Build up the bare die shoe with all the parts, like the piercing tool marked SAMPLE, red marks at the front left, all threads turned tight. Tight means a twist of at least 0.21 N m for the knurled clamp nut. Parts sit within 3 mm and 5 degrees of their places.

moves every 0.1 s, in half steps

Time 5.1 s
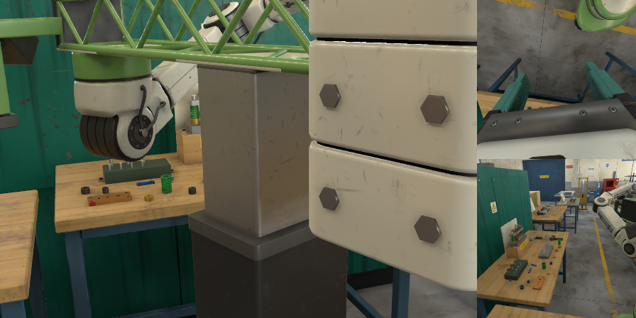C516 R572547545500600500423500436094e494515572

hold
R500496500
R500486500e500488500
R500474500e500474500
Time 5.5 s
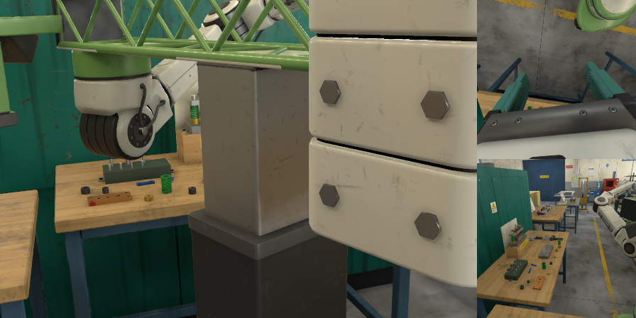C516 R572545545500600500423500436094e495514572

R500462500e500462500
R500452500e500456498
R500448500e500454498
R500452498e500454498
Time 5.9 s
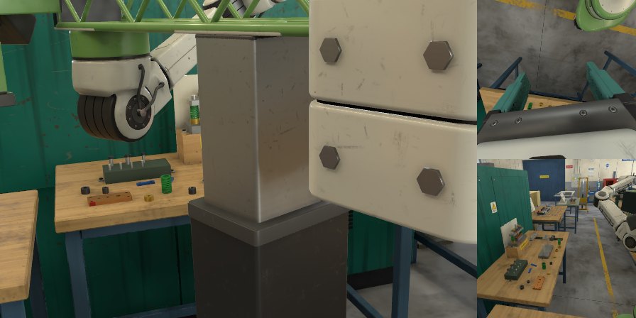C516 R572537545500600500423500436094e495505571

R500456498e500456500
R500454500e500456500
R500454500e500456500
R500456500e500456500
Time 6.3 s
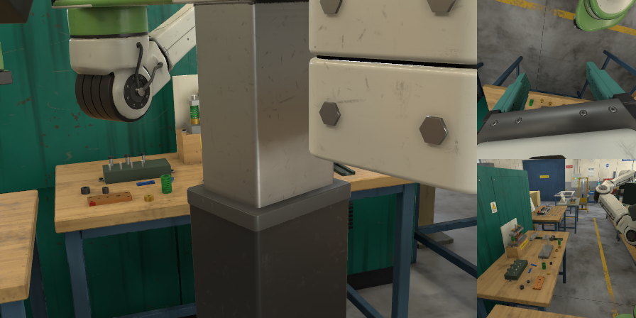C516 R572526545500600500423500436094e495496571

R500458500e500456500
R500458500e500456500
R500456500e500456500
R500456500e500458500
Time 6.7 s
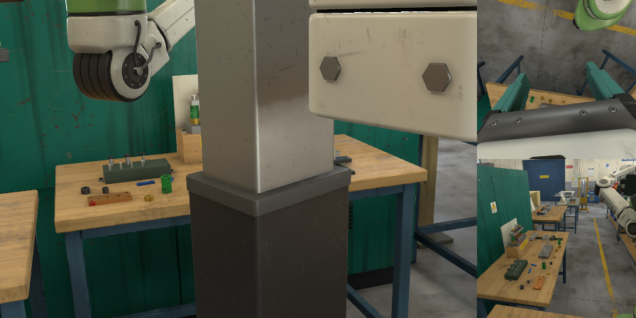C516 R572516545500600500423500436094e495486571

R500458500e500460500
R500462500e500460500
R500466498e500462502
R500474500e500466506
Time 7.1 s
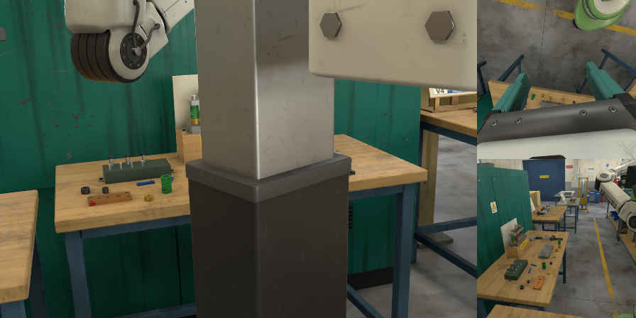C516 R572509545500600500423500436094e495478571

R500486500
hold
hold
hold
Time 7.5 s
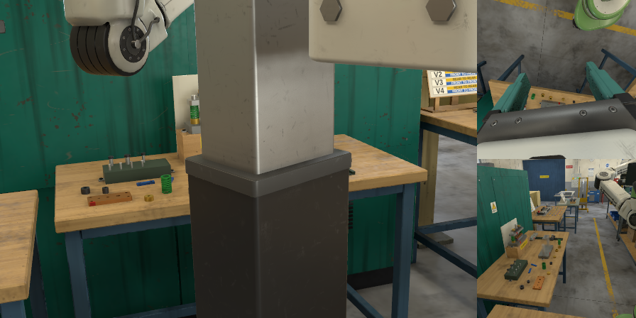C516 R572508545500600500423500436094e495475572

hold
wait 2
R500502498498498500500
R500506492494498500500
R498512488488496500500e494502508
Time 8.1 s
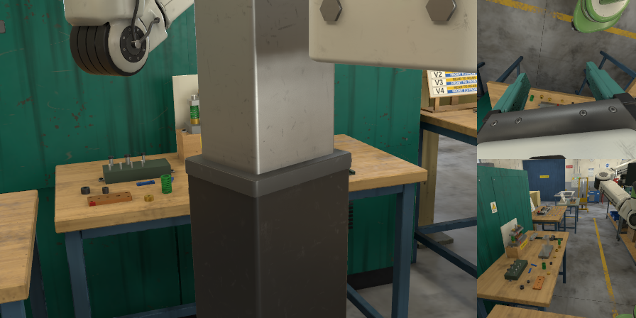C516 R572509544500600497424498435094e495476572

R499516484484494499500e490502510
R501518480480492499500e490504512
R501520474476490499500e489508514
R499520468472486499500e485510517
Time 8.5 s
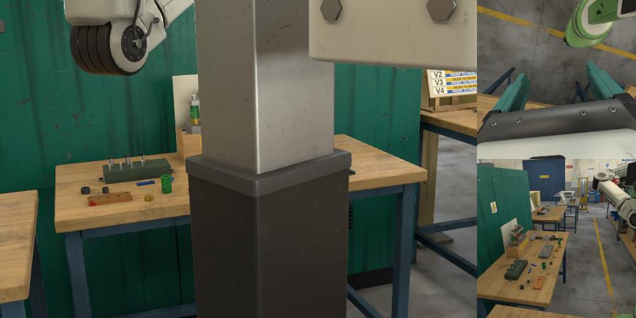C516 R572513539501598481429488431094e492477575

R499520464468484501500e481514519
R500518462462480500500e481512521
R500514458458478502500e477514523
R500510456454474504500e475516525
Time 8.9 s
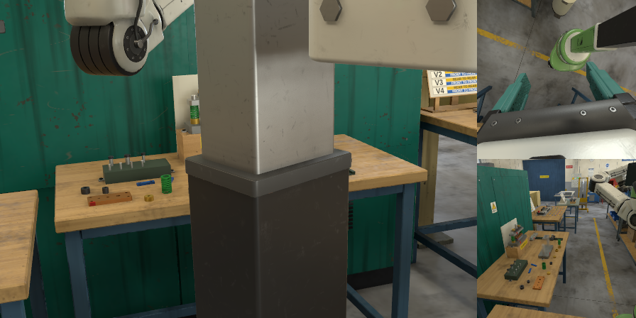C516 R572517531505589455440467427094e488479579

R504504456450470506500e473518525
R506494460448464508500e469518527
R507486464443460512500e467520529
R511478470439456513500e463518528
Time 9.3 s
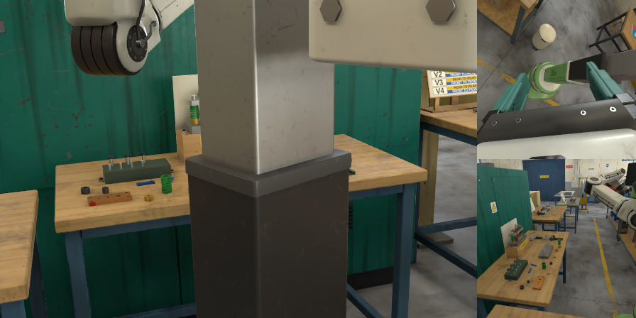C516 R573515522516566427463435433094e482483584

R517470481435454517500e461522528
R522462493433450519500e459524528
R530460511431446523500e453528530
R533460531429442527500e453526528
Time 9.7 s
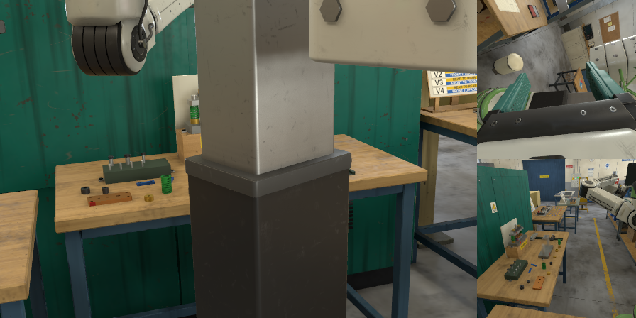C516 R578509521536535413491409460094e474488590

R536462552425440531500e449530528
R535470572424440535500e447530526
R534484591422438537500e445530524
R527498609420436539500e441528522
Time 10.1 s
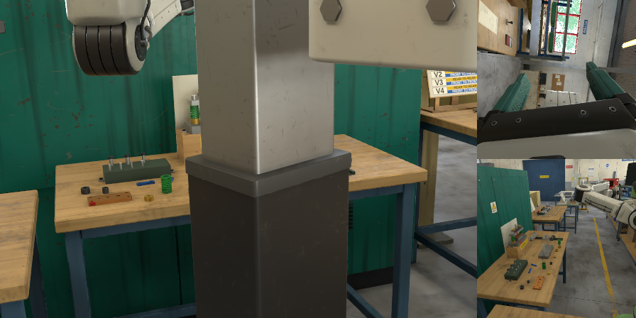C516 R585503536569502427522404518094e463493596

R519518627420434541500e439530519
R506538640420434543500
R490556648420434543500
R470574653420434541500
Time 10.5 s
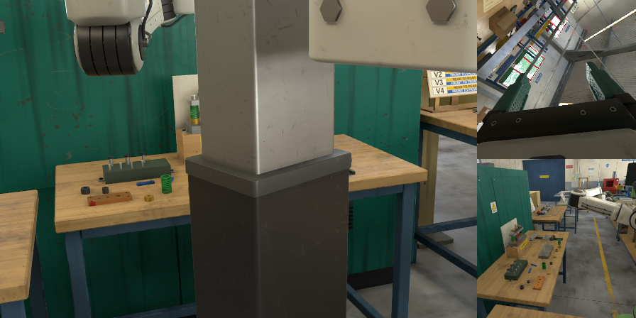C516 R586512569597499476520449584094e450499599

R448588650420434539500
R428598643422432539500
R408604634424432537500e426536501
R391606620427432533500e422540497
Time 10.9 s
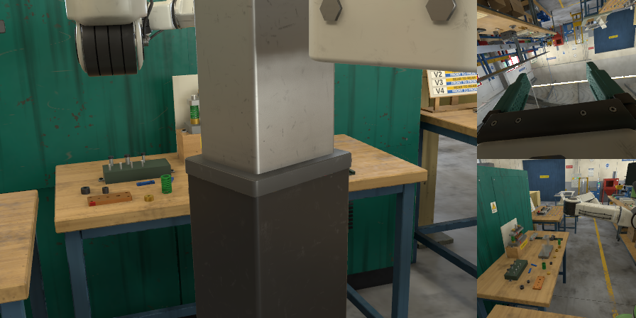C516 R569533599595525519479505598094e434508601

R376606605429432529500e424544493
R364602586433432525500e424544489
R357596568437434523500e421542485
R352592548439436521500e423540479
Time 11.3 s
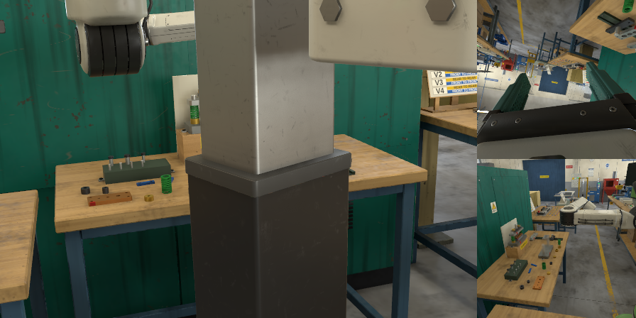C516 R539555616572556541433539564094e416518598

R351584530443436522500e431544475
R353576512447438520500e435540473
R360566496451442520500e439536471
R367558482453446518500e441540468
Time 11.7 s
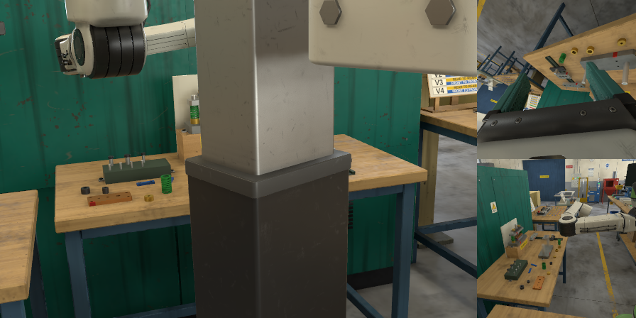C516 R508571617544581539410543511094e402527592

R375548475457450518500e449534468
R381542467461454518500e453530468
R392532461465458519500e457532468
R402524458467460517500e463530468
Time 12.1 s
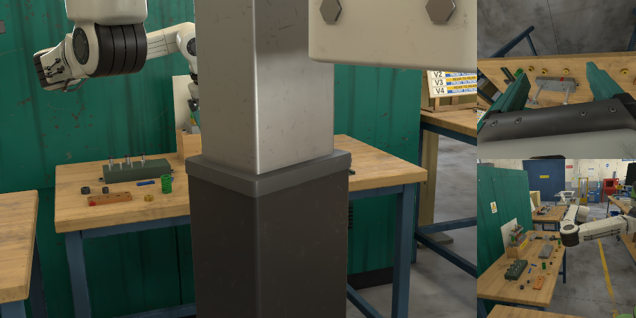C516 R483579609522594525409529470094e391535584

R414520458471464515500e469526471
R424514459475470515500e475520475
R432510461477474515500e477520477
R441506466479476513500e481518479
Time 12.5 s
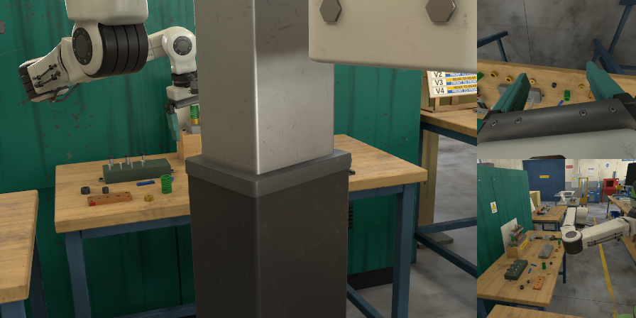C516 R467582600508599510416512447094e384540578

R451502470484480511500e485516481
R461500474488486509500e485514483
R469502479490488508500
R477500485494490506500
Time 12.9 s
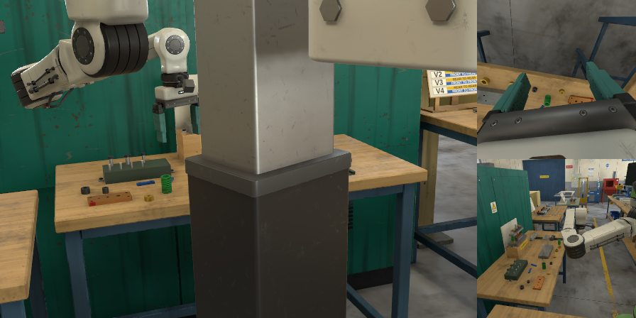C516 R459583595501600501422502437094e381544574

R486498491496494504500
R494500496
hold
R500500500
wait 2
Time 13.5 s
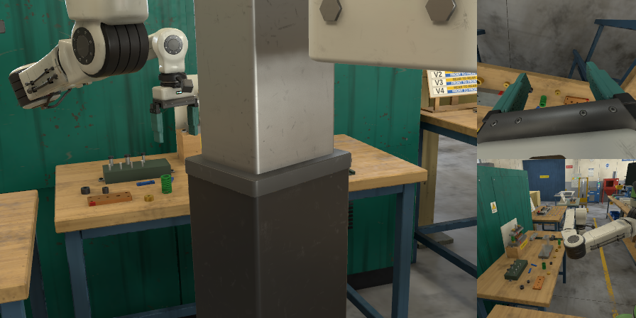C516 R458583594500600500423500436094e380543573

B501498499
B504493496
B509486492
B514479488
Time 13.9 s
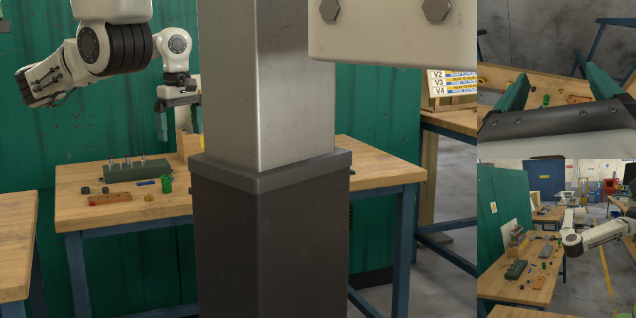C516 R460583596500600500423500436094e383543579

B518472483
B521465479
B525459477
B528454474
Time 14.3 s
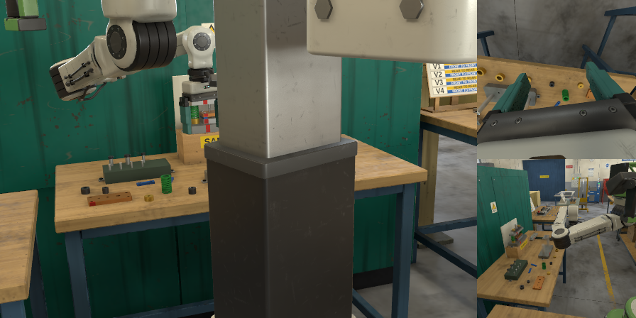C516 R476583617500600500419500442094e397543602

B530450470
B533447468
B534444468
B535442467
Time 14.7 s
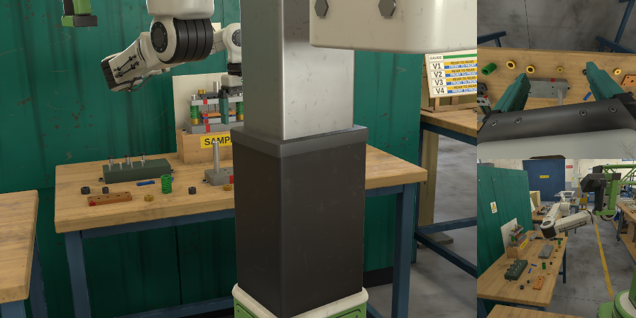C516 R502583644500600500414500450094e422543637

B535441466
B535442466
B534445468
B532447469
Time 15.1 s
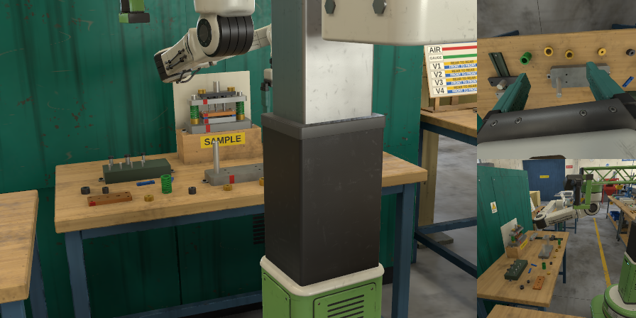C516 R533583670500600500409500459094e453543671

B530450471
B527455474
B524461477
B521467480
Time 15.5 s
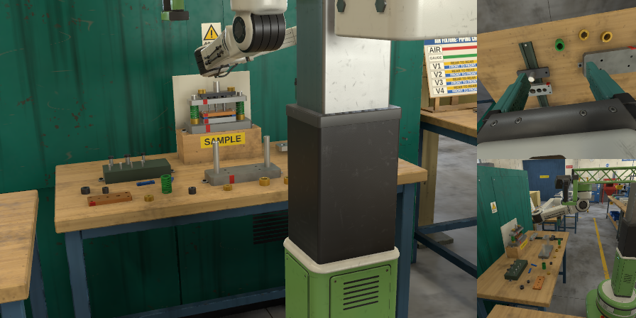C516 R557583686500600500406500466094e480543696

B517473484
B513480489
B508488493
hold
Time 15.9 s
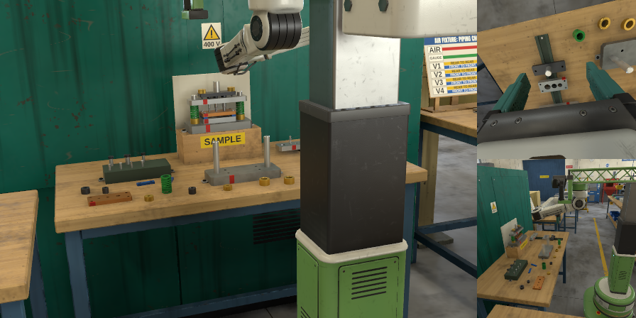C516 R572583696500600500405500470094e492543707

hold
hold
hold
hold
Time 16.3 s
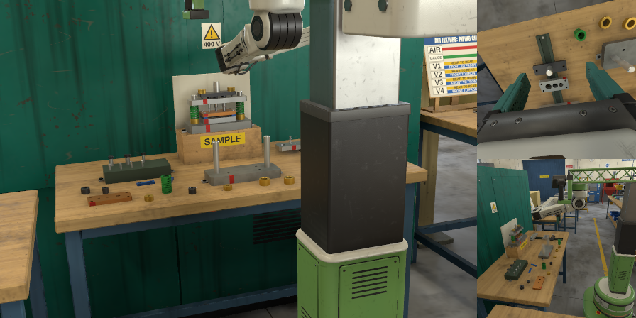C516 R572583696500600500405500470094e493543707

hold
R484516491494504500460e474486495
R467536481488510498460e451474486
R449552470482512497460e431490471
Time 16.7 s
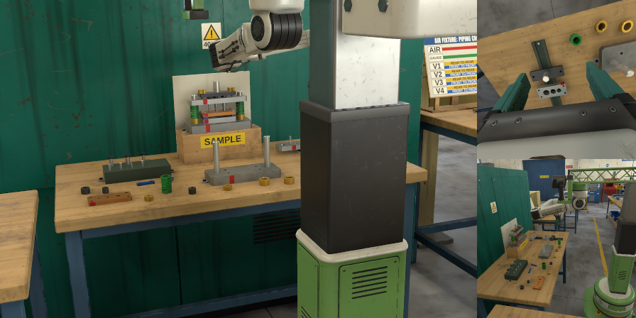C516 R567588693501600495403499475094e487541706

R439562465478516497500e428522455
R435566463476516497500e428540445
R436566461474516497463e434542441
R436566461474518497500
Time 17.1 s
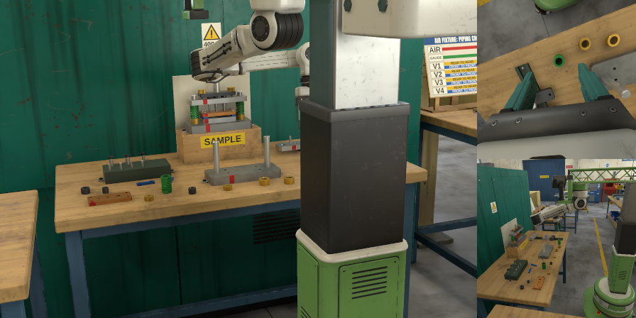C516 R555600686502598479401498485069e472547695

R433568463476518497500
R433568463476518497500
R437566465476518497500
R449558472480514499500
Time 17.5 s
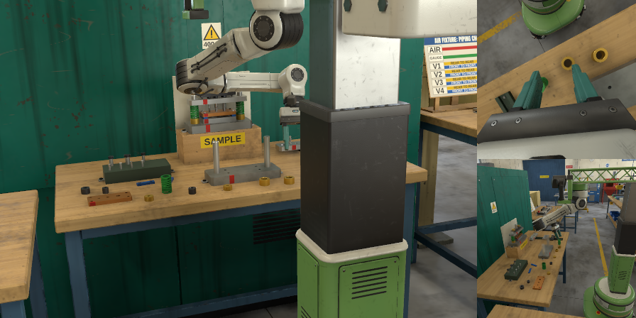C516 R541615678500592462400500499050e461555682

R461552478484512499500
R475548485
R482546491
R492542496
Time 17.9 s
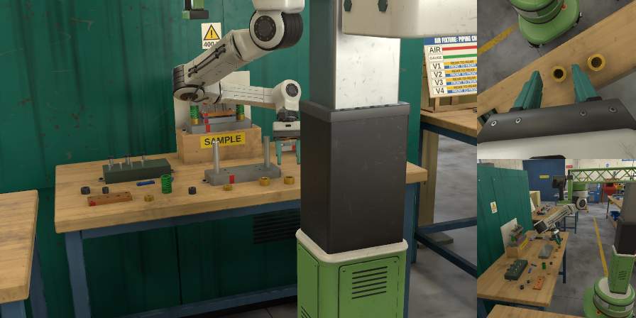C516 R535626675498589455400500504050e459559676

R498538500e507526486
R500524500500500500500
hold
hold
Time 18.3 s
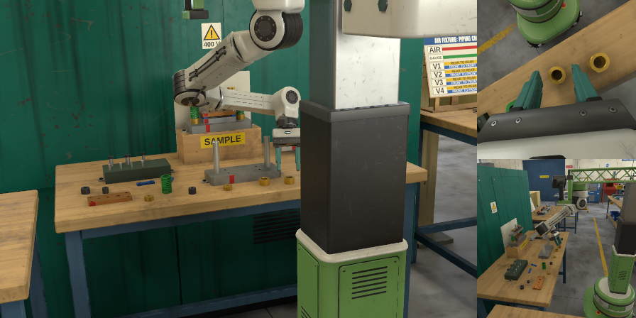C516 R535631675498589455400500504050e460562674

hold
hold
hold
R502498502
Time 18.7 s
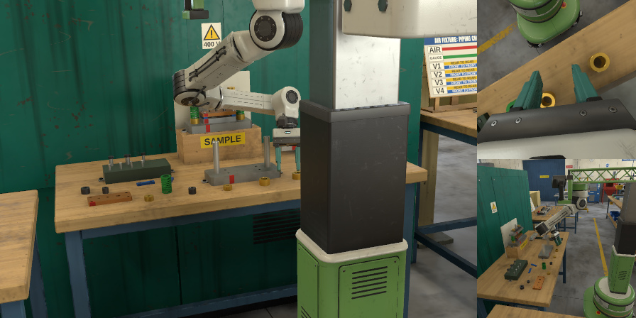C516 R535631675498589455400500504050e460562674

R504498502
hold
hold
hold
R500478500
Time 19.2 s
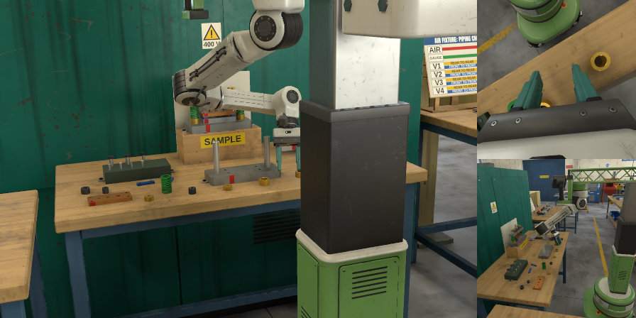C516 R535631675498589455400500504050e460562674

R502456502500498500500
R507454512500488500500
R517464525498474500500
R526476539498452500500
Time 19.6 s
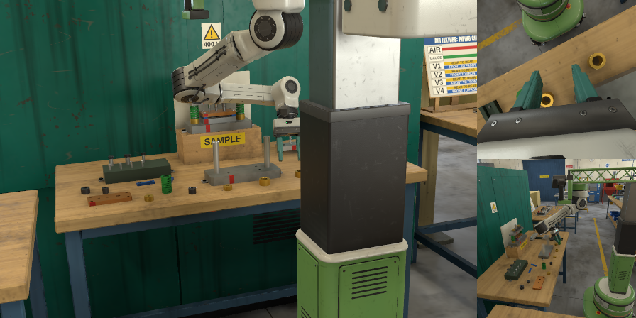C516 R537622678503589455400500495050e459560675

R534488549500432500500e495520478
R536502552500422500500e493526468
R530510547500426500500
R523524535500452500500
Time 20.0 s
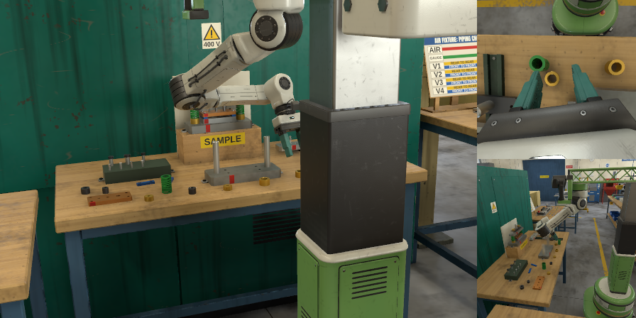C516 R544622688525589462416500445050e458565669

R515534523
R507540512
R502538504
R500524500
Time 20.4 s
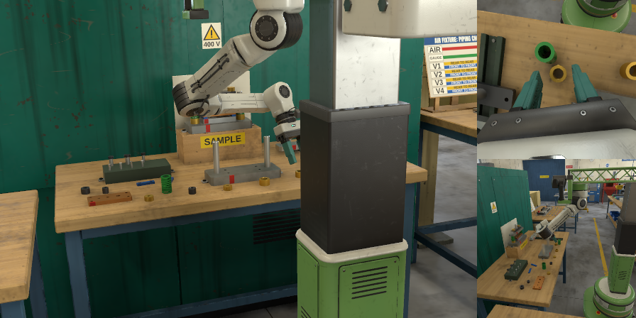C516 R546630691528589464421500439050e461570668

hold
hold
hold
R500514498
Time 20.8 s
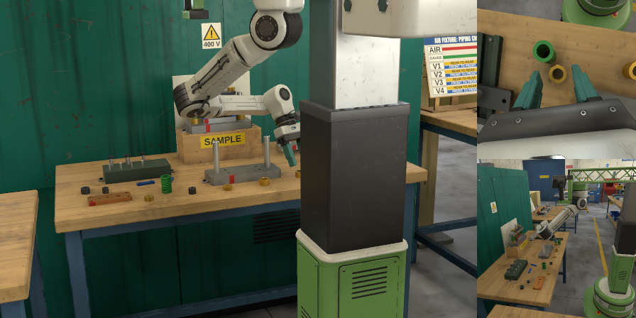C516 R546631691528589464421500439050e461570668

R500528498
R500532500
R498526500
R500520500
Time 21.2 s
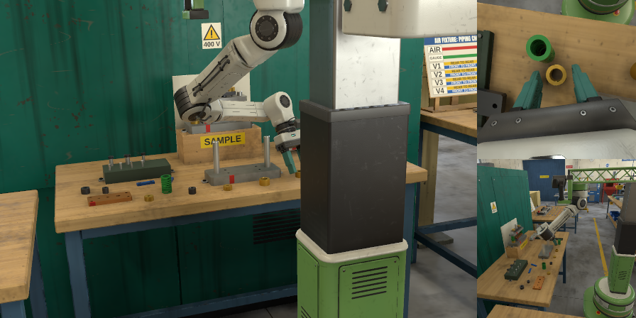C516 R546637691528589464421500439050e462573666

R500516500
hold
R500502500
hold
R500500500502500500460
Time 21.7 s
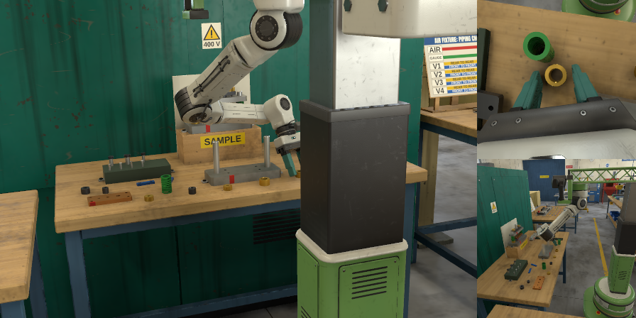C516 R546639691528589464421500439050e463573666

R500498500500500500460
R500498500500500500460
hold
R500500498500500500460
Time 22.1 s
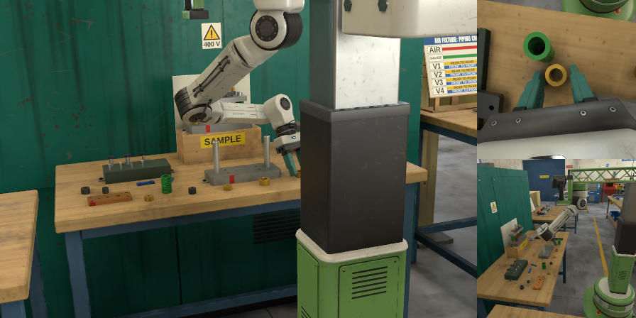C516 R546639691528589464421500439043e463573666

R500500498500500500461
hold
R500500500
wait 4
R500476500e492486506
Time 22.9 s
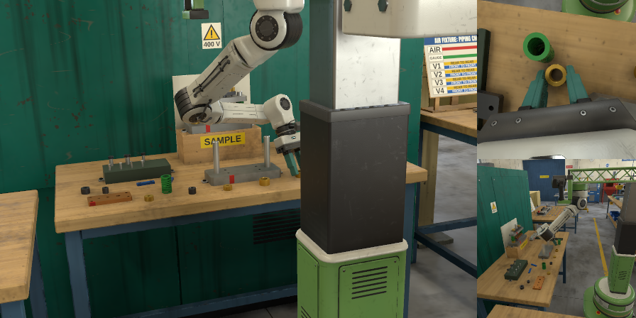C516 R546639691528589464421500439033e463573666

R500450500e488476511
R500436500e486474511
R500434500e488476511
R492434500e484476505
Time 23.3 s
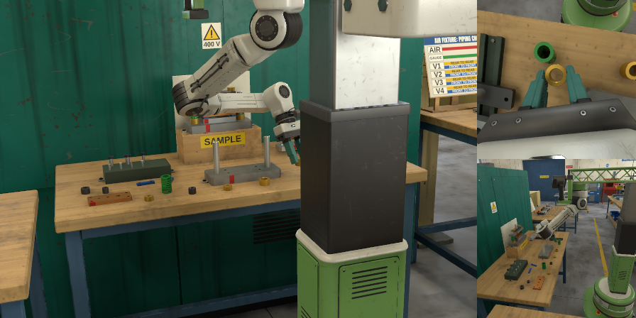C516 R546629691528589464421500439033e460568668

R478438497e476472497
R454440496500506500500e465462487
R432440495500512500500e457454478
R416442495498514500500e451450468
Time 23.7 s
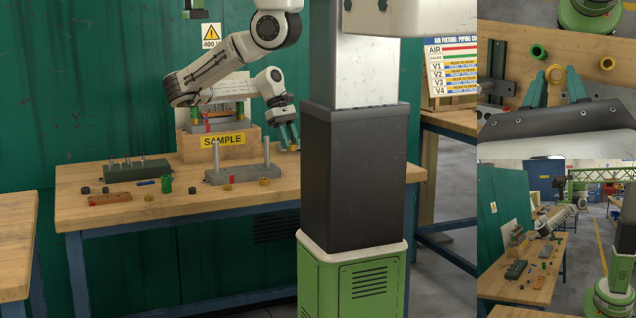C516 R536614691526589464418501442033e453560666

R410446494498514500500e452450462
R404452494500514500500e452450454
R398458492500516500500
R394470492498516500500
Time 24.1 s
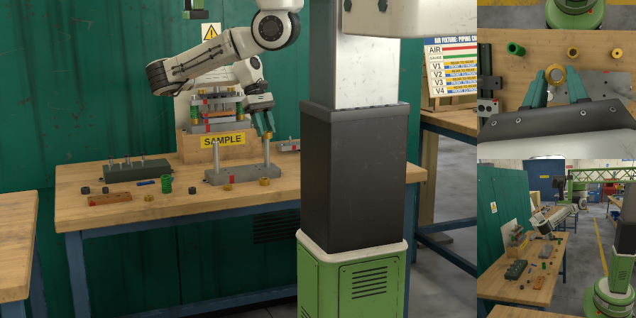C516 R516604689523589461413501451033e443550656

R392480494498516502500
R390488493500516502500
R392492494500516500500e472442457
R398496494500516500500e473428467
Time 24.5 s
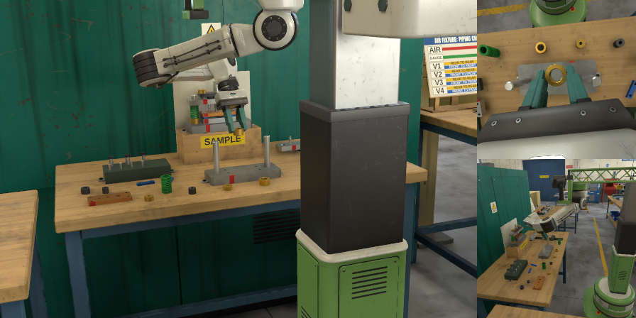C516 R496601688518589459408501461033e436541645

R408500494500516502500e483448475
R432510495500512502500e491480478
R456518498
R480514499
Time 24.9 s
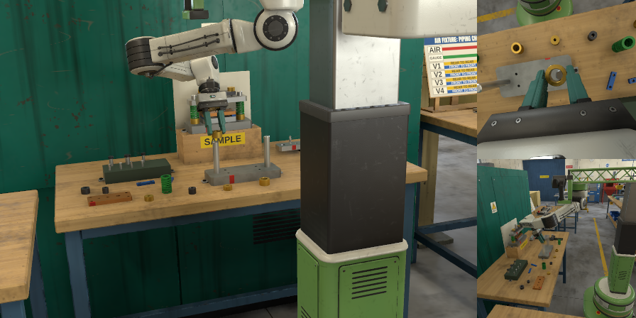C516 R479602687514589457405500470033e434534640

hold
R500500500
hold
R500500500
R500506500
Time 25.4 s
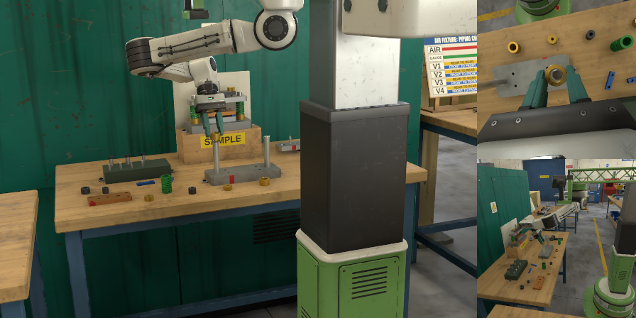C516 R477604687514589457405500470033e434535640

R500512502
R502514502
R502518500
R500532498
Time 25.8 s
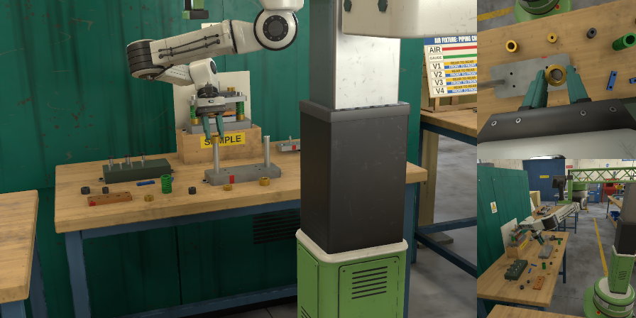C516 R477607687514589457405500470033e434537640

R500546500
R500556500
R500560500
R500562500e510528506
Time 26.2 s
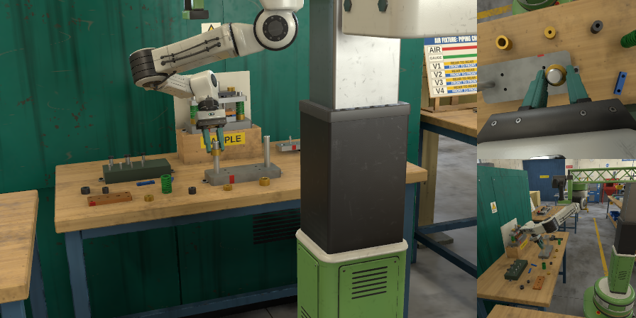C516 R477618687514589457405500470033e436543640

R500560500e510526506
R500552500e510526504
R500544500e508522502
R500530500
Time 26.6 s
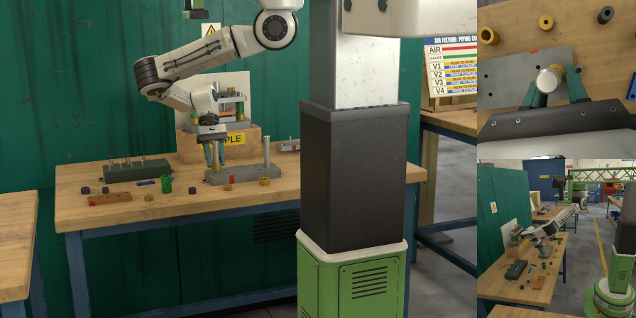C516 R477630687514589457405500470033e438549642

R500516500
R500506500
hold
hold
R500502500500500500512
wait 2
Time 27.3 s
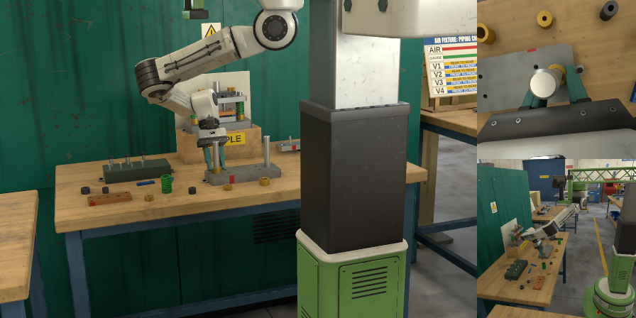C516 R477632687514589457405500470033e439550642

hold
hold
hold
hold
hold
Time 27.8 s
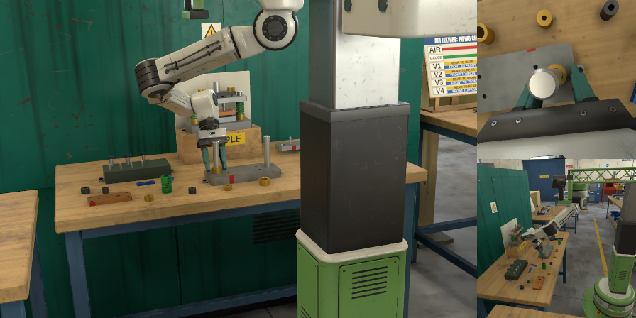C516 R477633687514589457405500470045e439550642

R500474500
R500448500
R500434498
R500432500
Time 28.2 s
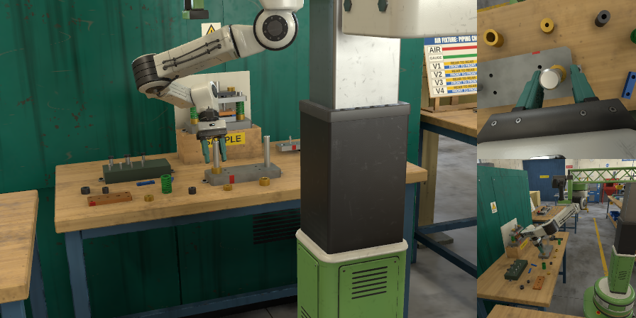C516 R477624687514589457405500470045e437546641

R500432500e488462498
R502432500e488458498
R506434496e490462498
R514438495500500500505
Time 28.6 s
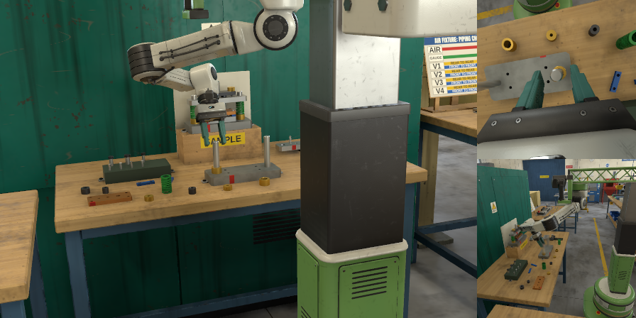C516 R477609687514589457405500470045e434538640

R541458486
R569482475
R587512468
R593534466
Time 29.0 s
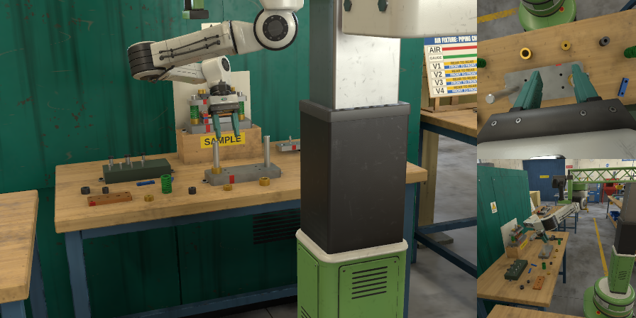C516 R490605682513589457405500470050e435539641

R593550466e519548527
R587558468
R577558473500500498500
R565556479
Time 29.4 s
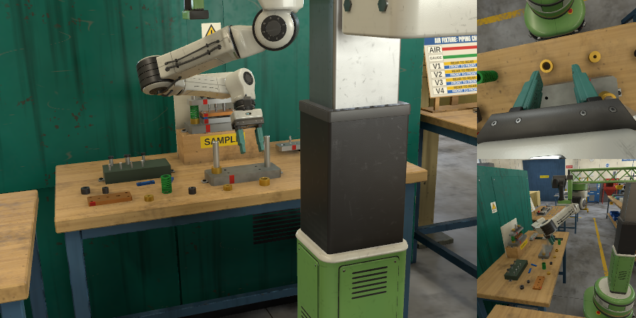C516 R507615676513589457405500470050e440550647

R545552484
R526548489
R512546495
R504544498
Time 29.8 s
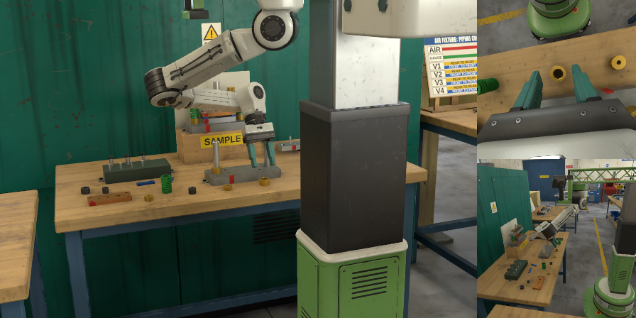C516 R515628673514589457405500470050e444558648

R500528500
hold
hold
hold
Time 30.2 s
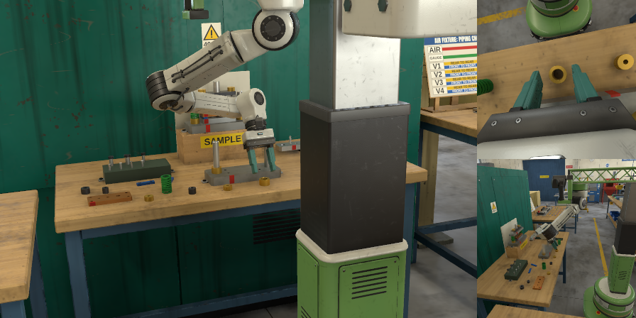C516 R515631673514589457405500470050e445560648

R500514500
R500528500
R500530500
R500526500
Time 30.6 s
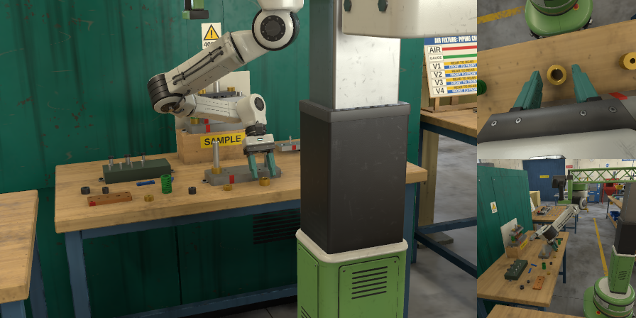C516 R515636673514589457405500470050e446562648

R500520500e504504504
R500516500
R500508500
hold
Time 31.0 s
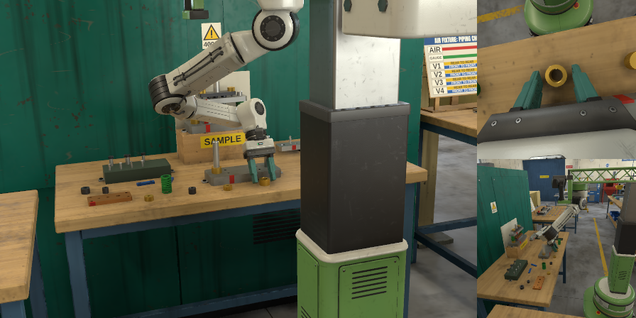C516 R515639673514589457405501470050e446563648

hold
R500500500500500500460
R500500500500500500460
R500498500500500500460
R500498500
R500500500500500500460
R500500500500500500463
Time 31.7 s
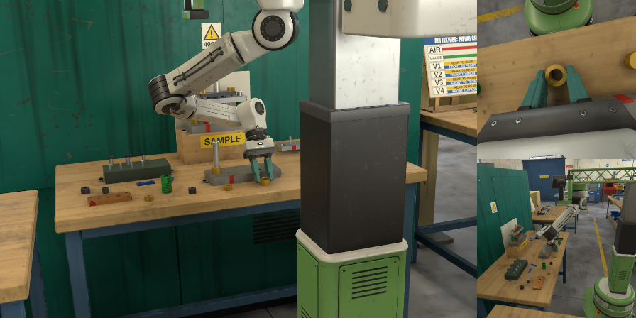C516 R515639673514589457405501470034e446563648

hold
hold
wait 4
R500476500
R500452500
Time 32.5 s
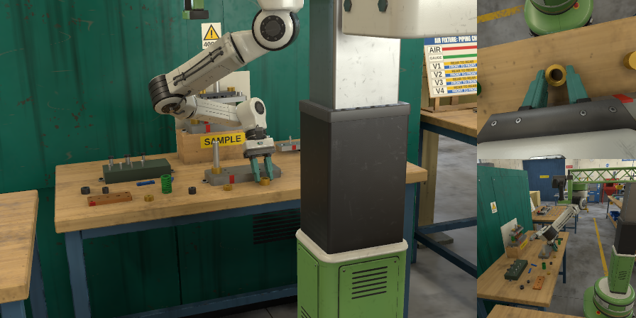C516 R515639673514589457405500470033e446562648

R500438498
R502436500
R502436506
R503436514
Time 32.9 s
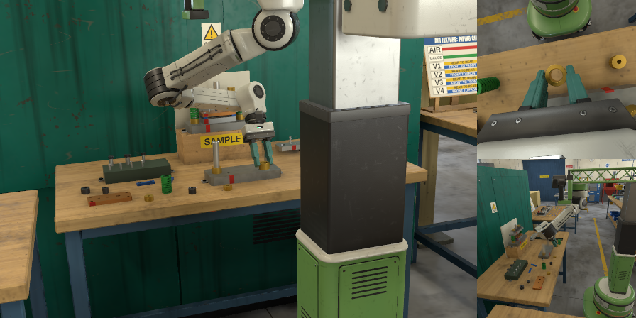C516 R516624674514589457405501470033e443557649

R503436530
R506434544e502466544
R510430560e508462558
R511430571e513464563
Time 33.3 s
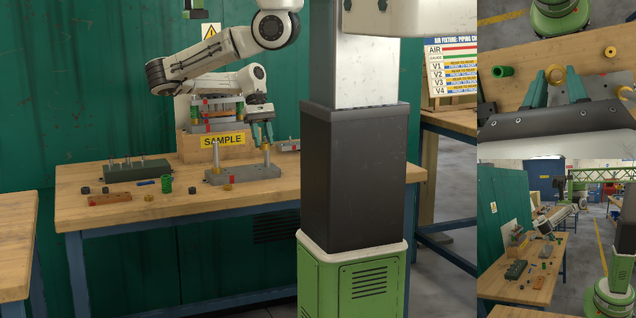C516 R516612681514589457405500470033e444550658

R511442579e519472563
R511458579e522476559
R508488560e520490543
R505514536e515500525
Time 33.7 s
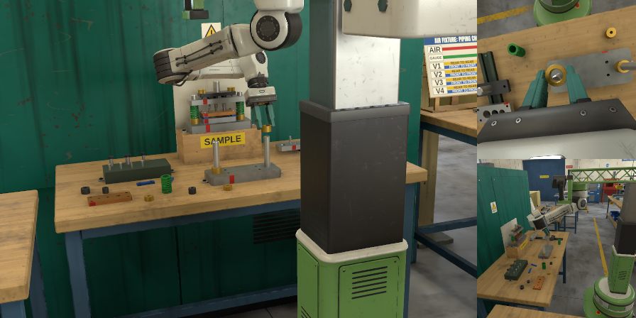C516 R519601698514589457405500470033e448545670

R503518516e508506508
hold
R500500500
hold
hold
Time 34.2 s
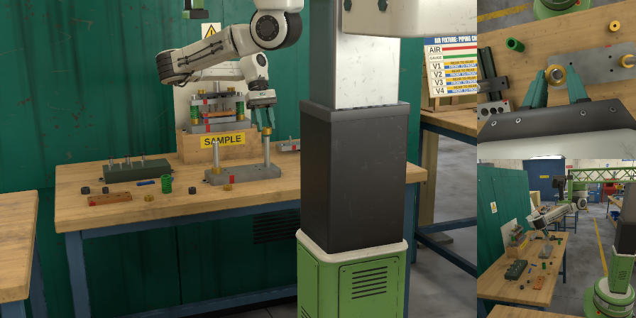C516 R519604700514589457405501470033e449546671

R500504498
R500512500
R500516500
R500518500
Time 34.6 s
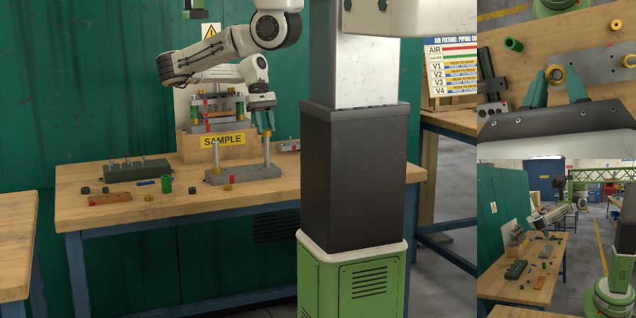C516 R519606700514589457405501470033e449547671

R500532500
R500548500
R500558500
R500560500
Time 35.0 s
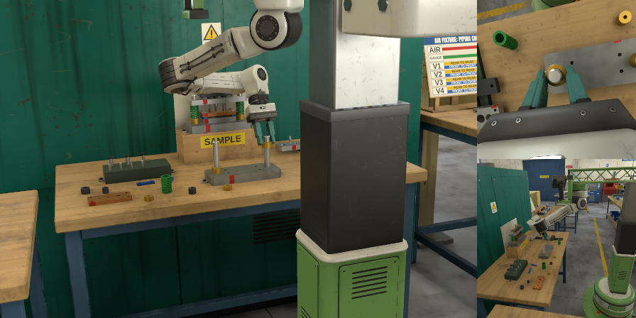C516 R519617700514589457405501470033e451552670

R500560500e510526496
R500560500e510522498
R500552500
R500542500
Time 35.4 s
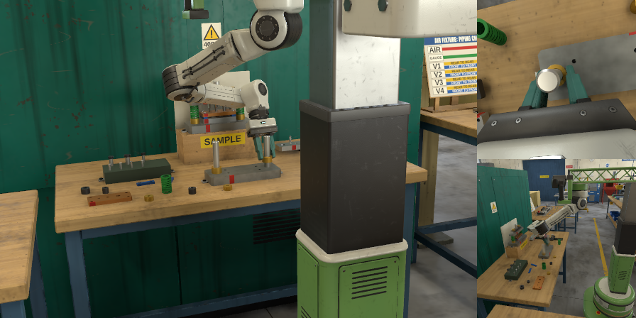C516 R519629700514589457405501470033e453557669

R500528500
R500516500
R500506500
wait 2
R500500500500500500511
hold
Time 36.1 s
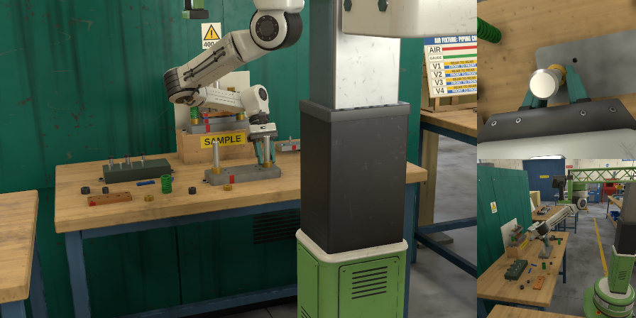C516 R519632700514589457405500470033e454559669

hold
hold
hold
hold
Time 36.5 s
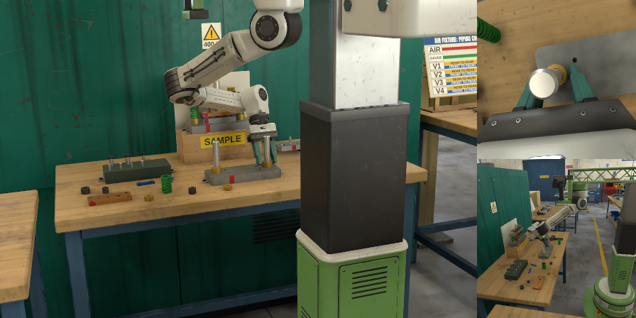C516 R519632700514589457405500470044e454559669

hold
hold
R500474500
R500450500
R500436500
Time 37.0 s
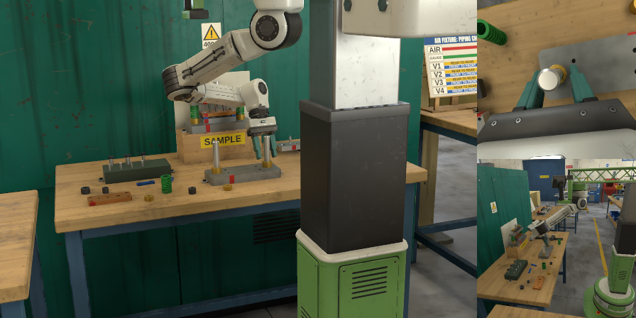C516 R519625700514589457405501470044e453557669

R500434498e486466505
R500430498e486462507
R500430500
R498432500
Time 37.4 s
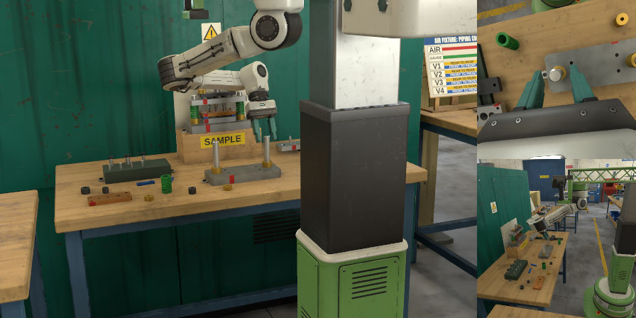C516 R519613700514589457405500470044e450550670

R490438500500502500480
R464454499504514498500
R434474499508528494500
R408496500510540494500e462464454
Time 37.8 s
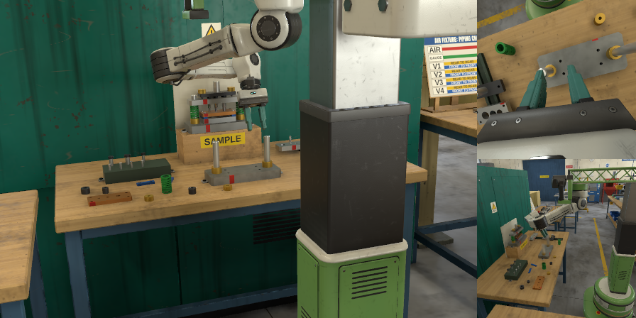C516 R511603700511590459402503480037e446544667

R392510502512544495500
R388516501514546493500
R388516501514548493500
R388516501514548495500e472474441
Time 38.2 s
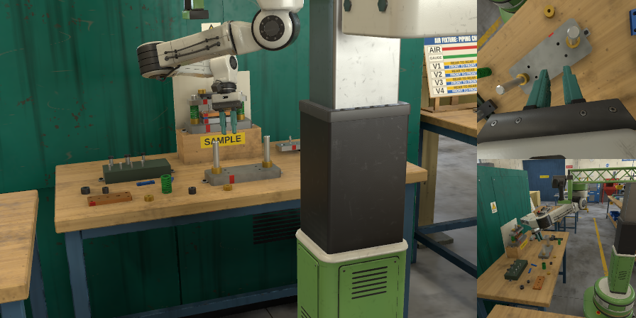C516 R485606701503594467402509518024e439539654

R388516501514548495500e475472439
R388516501514548495500e479478439
R388516501514546495500e483484439
R390516501514546493500e486486443
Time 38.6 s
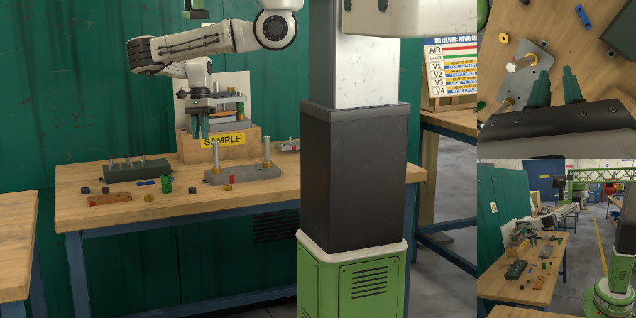C516 R461610701498597477415510551024e434534641

R390516501514548493500e488488443
R390516503516548495500e492494448
R390516503516548495500e494498450
R390514501514548493500e498504460
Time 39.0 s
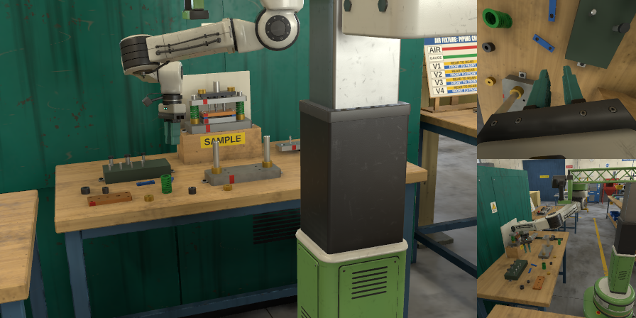C516 R437613702497599488438507578024e432532630

R392516502514546493500e499508468
R400518504514548493500
R412520502514546495500
R438524503510530496500
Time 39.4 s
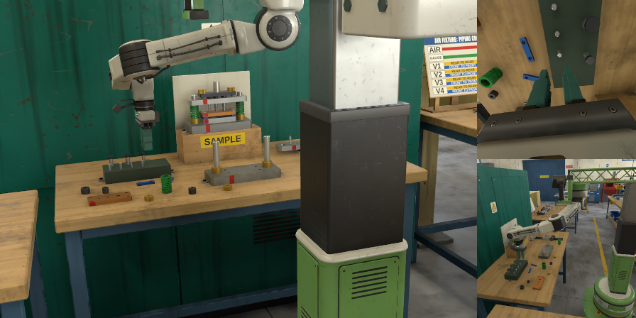C516 R417617702500600498467502594024e432535625

R462526500506512498500
R482518501502504500500
hold
hold
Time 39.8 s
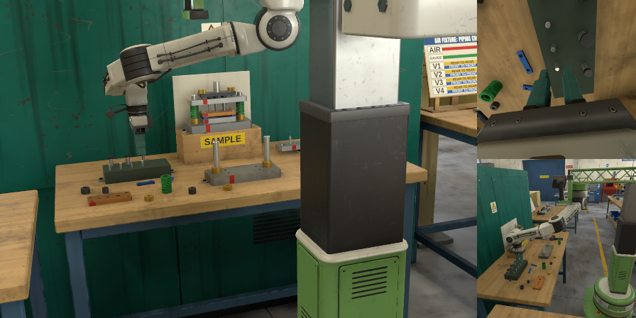C516 R413621702500600500470501595024e433538626

hold
hold
R502516502
R502530502
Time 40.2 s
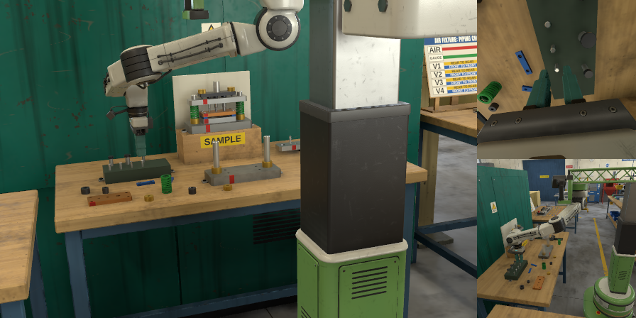C516 R413623702500600500470501595024e433539626

R502534502
R500530500
R500524500
R500518500
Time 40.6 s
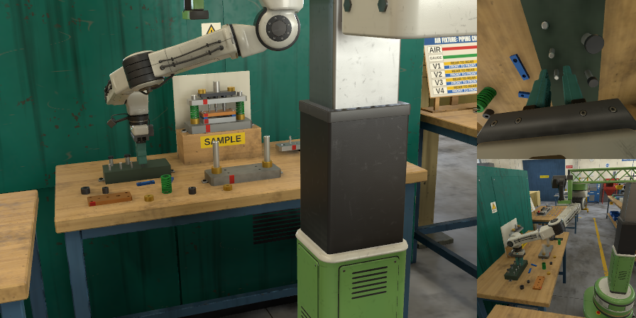C516 R413628702500600500470501595024e434543627

hold
R502502500
hold
R500500500500500500476
hold
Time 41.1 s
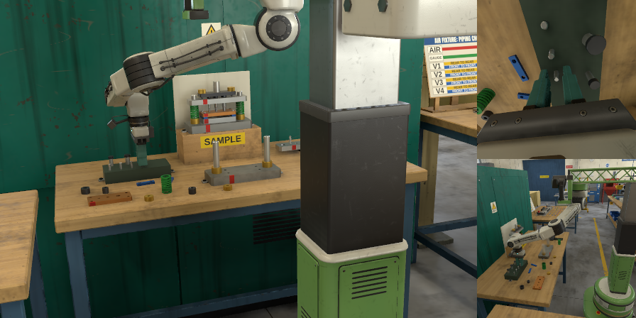C516 R414630702500600500470501595024e434544627

hold
hold
hold
R500498498
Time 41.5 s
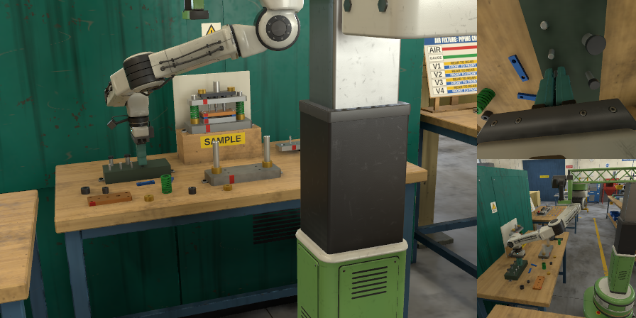C516 R414630703500600500470501595007e434544628

hold
hold
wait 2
R500474500e494478496
R500448500
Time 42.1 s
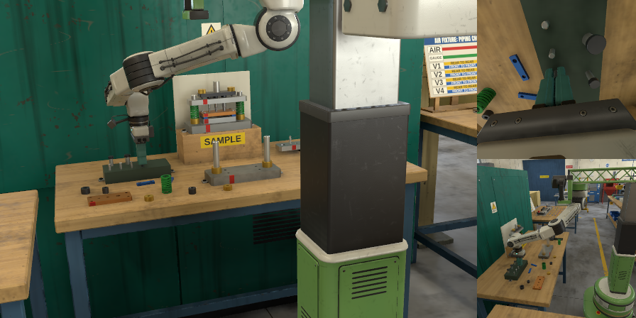C516 R414628702500600500470500595007e434542627

R502434500
R508434500
R528442499500500500500
R552456500e495470484
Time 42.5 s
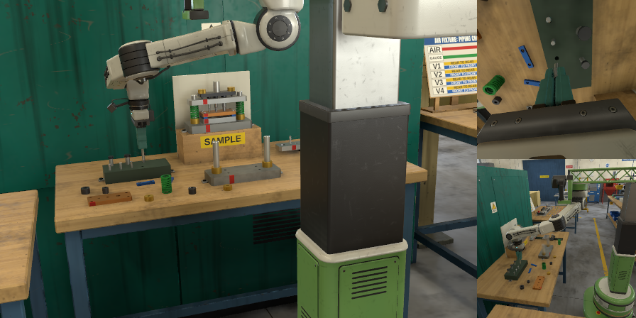C516 R416614702500600500470500595007e432535624

R580470501e497478488
R600480500e498488494
R608486498e498490496
R610488499
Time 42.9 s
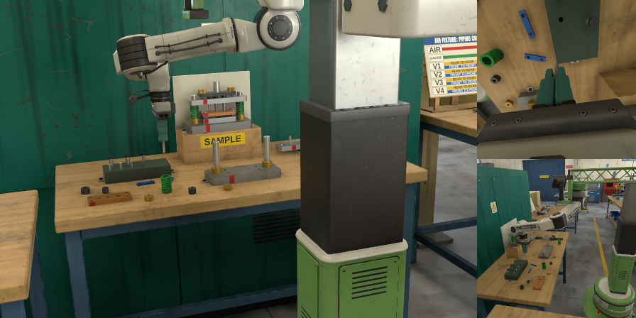C516 R435609702500600500470500595007e432531622

R612488501
R614488501
R614488501e501500532
R612488501e502502540
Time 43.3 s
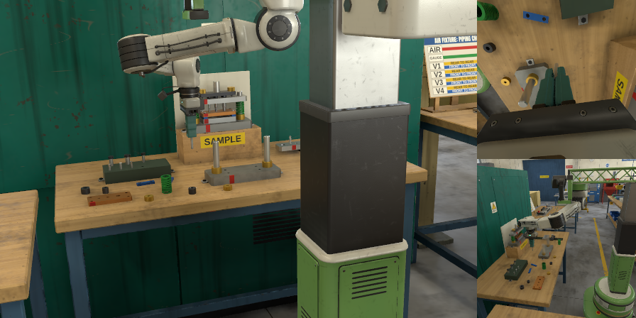C516 R459607702500600500470500595007e432531627

R610488501e504502548
R610488501
R612490499
R612490501
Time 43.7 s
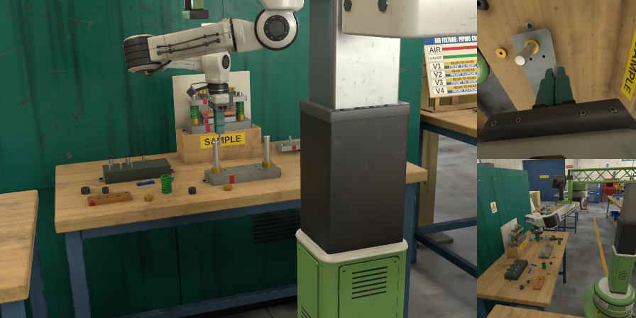C516 R480605703500600500470500595007e433533638

R610490501
R604492500e525514581
R586502500e525516569
R564516499e524520553
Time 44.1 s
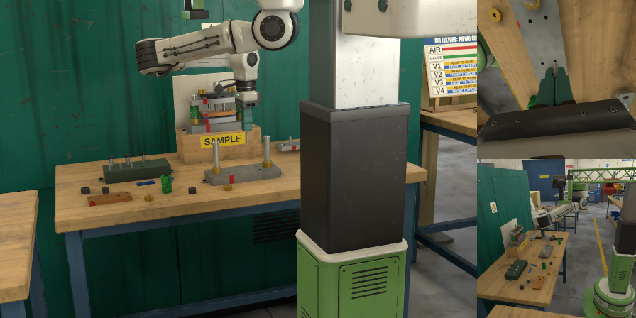C516 R505604703500600500470500595007e438537654

R538534500
R516548501
R504552500
R500552500
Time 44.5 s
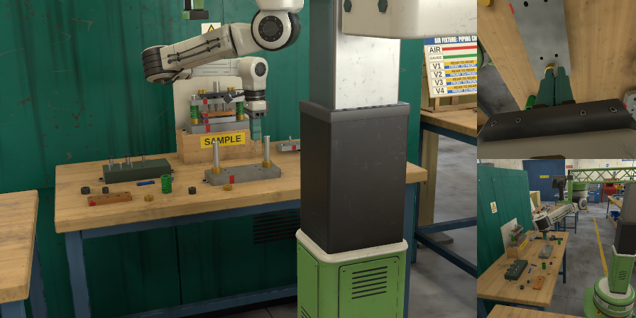C516 R510613702500600499470501595007e441543658

R498550500
R500544498
R500526500
hold
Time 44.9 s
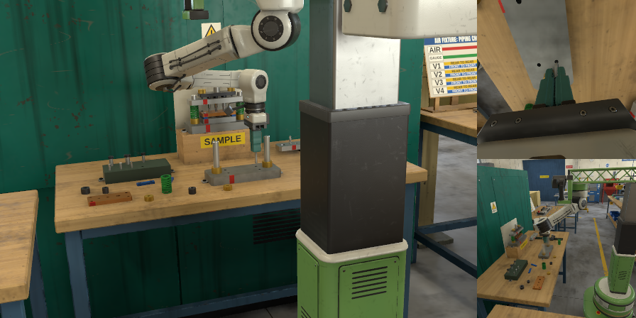C516 R510622702500600500470500595007e442548657

R500500500
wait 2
R500502500
R498506498
R498510498
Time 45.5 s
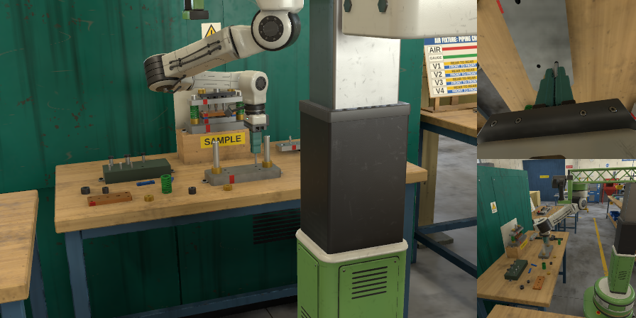C516 R510623702500600500470500595007e442548657

R500510500
R500510500
R500510500
R500510500
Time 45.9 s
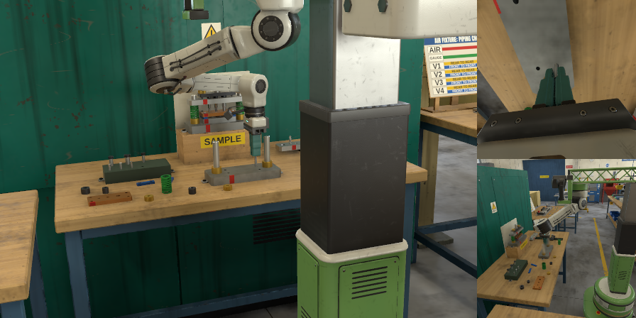C516 R509625702500600500470500595007e443549656

R502510500
R500510500
R500508500
R500508500
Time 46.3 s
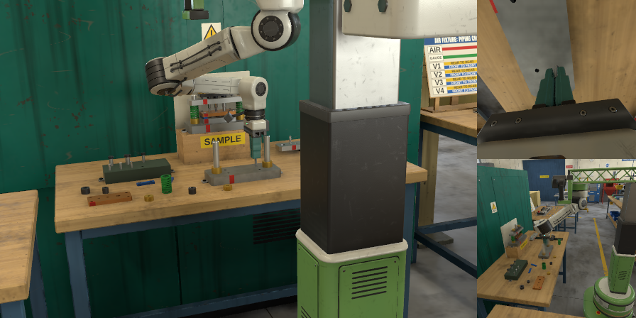C516 R509627702500600500470500595007e443551656

R500508500
R500506500
R502500500
hold
hold
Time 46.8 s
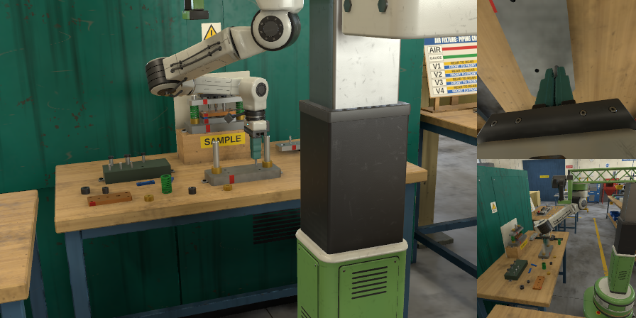C516 R510628702500600500470500595007e443551657

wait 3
R500500502500500498511
hold
hold
R502500500
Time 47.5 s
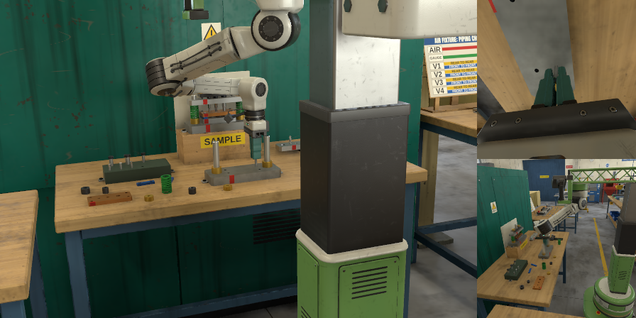C516 R510628703500600499470501595009e443551656

hold
hold
hold
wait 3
R498500498
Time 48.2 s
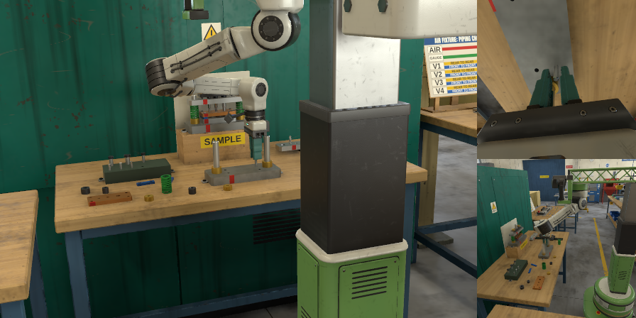C516 R510628703501600500470501595018e443551656

hold
hold
hold
R500474500
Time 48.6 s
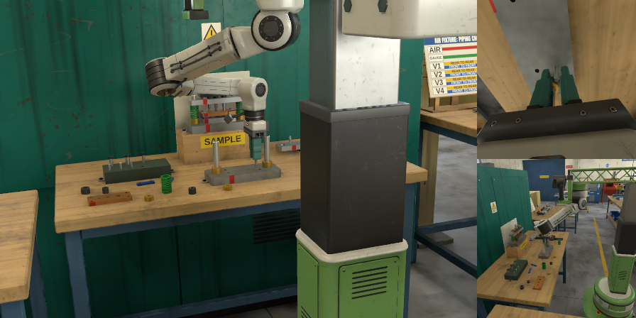C516 R509627702501600499470501595018e443551656

R500448500
R500434500
R500432500
R500432500
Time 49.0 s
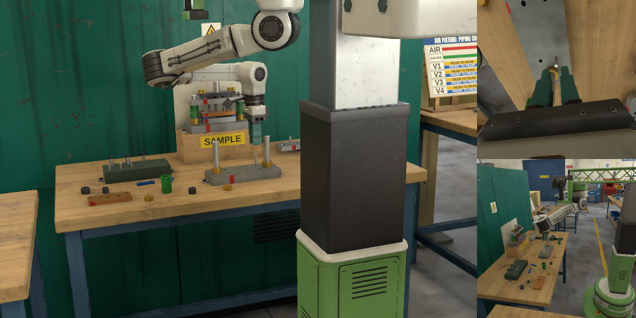C516 R509613702501600500470500595018e441545657

R494434500500500500506
R470450499
R440470498
R412490496e473472431
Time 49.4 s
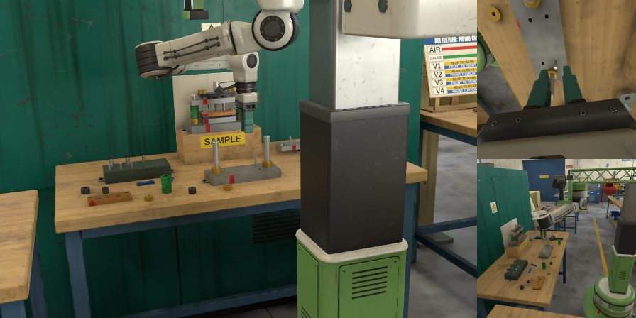C516 R501604702501600500470500595024e438538652

R396504498e473474421
R390514497e479482421
R388516497
R388516495
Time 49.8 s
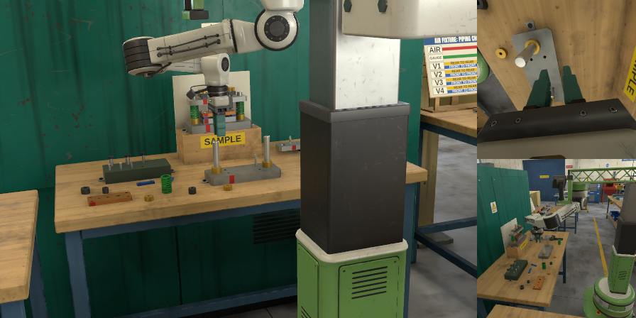C516 R477607702501600500470501595024e433534635

R388514495
R388514497
R390514497e498492462
R390514497e499494472
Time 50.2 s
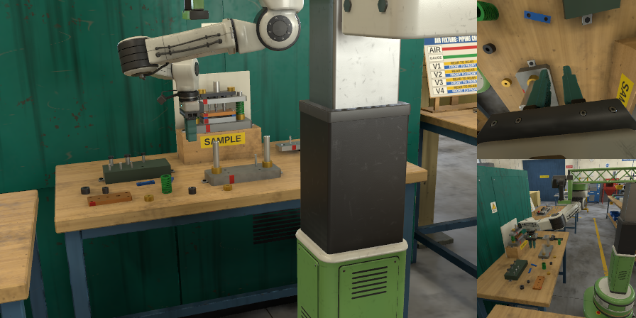C516 R453610701501600500470501595024e432533624

R388514497e499496474
R388514497502500502500
R388514495
R390514495
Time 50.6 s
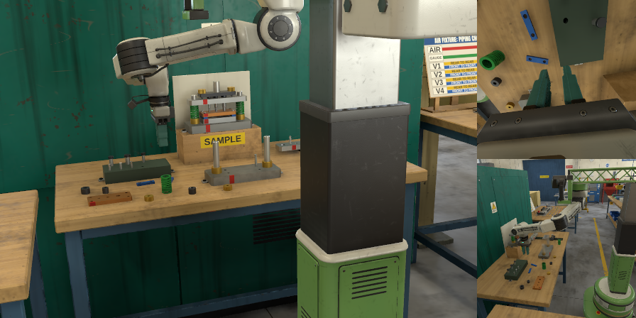C516 R429613700501600500470500595024e432534620

R392516498
R398518498e501508516
R410520498e501506522
R434524499
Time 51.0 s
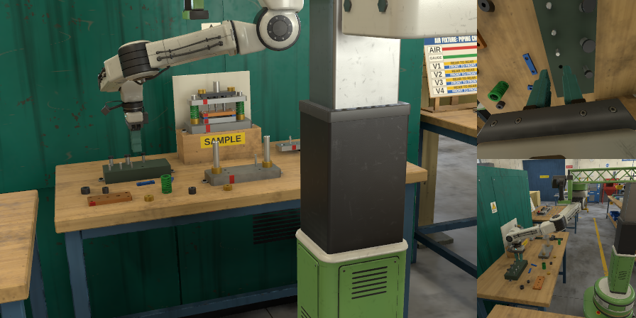C516 R410617700501600500470500595024e432536623

R458526500
R482518501
hold
R500500500
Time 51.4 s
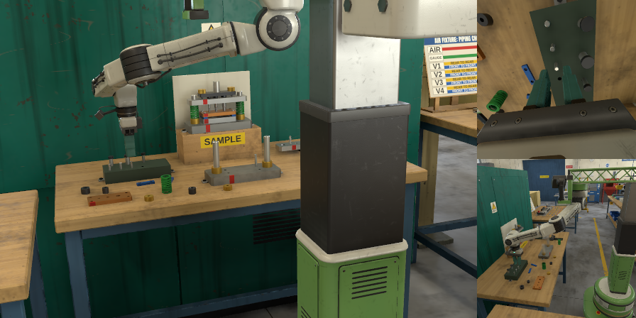C516 R405621700500600500470500595024e433538626

hold
R500502500
R500514500
R500528500
R500532500
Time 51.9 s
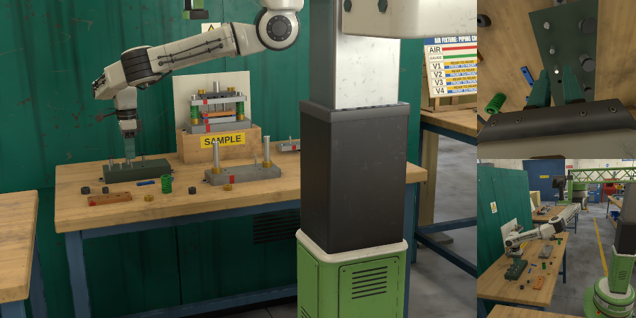C516 R405624700500600500470500595024e433540626

R502530500
R500524500
R500518500
hold
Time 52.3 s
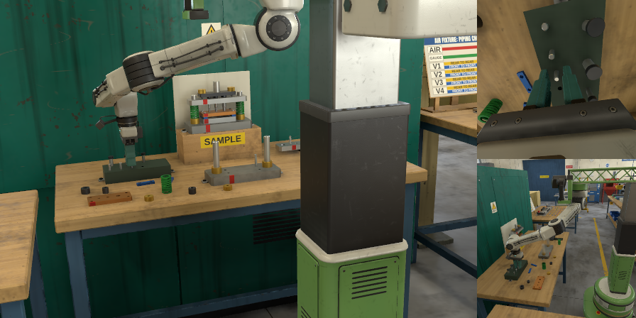C516 R405629700500600500470500595024e434544627

R502502500
R500500500500500500476
hold
R500498500
hold
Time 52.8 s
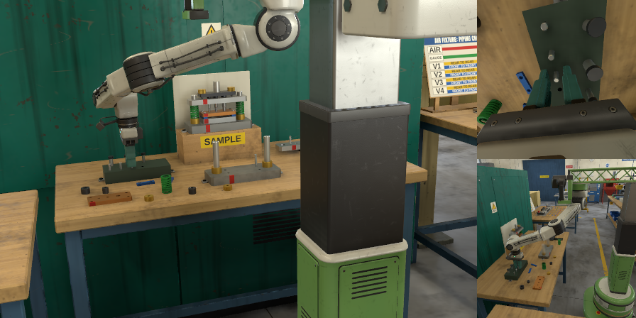C516 R405630700500600500470500595024e434544627

hold
hold
hold
hold
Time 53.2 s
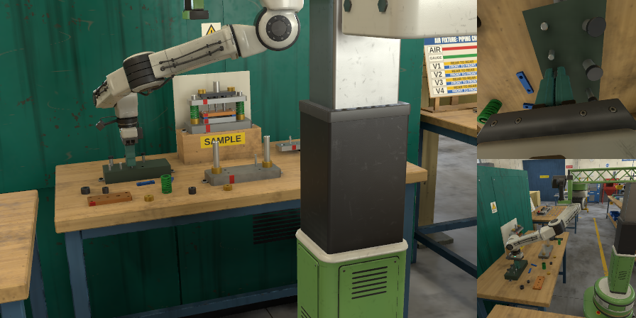C516 R405630700500600500470500595007e434544627

hold
hold
R500474500
R500448500e490466492
R502434500
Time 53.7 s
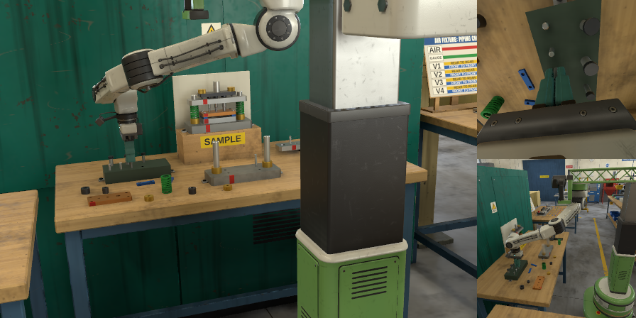C516 R405624700500600500470500595007e433541626

R508436500
R528444497
R552454496
R580470495e495474476
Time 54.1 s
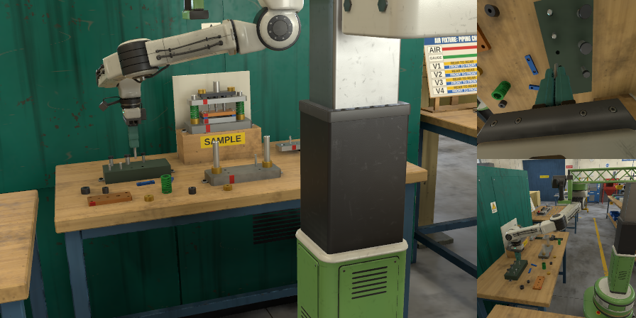C516 R409614699500600500470500595007e432534622

R600482494
R610488493
R610490493e505522482
R610490493e506530490
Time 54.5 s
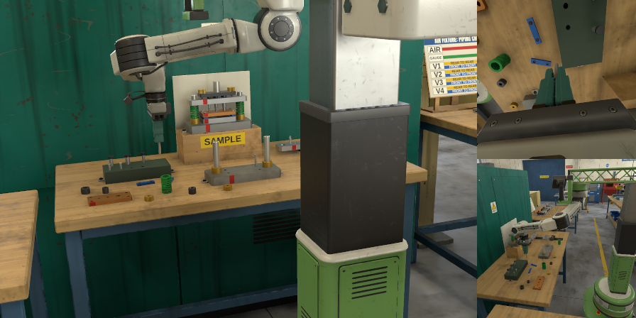C516 R433609698500600500470500595007e432533617

R612490495e504518502
R612490493e502506512
R612490493e499502518
R610490493
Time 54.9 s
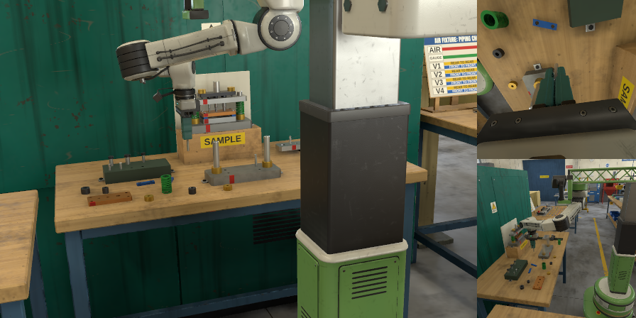C516 R456607697500600501470499595007e432535618

R610490493
R610490495
R610488495
R612488495
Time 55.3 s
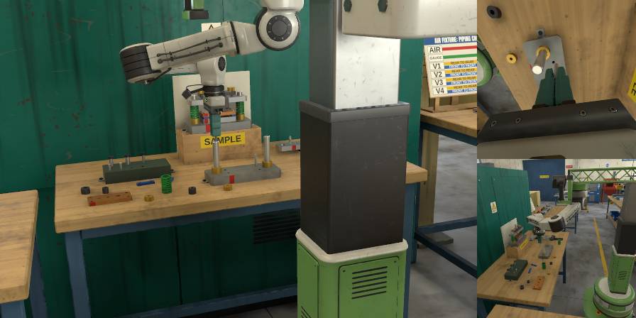C516 R480605695500600500470500595007e433538627

R610490493
R610492493e517518583
R604496494
R586506496
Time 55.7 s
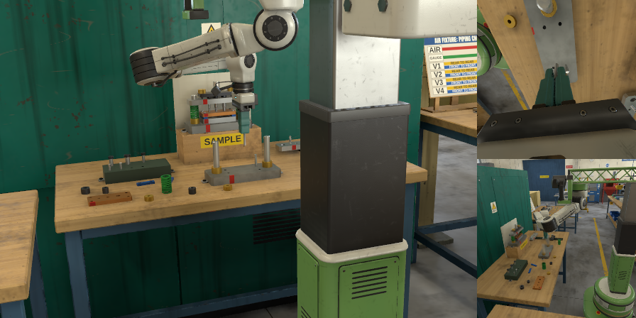C516 R503603694500600500470500595007e437542645

R564518497
R536534495
R514546499
R502552500
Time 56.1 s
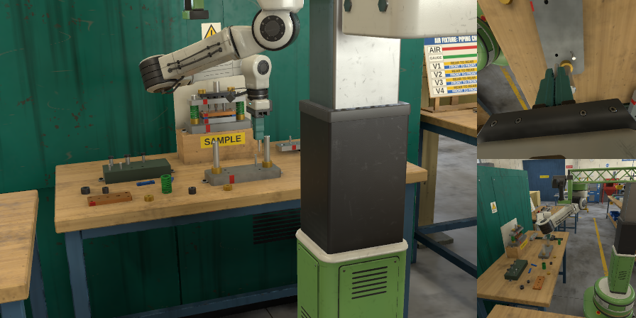C516 R512610693500600500470500595007e441549651

R500552500
R500550500
R500544500
R500526500
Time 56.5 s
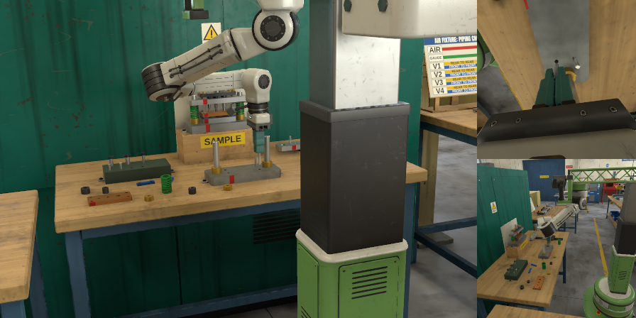C516 R512621693500600500470500595007e442554649

hold
R500500498
hold
R500500500
R500504500
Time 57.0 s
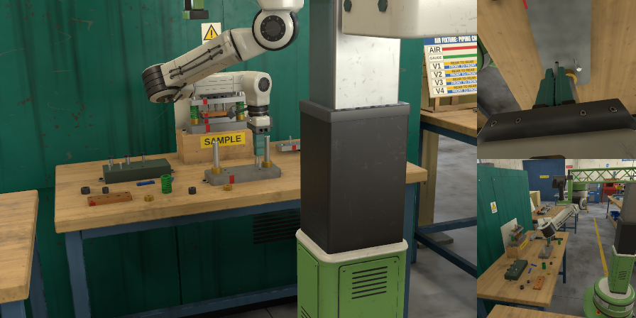C516 R512622693500600500470500595007e442555649

R500508500
R500508500
R500508500
R500510500
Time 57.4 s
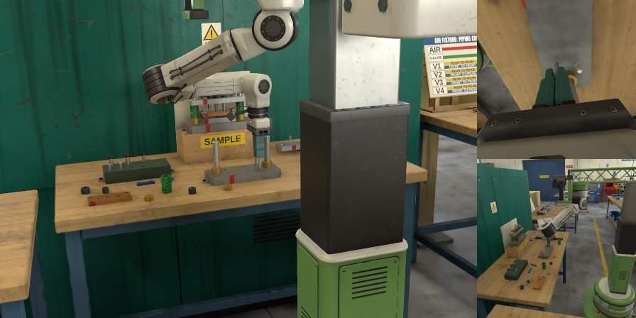C516 R512624693500600500470500595007e443556649

R500510500
R500508500
R500508500
R500510498
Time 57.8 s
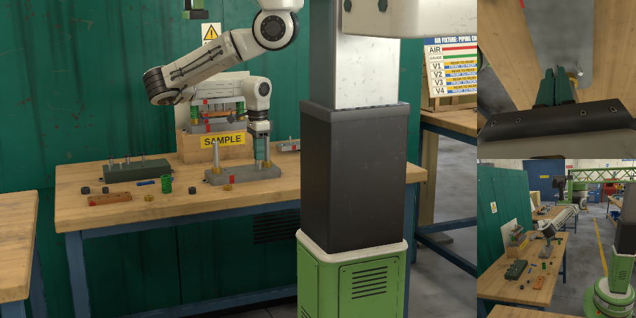C516 R512626693500600500470500595007e443556648

R500510498
R500508500
R500508500
R500508500
R500500500
hold
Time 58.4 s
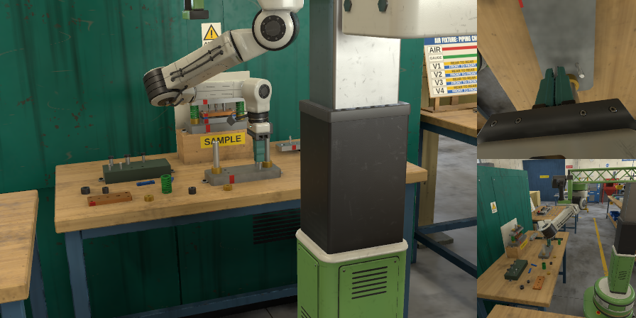C516 R512628693500600500470500595007e443557648

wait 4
R500500500500500500511
hold
hold
hold
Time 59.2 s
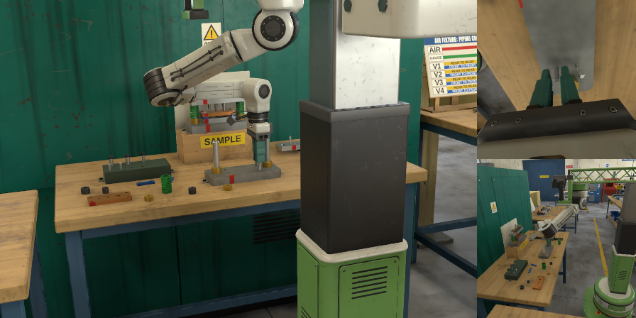C516 R512628693500600500470500595018e443557648

hold
hold
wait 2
R500474500
R500448500
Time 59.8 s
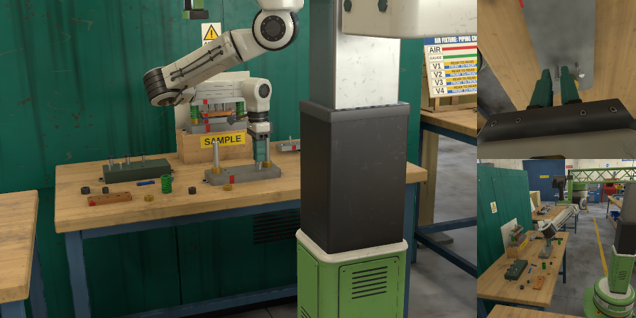C516 R512626693500600500470500595018e443556648

R500434498500500502500
R500432498
R500432500
R494434502500500500506
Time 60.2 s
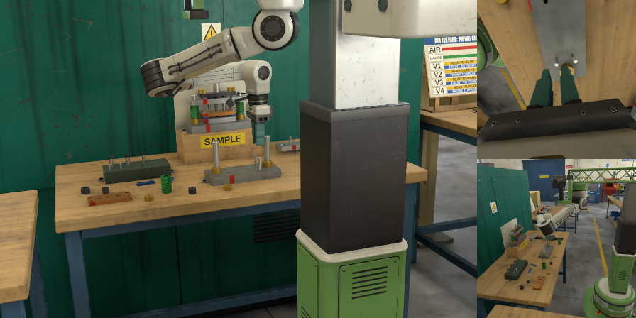C516 R512613693500600500470499595018e441550651

R470448501
R442464502
R414484502
R398498504
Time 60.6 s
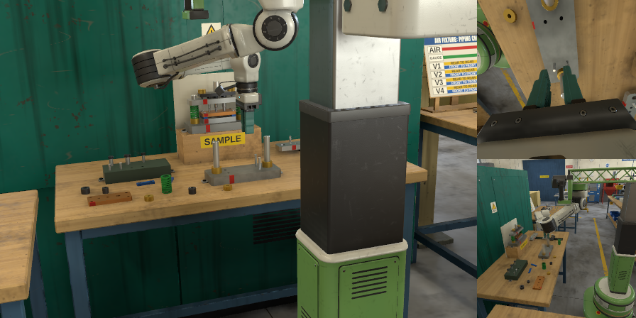C516 R503603694500600501470499595024e436543642

R390502501
R388504503
R388506503
R388508503e494478442
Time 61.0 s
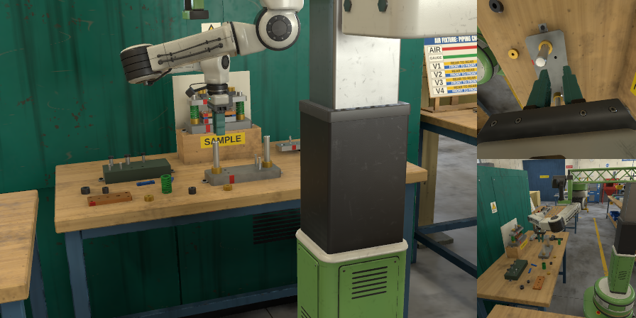C516 R477604694500600500470500595024e433538625

R388510503e496480450
R388514503
R390516503
R390518503
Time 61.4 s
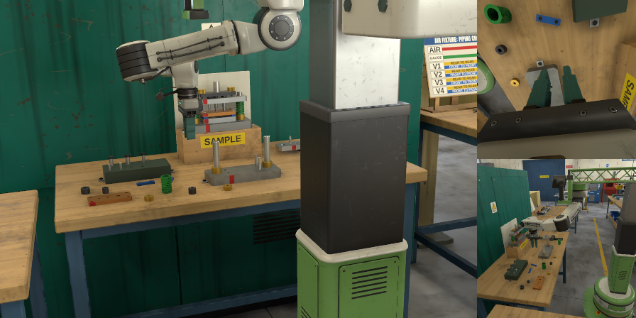C516 R453607695500600500470500595024e433535616

R390518503
R390518503e500498498
R390518503e500500504
R390518503e499504514
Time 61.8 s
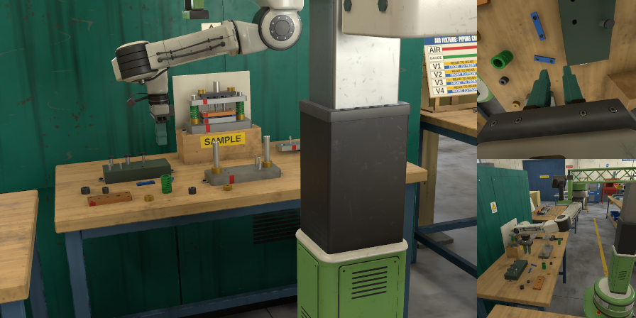C516 R432611696500600500470500595024e433536615

R392518504e499508522
R394518506e499508532
R400520504
R410522504
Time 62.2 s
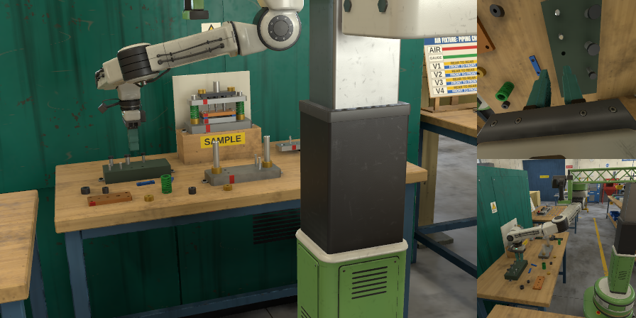C516 R406615696500600500470500595024e433538621

R434526503
R460528502
R484520501
hold
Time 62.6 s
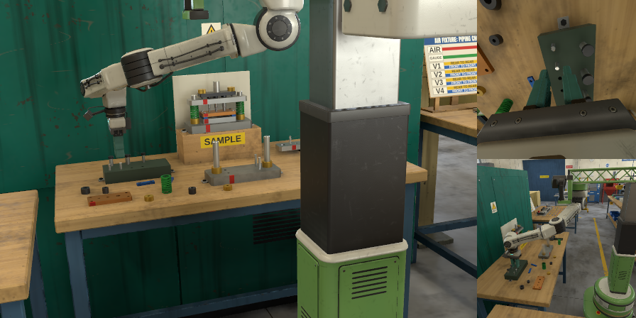C516 R396621697500600500470500595024e434541626

hold
hold
hold
hold
R500514502498500500500
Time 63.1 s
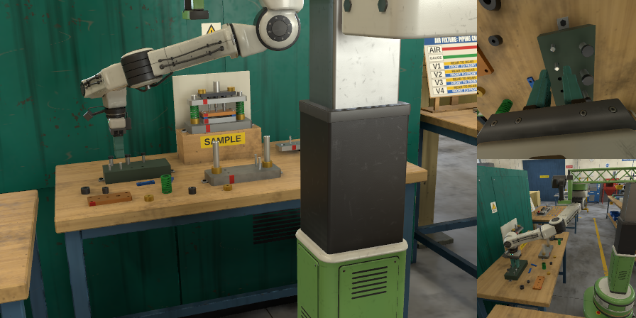C516 R396621697500600500470500595024e434541626

R500530502
R500536500
R500530500
R500522500
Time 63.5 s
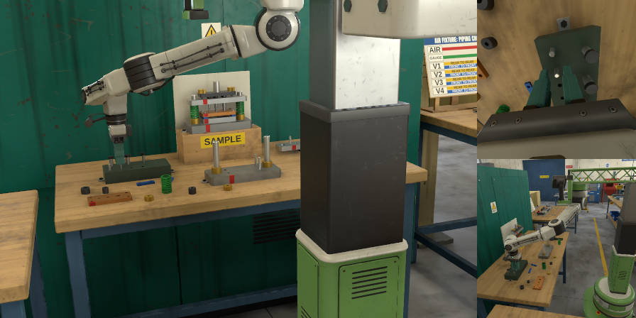C516 R396627697500600500470500595024e435545628

R502518500
hold
R500502500
hold
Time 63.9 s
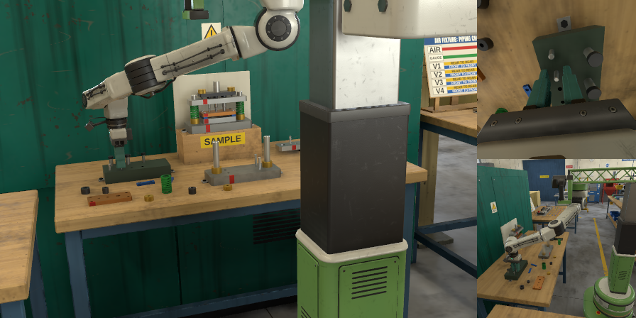C516 R396630697500600500470500595024e435546629

R500500500500500498476
hold
R500498500500500500500
R500498500
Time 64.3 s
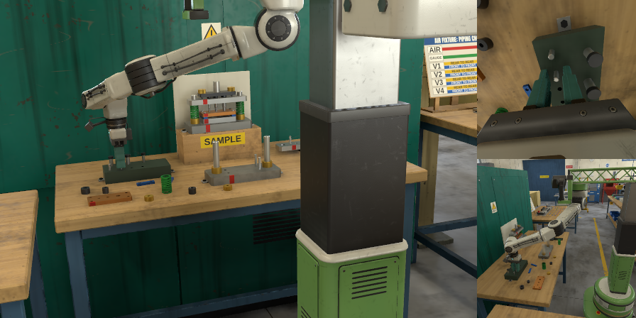C516 R396630697500600500470501595021e435546629

hold
hold
hold
hold
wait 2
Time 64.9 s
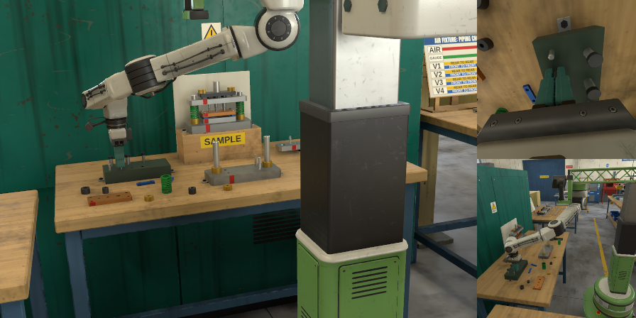C516 R396630697500600500470501595007e435546629

R500474500e494480494
R500450500e491466488
R500436498e489462486
R506436500
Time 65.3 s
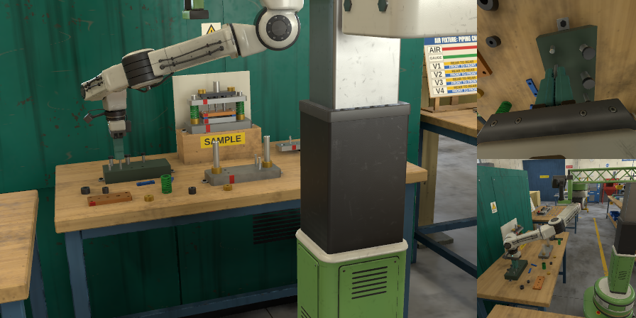C516 R396621697500600500470500595007e434541627

R524442501
R546450498
R570462495
R592470496e497482464
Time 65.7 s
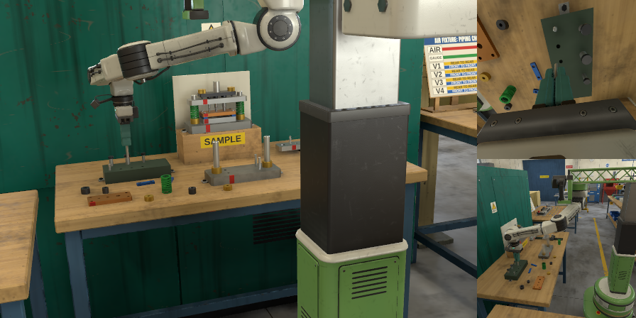C516 R405610697500600500470500595007e432535620

R604476498e499486468
R608478496e499486478
R608480496
R608480496
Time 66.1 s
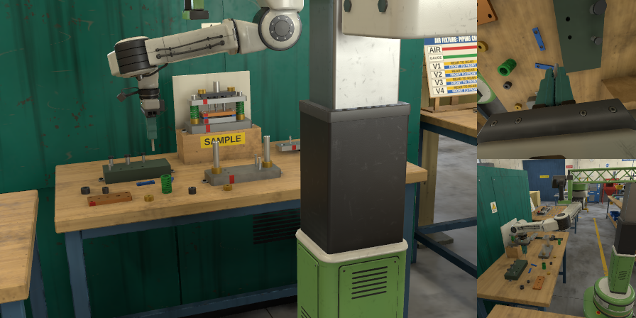C516 R428606696500600500470500595007e432533615

R608478496
R608478496e498490504
R608480496
R608480498
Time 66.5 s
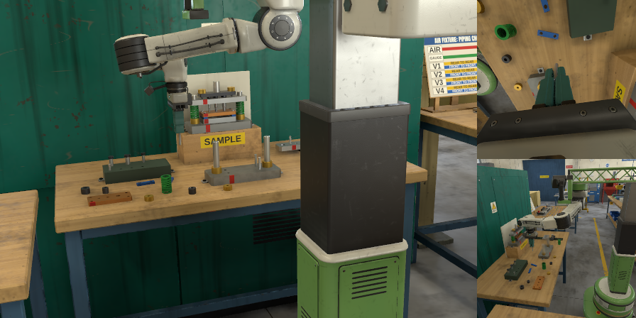C516 R447602695500600500470500595007e432531615

R608480498
R606480496e498498540
R602484496
R592490498
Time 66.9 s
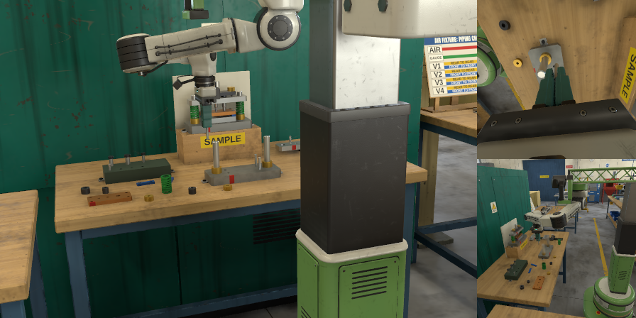C516 R470598694500600500470500595007e432531623

R570508499
R544526498
R522540499
R508548500
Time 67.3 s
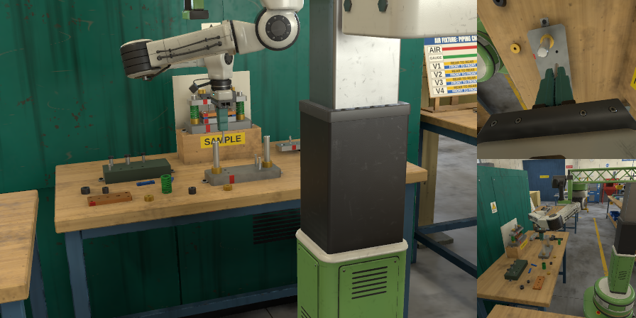C516 R483601694500600499470501595007e433536630

R500552500
R500552500
R500552500
R500552500e506522500
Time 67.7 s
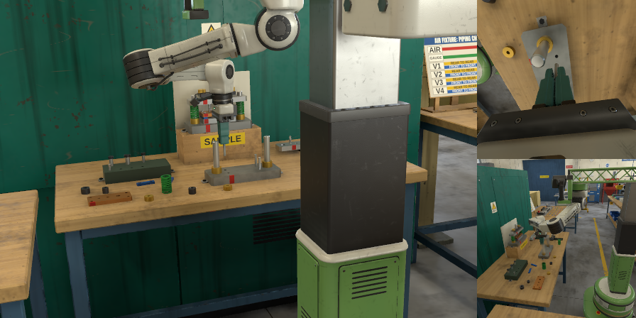C516 R484613694501600499470501595007e434543629

R500548498
R500542500
R500524500
R500508500
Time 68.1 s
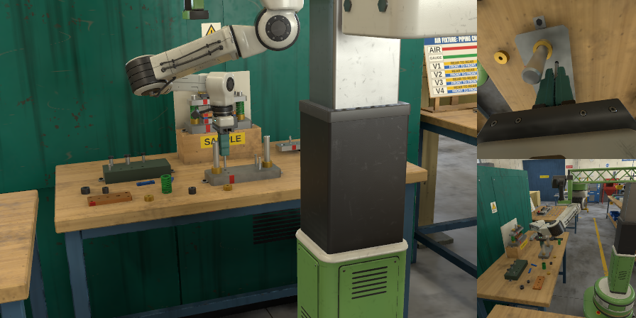C516 R484622694500600499470501595007e435547629

hold
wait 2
R500502500
R502508500
R502510500
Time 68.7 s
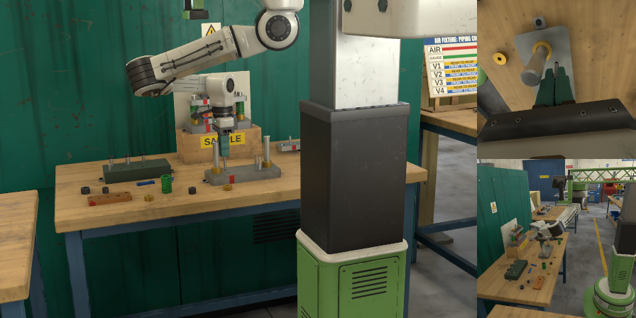C516 R484623694500600499470501595007e436547629

R500510500
R500508500
R500508500
R500510500
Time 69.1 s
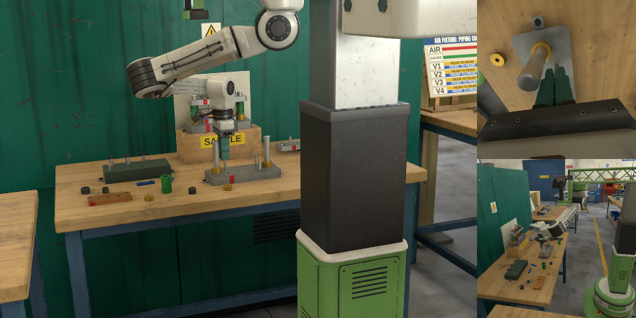C516 R484625694500600499470501595007e436548629

R500510500
R500508500
R500508500
R500510500
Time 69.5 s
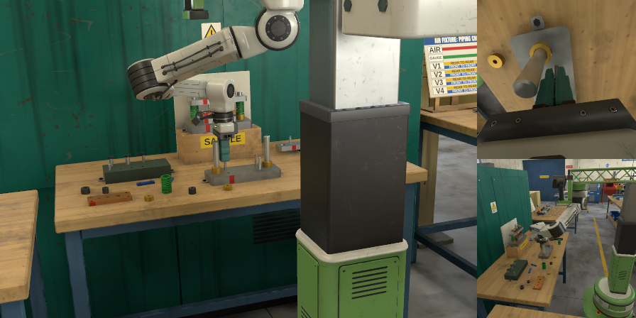C516 R484627694500600499470501595007e436549629

R500510498
R500500500
hold
hold
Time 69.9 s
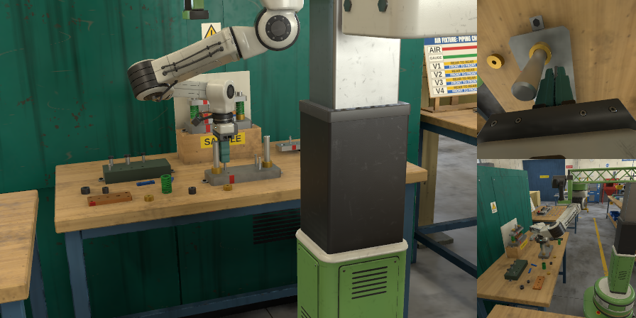C516 R484628694500600499470501595007e436550629

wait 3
R500500500500500500511
hold
R502500498502500500500
hold
hold
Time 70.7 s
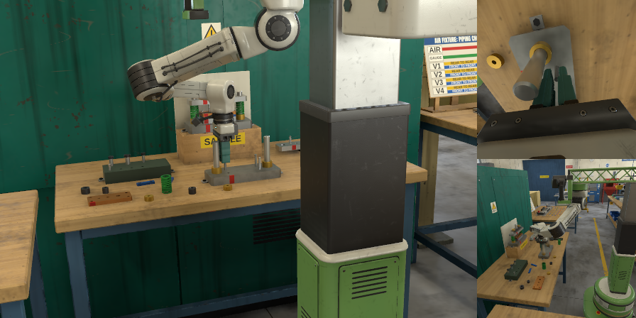C516 R484628694500600500470500595016e436550629

hold
hold
hold
R500476500
R500450500
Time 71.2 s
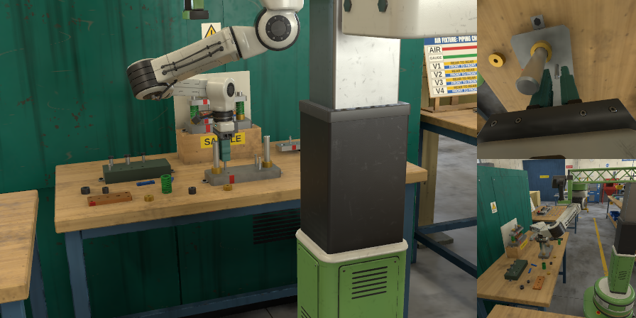C516 R484626694501600500470500595018e436549629

R500438500
R500436500
R500434500
R496436500500500500506
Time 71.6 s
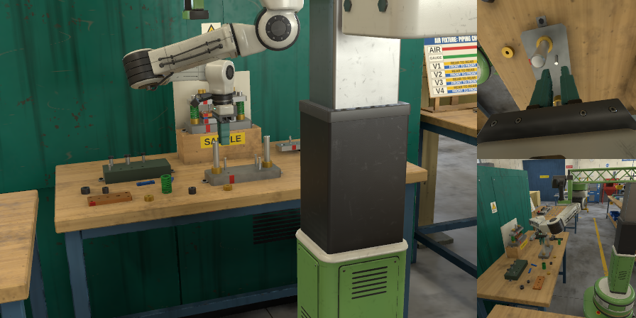C516 R484611694500600500470500595018e434542629

R478448499
R454464500
R426484501
R408502500
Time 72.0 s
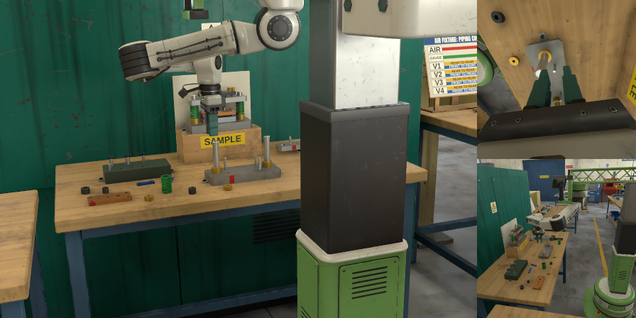C516 R472604694501600500470500595024e432536623

R398512500e500486460
R396514500
R394514500
R394516500
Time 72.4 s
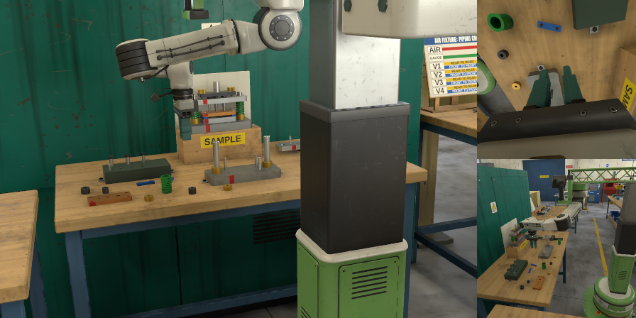C516 R449608694501600500470500595024e432534615

R396516500
R396514500e500498496
R396514500e500498502
R396514500500500502500e500502510
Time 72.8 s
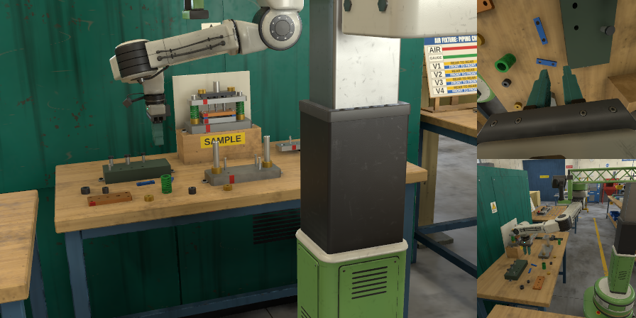C516 R427611694501600500470500595024e433534614

R396516500e499506516
R396516500e499506522
R396514502
R398514502
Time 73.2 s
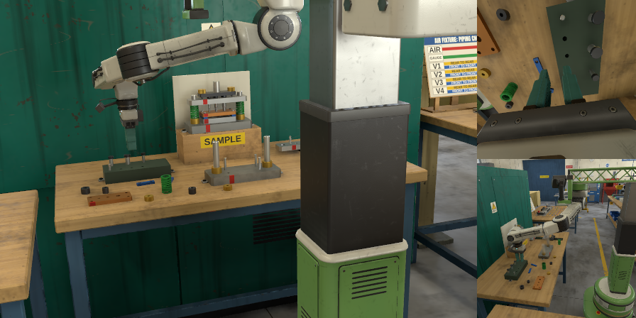C516 R405614694501600500470500595024e433536618

R406518500
R418520501
R440524502
R464526503
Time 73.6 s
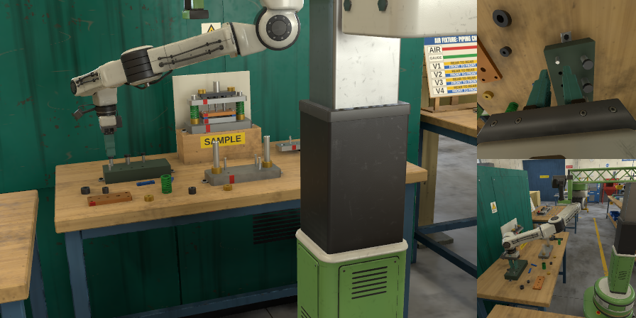C516 R389619694501600500470500595024e433539627

R484518501
hold
hold
hold
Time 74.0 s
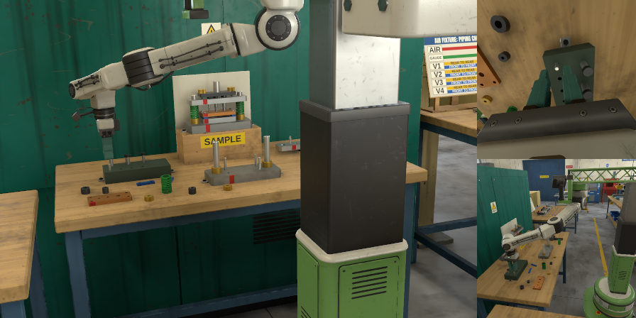C516 R388621694501600500470500595024e434541629

hold
R500514502
R500530502
R500536502
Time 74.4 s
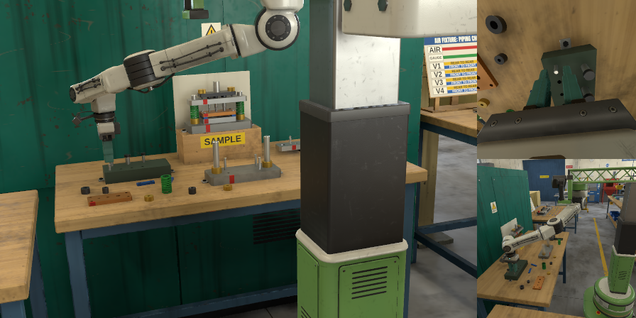C516 R388625694501600500470500595024e434543630

R500530500
R500522498
R500518500e502502506
R500510500
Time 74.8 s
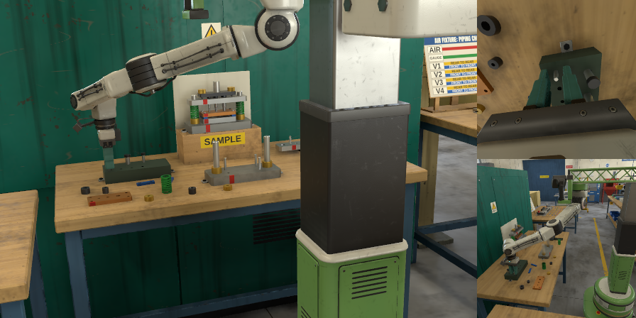C516 R387630694500600500470500595024e435545632

hold
hold
R500498500500500500476
hold
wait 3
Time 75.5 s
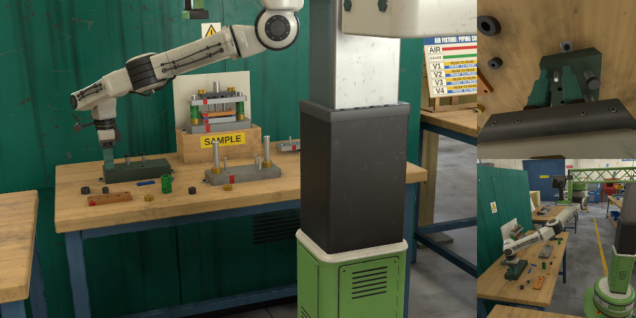C516 R388629694500600500470500595019e435545632

hold
hold
hold
hold
hold
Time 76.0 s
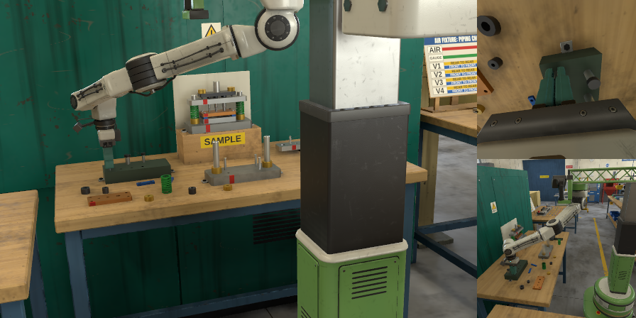C516 R388629694500600500470500595007e435545632

R502474500
R502448500
R500432500
R502434500
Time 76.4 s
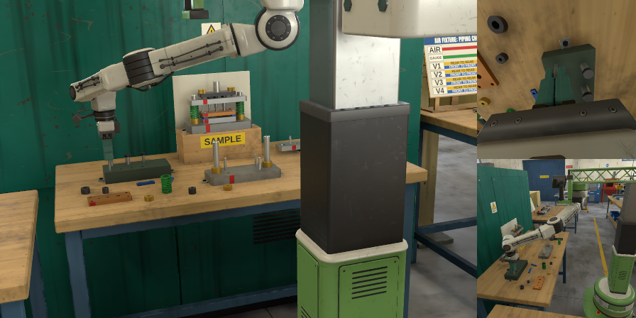C516 R388621694500600500470500595007e434540629

R518438499
R538446496
R566458493e494468450
R593470490
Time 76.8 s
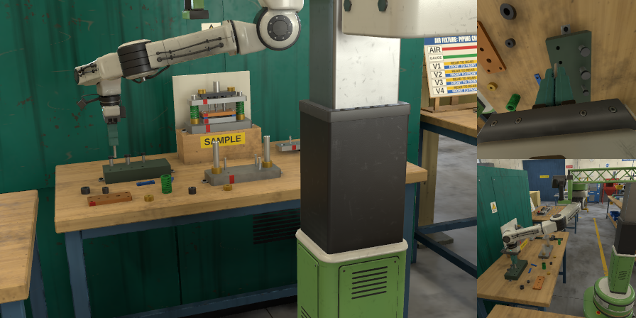C516 R396609694500600500470500595007e432534621

R607476488
R611480489
R610482491e501486468
R610482491
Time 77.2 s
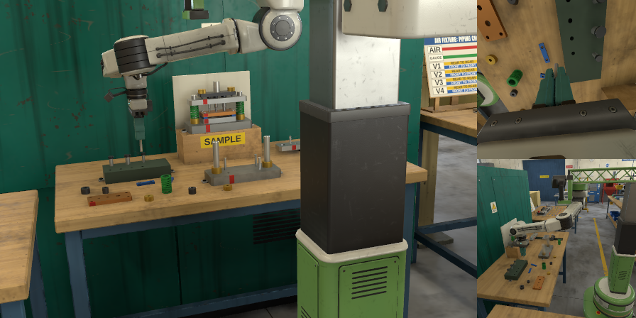C516 R416605692500600500470500595007e432531611

R611480489
R611482489
R612482491e500494500
R612482491e500504502
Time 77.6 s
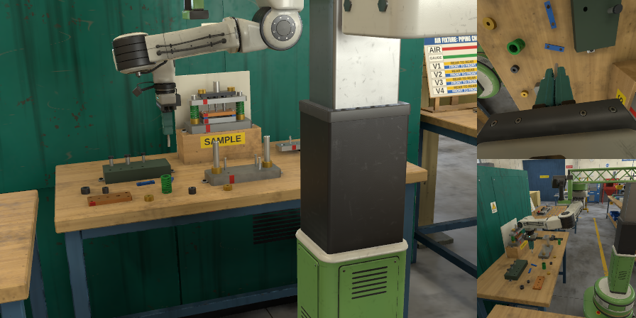C516 R442601689500600500470500595007e433529608

R611480489e502512512
R610480491
R612480491
R610482491
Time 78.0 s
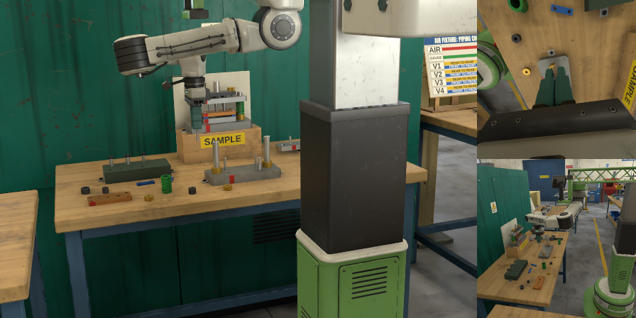C516 R462597687500600500470500595007e432531612

R602488492
R590498492
R566516495e500518540
R540532496e503520526
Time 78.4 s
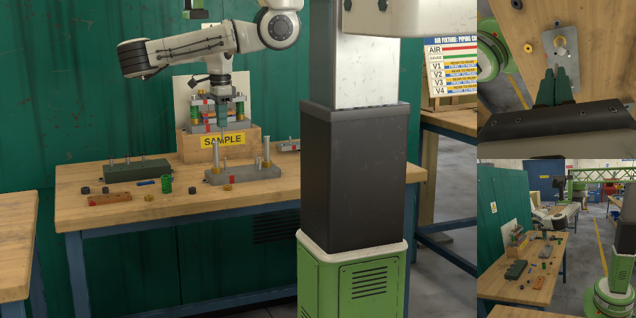C516 R484597685500600500470500595007e432534621

R518544497
R504550500
R500554500
R500554500
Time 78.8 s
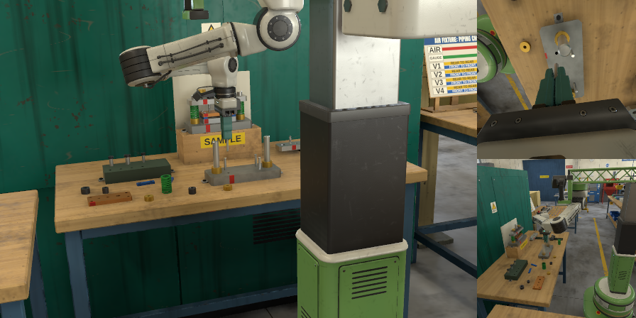C516 R486607685500600500470500595007e433540622

R500554500
R500552500
R500550500
R500544500
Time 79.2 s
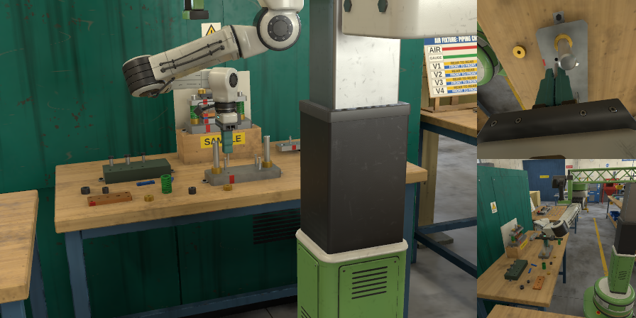C516 R486619685500600500470500595007e435547622

R500526498
R500508500
hold
hold
R500500500
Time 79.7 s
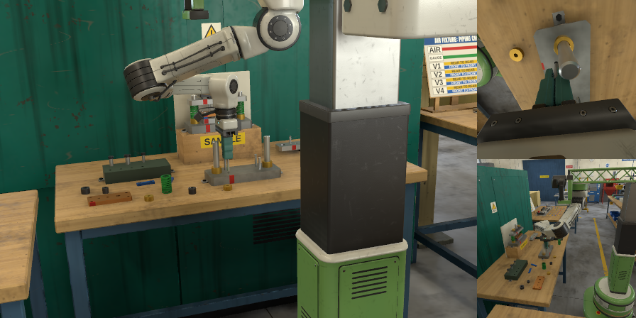C516 R486622685500600500470500595007e436548621

R500504500
R500508500
R500510500
R500510500
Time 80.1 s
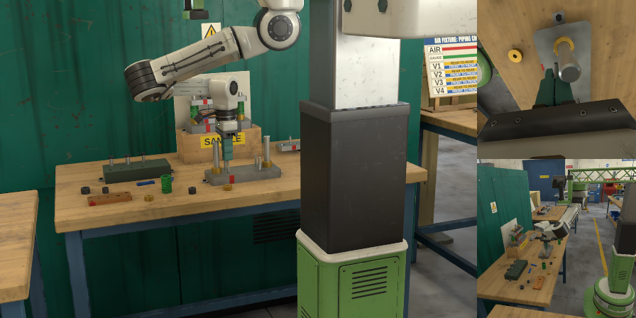C516 R486624685500600500470500595007e436549621

R500510500
R500510500
R500510500
R500508500
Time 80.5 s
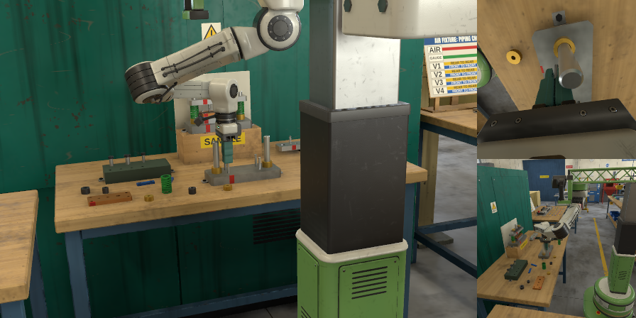C516 R486626685500600500470500595007e437550621

R500508500
R500510500
R500510500
R500506500
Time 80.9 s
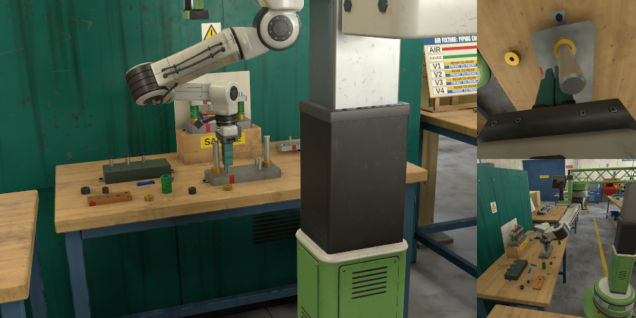C516 R486627685500600500470500595007e437551621

R500500500
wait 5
R500500500500500500511
hold
hold
hold
hold
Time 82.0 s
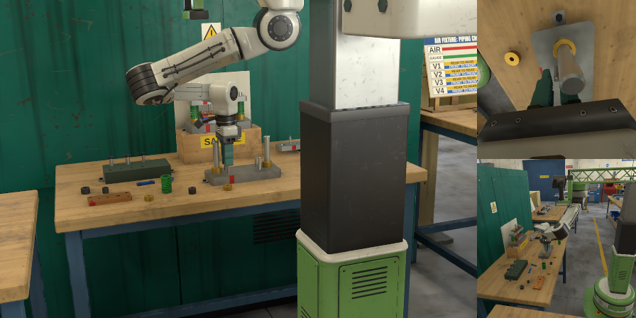C516 R486628685500600500470500595018e437551621

hold
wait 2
R502476500
R508452502502502500540
R521444513502502500540
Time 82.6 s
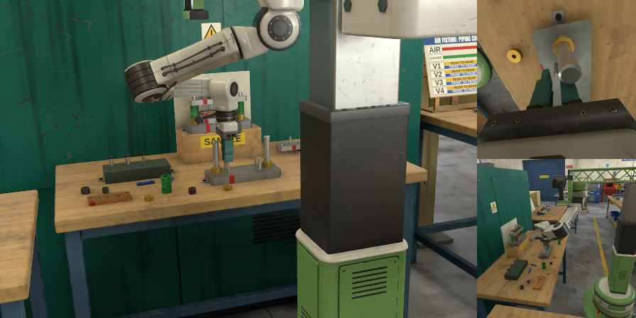C516 R487623685500600501470500595018e436549622

R537448524500500500540
R556452538498500500540
R574454549500500500540
R582458553500500500540
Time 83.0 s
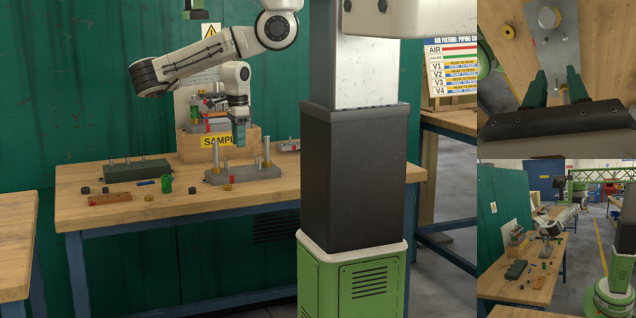C516 R498612693500600500471500596039e437549637

R584462554500500500540
R584468554500500498532
R586476556
R588492558e558506608
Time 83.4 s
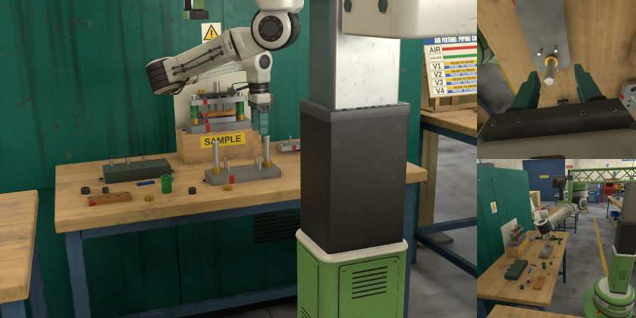C516 R514606703501600500470500596058e445551661

R590506558
R588518558
R586526556
R584532556
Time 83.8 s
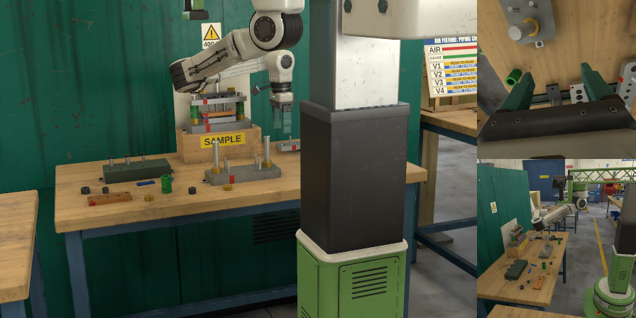C516 R535608717501600500470500596080e460554681

R584534556
R584534556e580510559
R584534556e582506555
R582534555e584508550
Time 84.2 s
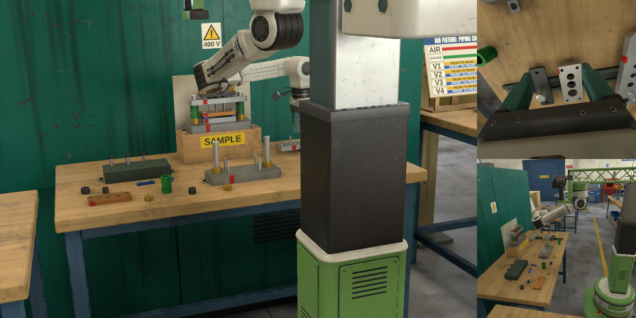C516 R553616729501600500470500596080e478556694

R580536553e584510542
R568536547
R551536536
R531538523
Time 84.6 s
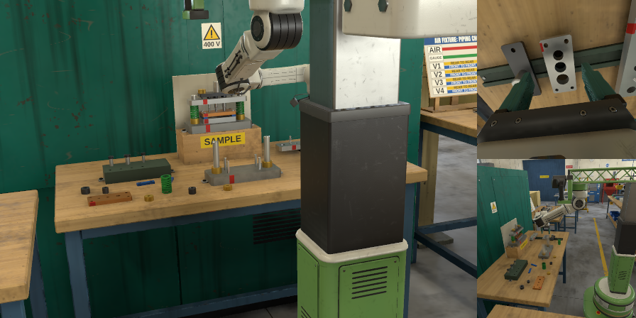C516 R568623738501600500470501596080e494559701

R517538515
R506524506
R500508502
hold
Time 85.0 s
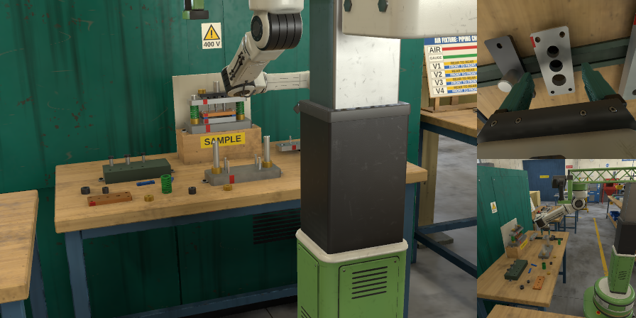C516 R570629740501600500470500596080e497561701

hold
R500514500500498500500
R498528500
R500532498
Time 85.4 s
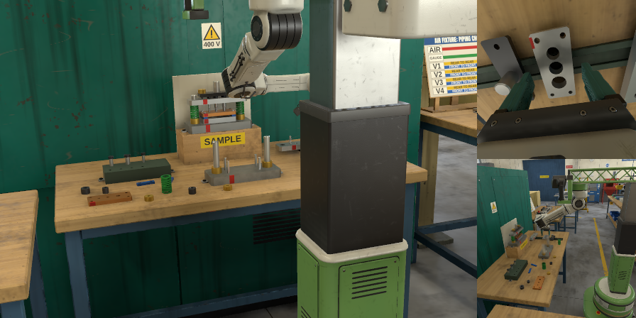C516 R570632740501600500470500595080e497562700

R500528500500500502500
R500522500
R500516500500500500500
R500508500
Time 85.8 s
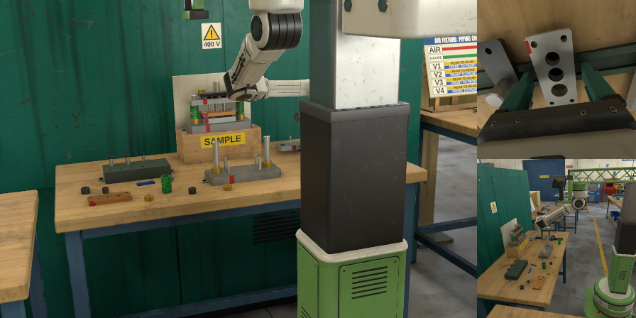C516 R570636740500600500470500595080e499564700

hold
R500500500
R500500498500500500460
R500500498500500500460
R500500500500500500460
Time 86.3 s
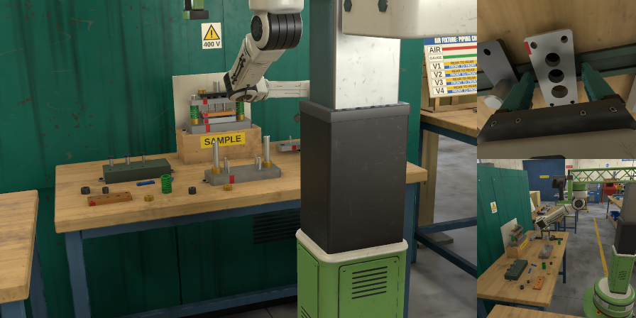C516 R570637740500600500470500595079e499565699

R500500500500500500460
R500498500500500500460
R500498500500500500460
R500498500500500500490
R500498500500500500490
R500498500500500500490
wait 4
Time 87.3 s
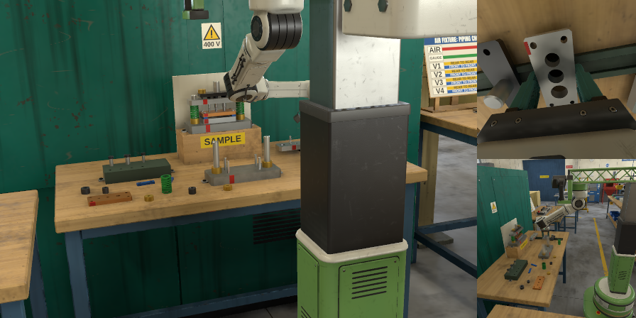C516 R570637740500600500470500595058e499565699

R500472500e494482508
R500446500e489472514
R498428498e483466513
R492424494
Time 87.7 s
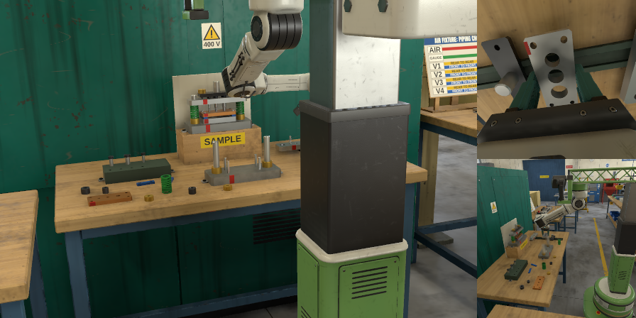C516 R570629740500600500470500595058e497560701

R475426485
R453436470
R432444455
R420448447e413486462
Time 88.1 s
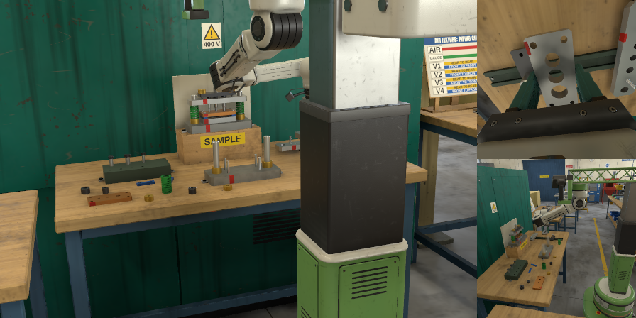C516 R560616734500600500470500595058e485556699

R412450444e410482454
R410452442e412482448
R410454440e412482440
R408460438e417484432
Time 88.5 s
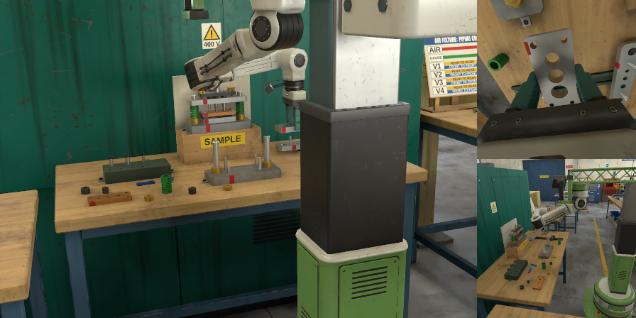C516 R542606722500600500470500595058e466553687

R406468440e417484422
R404476438e422486413
R404484438e424486403
R404488438e430484395
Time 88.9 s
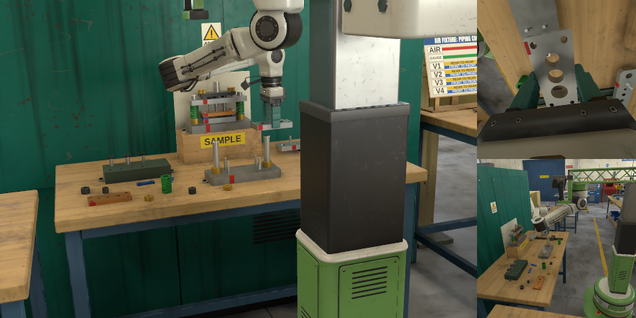C516 R522602709500600500470500595058e449550669

R404490438e435482385
R406494438e447482382
R422504449e462488396
R444516462e477496419
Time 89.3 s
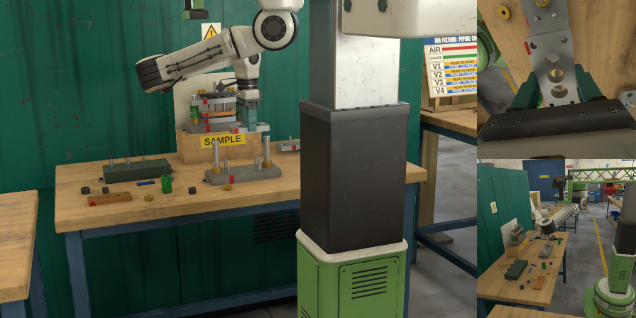C516 R504601698500600500470500595058e438547645

R467530479e492506450
R484542489e501516472
R496550498e505522486
R498550500
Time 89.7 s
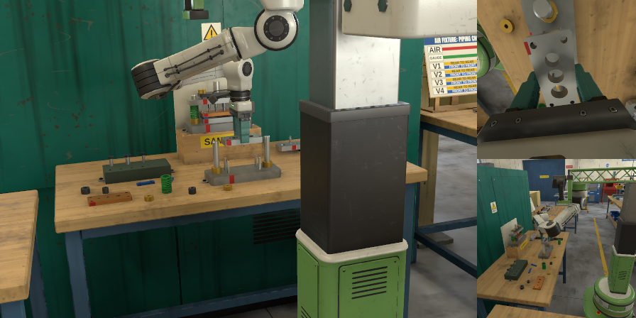C516 R498611694500600500470500595058e438551637

R500546500
R500540500
R500522498
hold
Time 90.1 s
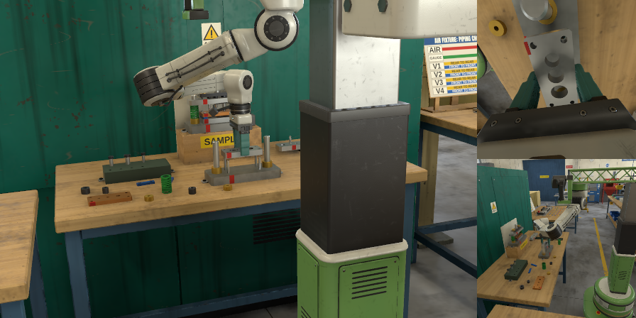C516 R498621694500600500470500595058e439555635

hold
hold
R500500500
R500506502
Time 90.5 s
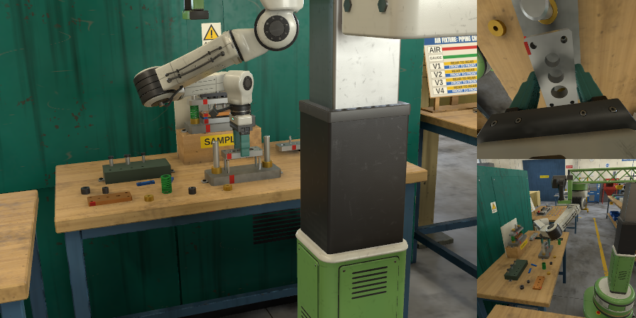C516 R498621694500600500470500595058e439555635

R500510500
R500510500
R500520498
R500532500
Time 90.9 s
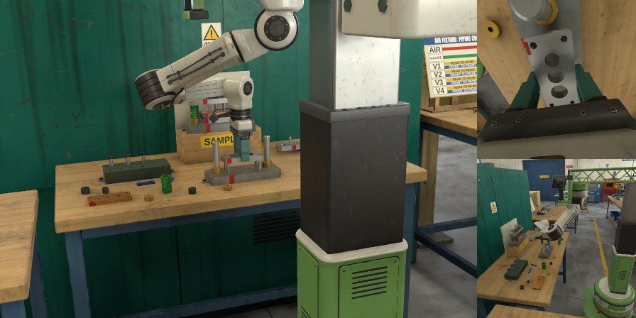C516 R498626694500600500470500595058e440557635

R500536500
R500530500
R500518500
R502508498
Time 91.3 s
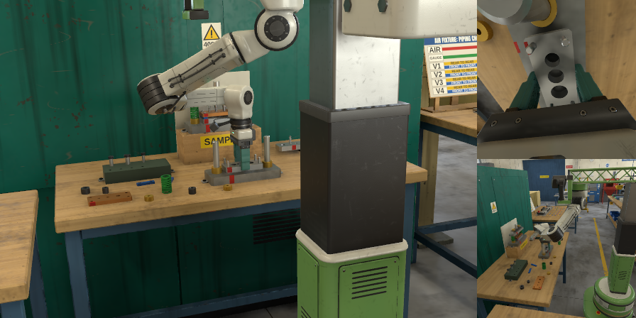C516 R498633694500600500470500595058e442560634

R502502498
hold
R500496500
hold
R500500500500500500512
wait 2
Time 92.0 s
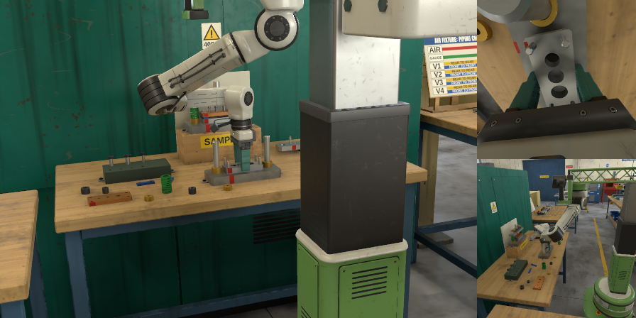C516 R498633694500600500470500595058e442561634

hold
hold
hold
hold
hold
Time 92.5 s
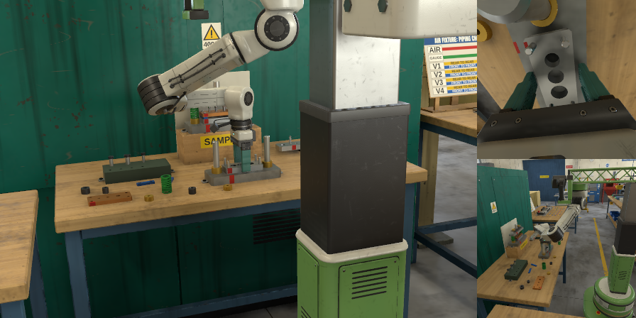C516 R498633694500600500470500595070e442561634

R500476500
R496452500500500500474
R478444495
R454452488
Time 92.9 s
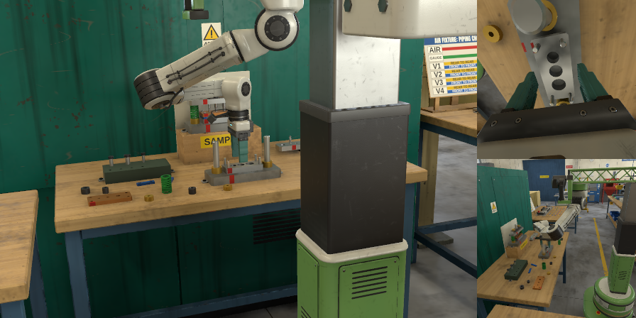C516 R495624693500600500470500595062e440557633

R427468481
R407482480
R395490478
R393494476
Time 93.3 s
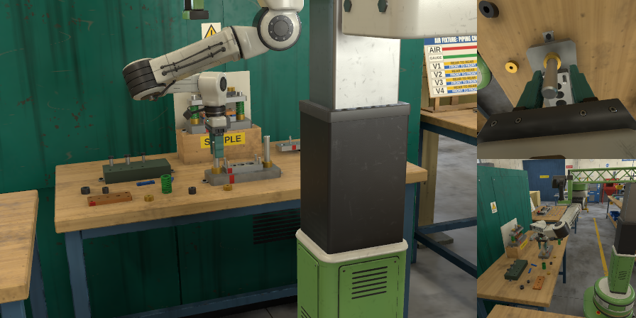C516 R475621689501600500470500595044e436548619

R393498474
R393502476
R393502476
R393502476
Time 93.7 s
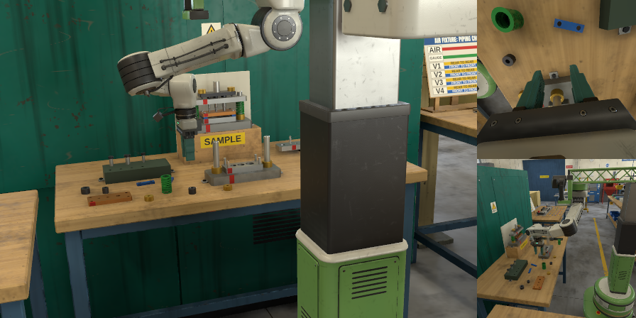C516 R455621684501600500470500595044e435542606

R393502476e501478464
R393502476
R393502476
R393500476
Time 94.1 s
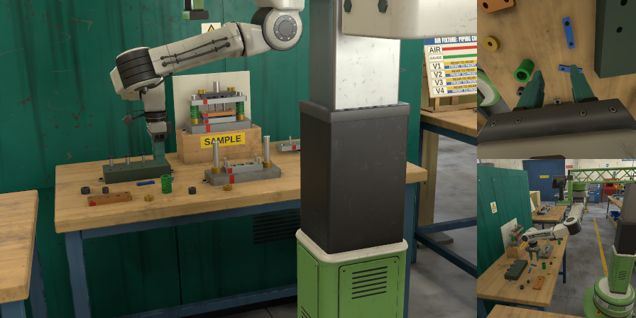C516 R429621678501600500470500595044e436539600

R393500476
R393502476e498492502
R393502476
R393502476
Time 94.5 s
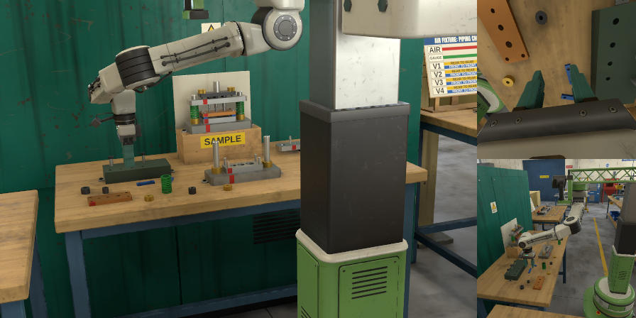C516 R409622674501600500470500595044e436538600

R395502476
R395502478
R397504478e492504542
R405510478e492506550
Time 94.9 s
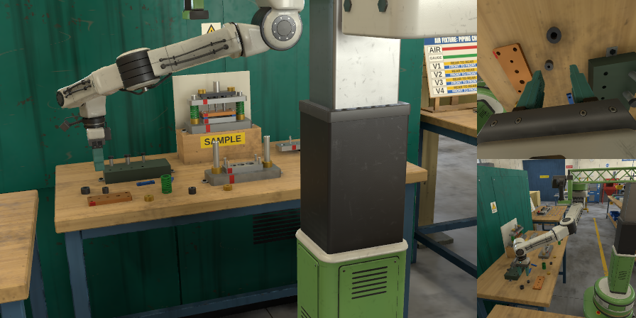C516 R384623668501600500470500595044e435540607

R425518483
R448528490
R474538495
R492540500
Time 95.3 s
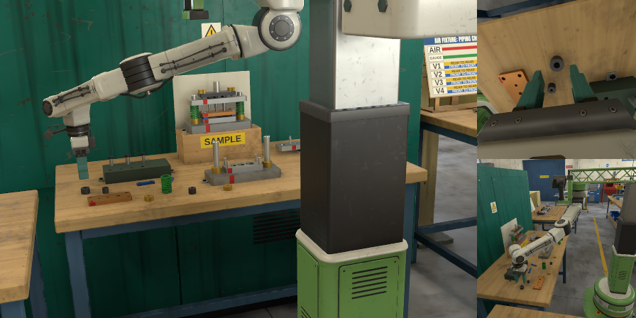C516 R374628666501600500470500595044e435544616

R500528502
hold
hold
hold
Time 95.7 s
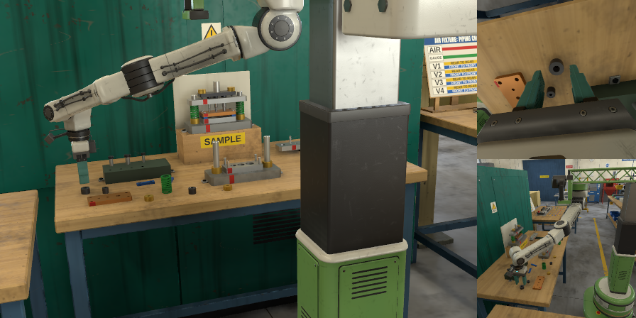C516 R374632666501600500470500595044e435546617

R500516500
R500532500
R502534500
R502522500
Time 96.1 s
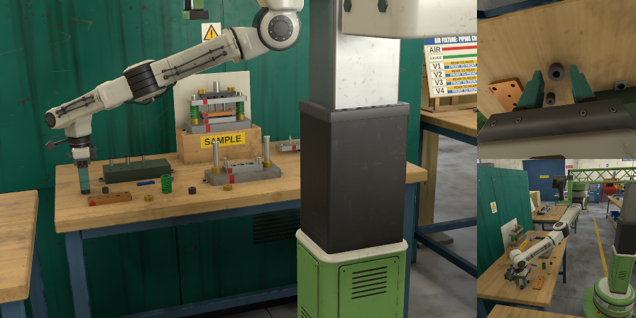C516 R374637666501600500470500595044e436549620

R500512500
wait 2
R500498500500500500460
R500498500500500500460
R500498500500500500460
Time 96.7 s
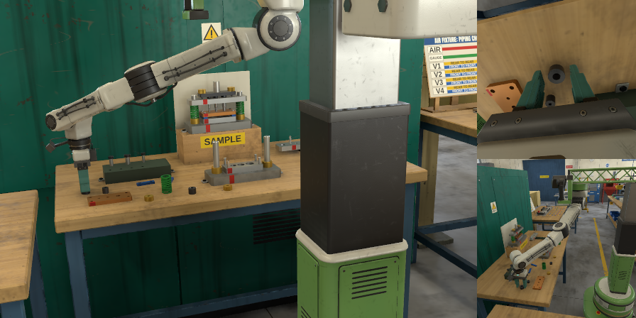C516 R374638666501600500470500595044e436550621

hold
R502500500500500500462
hold
hold
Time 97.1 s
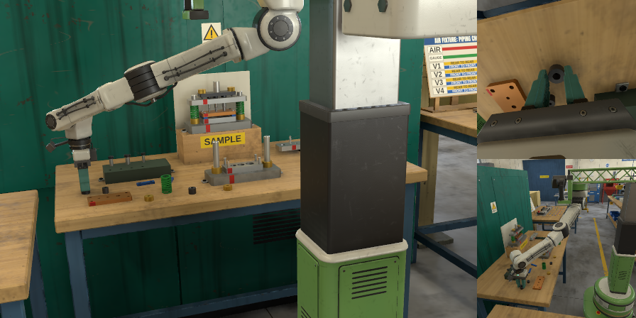C516 R374638666501600500470500595027e436550621

R500500500
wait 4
R500474500
R500448500
R498432498e487456471
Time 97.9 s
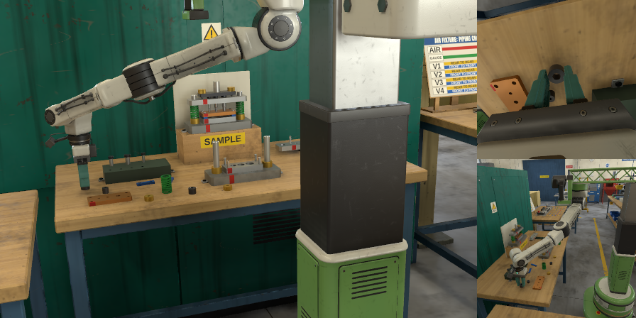C516 R374633666500600500470500595027e435547618

R504432500
R514434503
R532442507
R560456512
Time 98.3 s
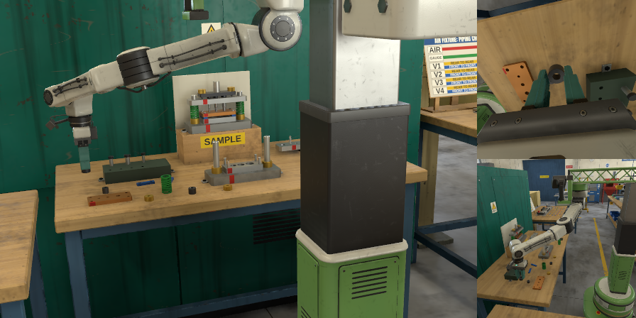C516 R377619667500600500470500595027e434538611

R585468520e504478450
R601476522e506476452
R609480525e506482462
R611482525e505488470
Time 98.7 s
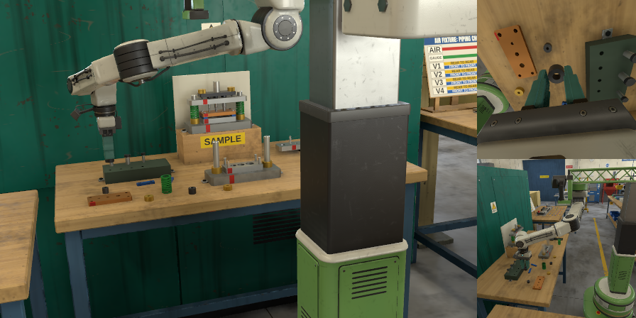C516 R397614671500600500470500595027e435534600

R611482527e503490482
R611482527e500490492
R611482527e500492496
R611482525e498492504
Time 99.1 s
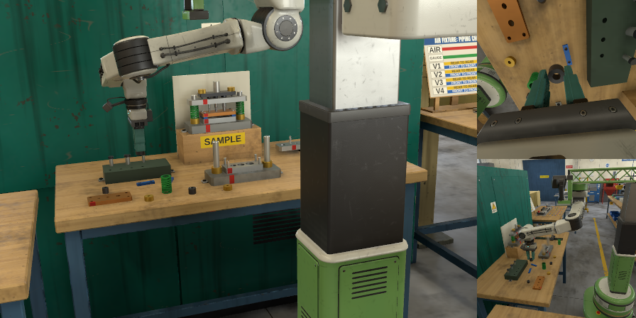C516 R421610676500600500470500595027e435531597

R611482527e496494512
R609482527e493496522
R609482527e493500532
R609482525e491498536
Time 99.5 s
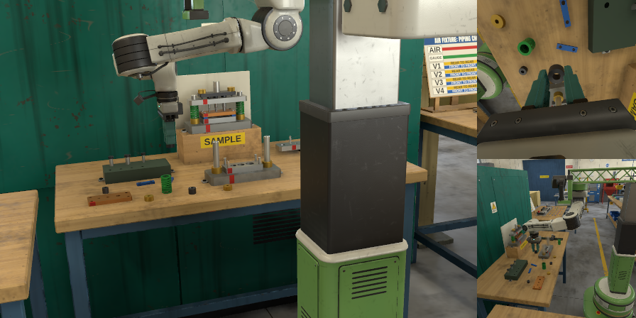C516 R441607681500600500470500595027e434530602

R611482527
R611482525
R609482525
R609488525
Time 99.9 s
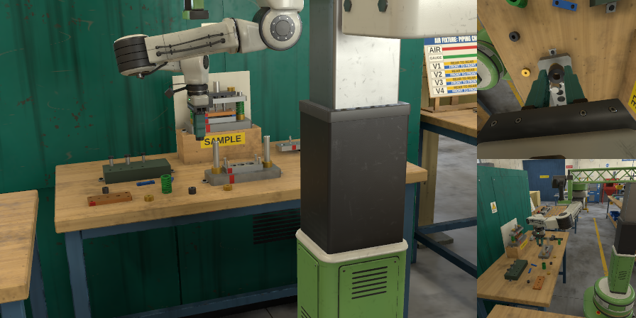C516 R465603686500600500470500595027e432532613

R609496527
R607514524e504528592
R601534524e514540595
R591554522e521554583
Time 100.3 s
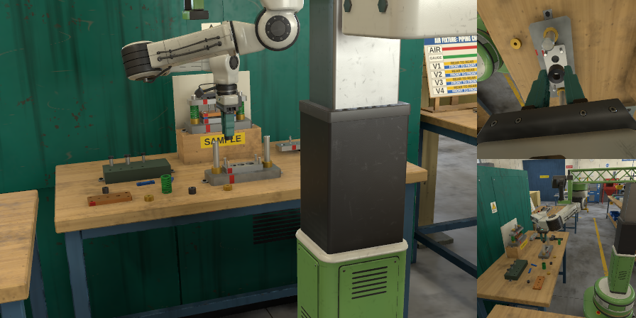C516 R490605692500600500470500595027e433538633

R579564517e527558571
R560562512
R540554508
R520548505
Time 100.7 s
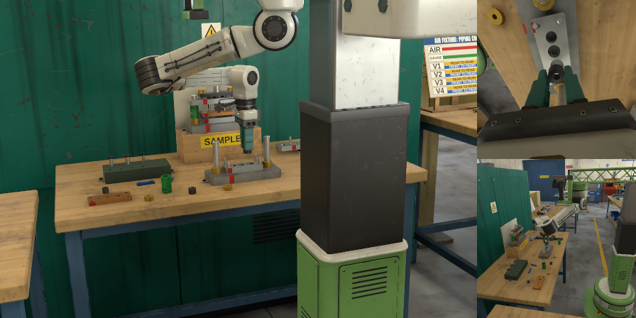C516 R503619695500600500470500595027e439549645

R508542502
R504526500
hold
hold
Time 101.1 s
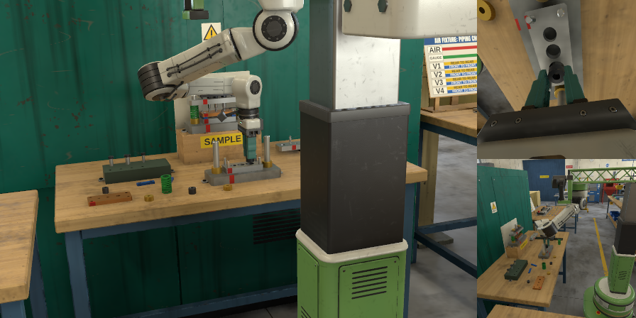C516 R504625696500600500470500595027e440553645

hold
R498500500
R498506502
R498510502
R500510500
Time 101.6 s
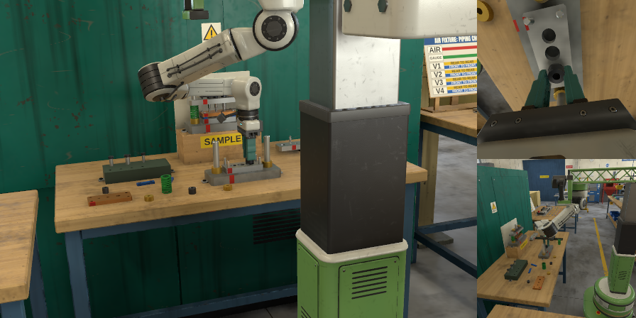C516 R504626696500600500470500595027e440553645

R500510500
R500510500
R500512500
R500512500
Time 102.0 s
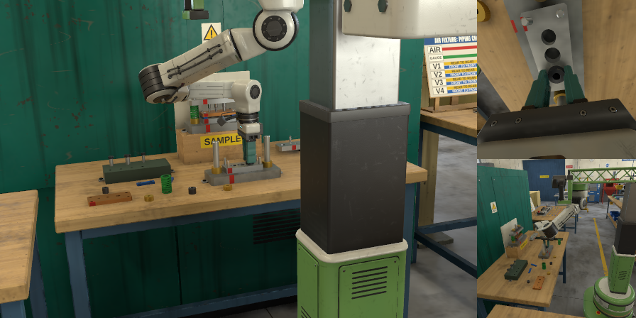C516 R504628696500600500470500595027e441554644

R500510500
R500510500
R500508500
hold
hold
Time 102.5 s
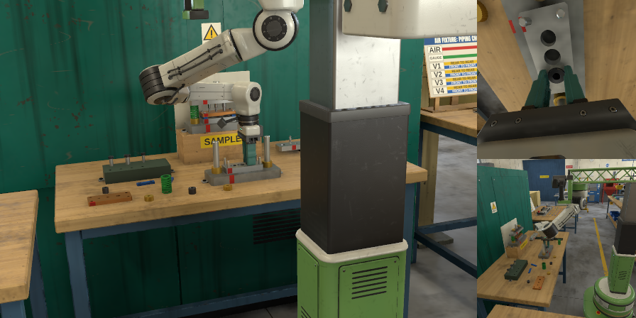C516 R504630696500600500470500595027e441555644

R500500500
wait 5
R500500500500500498511
hold
hold
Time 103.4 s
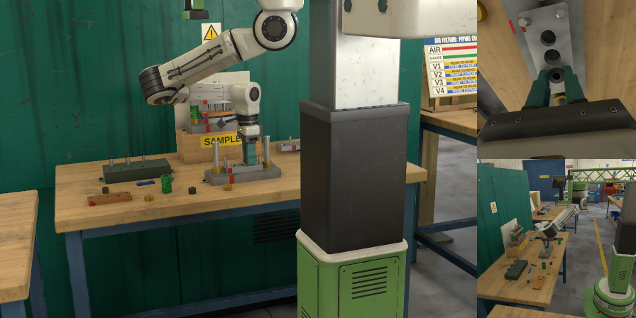C516 R504630696501600500470500595030e441555644

hold
hold
hold
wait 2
R500476500
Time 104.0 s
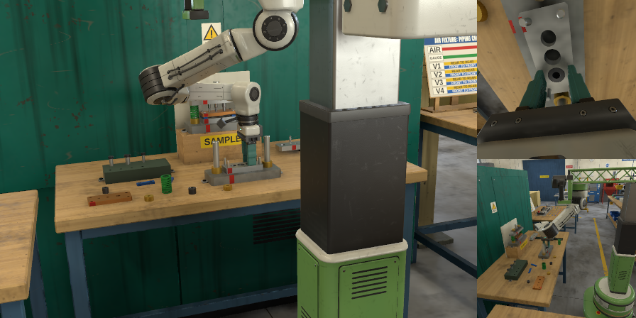C516 R504630696501600500470500595038e441555644

R498452500500500500503
R492442494
R483444483
R467442471
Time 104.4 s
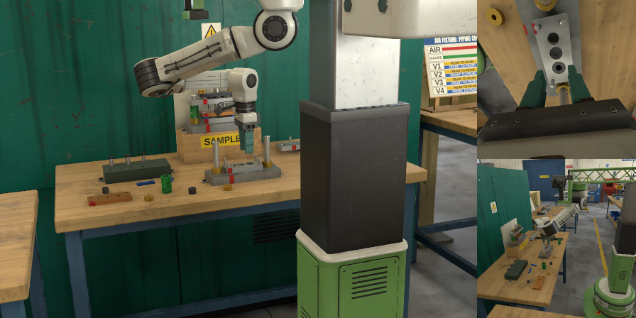C516 R501618693501600500470500595039e438549642

R452442458
R440446447
R432452443500500502500
R426464439
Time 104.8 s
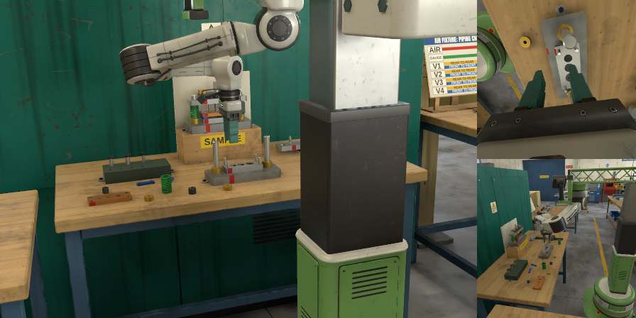C516 R488607682500600501470500595041e433538625

R425482435
R425508433
R427530437
R430548441
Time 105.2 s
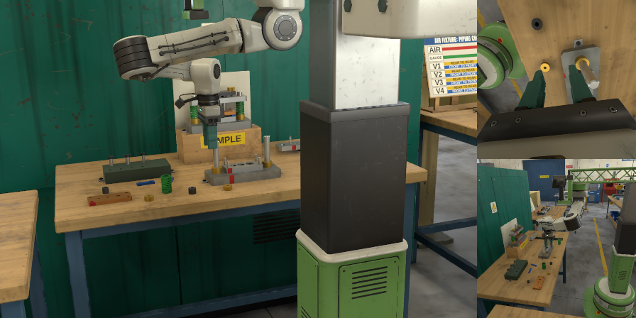C516 R474608670500600500470500595041e435532599

R436558445
R444560452
R454556460
R467552471
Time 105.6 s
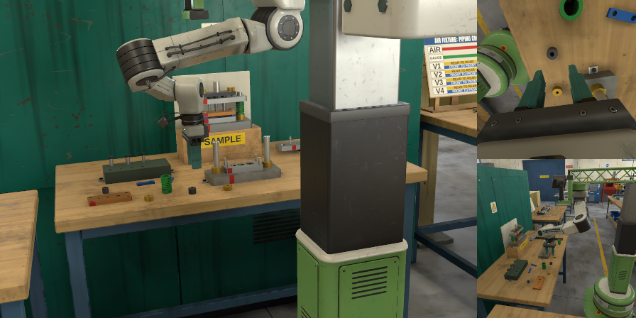C516 R461622659501600500470500595041e440534585

R479548481
R488544492
R496538498
R500524500
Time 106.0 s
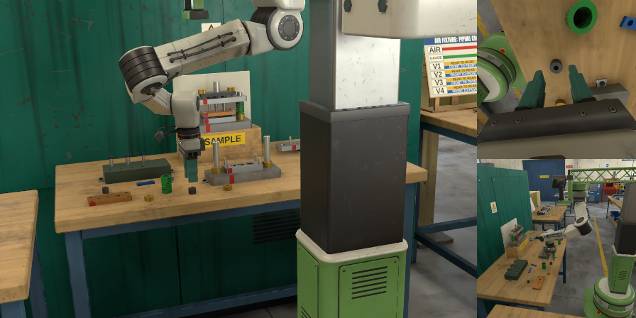C516 R459631657501600500470500595041e442538583

hold
hold
hold
R500516500
R500532500
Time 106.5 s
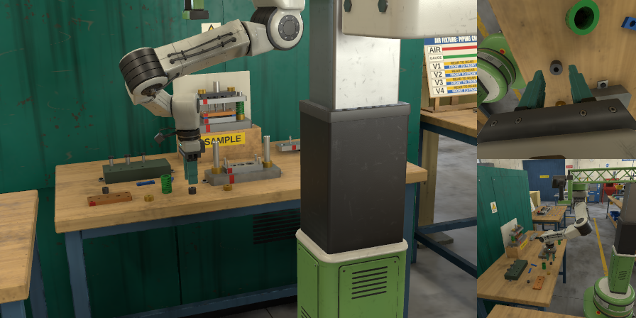C516 R459633657500600500470500595041e442540584

R502532500
R502522500
R500512500
hold
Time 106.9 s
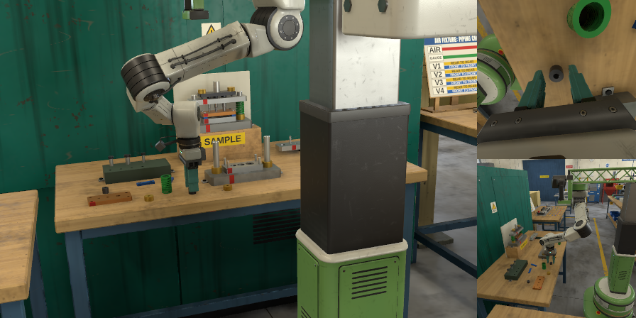C516 R459638657500600500470500595041e443543585

hold
R500498500500502500460
hold
hold
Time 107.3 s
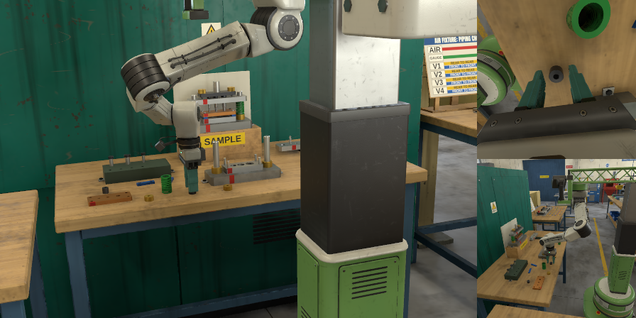C516 R459638657500600500471500596041e443543585

hold
hold
hold
hold
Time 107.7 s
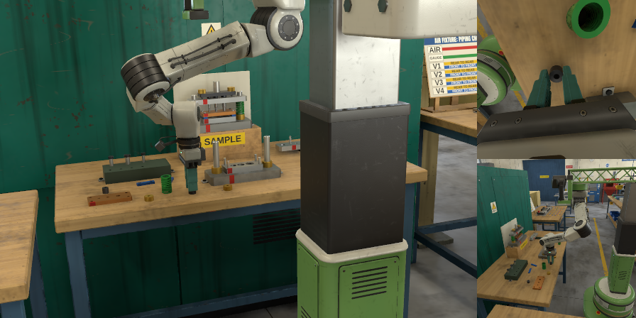C516 R459638657500600500471500596023e443543585

hold
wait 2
R500476500
R500452500
R502438500
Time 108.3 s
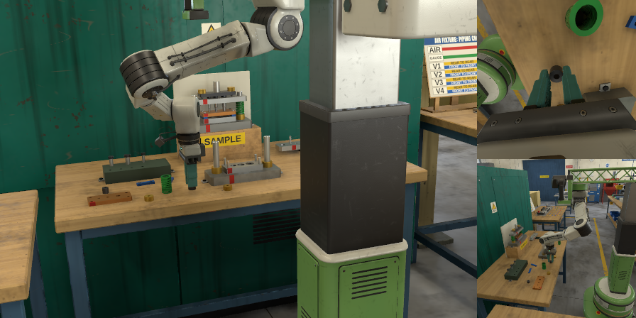C516 R459633657500600500470500596023e442540584

R502436500500500500500
R508436506
R517440515
R533444531
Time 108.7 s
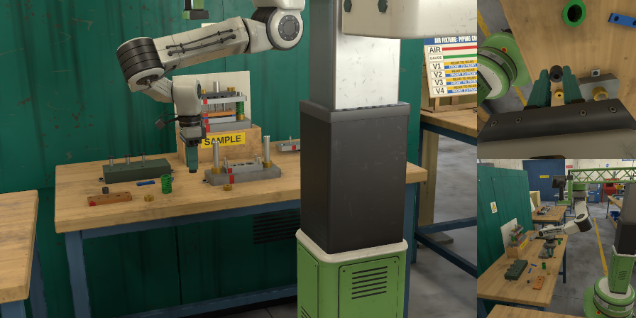C516 R460621658500600500470500596023e440532584

R546444546
R560446557
R565448563500498500500e470498593
R569450565e472498603
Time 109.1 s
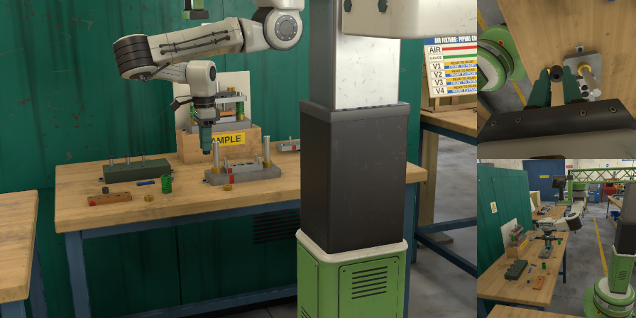C516 R471610668500600500470500595023e435531599

R567456565
R565486563
R564522559
R560552557
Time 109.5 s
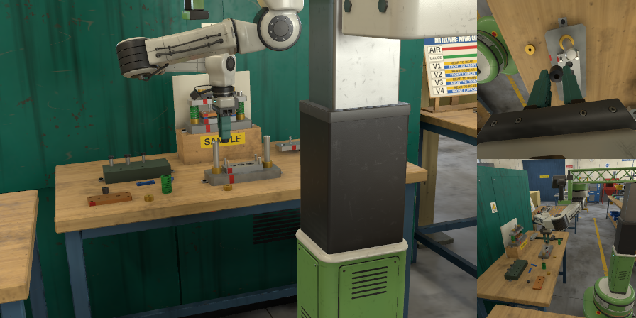C516 R486605684500600500470500595023e432535622

R552566550
R540566538
R529556527
R517548517
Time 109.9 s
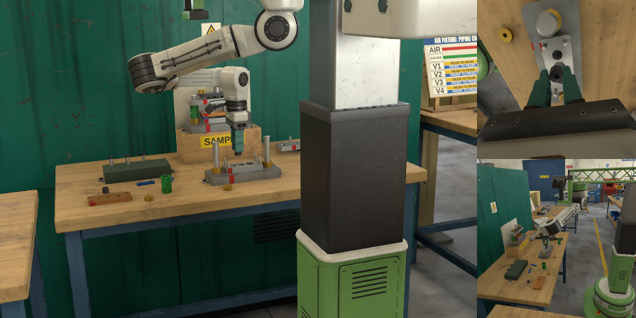C516 R495619692500600500470500595023e436546636

R512540508
R506524502
hold
R500500500
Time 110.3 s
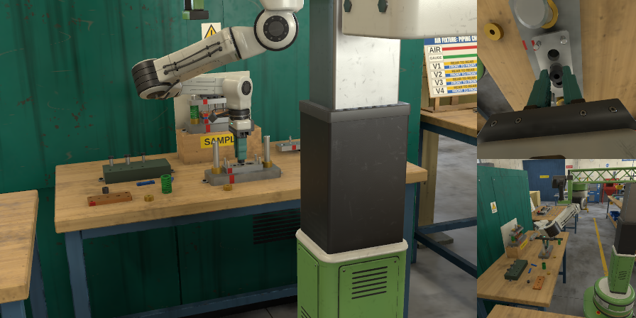C516 R497625693500600500470500595023e438550638

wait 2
R500504500
R498508500
R500510500
R500510500
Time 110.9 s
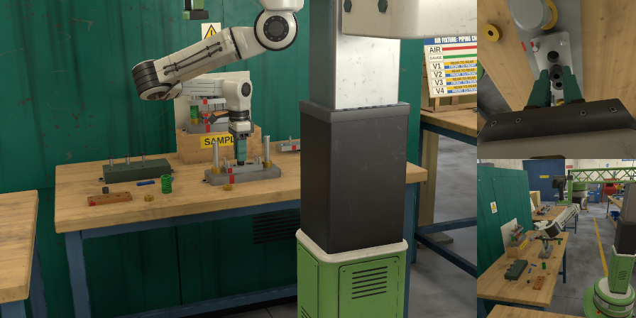C516 R497626693500600500470500595023e438551637

R500510500
R500510500
R500512500
R500512500
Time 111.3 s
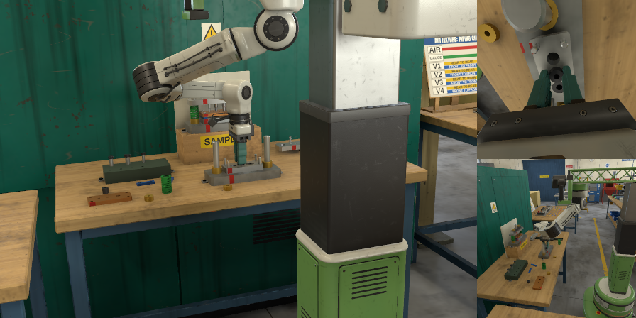C516 R497629693500600500470500595023e438552637

R500510500
R500510500
hold
R500500500
hold
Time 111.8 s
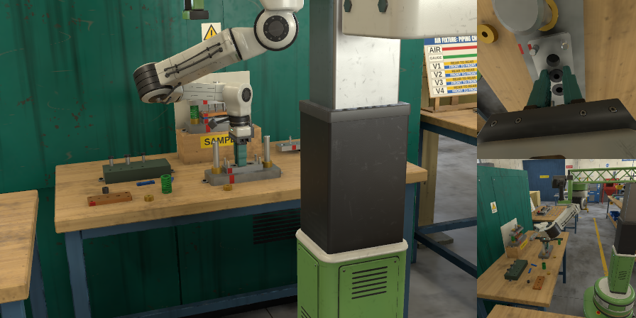C516 R497630693500600500470500595023e439553637

hold
hold
hold
hold
R500500500500500500512
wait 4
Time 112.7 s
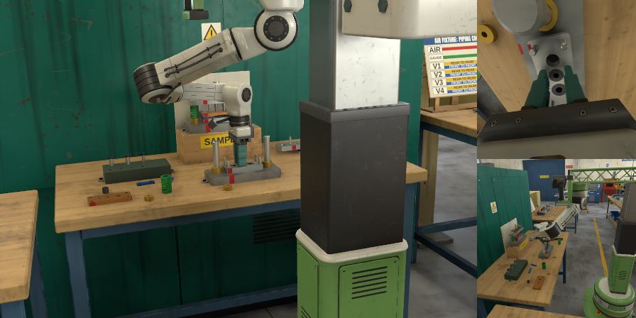C516 R497630693500600500470500595028e439553637

hold
hold
hold
R498474498
R494448498
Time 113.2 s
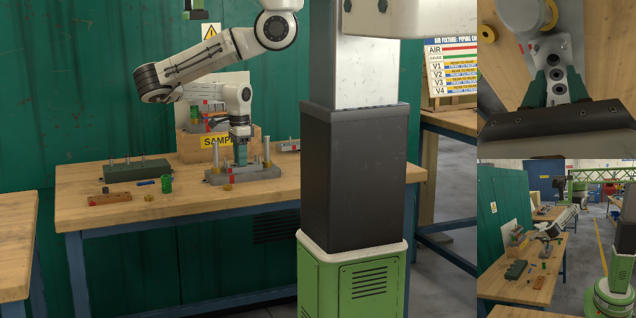C516 R497628693500600500470500595035e438552637

R480432495
R466428491
R447422484
R431422481
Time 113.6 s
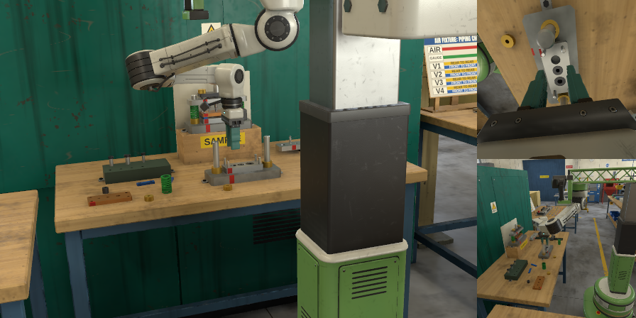C516 R491615692500600500470500595035e434541631

R415440476
R403466474
R393490472
R391506469
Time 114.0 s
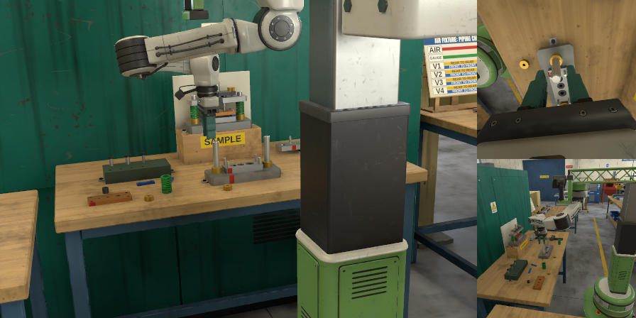C516 R469604686500600500470500595035e432532613

R391518469e509488430
R393524472e510494444
R393524472e510496452
R393524470e510498462
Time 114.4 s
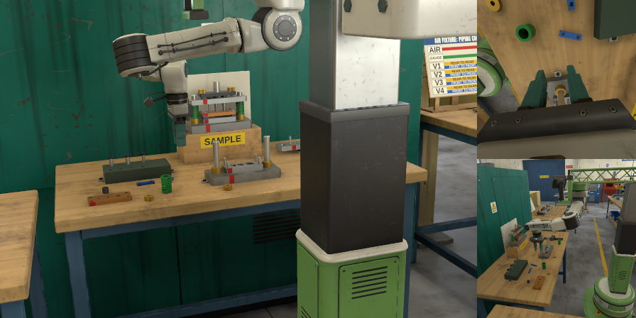C516 R446609680501600500470500595035e434530600

R393524470
R393524470
R393524472
R393524472
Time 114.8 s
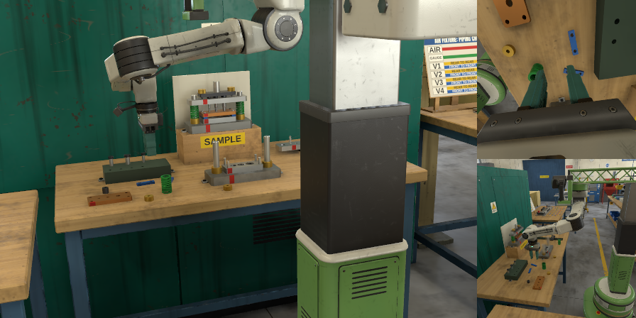C516 R423614673501600500470500595035e436532595

R393524472e502512502
R395524472e500508508
R399526474
R411530476
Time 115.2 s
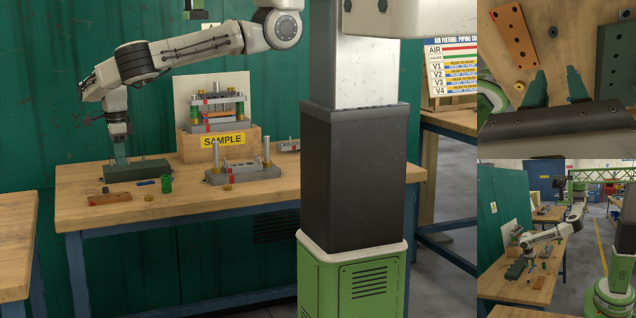C516 R403619668501600500470500595035e436535597

R433534483
R456538490
R478544495
R492544500
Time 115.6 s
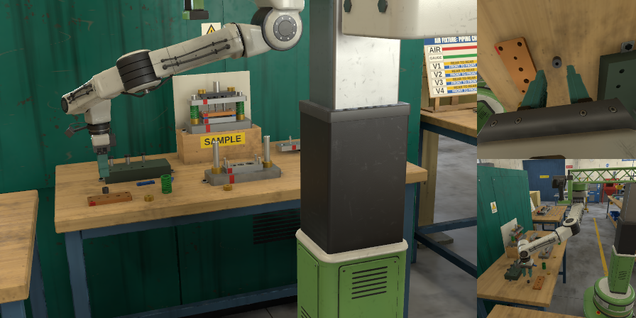C516 R390628664501600500470500595035e436541602

R500528500
R502510500
R502500500
hold
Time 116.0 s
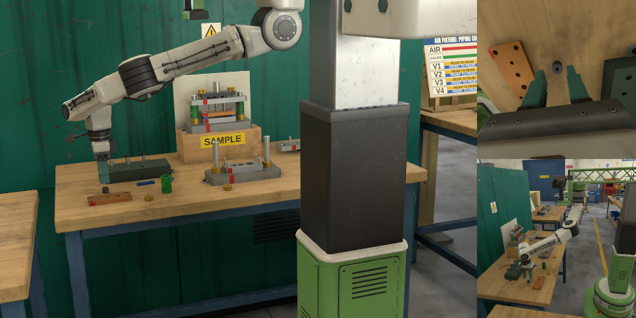C516 R390632664500600500470500595035e437544603

hold
hold
R500516500
R500532500e502512512
R502534500
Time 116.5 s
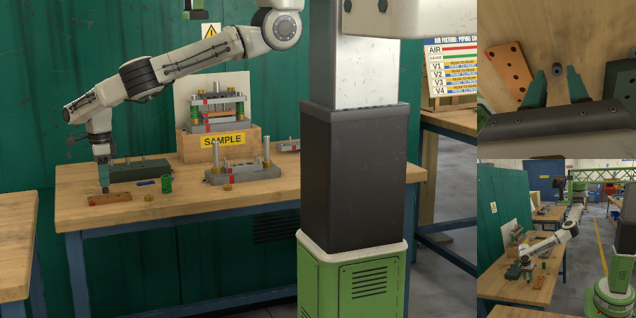C516 R390635664501600500470500595035e437545604

R500522500
hold
R500502500
hold
R500500500500500500465
hold
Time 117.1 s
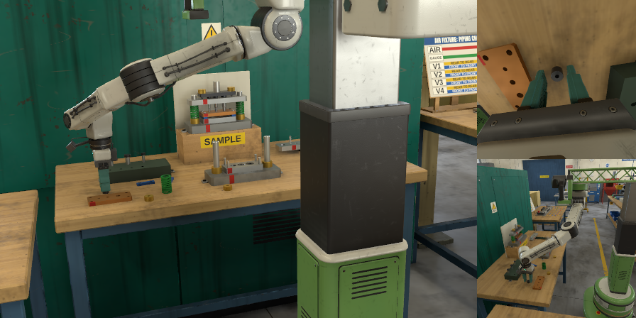C516 R390638664500600500470500595035e437547605

hold
hold
hold
hold
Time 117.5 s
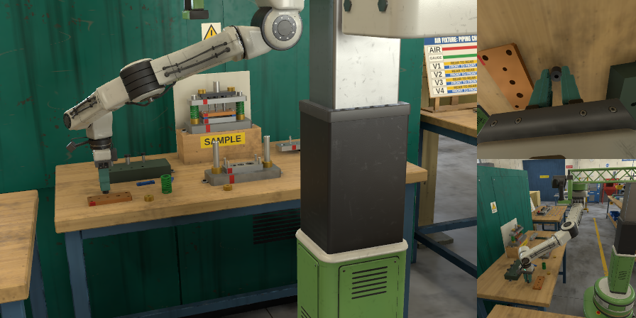C516 R390638664500600500470500595019e437547605

hold
hold
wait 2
R500474500
R500448500
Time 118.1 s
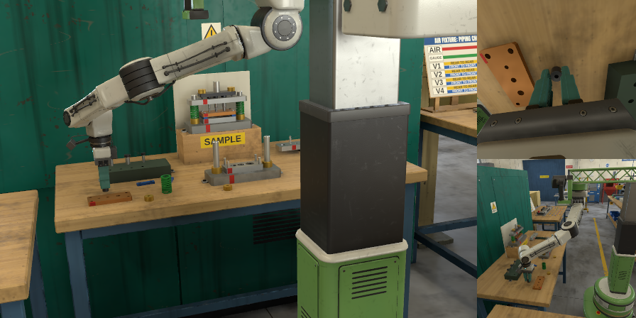C516 R390635665500600500470500595019e437546604

R500432500
R502432500
R510434502e493458484
R522438507e495460484
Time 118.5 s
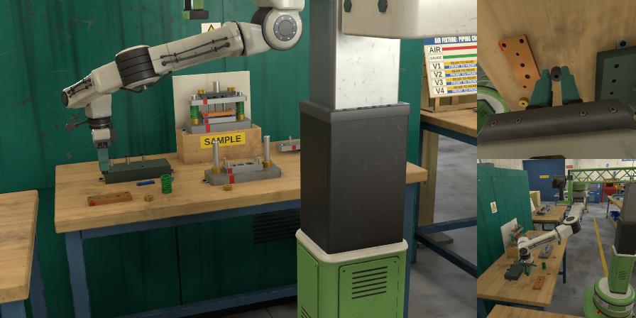C516 R392621665500600500470500595019e436538600

R549450514e499466478
R575464519e503474474
R595474524e503480480
R605478526e503484484
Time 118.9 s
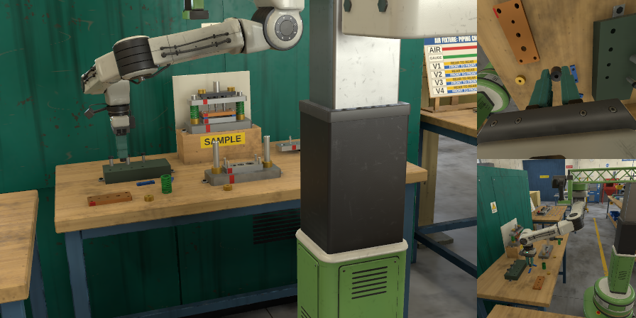C516 R408613669500600500470500595019e436531595

R609482529e500490494
R609482531e498490500
R607482530e496492510
R609482529e493492518
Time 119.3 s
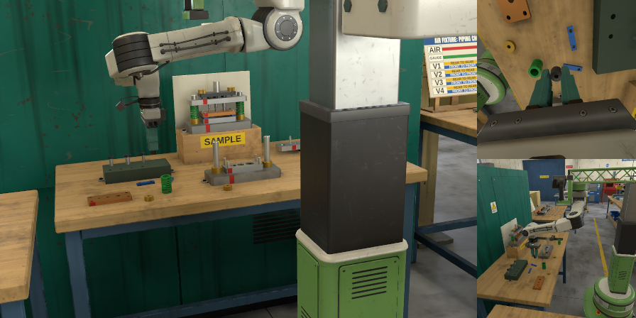C516 R431609675500600500470500595019e436529595

R609482529e491492524
R609480529
R607480528
R607482528
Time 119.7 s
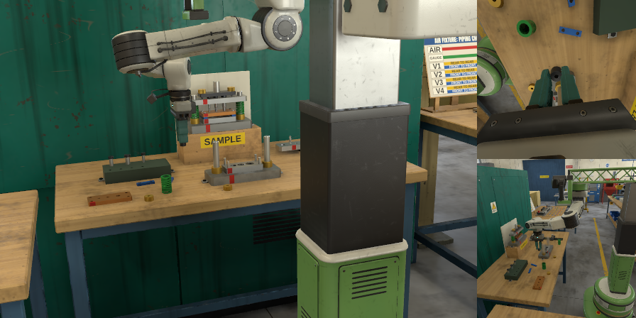C516 R451606681500600500470500595019e434529602

R609482529e494526560
R609482529e497542566
R607482528
R605484528
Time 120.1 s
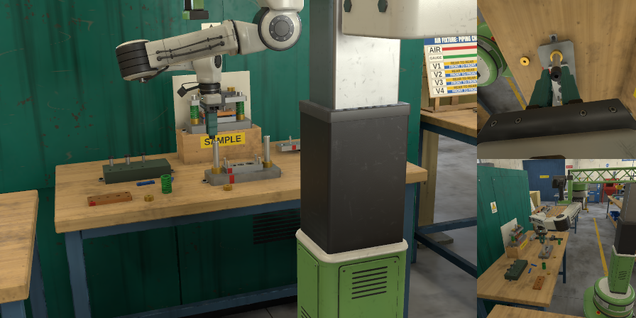C516 R474602687500600500470500595019e432535616

R591494526
R571508519
R544528510
R522544505
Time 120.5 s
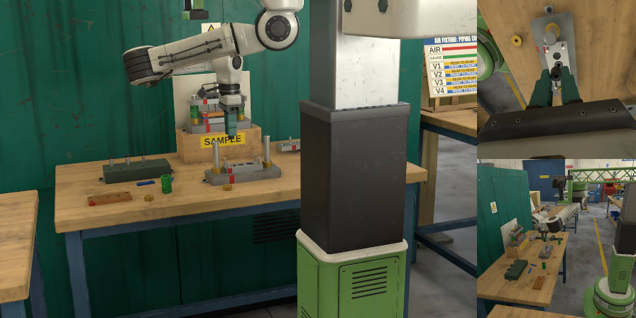C516 R490605691500600500470500595019e434540631

R508552502
R502554500
R500554500
R498552500
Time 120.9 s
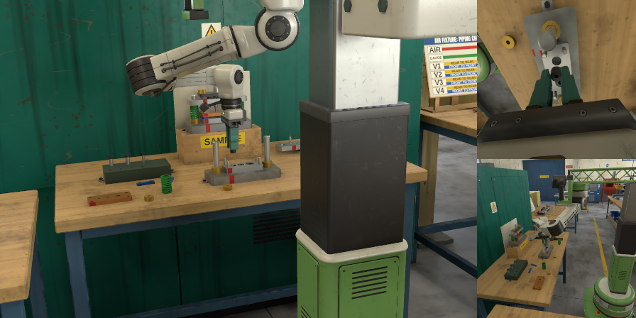C516 R491617691500600500470500595019e435547631

R500550500
R500544500
R500526500
hold
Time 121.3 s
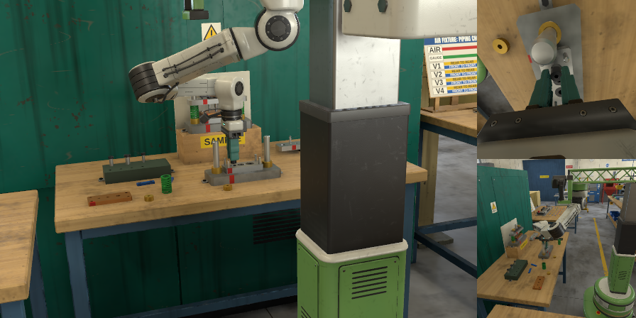C516 R491625691500600500470500595019e437551630

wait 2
R500502500
R500506500
R500510500
R500512498
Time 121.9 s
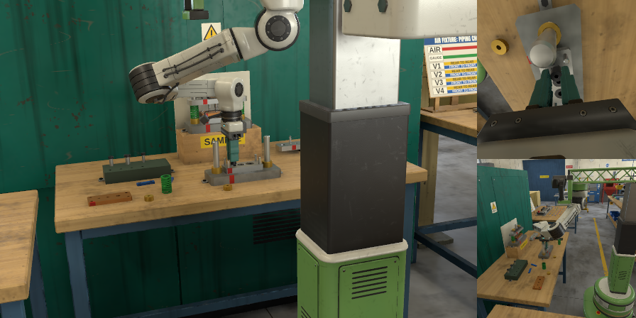C516 R491626691500600500470500595019e437552630

R500512498
R500510500
R500512500
R502512500
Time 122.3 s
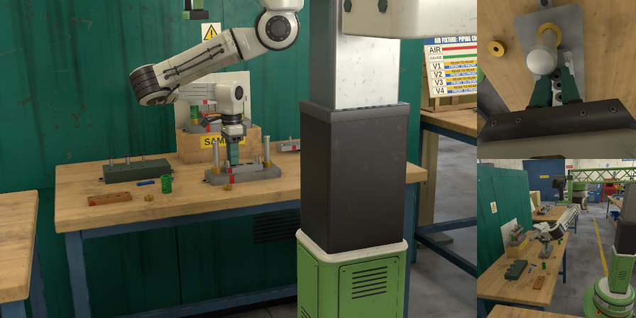C516 R491629691500600500470500595019e438553629

R500510500
R500510500
R500508500
R500500500
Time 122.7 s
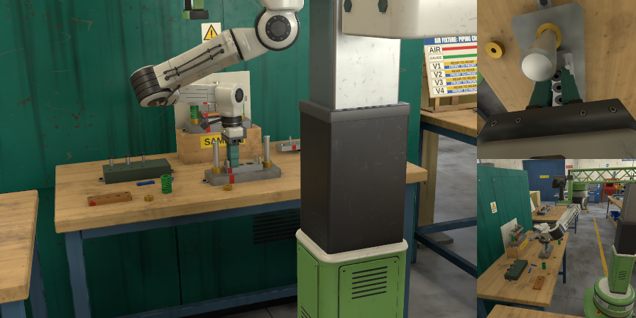C516 R491630691500600500470500595019e438554630

hold
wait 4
R502500500500500500511
hold
hold
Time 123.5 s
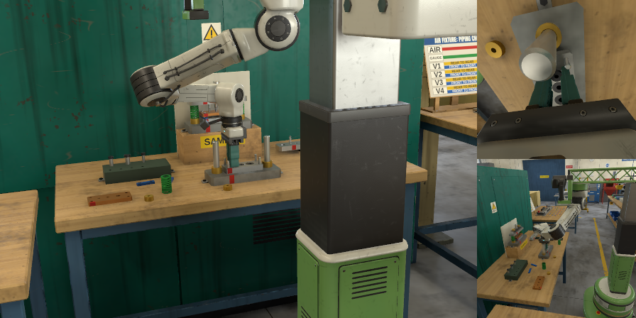C516 R491630691500600500470500595019e438554630

hold
R500500498
hold
hold
hold
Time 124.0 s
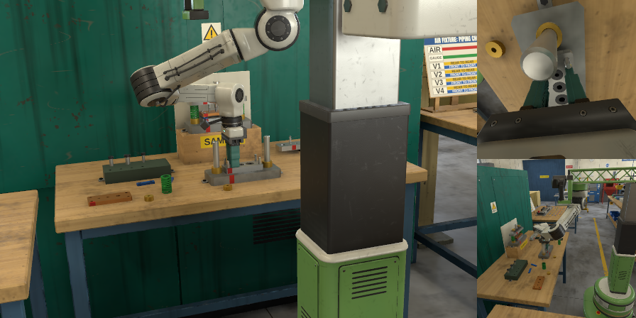C516 R491630691500600500470500595030e438554630

R496476500
R490452500502498500540
R478440497502486500540
R464438495500474500540
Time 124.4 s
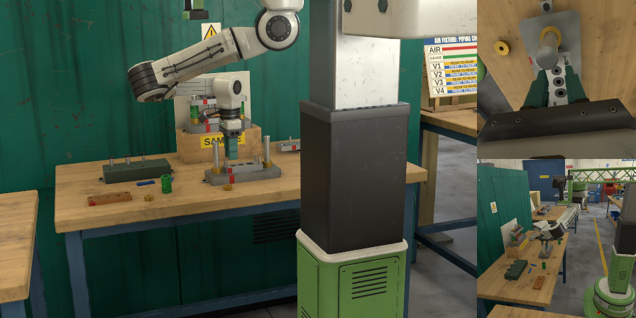C516 R488622691500600501466499594030e436550627

R444432494500460500540
R430428493500452500540
R418438493500444500534
R410454490498440500500
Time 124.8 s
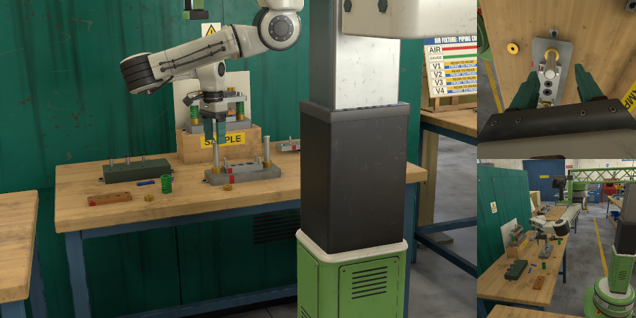C516 R477609690500600501441499581059e434543617

R402482488500436498500
R398506490500436500500e506500448
R400524490500434500500
R400534490500432500500
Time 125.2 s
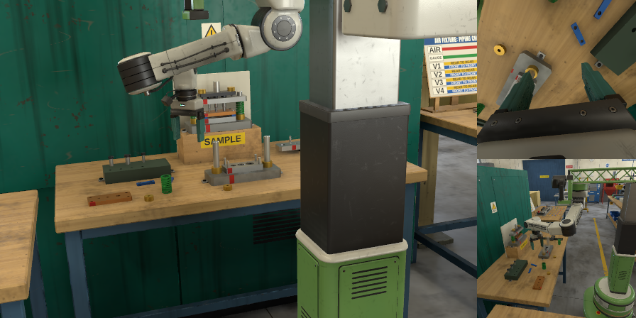C516 R456607688500600501411500545080e436543606

R402540488500432500500
R404542488500434502500
R404544490500436502500
R408544490500436502500e508522502
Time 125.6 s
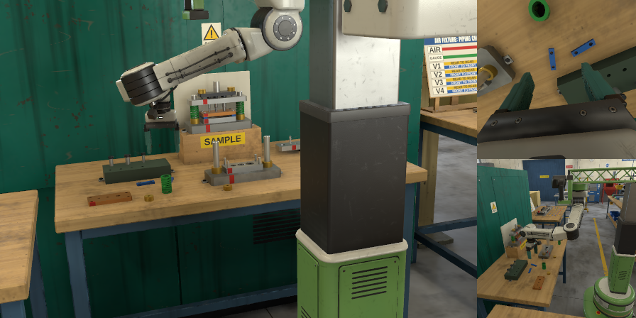C516 R432617685500600501400500490080e439550603

R424542493500444502500e506518506
R444540494500458500500e506518508
R464542497500478500500
R480546499500492502500
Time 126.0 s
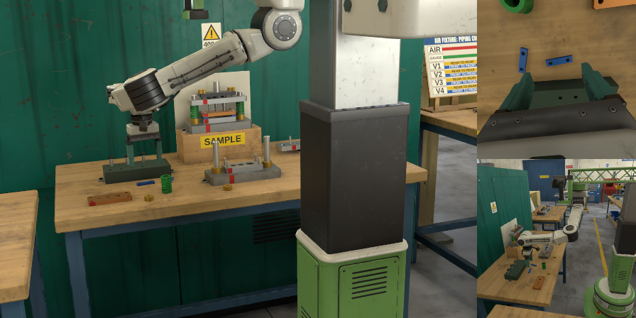C516 R419626683501600500409501460080e440554604

R492546500
R498540500
R500524500
R502508500
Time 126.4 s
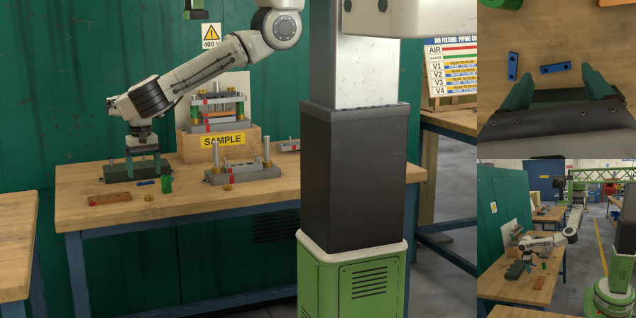C516 R418634684500600500409500459080e441558606

hold
hold
R500516500
R502532500
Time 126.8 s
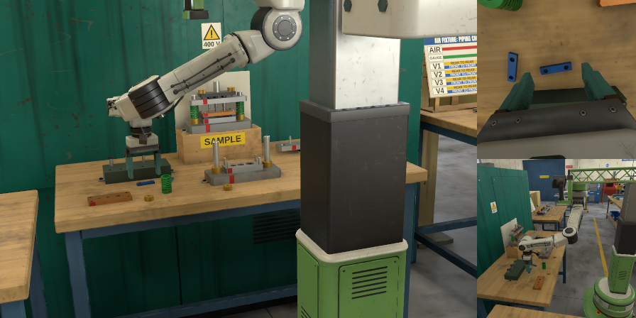C516 R418635683499600500409500459080e442558606

R502534500
R500524500
R500512500
hold
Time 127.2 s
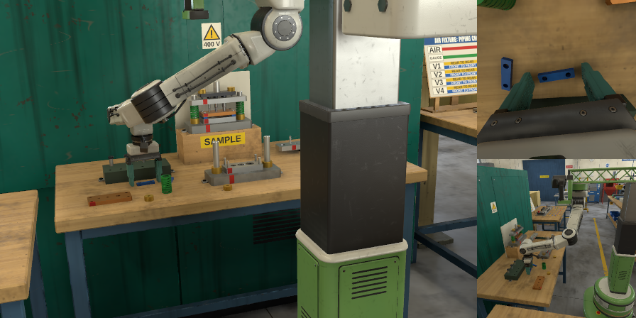C516 R419641684500600500409500459080e443561607

hold
R500500500500500498460
R500500500500500498460
R502498500500500500460
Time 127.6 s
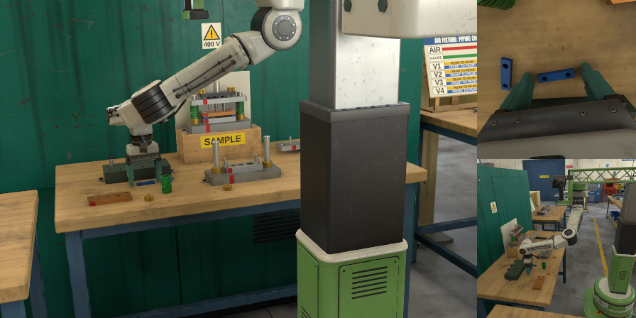C516 R418641684500600500409500459080e443561607

R502498500
hold
R500500500500500500460
R500500500500500500460
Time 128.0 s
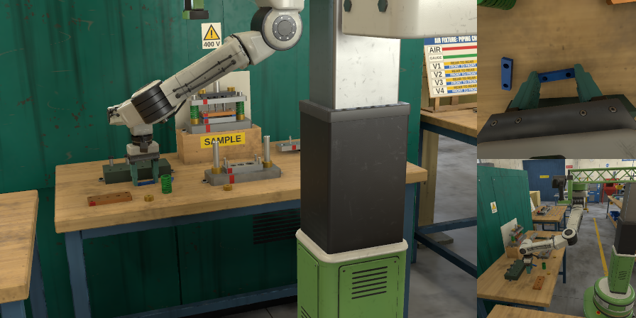C516 R419641684500600500409500459058e443561607

R500500500500500500490
R500500500500500500490
R500500500500500500490
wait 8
R500474500e490482496
R500448500
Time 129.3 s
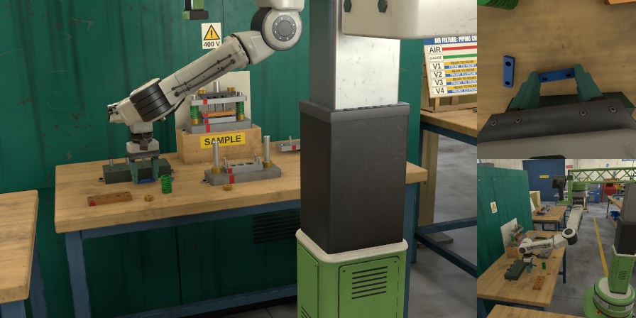C516 R419637684500600500409500459057e442560607

R500432498
R504432500
R514434503500504500500
R532440505500510500500
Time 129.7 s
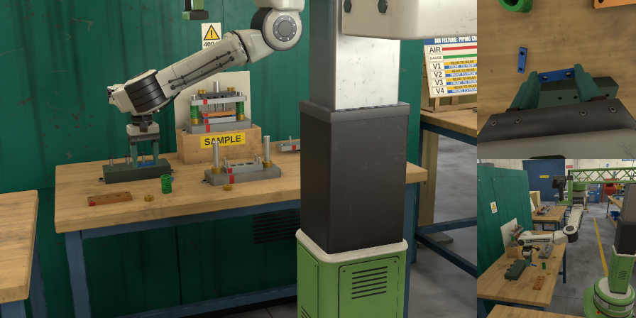C516 R421623684500600501408500461057e440554604

R558446508500530500500e490470494
R582452513498548500500e488468500
R597456516498556498500
R605458516500556498500
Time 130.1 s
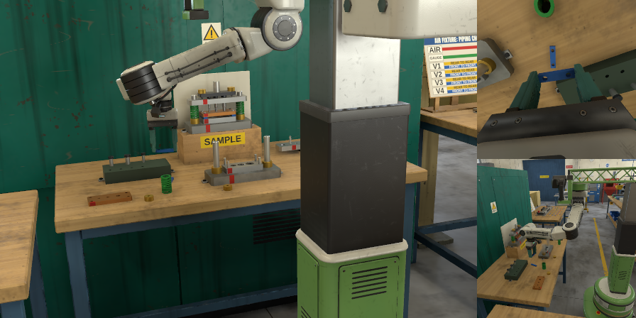C516 R438613687500600500400500494057e438548604

R603458514500556500500
R605460516500556500500
R607464518500556498500e486478543
R607468516498556498500
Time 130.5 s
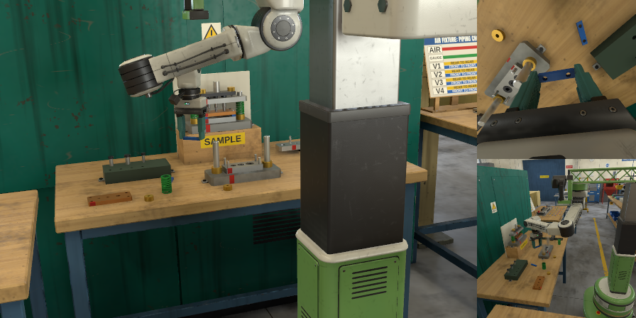C516 R461605690500600500406500535057e435544610

R609482517498556500500
R611496517500556500500
R609512517500556498500
R607526516500556498500
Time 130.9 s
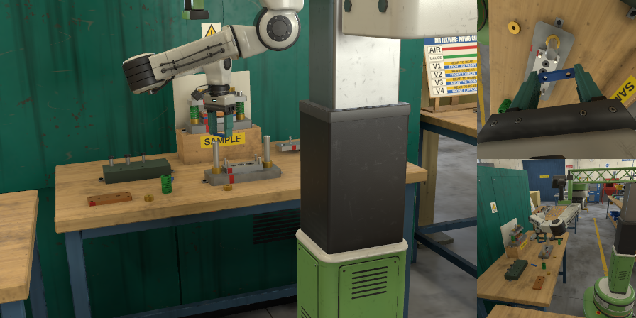C516 R484606694500600500429500570057e435544625

R605536516500556500500e514520591
R601542516500554500500e520522593
R592544514500552498500e525524583
R578544511500548498500
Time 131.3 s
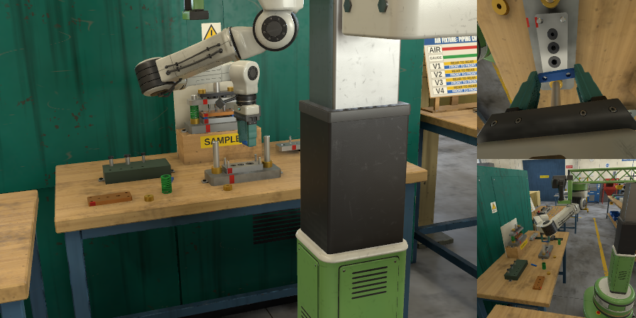C516 R505615697500600499462501592057e439549645

R554542508502530500500
R532538505
R514522501
R504506500500500500500
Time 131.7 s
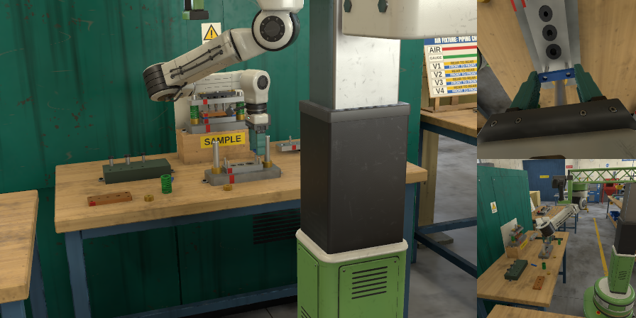C516 R511621698500600500470500595057e443554651

hold
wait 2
R500502500
R498508500
R500510500500498498500
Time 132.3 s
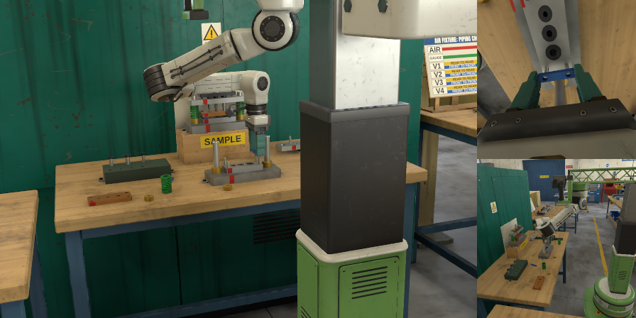C516 R511622698500600500470500595057e443554651

R500510500
R500510500500500500500
R500510500
R500510500
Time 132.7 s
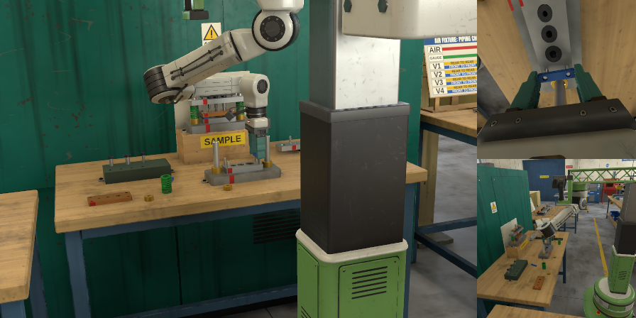C516 R511624698501600500470500595057e443556651

R500510500
R500508500
R500508500
R500510500
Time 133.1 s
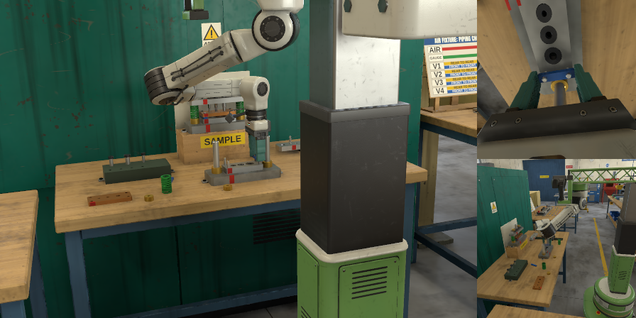C516 R511627698501600500470500595057e444557650

R500510500
R500510500
R500510500
R500510500
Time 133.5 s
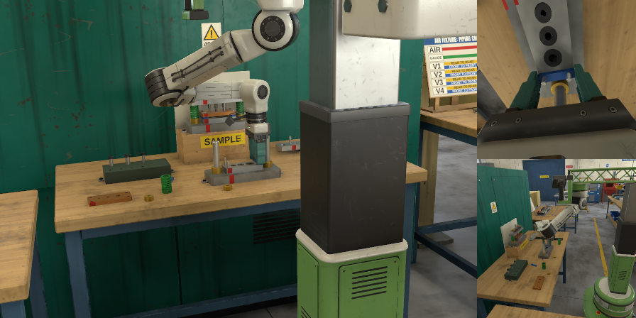C516 R511629698501600500470500595057e444558650

R500508500
R500506500
R500500500
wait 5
R500500500500500500511
hold
hold
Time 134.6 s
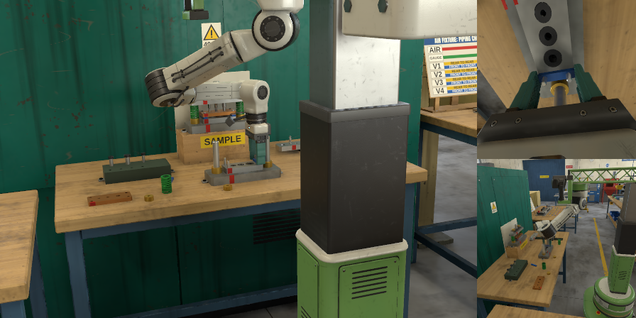C516 R511629698501600500470500595058e444558650

hold
hold
hold
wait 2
R500474500
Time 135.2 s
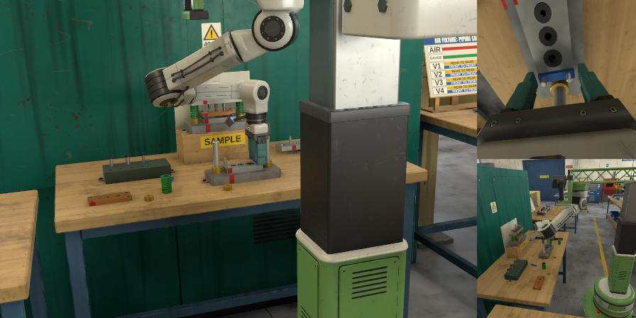C516 R511629698501600500469500595068e444558650

R498450498
R484442497500502500500
R466444495500504500500
R442446492500508500500
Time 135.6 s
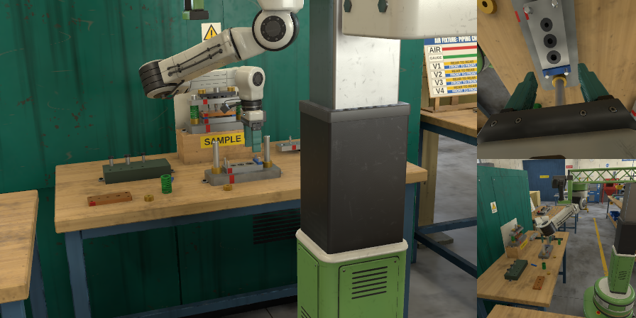C516 R506617697501600500472500596068e441552648

R422448489500512500500
R410452488500514500500
R404454488500516500500
R399464486500516500500
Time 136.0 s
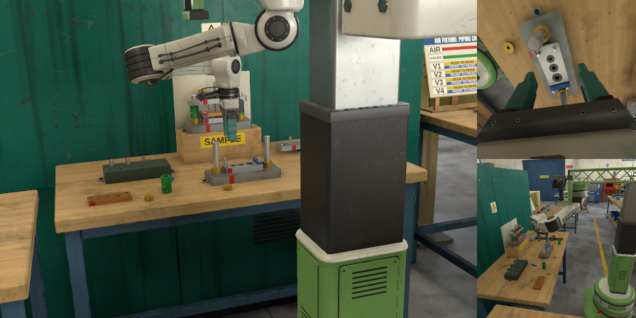C516 R489608695501600500481500598068e434539634

R397476486500514500500
R397498486500514500500
R397516486500516500500e499482438
R399534486500516502500e502492452
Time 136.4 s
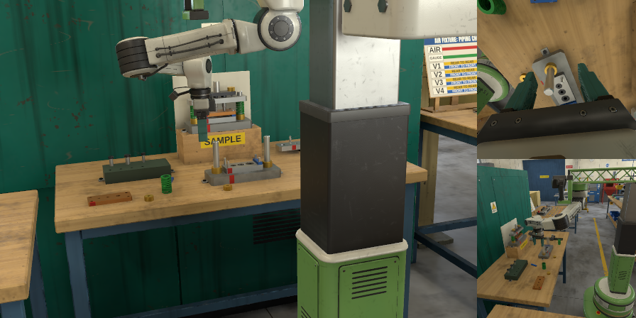C516 R464607692501600500493500600068e432533618

R402546488500514502500
R408554488500514500500
R412554488500514500500
R428552489500512502500
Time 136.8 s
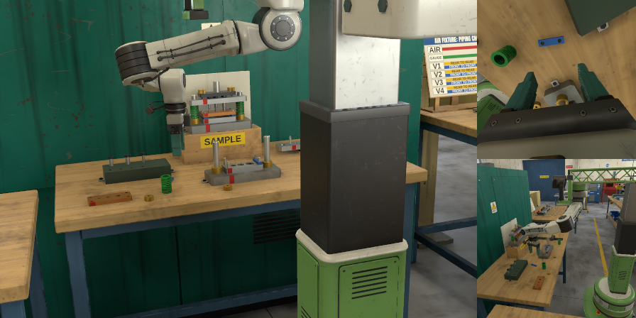C516 R445619689501600500504500600068e433536611

R446550492500508502500
R466548495
R480548497500502500500
R492546500e504520506
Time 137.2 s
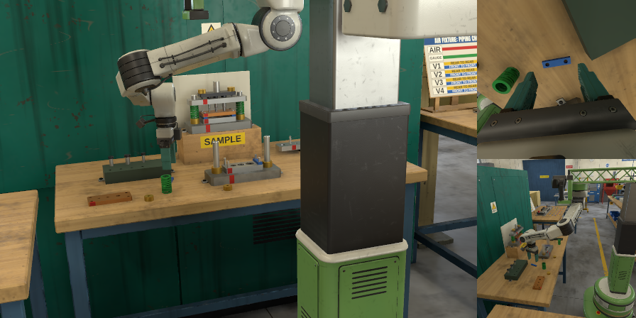C516 R438629688501600499507501600068e434541611

R498542500
R500526500
hold
hold
hold
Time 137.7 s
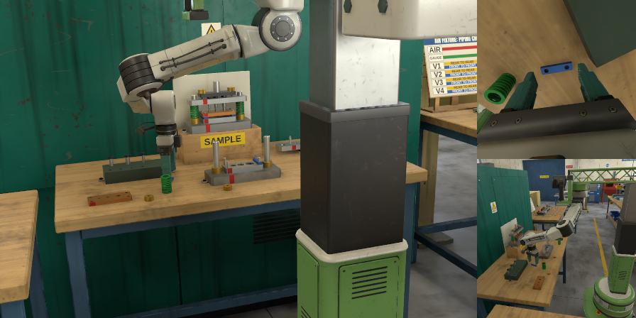C516 R438634688501600499507500600068e435544612

R500516500502500502500
R500532500
R502534500
R500524500
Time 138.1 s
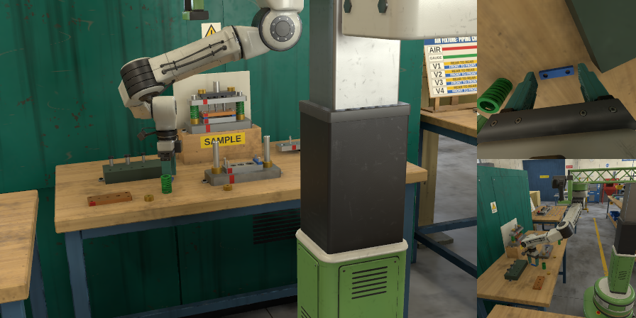C516 R438638688500600500507500600068e436547612

hold
hold
R500500500
R500500500500500500460
R500500500500500500460
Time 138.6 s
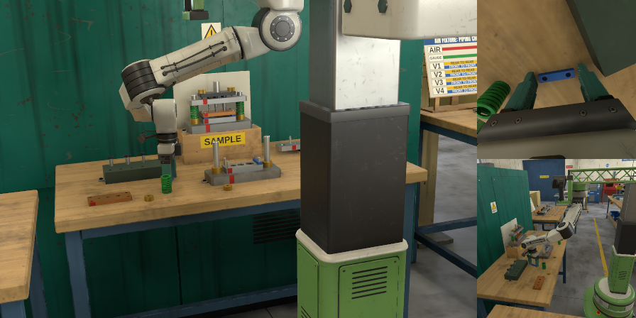C516 R438641688500600500507500600068e436548613

R500498500500500500460
R500498500500500500460
R500498500500500500460
R500500500500500500490
R500500500500500500490
R500500500500500500490
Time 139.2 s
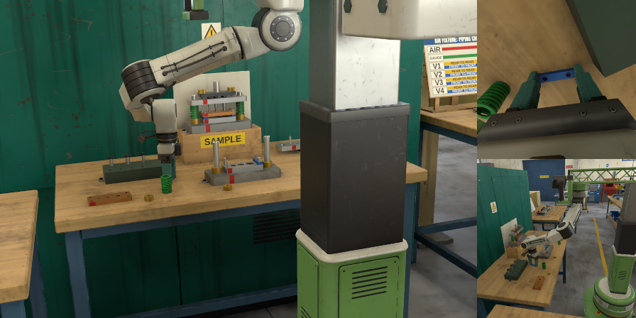C516 R438641688500600500507500600057e436548613

hold
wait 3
R500474500
R500448500
R500432500
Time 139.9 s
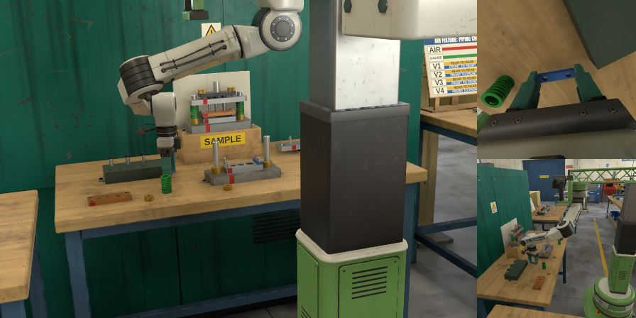C516 R438634688500600500507500600057e435545612

R504432498
R514434499500498500500e490458494
R528438499500496500500
R554440502500488498500
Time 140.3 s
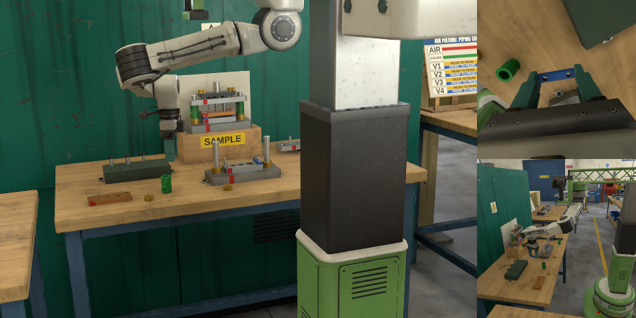C516 R442620688500600501504499600057e434537610

R576440503500480498500
R590442504500478500500
R598444504498478500500
R602452502498476500500e494488540
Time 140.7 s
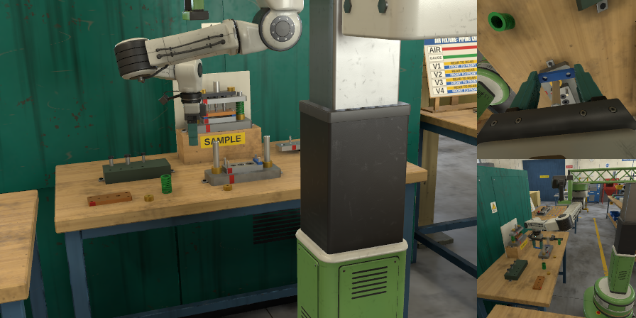C516 R462608689500600500488500599057e433534612

R604462502500476500500e496494548
R600482502500476498500
R592502504500478498500
R566524503500484498500
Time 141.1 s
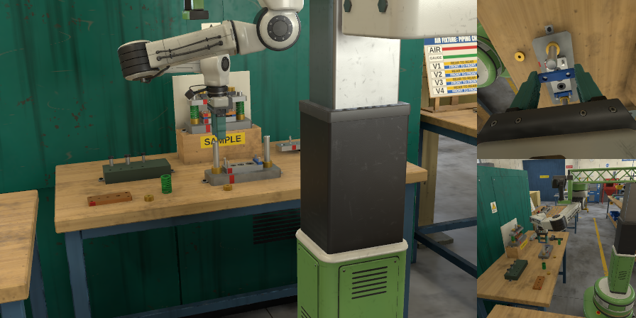C516 R482606690500600501472499596057e432536623

R538540502
R514550501
R504554500
R500552498
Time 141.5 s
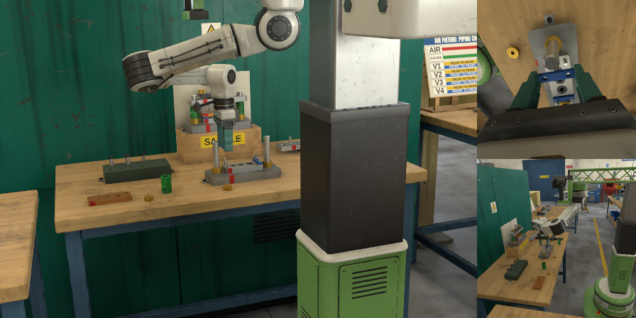C516 R485617690500600500470500595057e434543625

R500544500
R500526500
hold
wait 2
R500502500
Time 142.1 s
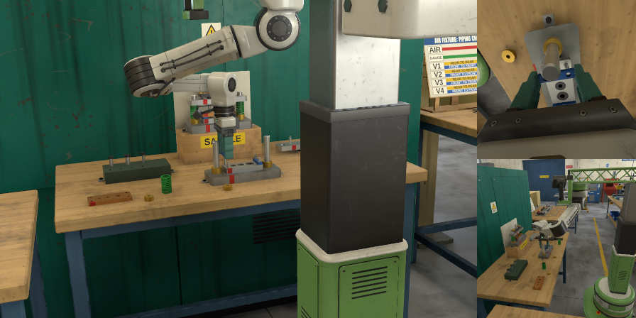C516 R485621690500600501470500595057e435547625

R500506500500500502500
R500508500
R500508500
R502510500
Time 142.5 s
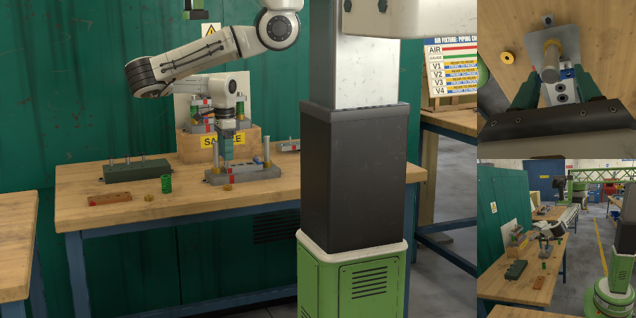C516 R485623690499600500470499595057e435547626

R502510500
R500510500
R500510500
R500510498
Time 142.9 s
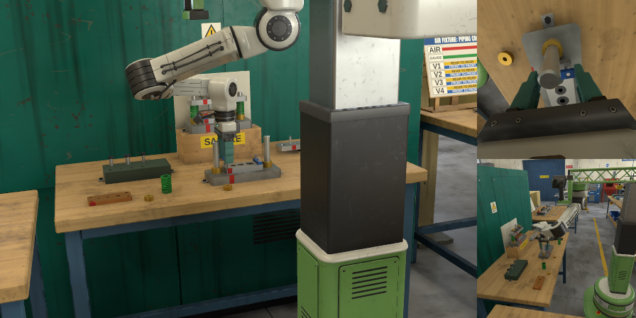C516 R485625690499600500470499595057e436549626

R500508500
R500508500
R500510500
R500510500
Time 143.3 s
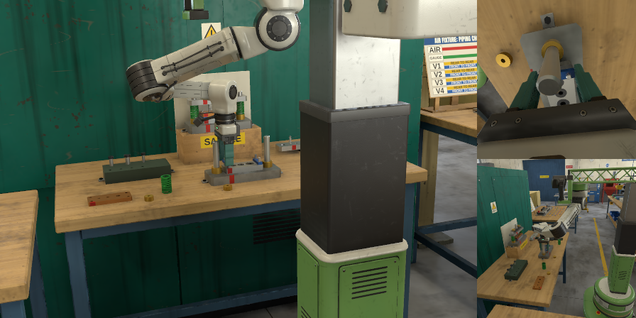C516 R485627690499600500470499595057e436550626

R500510500
R500510500
R500510500
R500506500
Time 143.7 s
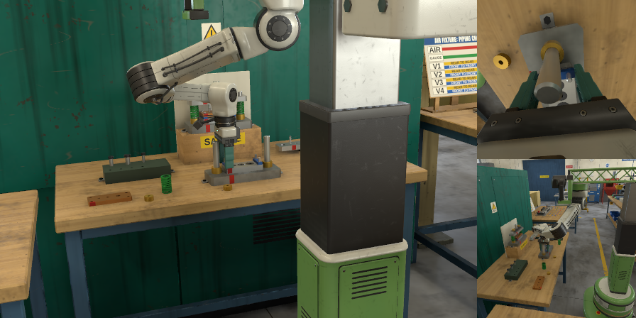C516 R485629690499600500470499595057e437551625

R500500500
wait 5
R500500500500500500511
hold
hold
hold
hold
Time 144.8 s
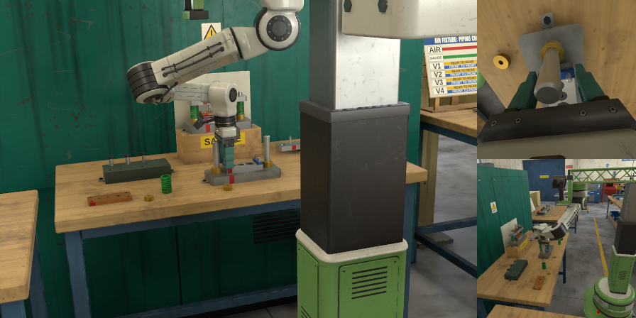C516 R485629690499600500470499595062e437551625

hold
hold
hold
R494476496
R482454491500500500511
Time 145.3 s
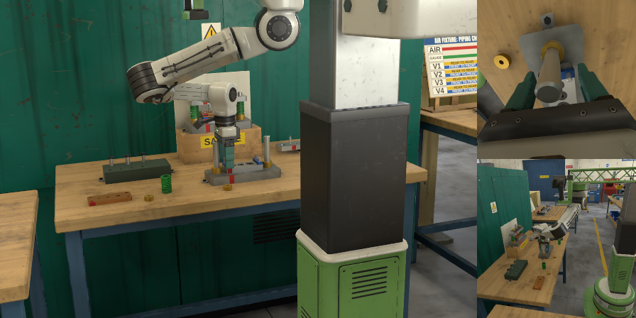C516 R485629690500600500470500595068e436550625

R459458478
R433474467
R414488456
R402498452
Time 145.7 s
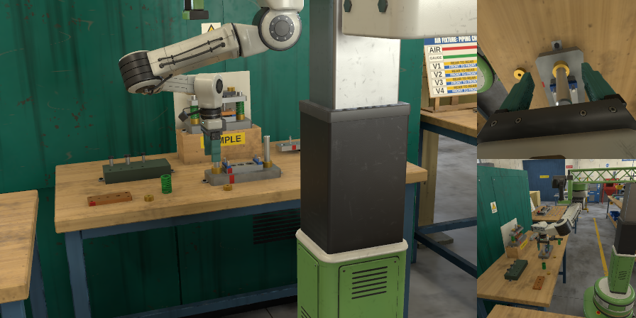C516 R472621683499600500470499595079e434541612

R398502450498498500500
R398500450
R398500450500498500500
R398500450
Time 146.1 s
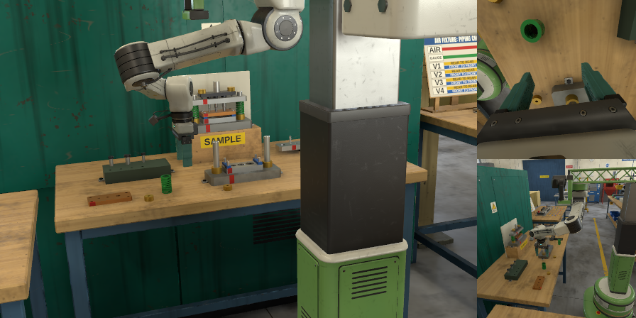C516 R453622674500600500469500595079e436535596

R400502450
R400502450
R398500450e511482464
R398500450500498500500
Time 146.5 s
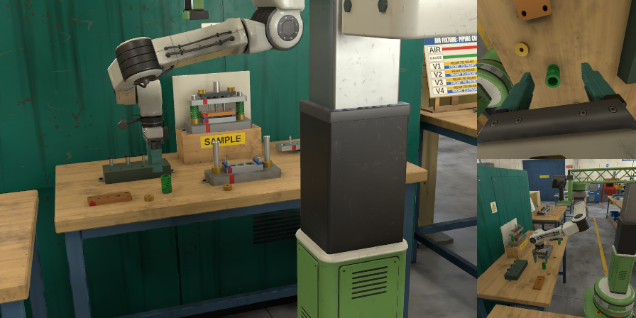C516 R431622663500600500469500595079e439532586

R398500450
R400502450
R406506452
R418512459e500506502
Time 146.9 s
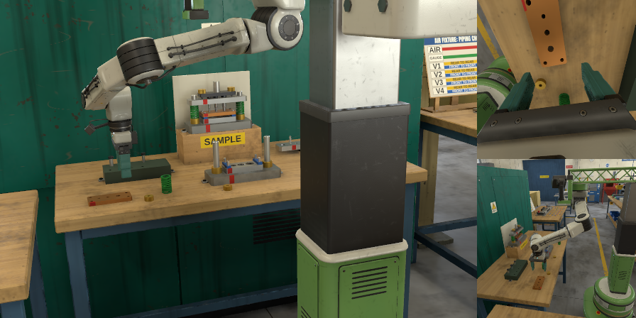C516 R407623651500600500468500595079e441533583

R439522469
R461534480
R482544491
R494542498
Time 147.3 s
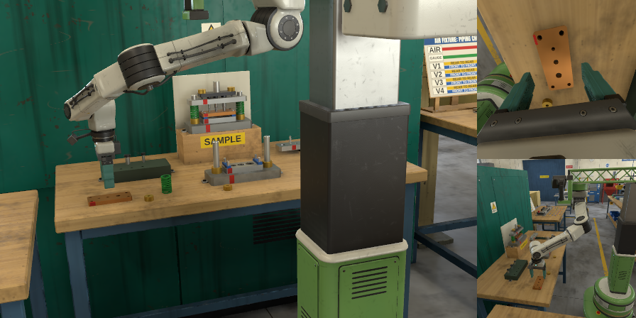C516 R397629646500600500468500595079e441537585

R500526500
hold
R500500500500498500500
hold
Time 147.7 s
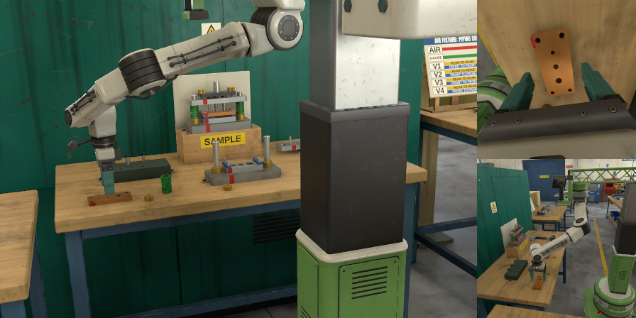C516 R397633646500600500467500595079e441539586

R502504500
R502520500
R502538498
R500538500
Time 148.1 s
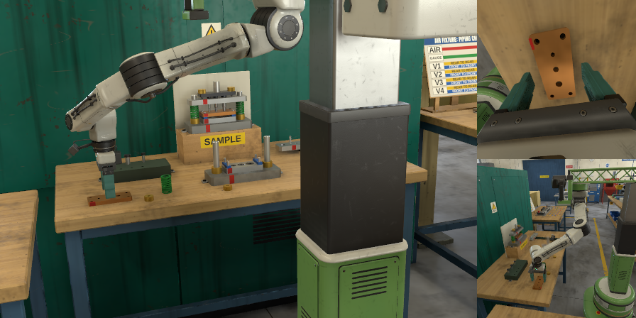C516 R398637646500600500467500594079e442542587

R500528500
R500514500
hold
hold
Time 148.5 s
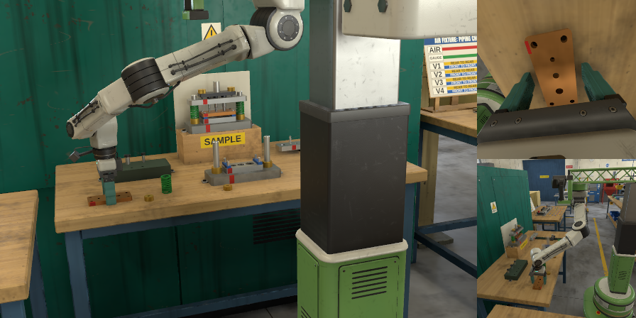C516 R398641646500600500467500594079e442545588

R500498500500500500460
R500498500500500500460
R500498500500500500460
R500500500500500500460
R500500500500500500460
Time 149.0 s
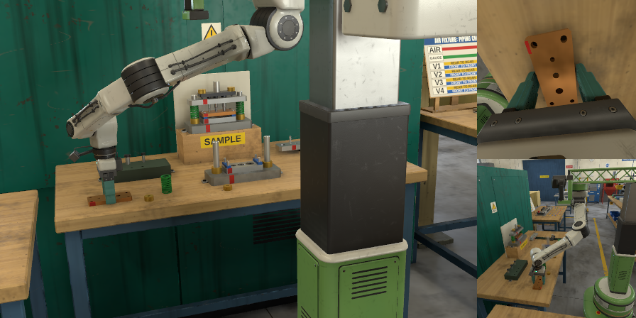C516 R398641646500600500467500594059e442545588

R500500500500500500460
R500500500500500500490
R500500500500500500490
R500500500500500500490
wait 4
R500474500e496478494
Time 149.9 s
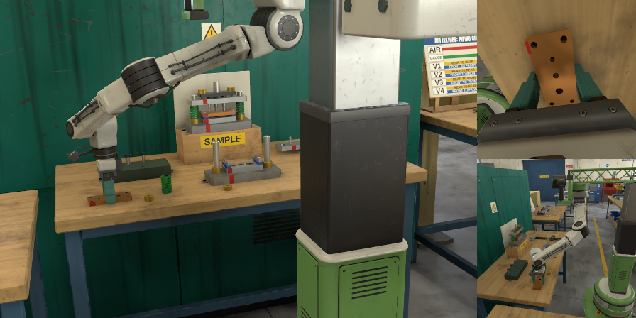C516 R398641646500600500467500594058e442545588

R500450500e495462488
R500430500
R502424500
R502424502
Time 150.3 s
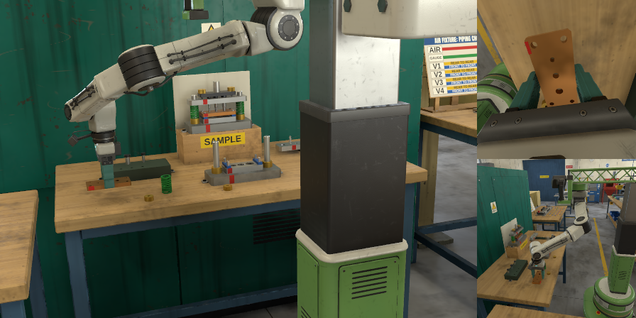C516 R398627646500600500467500594058e441537585

R508430504
R529442515e498458488
R553452524
R577464535
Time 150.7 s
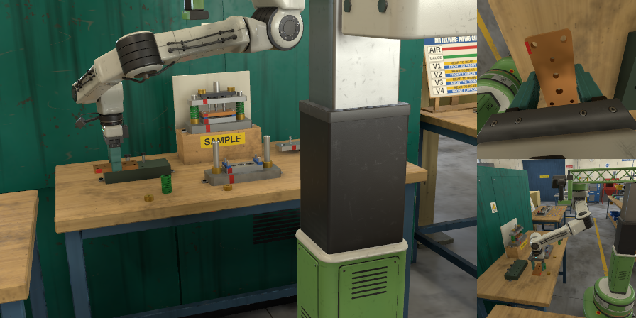C516 R406616650500600500467500594058e441529582

R590472542
R598476548e494482510
R598476548e489480520
R598476546500502500500e489488524
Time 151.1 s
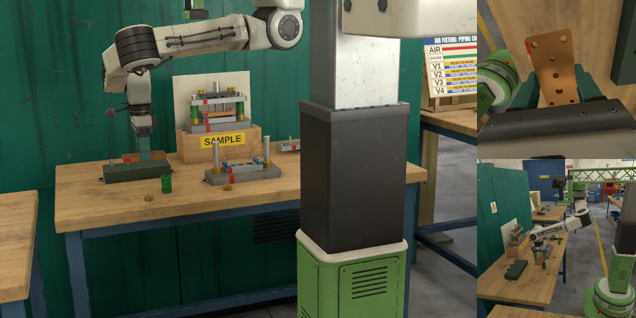C516 R426612660500600500467500594058e440525583

R598476546e487492527
R600476548e482492539
R598478546e482498547
R598476546500502498500e482502553
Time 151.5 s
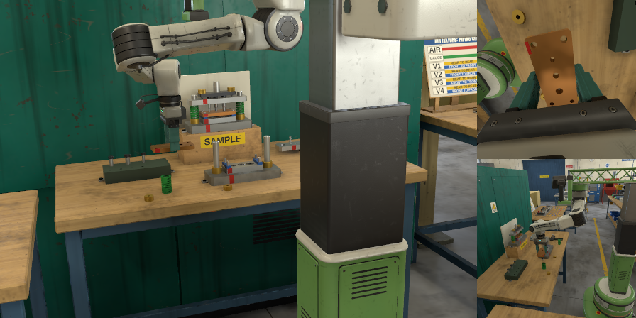C516 R447607670500600500468500595058e437524591

R598476546
R600478546e485534563
R600476546e487542570
R598476548e487530584
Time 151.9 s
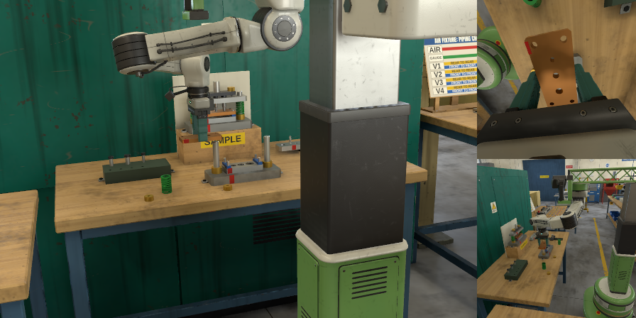C516 R468603680500600500468500595058e433530604

R598476548e490518602
R598476546500502500500e494514608
R598478544e499512612
R586488540e508514604
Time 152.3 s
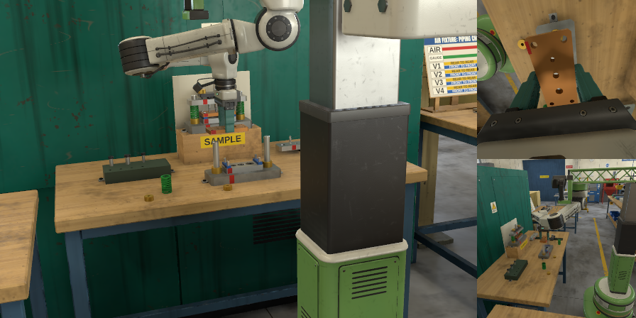C516 R489599690500600500469500595058e432533627

R571500533e512520587
R547518522e514526557
R526534511e511526528
R510544504e508526508
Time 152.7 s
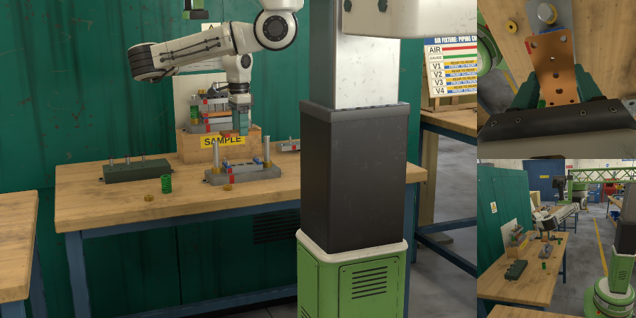C516 R498605694500600500469500595058e435538641

R504548500e506526498
R500550500e506528494
R500548500e506526494
R500544500e506524496
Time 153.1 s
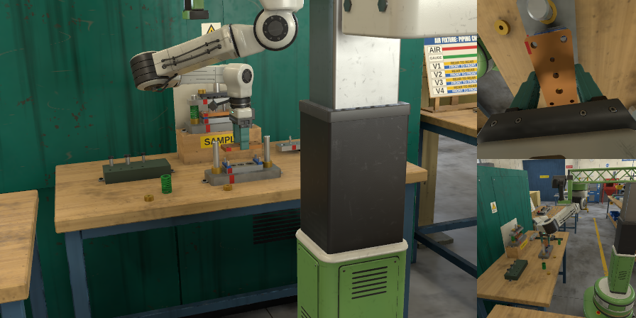C516 R498617694500600500469500595058e436545640

R500538498e506520496
R500522498e502512496
Re500502500
hold
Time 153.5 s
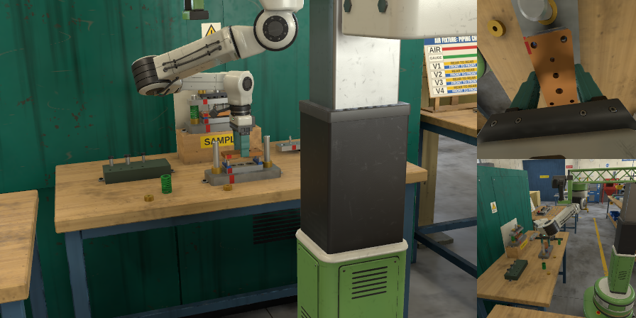C516 R498621694500600500469500595058e437548640

R500494500
R500496500
R500500500
R500504498500502498500
R500506498
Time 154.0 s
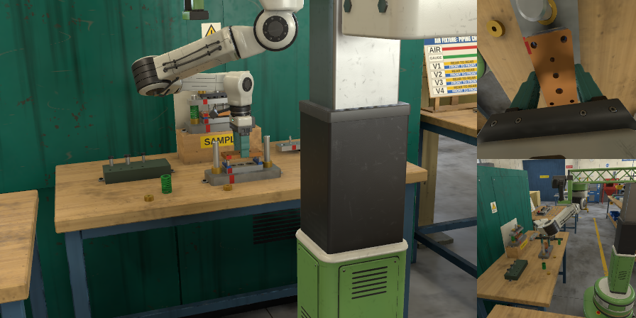C516 R498622694500600500469500595058e437548639

R500506500
R500506500
R500506500
R500508500
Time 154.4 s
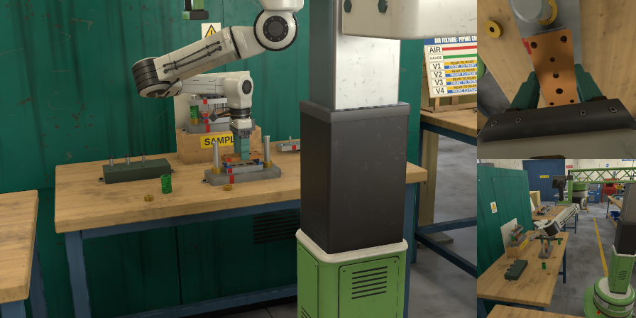C516 R498624694501600500470501595058e438549639

R500508500
R500506500
R500506500
R500506500
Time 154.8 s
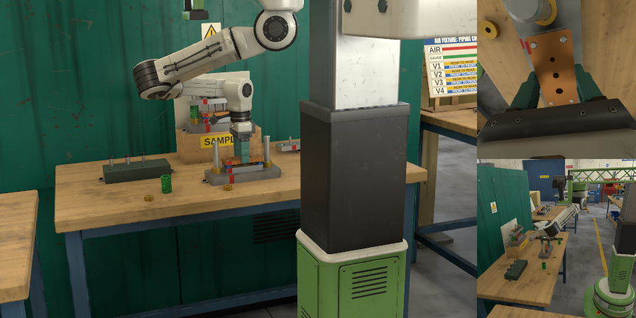C516 R498627694501600500470501595058e438551639

R500506500
hold
R500496500
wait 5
R500500500500500500512
hold
hold
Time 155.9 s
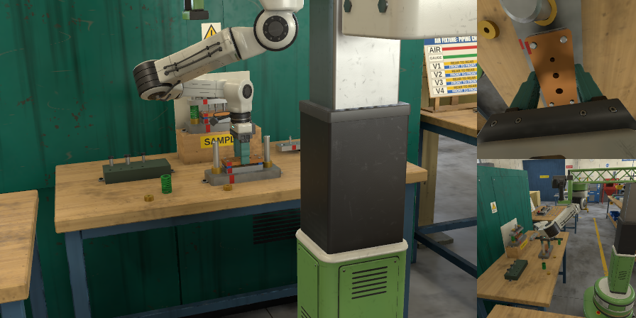C516 R498627694501600500470500595058e438551639

hold
hold
hold
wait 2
R502474498
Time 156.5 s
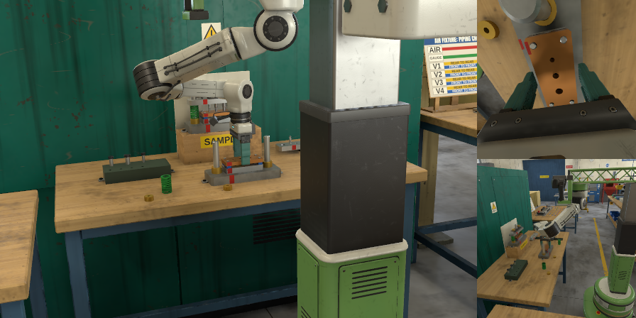C516 R498628694501600500470500595070e438551639

R506448498500500500478
R520436497
R538434494
R560432490
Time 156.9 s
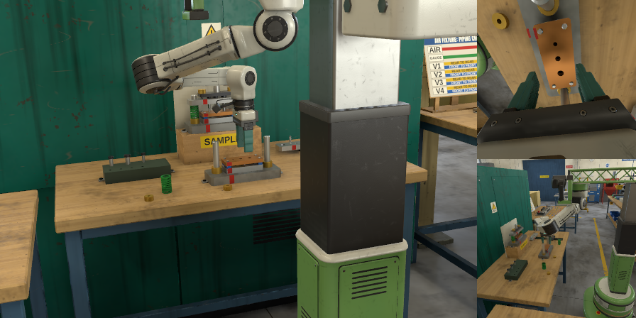C516 R502615693501600500470500595058e437547642

R581434489
R595450486
R603472484
R607498484
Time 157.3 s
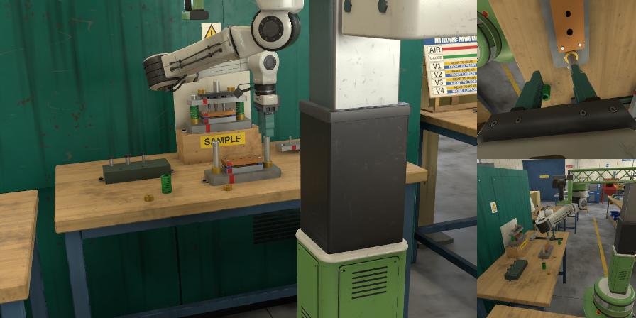C516 R521605690501600500470500595048e444548660

R609520486
R605538484
R597550484
R583554487e576546549
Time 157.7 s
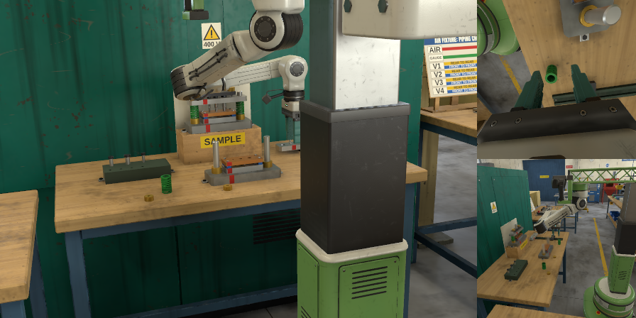C516 R543612687500600500470500595048e461560678

R568552491
R546546494
R528540495
R512524498
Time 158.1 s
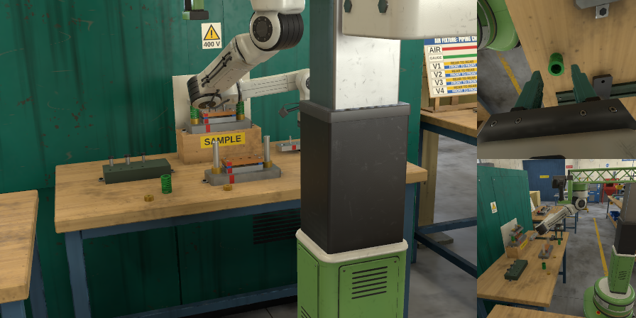C516 R554622686500600500470500595048e471567682

hold
hold
hold
R500516500
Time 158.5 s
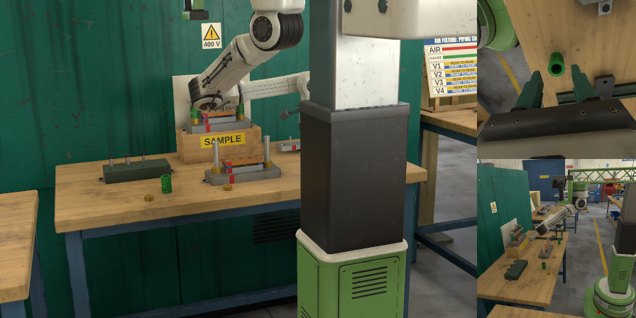C516 R554623686501600500470500595048e471567682

R500534500
R500540500
R500536500
R500528500
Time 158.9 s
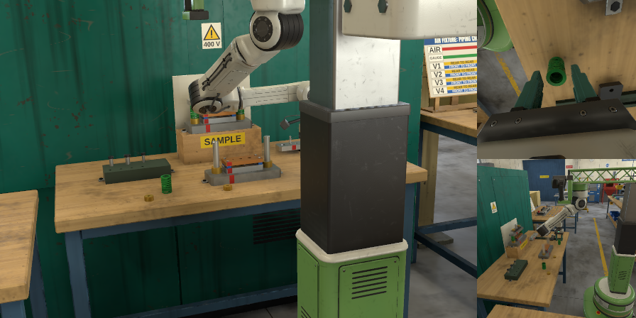C516 R554632686501600500470500595048e471570680

R500520500
R500510500
hold
R500500498
R500500498500500500460
R500500500500500500460
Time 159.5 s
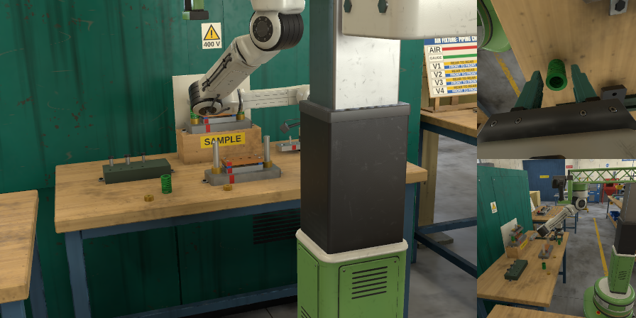C516 R554634686501600500470500595048e471571679

R500500500500500500460
hold
R500498500500500500460
hold
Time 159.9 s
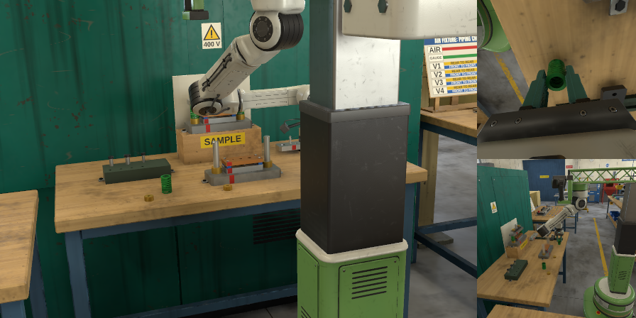C516 R554634686501600500470500595032e471571679

hold
hold
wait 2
R500476500
R500454500
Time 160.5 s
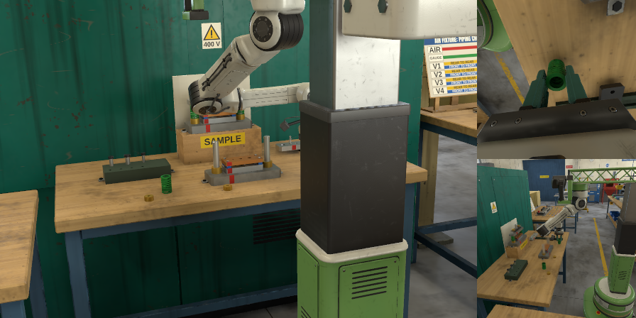C516 R554630686501600500470500595031e471570679

R500442500
R500438500
R494438502
R486440505
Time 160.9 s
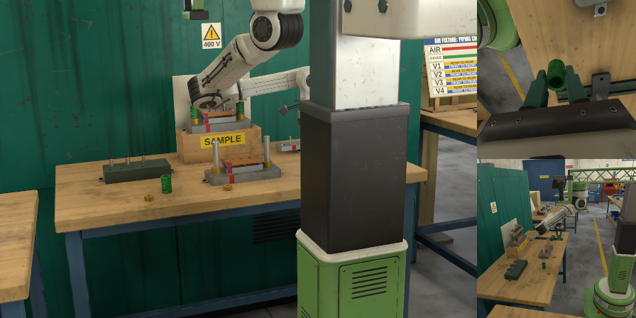C516 R553618686501600500470500595031e471566682

R469442513
R453444520
R437446525
R427446529
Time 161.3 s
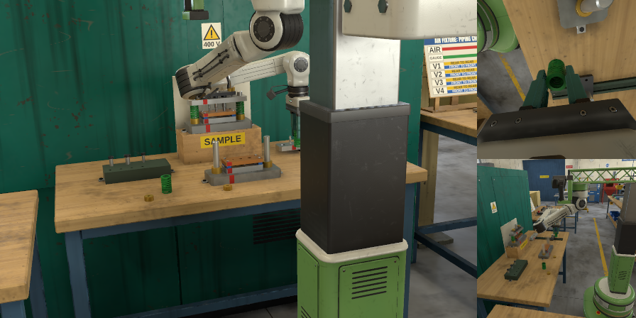C516 R542606691501600500470500595031e462559680

R421446533
R419450533e438442455
R419458533e446448452
R425470531
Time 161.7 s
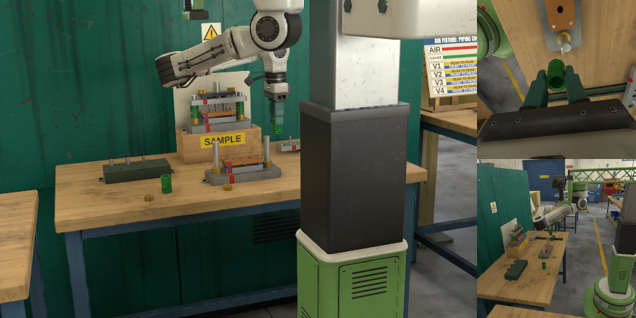C516 R525596698501600500470501595031e449547670

R445494524
R465516515
R484516505
hold
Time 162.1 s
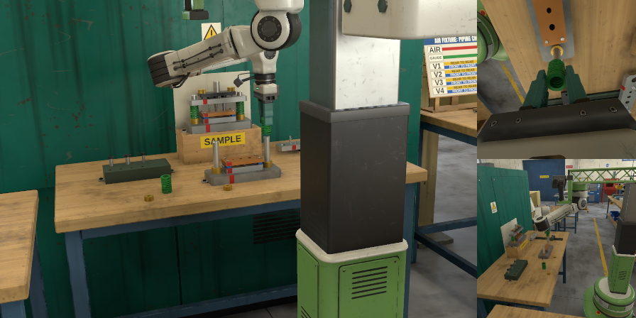C516 R519598700501600500470501595031e445546663

hold
hold
R500506500
R500510502
R500512502
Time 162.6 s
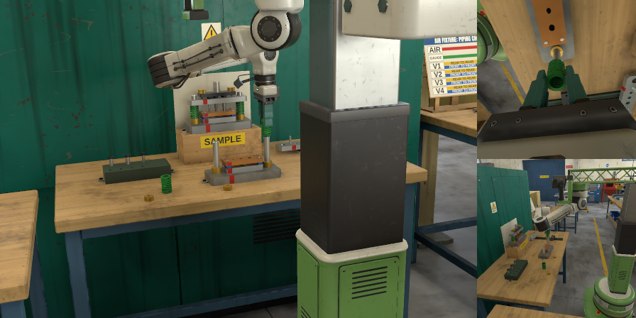C516 R519599700501600500470500595031e445547663

R500514500
R500524498
R500534500502500500500
R500544500
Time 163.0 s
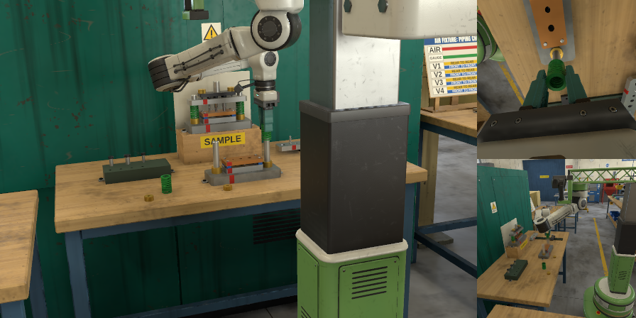C516 R519604700501600500470500595031e445550662

R500550500
R500554500
R500554500
R500546500
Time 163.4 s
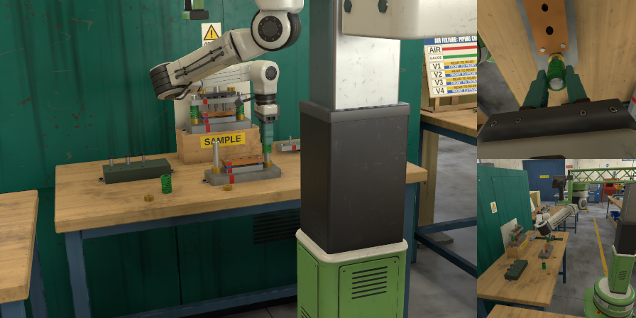C516 R519616700501600500470500595031e446555659

R500534500
R500522498
R500512498
R500504500
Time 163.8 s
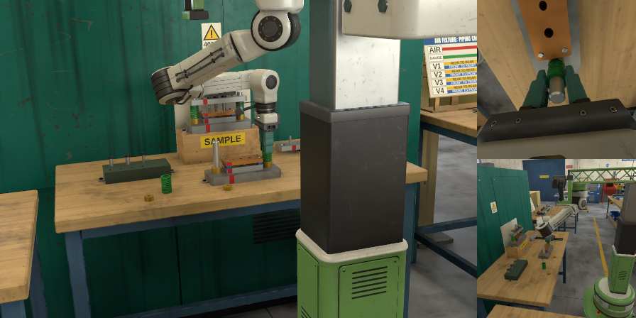C516 R519622700501600501470500595031e447558658

hold
R500500500
hold
R500500500500500500512
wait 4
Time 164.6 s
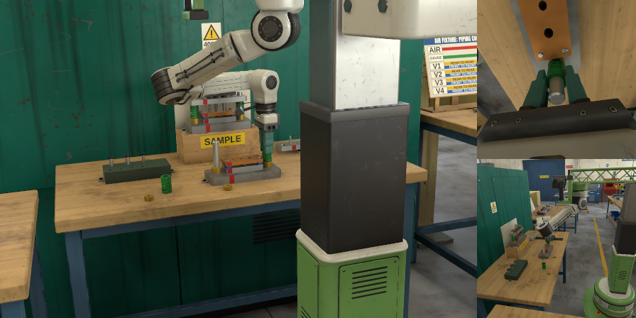C516 R519622700501600500470500595031e447558658

hold
hold
hold
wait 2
R500474500
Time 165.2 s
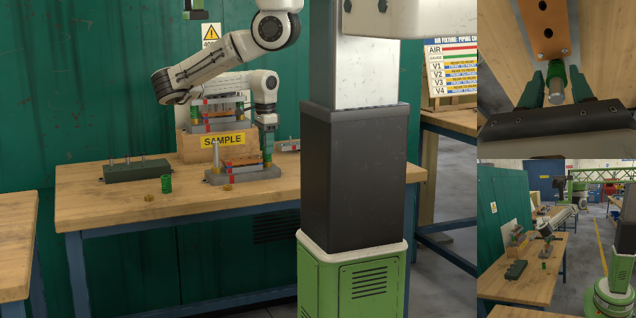C516 R519622700501600501470500595043e447558658

R500448500
R500432500
R496432498500500500505e491464514
R480442489e480460493
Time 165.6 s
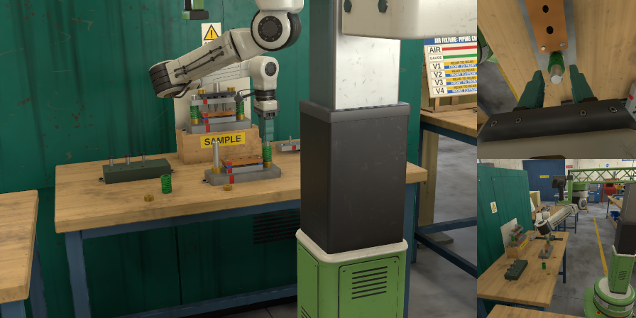C516 R519611700501600501470499595043e445552660

R459456480e470466463
R431474467
R410490456
R400500450
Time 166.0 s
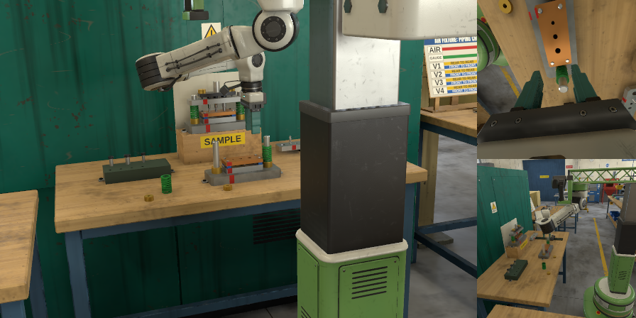C516 R505603694501600501470499595048e437546645

R398504450498500500500
R398504452
R398506452
R398508450
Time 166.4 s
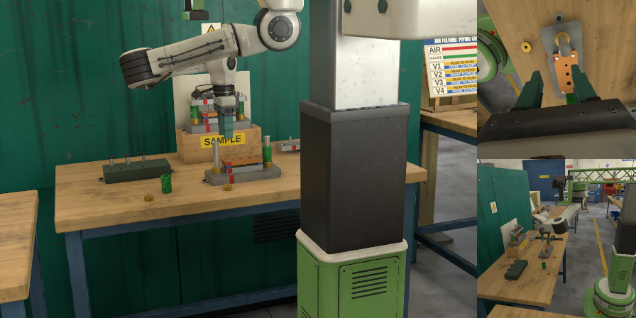C516 R483604683501600500470500595048e433540617

R398514450e509468390
R400524452
R402532454
R404538454
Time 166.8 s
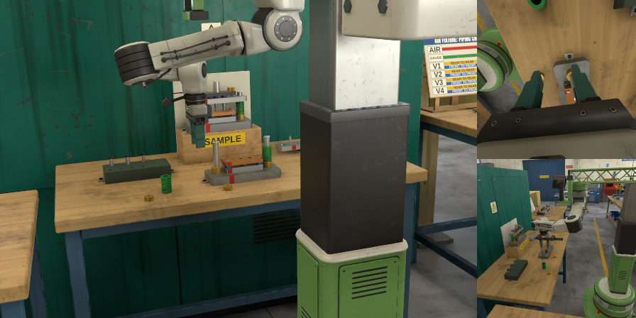C516 R462609673501600500470500595048e436535596

R406540456500500502500
R414542458
R425542465
R445540474
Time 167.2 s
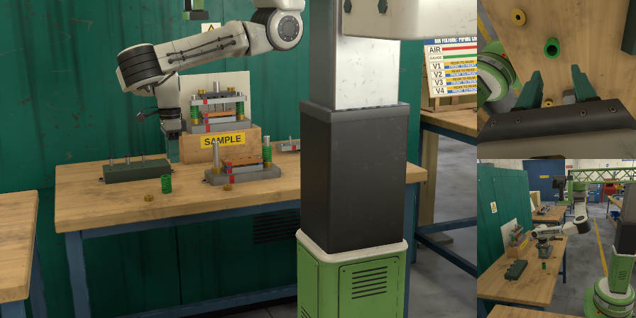C516 R443618664501600500470500595048e441537585

R467536485
R486522491
R496506498
hold
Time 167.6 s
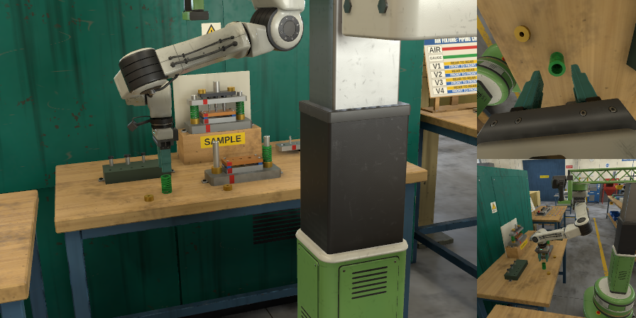C516 R439623662501600500470500595048e442539584

hold
hold
R502518500
R502536500
R502542500
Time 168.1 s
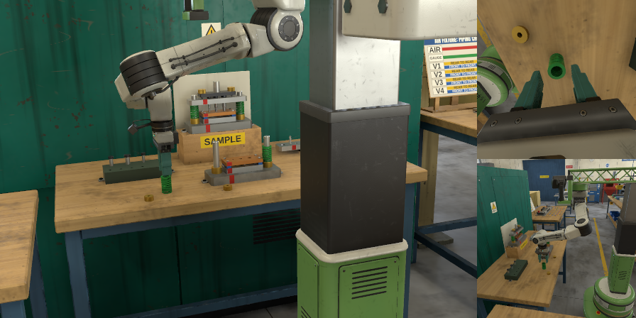C516 R439627662500600500470500595048e442541584

R500536500
R500528500
R500520500e500506508
R500510500
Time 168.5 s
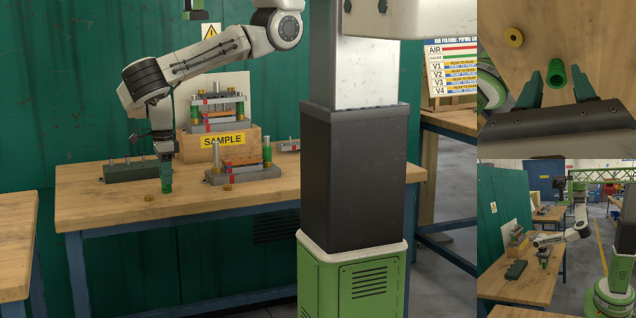C516 R439633662500600500470500595048e443544585

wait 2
R502500500500500500460
R500500500500500500460
R500500500500500500460
hold
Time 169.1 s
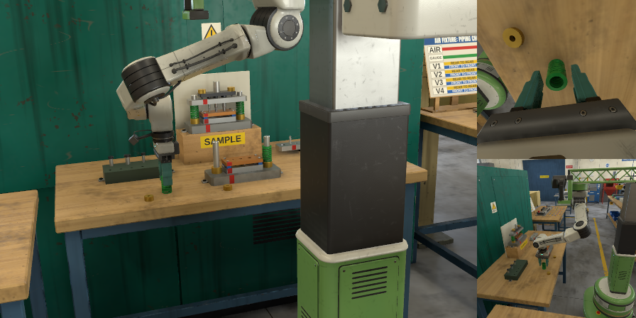C516 R439634662500600500470500595048e443544586

hold
R500498500500500500460
hold
hold
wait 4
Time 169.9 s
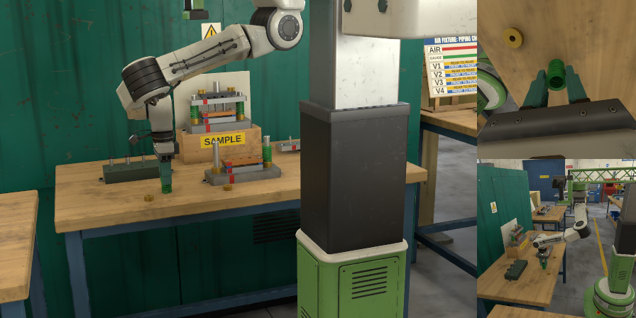C516 R439634662500600500470500595031e443544586

R502474500
R504448502
R510436506
R523436515
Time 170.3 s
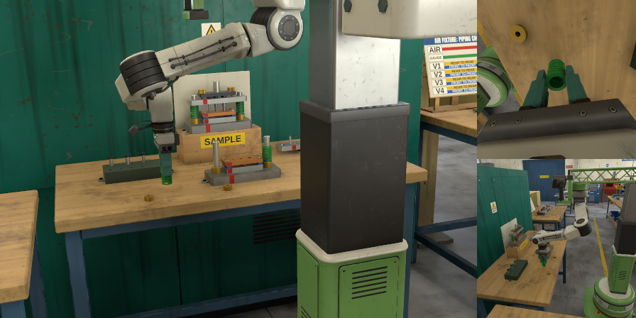C516 R440625663500600500470500595031e442540585

R543434528
R560434539
R570434545
R574432549e474474559
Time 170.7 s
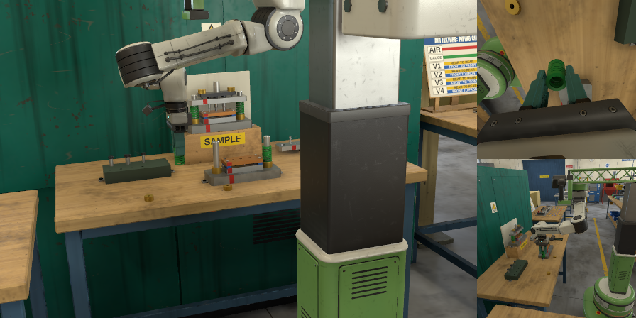C516 R451611670500600500470500595031e438535591

R576432549
R578436549
R580446551
R576460551e486508590
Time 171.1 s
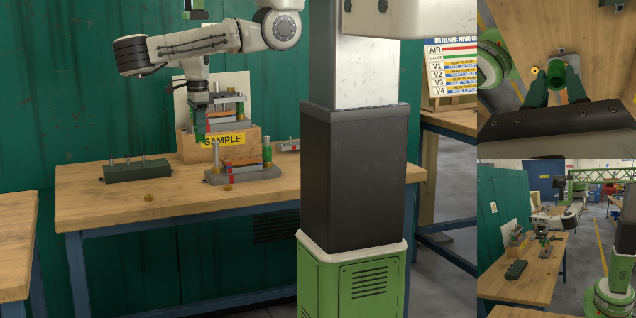C516 R468598681500600500470500595031e433531607

R558488538e495522570
R537512524
R518514511
hold
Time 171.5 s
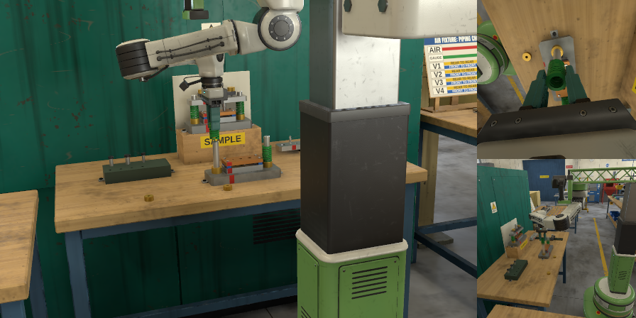C516 R477598687500600500470500595031e432535617

R502500500
hold
R500500500
R500504500
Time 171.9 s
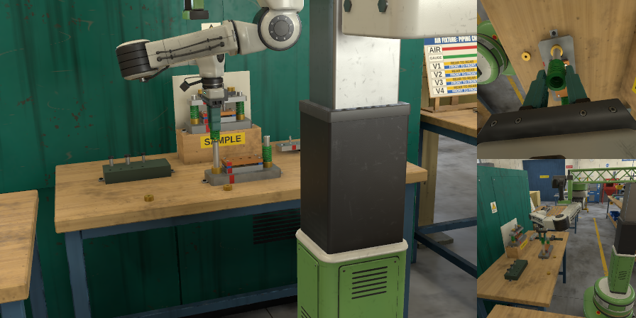C516 R477598687500600500470500595031e432535618

R500510500
R500512500
R500514500
R500522500
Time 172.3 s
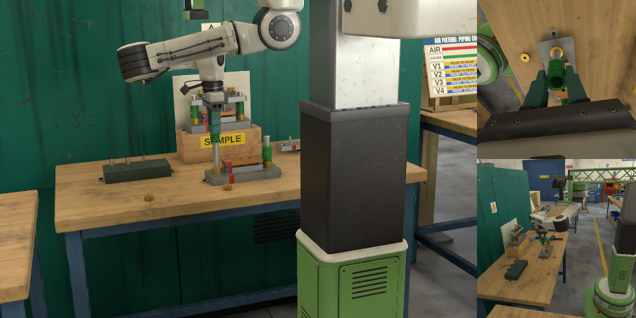C516 R477601687500600500470500595031e433536618

R500534500
R500544498
R500552500
R500556500
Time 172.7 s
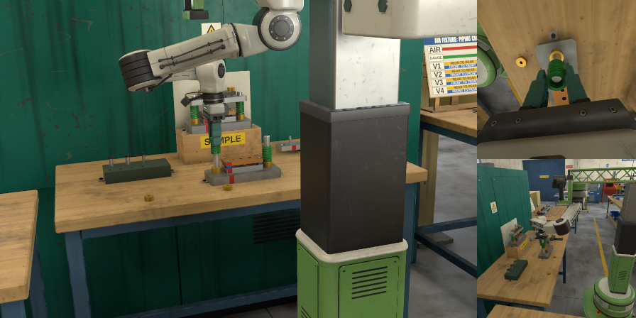C516 R477610687500600500470500595031e434542617

R500554500
R500544500
R500532498
R500522500
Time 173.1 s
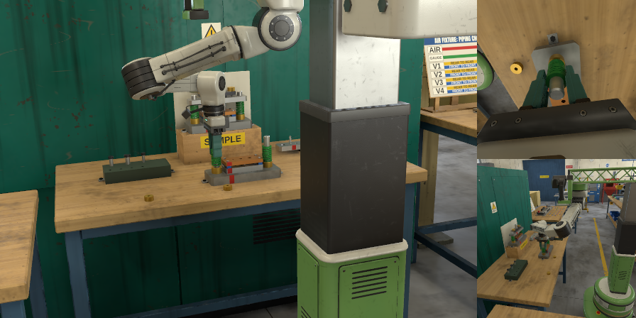C516 R477621687500600500470500595031e436547617

R500514500
R500506500
hold
hold
R500500500500500500512
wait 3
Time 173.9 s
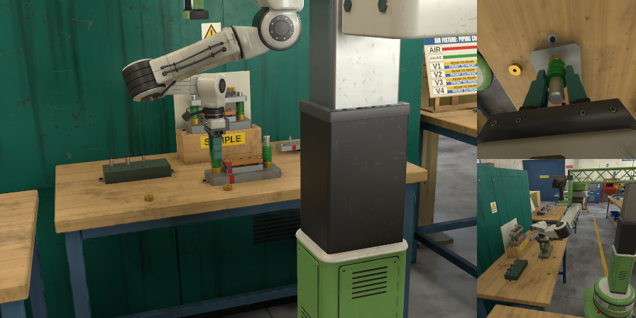C516 R477622687500600500470500595031e436548617

hold
hold
hold
hold
R504474502
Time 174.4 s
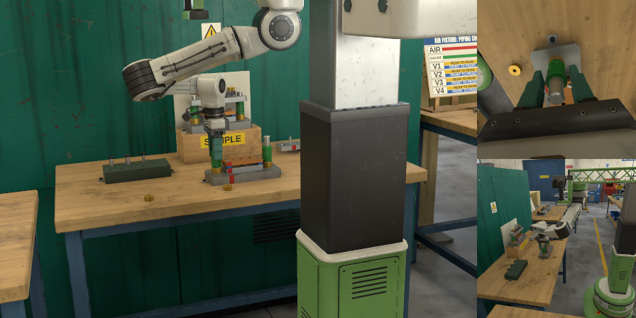C516 R477622687500600500470500595043e436548617

R510452508500500500535
R529454531
R552472556
R567490575
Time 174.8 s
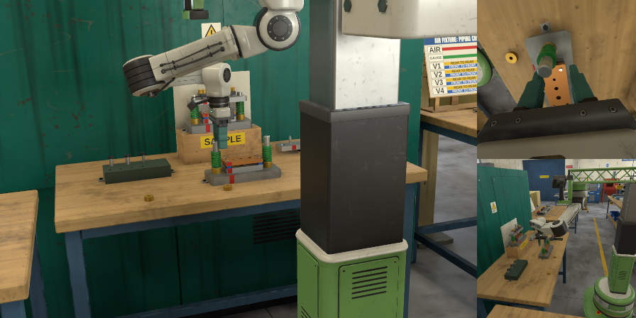C516 R483614694500600500470500595043e435546626

R573500581e521518621
R575506585e529516621
R577508585
R577508585
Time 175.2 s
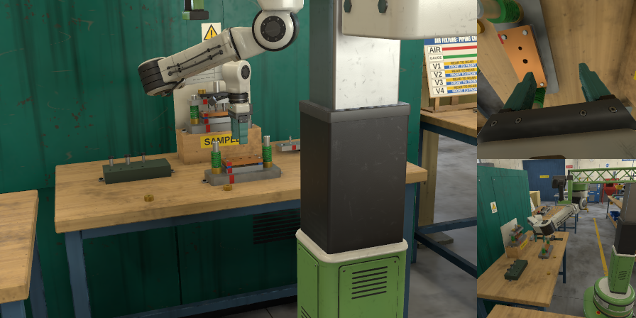C516 R498614711500600499470501595076e441550652

R577508585
R577510585
R575508585
R575508583e566500589
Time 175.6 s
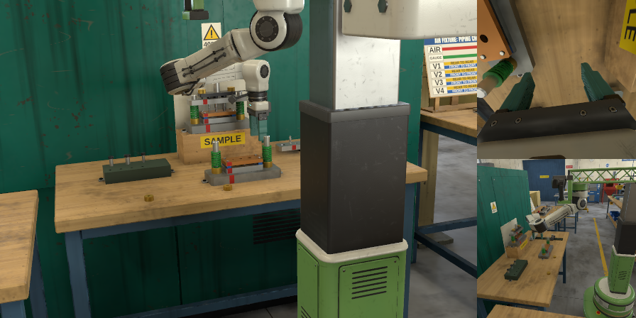C516 R515616730500600499470501595078e454553674

R575508583e571496585
R575508585e577496579
R574508587e583496574
R575510585e587494570
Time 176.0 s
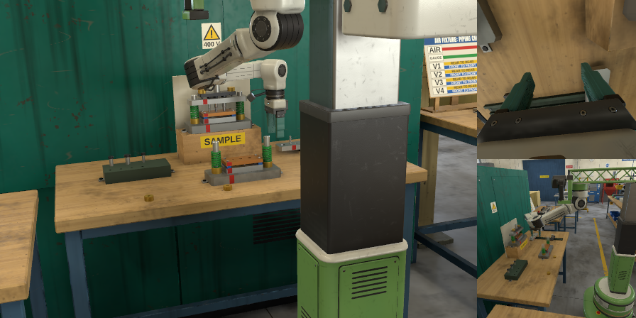C516 R531618748500600499470501595078e471552692

R575510585e591492564
R574508587e600488560
R573506585
R569510581
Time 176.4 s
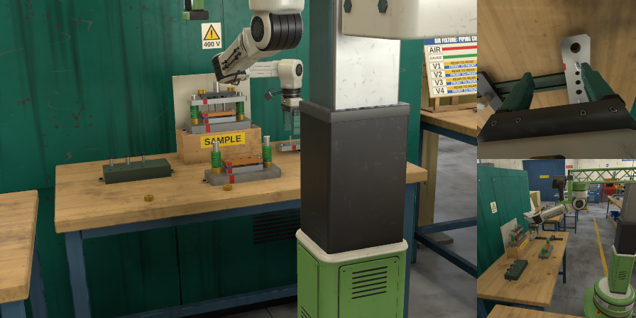C516 R545620763500600499470501595078e493550705

R563514575
R546520556
R527522535
R509516518
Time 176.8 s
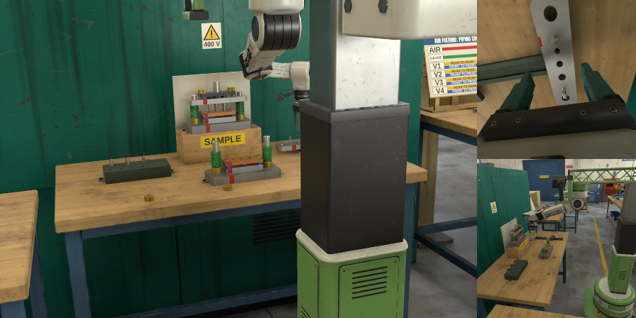C516 R557624777500600499470501595078e513549710

hold
hold
hold
hold
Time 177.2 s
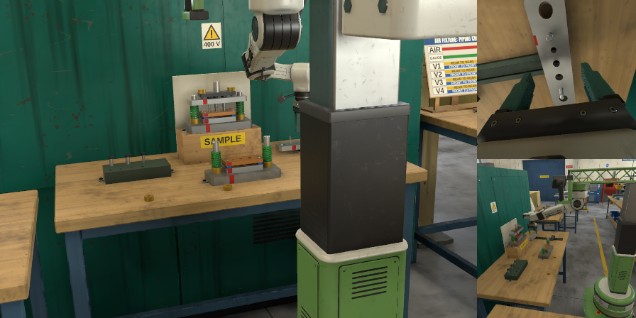C516 R558626778500600500470500595078e514549710

hold
R500520500
R498540500
R500548500
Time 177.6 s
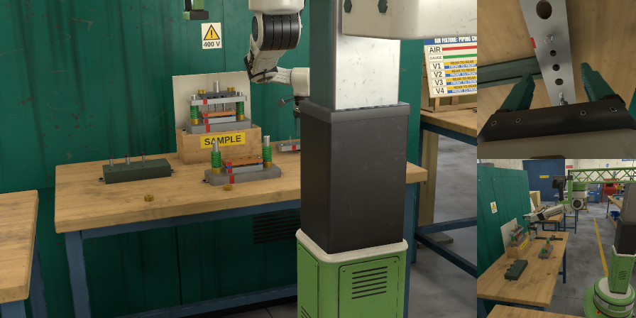C516 R558631778500600500470500595078e516551710

R498544500
R500534500
R500524500
R500512500
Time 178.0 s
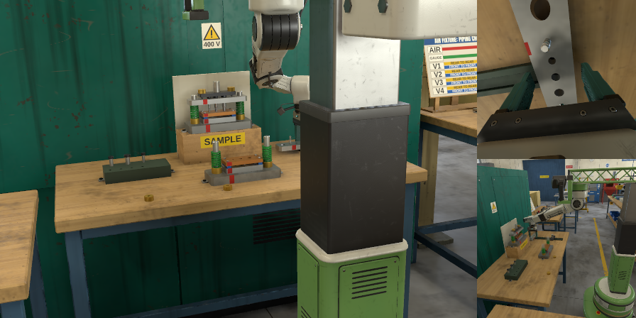C516 R558638778500600500470500595078e520554709

hold
hold
R500498500500500500460
R500498500500500500460
R500498500500500500460
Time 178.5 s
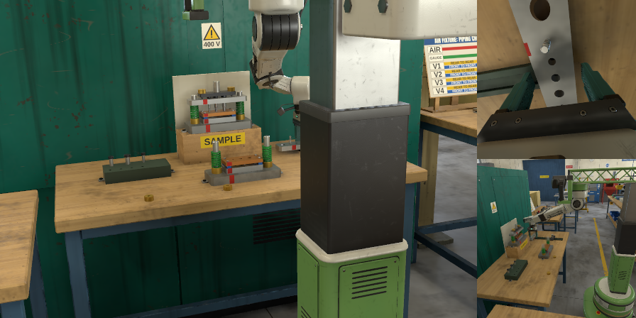C516 R558638778500600500470500595076e520554709

hold
R500500498500500500460
R500500498500500500460
R500500500500500500460
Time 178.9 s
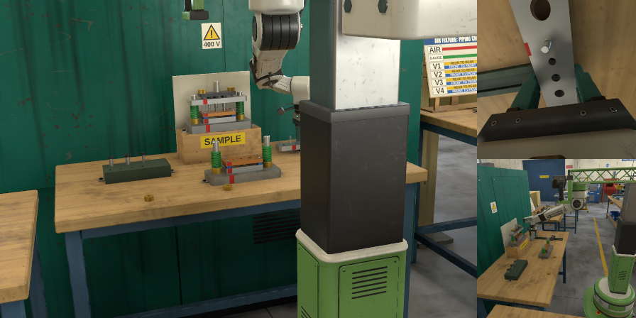C516 R558638778500600500470500595056e520554709

R500500500500500500490
R500500500500500500490
R500500500500500500490
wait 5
R500476498
R498450496
R492426490e442472504
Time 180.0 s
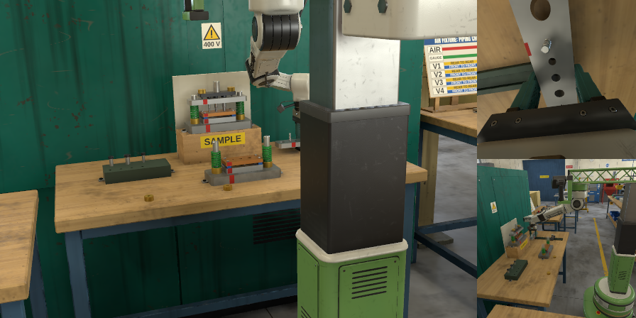C516 R557633777500600500470500595056e517554709

R483408477e422470501
R472406461e406474492
R464404448e399474484
R455414436e399478476
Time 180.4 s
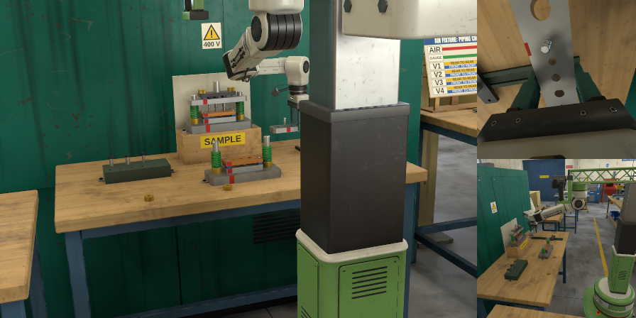C516 R551616768500600500470500595056e499549707

R449426430e401482468
R443444422e404490460
R441458416e406498450
R438470411e410502444
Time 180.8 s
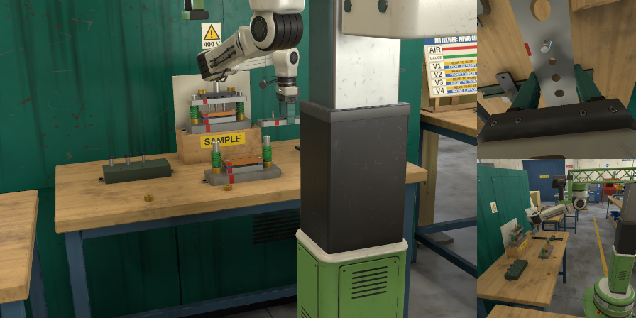C516 R538608751500600500470500595056e478547699

R438476411e414504438
R438480411e419504433
R438478411e425502429
R438478409e427498425
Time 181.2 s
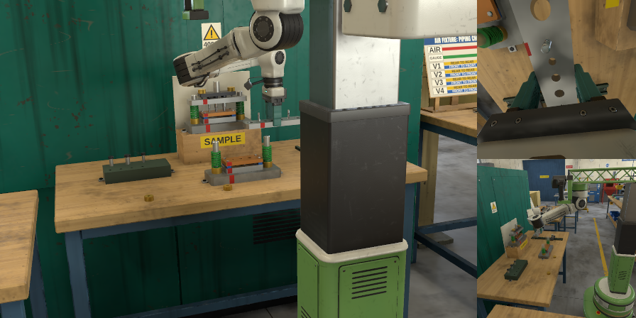C516 R525606732500600500470500595056e461549684

R438480409e431498419
R438480409e435496415
R438478411e440494409
R438478411e442490404
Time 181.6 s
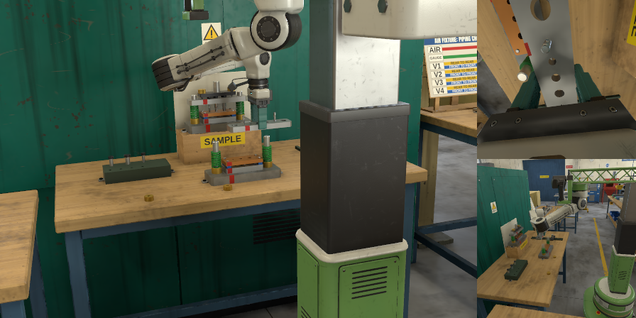C516 R512604714500600500470500595056e447549666

R440480411e448486400
R441484416e456488398
R447488426e464488402
R462500444e479494427
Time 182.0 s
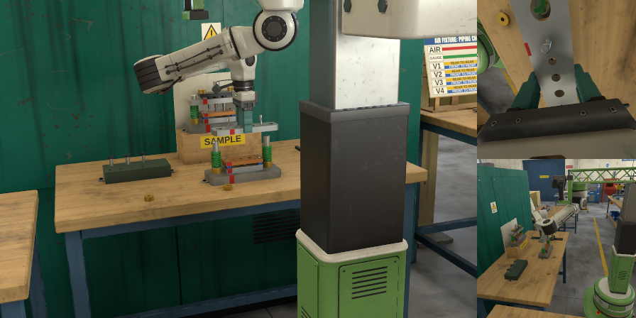C516 R501603698500600500470500595056e438548645

R478508463e488500449
R491504482e495500474
Re498498492
R500490500
hold
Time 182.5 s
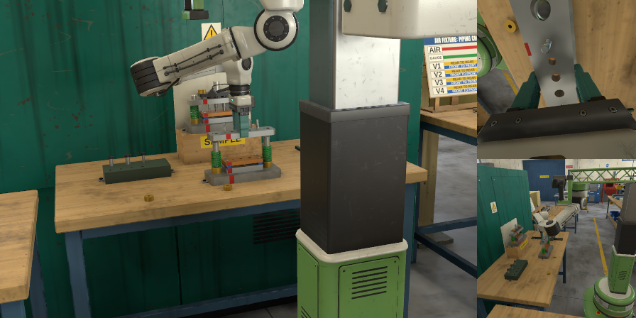C516 R498605694500600500470500595056e437548638

R500490500
R500496500
R500502500
R500502500
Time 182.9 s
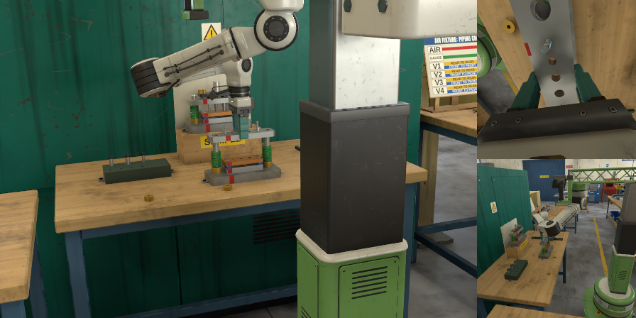C516 R498607694500600500470500595056e437549637

R500502500
R500512500
R500522498
R500522498
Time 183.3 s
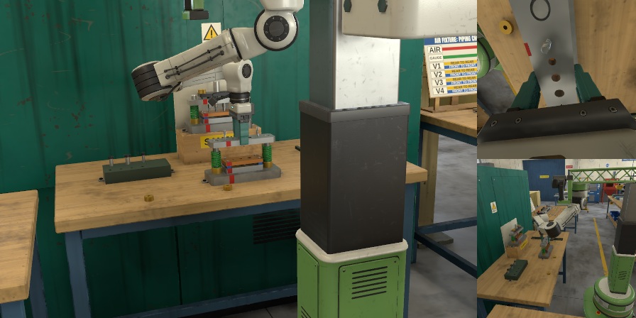C516 R498611694500600499470501595056e438551637

R500516500
R500510500
R500504500
hold
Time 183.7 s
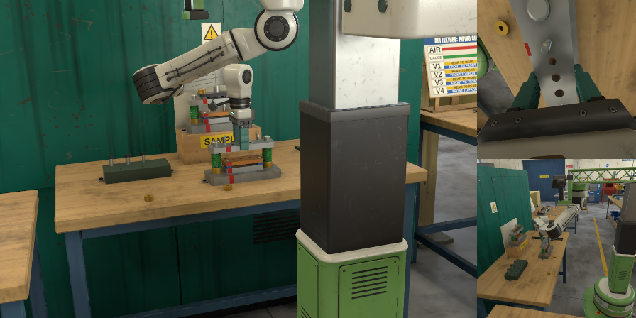C516 R498616694500600500470500595056e439553636

hold
R500490500
hold
hold
hold
R500500500500500500512
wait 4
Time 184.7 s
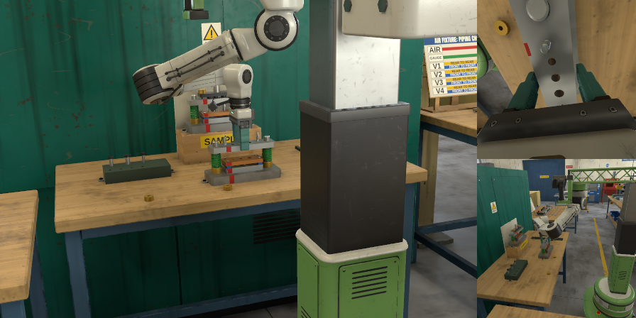C516 R498616694500600500470500595068e439553636

hold
hold
hold
R500474498
R496450500500500500469
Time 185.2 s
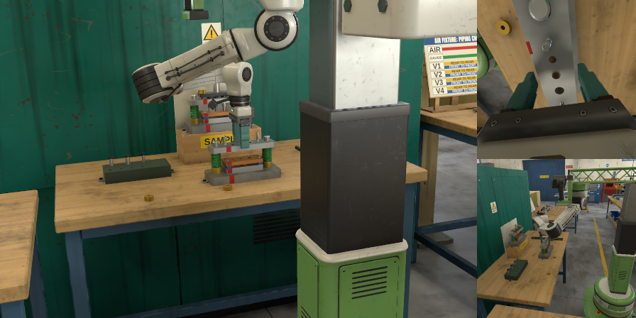C516 R498612694501600500470500595068e438553636

R478440503
R458442508
R429454513
R407470516
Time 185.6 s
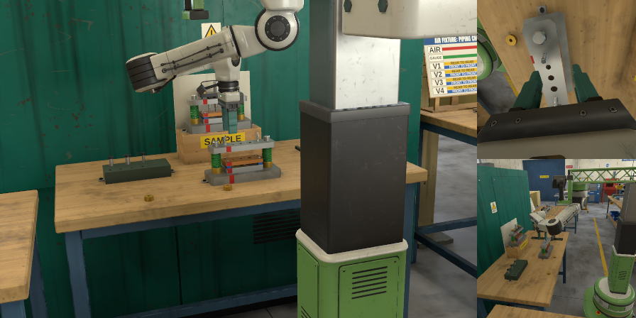C516 R489602695501600500470500595051e435545633

R393488518
R391502520
R391512520
R393516520e497488478
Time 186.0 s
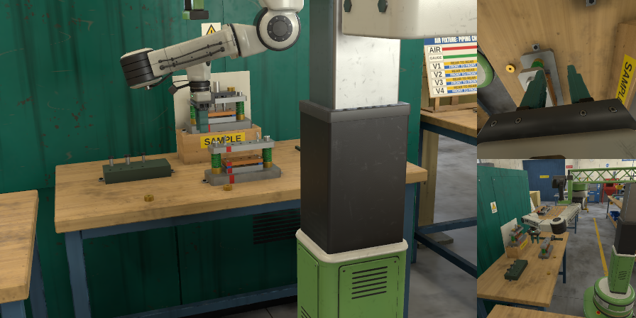C516 R463603700501600499470501595037e434541624

R393518520e497490484
R391520520e498494492
R391518520
R393518520
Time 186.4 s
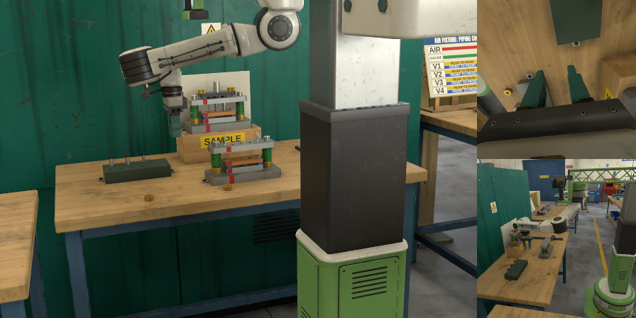C516 R443606704501600499470501595037e433540622

R393520520
R393518520
R393518522e501498532
R395520522e502496540
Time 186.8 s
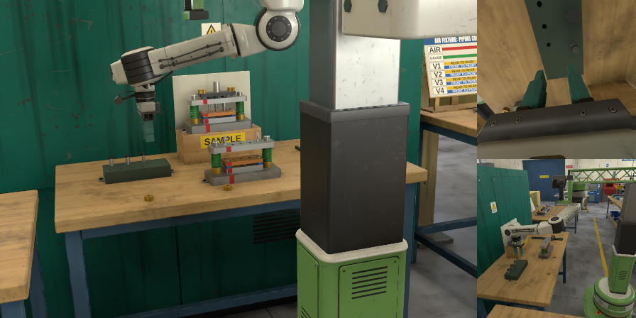C516 R417611708501600499470501595037e433540628

R401520520e504498546
R413522516
R437526513
R462528508
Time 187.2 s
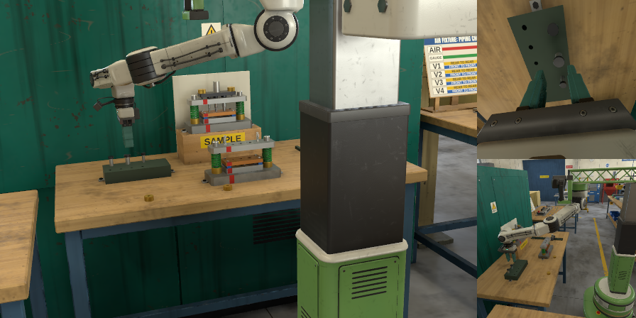C516 R401616711501600500470501595037e435541638

R484520505
hold
hold
R500498500
R500502500
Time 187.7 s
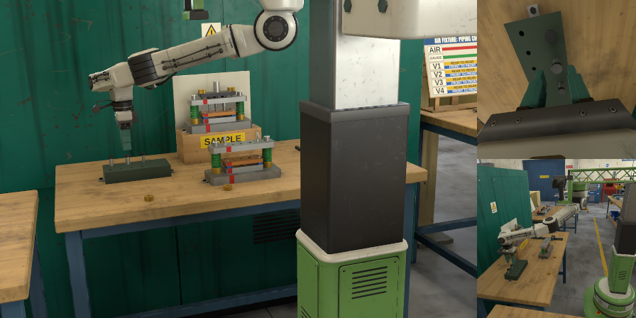C516 R399618712501600500470501595037e435542640

R500518500
R500532502502500500500
R500532502
R502524500
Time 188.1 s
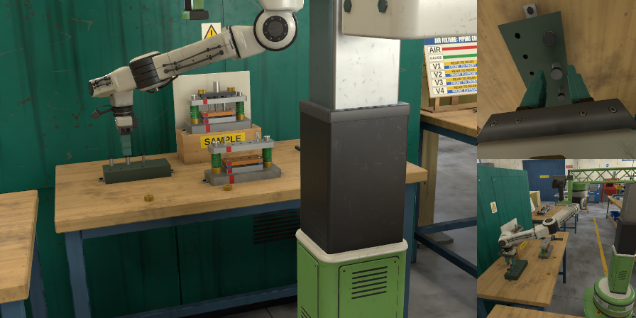C516 R399622712501600500470500595037e436545641

R502512500
R500504500
hold
R500500500500502502463
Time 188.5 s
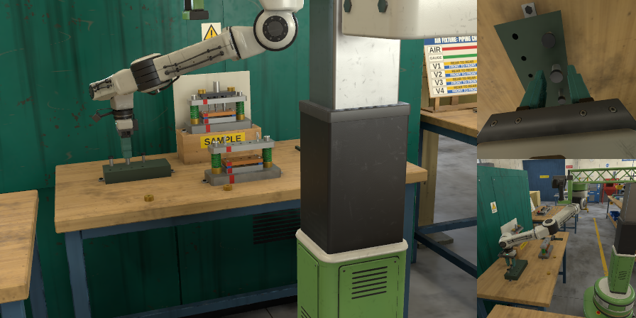C516 R399625712501600501470500595037e437546641

hold
R500498500500500500500
hold
hold
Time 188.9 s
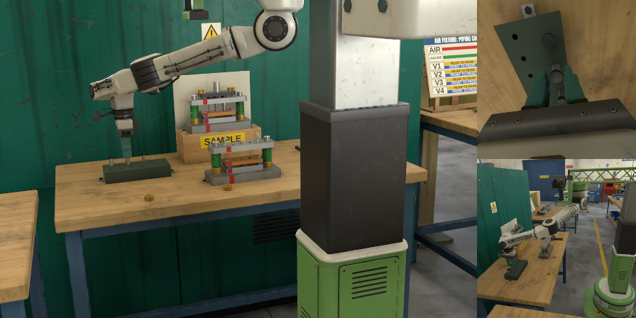C516 R399625712500600501470499595027e437546641

hold
hold
hold
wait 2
R500474498
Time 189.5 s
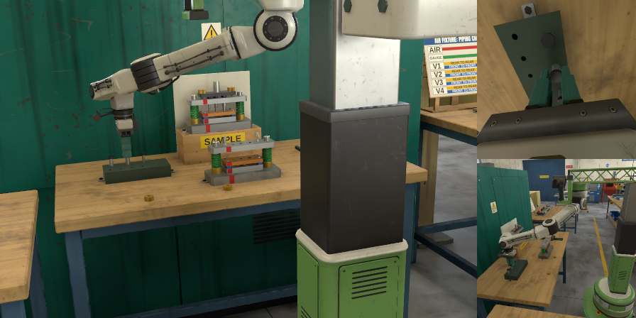C516 R399625712500600501470499595020e437546641

R500446498
R502430500e487460485
R508432498
R530434495
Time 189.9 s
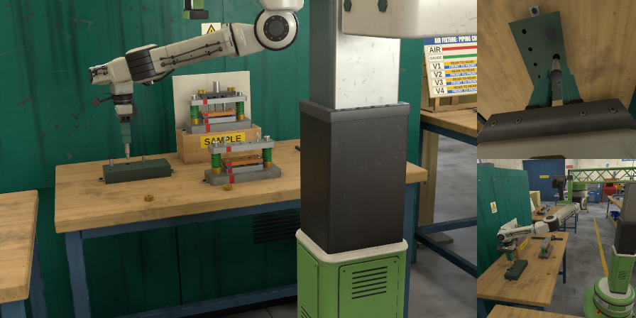C516 R400611712500600501470499595020e434539638

R556442490
R583456487
R601468484e494488456
R611476483e496490462
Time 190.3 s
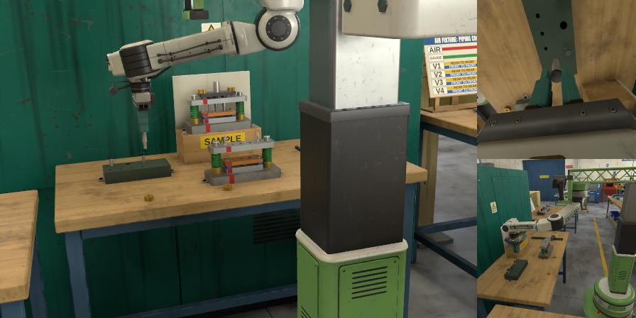C516 R419602709499600501470499595020e432536628

R613482483e497494470
R615486483
R615484483
R615484483
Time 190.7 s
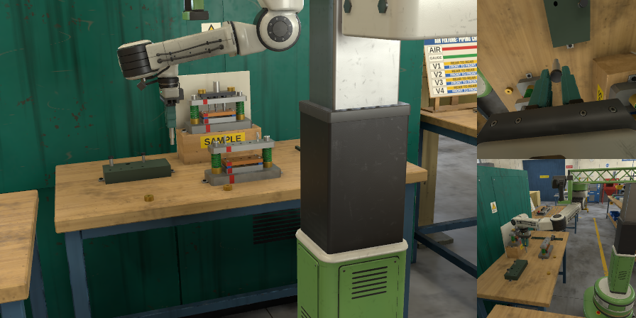C516 R443598705499600501470499595020e432535623

R613486483
R615486483e501502514
R615484485e501500524
R615484485e501500532
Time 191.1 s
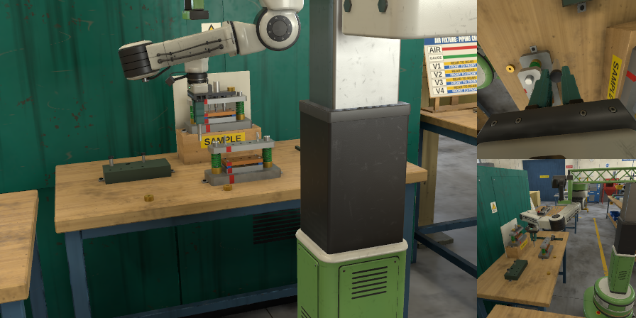C516 R463596702499600501470499595020e432536625

R615484483
R613484483
R611486483
R607490484
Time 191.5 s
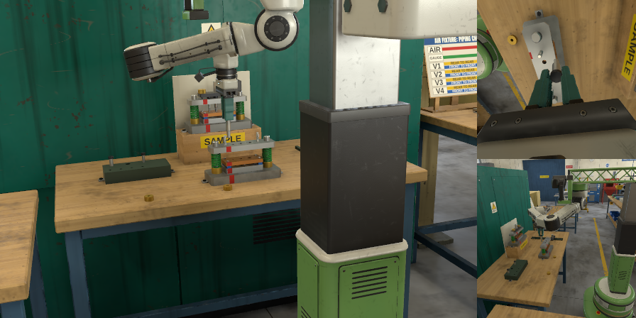C516 R490592698500600501470499595020e434538636

R597494486
R573508489
R544518494
R520514497
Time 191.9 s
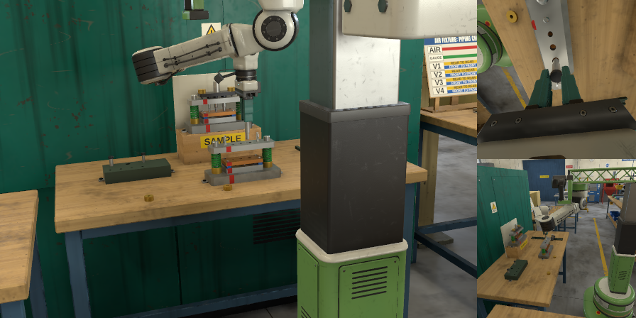C516 R504594696500600500470500595020e437541647

hold
hold
R500500500
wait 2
R500508500502500500500
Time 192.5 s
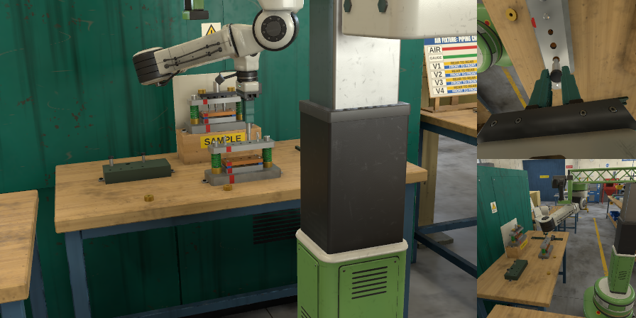C516 R504595696500600500470500595020e437542647

R500518498502498500500e500504494
R500528498
R500532500
R502526500
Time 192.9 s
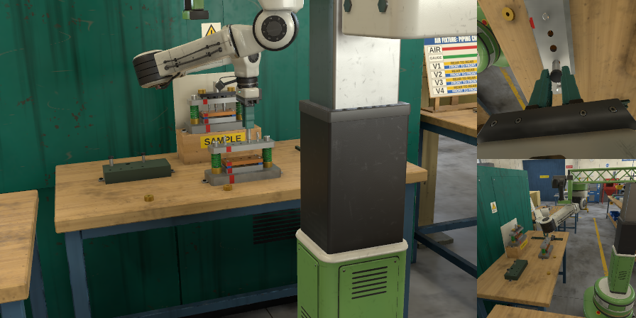C516 R504600696500600501469499595020e437545646

R500520500
R500522500
R500528500
R500528500
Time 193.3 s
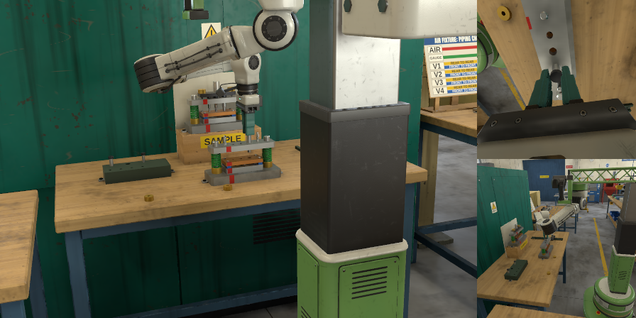C516 R504606696500600501469499595020e438547645

R500526500
R500520498
R500514498
R500510500
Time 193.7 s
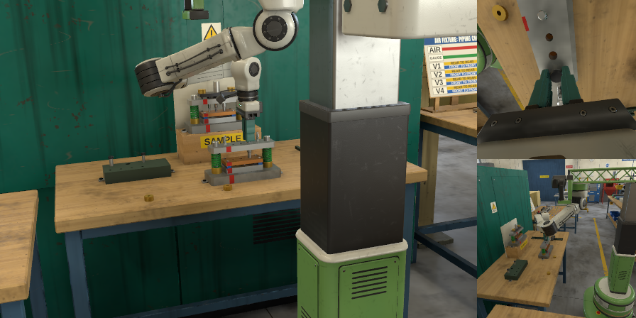C516 R504611696500600501470499595020e439550644

R500510500
R500506500
hold
hold
R500498500
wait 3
R500500500500500500512
hold
hold
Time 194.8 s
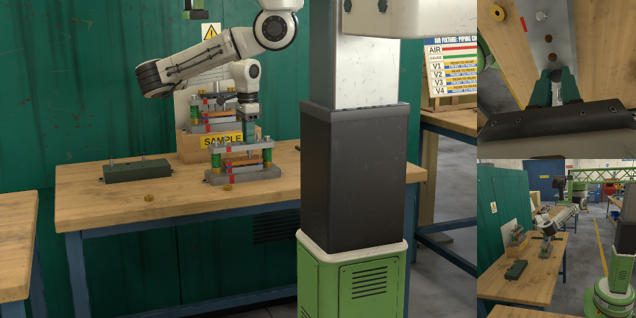C516 R504612696500600501469499595020e439550644

hold
hold
hold
hold
hold
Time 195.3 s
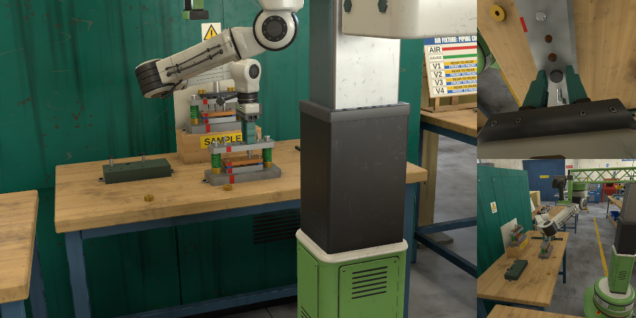C516 R504612696500600501469499595032e439550644

R496476500
R486454501
R460452504500500500503
R432464505
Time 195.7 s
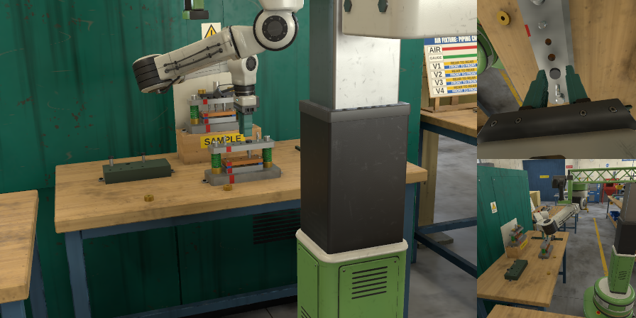C516 R502606696500600501470499595032e437546642

R408474508
R396482510
R389492511
R387500511
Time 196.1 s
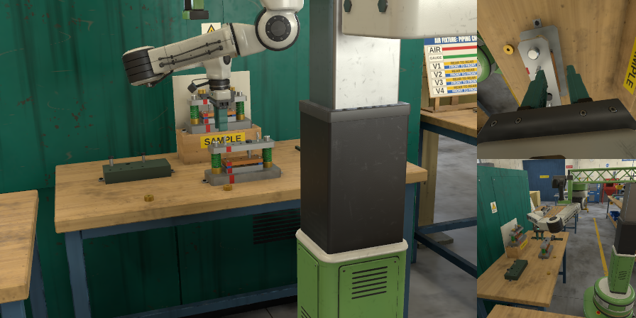C516 R479601698500600501469499595035e433540628

R387506511e494480456
R387510511
R388514509
R389516511
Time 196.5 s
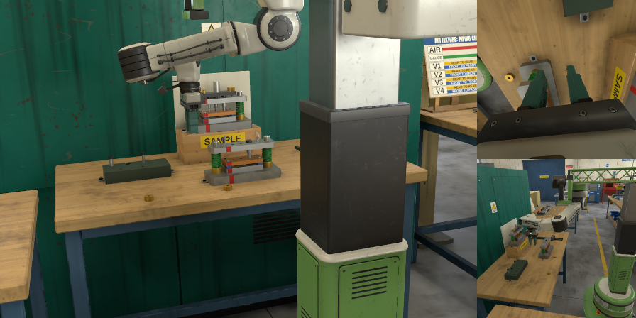C516 R455603701501600501470499595035e433537621

R389516511
R389516511500500502500
R389516511e498492512
R389516511
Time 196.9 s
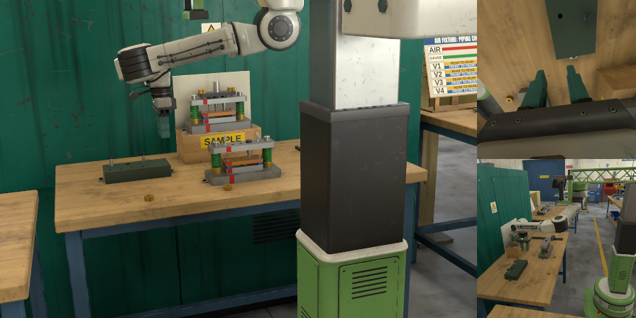C516 R431607703501600501470500595035e433537621

R389516511
R391516512500500500500
R389518511
R391516512
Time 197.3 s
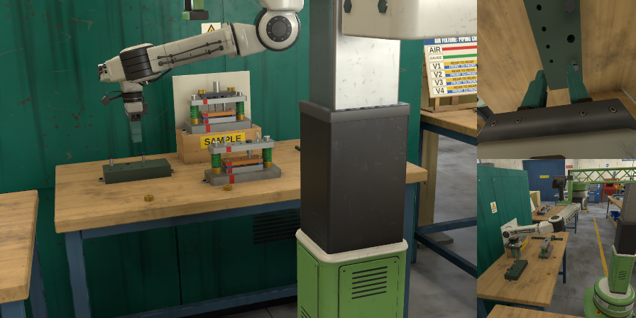C516 R407610705501600500470500595035e433538628

R399520512e508500560
R411522510
R436528507
R462530506
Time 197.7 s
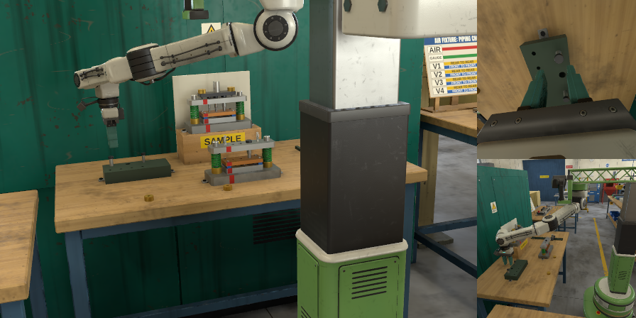C516 R389614707501600501470500595035e435539641

R484520505
hold
hold
hold
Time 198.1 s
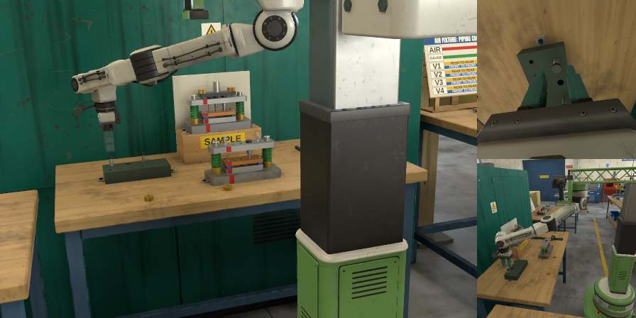C516 R386618708501600501470500595035e436541644

hold
hold
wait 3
R502518502498502500500
R502536502
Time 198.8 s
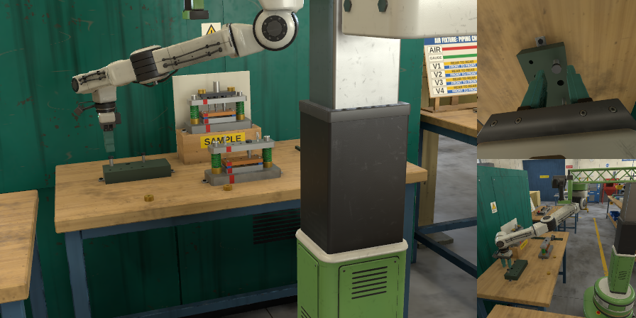C516 R386618708500600501470500595035e436541645

R502538500
R500524500
R500512500
hold
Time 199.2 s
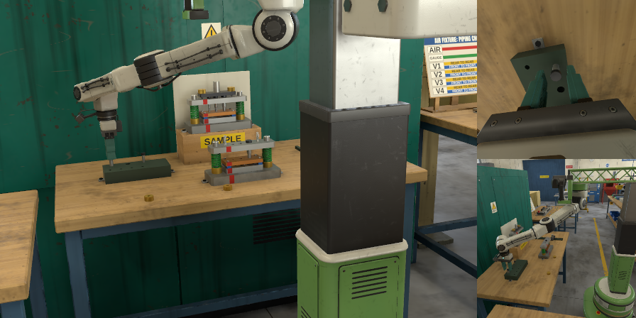C516 R386625708501600500470500596035e438544648

hold
R500498500500500502465
hold
hold
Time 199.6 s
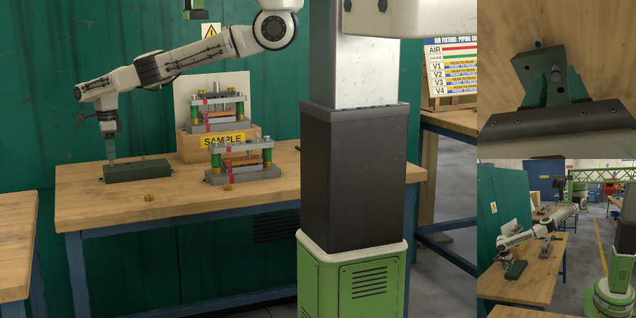C516 R386625708500600500470500596035e438544647

hold
hold
hold
hold
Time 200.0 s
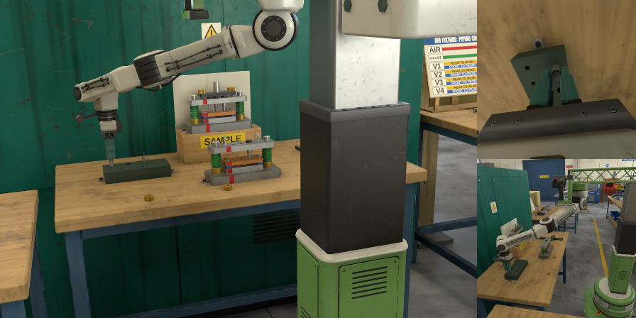C516 R386625708500600500470500596017e438544647

hold
hold
hold
R500474500
R500448500
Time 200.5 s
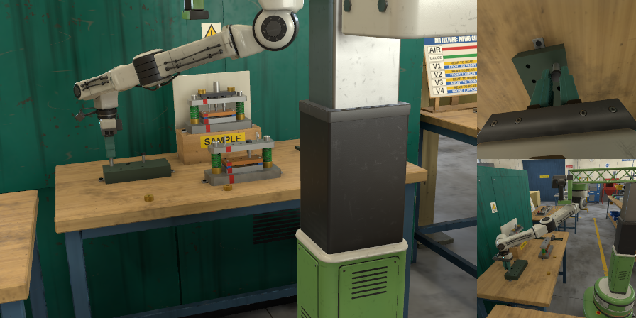C516 R386621708500600500470500596017e437543647

R504432498
R512432498e483462473
R534440495e484466457
R560452492e484474445
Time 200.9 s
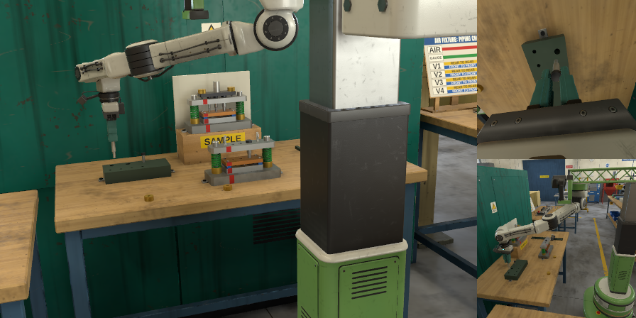C516 R389610708499600500470500596017e434536639

R587464488
R603470486
R611472485500498498500
R611474487e498492454
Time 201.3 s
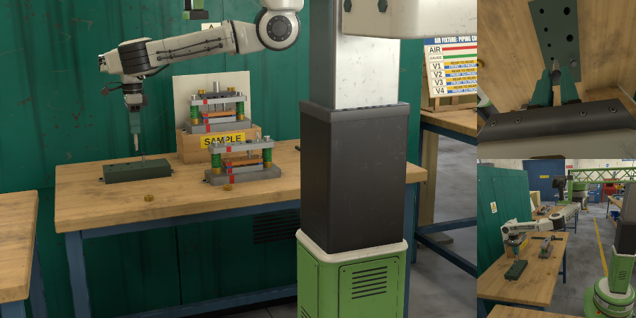C516 R413602704499600500470500595017e432534626

R611474487e497486466
R611474487
R613474485
R613472487
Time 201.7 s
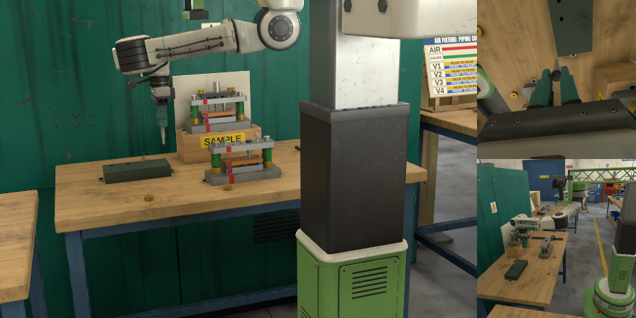C516 R433597702499600500470500595017e432532619

R611474487
R611474487
R611474487
R613474489
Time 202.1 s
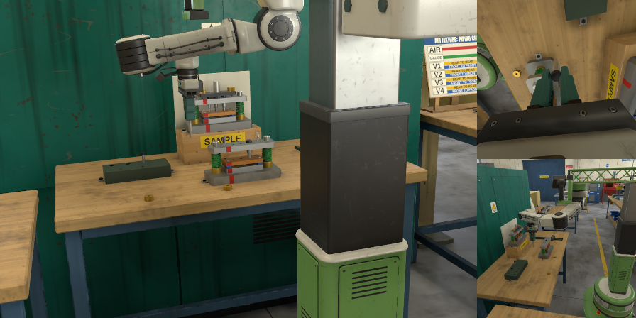C516 R459591698499600500470500595017e432532620

R613474489
R613474487
R611478487
R609488486
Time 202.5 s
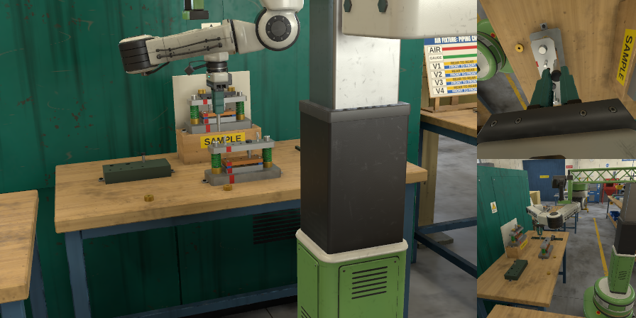C516 R483586695499600500470500595017e432532629

R597508488
R577528489e512522553
R546540494e509526528
R522540497e508526510
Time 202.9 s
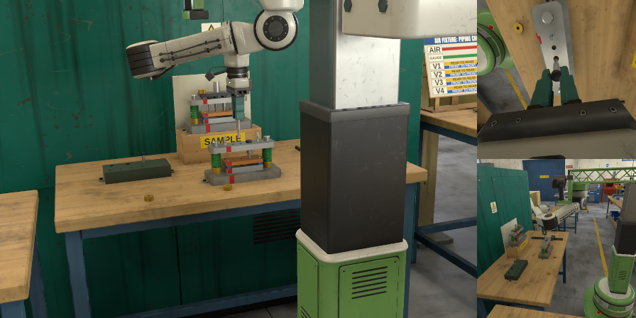C516 R497593693500600500470500595017e434537640

R506526500e504516500
Re502506500
R500500500
hold
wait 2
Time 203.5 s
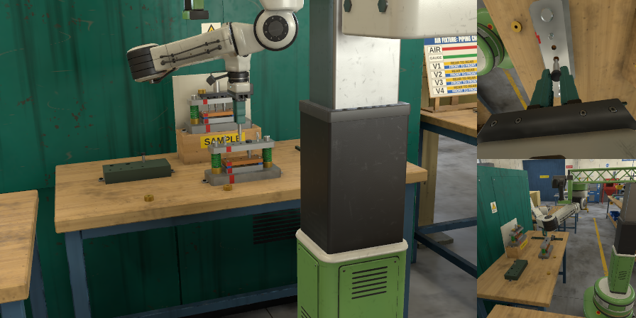C516 R497595694500600500470500595017e435539640

hold
hold
R498500498
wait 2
R502498500
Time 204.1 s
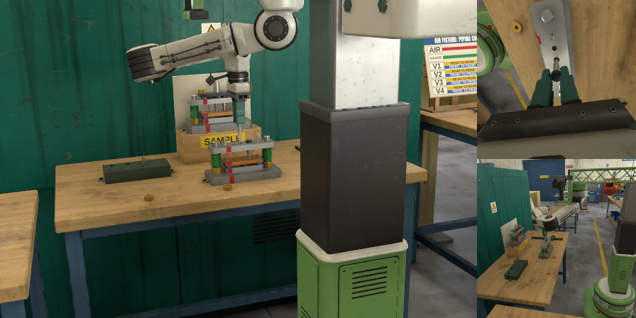C516 R497595693500600500470500595017e435539639

R502504500
R500514500502500500500
R500524500
R500530500
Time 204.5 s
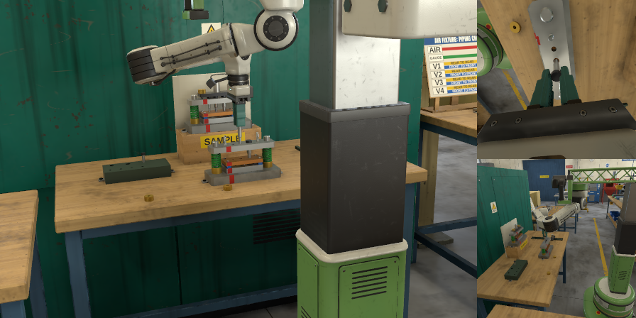C516 R497597693500600500470500595017e435541639

R500530500
R500522500
R500520500
R500524500
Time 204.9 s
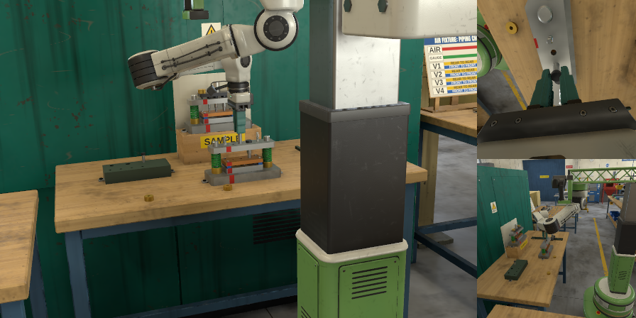C516 R497604694500600501470499595017e436544638

R500528500
R500528500
R500524500
R500516500
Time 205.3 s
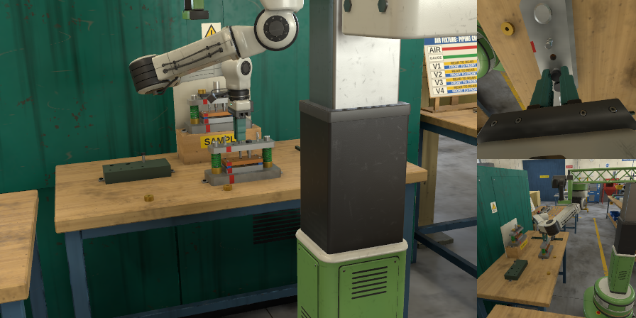C516 R497610694500600501470499595017e436547637

R500512498
R500512500
R500508500
R500504500
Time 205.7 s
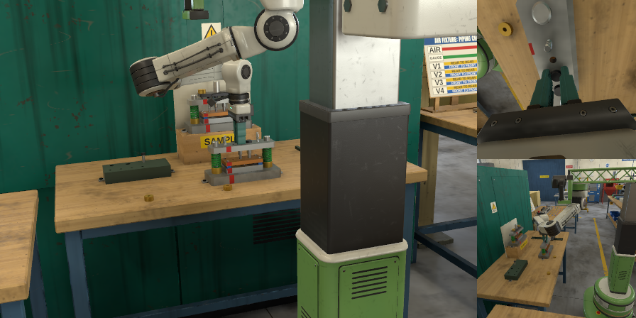C516 R497612694500600501470499595017e437548637

hold
hold
R500500500
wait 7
R500500500500500500512
hold
hold
hold
hold
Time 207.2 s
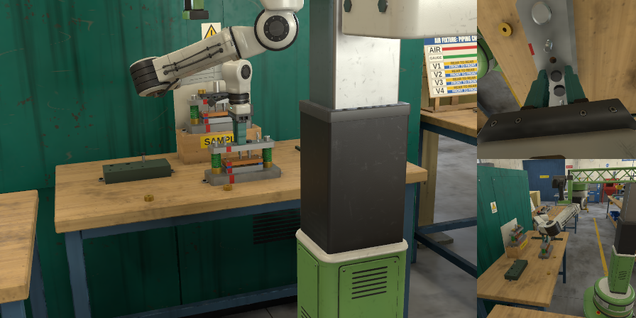C516 R497612694500600501470499595029e437548637

hold
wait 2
R500476500
R496452500500500500503
R478448505
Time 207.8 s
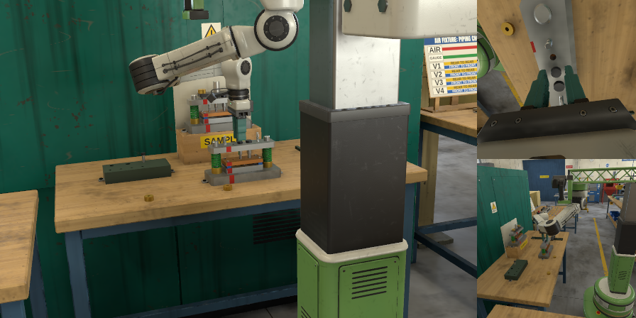C516 R496607694500600501470499595029e436546637

R455458512
R427472519
R407488524
R397502528
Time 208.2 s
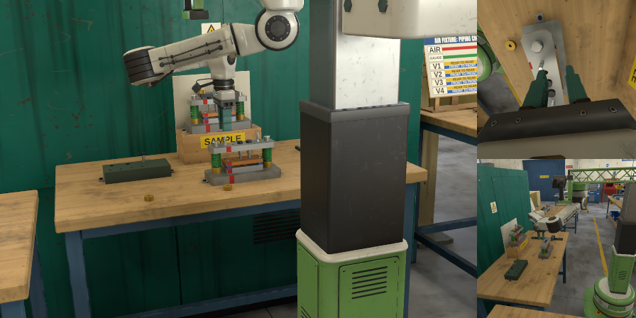C516 R482601697500600501470500595032e433540630

R395510528
R395514528
R395518528e498494488
R397520526e498494494
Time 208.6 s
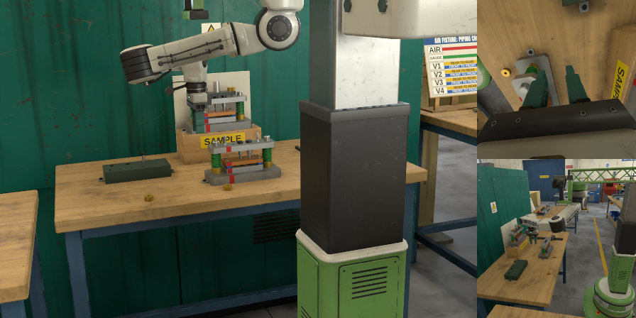C516 R460604703500600500470500595032e433538625

R397522526e500498502
R395522528e502504510
R397522528e501502518
R397520528
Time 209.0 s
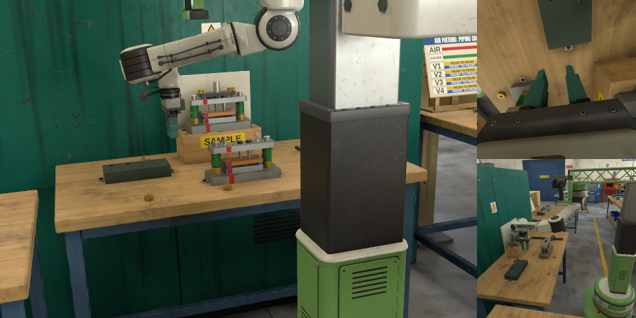C516 R438609709501600500470500595032e433538627

R399520528
R407524526
R419526523
R439528517
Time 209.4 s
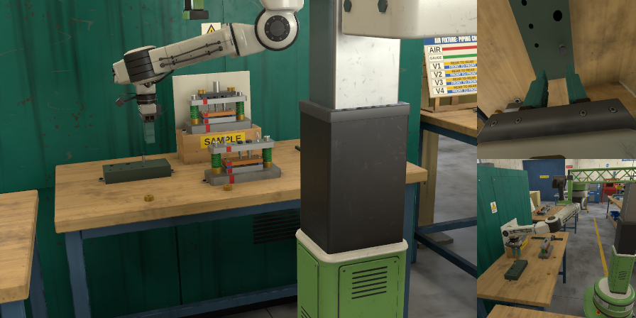C516 R417614714501600500470500595032e434540635

R462528510
R484520505
hold
hold
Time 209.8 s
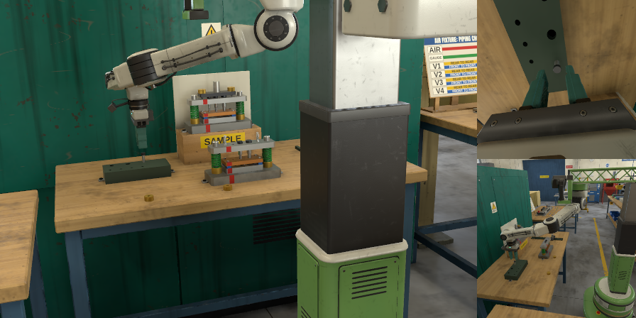C516 R412618716500600500470500595032e435542638

hold
hold
hold
R502518502
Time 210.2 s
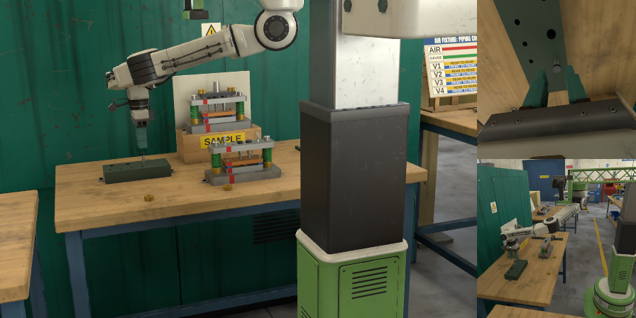C516 R412618716500600501470499595032e435542638

R502534502498500500500
R502534500e505512512
R500524498e504508504
R500512500e502504502
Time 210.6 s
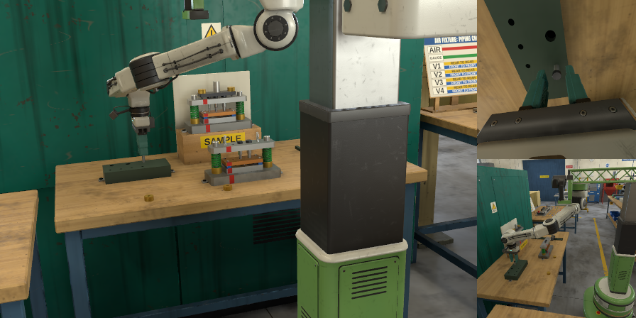C516 R412625716500600500470500595032e436545640

R500504500
hold
R500498498500500500468
hold
R500500500
hold
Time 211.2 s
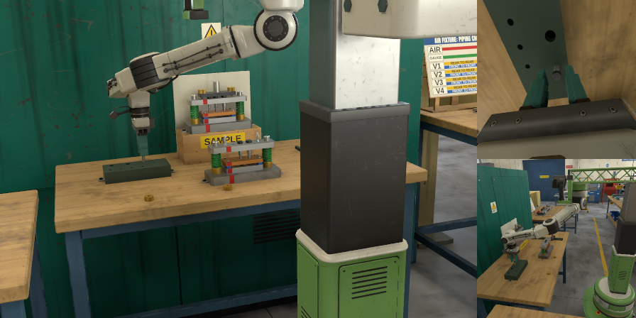C516 R412625716500600500470500595031e436545640

hold
hold
hold
hold
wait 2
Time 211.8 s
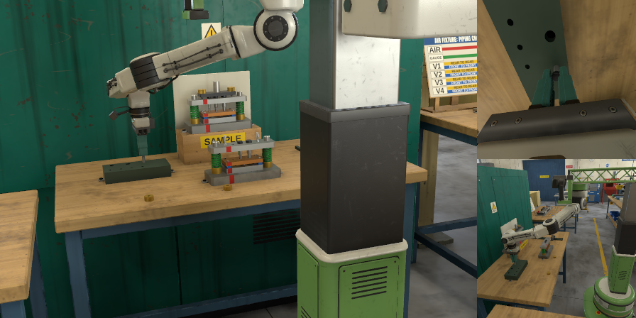C516 R412625716500600500470500595013e436545640

R500474500
R500450500
R500436500
R504436498
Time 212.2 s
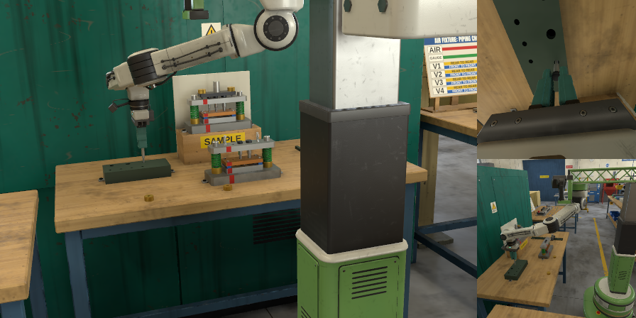C516 R412616716500600500470500595013e435541638

R516438495e489464484
R534446489
R561454481
R581462475
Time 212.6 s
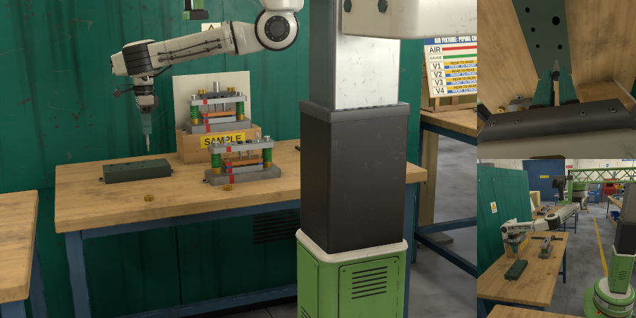C516 R420605714500600500470500595013e433535633

R593468470
R599470468e495486466
R601470470e497486476
R601470468e497486478
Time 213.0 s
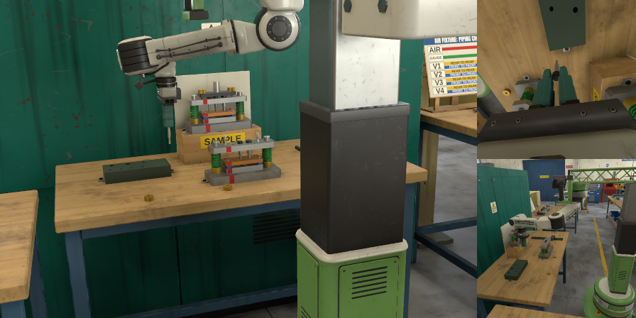C516 R440598707499600500470500595013e432533625

R601472468
R599472468
R599470470
R601470470
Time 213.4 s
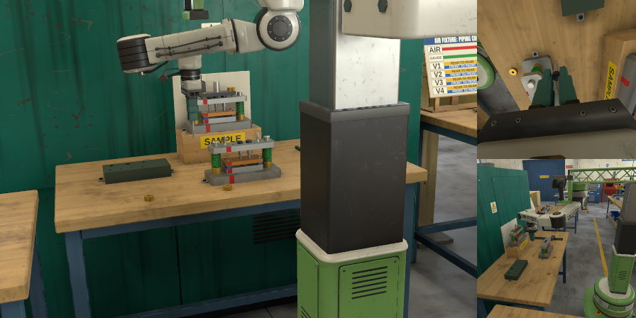C516 R461592701500600500470500595013e432531623

R601470470e501508518
R599472470
R591480472
R581490475
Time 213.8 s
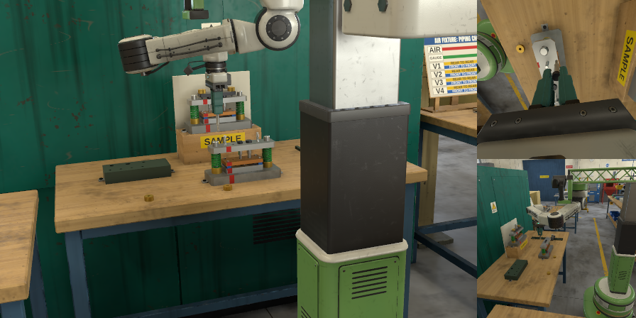C516 R482586694499600500470500595013e432532629

R559508482
R536528490
R516540495
R506540498
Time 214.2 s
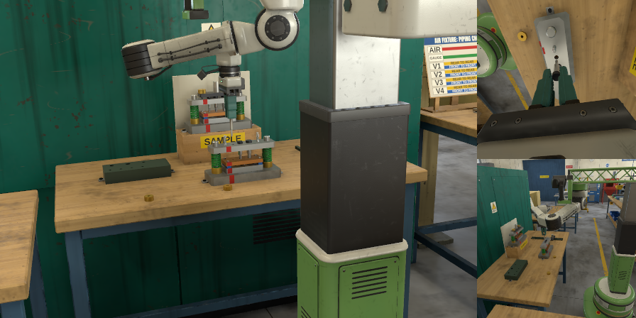C516 R490591691500600500470500595013e433536632

R500526500
hold
hold
hold
R500508500
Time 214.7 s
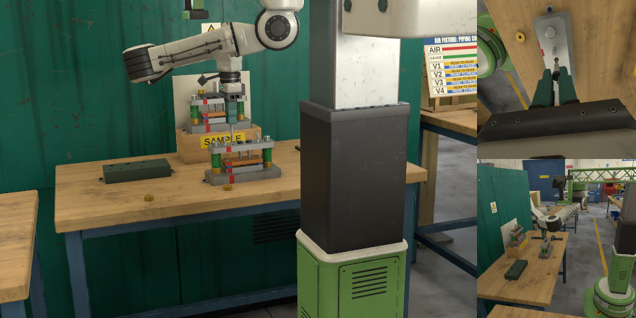C516 R490595691500600500470500595013e433539632

R500520498
R500530498
R500532500
R500526500
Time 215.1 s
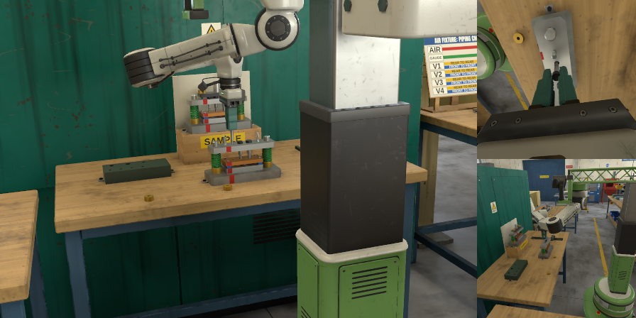C516 R490600691500600499470501595013e434542631

R500520500
R500522500
R500526500
R500528500
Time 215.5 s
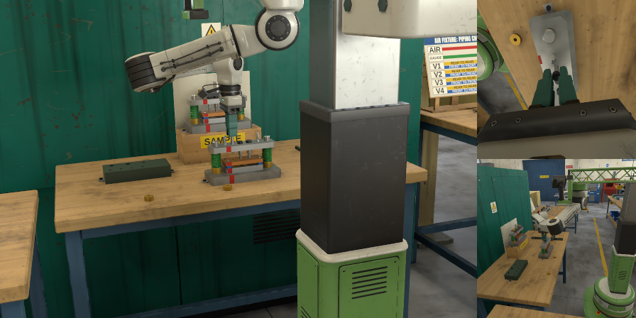C516 R490606691500600500470500595013e435545630

R500526500e500508496
R500520500e500504498
R500514500
R500512500
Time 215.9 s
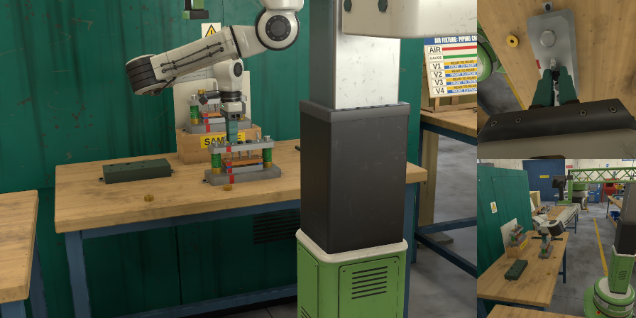C516 R490610691500600500470500595013e435546630

R500512500
hold
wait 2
R500500500500500500512
hold
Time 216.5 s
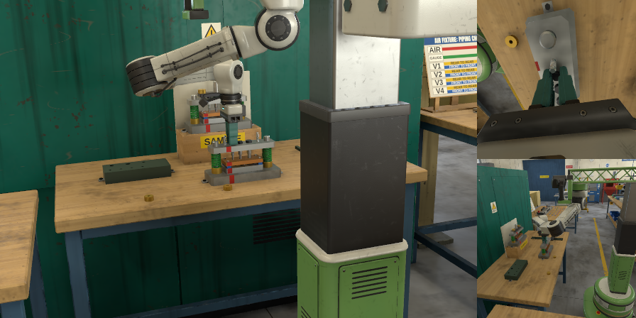C516 R490612691500600500470500595013e436547630

hold
hold
hold
hold
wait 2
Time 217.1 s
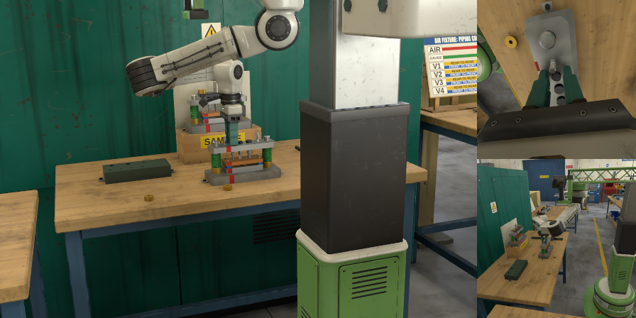C516 R490612691500600500470500595025e436547630

R514482503500500500540
R530468509
R553472518
R577486525
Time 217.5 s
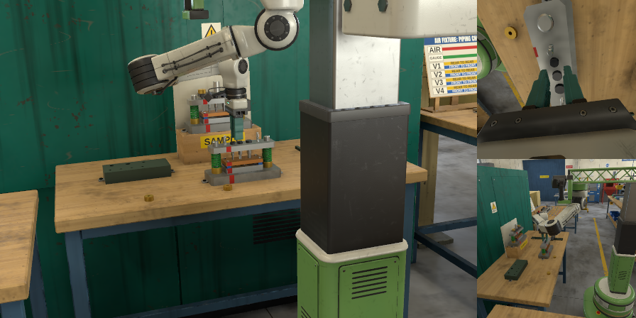C516 R496607693500600500470500595025e436547637

R593496530
R599502532
R601506532
R601508532
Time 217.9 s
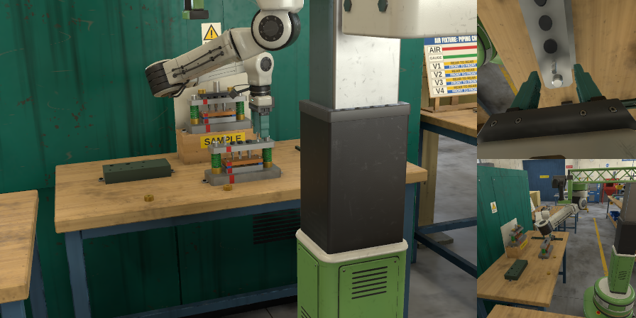C516 R517607700500600499470500595061e445553659

R601510532e564522597
R599514532e570520591
R599520532502500498500e575524579
R597524532
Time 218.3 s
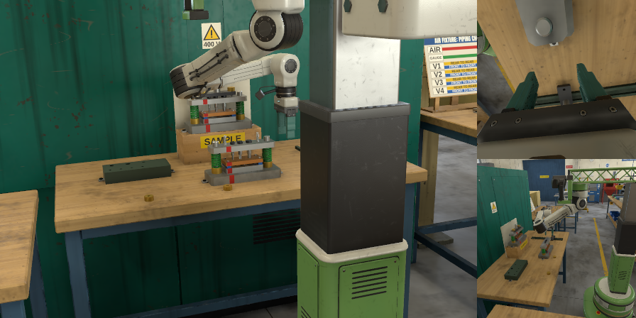C516 R538611707500600500470500595065e461558679

R597526532
R597528532
R597528532
R595528532
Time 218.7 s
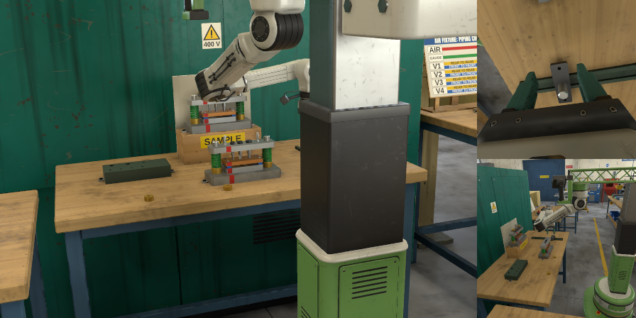C516 R556616713500600500470500595065e479563691

R585528528e580506539
R573530523
R551530518
R532528511
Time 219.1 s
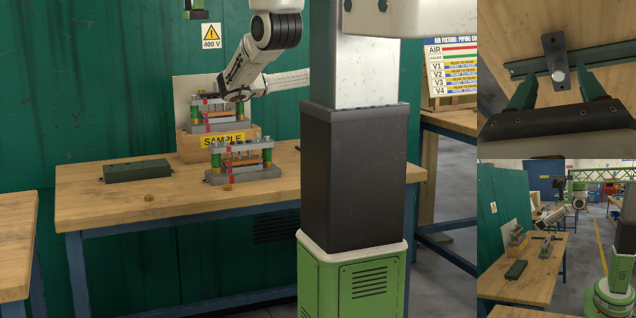C516 R574623719500600500470500595065e494565698

R514518507
hold
hold
R500498500
R500502500
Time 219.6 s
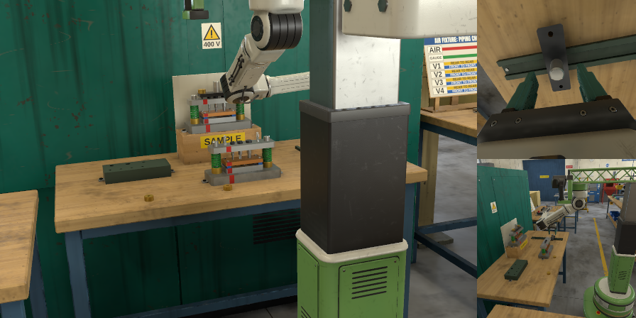C516 R576626720501600500470500595065e496566698

R500520500
R498538500
R498546500
R500544500
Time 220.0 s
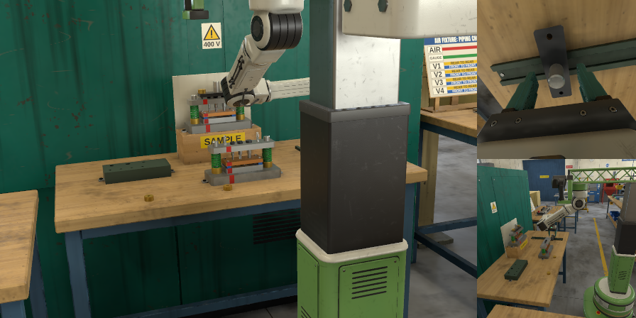C516 R576632720501600500470500595065e496569696

R500536500
R500524500
R500512500500500500500
hold
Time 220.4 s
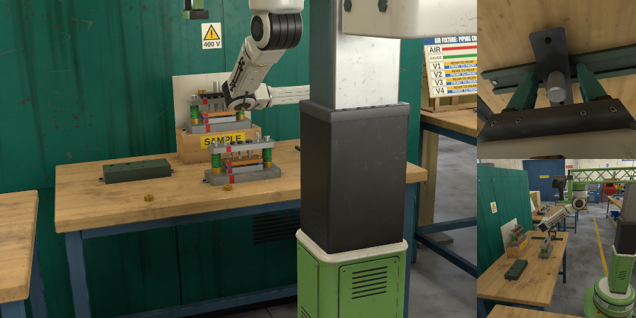C516 R576638720501600500470500595065e497571695

hold
R500498500500500500460
R500498500500500500460
R500500500500500500460
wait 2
R500498498500500500460
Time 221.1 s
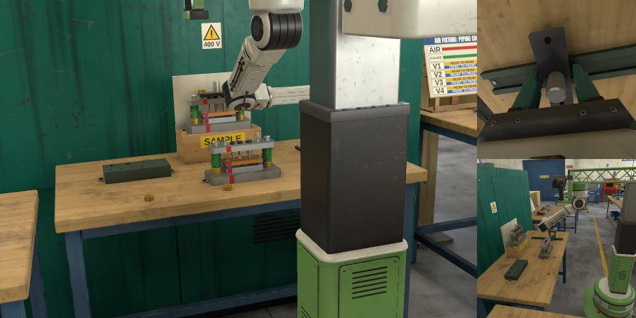C516 R576638720501600500470500595049e497571695

R500498498500500500460
R500498500500500500490
R500498500500500500490
R500498500500500500490
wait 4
R498474498
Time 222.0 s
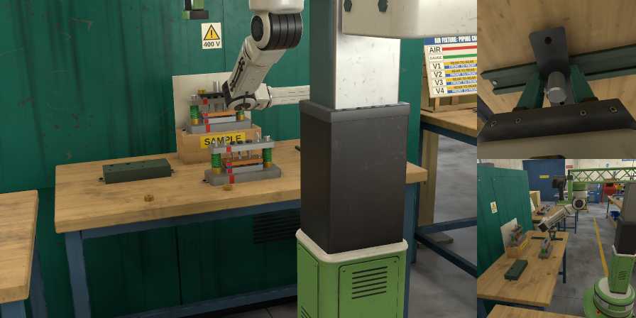C516 R576638720501600500470500595044e497571695

R492450496e486476511
R476434493
R457432486
R437430479
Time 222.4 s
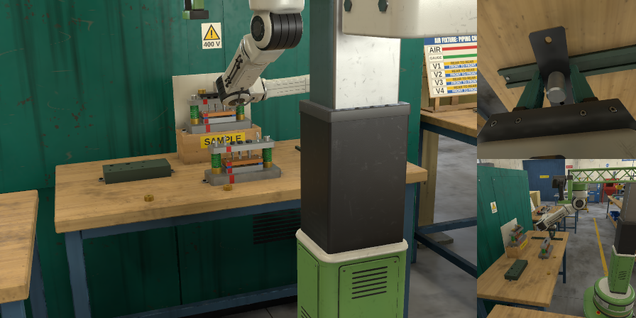C516 R571627718501600500470500595044e491566695

R423430475
R415432472e419472471
R413434470e419468467
R413434470e420466461
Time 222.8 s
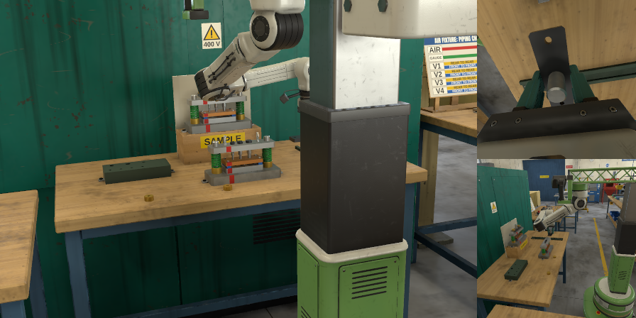C516 R554613713501600500470500595044e474561689

R411436470e422464455
R409440470e416444454
R405448468e412432446
R401462466e413446426
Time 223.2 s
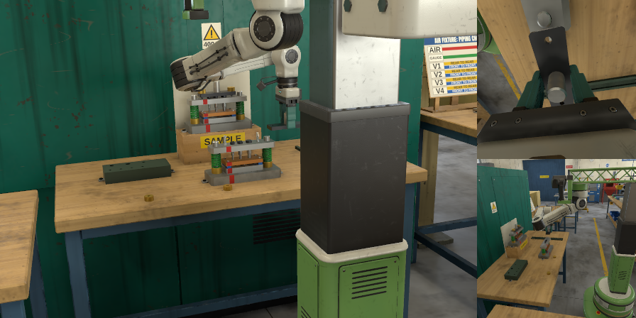C516 R537602707501600500470500595044e457550679

R397476466e422466407
R395484464e428476395
R397488466e437476389
R403494468e450478392
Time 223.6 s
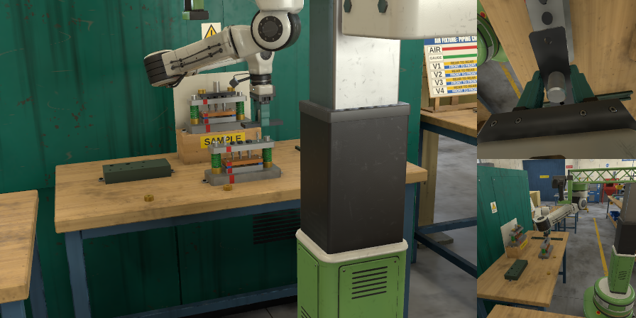C516 R513598699501600500470500595044e441545657

R415500470e462480400
R437510477e477492425
R460518488e490502454
R482512495e497502480
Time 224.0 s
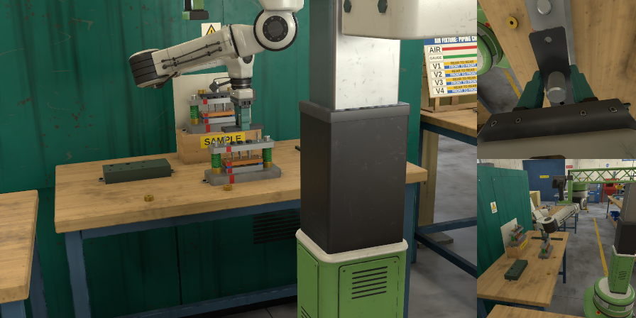C516 R499601694501600500470500595044e436543640

Re498498494
R500496498
hold
hold
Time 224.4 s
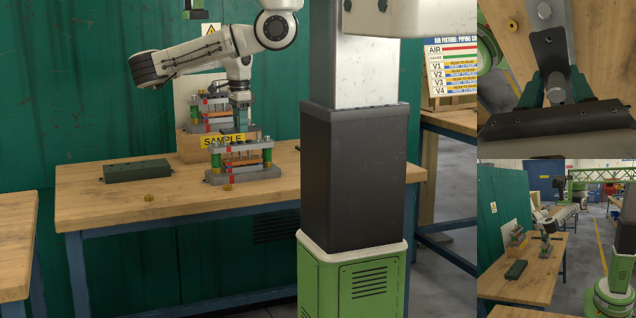C516 R498602694501600500470500595044e436543639

hold
R500496500
R500500500
R500506500
R500506500
R500506500
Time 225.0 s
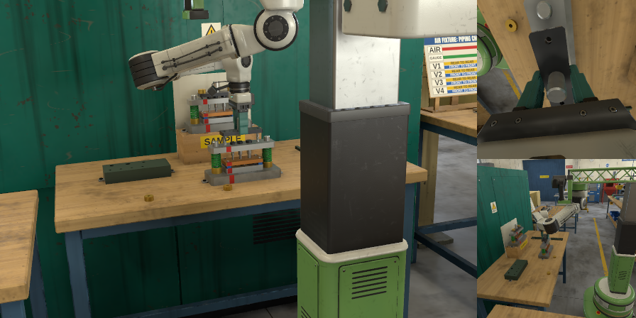C516 R498603694501600500470500595044e436544639

R500506500
R500506500
R500504498
R500504498
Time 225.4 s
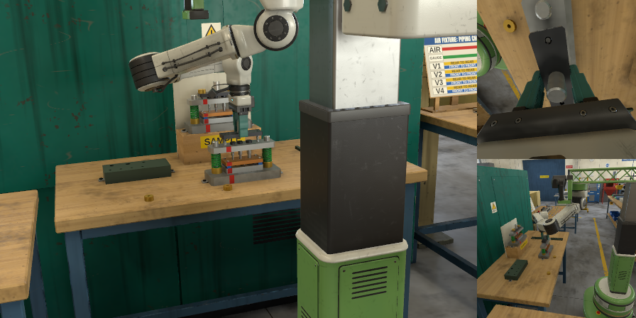C516 R498606694501600500470500595044e436545638

R502506500
R502506500
R500506500
R500506500
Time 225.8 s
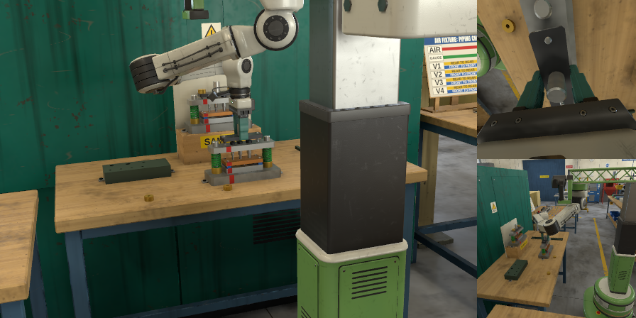C516 R498608694501600500470500595044e436547638

R500506500
R500504500
R500504500
R500504498
R500496500
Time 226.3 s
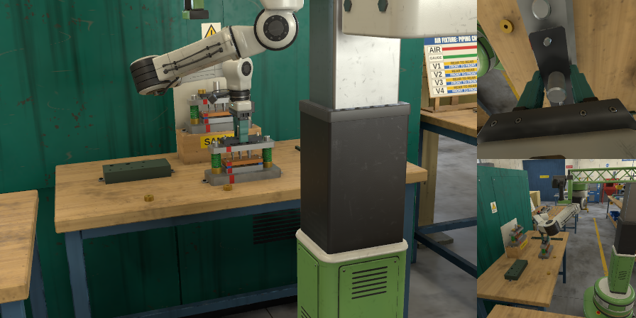C516 R498610694501600500470500595044e437547638

hold
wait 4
R500500498500500500511
hold
hold
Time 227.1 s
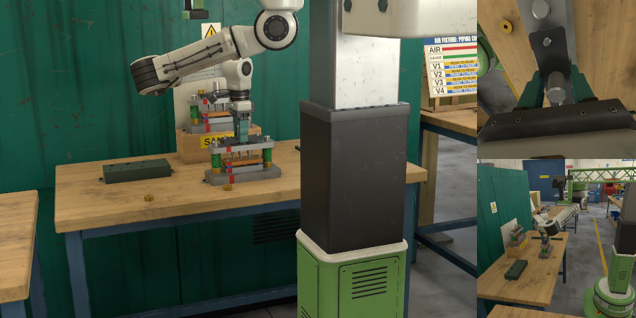C516 R498610694501600500470500595044e437547638

hold
hold
hold
R502474500
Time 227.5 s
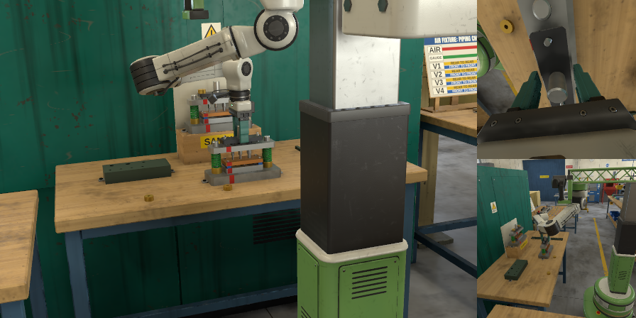C516 R498610694501600500470500595055e437547638

R502448500
R500434500
R498434496500496500489
R495446486500480500500
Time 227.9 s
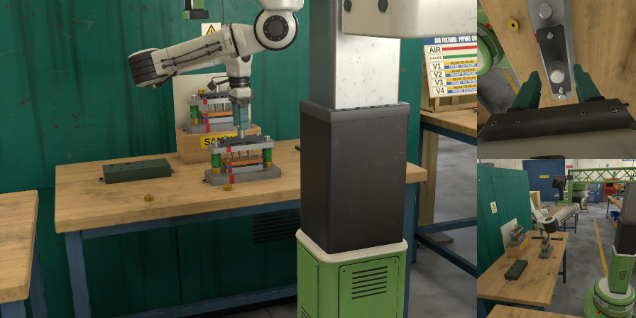C516 R498597694501600500469500595055e435541639

R489466472500458500500
R484494455500434500500
R478516445500418500500e499526422
R476536441500410500500
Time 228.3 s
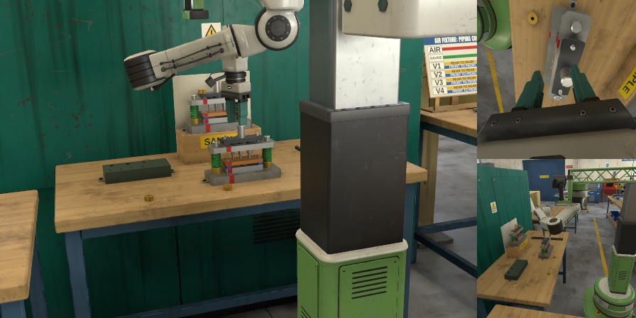C516 R494595685500600501431500572044e434544628

R478550441500412500500
R482560445498422500500
R482566451498432500500
R482580455500434500500
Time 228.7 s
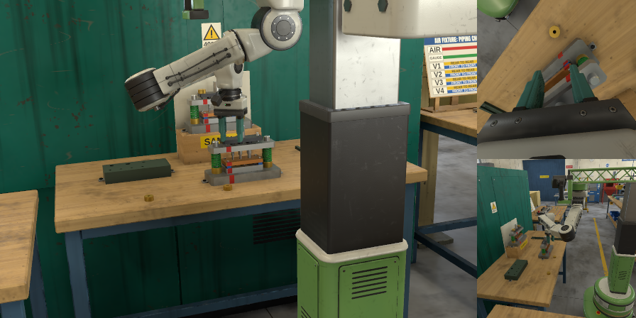C516 R490607673500600500402500522044e440555608

R484590455500432500500
R486588459500434500500
R487578467500442500500
R491564478500466500500
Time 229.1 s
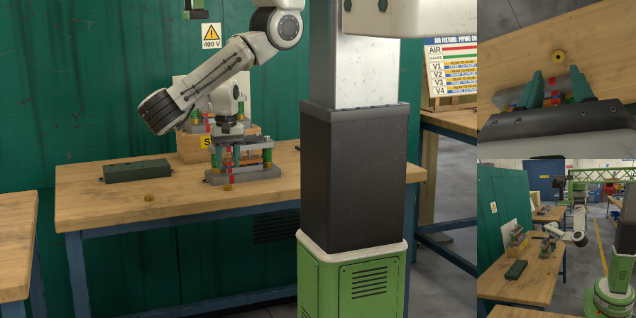C516 R487626665500600501403500475044e451566590

R495548486
R498526494
hold
R500500500
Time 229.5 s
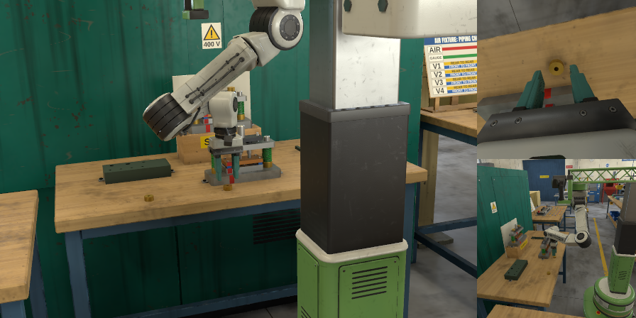C516 R486633663500600501405500470044e454567587

hold
R500502500
R500514500498498500500
R502526500
R502530500
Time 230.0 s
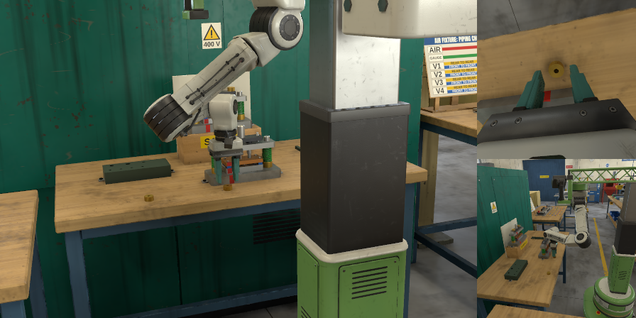C516 R486636663500600500405500469044e454568587

R500528500
R500522500
R500516500
hold
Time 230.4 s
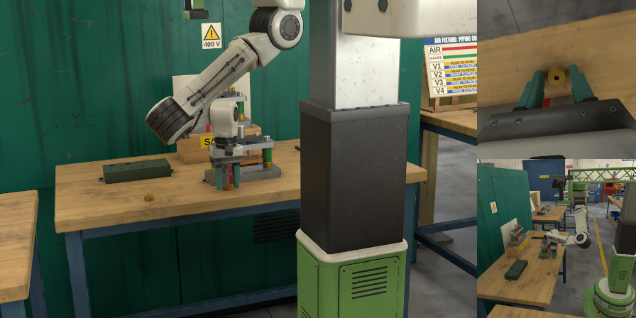C516 R486641663500600500405500469044e455570587

R500502500
hold
R500500500500500500460
R500498500500500500460
R500498500500500500460
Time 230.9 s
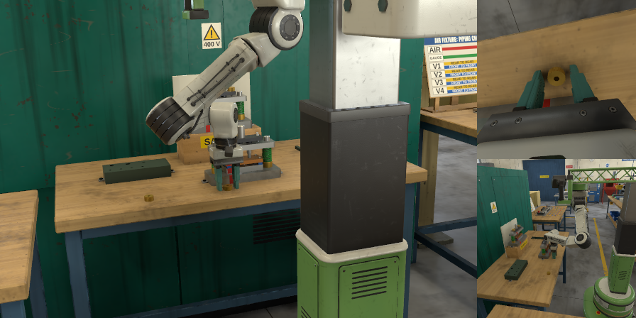C516 R486641663500600500405500469040e455570587

R500500500500500500460
hold
hold
hold
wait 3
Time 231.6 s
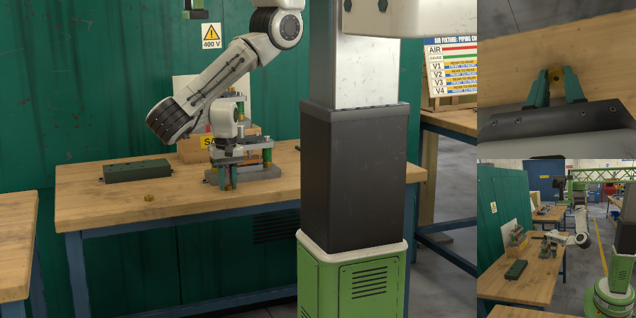C516 R486641663500600500405500469027e455570587

R500474500
R502448500
R506434506500498500500
R509432514500490500500
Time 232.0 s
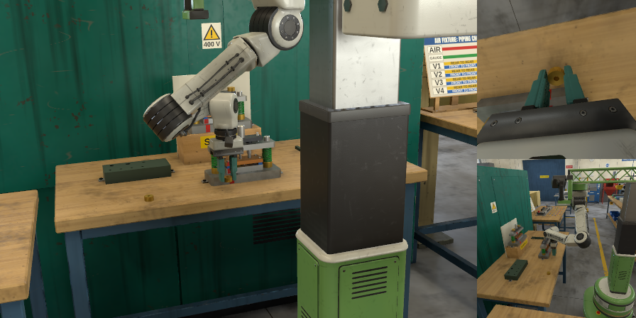C516 R487632664500600500405500469027e454568588

R517422525500468500500
R527412535500448500500e481512563
R532406541500440500500e458488594
R534404545500438500500e445466616
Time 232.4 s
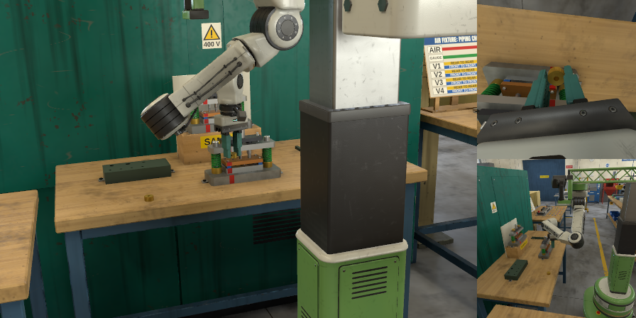C516 R492614671500600500420500440027e449569601

R536406552500436500500e449456630
R540414556500434498500e454442636
R542434558500426498500e464426635
R544456560500418500500e473418627
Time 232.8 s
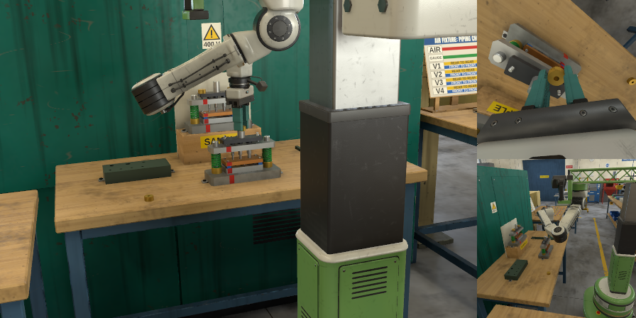C516 R499596682500600500458500409027e439557629

R545478564500414500500e485422617
R545496562502414498500e508456600
R540510554502424498500
R530522543500442500500
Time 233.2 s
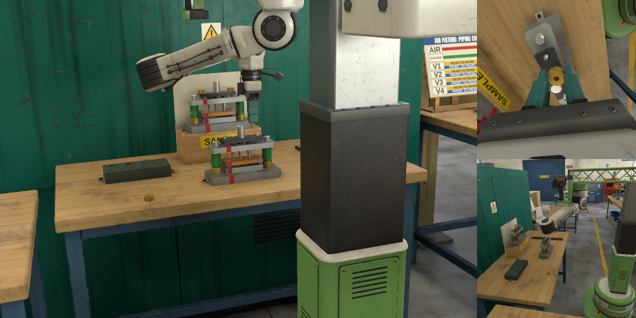C516 R509594694500600500517500402027e440548650

R519534527500468500500
R510540510
R502526502
hold
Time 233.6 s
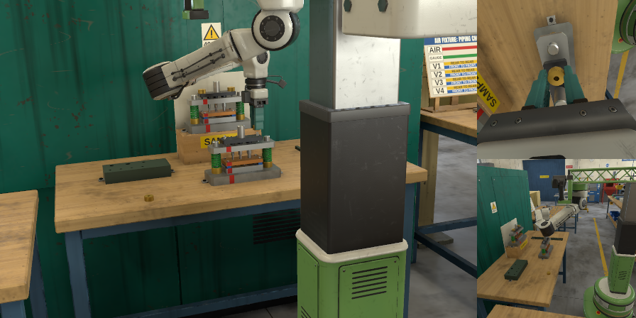C516 R511601698500600500531500405027e443554652

hold
R500498500
hold
R500504500
R502508500
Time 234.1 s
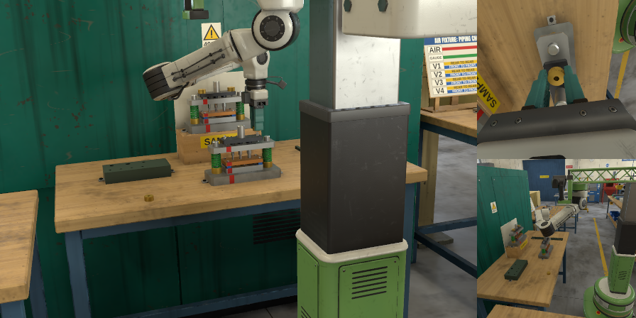C516 R511602698500600500531500405027e443554652

R502510500
R500510500
R500510500
R500510500e498500498
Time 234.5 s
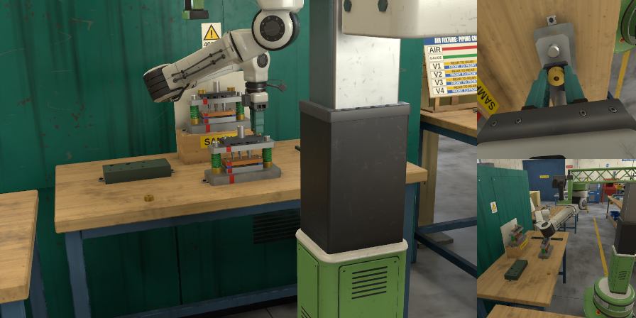C516 R511604698500600500531500405027e443555652

R500510500e498498498
R500510500
hold
R500500500
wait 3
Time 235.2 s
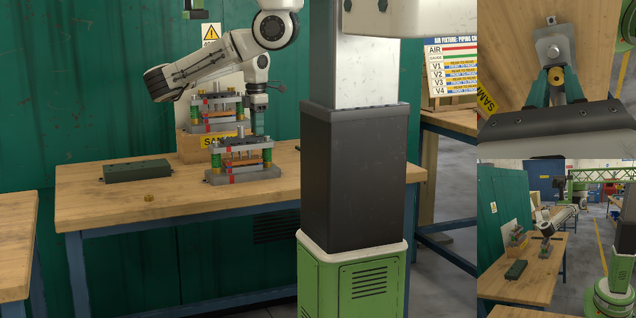C516 R511605698500600500531500405027e443555652

hold
hold
R500500500500544500500
R500500500500590500500
R500500500500610500500e485448517
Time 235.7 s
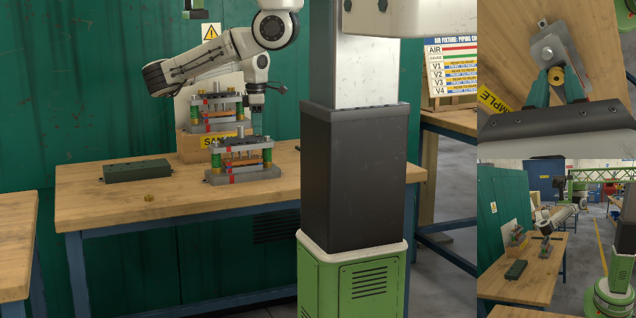C516 R511605698500600500499500400027e442551653

R500500500500610500500
R500500500500610500500
R500500500500612500500e491452518
R500500500500612500500
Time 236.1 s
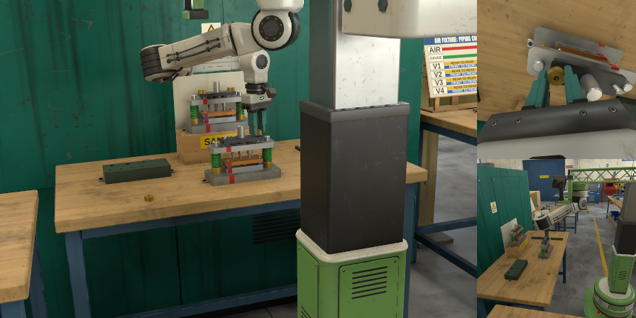C516 R511605698501600499427500432027e440541657

R500500500500612500500
R500500500502610500500e497454516
R500500500502610500500
R500500500500612500500
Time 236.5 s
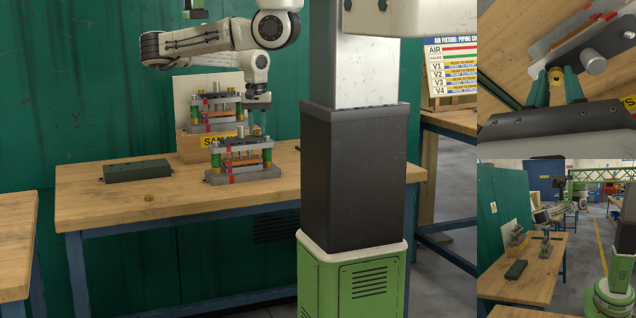C516 R511605698500600500400500507027e439532660

R500500500500612500500e500492504
R500500500502610500500
R500500500502610500500e500502498
R500500500500612502500e500506500
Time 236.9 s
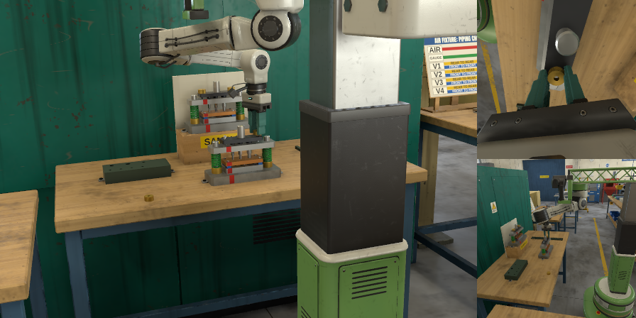C516 R511605698500600500445500584027e439530661

R500500500500612502500e500502502
R500500500500612500500e500506498
R500500500500610500500
R500500500502610500500e500506496
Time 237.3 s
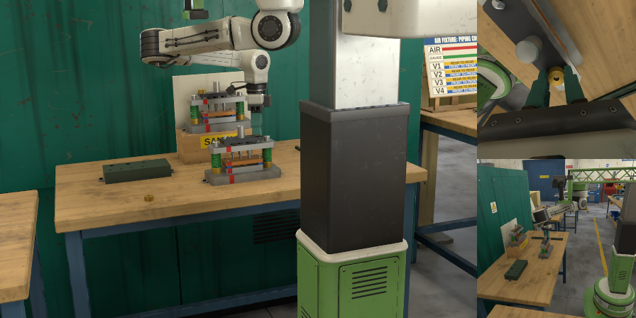C516 R511605698500600500523500597027e440530661

R500500500502612500500
R500500500500612500500e500506498
R500500500500610500500e498506496
R500500500502610500500e500500498
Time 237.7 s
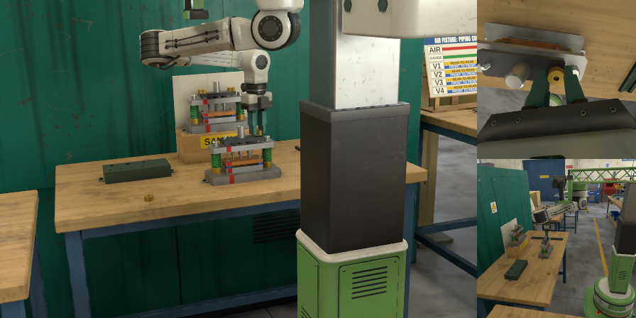C516 R511605698500600500587500550027e439531660

R500500500502612500500e500500498
R500500500500612500500e500498500
R500500500500610500500e500492502
R500500500500610500500e500498500
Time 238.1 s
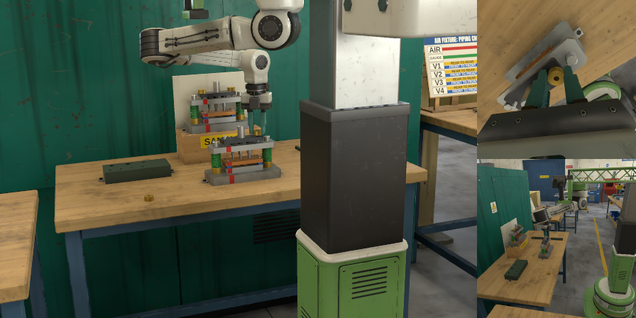C516 R511605698500600500596500470027e439529661

R500500500500604500510
R500500500500566500500
R500500500500526500500
R500500500500504500500
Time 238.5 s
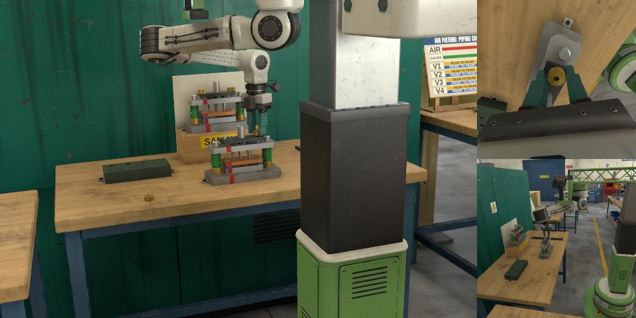C516 R511605698500600500576500435037e439528661

hold
hold
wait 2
R500500500500454500500
R500500500500408500500
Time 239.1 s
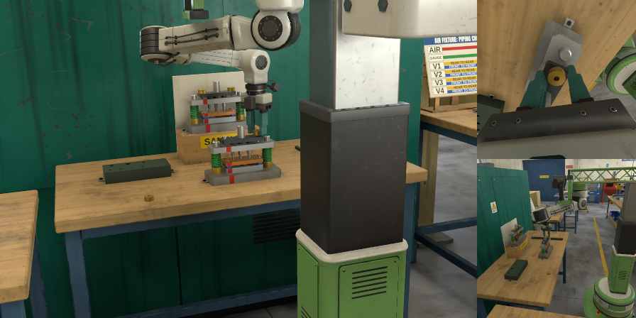C516 R511605698500600500584500446037e439529661

R500500500500390500500
R500498498500388500500
R500498500500388500500
R500500500500388500500
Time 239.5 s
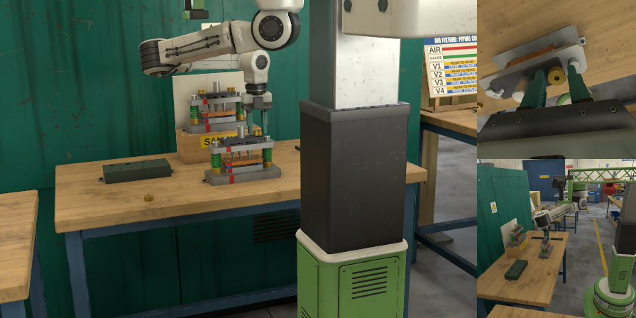C516 R511605698500600500599500514037e440538657

R500500500500388500500
R500500498500388500500
R500500498500388500500
R500500500500388500500
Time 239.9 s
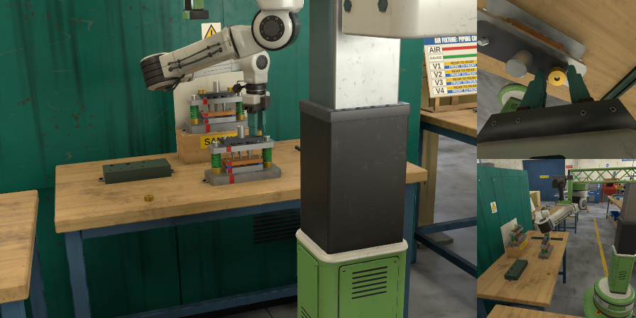C516 R511605698500600500548500588037e441548653

R502500500500388500500
R500500500500386500500
R500500500498388500500e510522496
R500500500498388500500e504504502
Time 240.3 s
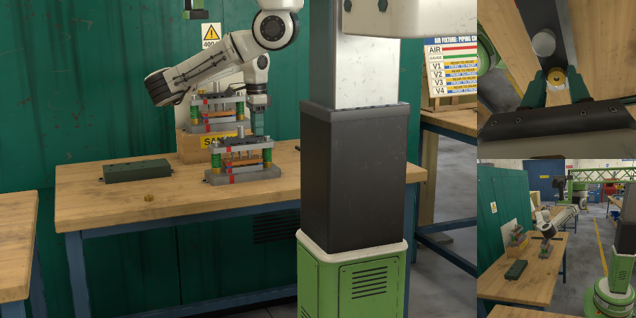C516 R511605698500600500467500595037e444557651

R500500500500388502500e500498504
R500500500500388500500e500498502
R500498500500388500500e502502500
R500498500500388500500e500498500
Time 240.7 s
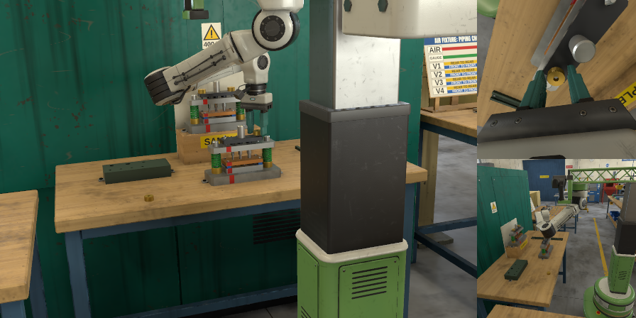C516 R511605698500600500408500540037e444557651

R502500498500388500500e496490504
R502500498500388500500e498498502
R500498500500388500500e500504498
R500498500500386498500e502508494
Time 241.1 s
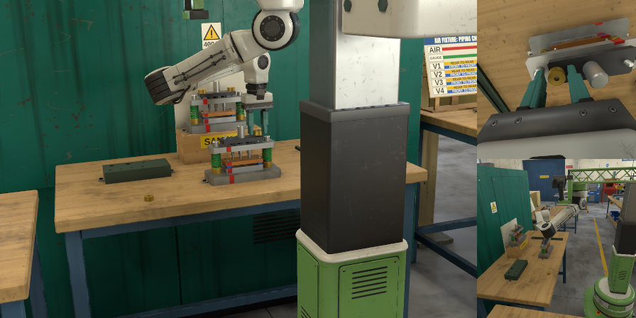C516 R511605698500600500405500470037e444557651

R500500500500386500500e498500498
R500500500500388500500e500502498
R500500500500388500500e500500498
R500500500500388500500e504518492
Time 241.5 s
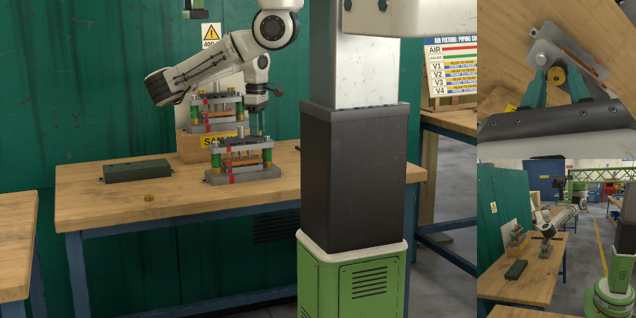C516 R511605698500600500458500409037e444557651

R500500500500388500500
R502500500500396500500
R500498500500434500500e514530491
R500500500500476500500
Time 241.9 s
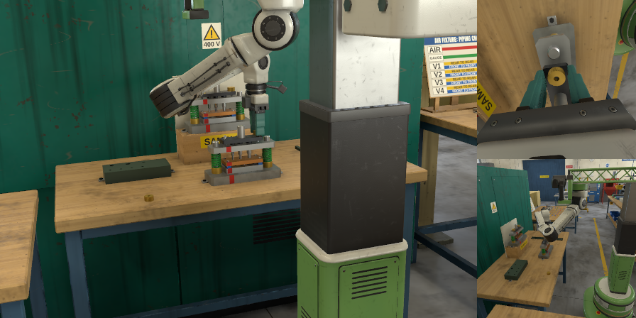C516 R511605698500600500536500407037e448566648

R500500500
R502500500500500500463
hold
hold
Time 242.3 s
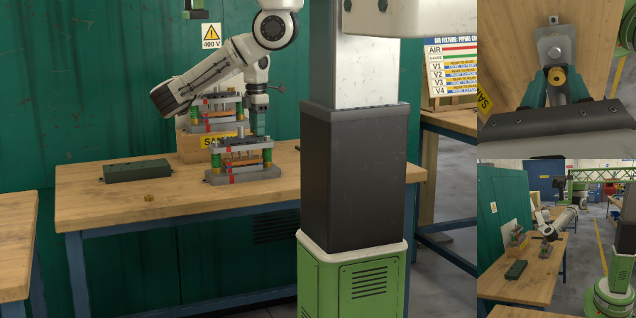C516 R511605698500600500538500407037e448566648

hold
hold
hold
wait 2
R500500500500546500500
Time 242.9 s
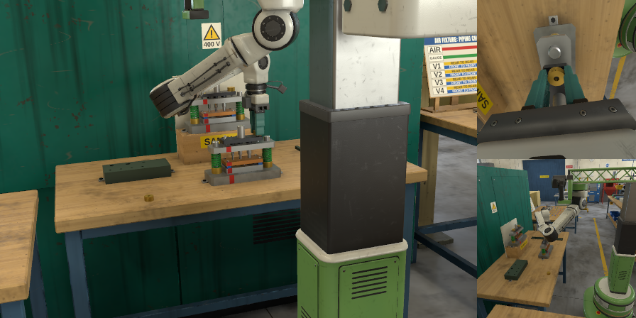C516 R511605698500600500537500407027e448566648

R500500500500590500500e477454513
R500500500500610500500
R500500500500610500500
R500500500500612500500e479446517
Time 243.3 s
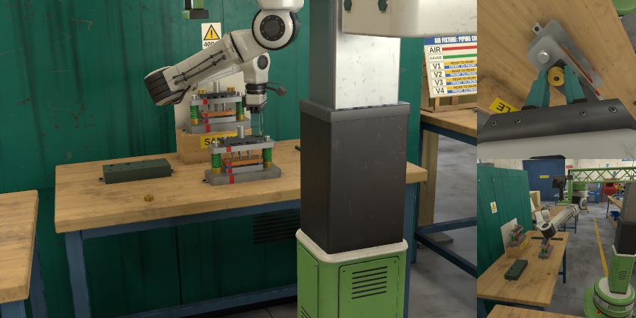C516 R511605698500600500476500403027e444556651

R500500500500612500500
R500500500500610500500
R500500500500610500500e487450517
R500500500502612500500
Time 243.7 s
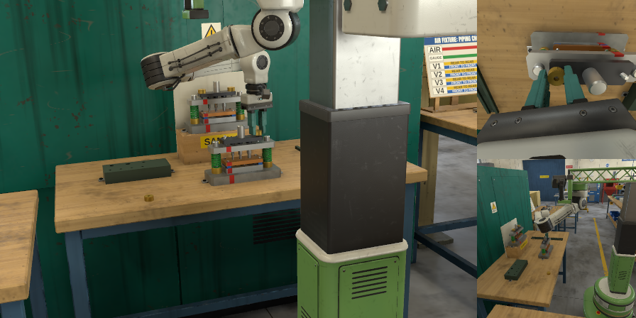C516 R511606698500600499408500460027e441545655

R500500500502612500500
R500500500500610500500
R500500500500610500500e497456518
R500500500500612500500
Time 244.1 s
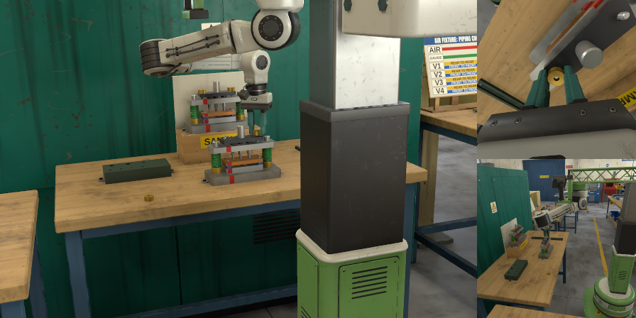C516 R511606698500600500408500540027e440536659

R500500500500612500500
R500500500500610500500e500480508
R500500500500610500500e500490504
R500500500502612500500e500496500
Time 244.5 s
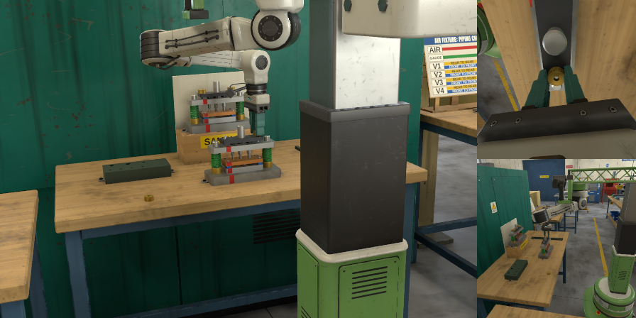C516 R511606698500600500457500590027e440530661

R500500500502612500500e500502498
R500500500500610500500
R500500500500610500500e500498500
R500500500502612500500e502504498
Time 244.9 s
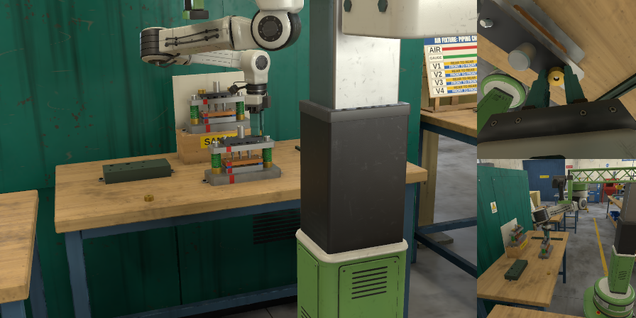C516 R511606698500600500546500589027e440530661

R500500500502612500500e502500500
R500500500500610500500e500504498
R500500500500610500500
R500500500500612500500e500506498
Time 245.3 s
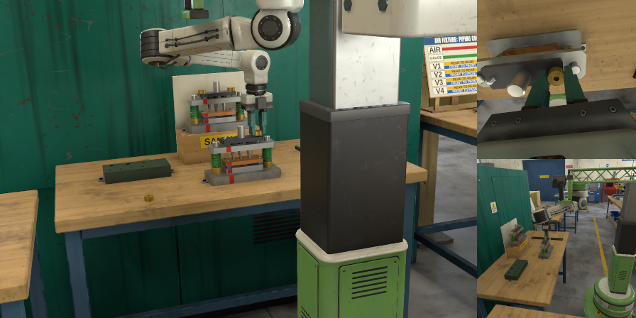C516 R511606698500600500596500528027e440529661

R500500500500612500500
R500500500500610500500e500500500
R500500500500604500510e498506496
R500500500500566500500
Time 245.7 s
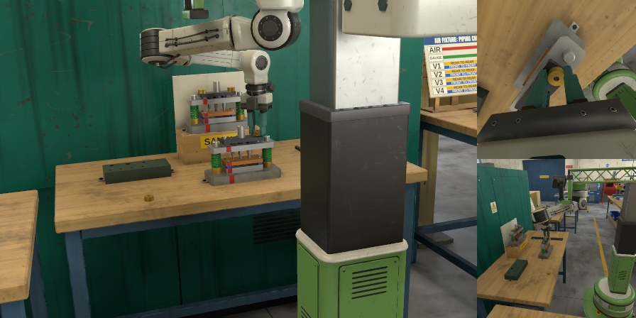C516 R511606698500600500587500450027e439530661

hold
R500500500500504500500
hold
hold
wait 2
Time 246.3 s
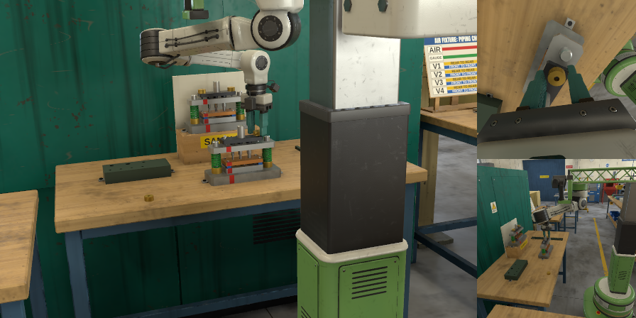C516 R511606698500600500581500441037e439530661

R500498500500454500500
R500498500500408500500
R500500498500390500500
R500500498500390500500
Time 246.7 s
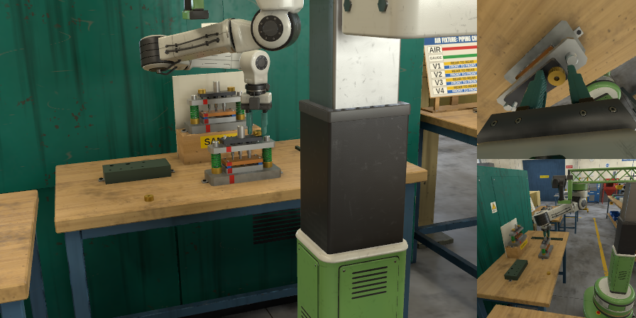C516 R511606698500600500599500490037e439535659

R500500500500390500500
R500500500500390500500
R500500500500388500500
R500500500500388500500
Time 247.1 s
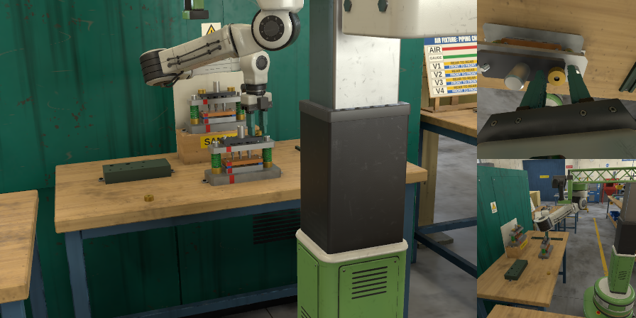C516 R511606698501600500575500566037e441545655

R500500500500390502500
R502500500500390502500
R500500500500388500500e512534491
R500500500500388500500e506520492
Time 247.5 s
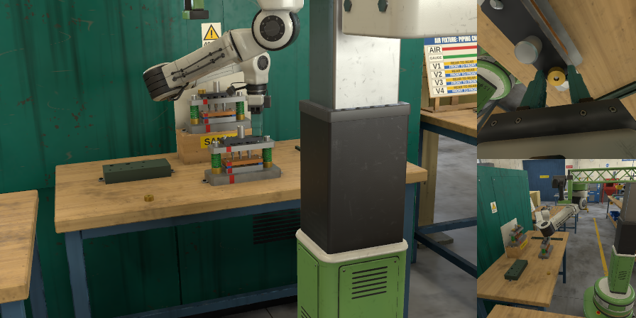C516 R511606698500600500514500599037e443555652

R500500500500390500500e500500500
R500500500500390500500e502500502
R500498500500388500500e500498502
R500498498500388500500e498494502
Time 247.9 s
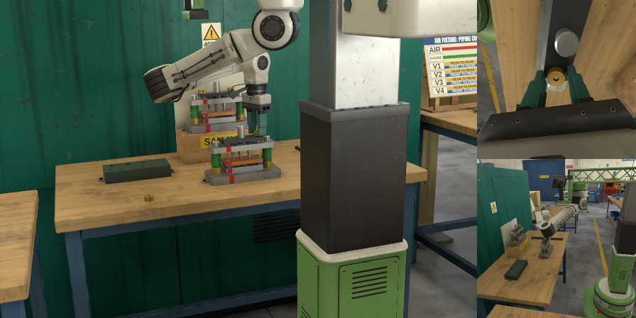C516 R511606698500600500429500571037e443555651

R500500498500390500500e500502500
R500500500500390500500e502506500
R500500500500388500500e504508498
R502498500500388498500e500496500
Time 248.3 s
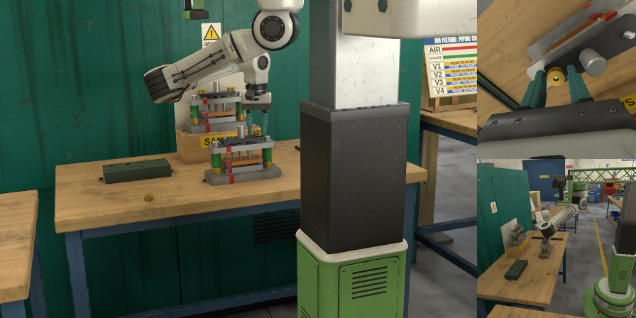C516 R511606698499600500400499497037e444556651

R502500500500390498500e500500498
R500500500500390500500e500500500
R500500500500388500500e498496502
R500498500500388500500e498502498
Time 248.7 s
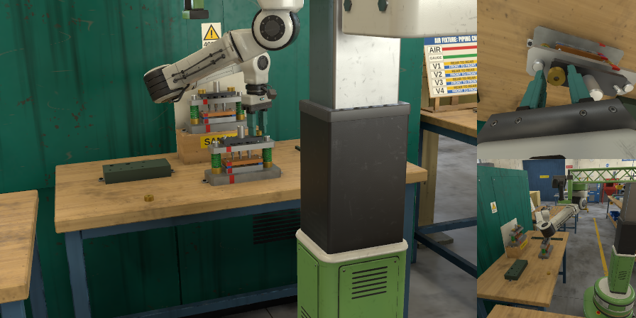C516 R511606698500600500434500425037e443555652

R500498500500390500500e502506498
R500500500500390500500e504510496
R500500500500388500500
R500500500500396498500e517542485
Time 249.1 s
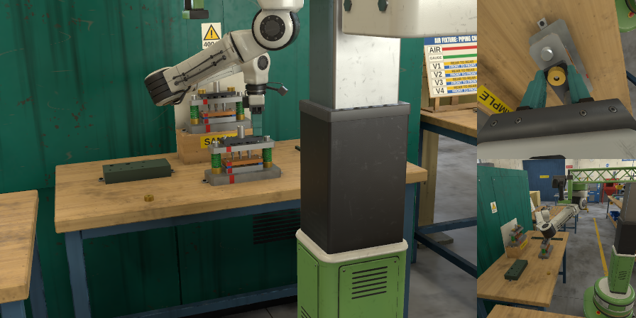C516 R511606698500600500510500400037e445559650

R502500498500434498500
hold
hold
R500500500500500502463
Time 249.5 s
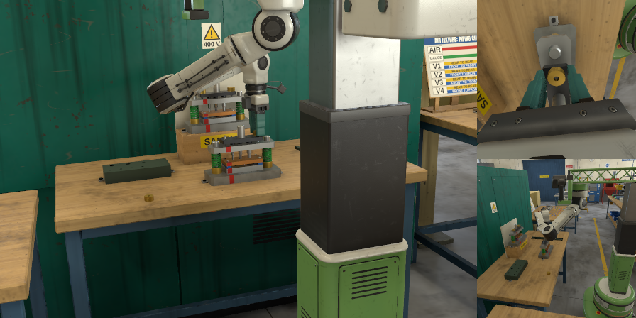C516 R511606698501600500538500408037e446563649

hold
hold
hold
hold
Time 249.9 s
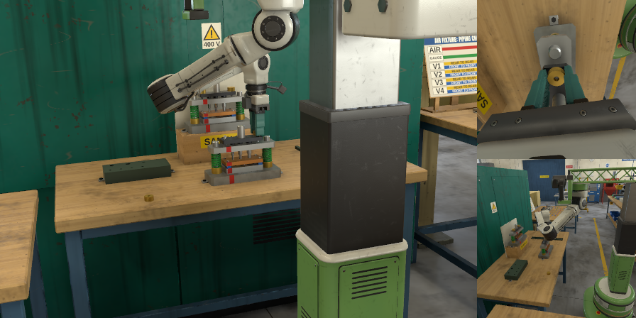C516 R511606698500600500538500408028e446563649

hold
hold
hold
R500498500500546500500
R500498500500592500500e479454513
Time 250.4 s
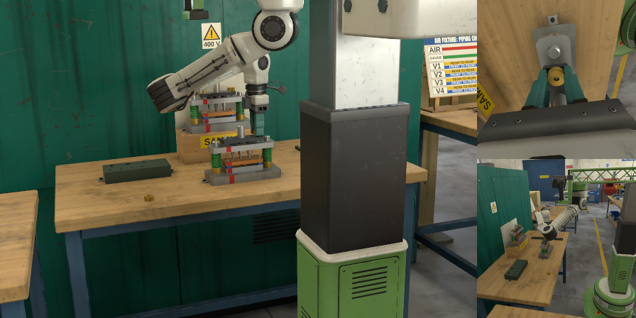C516 R511606698500600500527500404027e446561650

R500498500500610500500
R500498500500612500500e481444517
R500498500500612500500
R500498500500612500500
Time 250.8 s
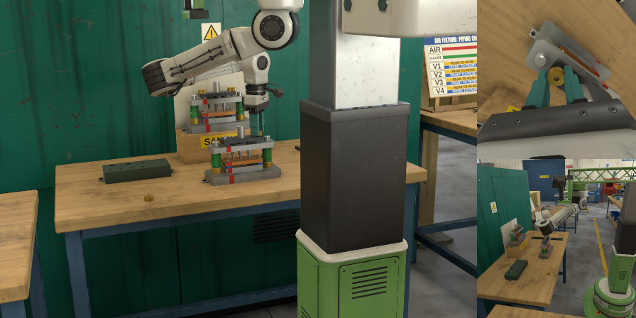C516 R511606698500600500448500415027e442550653

R500498500500612500500e489450520
R500498500500612500500
R500498500500610500500
R500498500500610500500e495452518
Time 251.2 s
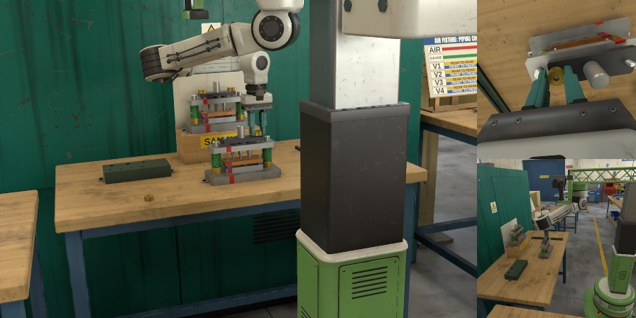C516 R511606698500600500402500480027e440540657

R500498500500612500500
R500498500500612500500
R500498500502612500500e499456516
R500498500502612500500e500476508
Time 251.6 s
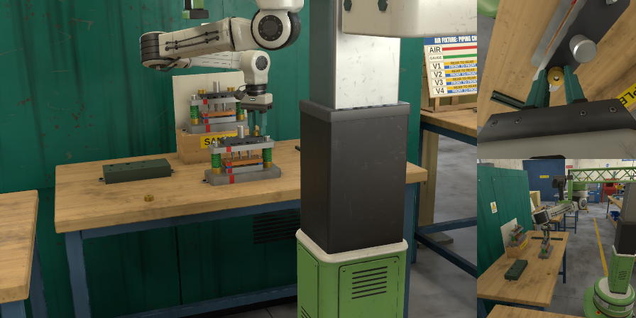C516 R511606698500600500419500558027e440531661

R500498500500612502500e500496504
R500498500500612502500
R500498500500612500500e500500500
R500498500500612500500
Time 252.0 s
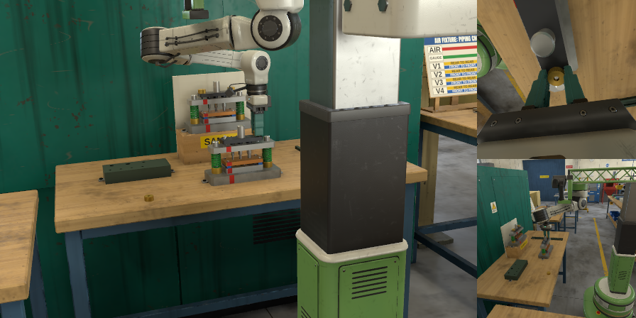C516 R511606698500600500478500597027e440530661

R500498500502612500500e498508494
R500500500502612500500
R500500500500610500500e498506496
R500500500500610500500e498504496
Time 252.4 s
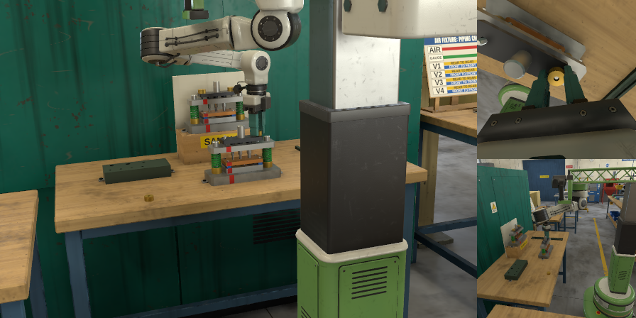C516 R511606698500600500564500577027e440530661

R500500500500612500500e498500498
R500500500500612500500e496502496
R500500500500612500500
R500500500500612500500e500494502
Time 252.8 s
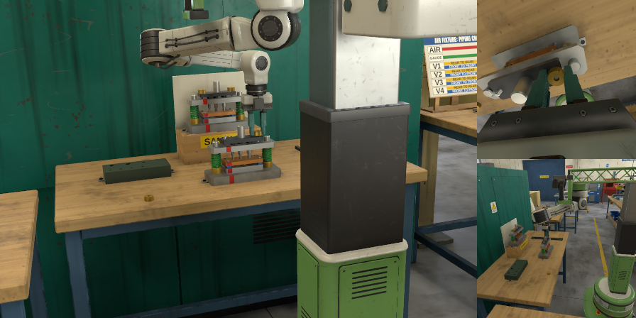C516 R511606698500600500599500516027e440529661

R500500500500612500500e500498500
R500500500500604500510e498506496
R500500500500566500500
R500500500500524500500
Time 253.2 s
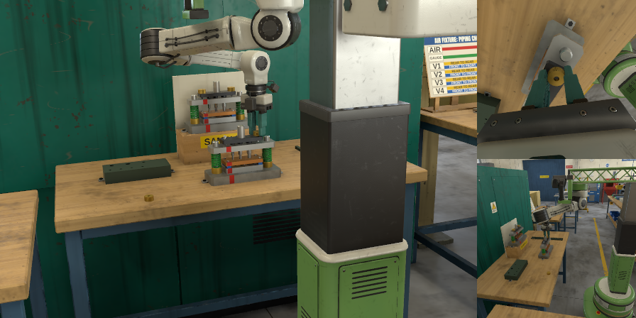C516 R511606698500600500580500441027e440529661

R500498500500504500500
hold
hold
hold
hold
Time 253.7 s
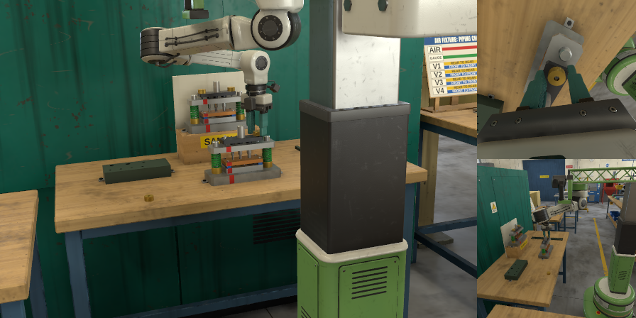C516 R511606698500600500579500439037e440529661

R500500500500456500500
R500500500500414500500
R500500500500396500500
R500500500500394500500
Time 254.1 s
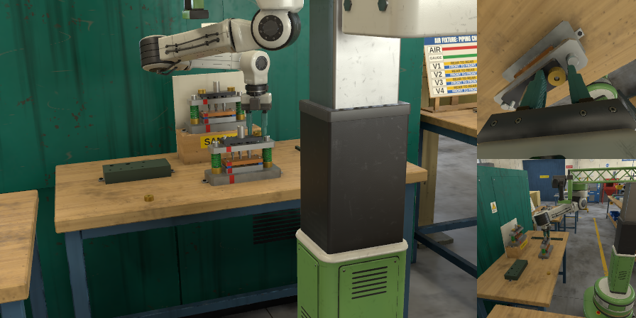C516 R511606698500600500600500494037e439535659

R500500500500392500500
R500500498500394500500
R500500500500394502500
R500500500500394502500
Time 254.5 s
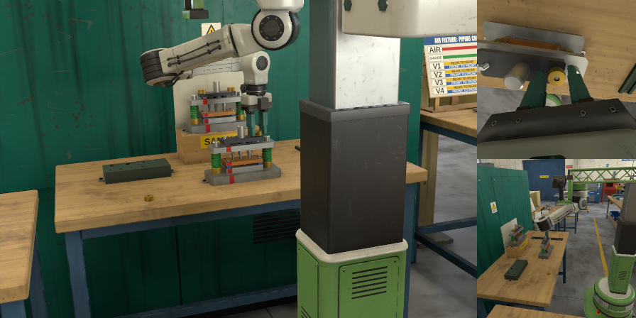C516 R511606698500600500574500567037e440544655

R500500500500394500500
R500500498500394500500
R500498500500394500500
R500500500500394500500e510524494
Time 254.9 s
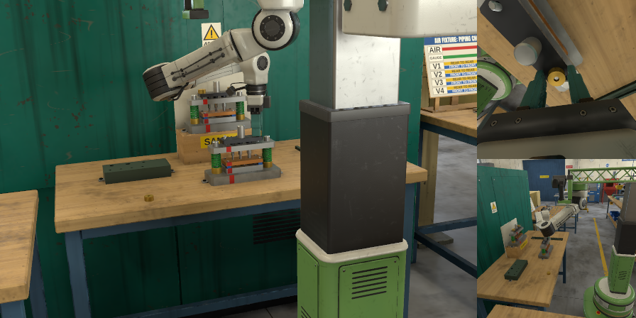C516 R511606698500600500506500600037e443554652

R500500500500392500500e504510498
R502500500500394500500e502500504
R502500498500394500500e500494504
R500500498500394500500e502498502
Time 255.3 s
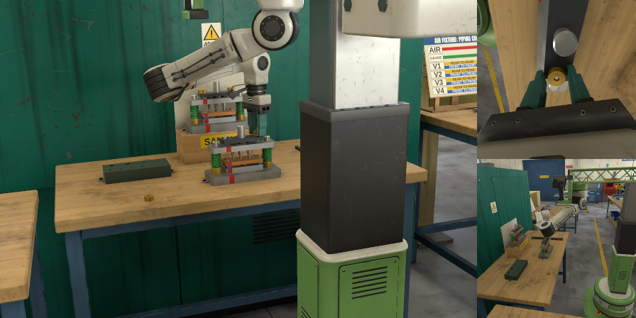C516 R511606698500600500433500574037e443555652

R500498500500394500500e502502500
R500498500500394500500e502508498
R500500500500394500500e498496502
R500500500500392500500e498498500
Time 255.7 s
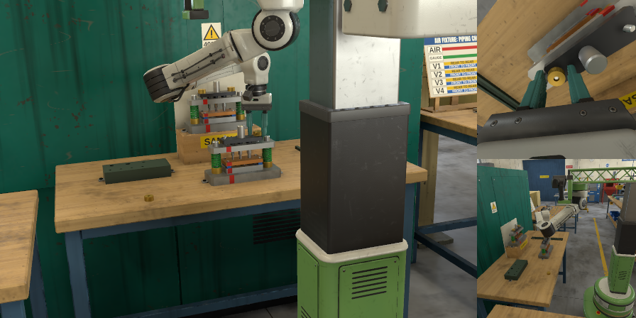C516 R511606698500600500400500506037e443555652

R500500500500392500500e498496500
R500500500500394498500e502506496
R500500500500394498500e502504498
R500498500500394500500e498496502
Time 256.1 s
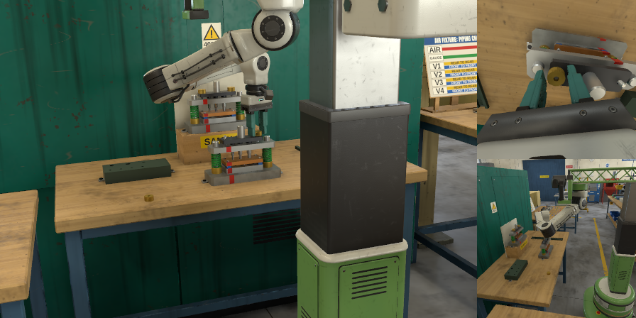C516 R511606698500600500426500433037e444556651

R500498500500394500500e500500500
R500500498500394500500e500502498
R500500498500394500500e502508496
R502500500500400500500
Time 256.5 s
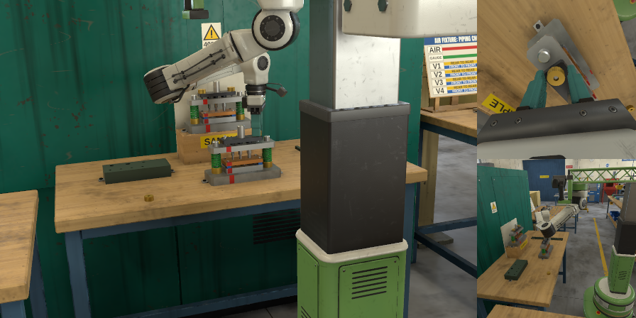C516 R511606698500600500484500401037e444556651

R502500500500436498500e508522492
R500498500
hold
R500500500500500500463
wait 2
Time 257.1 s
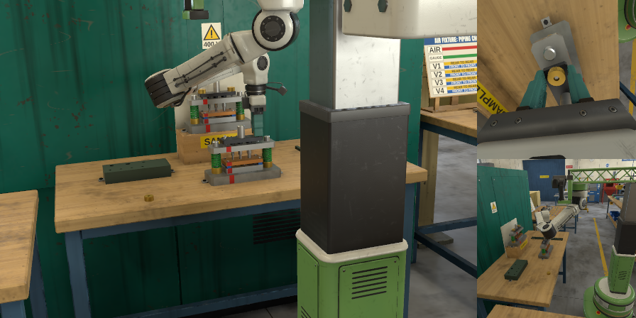C516 R511606698501600500513500401037e445559650

hold
hold
hold
hold
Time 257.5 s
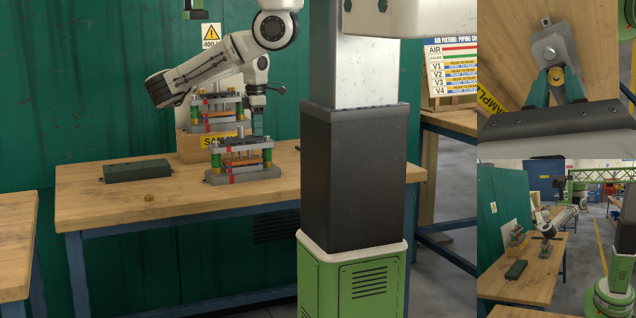C516 R511606698501600500513500401027e445559650

hold
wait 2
R500498500500546500500
R500498500500592500500
R500498500500612500500e483446519
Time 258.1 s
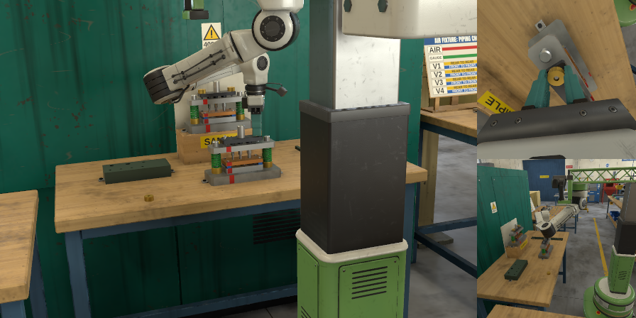C516 R511606698501600500480500402027e443555651

R500498500500612502500
R500498500500612502500
R500498498500612500500e489448520
R500498498500612500500
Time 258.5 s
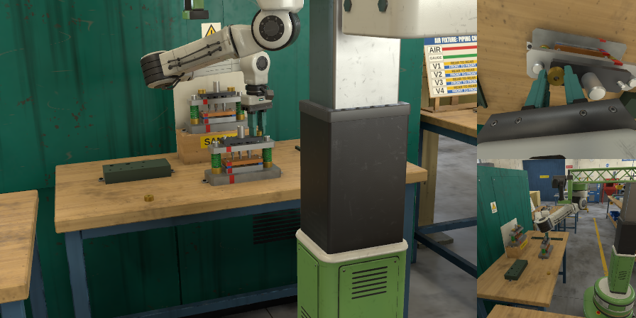C516 R511606698500600500415500448027e440544656

R500498498500614500500
R500498498500614500500e497454518
R500498498500612500500
R500498498500612500500e499454518
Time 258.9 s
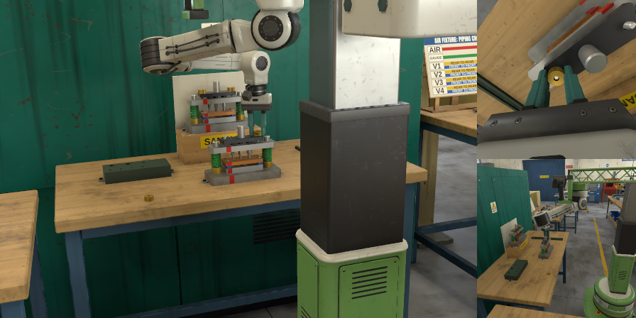C516 R511606698500600500402500518027e440535659

R500498498500612500500
R500498500500612500500e500490504
R500498500500612500500
R498498500502612500500e500498498
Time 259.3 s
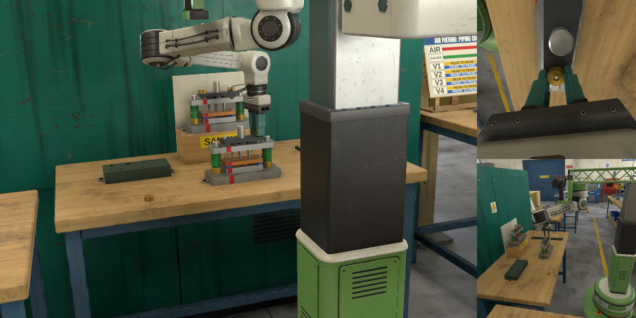C516 R511606698500600499446500584027e440530661

R498498500502614500500e500502496
R498498500502614500500e502508496
R500500500502612502500e498504498
R500500500502612500500e500496500
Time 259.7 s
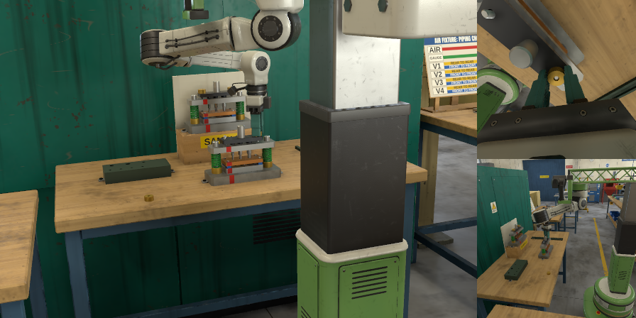C516 R511606698500600500536500593027e440531661

R500500500500612500500e500504498
R498500500500612500500
R500500500500612500500e498502498
R500500500500614500500e500500500
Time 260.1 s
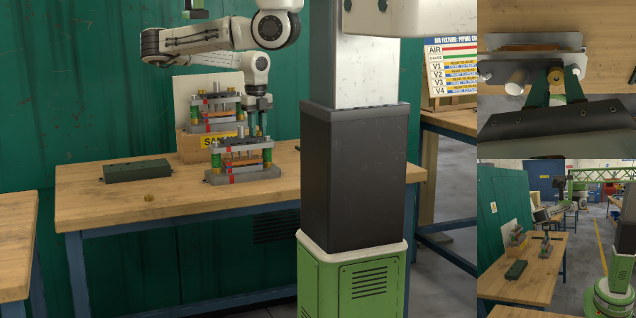C516 R511606698500600500593500536027e440530661

R500500500502614500500e500496500
R500500500500612500500e500494502
R500500500500604500510
R500500500500566500500e500494502
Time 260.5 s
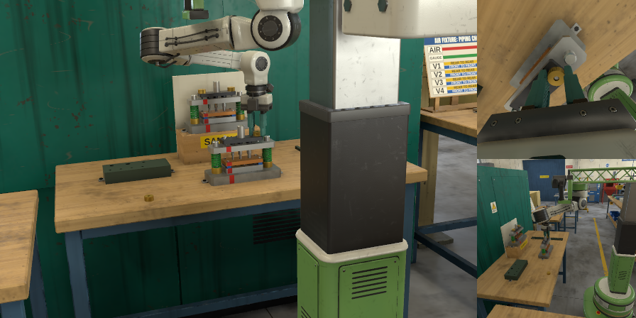C516 R511606698500600500591500458027e440528662

R500498500500526500500
hold
hold
R500500500
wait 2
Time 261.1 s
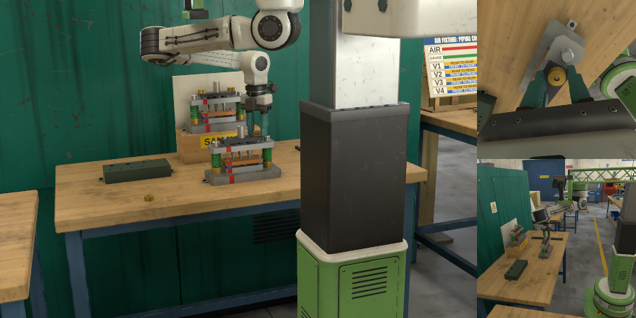C516 R511606698500600500585500448037e440528661

R500474500e498502494
R500448498e495506486
R492440494e489508474
R481446487500494500507e486512461
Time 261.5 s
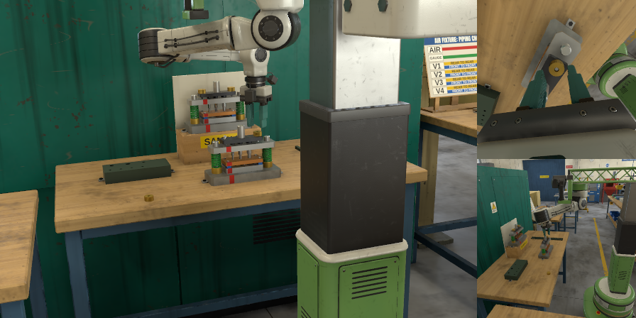C516 R511598698500600500585500448037e438529658

R459462474500466500500e481510437
R442482462500434500500
R424498451500416500500
R414510444500412500500
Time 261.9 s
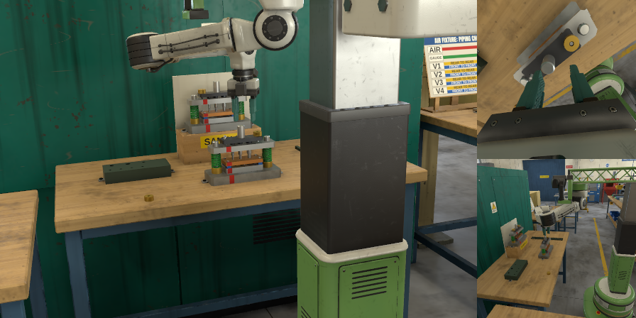C516 R499593690500600500599500486044e433532640

R408518440500412500500
R408528440500414500500
R412538442498416500500
R414544444498418500500
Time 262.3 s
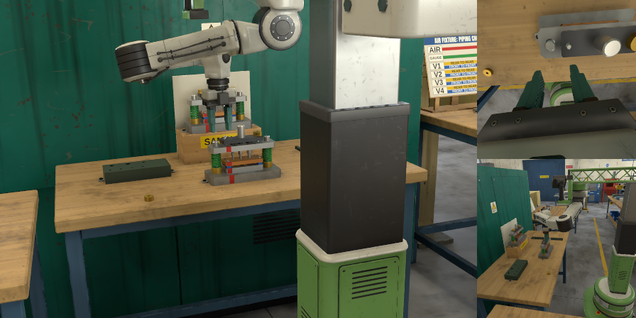C516 R480599678501600501588499548044e434536609

R414546446500418502500
R414548446500418502500
R416548444498420500500
R416548444500420500500
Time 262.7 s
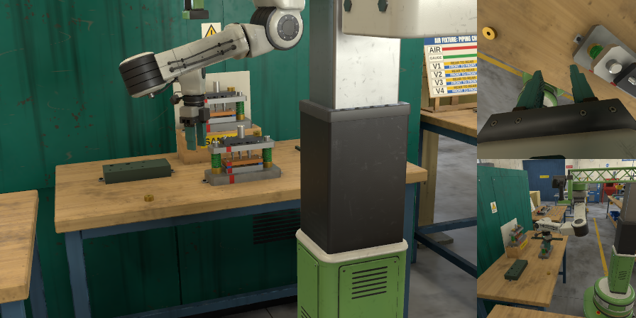C516 R464608668500600500551500586044e442542586

R414548444500418502500
R416550446500418502500
R414550446500420500500
R416548446500420500500
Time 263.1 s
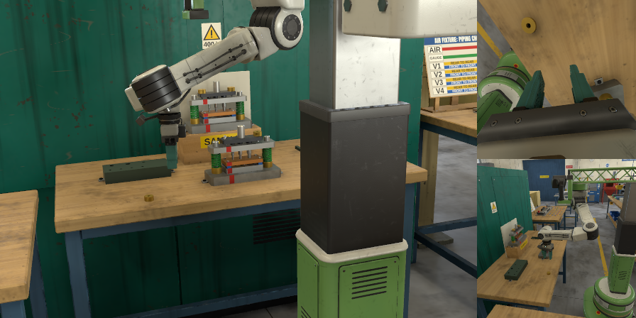C516 R443620655500600500485500599044e452549573

R424546451500418502500
R436546457500424502500
R453542470500452500500
R471536481
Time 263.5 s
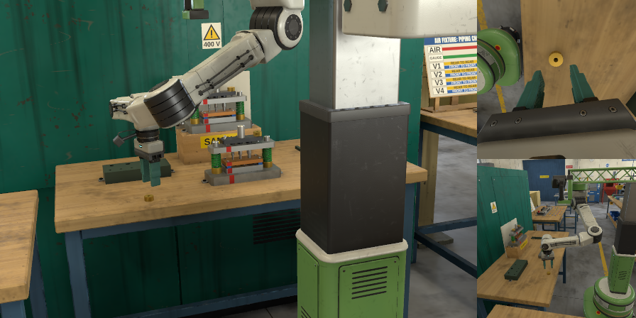C516 R429630645500600500439500579044e458556569

R486522491
hold
hold
hold
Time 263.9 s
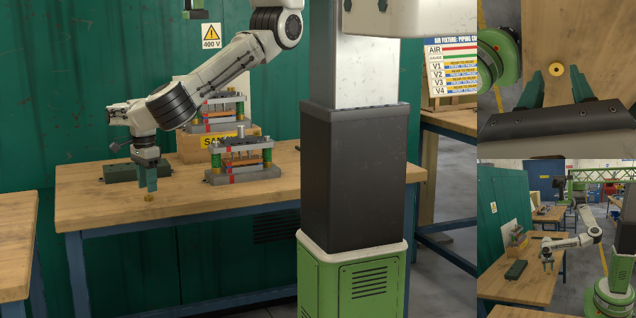C516 R428633644500600500438500579044e459558569

R502520500
R502540500
R500540500
R500528500
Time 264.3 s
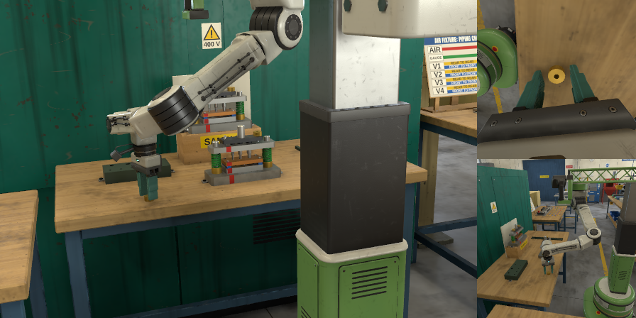C516 R428639644500600500438500579044e460560571

R500514500
hold
hold
R500498500498500500460
R500500500498500500460
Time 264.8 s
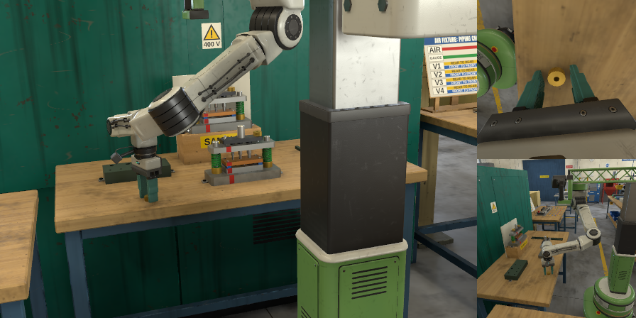C516 R428641644500600500438500579044e460561571

R500500500500500500460
hold
R502498500500500500460
hold
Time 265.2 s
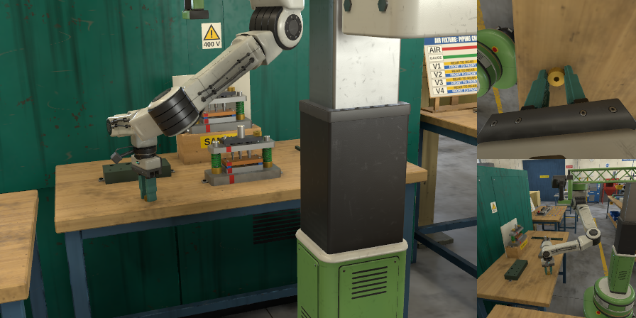C516 R428641644500600500438500579028e460561571

hold
hold
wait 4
R500474500
R502450502500498500500
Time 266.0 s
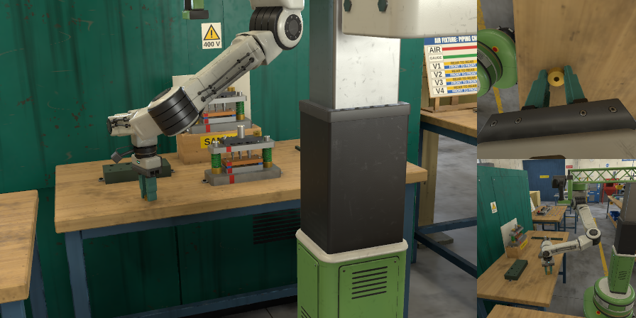C516 R428639644500600500438500579027e460560571

R512440508500492500500
R523446519500480500500
R537452530500452500500
R547458536500426500500
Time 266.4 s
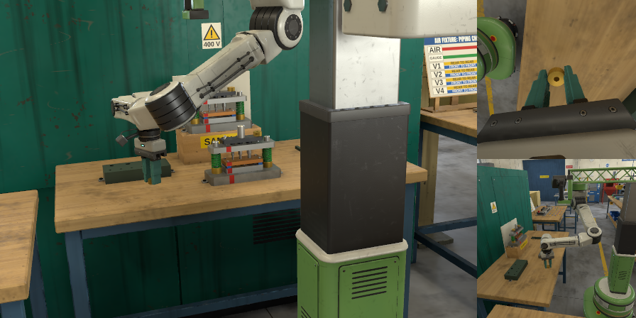C516 R432627648500600500425500566027e459559570

R556464542500412500500
R560464549500410500500
R564464551500410498500
R564464551500410498500
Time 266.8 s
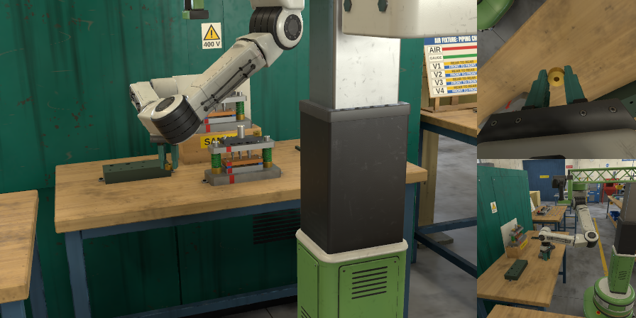C516 R445620658500600500400500507027e461568577

R564464551500408500500
R564464551500410500500e507552564
R562466549500412500500e507548568
R558466546500416500500e493526564
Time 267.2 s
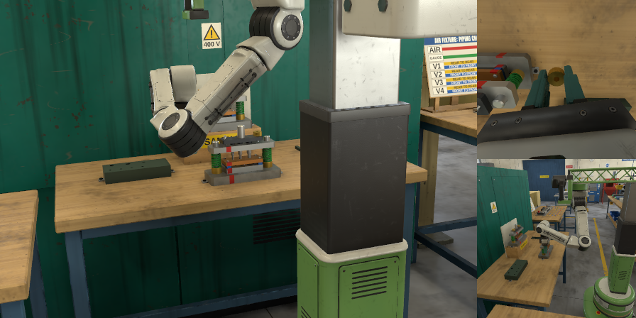C516 R458612669500600500417500445027e463580590

R558466546500418500500e470496559
R558468546500418498500e456476558
R558468546500416498500e453472562
R558468544502416498500e457472566
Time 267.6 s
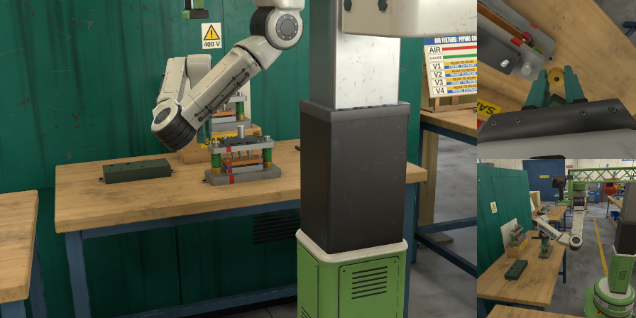C516 R471605678500600500463500407027e455577603

R556470544502416500500e463474571
R552474540500412500500e471478569
R545486536500424498500e480482559
R535502527502452500500e484484539
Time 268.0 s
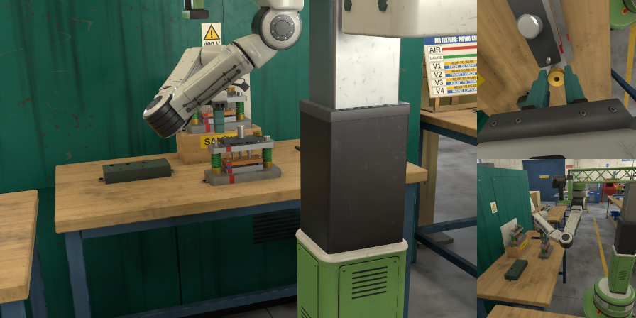C516 R482600687500600500522500402027e448572618

R523510517500478500500e489486524
R512506508e494492510
hold
R500500500
hold
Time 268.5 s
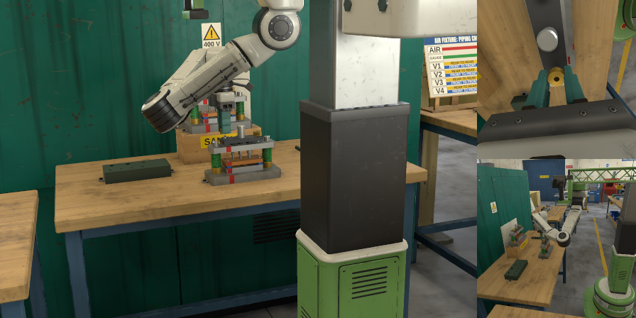C516 R485601690500600500531500405027e447570621

R500502500
R500506500502502500500e494492494
R500508500e490484492
R500510500e490484494
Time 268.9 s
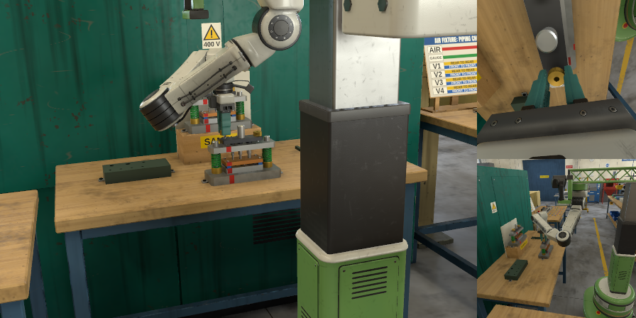C516 R485603690500600501531501405027e446568620

R502510500500500498500e490484496
R500510500e490484498
R500510500e490484498
R500510500e490484498
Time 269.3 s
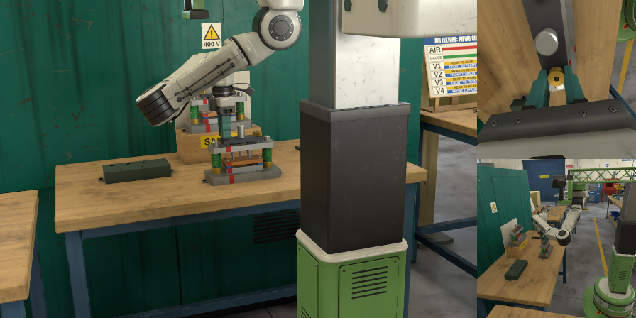C516 R485605690501600501531500405027e444565620

R500508500e492488500
R500500500e502504500
hold
hold
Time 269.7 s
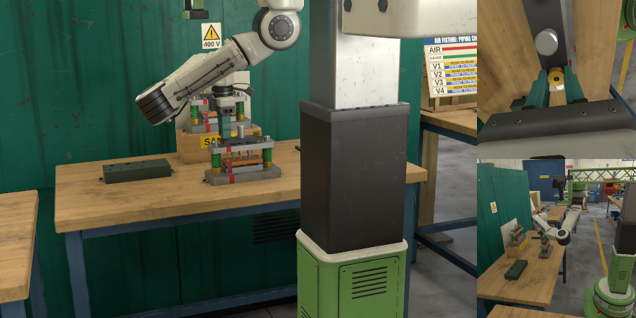C516 R485605690501600501531500405027e443564620

hold
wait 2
R500500498500546500500
R500500498500590500500
R498500500500608502500e472446509
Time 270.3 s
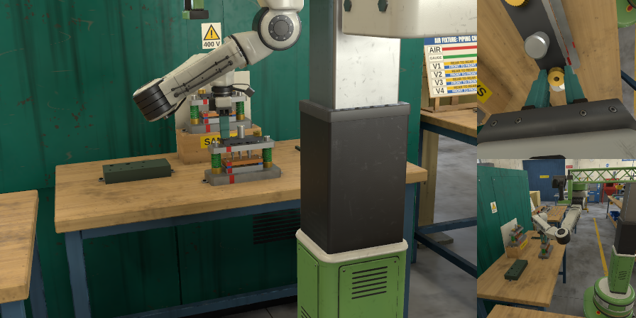C516 R485605690501600501499501400027e441561620

R498500500500610502500
R500500500500612502500
R500500500500612500500
R500500500500610500500e481448513
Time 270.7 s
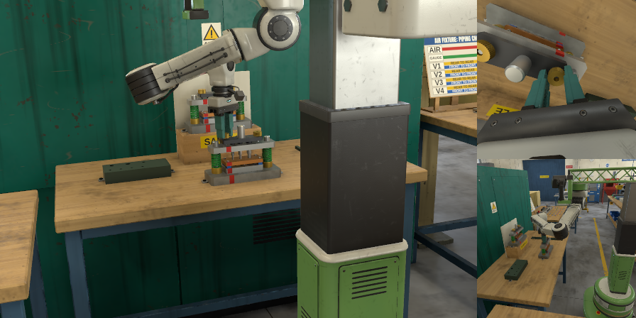C516 R485605689501600500427501432027e436550622

R500500500500610500500
R500500500500610500500
R500500500502610500500
R500500500502610500500e489454514
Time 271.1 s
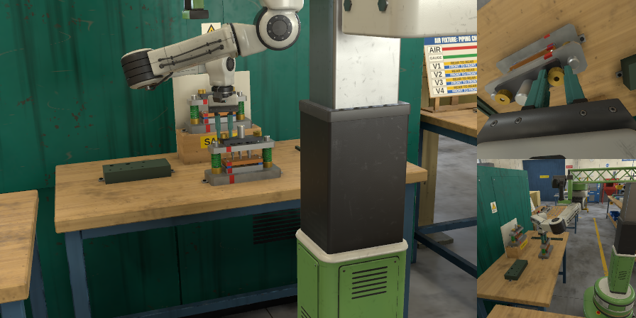C516 R485605689501600499400501496027e433541625

R500500500500610500500
R500500500500610500500
R500500500500610500500e498482508
R500500500500610500500e500494504
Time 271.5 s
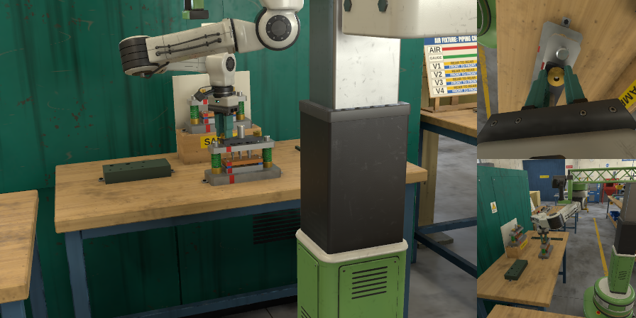C516 R485605689500600499435501576027e432533628

R500500500500610500500e500498502
R500500500502610500500e502504498
R502500500502610500500
R502500500500610500500e500506498
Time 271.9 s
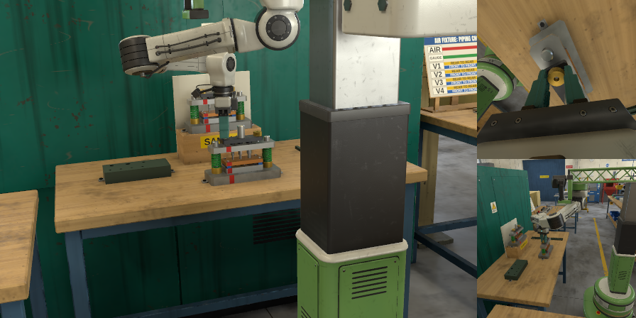C516 R484605690500600500511500599027e432532628

R502500500500610500500
R502500500500610500500e500508496
R500500498500610500500e502506496
R500500498500610500500e500498498
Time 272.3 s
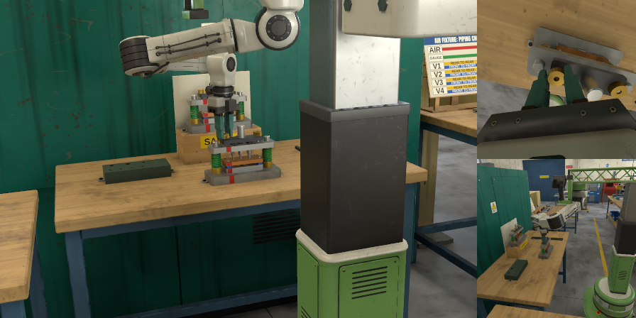C516 R485605690499600500573501568027e432533628

R500500498500610500500e500502496
R500500498500610500500
R500500498500602500510e500494500
R500500498500566500500
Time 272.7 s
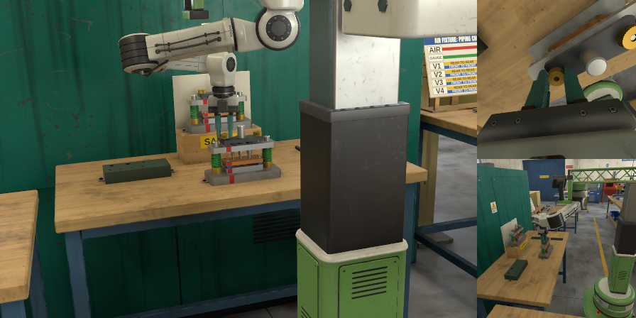C516 R485605690500600501599500486027e432532628

hold
hold
hold
hold
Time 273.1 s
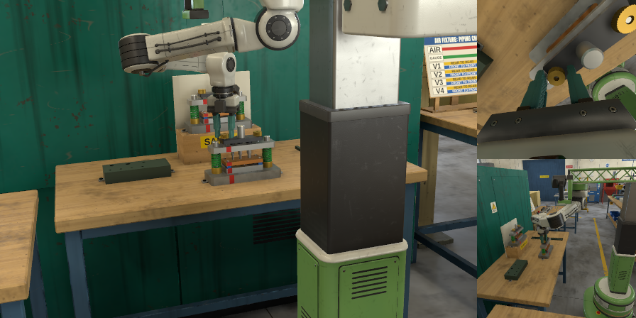C516 R485605690500600501597500475036e432532627

R500500500500500500500
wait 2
R500498500500454500500
R500498500500408500500
R500500500500390500500
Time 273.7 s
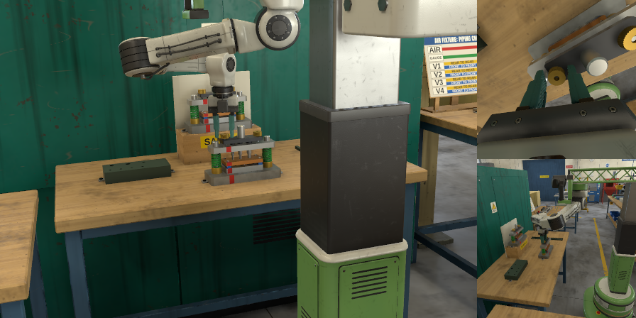C516 R485605690500600501600500498037e432535626

R502500500500390500500
R500500500500390500500
R500500500500388500500
R500500500500388500500
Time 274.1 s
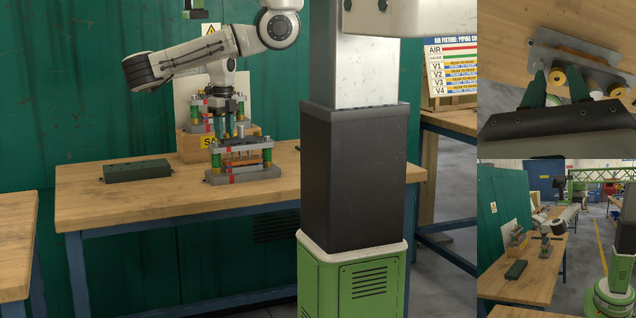C516 R484606690500600500570500571037e435544624

R500500500500390500500
R500498500500390500500
R500500500500388500500e512532495
R502500500500388500500e508518500
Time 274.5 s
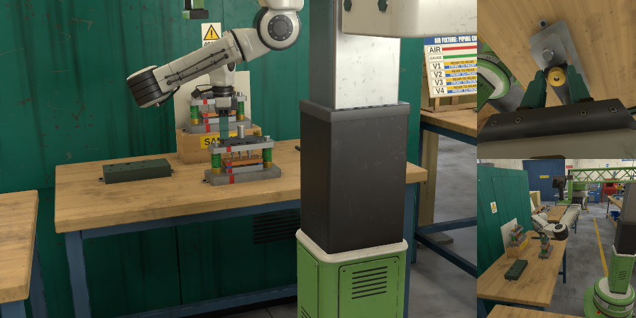C516 R484605690500600500486500599037e438554622

R502500500498390500500e500500504
R500498500498390500500e500498504
R500500498500390500500e500496502
R500500498500388500500e502506498
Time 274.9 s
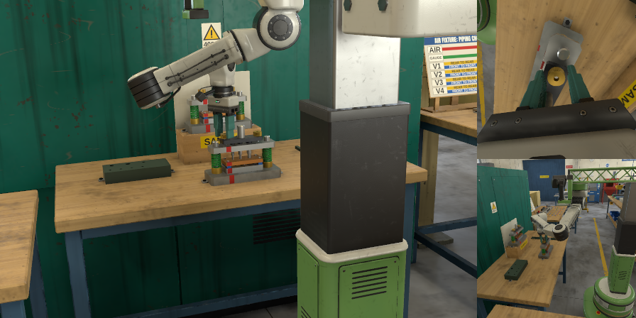C516 R485606690500600499418501557037e438554622

R500498500500388500500e500502500
R500498500500390500500e498496500
R502500500500390500500e500500498
R502500500500388500500e502504498
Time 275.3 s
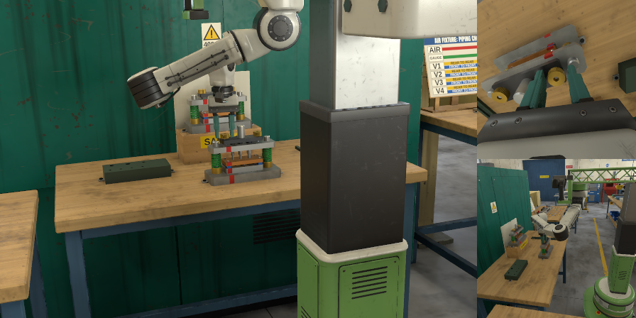C516 R485605689500600499401500490037e438554622

R500500500500388500500e504506498
R500500500500390500500e498496498
R500500500500390500500e504508498
R500498500500388500500e504510496
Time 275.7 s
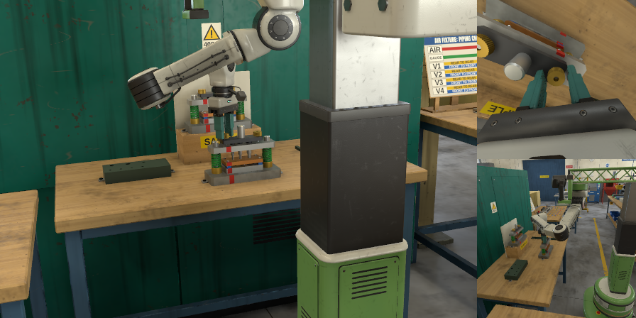C516 R485606690500600500448500415037e439555621

R500498500500388498500e506512494
R500500500500390500500e502506496
R500500500500390500500e504510498
R500500500500390500500
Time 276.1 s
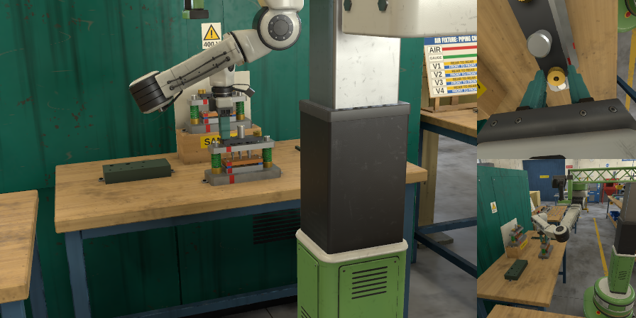C516 R485605690501600500527500404037e440557621

R500500500500396500500e520542493
R502500500500434500500
R500500500500476500500
R500500500500496500500
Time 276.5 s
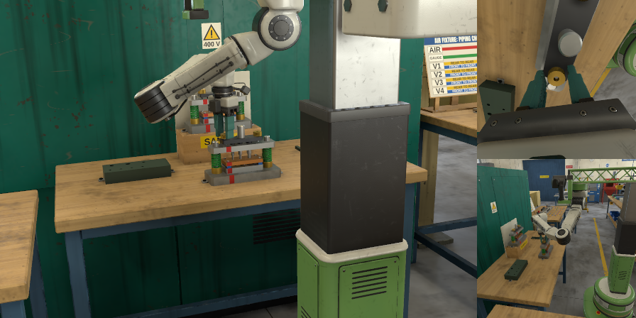C516 R485606690501600501570500428037e443563620

R500498500500500500463
hold
hold
hold
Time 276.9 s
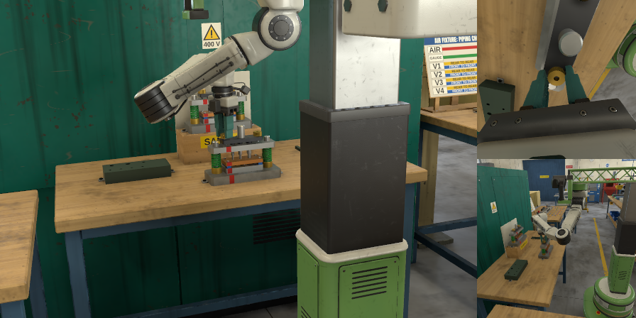C516 R485605690501600500570500428028e443563620

hold
hold
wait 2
R500500500500546500500
R500500500500592500500e476454505
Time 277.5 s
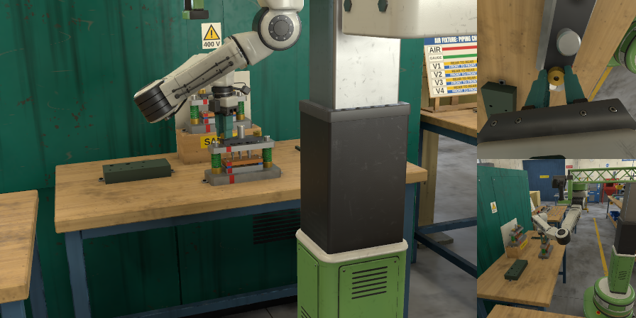C516 R485605690501600500560500420027e442562620

R500500500500610500500
R500500500500610500500
R500500500502610500500e480448511
R500500500502612500500
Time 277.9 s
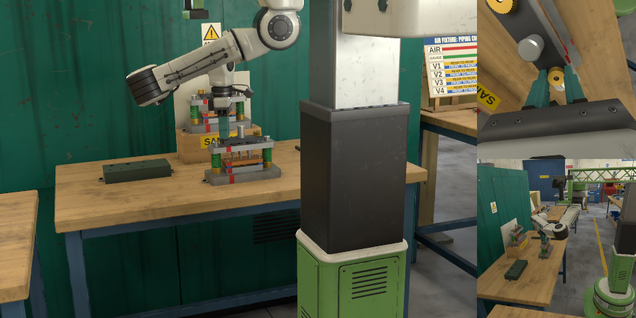C516 R485605690501600500484500401027e437551622

R500500500500612502500
R500500498500612502500e485452515
R500500498500612500500
R500500498500612500500
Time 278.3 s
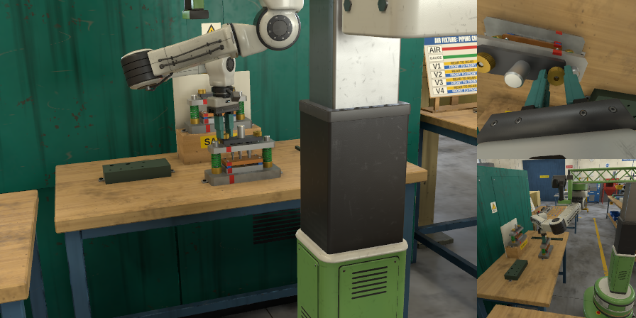C516 R485606690501600500416500445027e434541625

R500500498500612500500e491456516
R500500498500610500500
R500500498500610500500
R500500498500612500500e500494504
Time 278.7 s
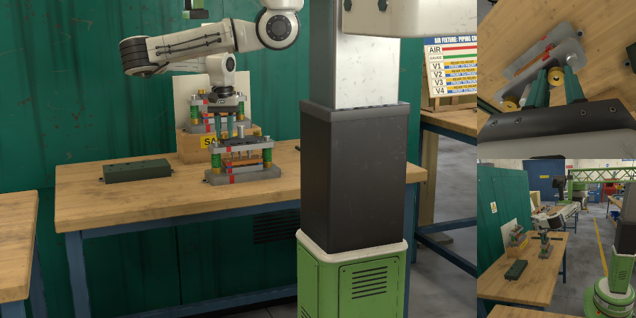C516 R485606690500600499403501523027e432532628

R500500498500612500500
R500500498500612500500e502506500
R500500498500612502500e500502500
R500500500500610502500e500506500
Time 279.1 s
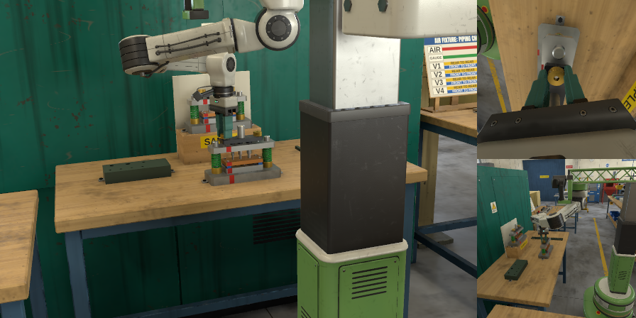C516 R485606690500600500451500587027e432532628

R500500500500610500500e500500500
R500500500500612500500e502508498
R500500500500612500500e500508494
R500500500500612500500e500498500
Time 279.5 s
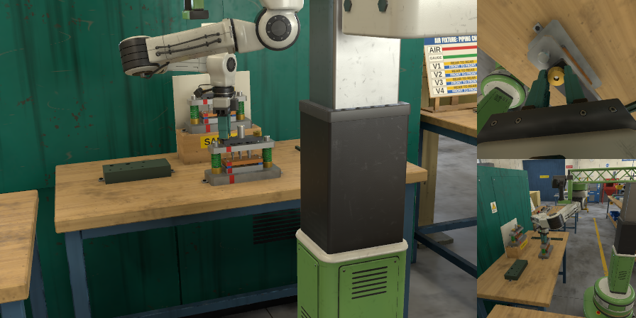C516 R485606690499600500530500595027e432533628

R500500500500612500500e500502498
R500500500500612500500
R500500500500612500500e500504496
R500500500500612500500e500504496
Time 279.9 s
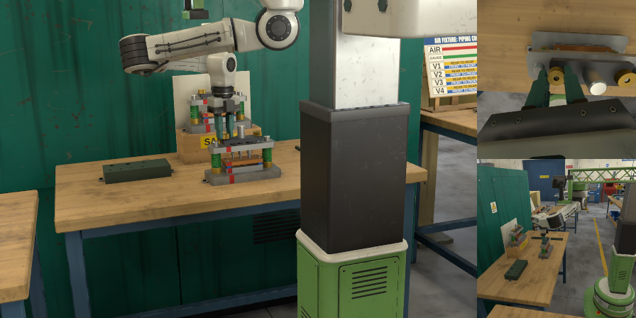C516 R485606690499600500591500542027e432533628

R500500500502610500500e500496498
R500500500500604500510e500498500
R500500500500566500500
R500500500500524500500
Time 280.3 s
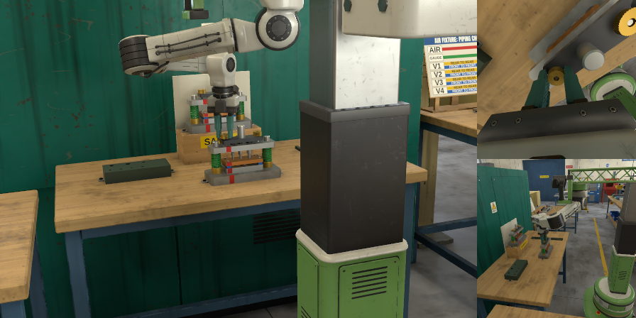C516 R485606690500600500597500475027e432532627

hold
hold
hold
hold
hold
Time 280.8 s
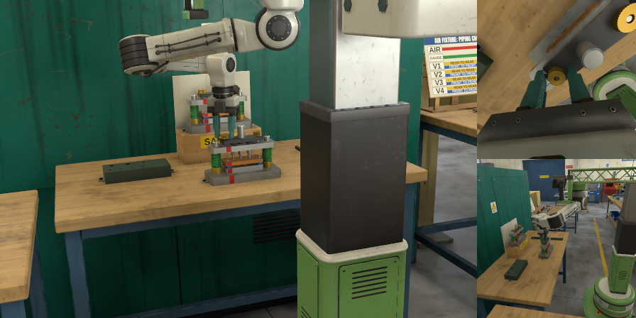C516 R485606690500600500597500474037e432532627

R500500500500456500500
R500500500500410500500
R500500500500390500500e511550486
R502500498500388500500
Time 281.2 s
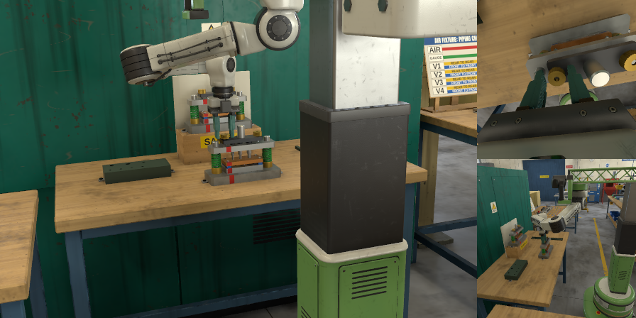C516 R485606690500600500597500526037e433539625

R500500500500388500500
R500500500500388500500
R500500500500390502500
R500498498500390502500
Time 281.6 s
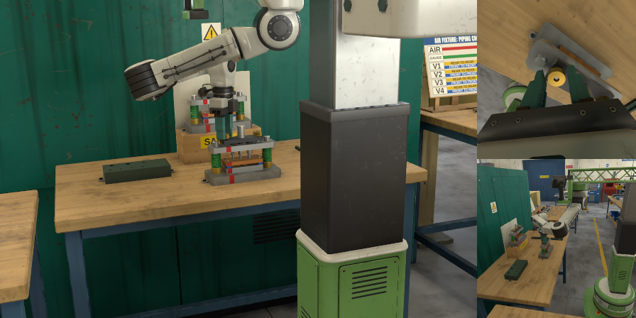C516 R485606690499600500538500593037e436549623

R500498498500388500500
R500500500500388500500e510524496
R502500500500390500500e504508502
R502500500500390500500e500498502
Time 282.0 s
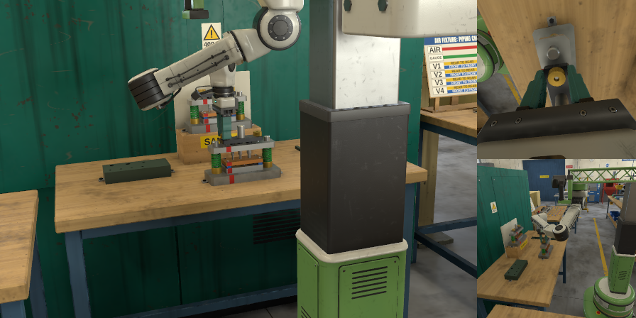C516 R485606689499600500458500591037e438555622

R500500500500388500500e498494502
R500500500500388500500e500500500
R500500500500388500500e498496502
R500498500500388500500e498498500
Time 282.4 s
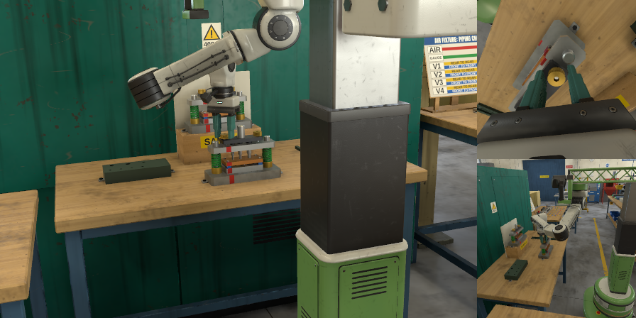C516 R484606690500600499405500531037e438554622

R500498500500390500500e498496500
R502500500500390498500e502506496
R502500498500388498500e502504496
R500500500500388500500e504510496
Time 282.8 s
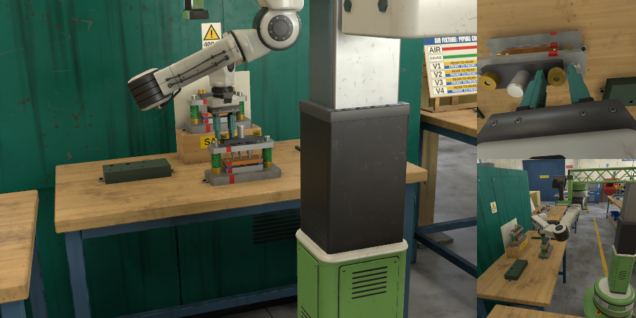C516 R485606689501600500413500451037e438555621

R500498500500388500500e502504498
R500500500500388500500e504510496
R500500500500390500500e502506496
R502500500500390500500e504510496
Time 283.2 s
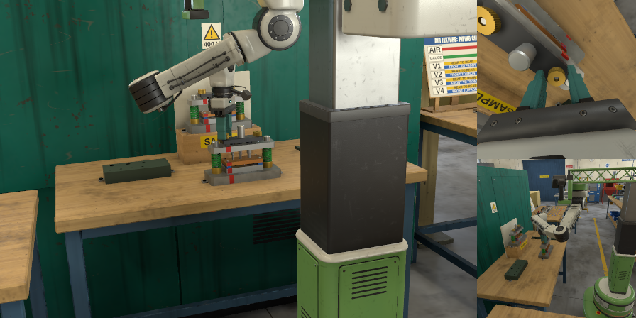C516 R485606690501600500476500403037e439557621

R500498500500388500500e502506496
R500498500500388500500e508520494
R500500500500388500500
R500500500500396500500e526548493
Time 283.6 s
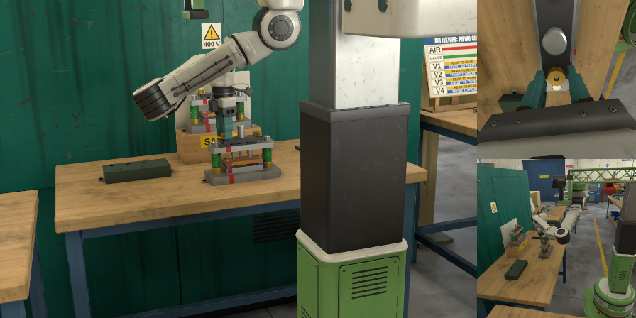C516 R485606690501600500554500416037e442562620

R500500500500434500500
R500500500500476500500
hold
R500500500500500500463
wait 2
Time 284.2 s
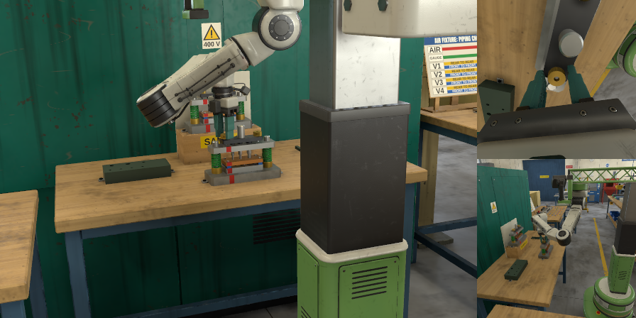C516 R485606690501600501570500429037e444566619

hold
hold
hold
hold
hold
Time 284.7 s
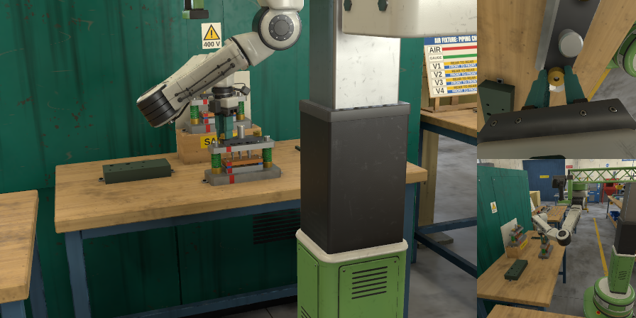C516 R485606690501600501570500428027e444566619

R500498500500546500500
R500498500500592500500e474454507
R500498500500610500500
R500498500500612500500e472444509
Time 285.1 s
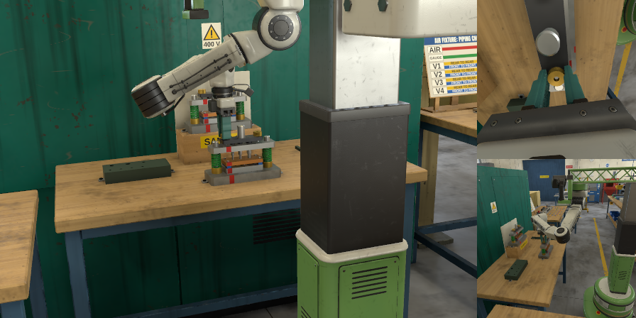C516 R485606690501600500524500403027e440559620

R500498500500612500500
R500498500502610500500e478446509
R500498500502610500500
R500498500500612502500
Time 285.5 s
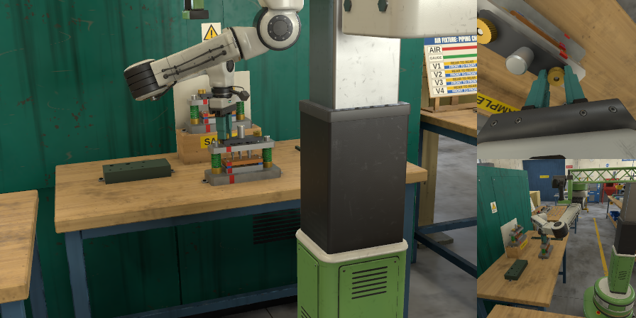C516 R485606690501600500446501416027e435547623

R500498500500612502500
R500498500500612500500e487452515
R500498498500612500500
R500498498500610500500
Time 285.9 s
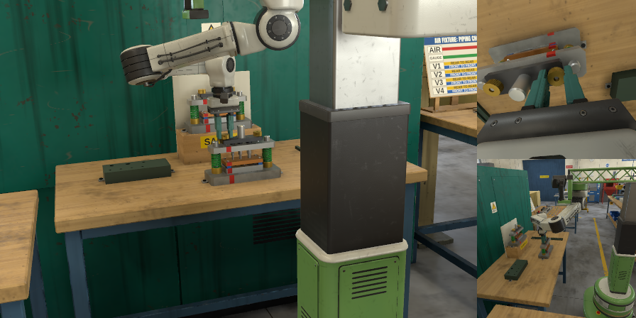C516 R485606690501600499402500483027e433538626

R500498500500610500500e491456516
R500500500500612500500e496476510
R500500500500612500500e498494502
R500500500500610500500e500496504
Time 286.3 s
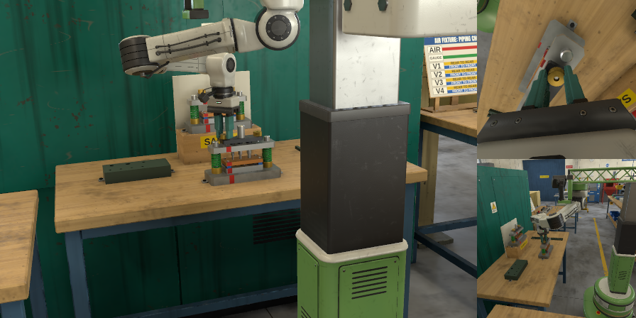C516 R485606690500600499420501560027e432533628

R500500500500610500500e500504498
R500500500500612500500
R500500500500612500500e500508496
R500500500500610500500
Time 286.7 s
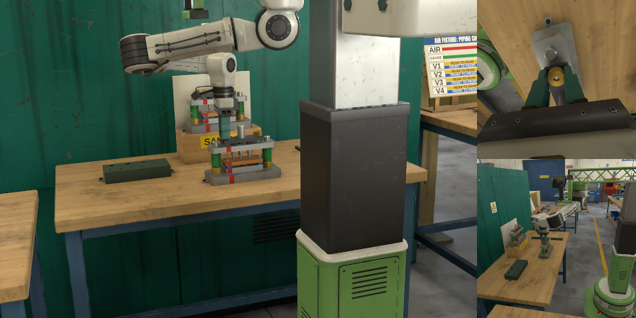C516 R485606690499600499489501599027e432533628

R500500500500610500500e500504498
R500500500500612500500e500504496
R500500500500612500500e500508494
R500500500500612500500e500504496
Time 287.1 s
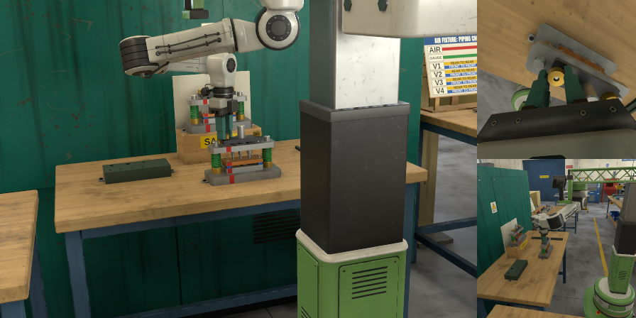C516 R485606690499600500557501582027e432533628

R500500500500610500500e498496498
R500500500500610500500e498486504
R500500500500612500500e498492500
R500500500500604500510e500504496
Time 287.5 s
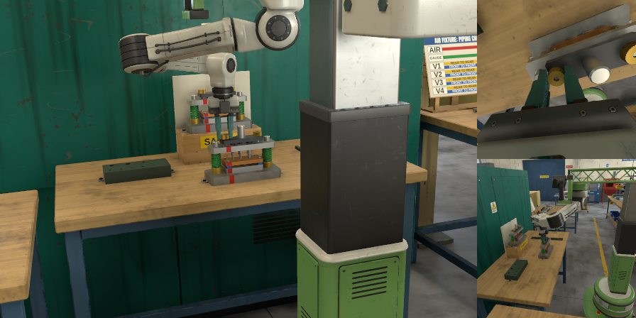C516 R485606690500600500600500504027e432532628

R500500500500566500500
hold
R500500500500504500500
hold
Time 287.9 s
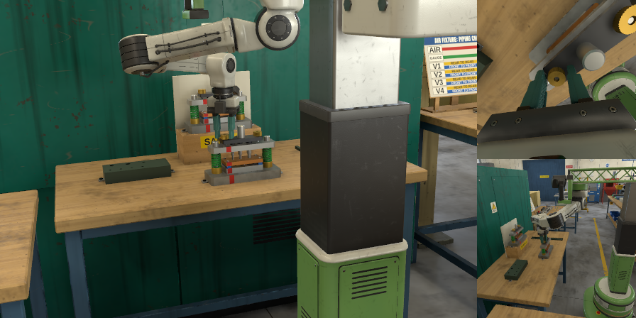C516 R485606690500600500597500475037e432532628

hold
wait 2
R500498500500454500500
R500498500500408500500
R500500498500390500500
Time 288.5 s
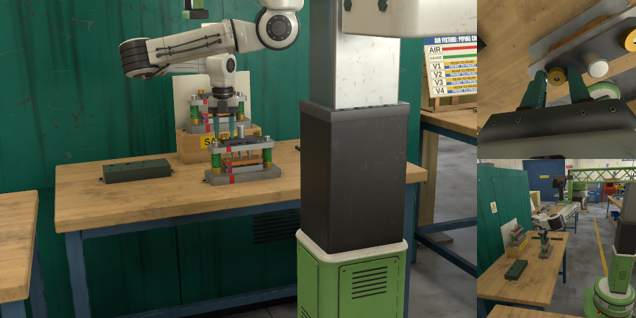C516 R484606690500600500600500508037e432535627

R502500498500390500500
R502500500500390500500
R500500500500390500500
R500500500500388502500
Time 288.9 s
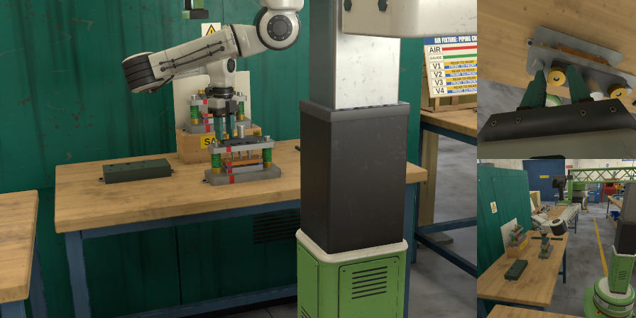C516 R485606690500600500571500571037e435545624

R500498500500388502500
R500498500500390500500
R500500500500390500500e512534493
R500500500500388500500e508518498
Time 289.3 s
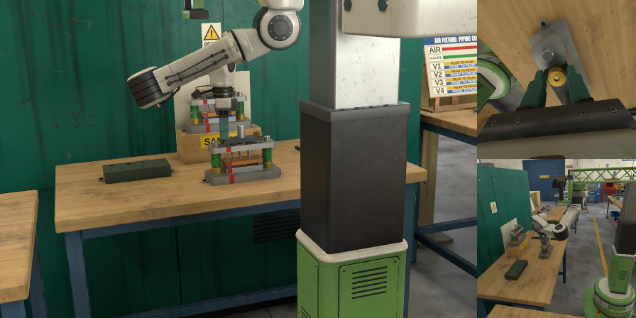C516 R484606689500600500486500599037e438554622

R502500500500388500500e500498502
R500500500500390500500e500498502
R500500500500390500500e500498502
R500500500500388500500e502508496
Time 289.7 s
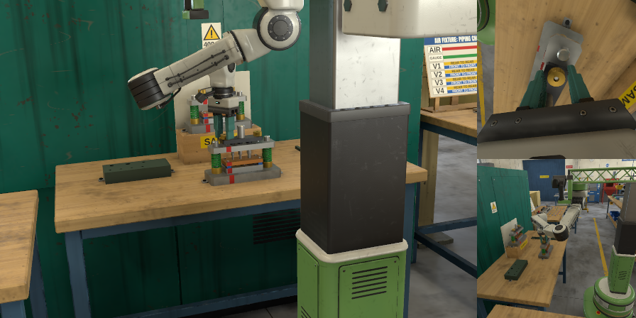C516 R485606690500600499418500558037e438555622

R502498498500388500500e502504500
R502498500500390500500e498498500
R500500500500390500500e500502498
R500500500500388500500e502504496
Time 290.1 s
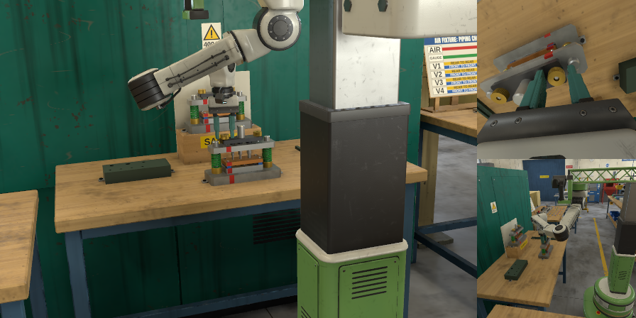C516 R485606690500600500402500480037e439555622

R500500500500388498500e504506496
R500498500500390498500e498496498
R500500500500390500500e504508498
R500498500500390500500e502504498
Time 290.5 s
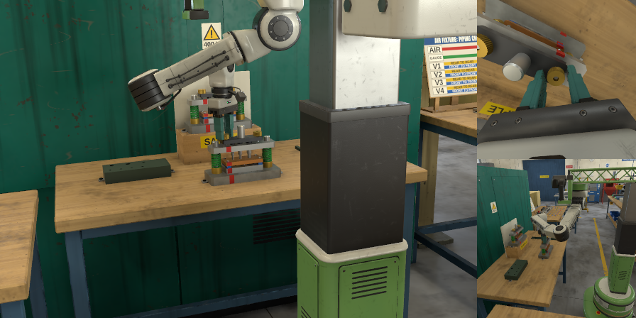C516 R485606690501600500448500415037e439556621

R502500500500388500500e506512496
R500500500500388500500e502504498
R500500500500388500500e506514496
R500500500500390500500
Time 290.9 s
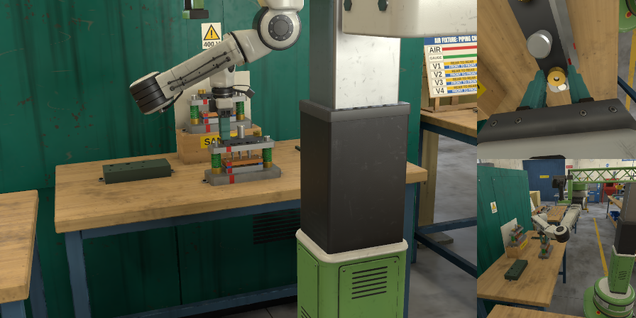C516 R485606690500600500517500401037e440558620

R500498500500396500500e524546493
R500498500500434500500
R500500498500476500500
hold
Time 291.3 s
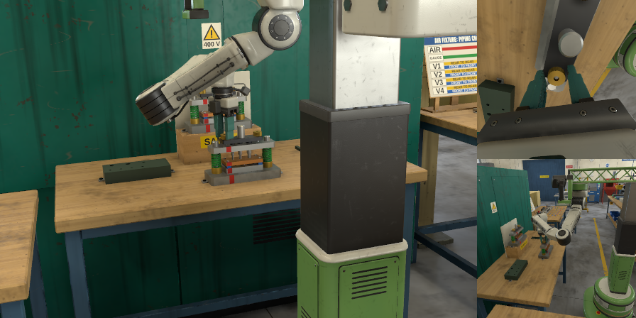C516 R485606690500600500570500428037e444565619

R502500500500500500463
hold
hold
hold
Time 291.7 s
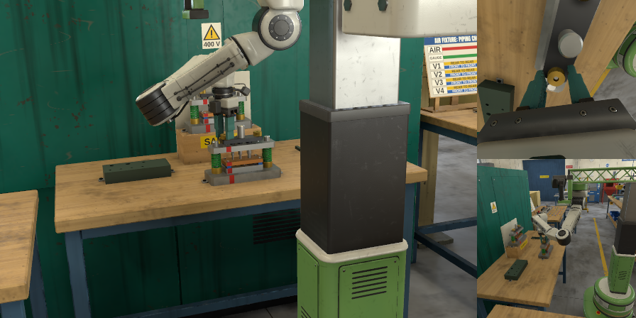C516 R485606690500600500570500429037e444565619

hold
hold
hold
hold
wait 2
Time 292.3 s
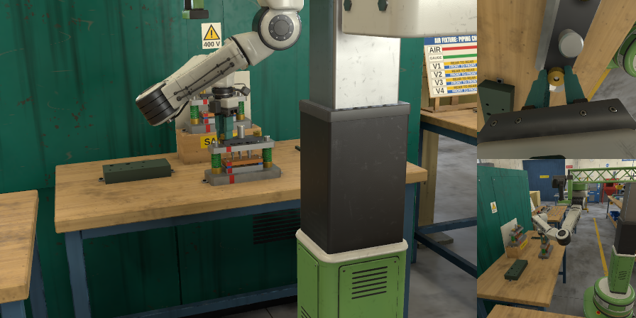C516 R485606690500600501570500429027e444565620

R500500500500546500500
R500500500500592500500e474454505
R500500500500610500500
R500500500500612500500e472444509
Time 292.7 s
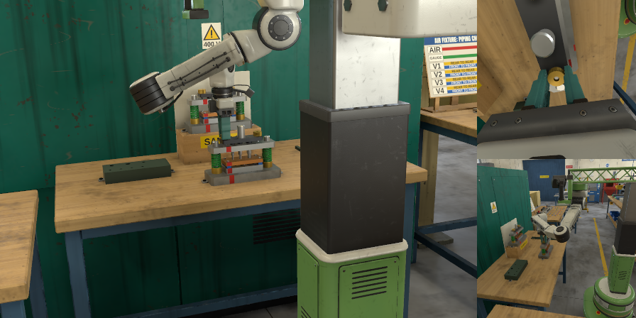C516 R485606690501600500524500403027e440557621

R500500500500612500500
R500500500500610500500
R500500500500610500500e483450515
R500500500500612500500
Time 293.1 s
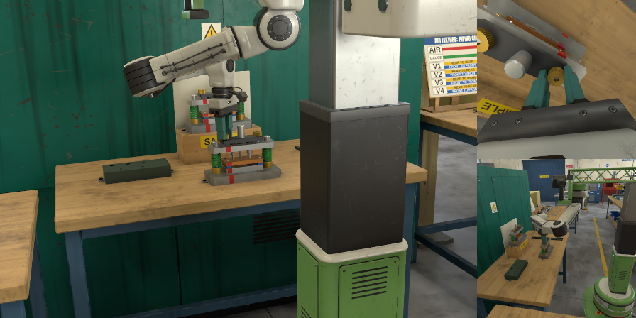C516 R485606690501600499437500422027e435547623

R500500500502612500500
R500500500502612500500e487452513
R500500500500612500500
R500500500500610500500
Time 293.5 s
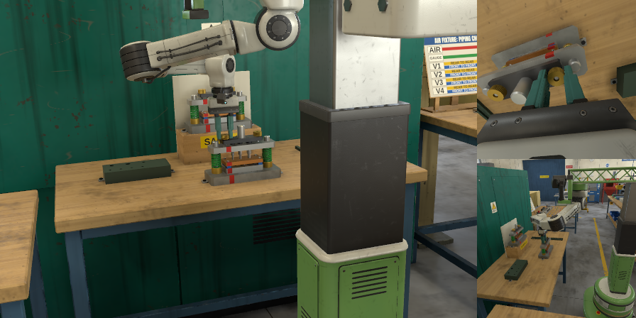C516 R485606690501600499401501483027e433537626

R500500498500610500500
R500500500500612500500e498488506
R500500500500612500500
R500500500502610500500e502502500
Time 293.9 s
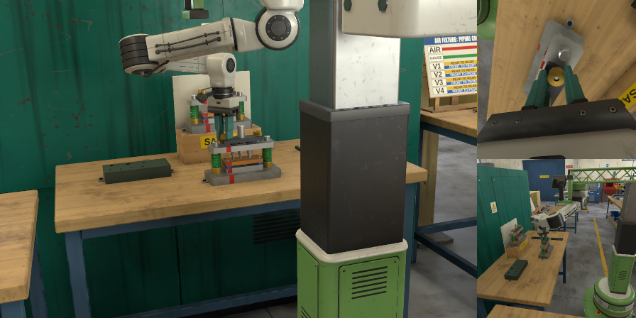C516 R485606690500600499420501560027e432532629

R500500500502612500500e500506494
R500500500500612500500e500510496
R500500500500612502500e500504500
R500500500500610500500e500496502
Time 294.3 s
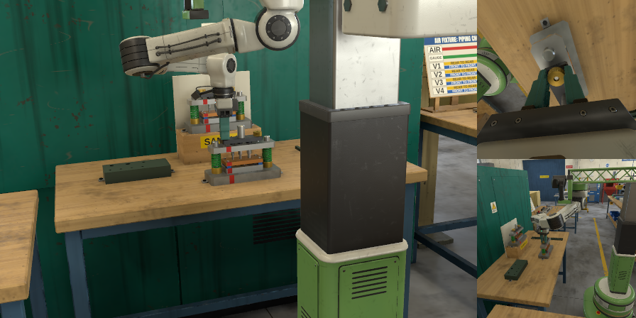C516 R485606690499600499500501600027e432533628

R500500500500610500500e500502498
R500500500500612500500
R500500500500612500500e500504496
R500500500500612500500
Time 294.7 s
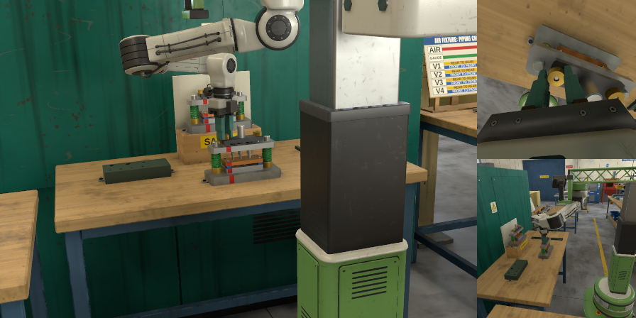C516 R485606690499600500573501569027e432533628

R500500500500612500500e500502498
R500500500500612500500e500504496
R500500500500610500500e500502498
R500500500500604500510
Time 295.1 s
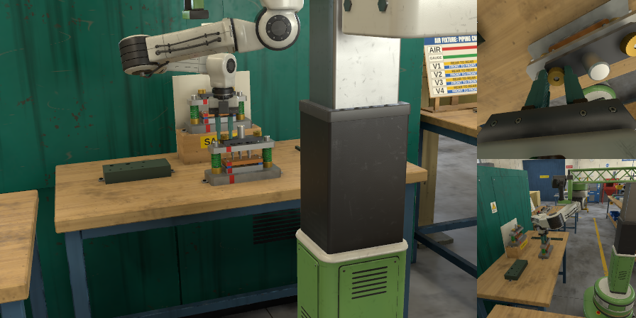C516 R485607690500600500600500494027e432533628

R500500500500566500500
R500500500500524500500
hold
hold
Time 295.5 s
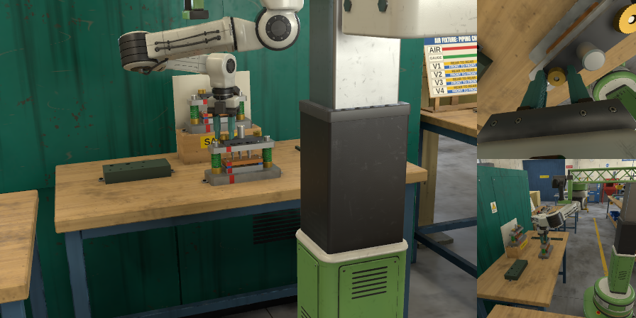C516 R485607690500600500597500474036e432530629

R500498500500500500500
hold
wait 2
R500500500500454500500
R500500500500410500500
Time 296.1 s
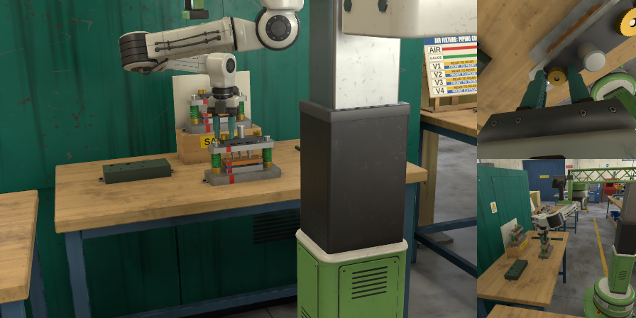C516 R484606690500600500598500478037e432531628

R500500498500390500500
R500500498500388500500e511552482
R502500500500390500500
R502500500500390500500
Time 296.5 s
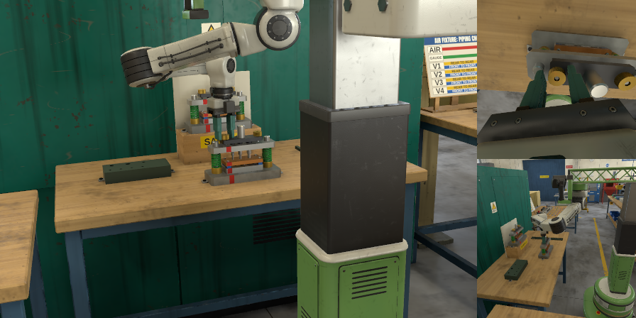C516 R485606690500600500578500562037e434542625

R500500498500388500500
R500500500500388502500
R500500500500390502500
R500500500500390500500
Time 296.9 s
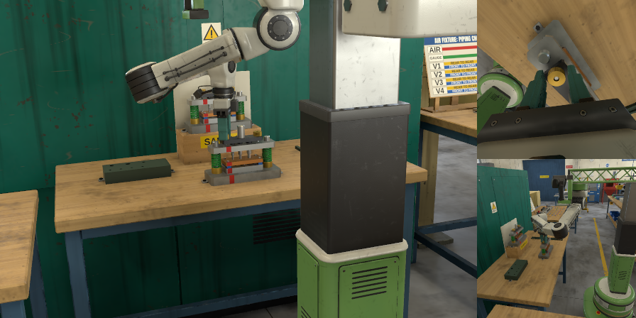C516 R485607690499600500508500600037e437552622

R500500498500390500500e508522494
R500500500500388500500e502504502
R502498500500388500500e500498504
R502498500500390500500e498496502
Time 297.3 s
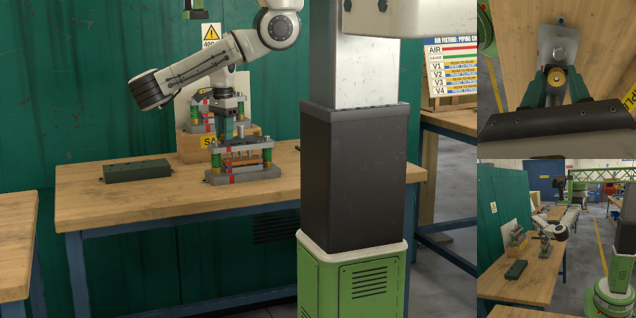C516 R485607690500600500440500580037e439555622

R500500500500390500500e502502500
R500500500500388500500e502504498
R500500500500388500500e504508498
R500500500500390500500e498498500
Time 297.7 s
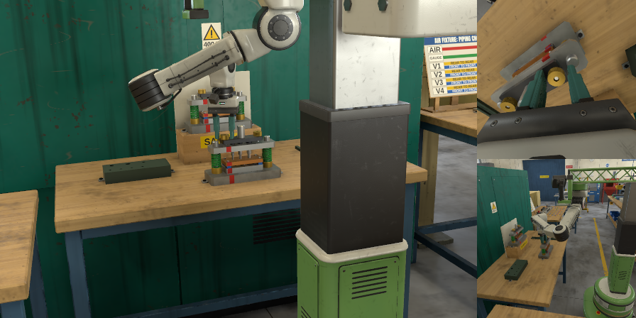C516 R485606690500600499400500501037e439556621

R500500500500390498500e500500498
R500498500500390498500e500498498
R502498500500388500500e504510496
R500500500500388500500e502504498
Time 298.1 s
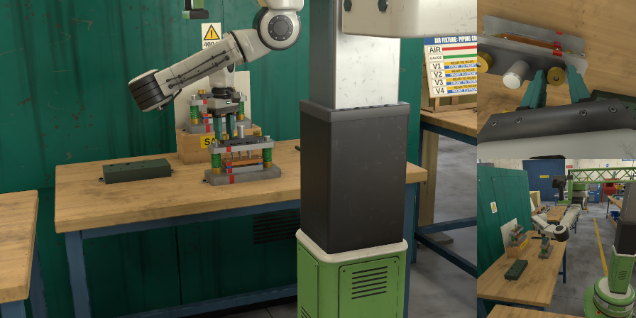C516 R485606690501600500424500435037e439556621

R500500500500388500500e504508496
R500500498500390500500e502504496
R502500500500390500500e504512496
R500500500500388500500e504508498
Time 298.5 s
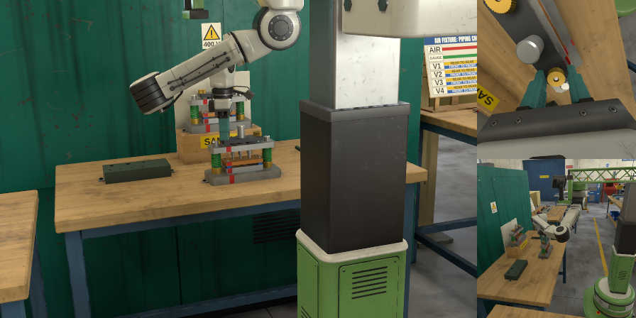C516 R485607690500600500506500400037e440558621

R500498500500388500500e510520494
R500498500500396500500
R500500500500434500500
hold
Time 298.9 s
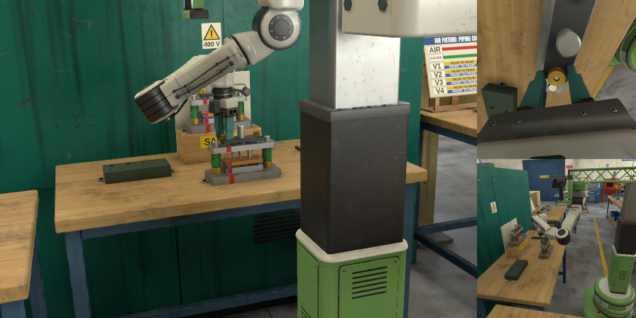C516 R485607690500600500568500427037e443564620

hold
R500500500500500500463
hold
hold
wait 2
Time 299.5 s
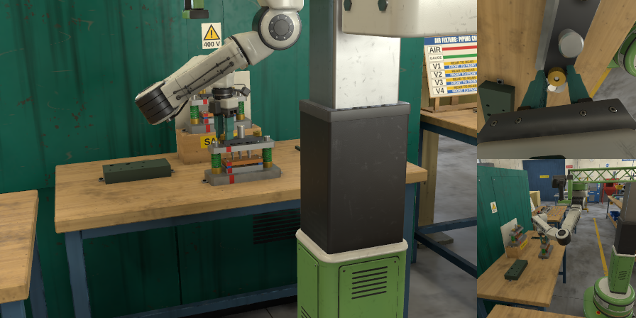C516 R485607690500600500569500428035e443564619

hold
hold
hold
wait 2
R500498500500546500500e484472503
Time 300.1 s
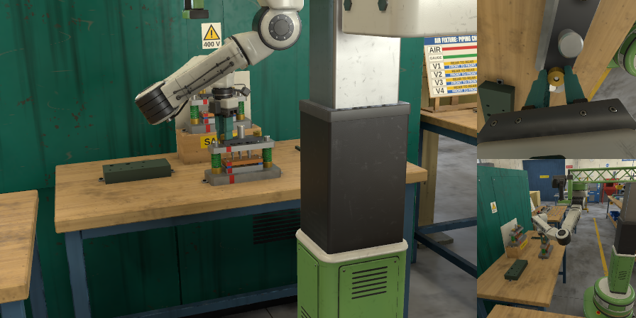C516 R485607690501600500567500425027e443564619

R500498500500592500500
R500498500500610500500
R500498500500612500500e474446511
R500498500500612500500
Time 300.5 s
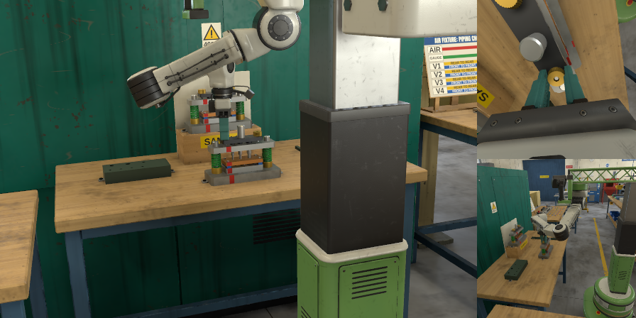C516 R485607690501600500503500400027e438554621

R500500500500612500500e479446515
R500500500502610500500
R500500498502610500500
R500498498500612500500e487454515
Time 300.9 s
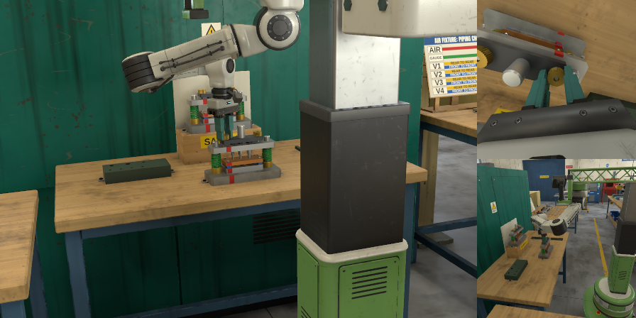C516 R485607690501600500429501429027e434544624

R500498500500612500500
R500498500500610500500e489454518
R500498498500610500500
R500500498500612500500e496478508
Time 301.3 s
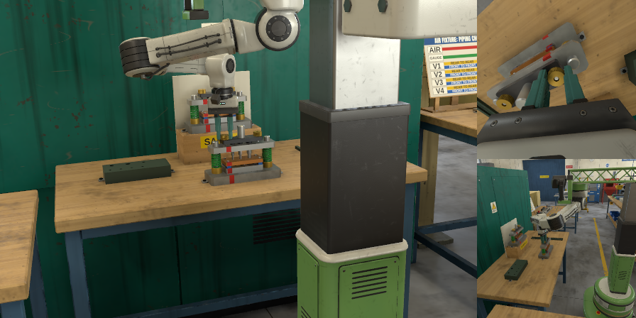C516 R485607690501600499401501514027e432534628

R500500498500612500500e500494504
R500500500500612500500e498494502
R500500500500610500500e500502500
R500500500502610500500
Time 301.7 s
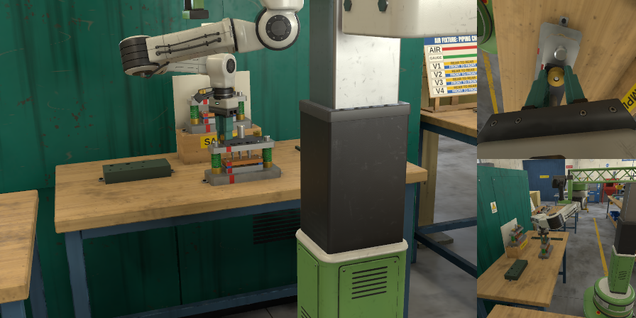C516 R485607690500600499442501581027e432533628

R500500500502612500500e500502496
R500500500500612500500e500500500
R500500500500472500500e500494504
hold
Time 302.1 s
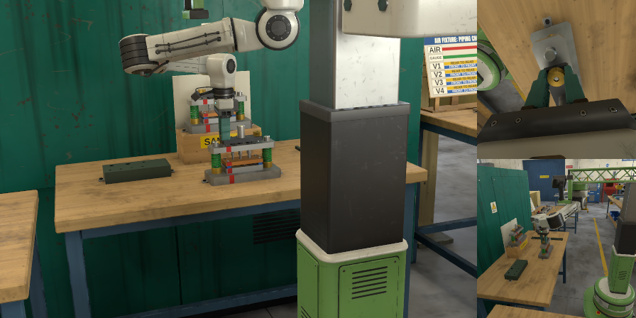C516 R485607690500600500469500595027e432532628

hold
hold
hold
R500498500500532500500e502514494
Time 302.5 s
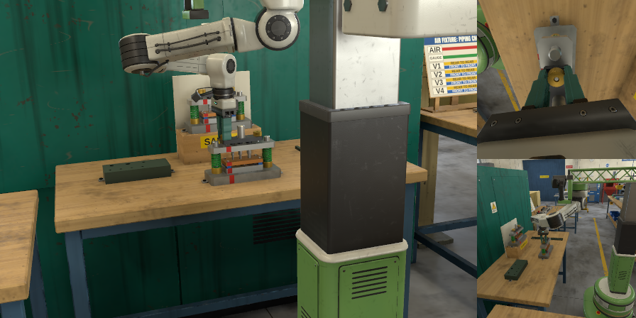C516 R484607690500600499460500592027e432532629

R500498500500566500500e502514494
R500498500500582500500
R500500500500582500500e500496502
R500500500500582500500e500506496
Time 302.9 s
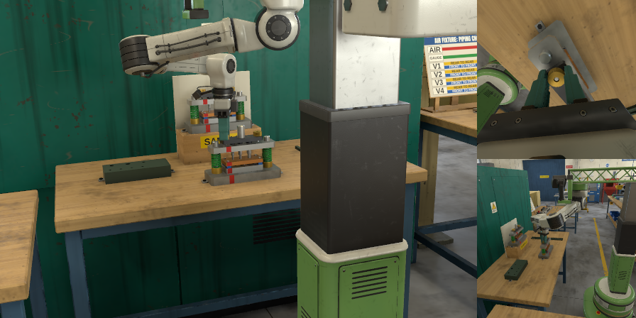C516 R484607690500600500517500599027e432533628

R502500500500578500500
R500500500500550500500
hold
hold
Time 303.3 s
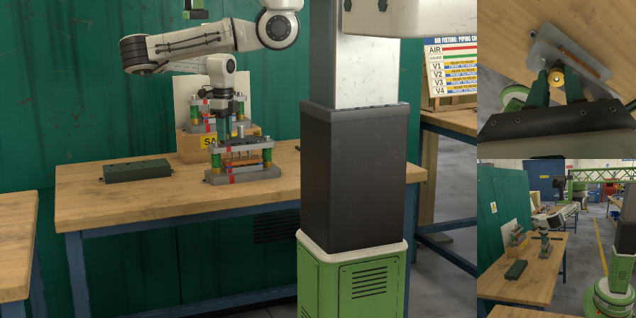C516 R484607690500600500544500590027e432532628

hold
R500498500500518500500
R500498500500534500500e502504500
R502498498500540500500
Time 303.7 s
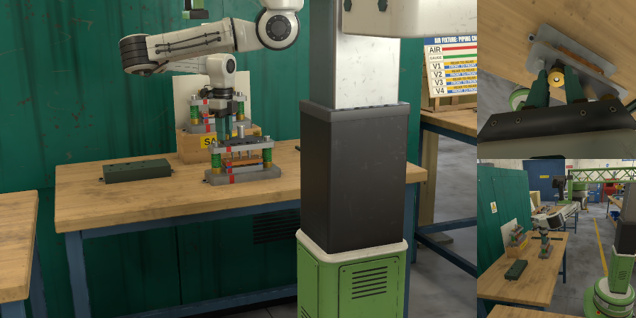C516 R484607690500600500555500584027e432532628

R502500498500538500500
R500500500500526502500
hold
hold
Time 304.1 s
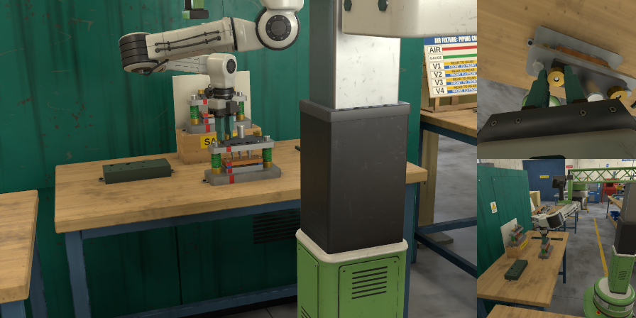C516 R485607690499600500569500572027e432531629

R500500500500502500510
hold
hold
hold
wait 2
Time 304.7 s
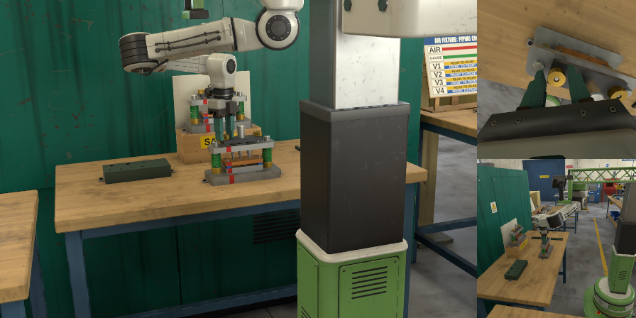C516 R485607690499600500569500572037e432531629

hold
hold
R500498500500454500500
R500498500500408500500
R500500498500390500500
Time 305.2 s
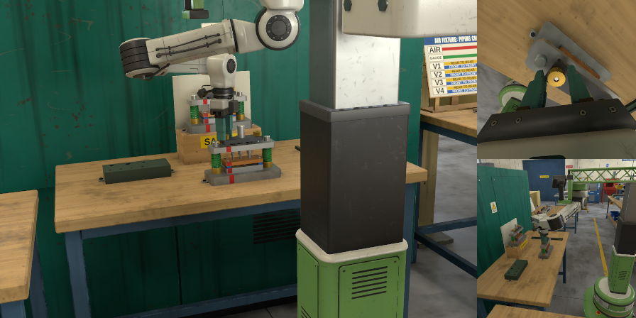C516 R484607690499600500533500594037e432535627

R500500498500390500500
R500500500500390500500
R500500500500390500500
R500500500500390500500
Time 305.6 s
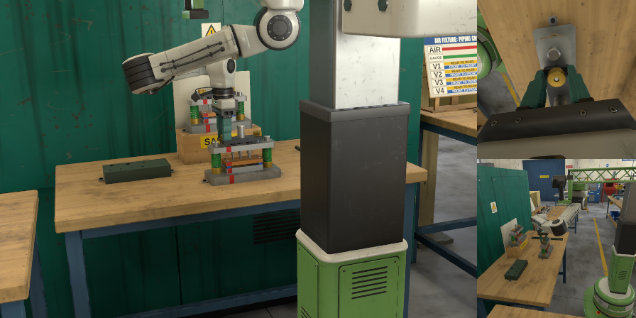C516 R484607690500600500454500589037e435545624

R500500500500390500500
R502500500500390500500
R500500500500390500500e518544491
R500498500500390500500e508516496
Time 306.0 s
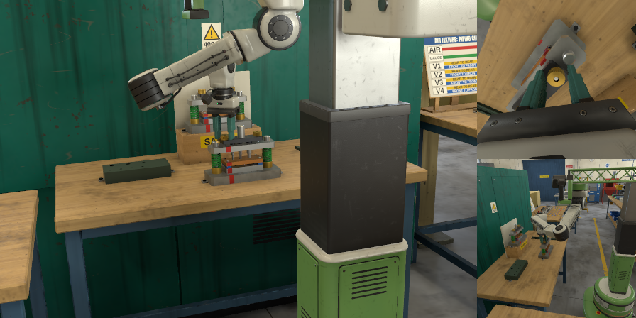C516 R485607690500600500407500538037e438555621

R500498498500396500500e506510498
R502500498500434500500
hold
R500500500500496500500
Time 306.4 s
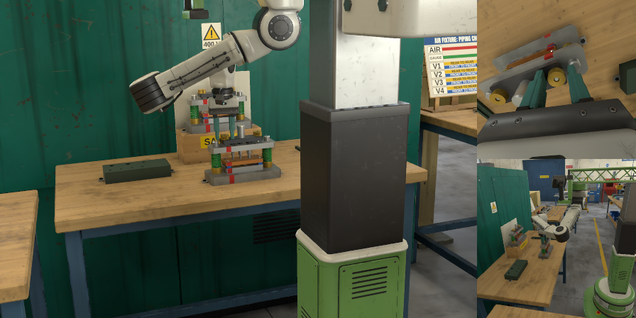C516 R485607689500600500401500489037e439557621

R500500500500500500463
hold
R500498500
hold
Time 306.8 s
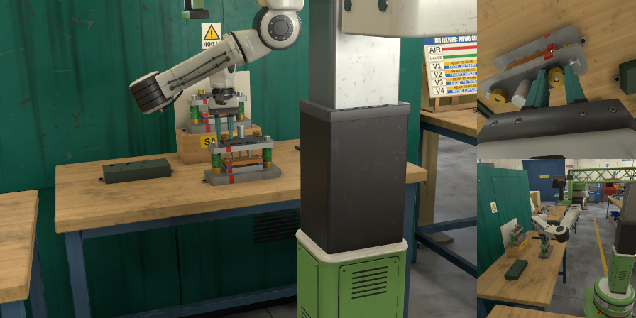C516 R485607689500600500401500489028e439557621

hold
hold
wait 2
R500498500500544500500
R500498500500586500500
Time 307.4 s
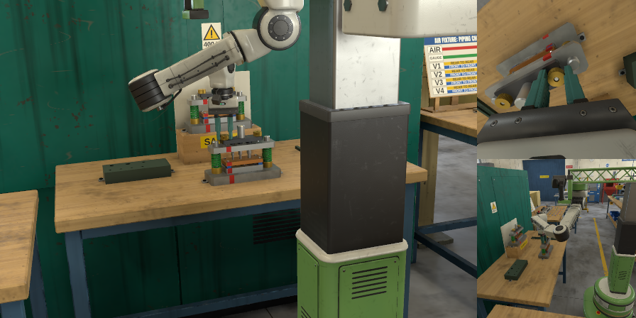C516 R485607690501600500400501509028e439556621

R500500500500604500500
R500500500500478500500
hold
hold
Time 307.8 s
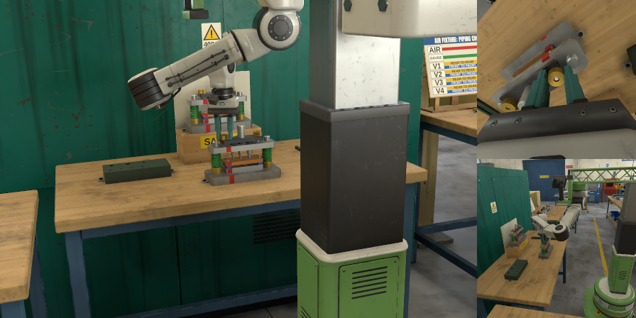C516 R485607690500600500401500510027e438555621

hold
hold
R500500500500532500500
R500500500500566500500
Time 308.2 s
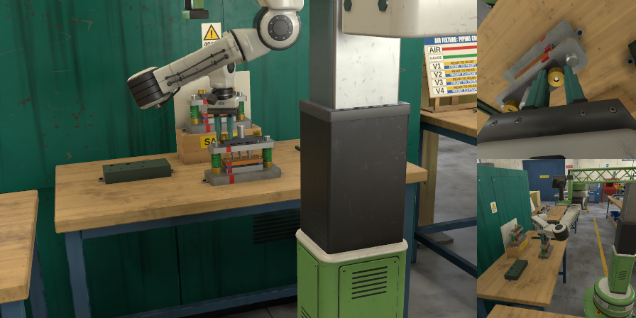C516 R485607690501600500403501525027e438554621

R500500498500582500500
R500498500500584500500
R500498500500582500500e485456513
R500498500500576500500
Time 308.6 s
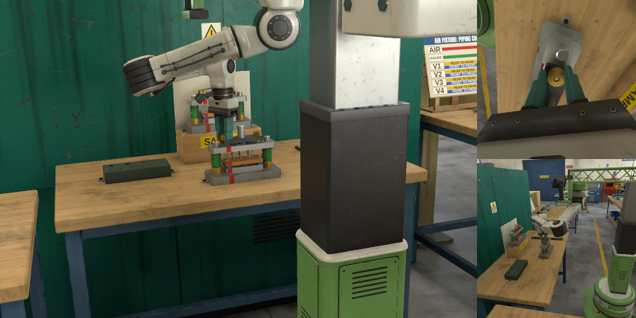C516 R485607689500600499433501575028e435546624

R500498500500550500500
hold
R500498500500504500500
hold
R500498500500504500500
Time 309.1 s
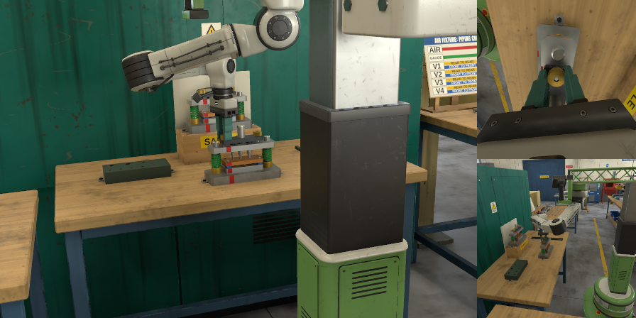C516 R485607690500600499445501584027e434543625

R500498500500516500500
R500498500500532500500
R500498500500540500500
R500498500500540500500
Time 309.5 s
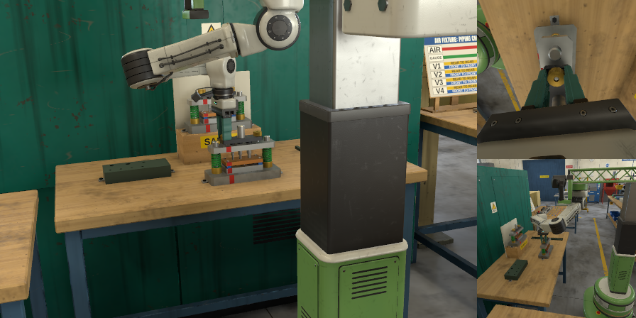C516 R485607690500600499462501592027e434541625

R500500500500526500500
R500500500500500500500
hold
hold
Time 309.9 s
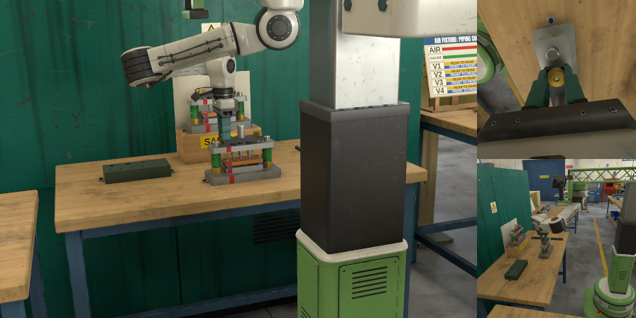C516 R485607690500600499469501595027e433540626

hold
hold
R500500500500498500510
hold
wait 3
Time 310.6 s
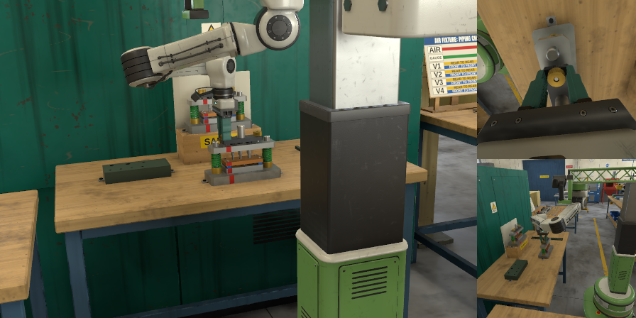C516 R484607690500600499469501595037e433540626

hold
hold
hold
R500474500
R504450500500500500505
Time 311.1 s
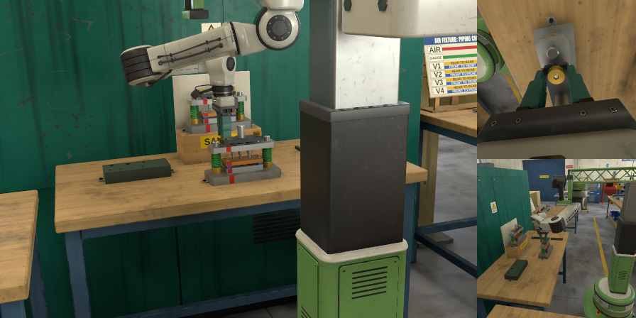C516 R484605690500600499468501595037e433539626

R516442503500496500500
R530450509500486500500
R545464516500456500500
R559478518500428500500
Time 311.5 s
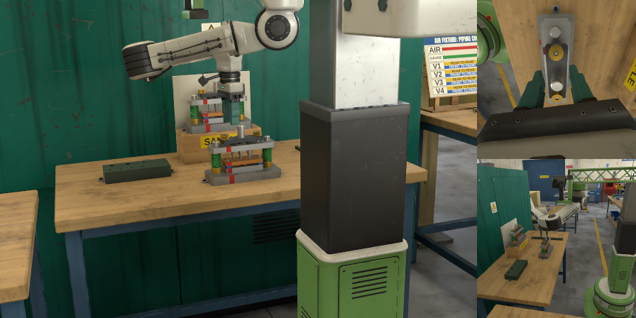C516 R490595691500600499454500589042e433537632

R571488521500414500500e519528579
R577492523500412500500
R571500523502418500500e529530579
R559510518502430500500e521504567
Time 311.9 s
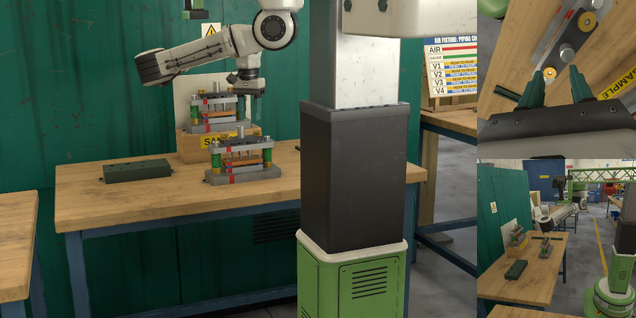C516 R507593697500600500409500540042e438543649

R540524512500458500500e514498545
R522538507500484500500e509512518
R510544502
R504542500
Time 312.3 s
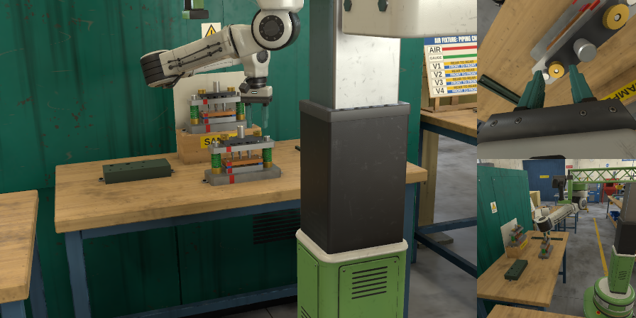C516 R511600698500600500404500528042e441545655

R502536500
R500528500500500498460
R500516500500500500460
R500504500500500500460
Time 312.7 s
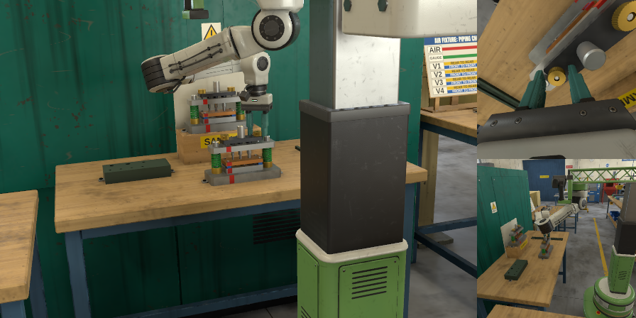C516 R512607698500600500404500528034e442548654

R500500500500500500461
hold
hold
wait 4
R500500498500544500500
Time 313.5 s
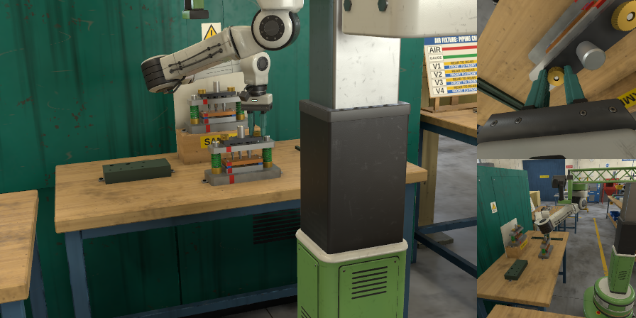C516 R511606698500600500404500528027e441548654

R500500498500588500500
R500500500500606500500e491450518
R500500500500608500500
R500500500500608500500
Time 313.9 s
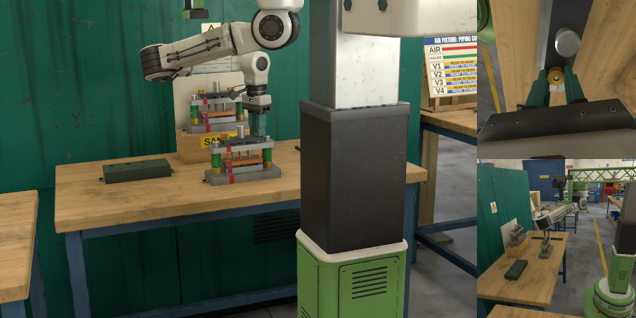C516 R511607698500600500445500584027e440540657

R500500500500606500500
R500500500500606500500
R500500500500608500500e501456520
R500500500500608500500e501466516
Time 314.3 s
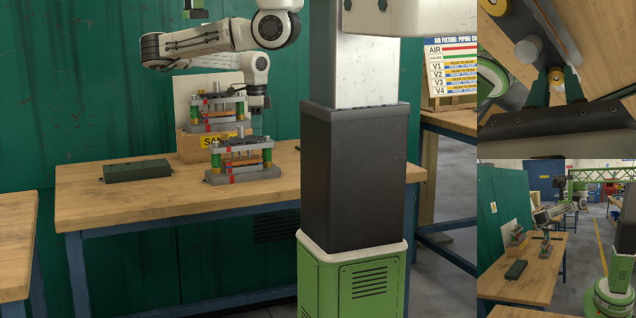C516 R511607698501600499520500598027e440531661

R500500500502602500500e500494502
R500500500502578500500
R500500500500552500500
R500500500500490500500
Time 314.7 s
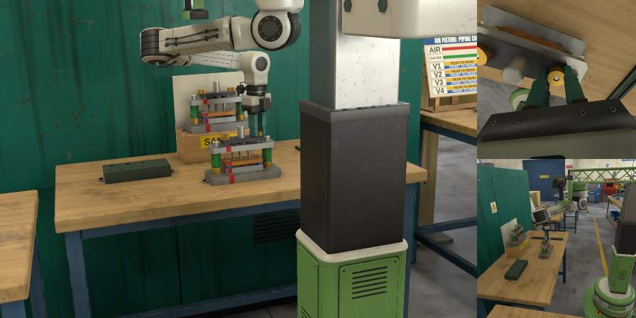C516 R511607698500600500568500573027e440529662

hold
hold
hold
hold
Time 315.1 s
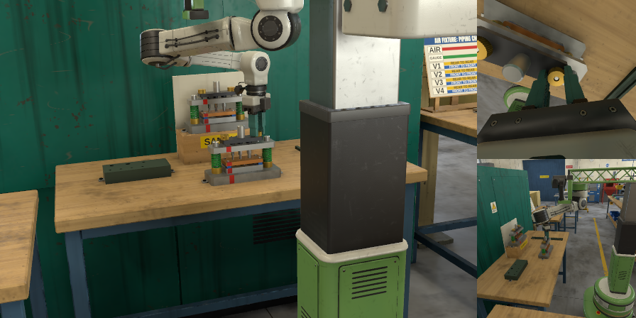C516 R511607698500600500562500578027e440530661

R502500500500532500500
R502500500500566500500e498506498
R500500500500582500500
R500500500500584500500
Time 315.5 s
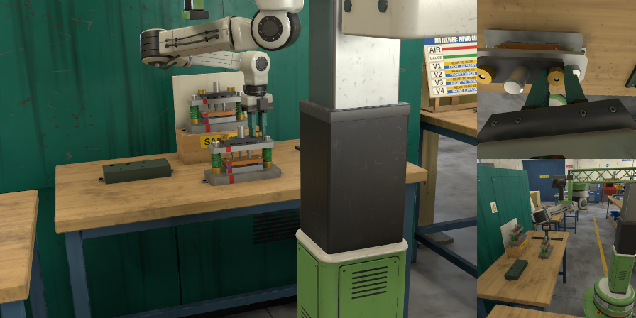C516 R511607698500600499586500550027e440530661

R500500500500584500500e502494504
R502498498500576500500
R502498498500548500500
R500498500500520500500
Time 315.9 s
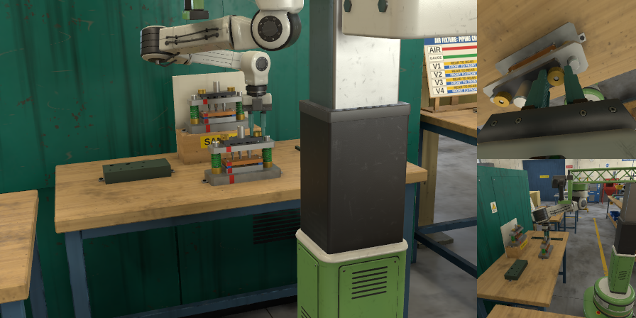C516 R511607698500600499600500503027e440528662

hold
hold
R500500500500518500500e498524490
R500500500500534500500e498528488
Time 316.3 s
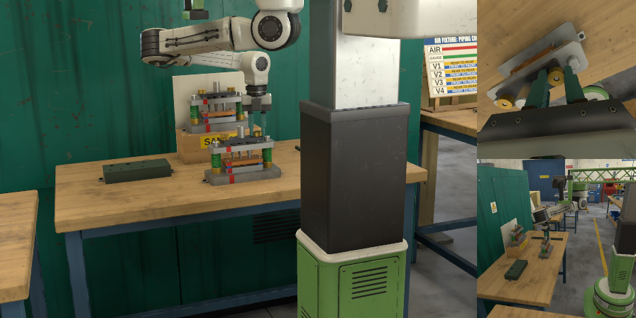C516 R511607698500600499600500493027e440530661

R502500500500540500500
R502500500500538500500
R502500500500526500500
hold
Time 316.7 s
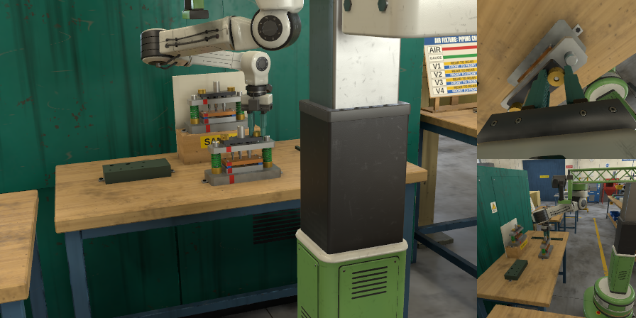C516 R511607698499600499596500471027e440530662

hold
R500498498500500500510
R500498498500500500509
hold
hold
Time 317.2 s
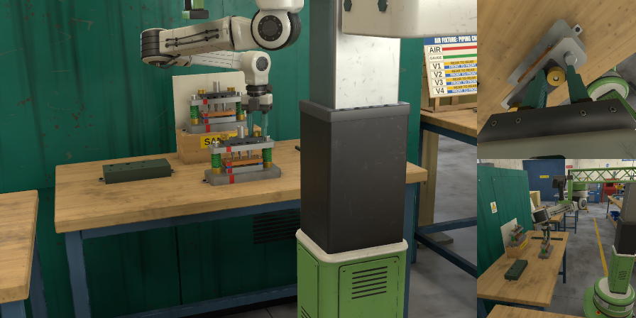C516 R511607698499600499596500471037e440530662

hold
hold
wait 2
R500500500500456500500
R500500500500412500500
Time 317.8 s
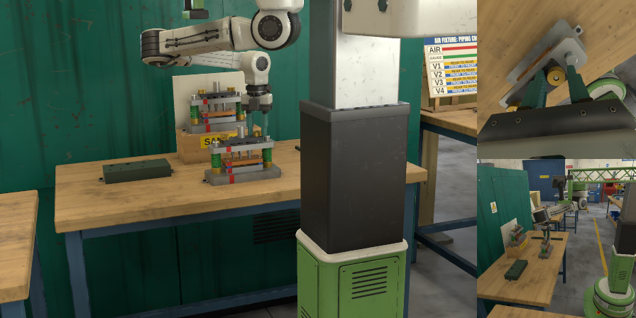C516 R511607698500600499598500483036e440531661

R500500500500394500500
R502500500500394500500
R502500500500392500500
R500500500500392500500
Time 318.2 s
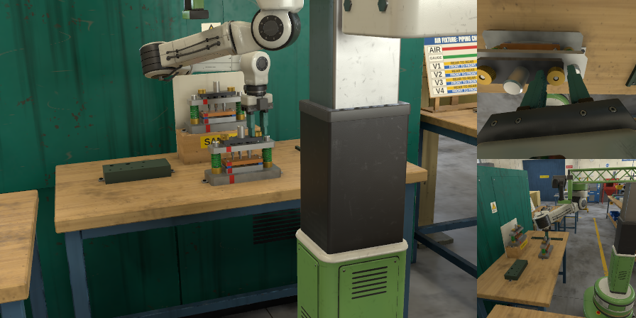C516 R511607698500600499582500558036e440540657

R500500500502392500500
R500500500500392500500
R500500500500392500500
R500500500500392500500
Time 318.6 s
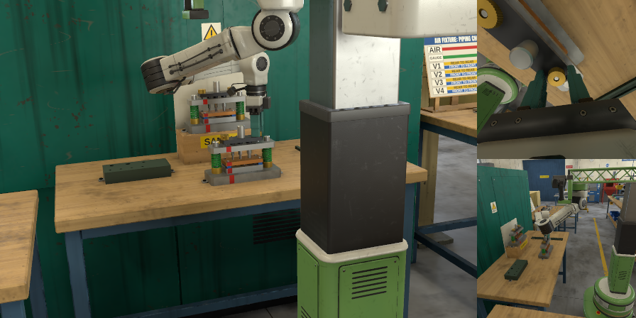C516 R511607698501600500516500599036e442551653

R500498500500392500500e515542487
R500498500500392500500e508522494
R500500500500392500500e506512498
R500500500500392500500e500498502
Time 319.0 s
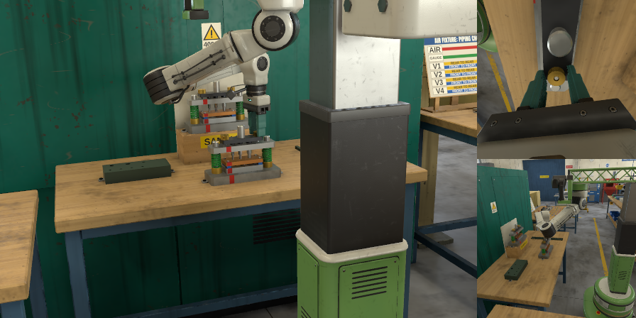C516 R511607698501600501440500580036e444557650

R500500500498392500500e500498504
R500500500498400500500e500494506
R502500500500438500500
R500498498500476500500
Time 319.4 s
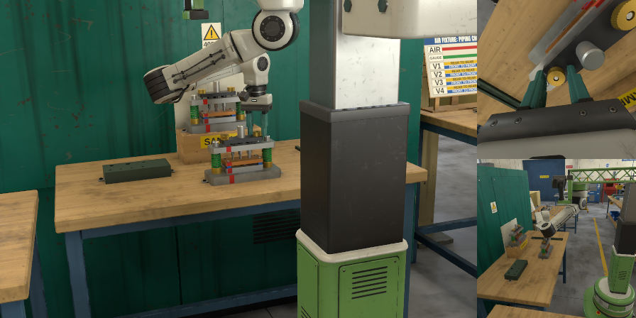C516 R511607698500600500404500529036e444556651

R500500498500496500500
R500500500500500500464
hold
hold
hold
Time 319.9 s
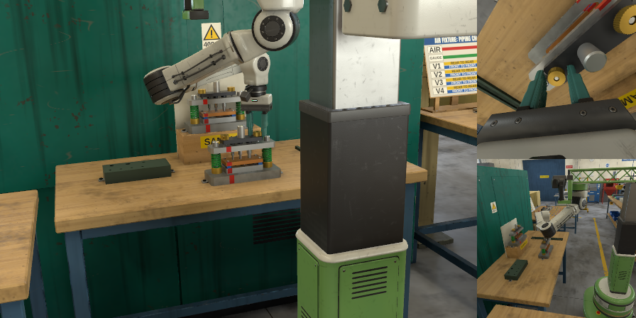C516 R511607698500600500403500525036e444556651

hold
hold
hold
hold
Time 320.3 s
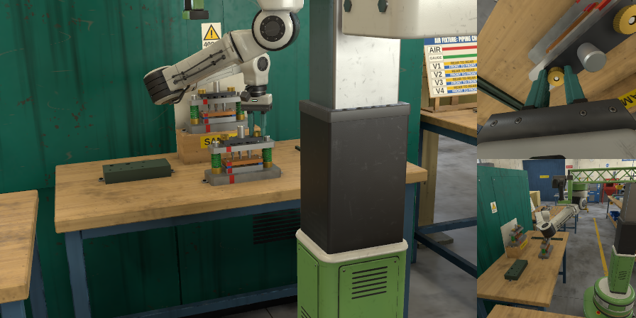C516 R511607698500600500403500525027e444556651

R500500500500544500500e492472510
R500500500500588500500
R500500500500606500500
R500500500500474500500
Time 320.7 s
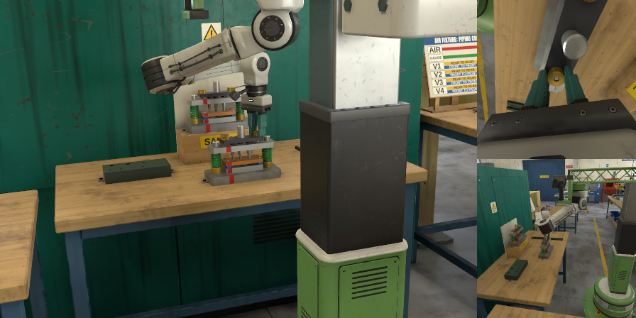C516 R511607698500600500427500568028e442549653

hold
hold
hold
hold
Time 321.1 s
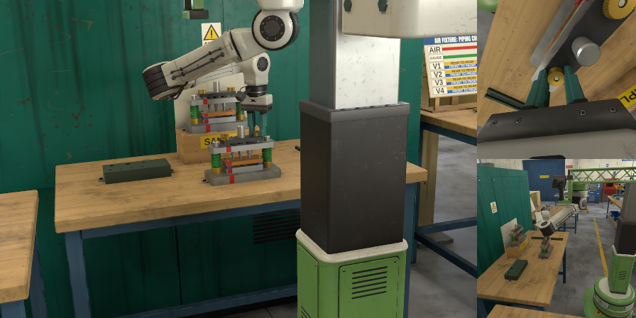C516 R511607698500600500410500544027e443553652

R500498500500530500500
R500498500500564500500
R500498500500580500500
R500500500500582500500e489458516
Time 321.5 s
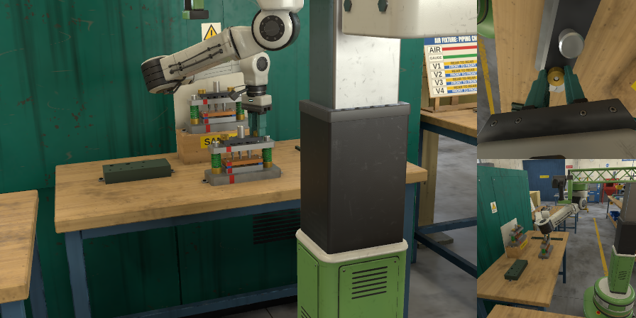C516 R511607698501600500437500578027e441549653

R500500500500584500500
R500498500500578500500
R500498500500550500500
hold
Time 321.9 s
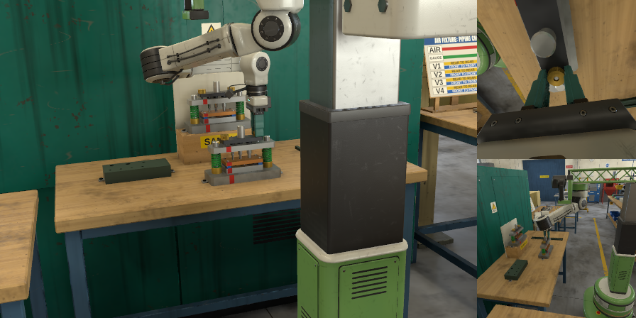C516 R511607698501600499477501597027e440542656

hold
hold
R500498500502518500500
R500498500502534500500
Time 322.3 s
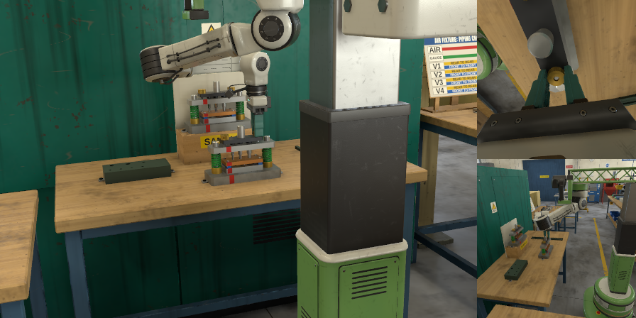C516 R511607698501600500485500599027e440542656

R500500500500542500500
R500500500500540500500
R500500500500526500500
R500500500500490500500
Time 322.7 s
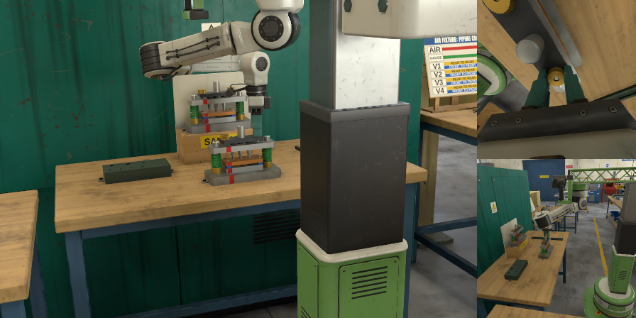C516 R511607698501600500505500600027e440539657

hold
R500500500500492500500
hold
hold
R500500500500500500510
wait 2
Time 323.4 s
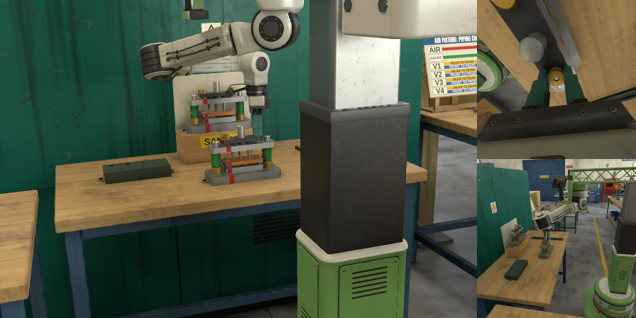C516 R511607698501600500499500600027e440540657

hold
hold
hold
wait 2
R502476500
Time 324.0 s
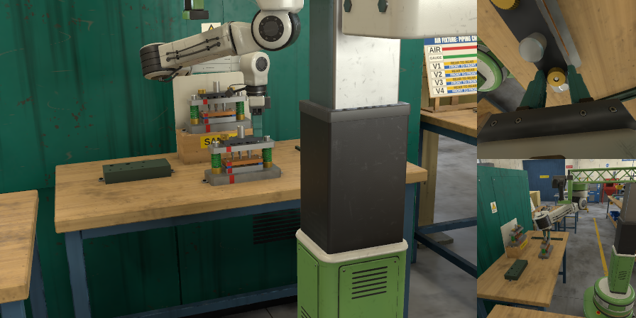C516 R511606698501600500499500600037e440540657

R502452500
R500440500
R502438500500500500523
R514438503
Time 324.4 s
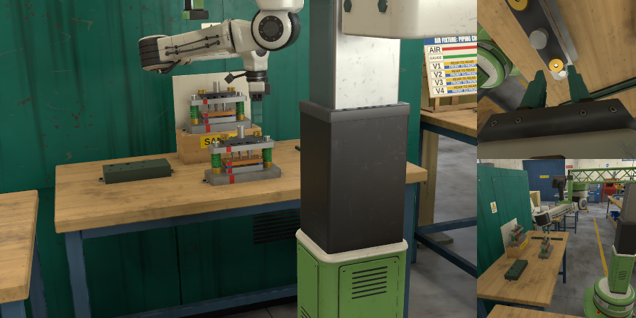C516 R512595698501600500499500600037e439534658

R526440507
R541444514e524464557
R555450518
R555460518
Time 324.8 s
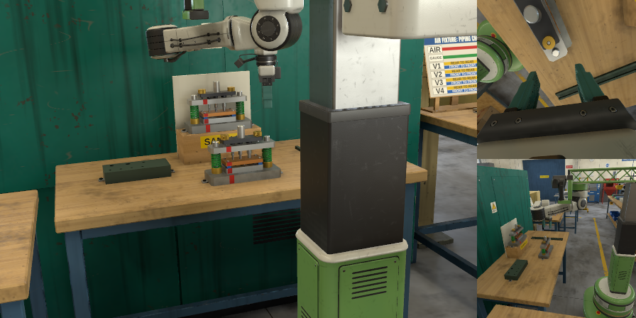C516 R520583701501600500499500600060e443527669

R543470514
R524482505
hold
hold
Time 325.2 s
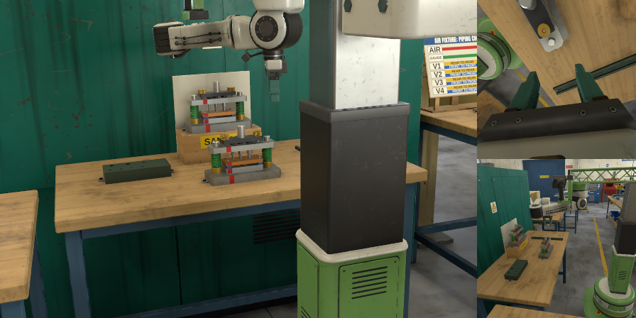C516 R526579702501600500499500600060e447525676

R500500500
hold
hold
hold
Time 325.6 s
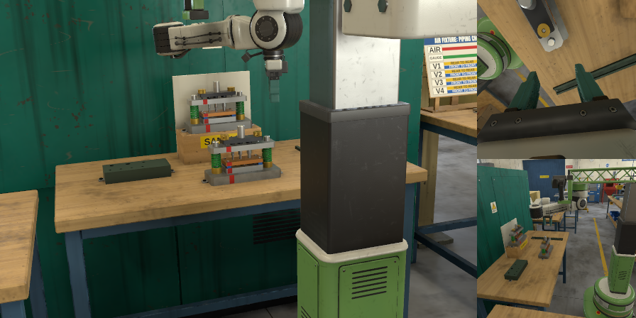C516 R526579703501600500499500600060e447525676

hold
hold
hold
hold
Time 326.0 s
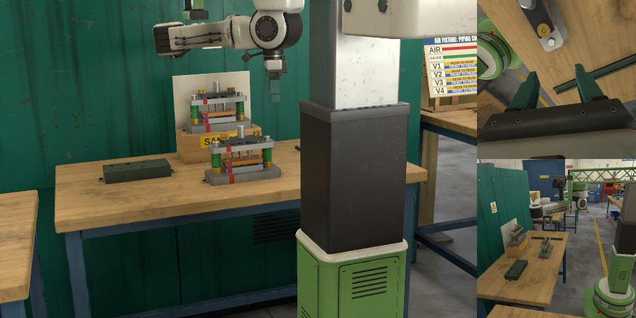C516 R526579703501600500499500600060e447525676

done
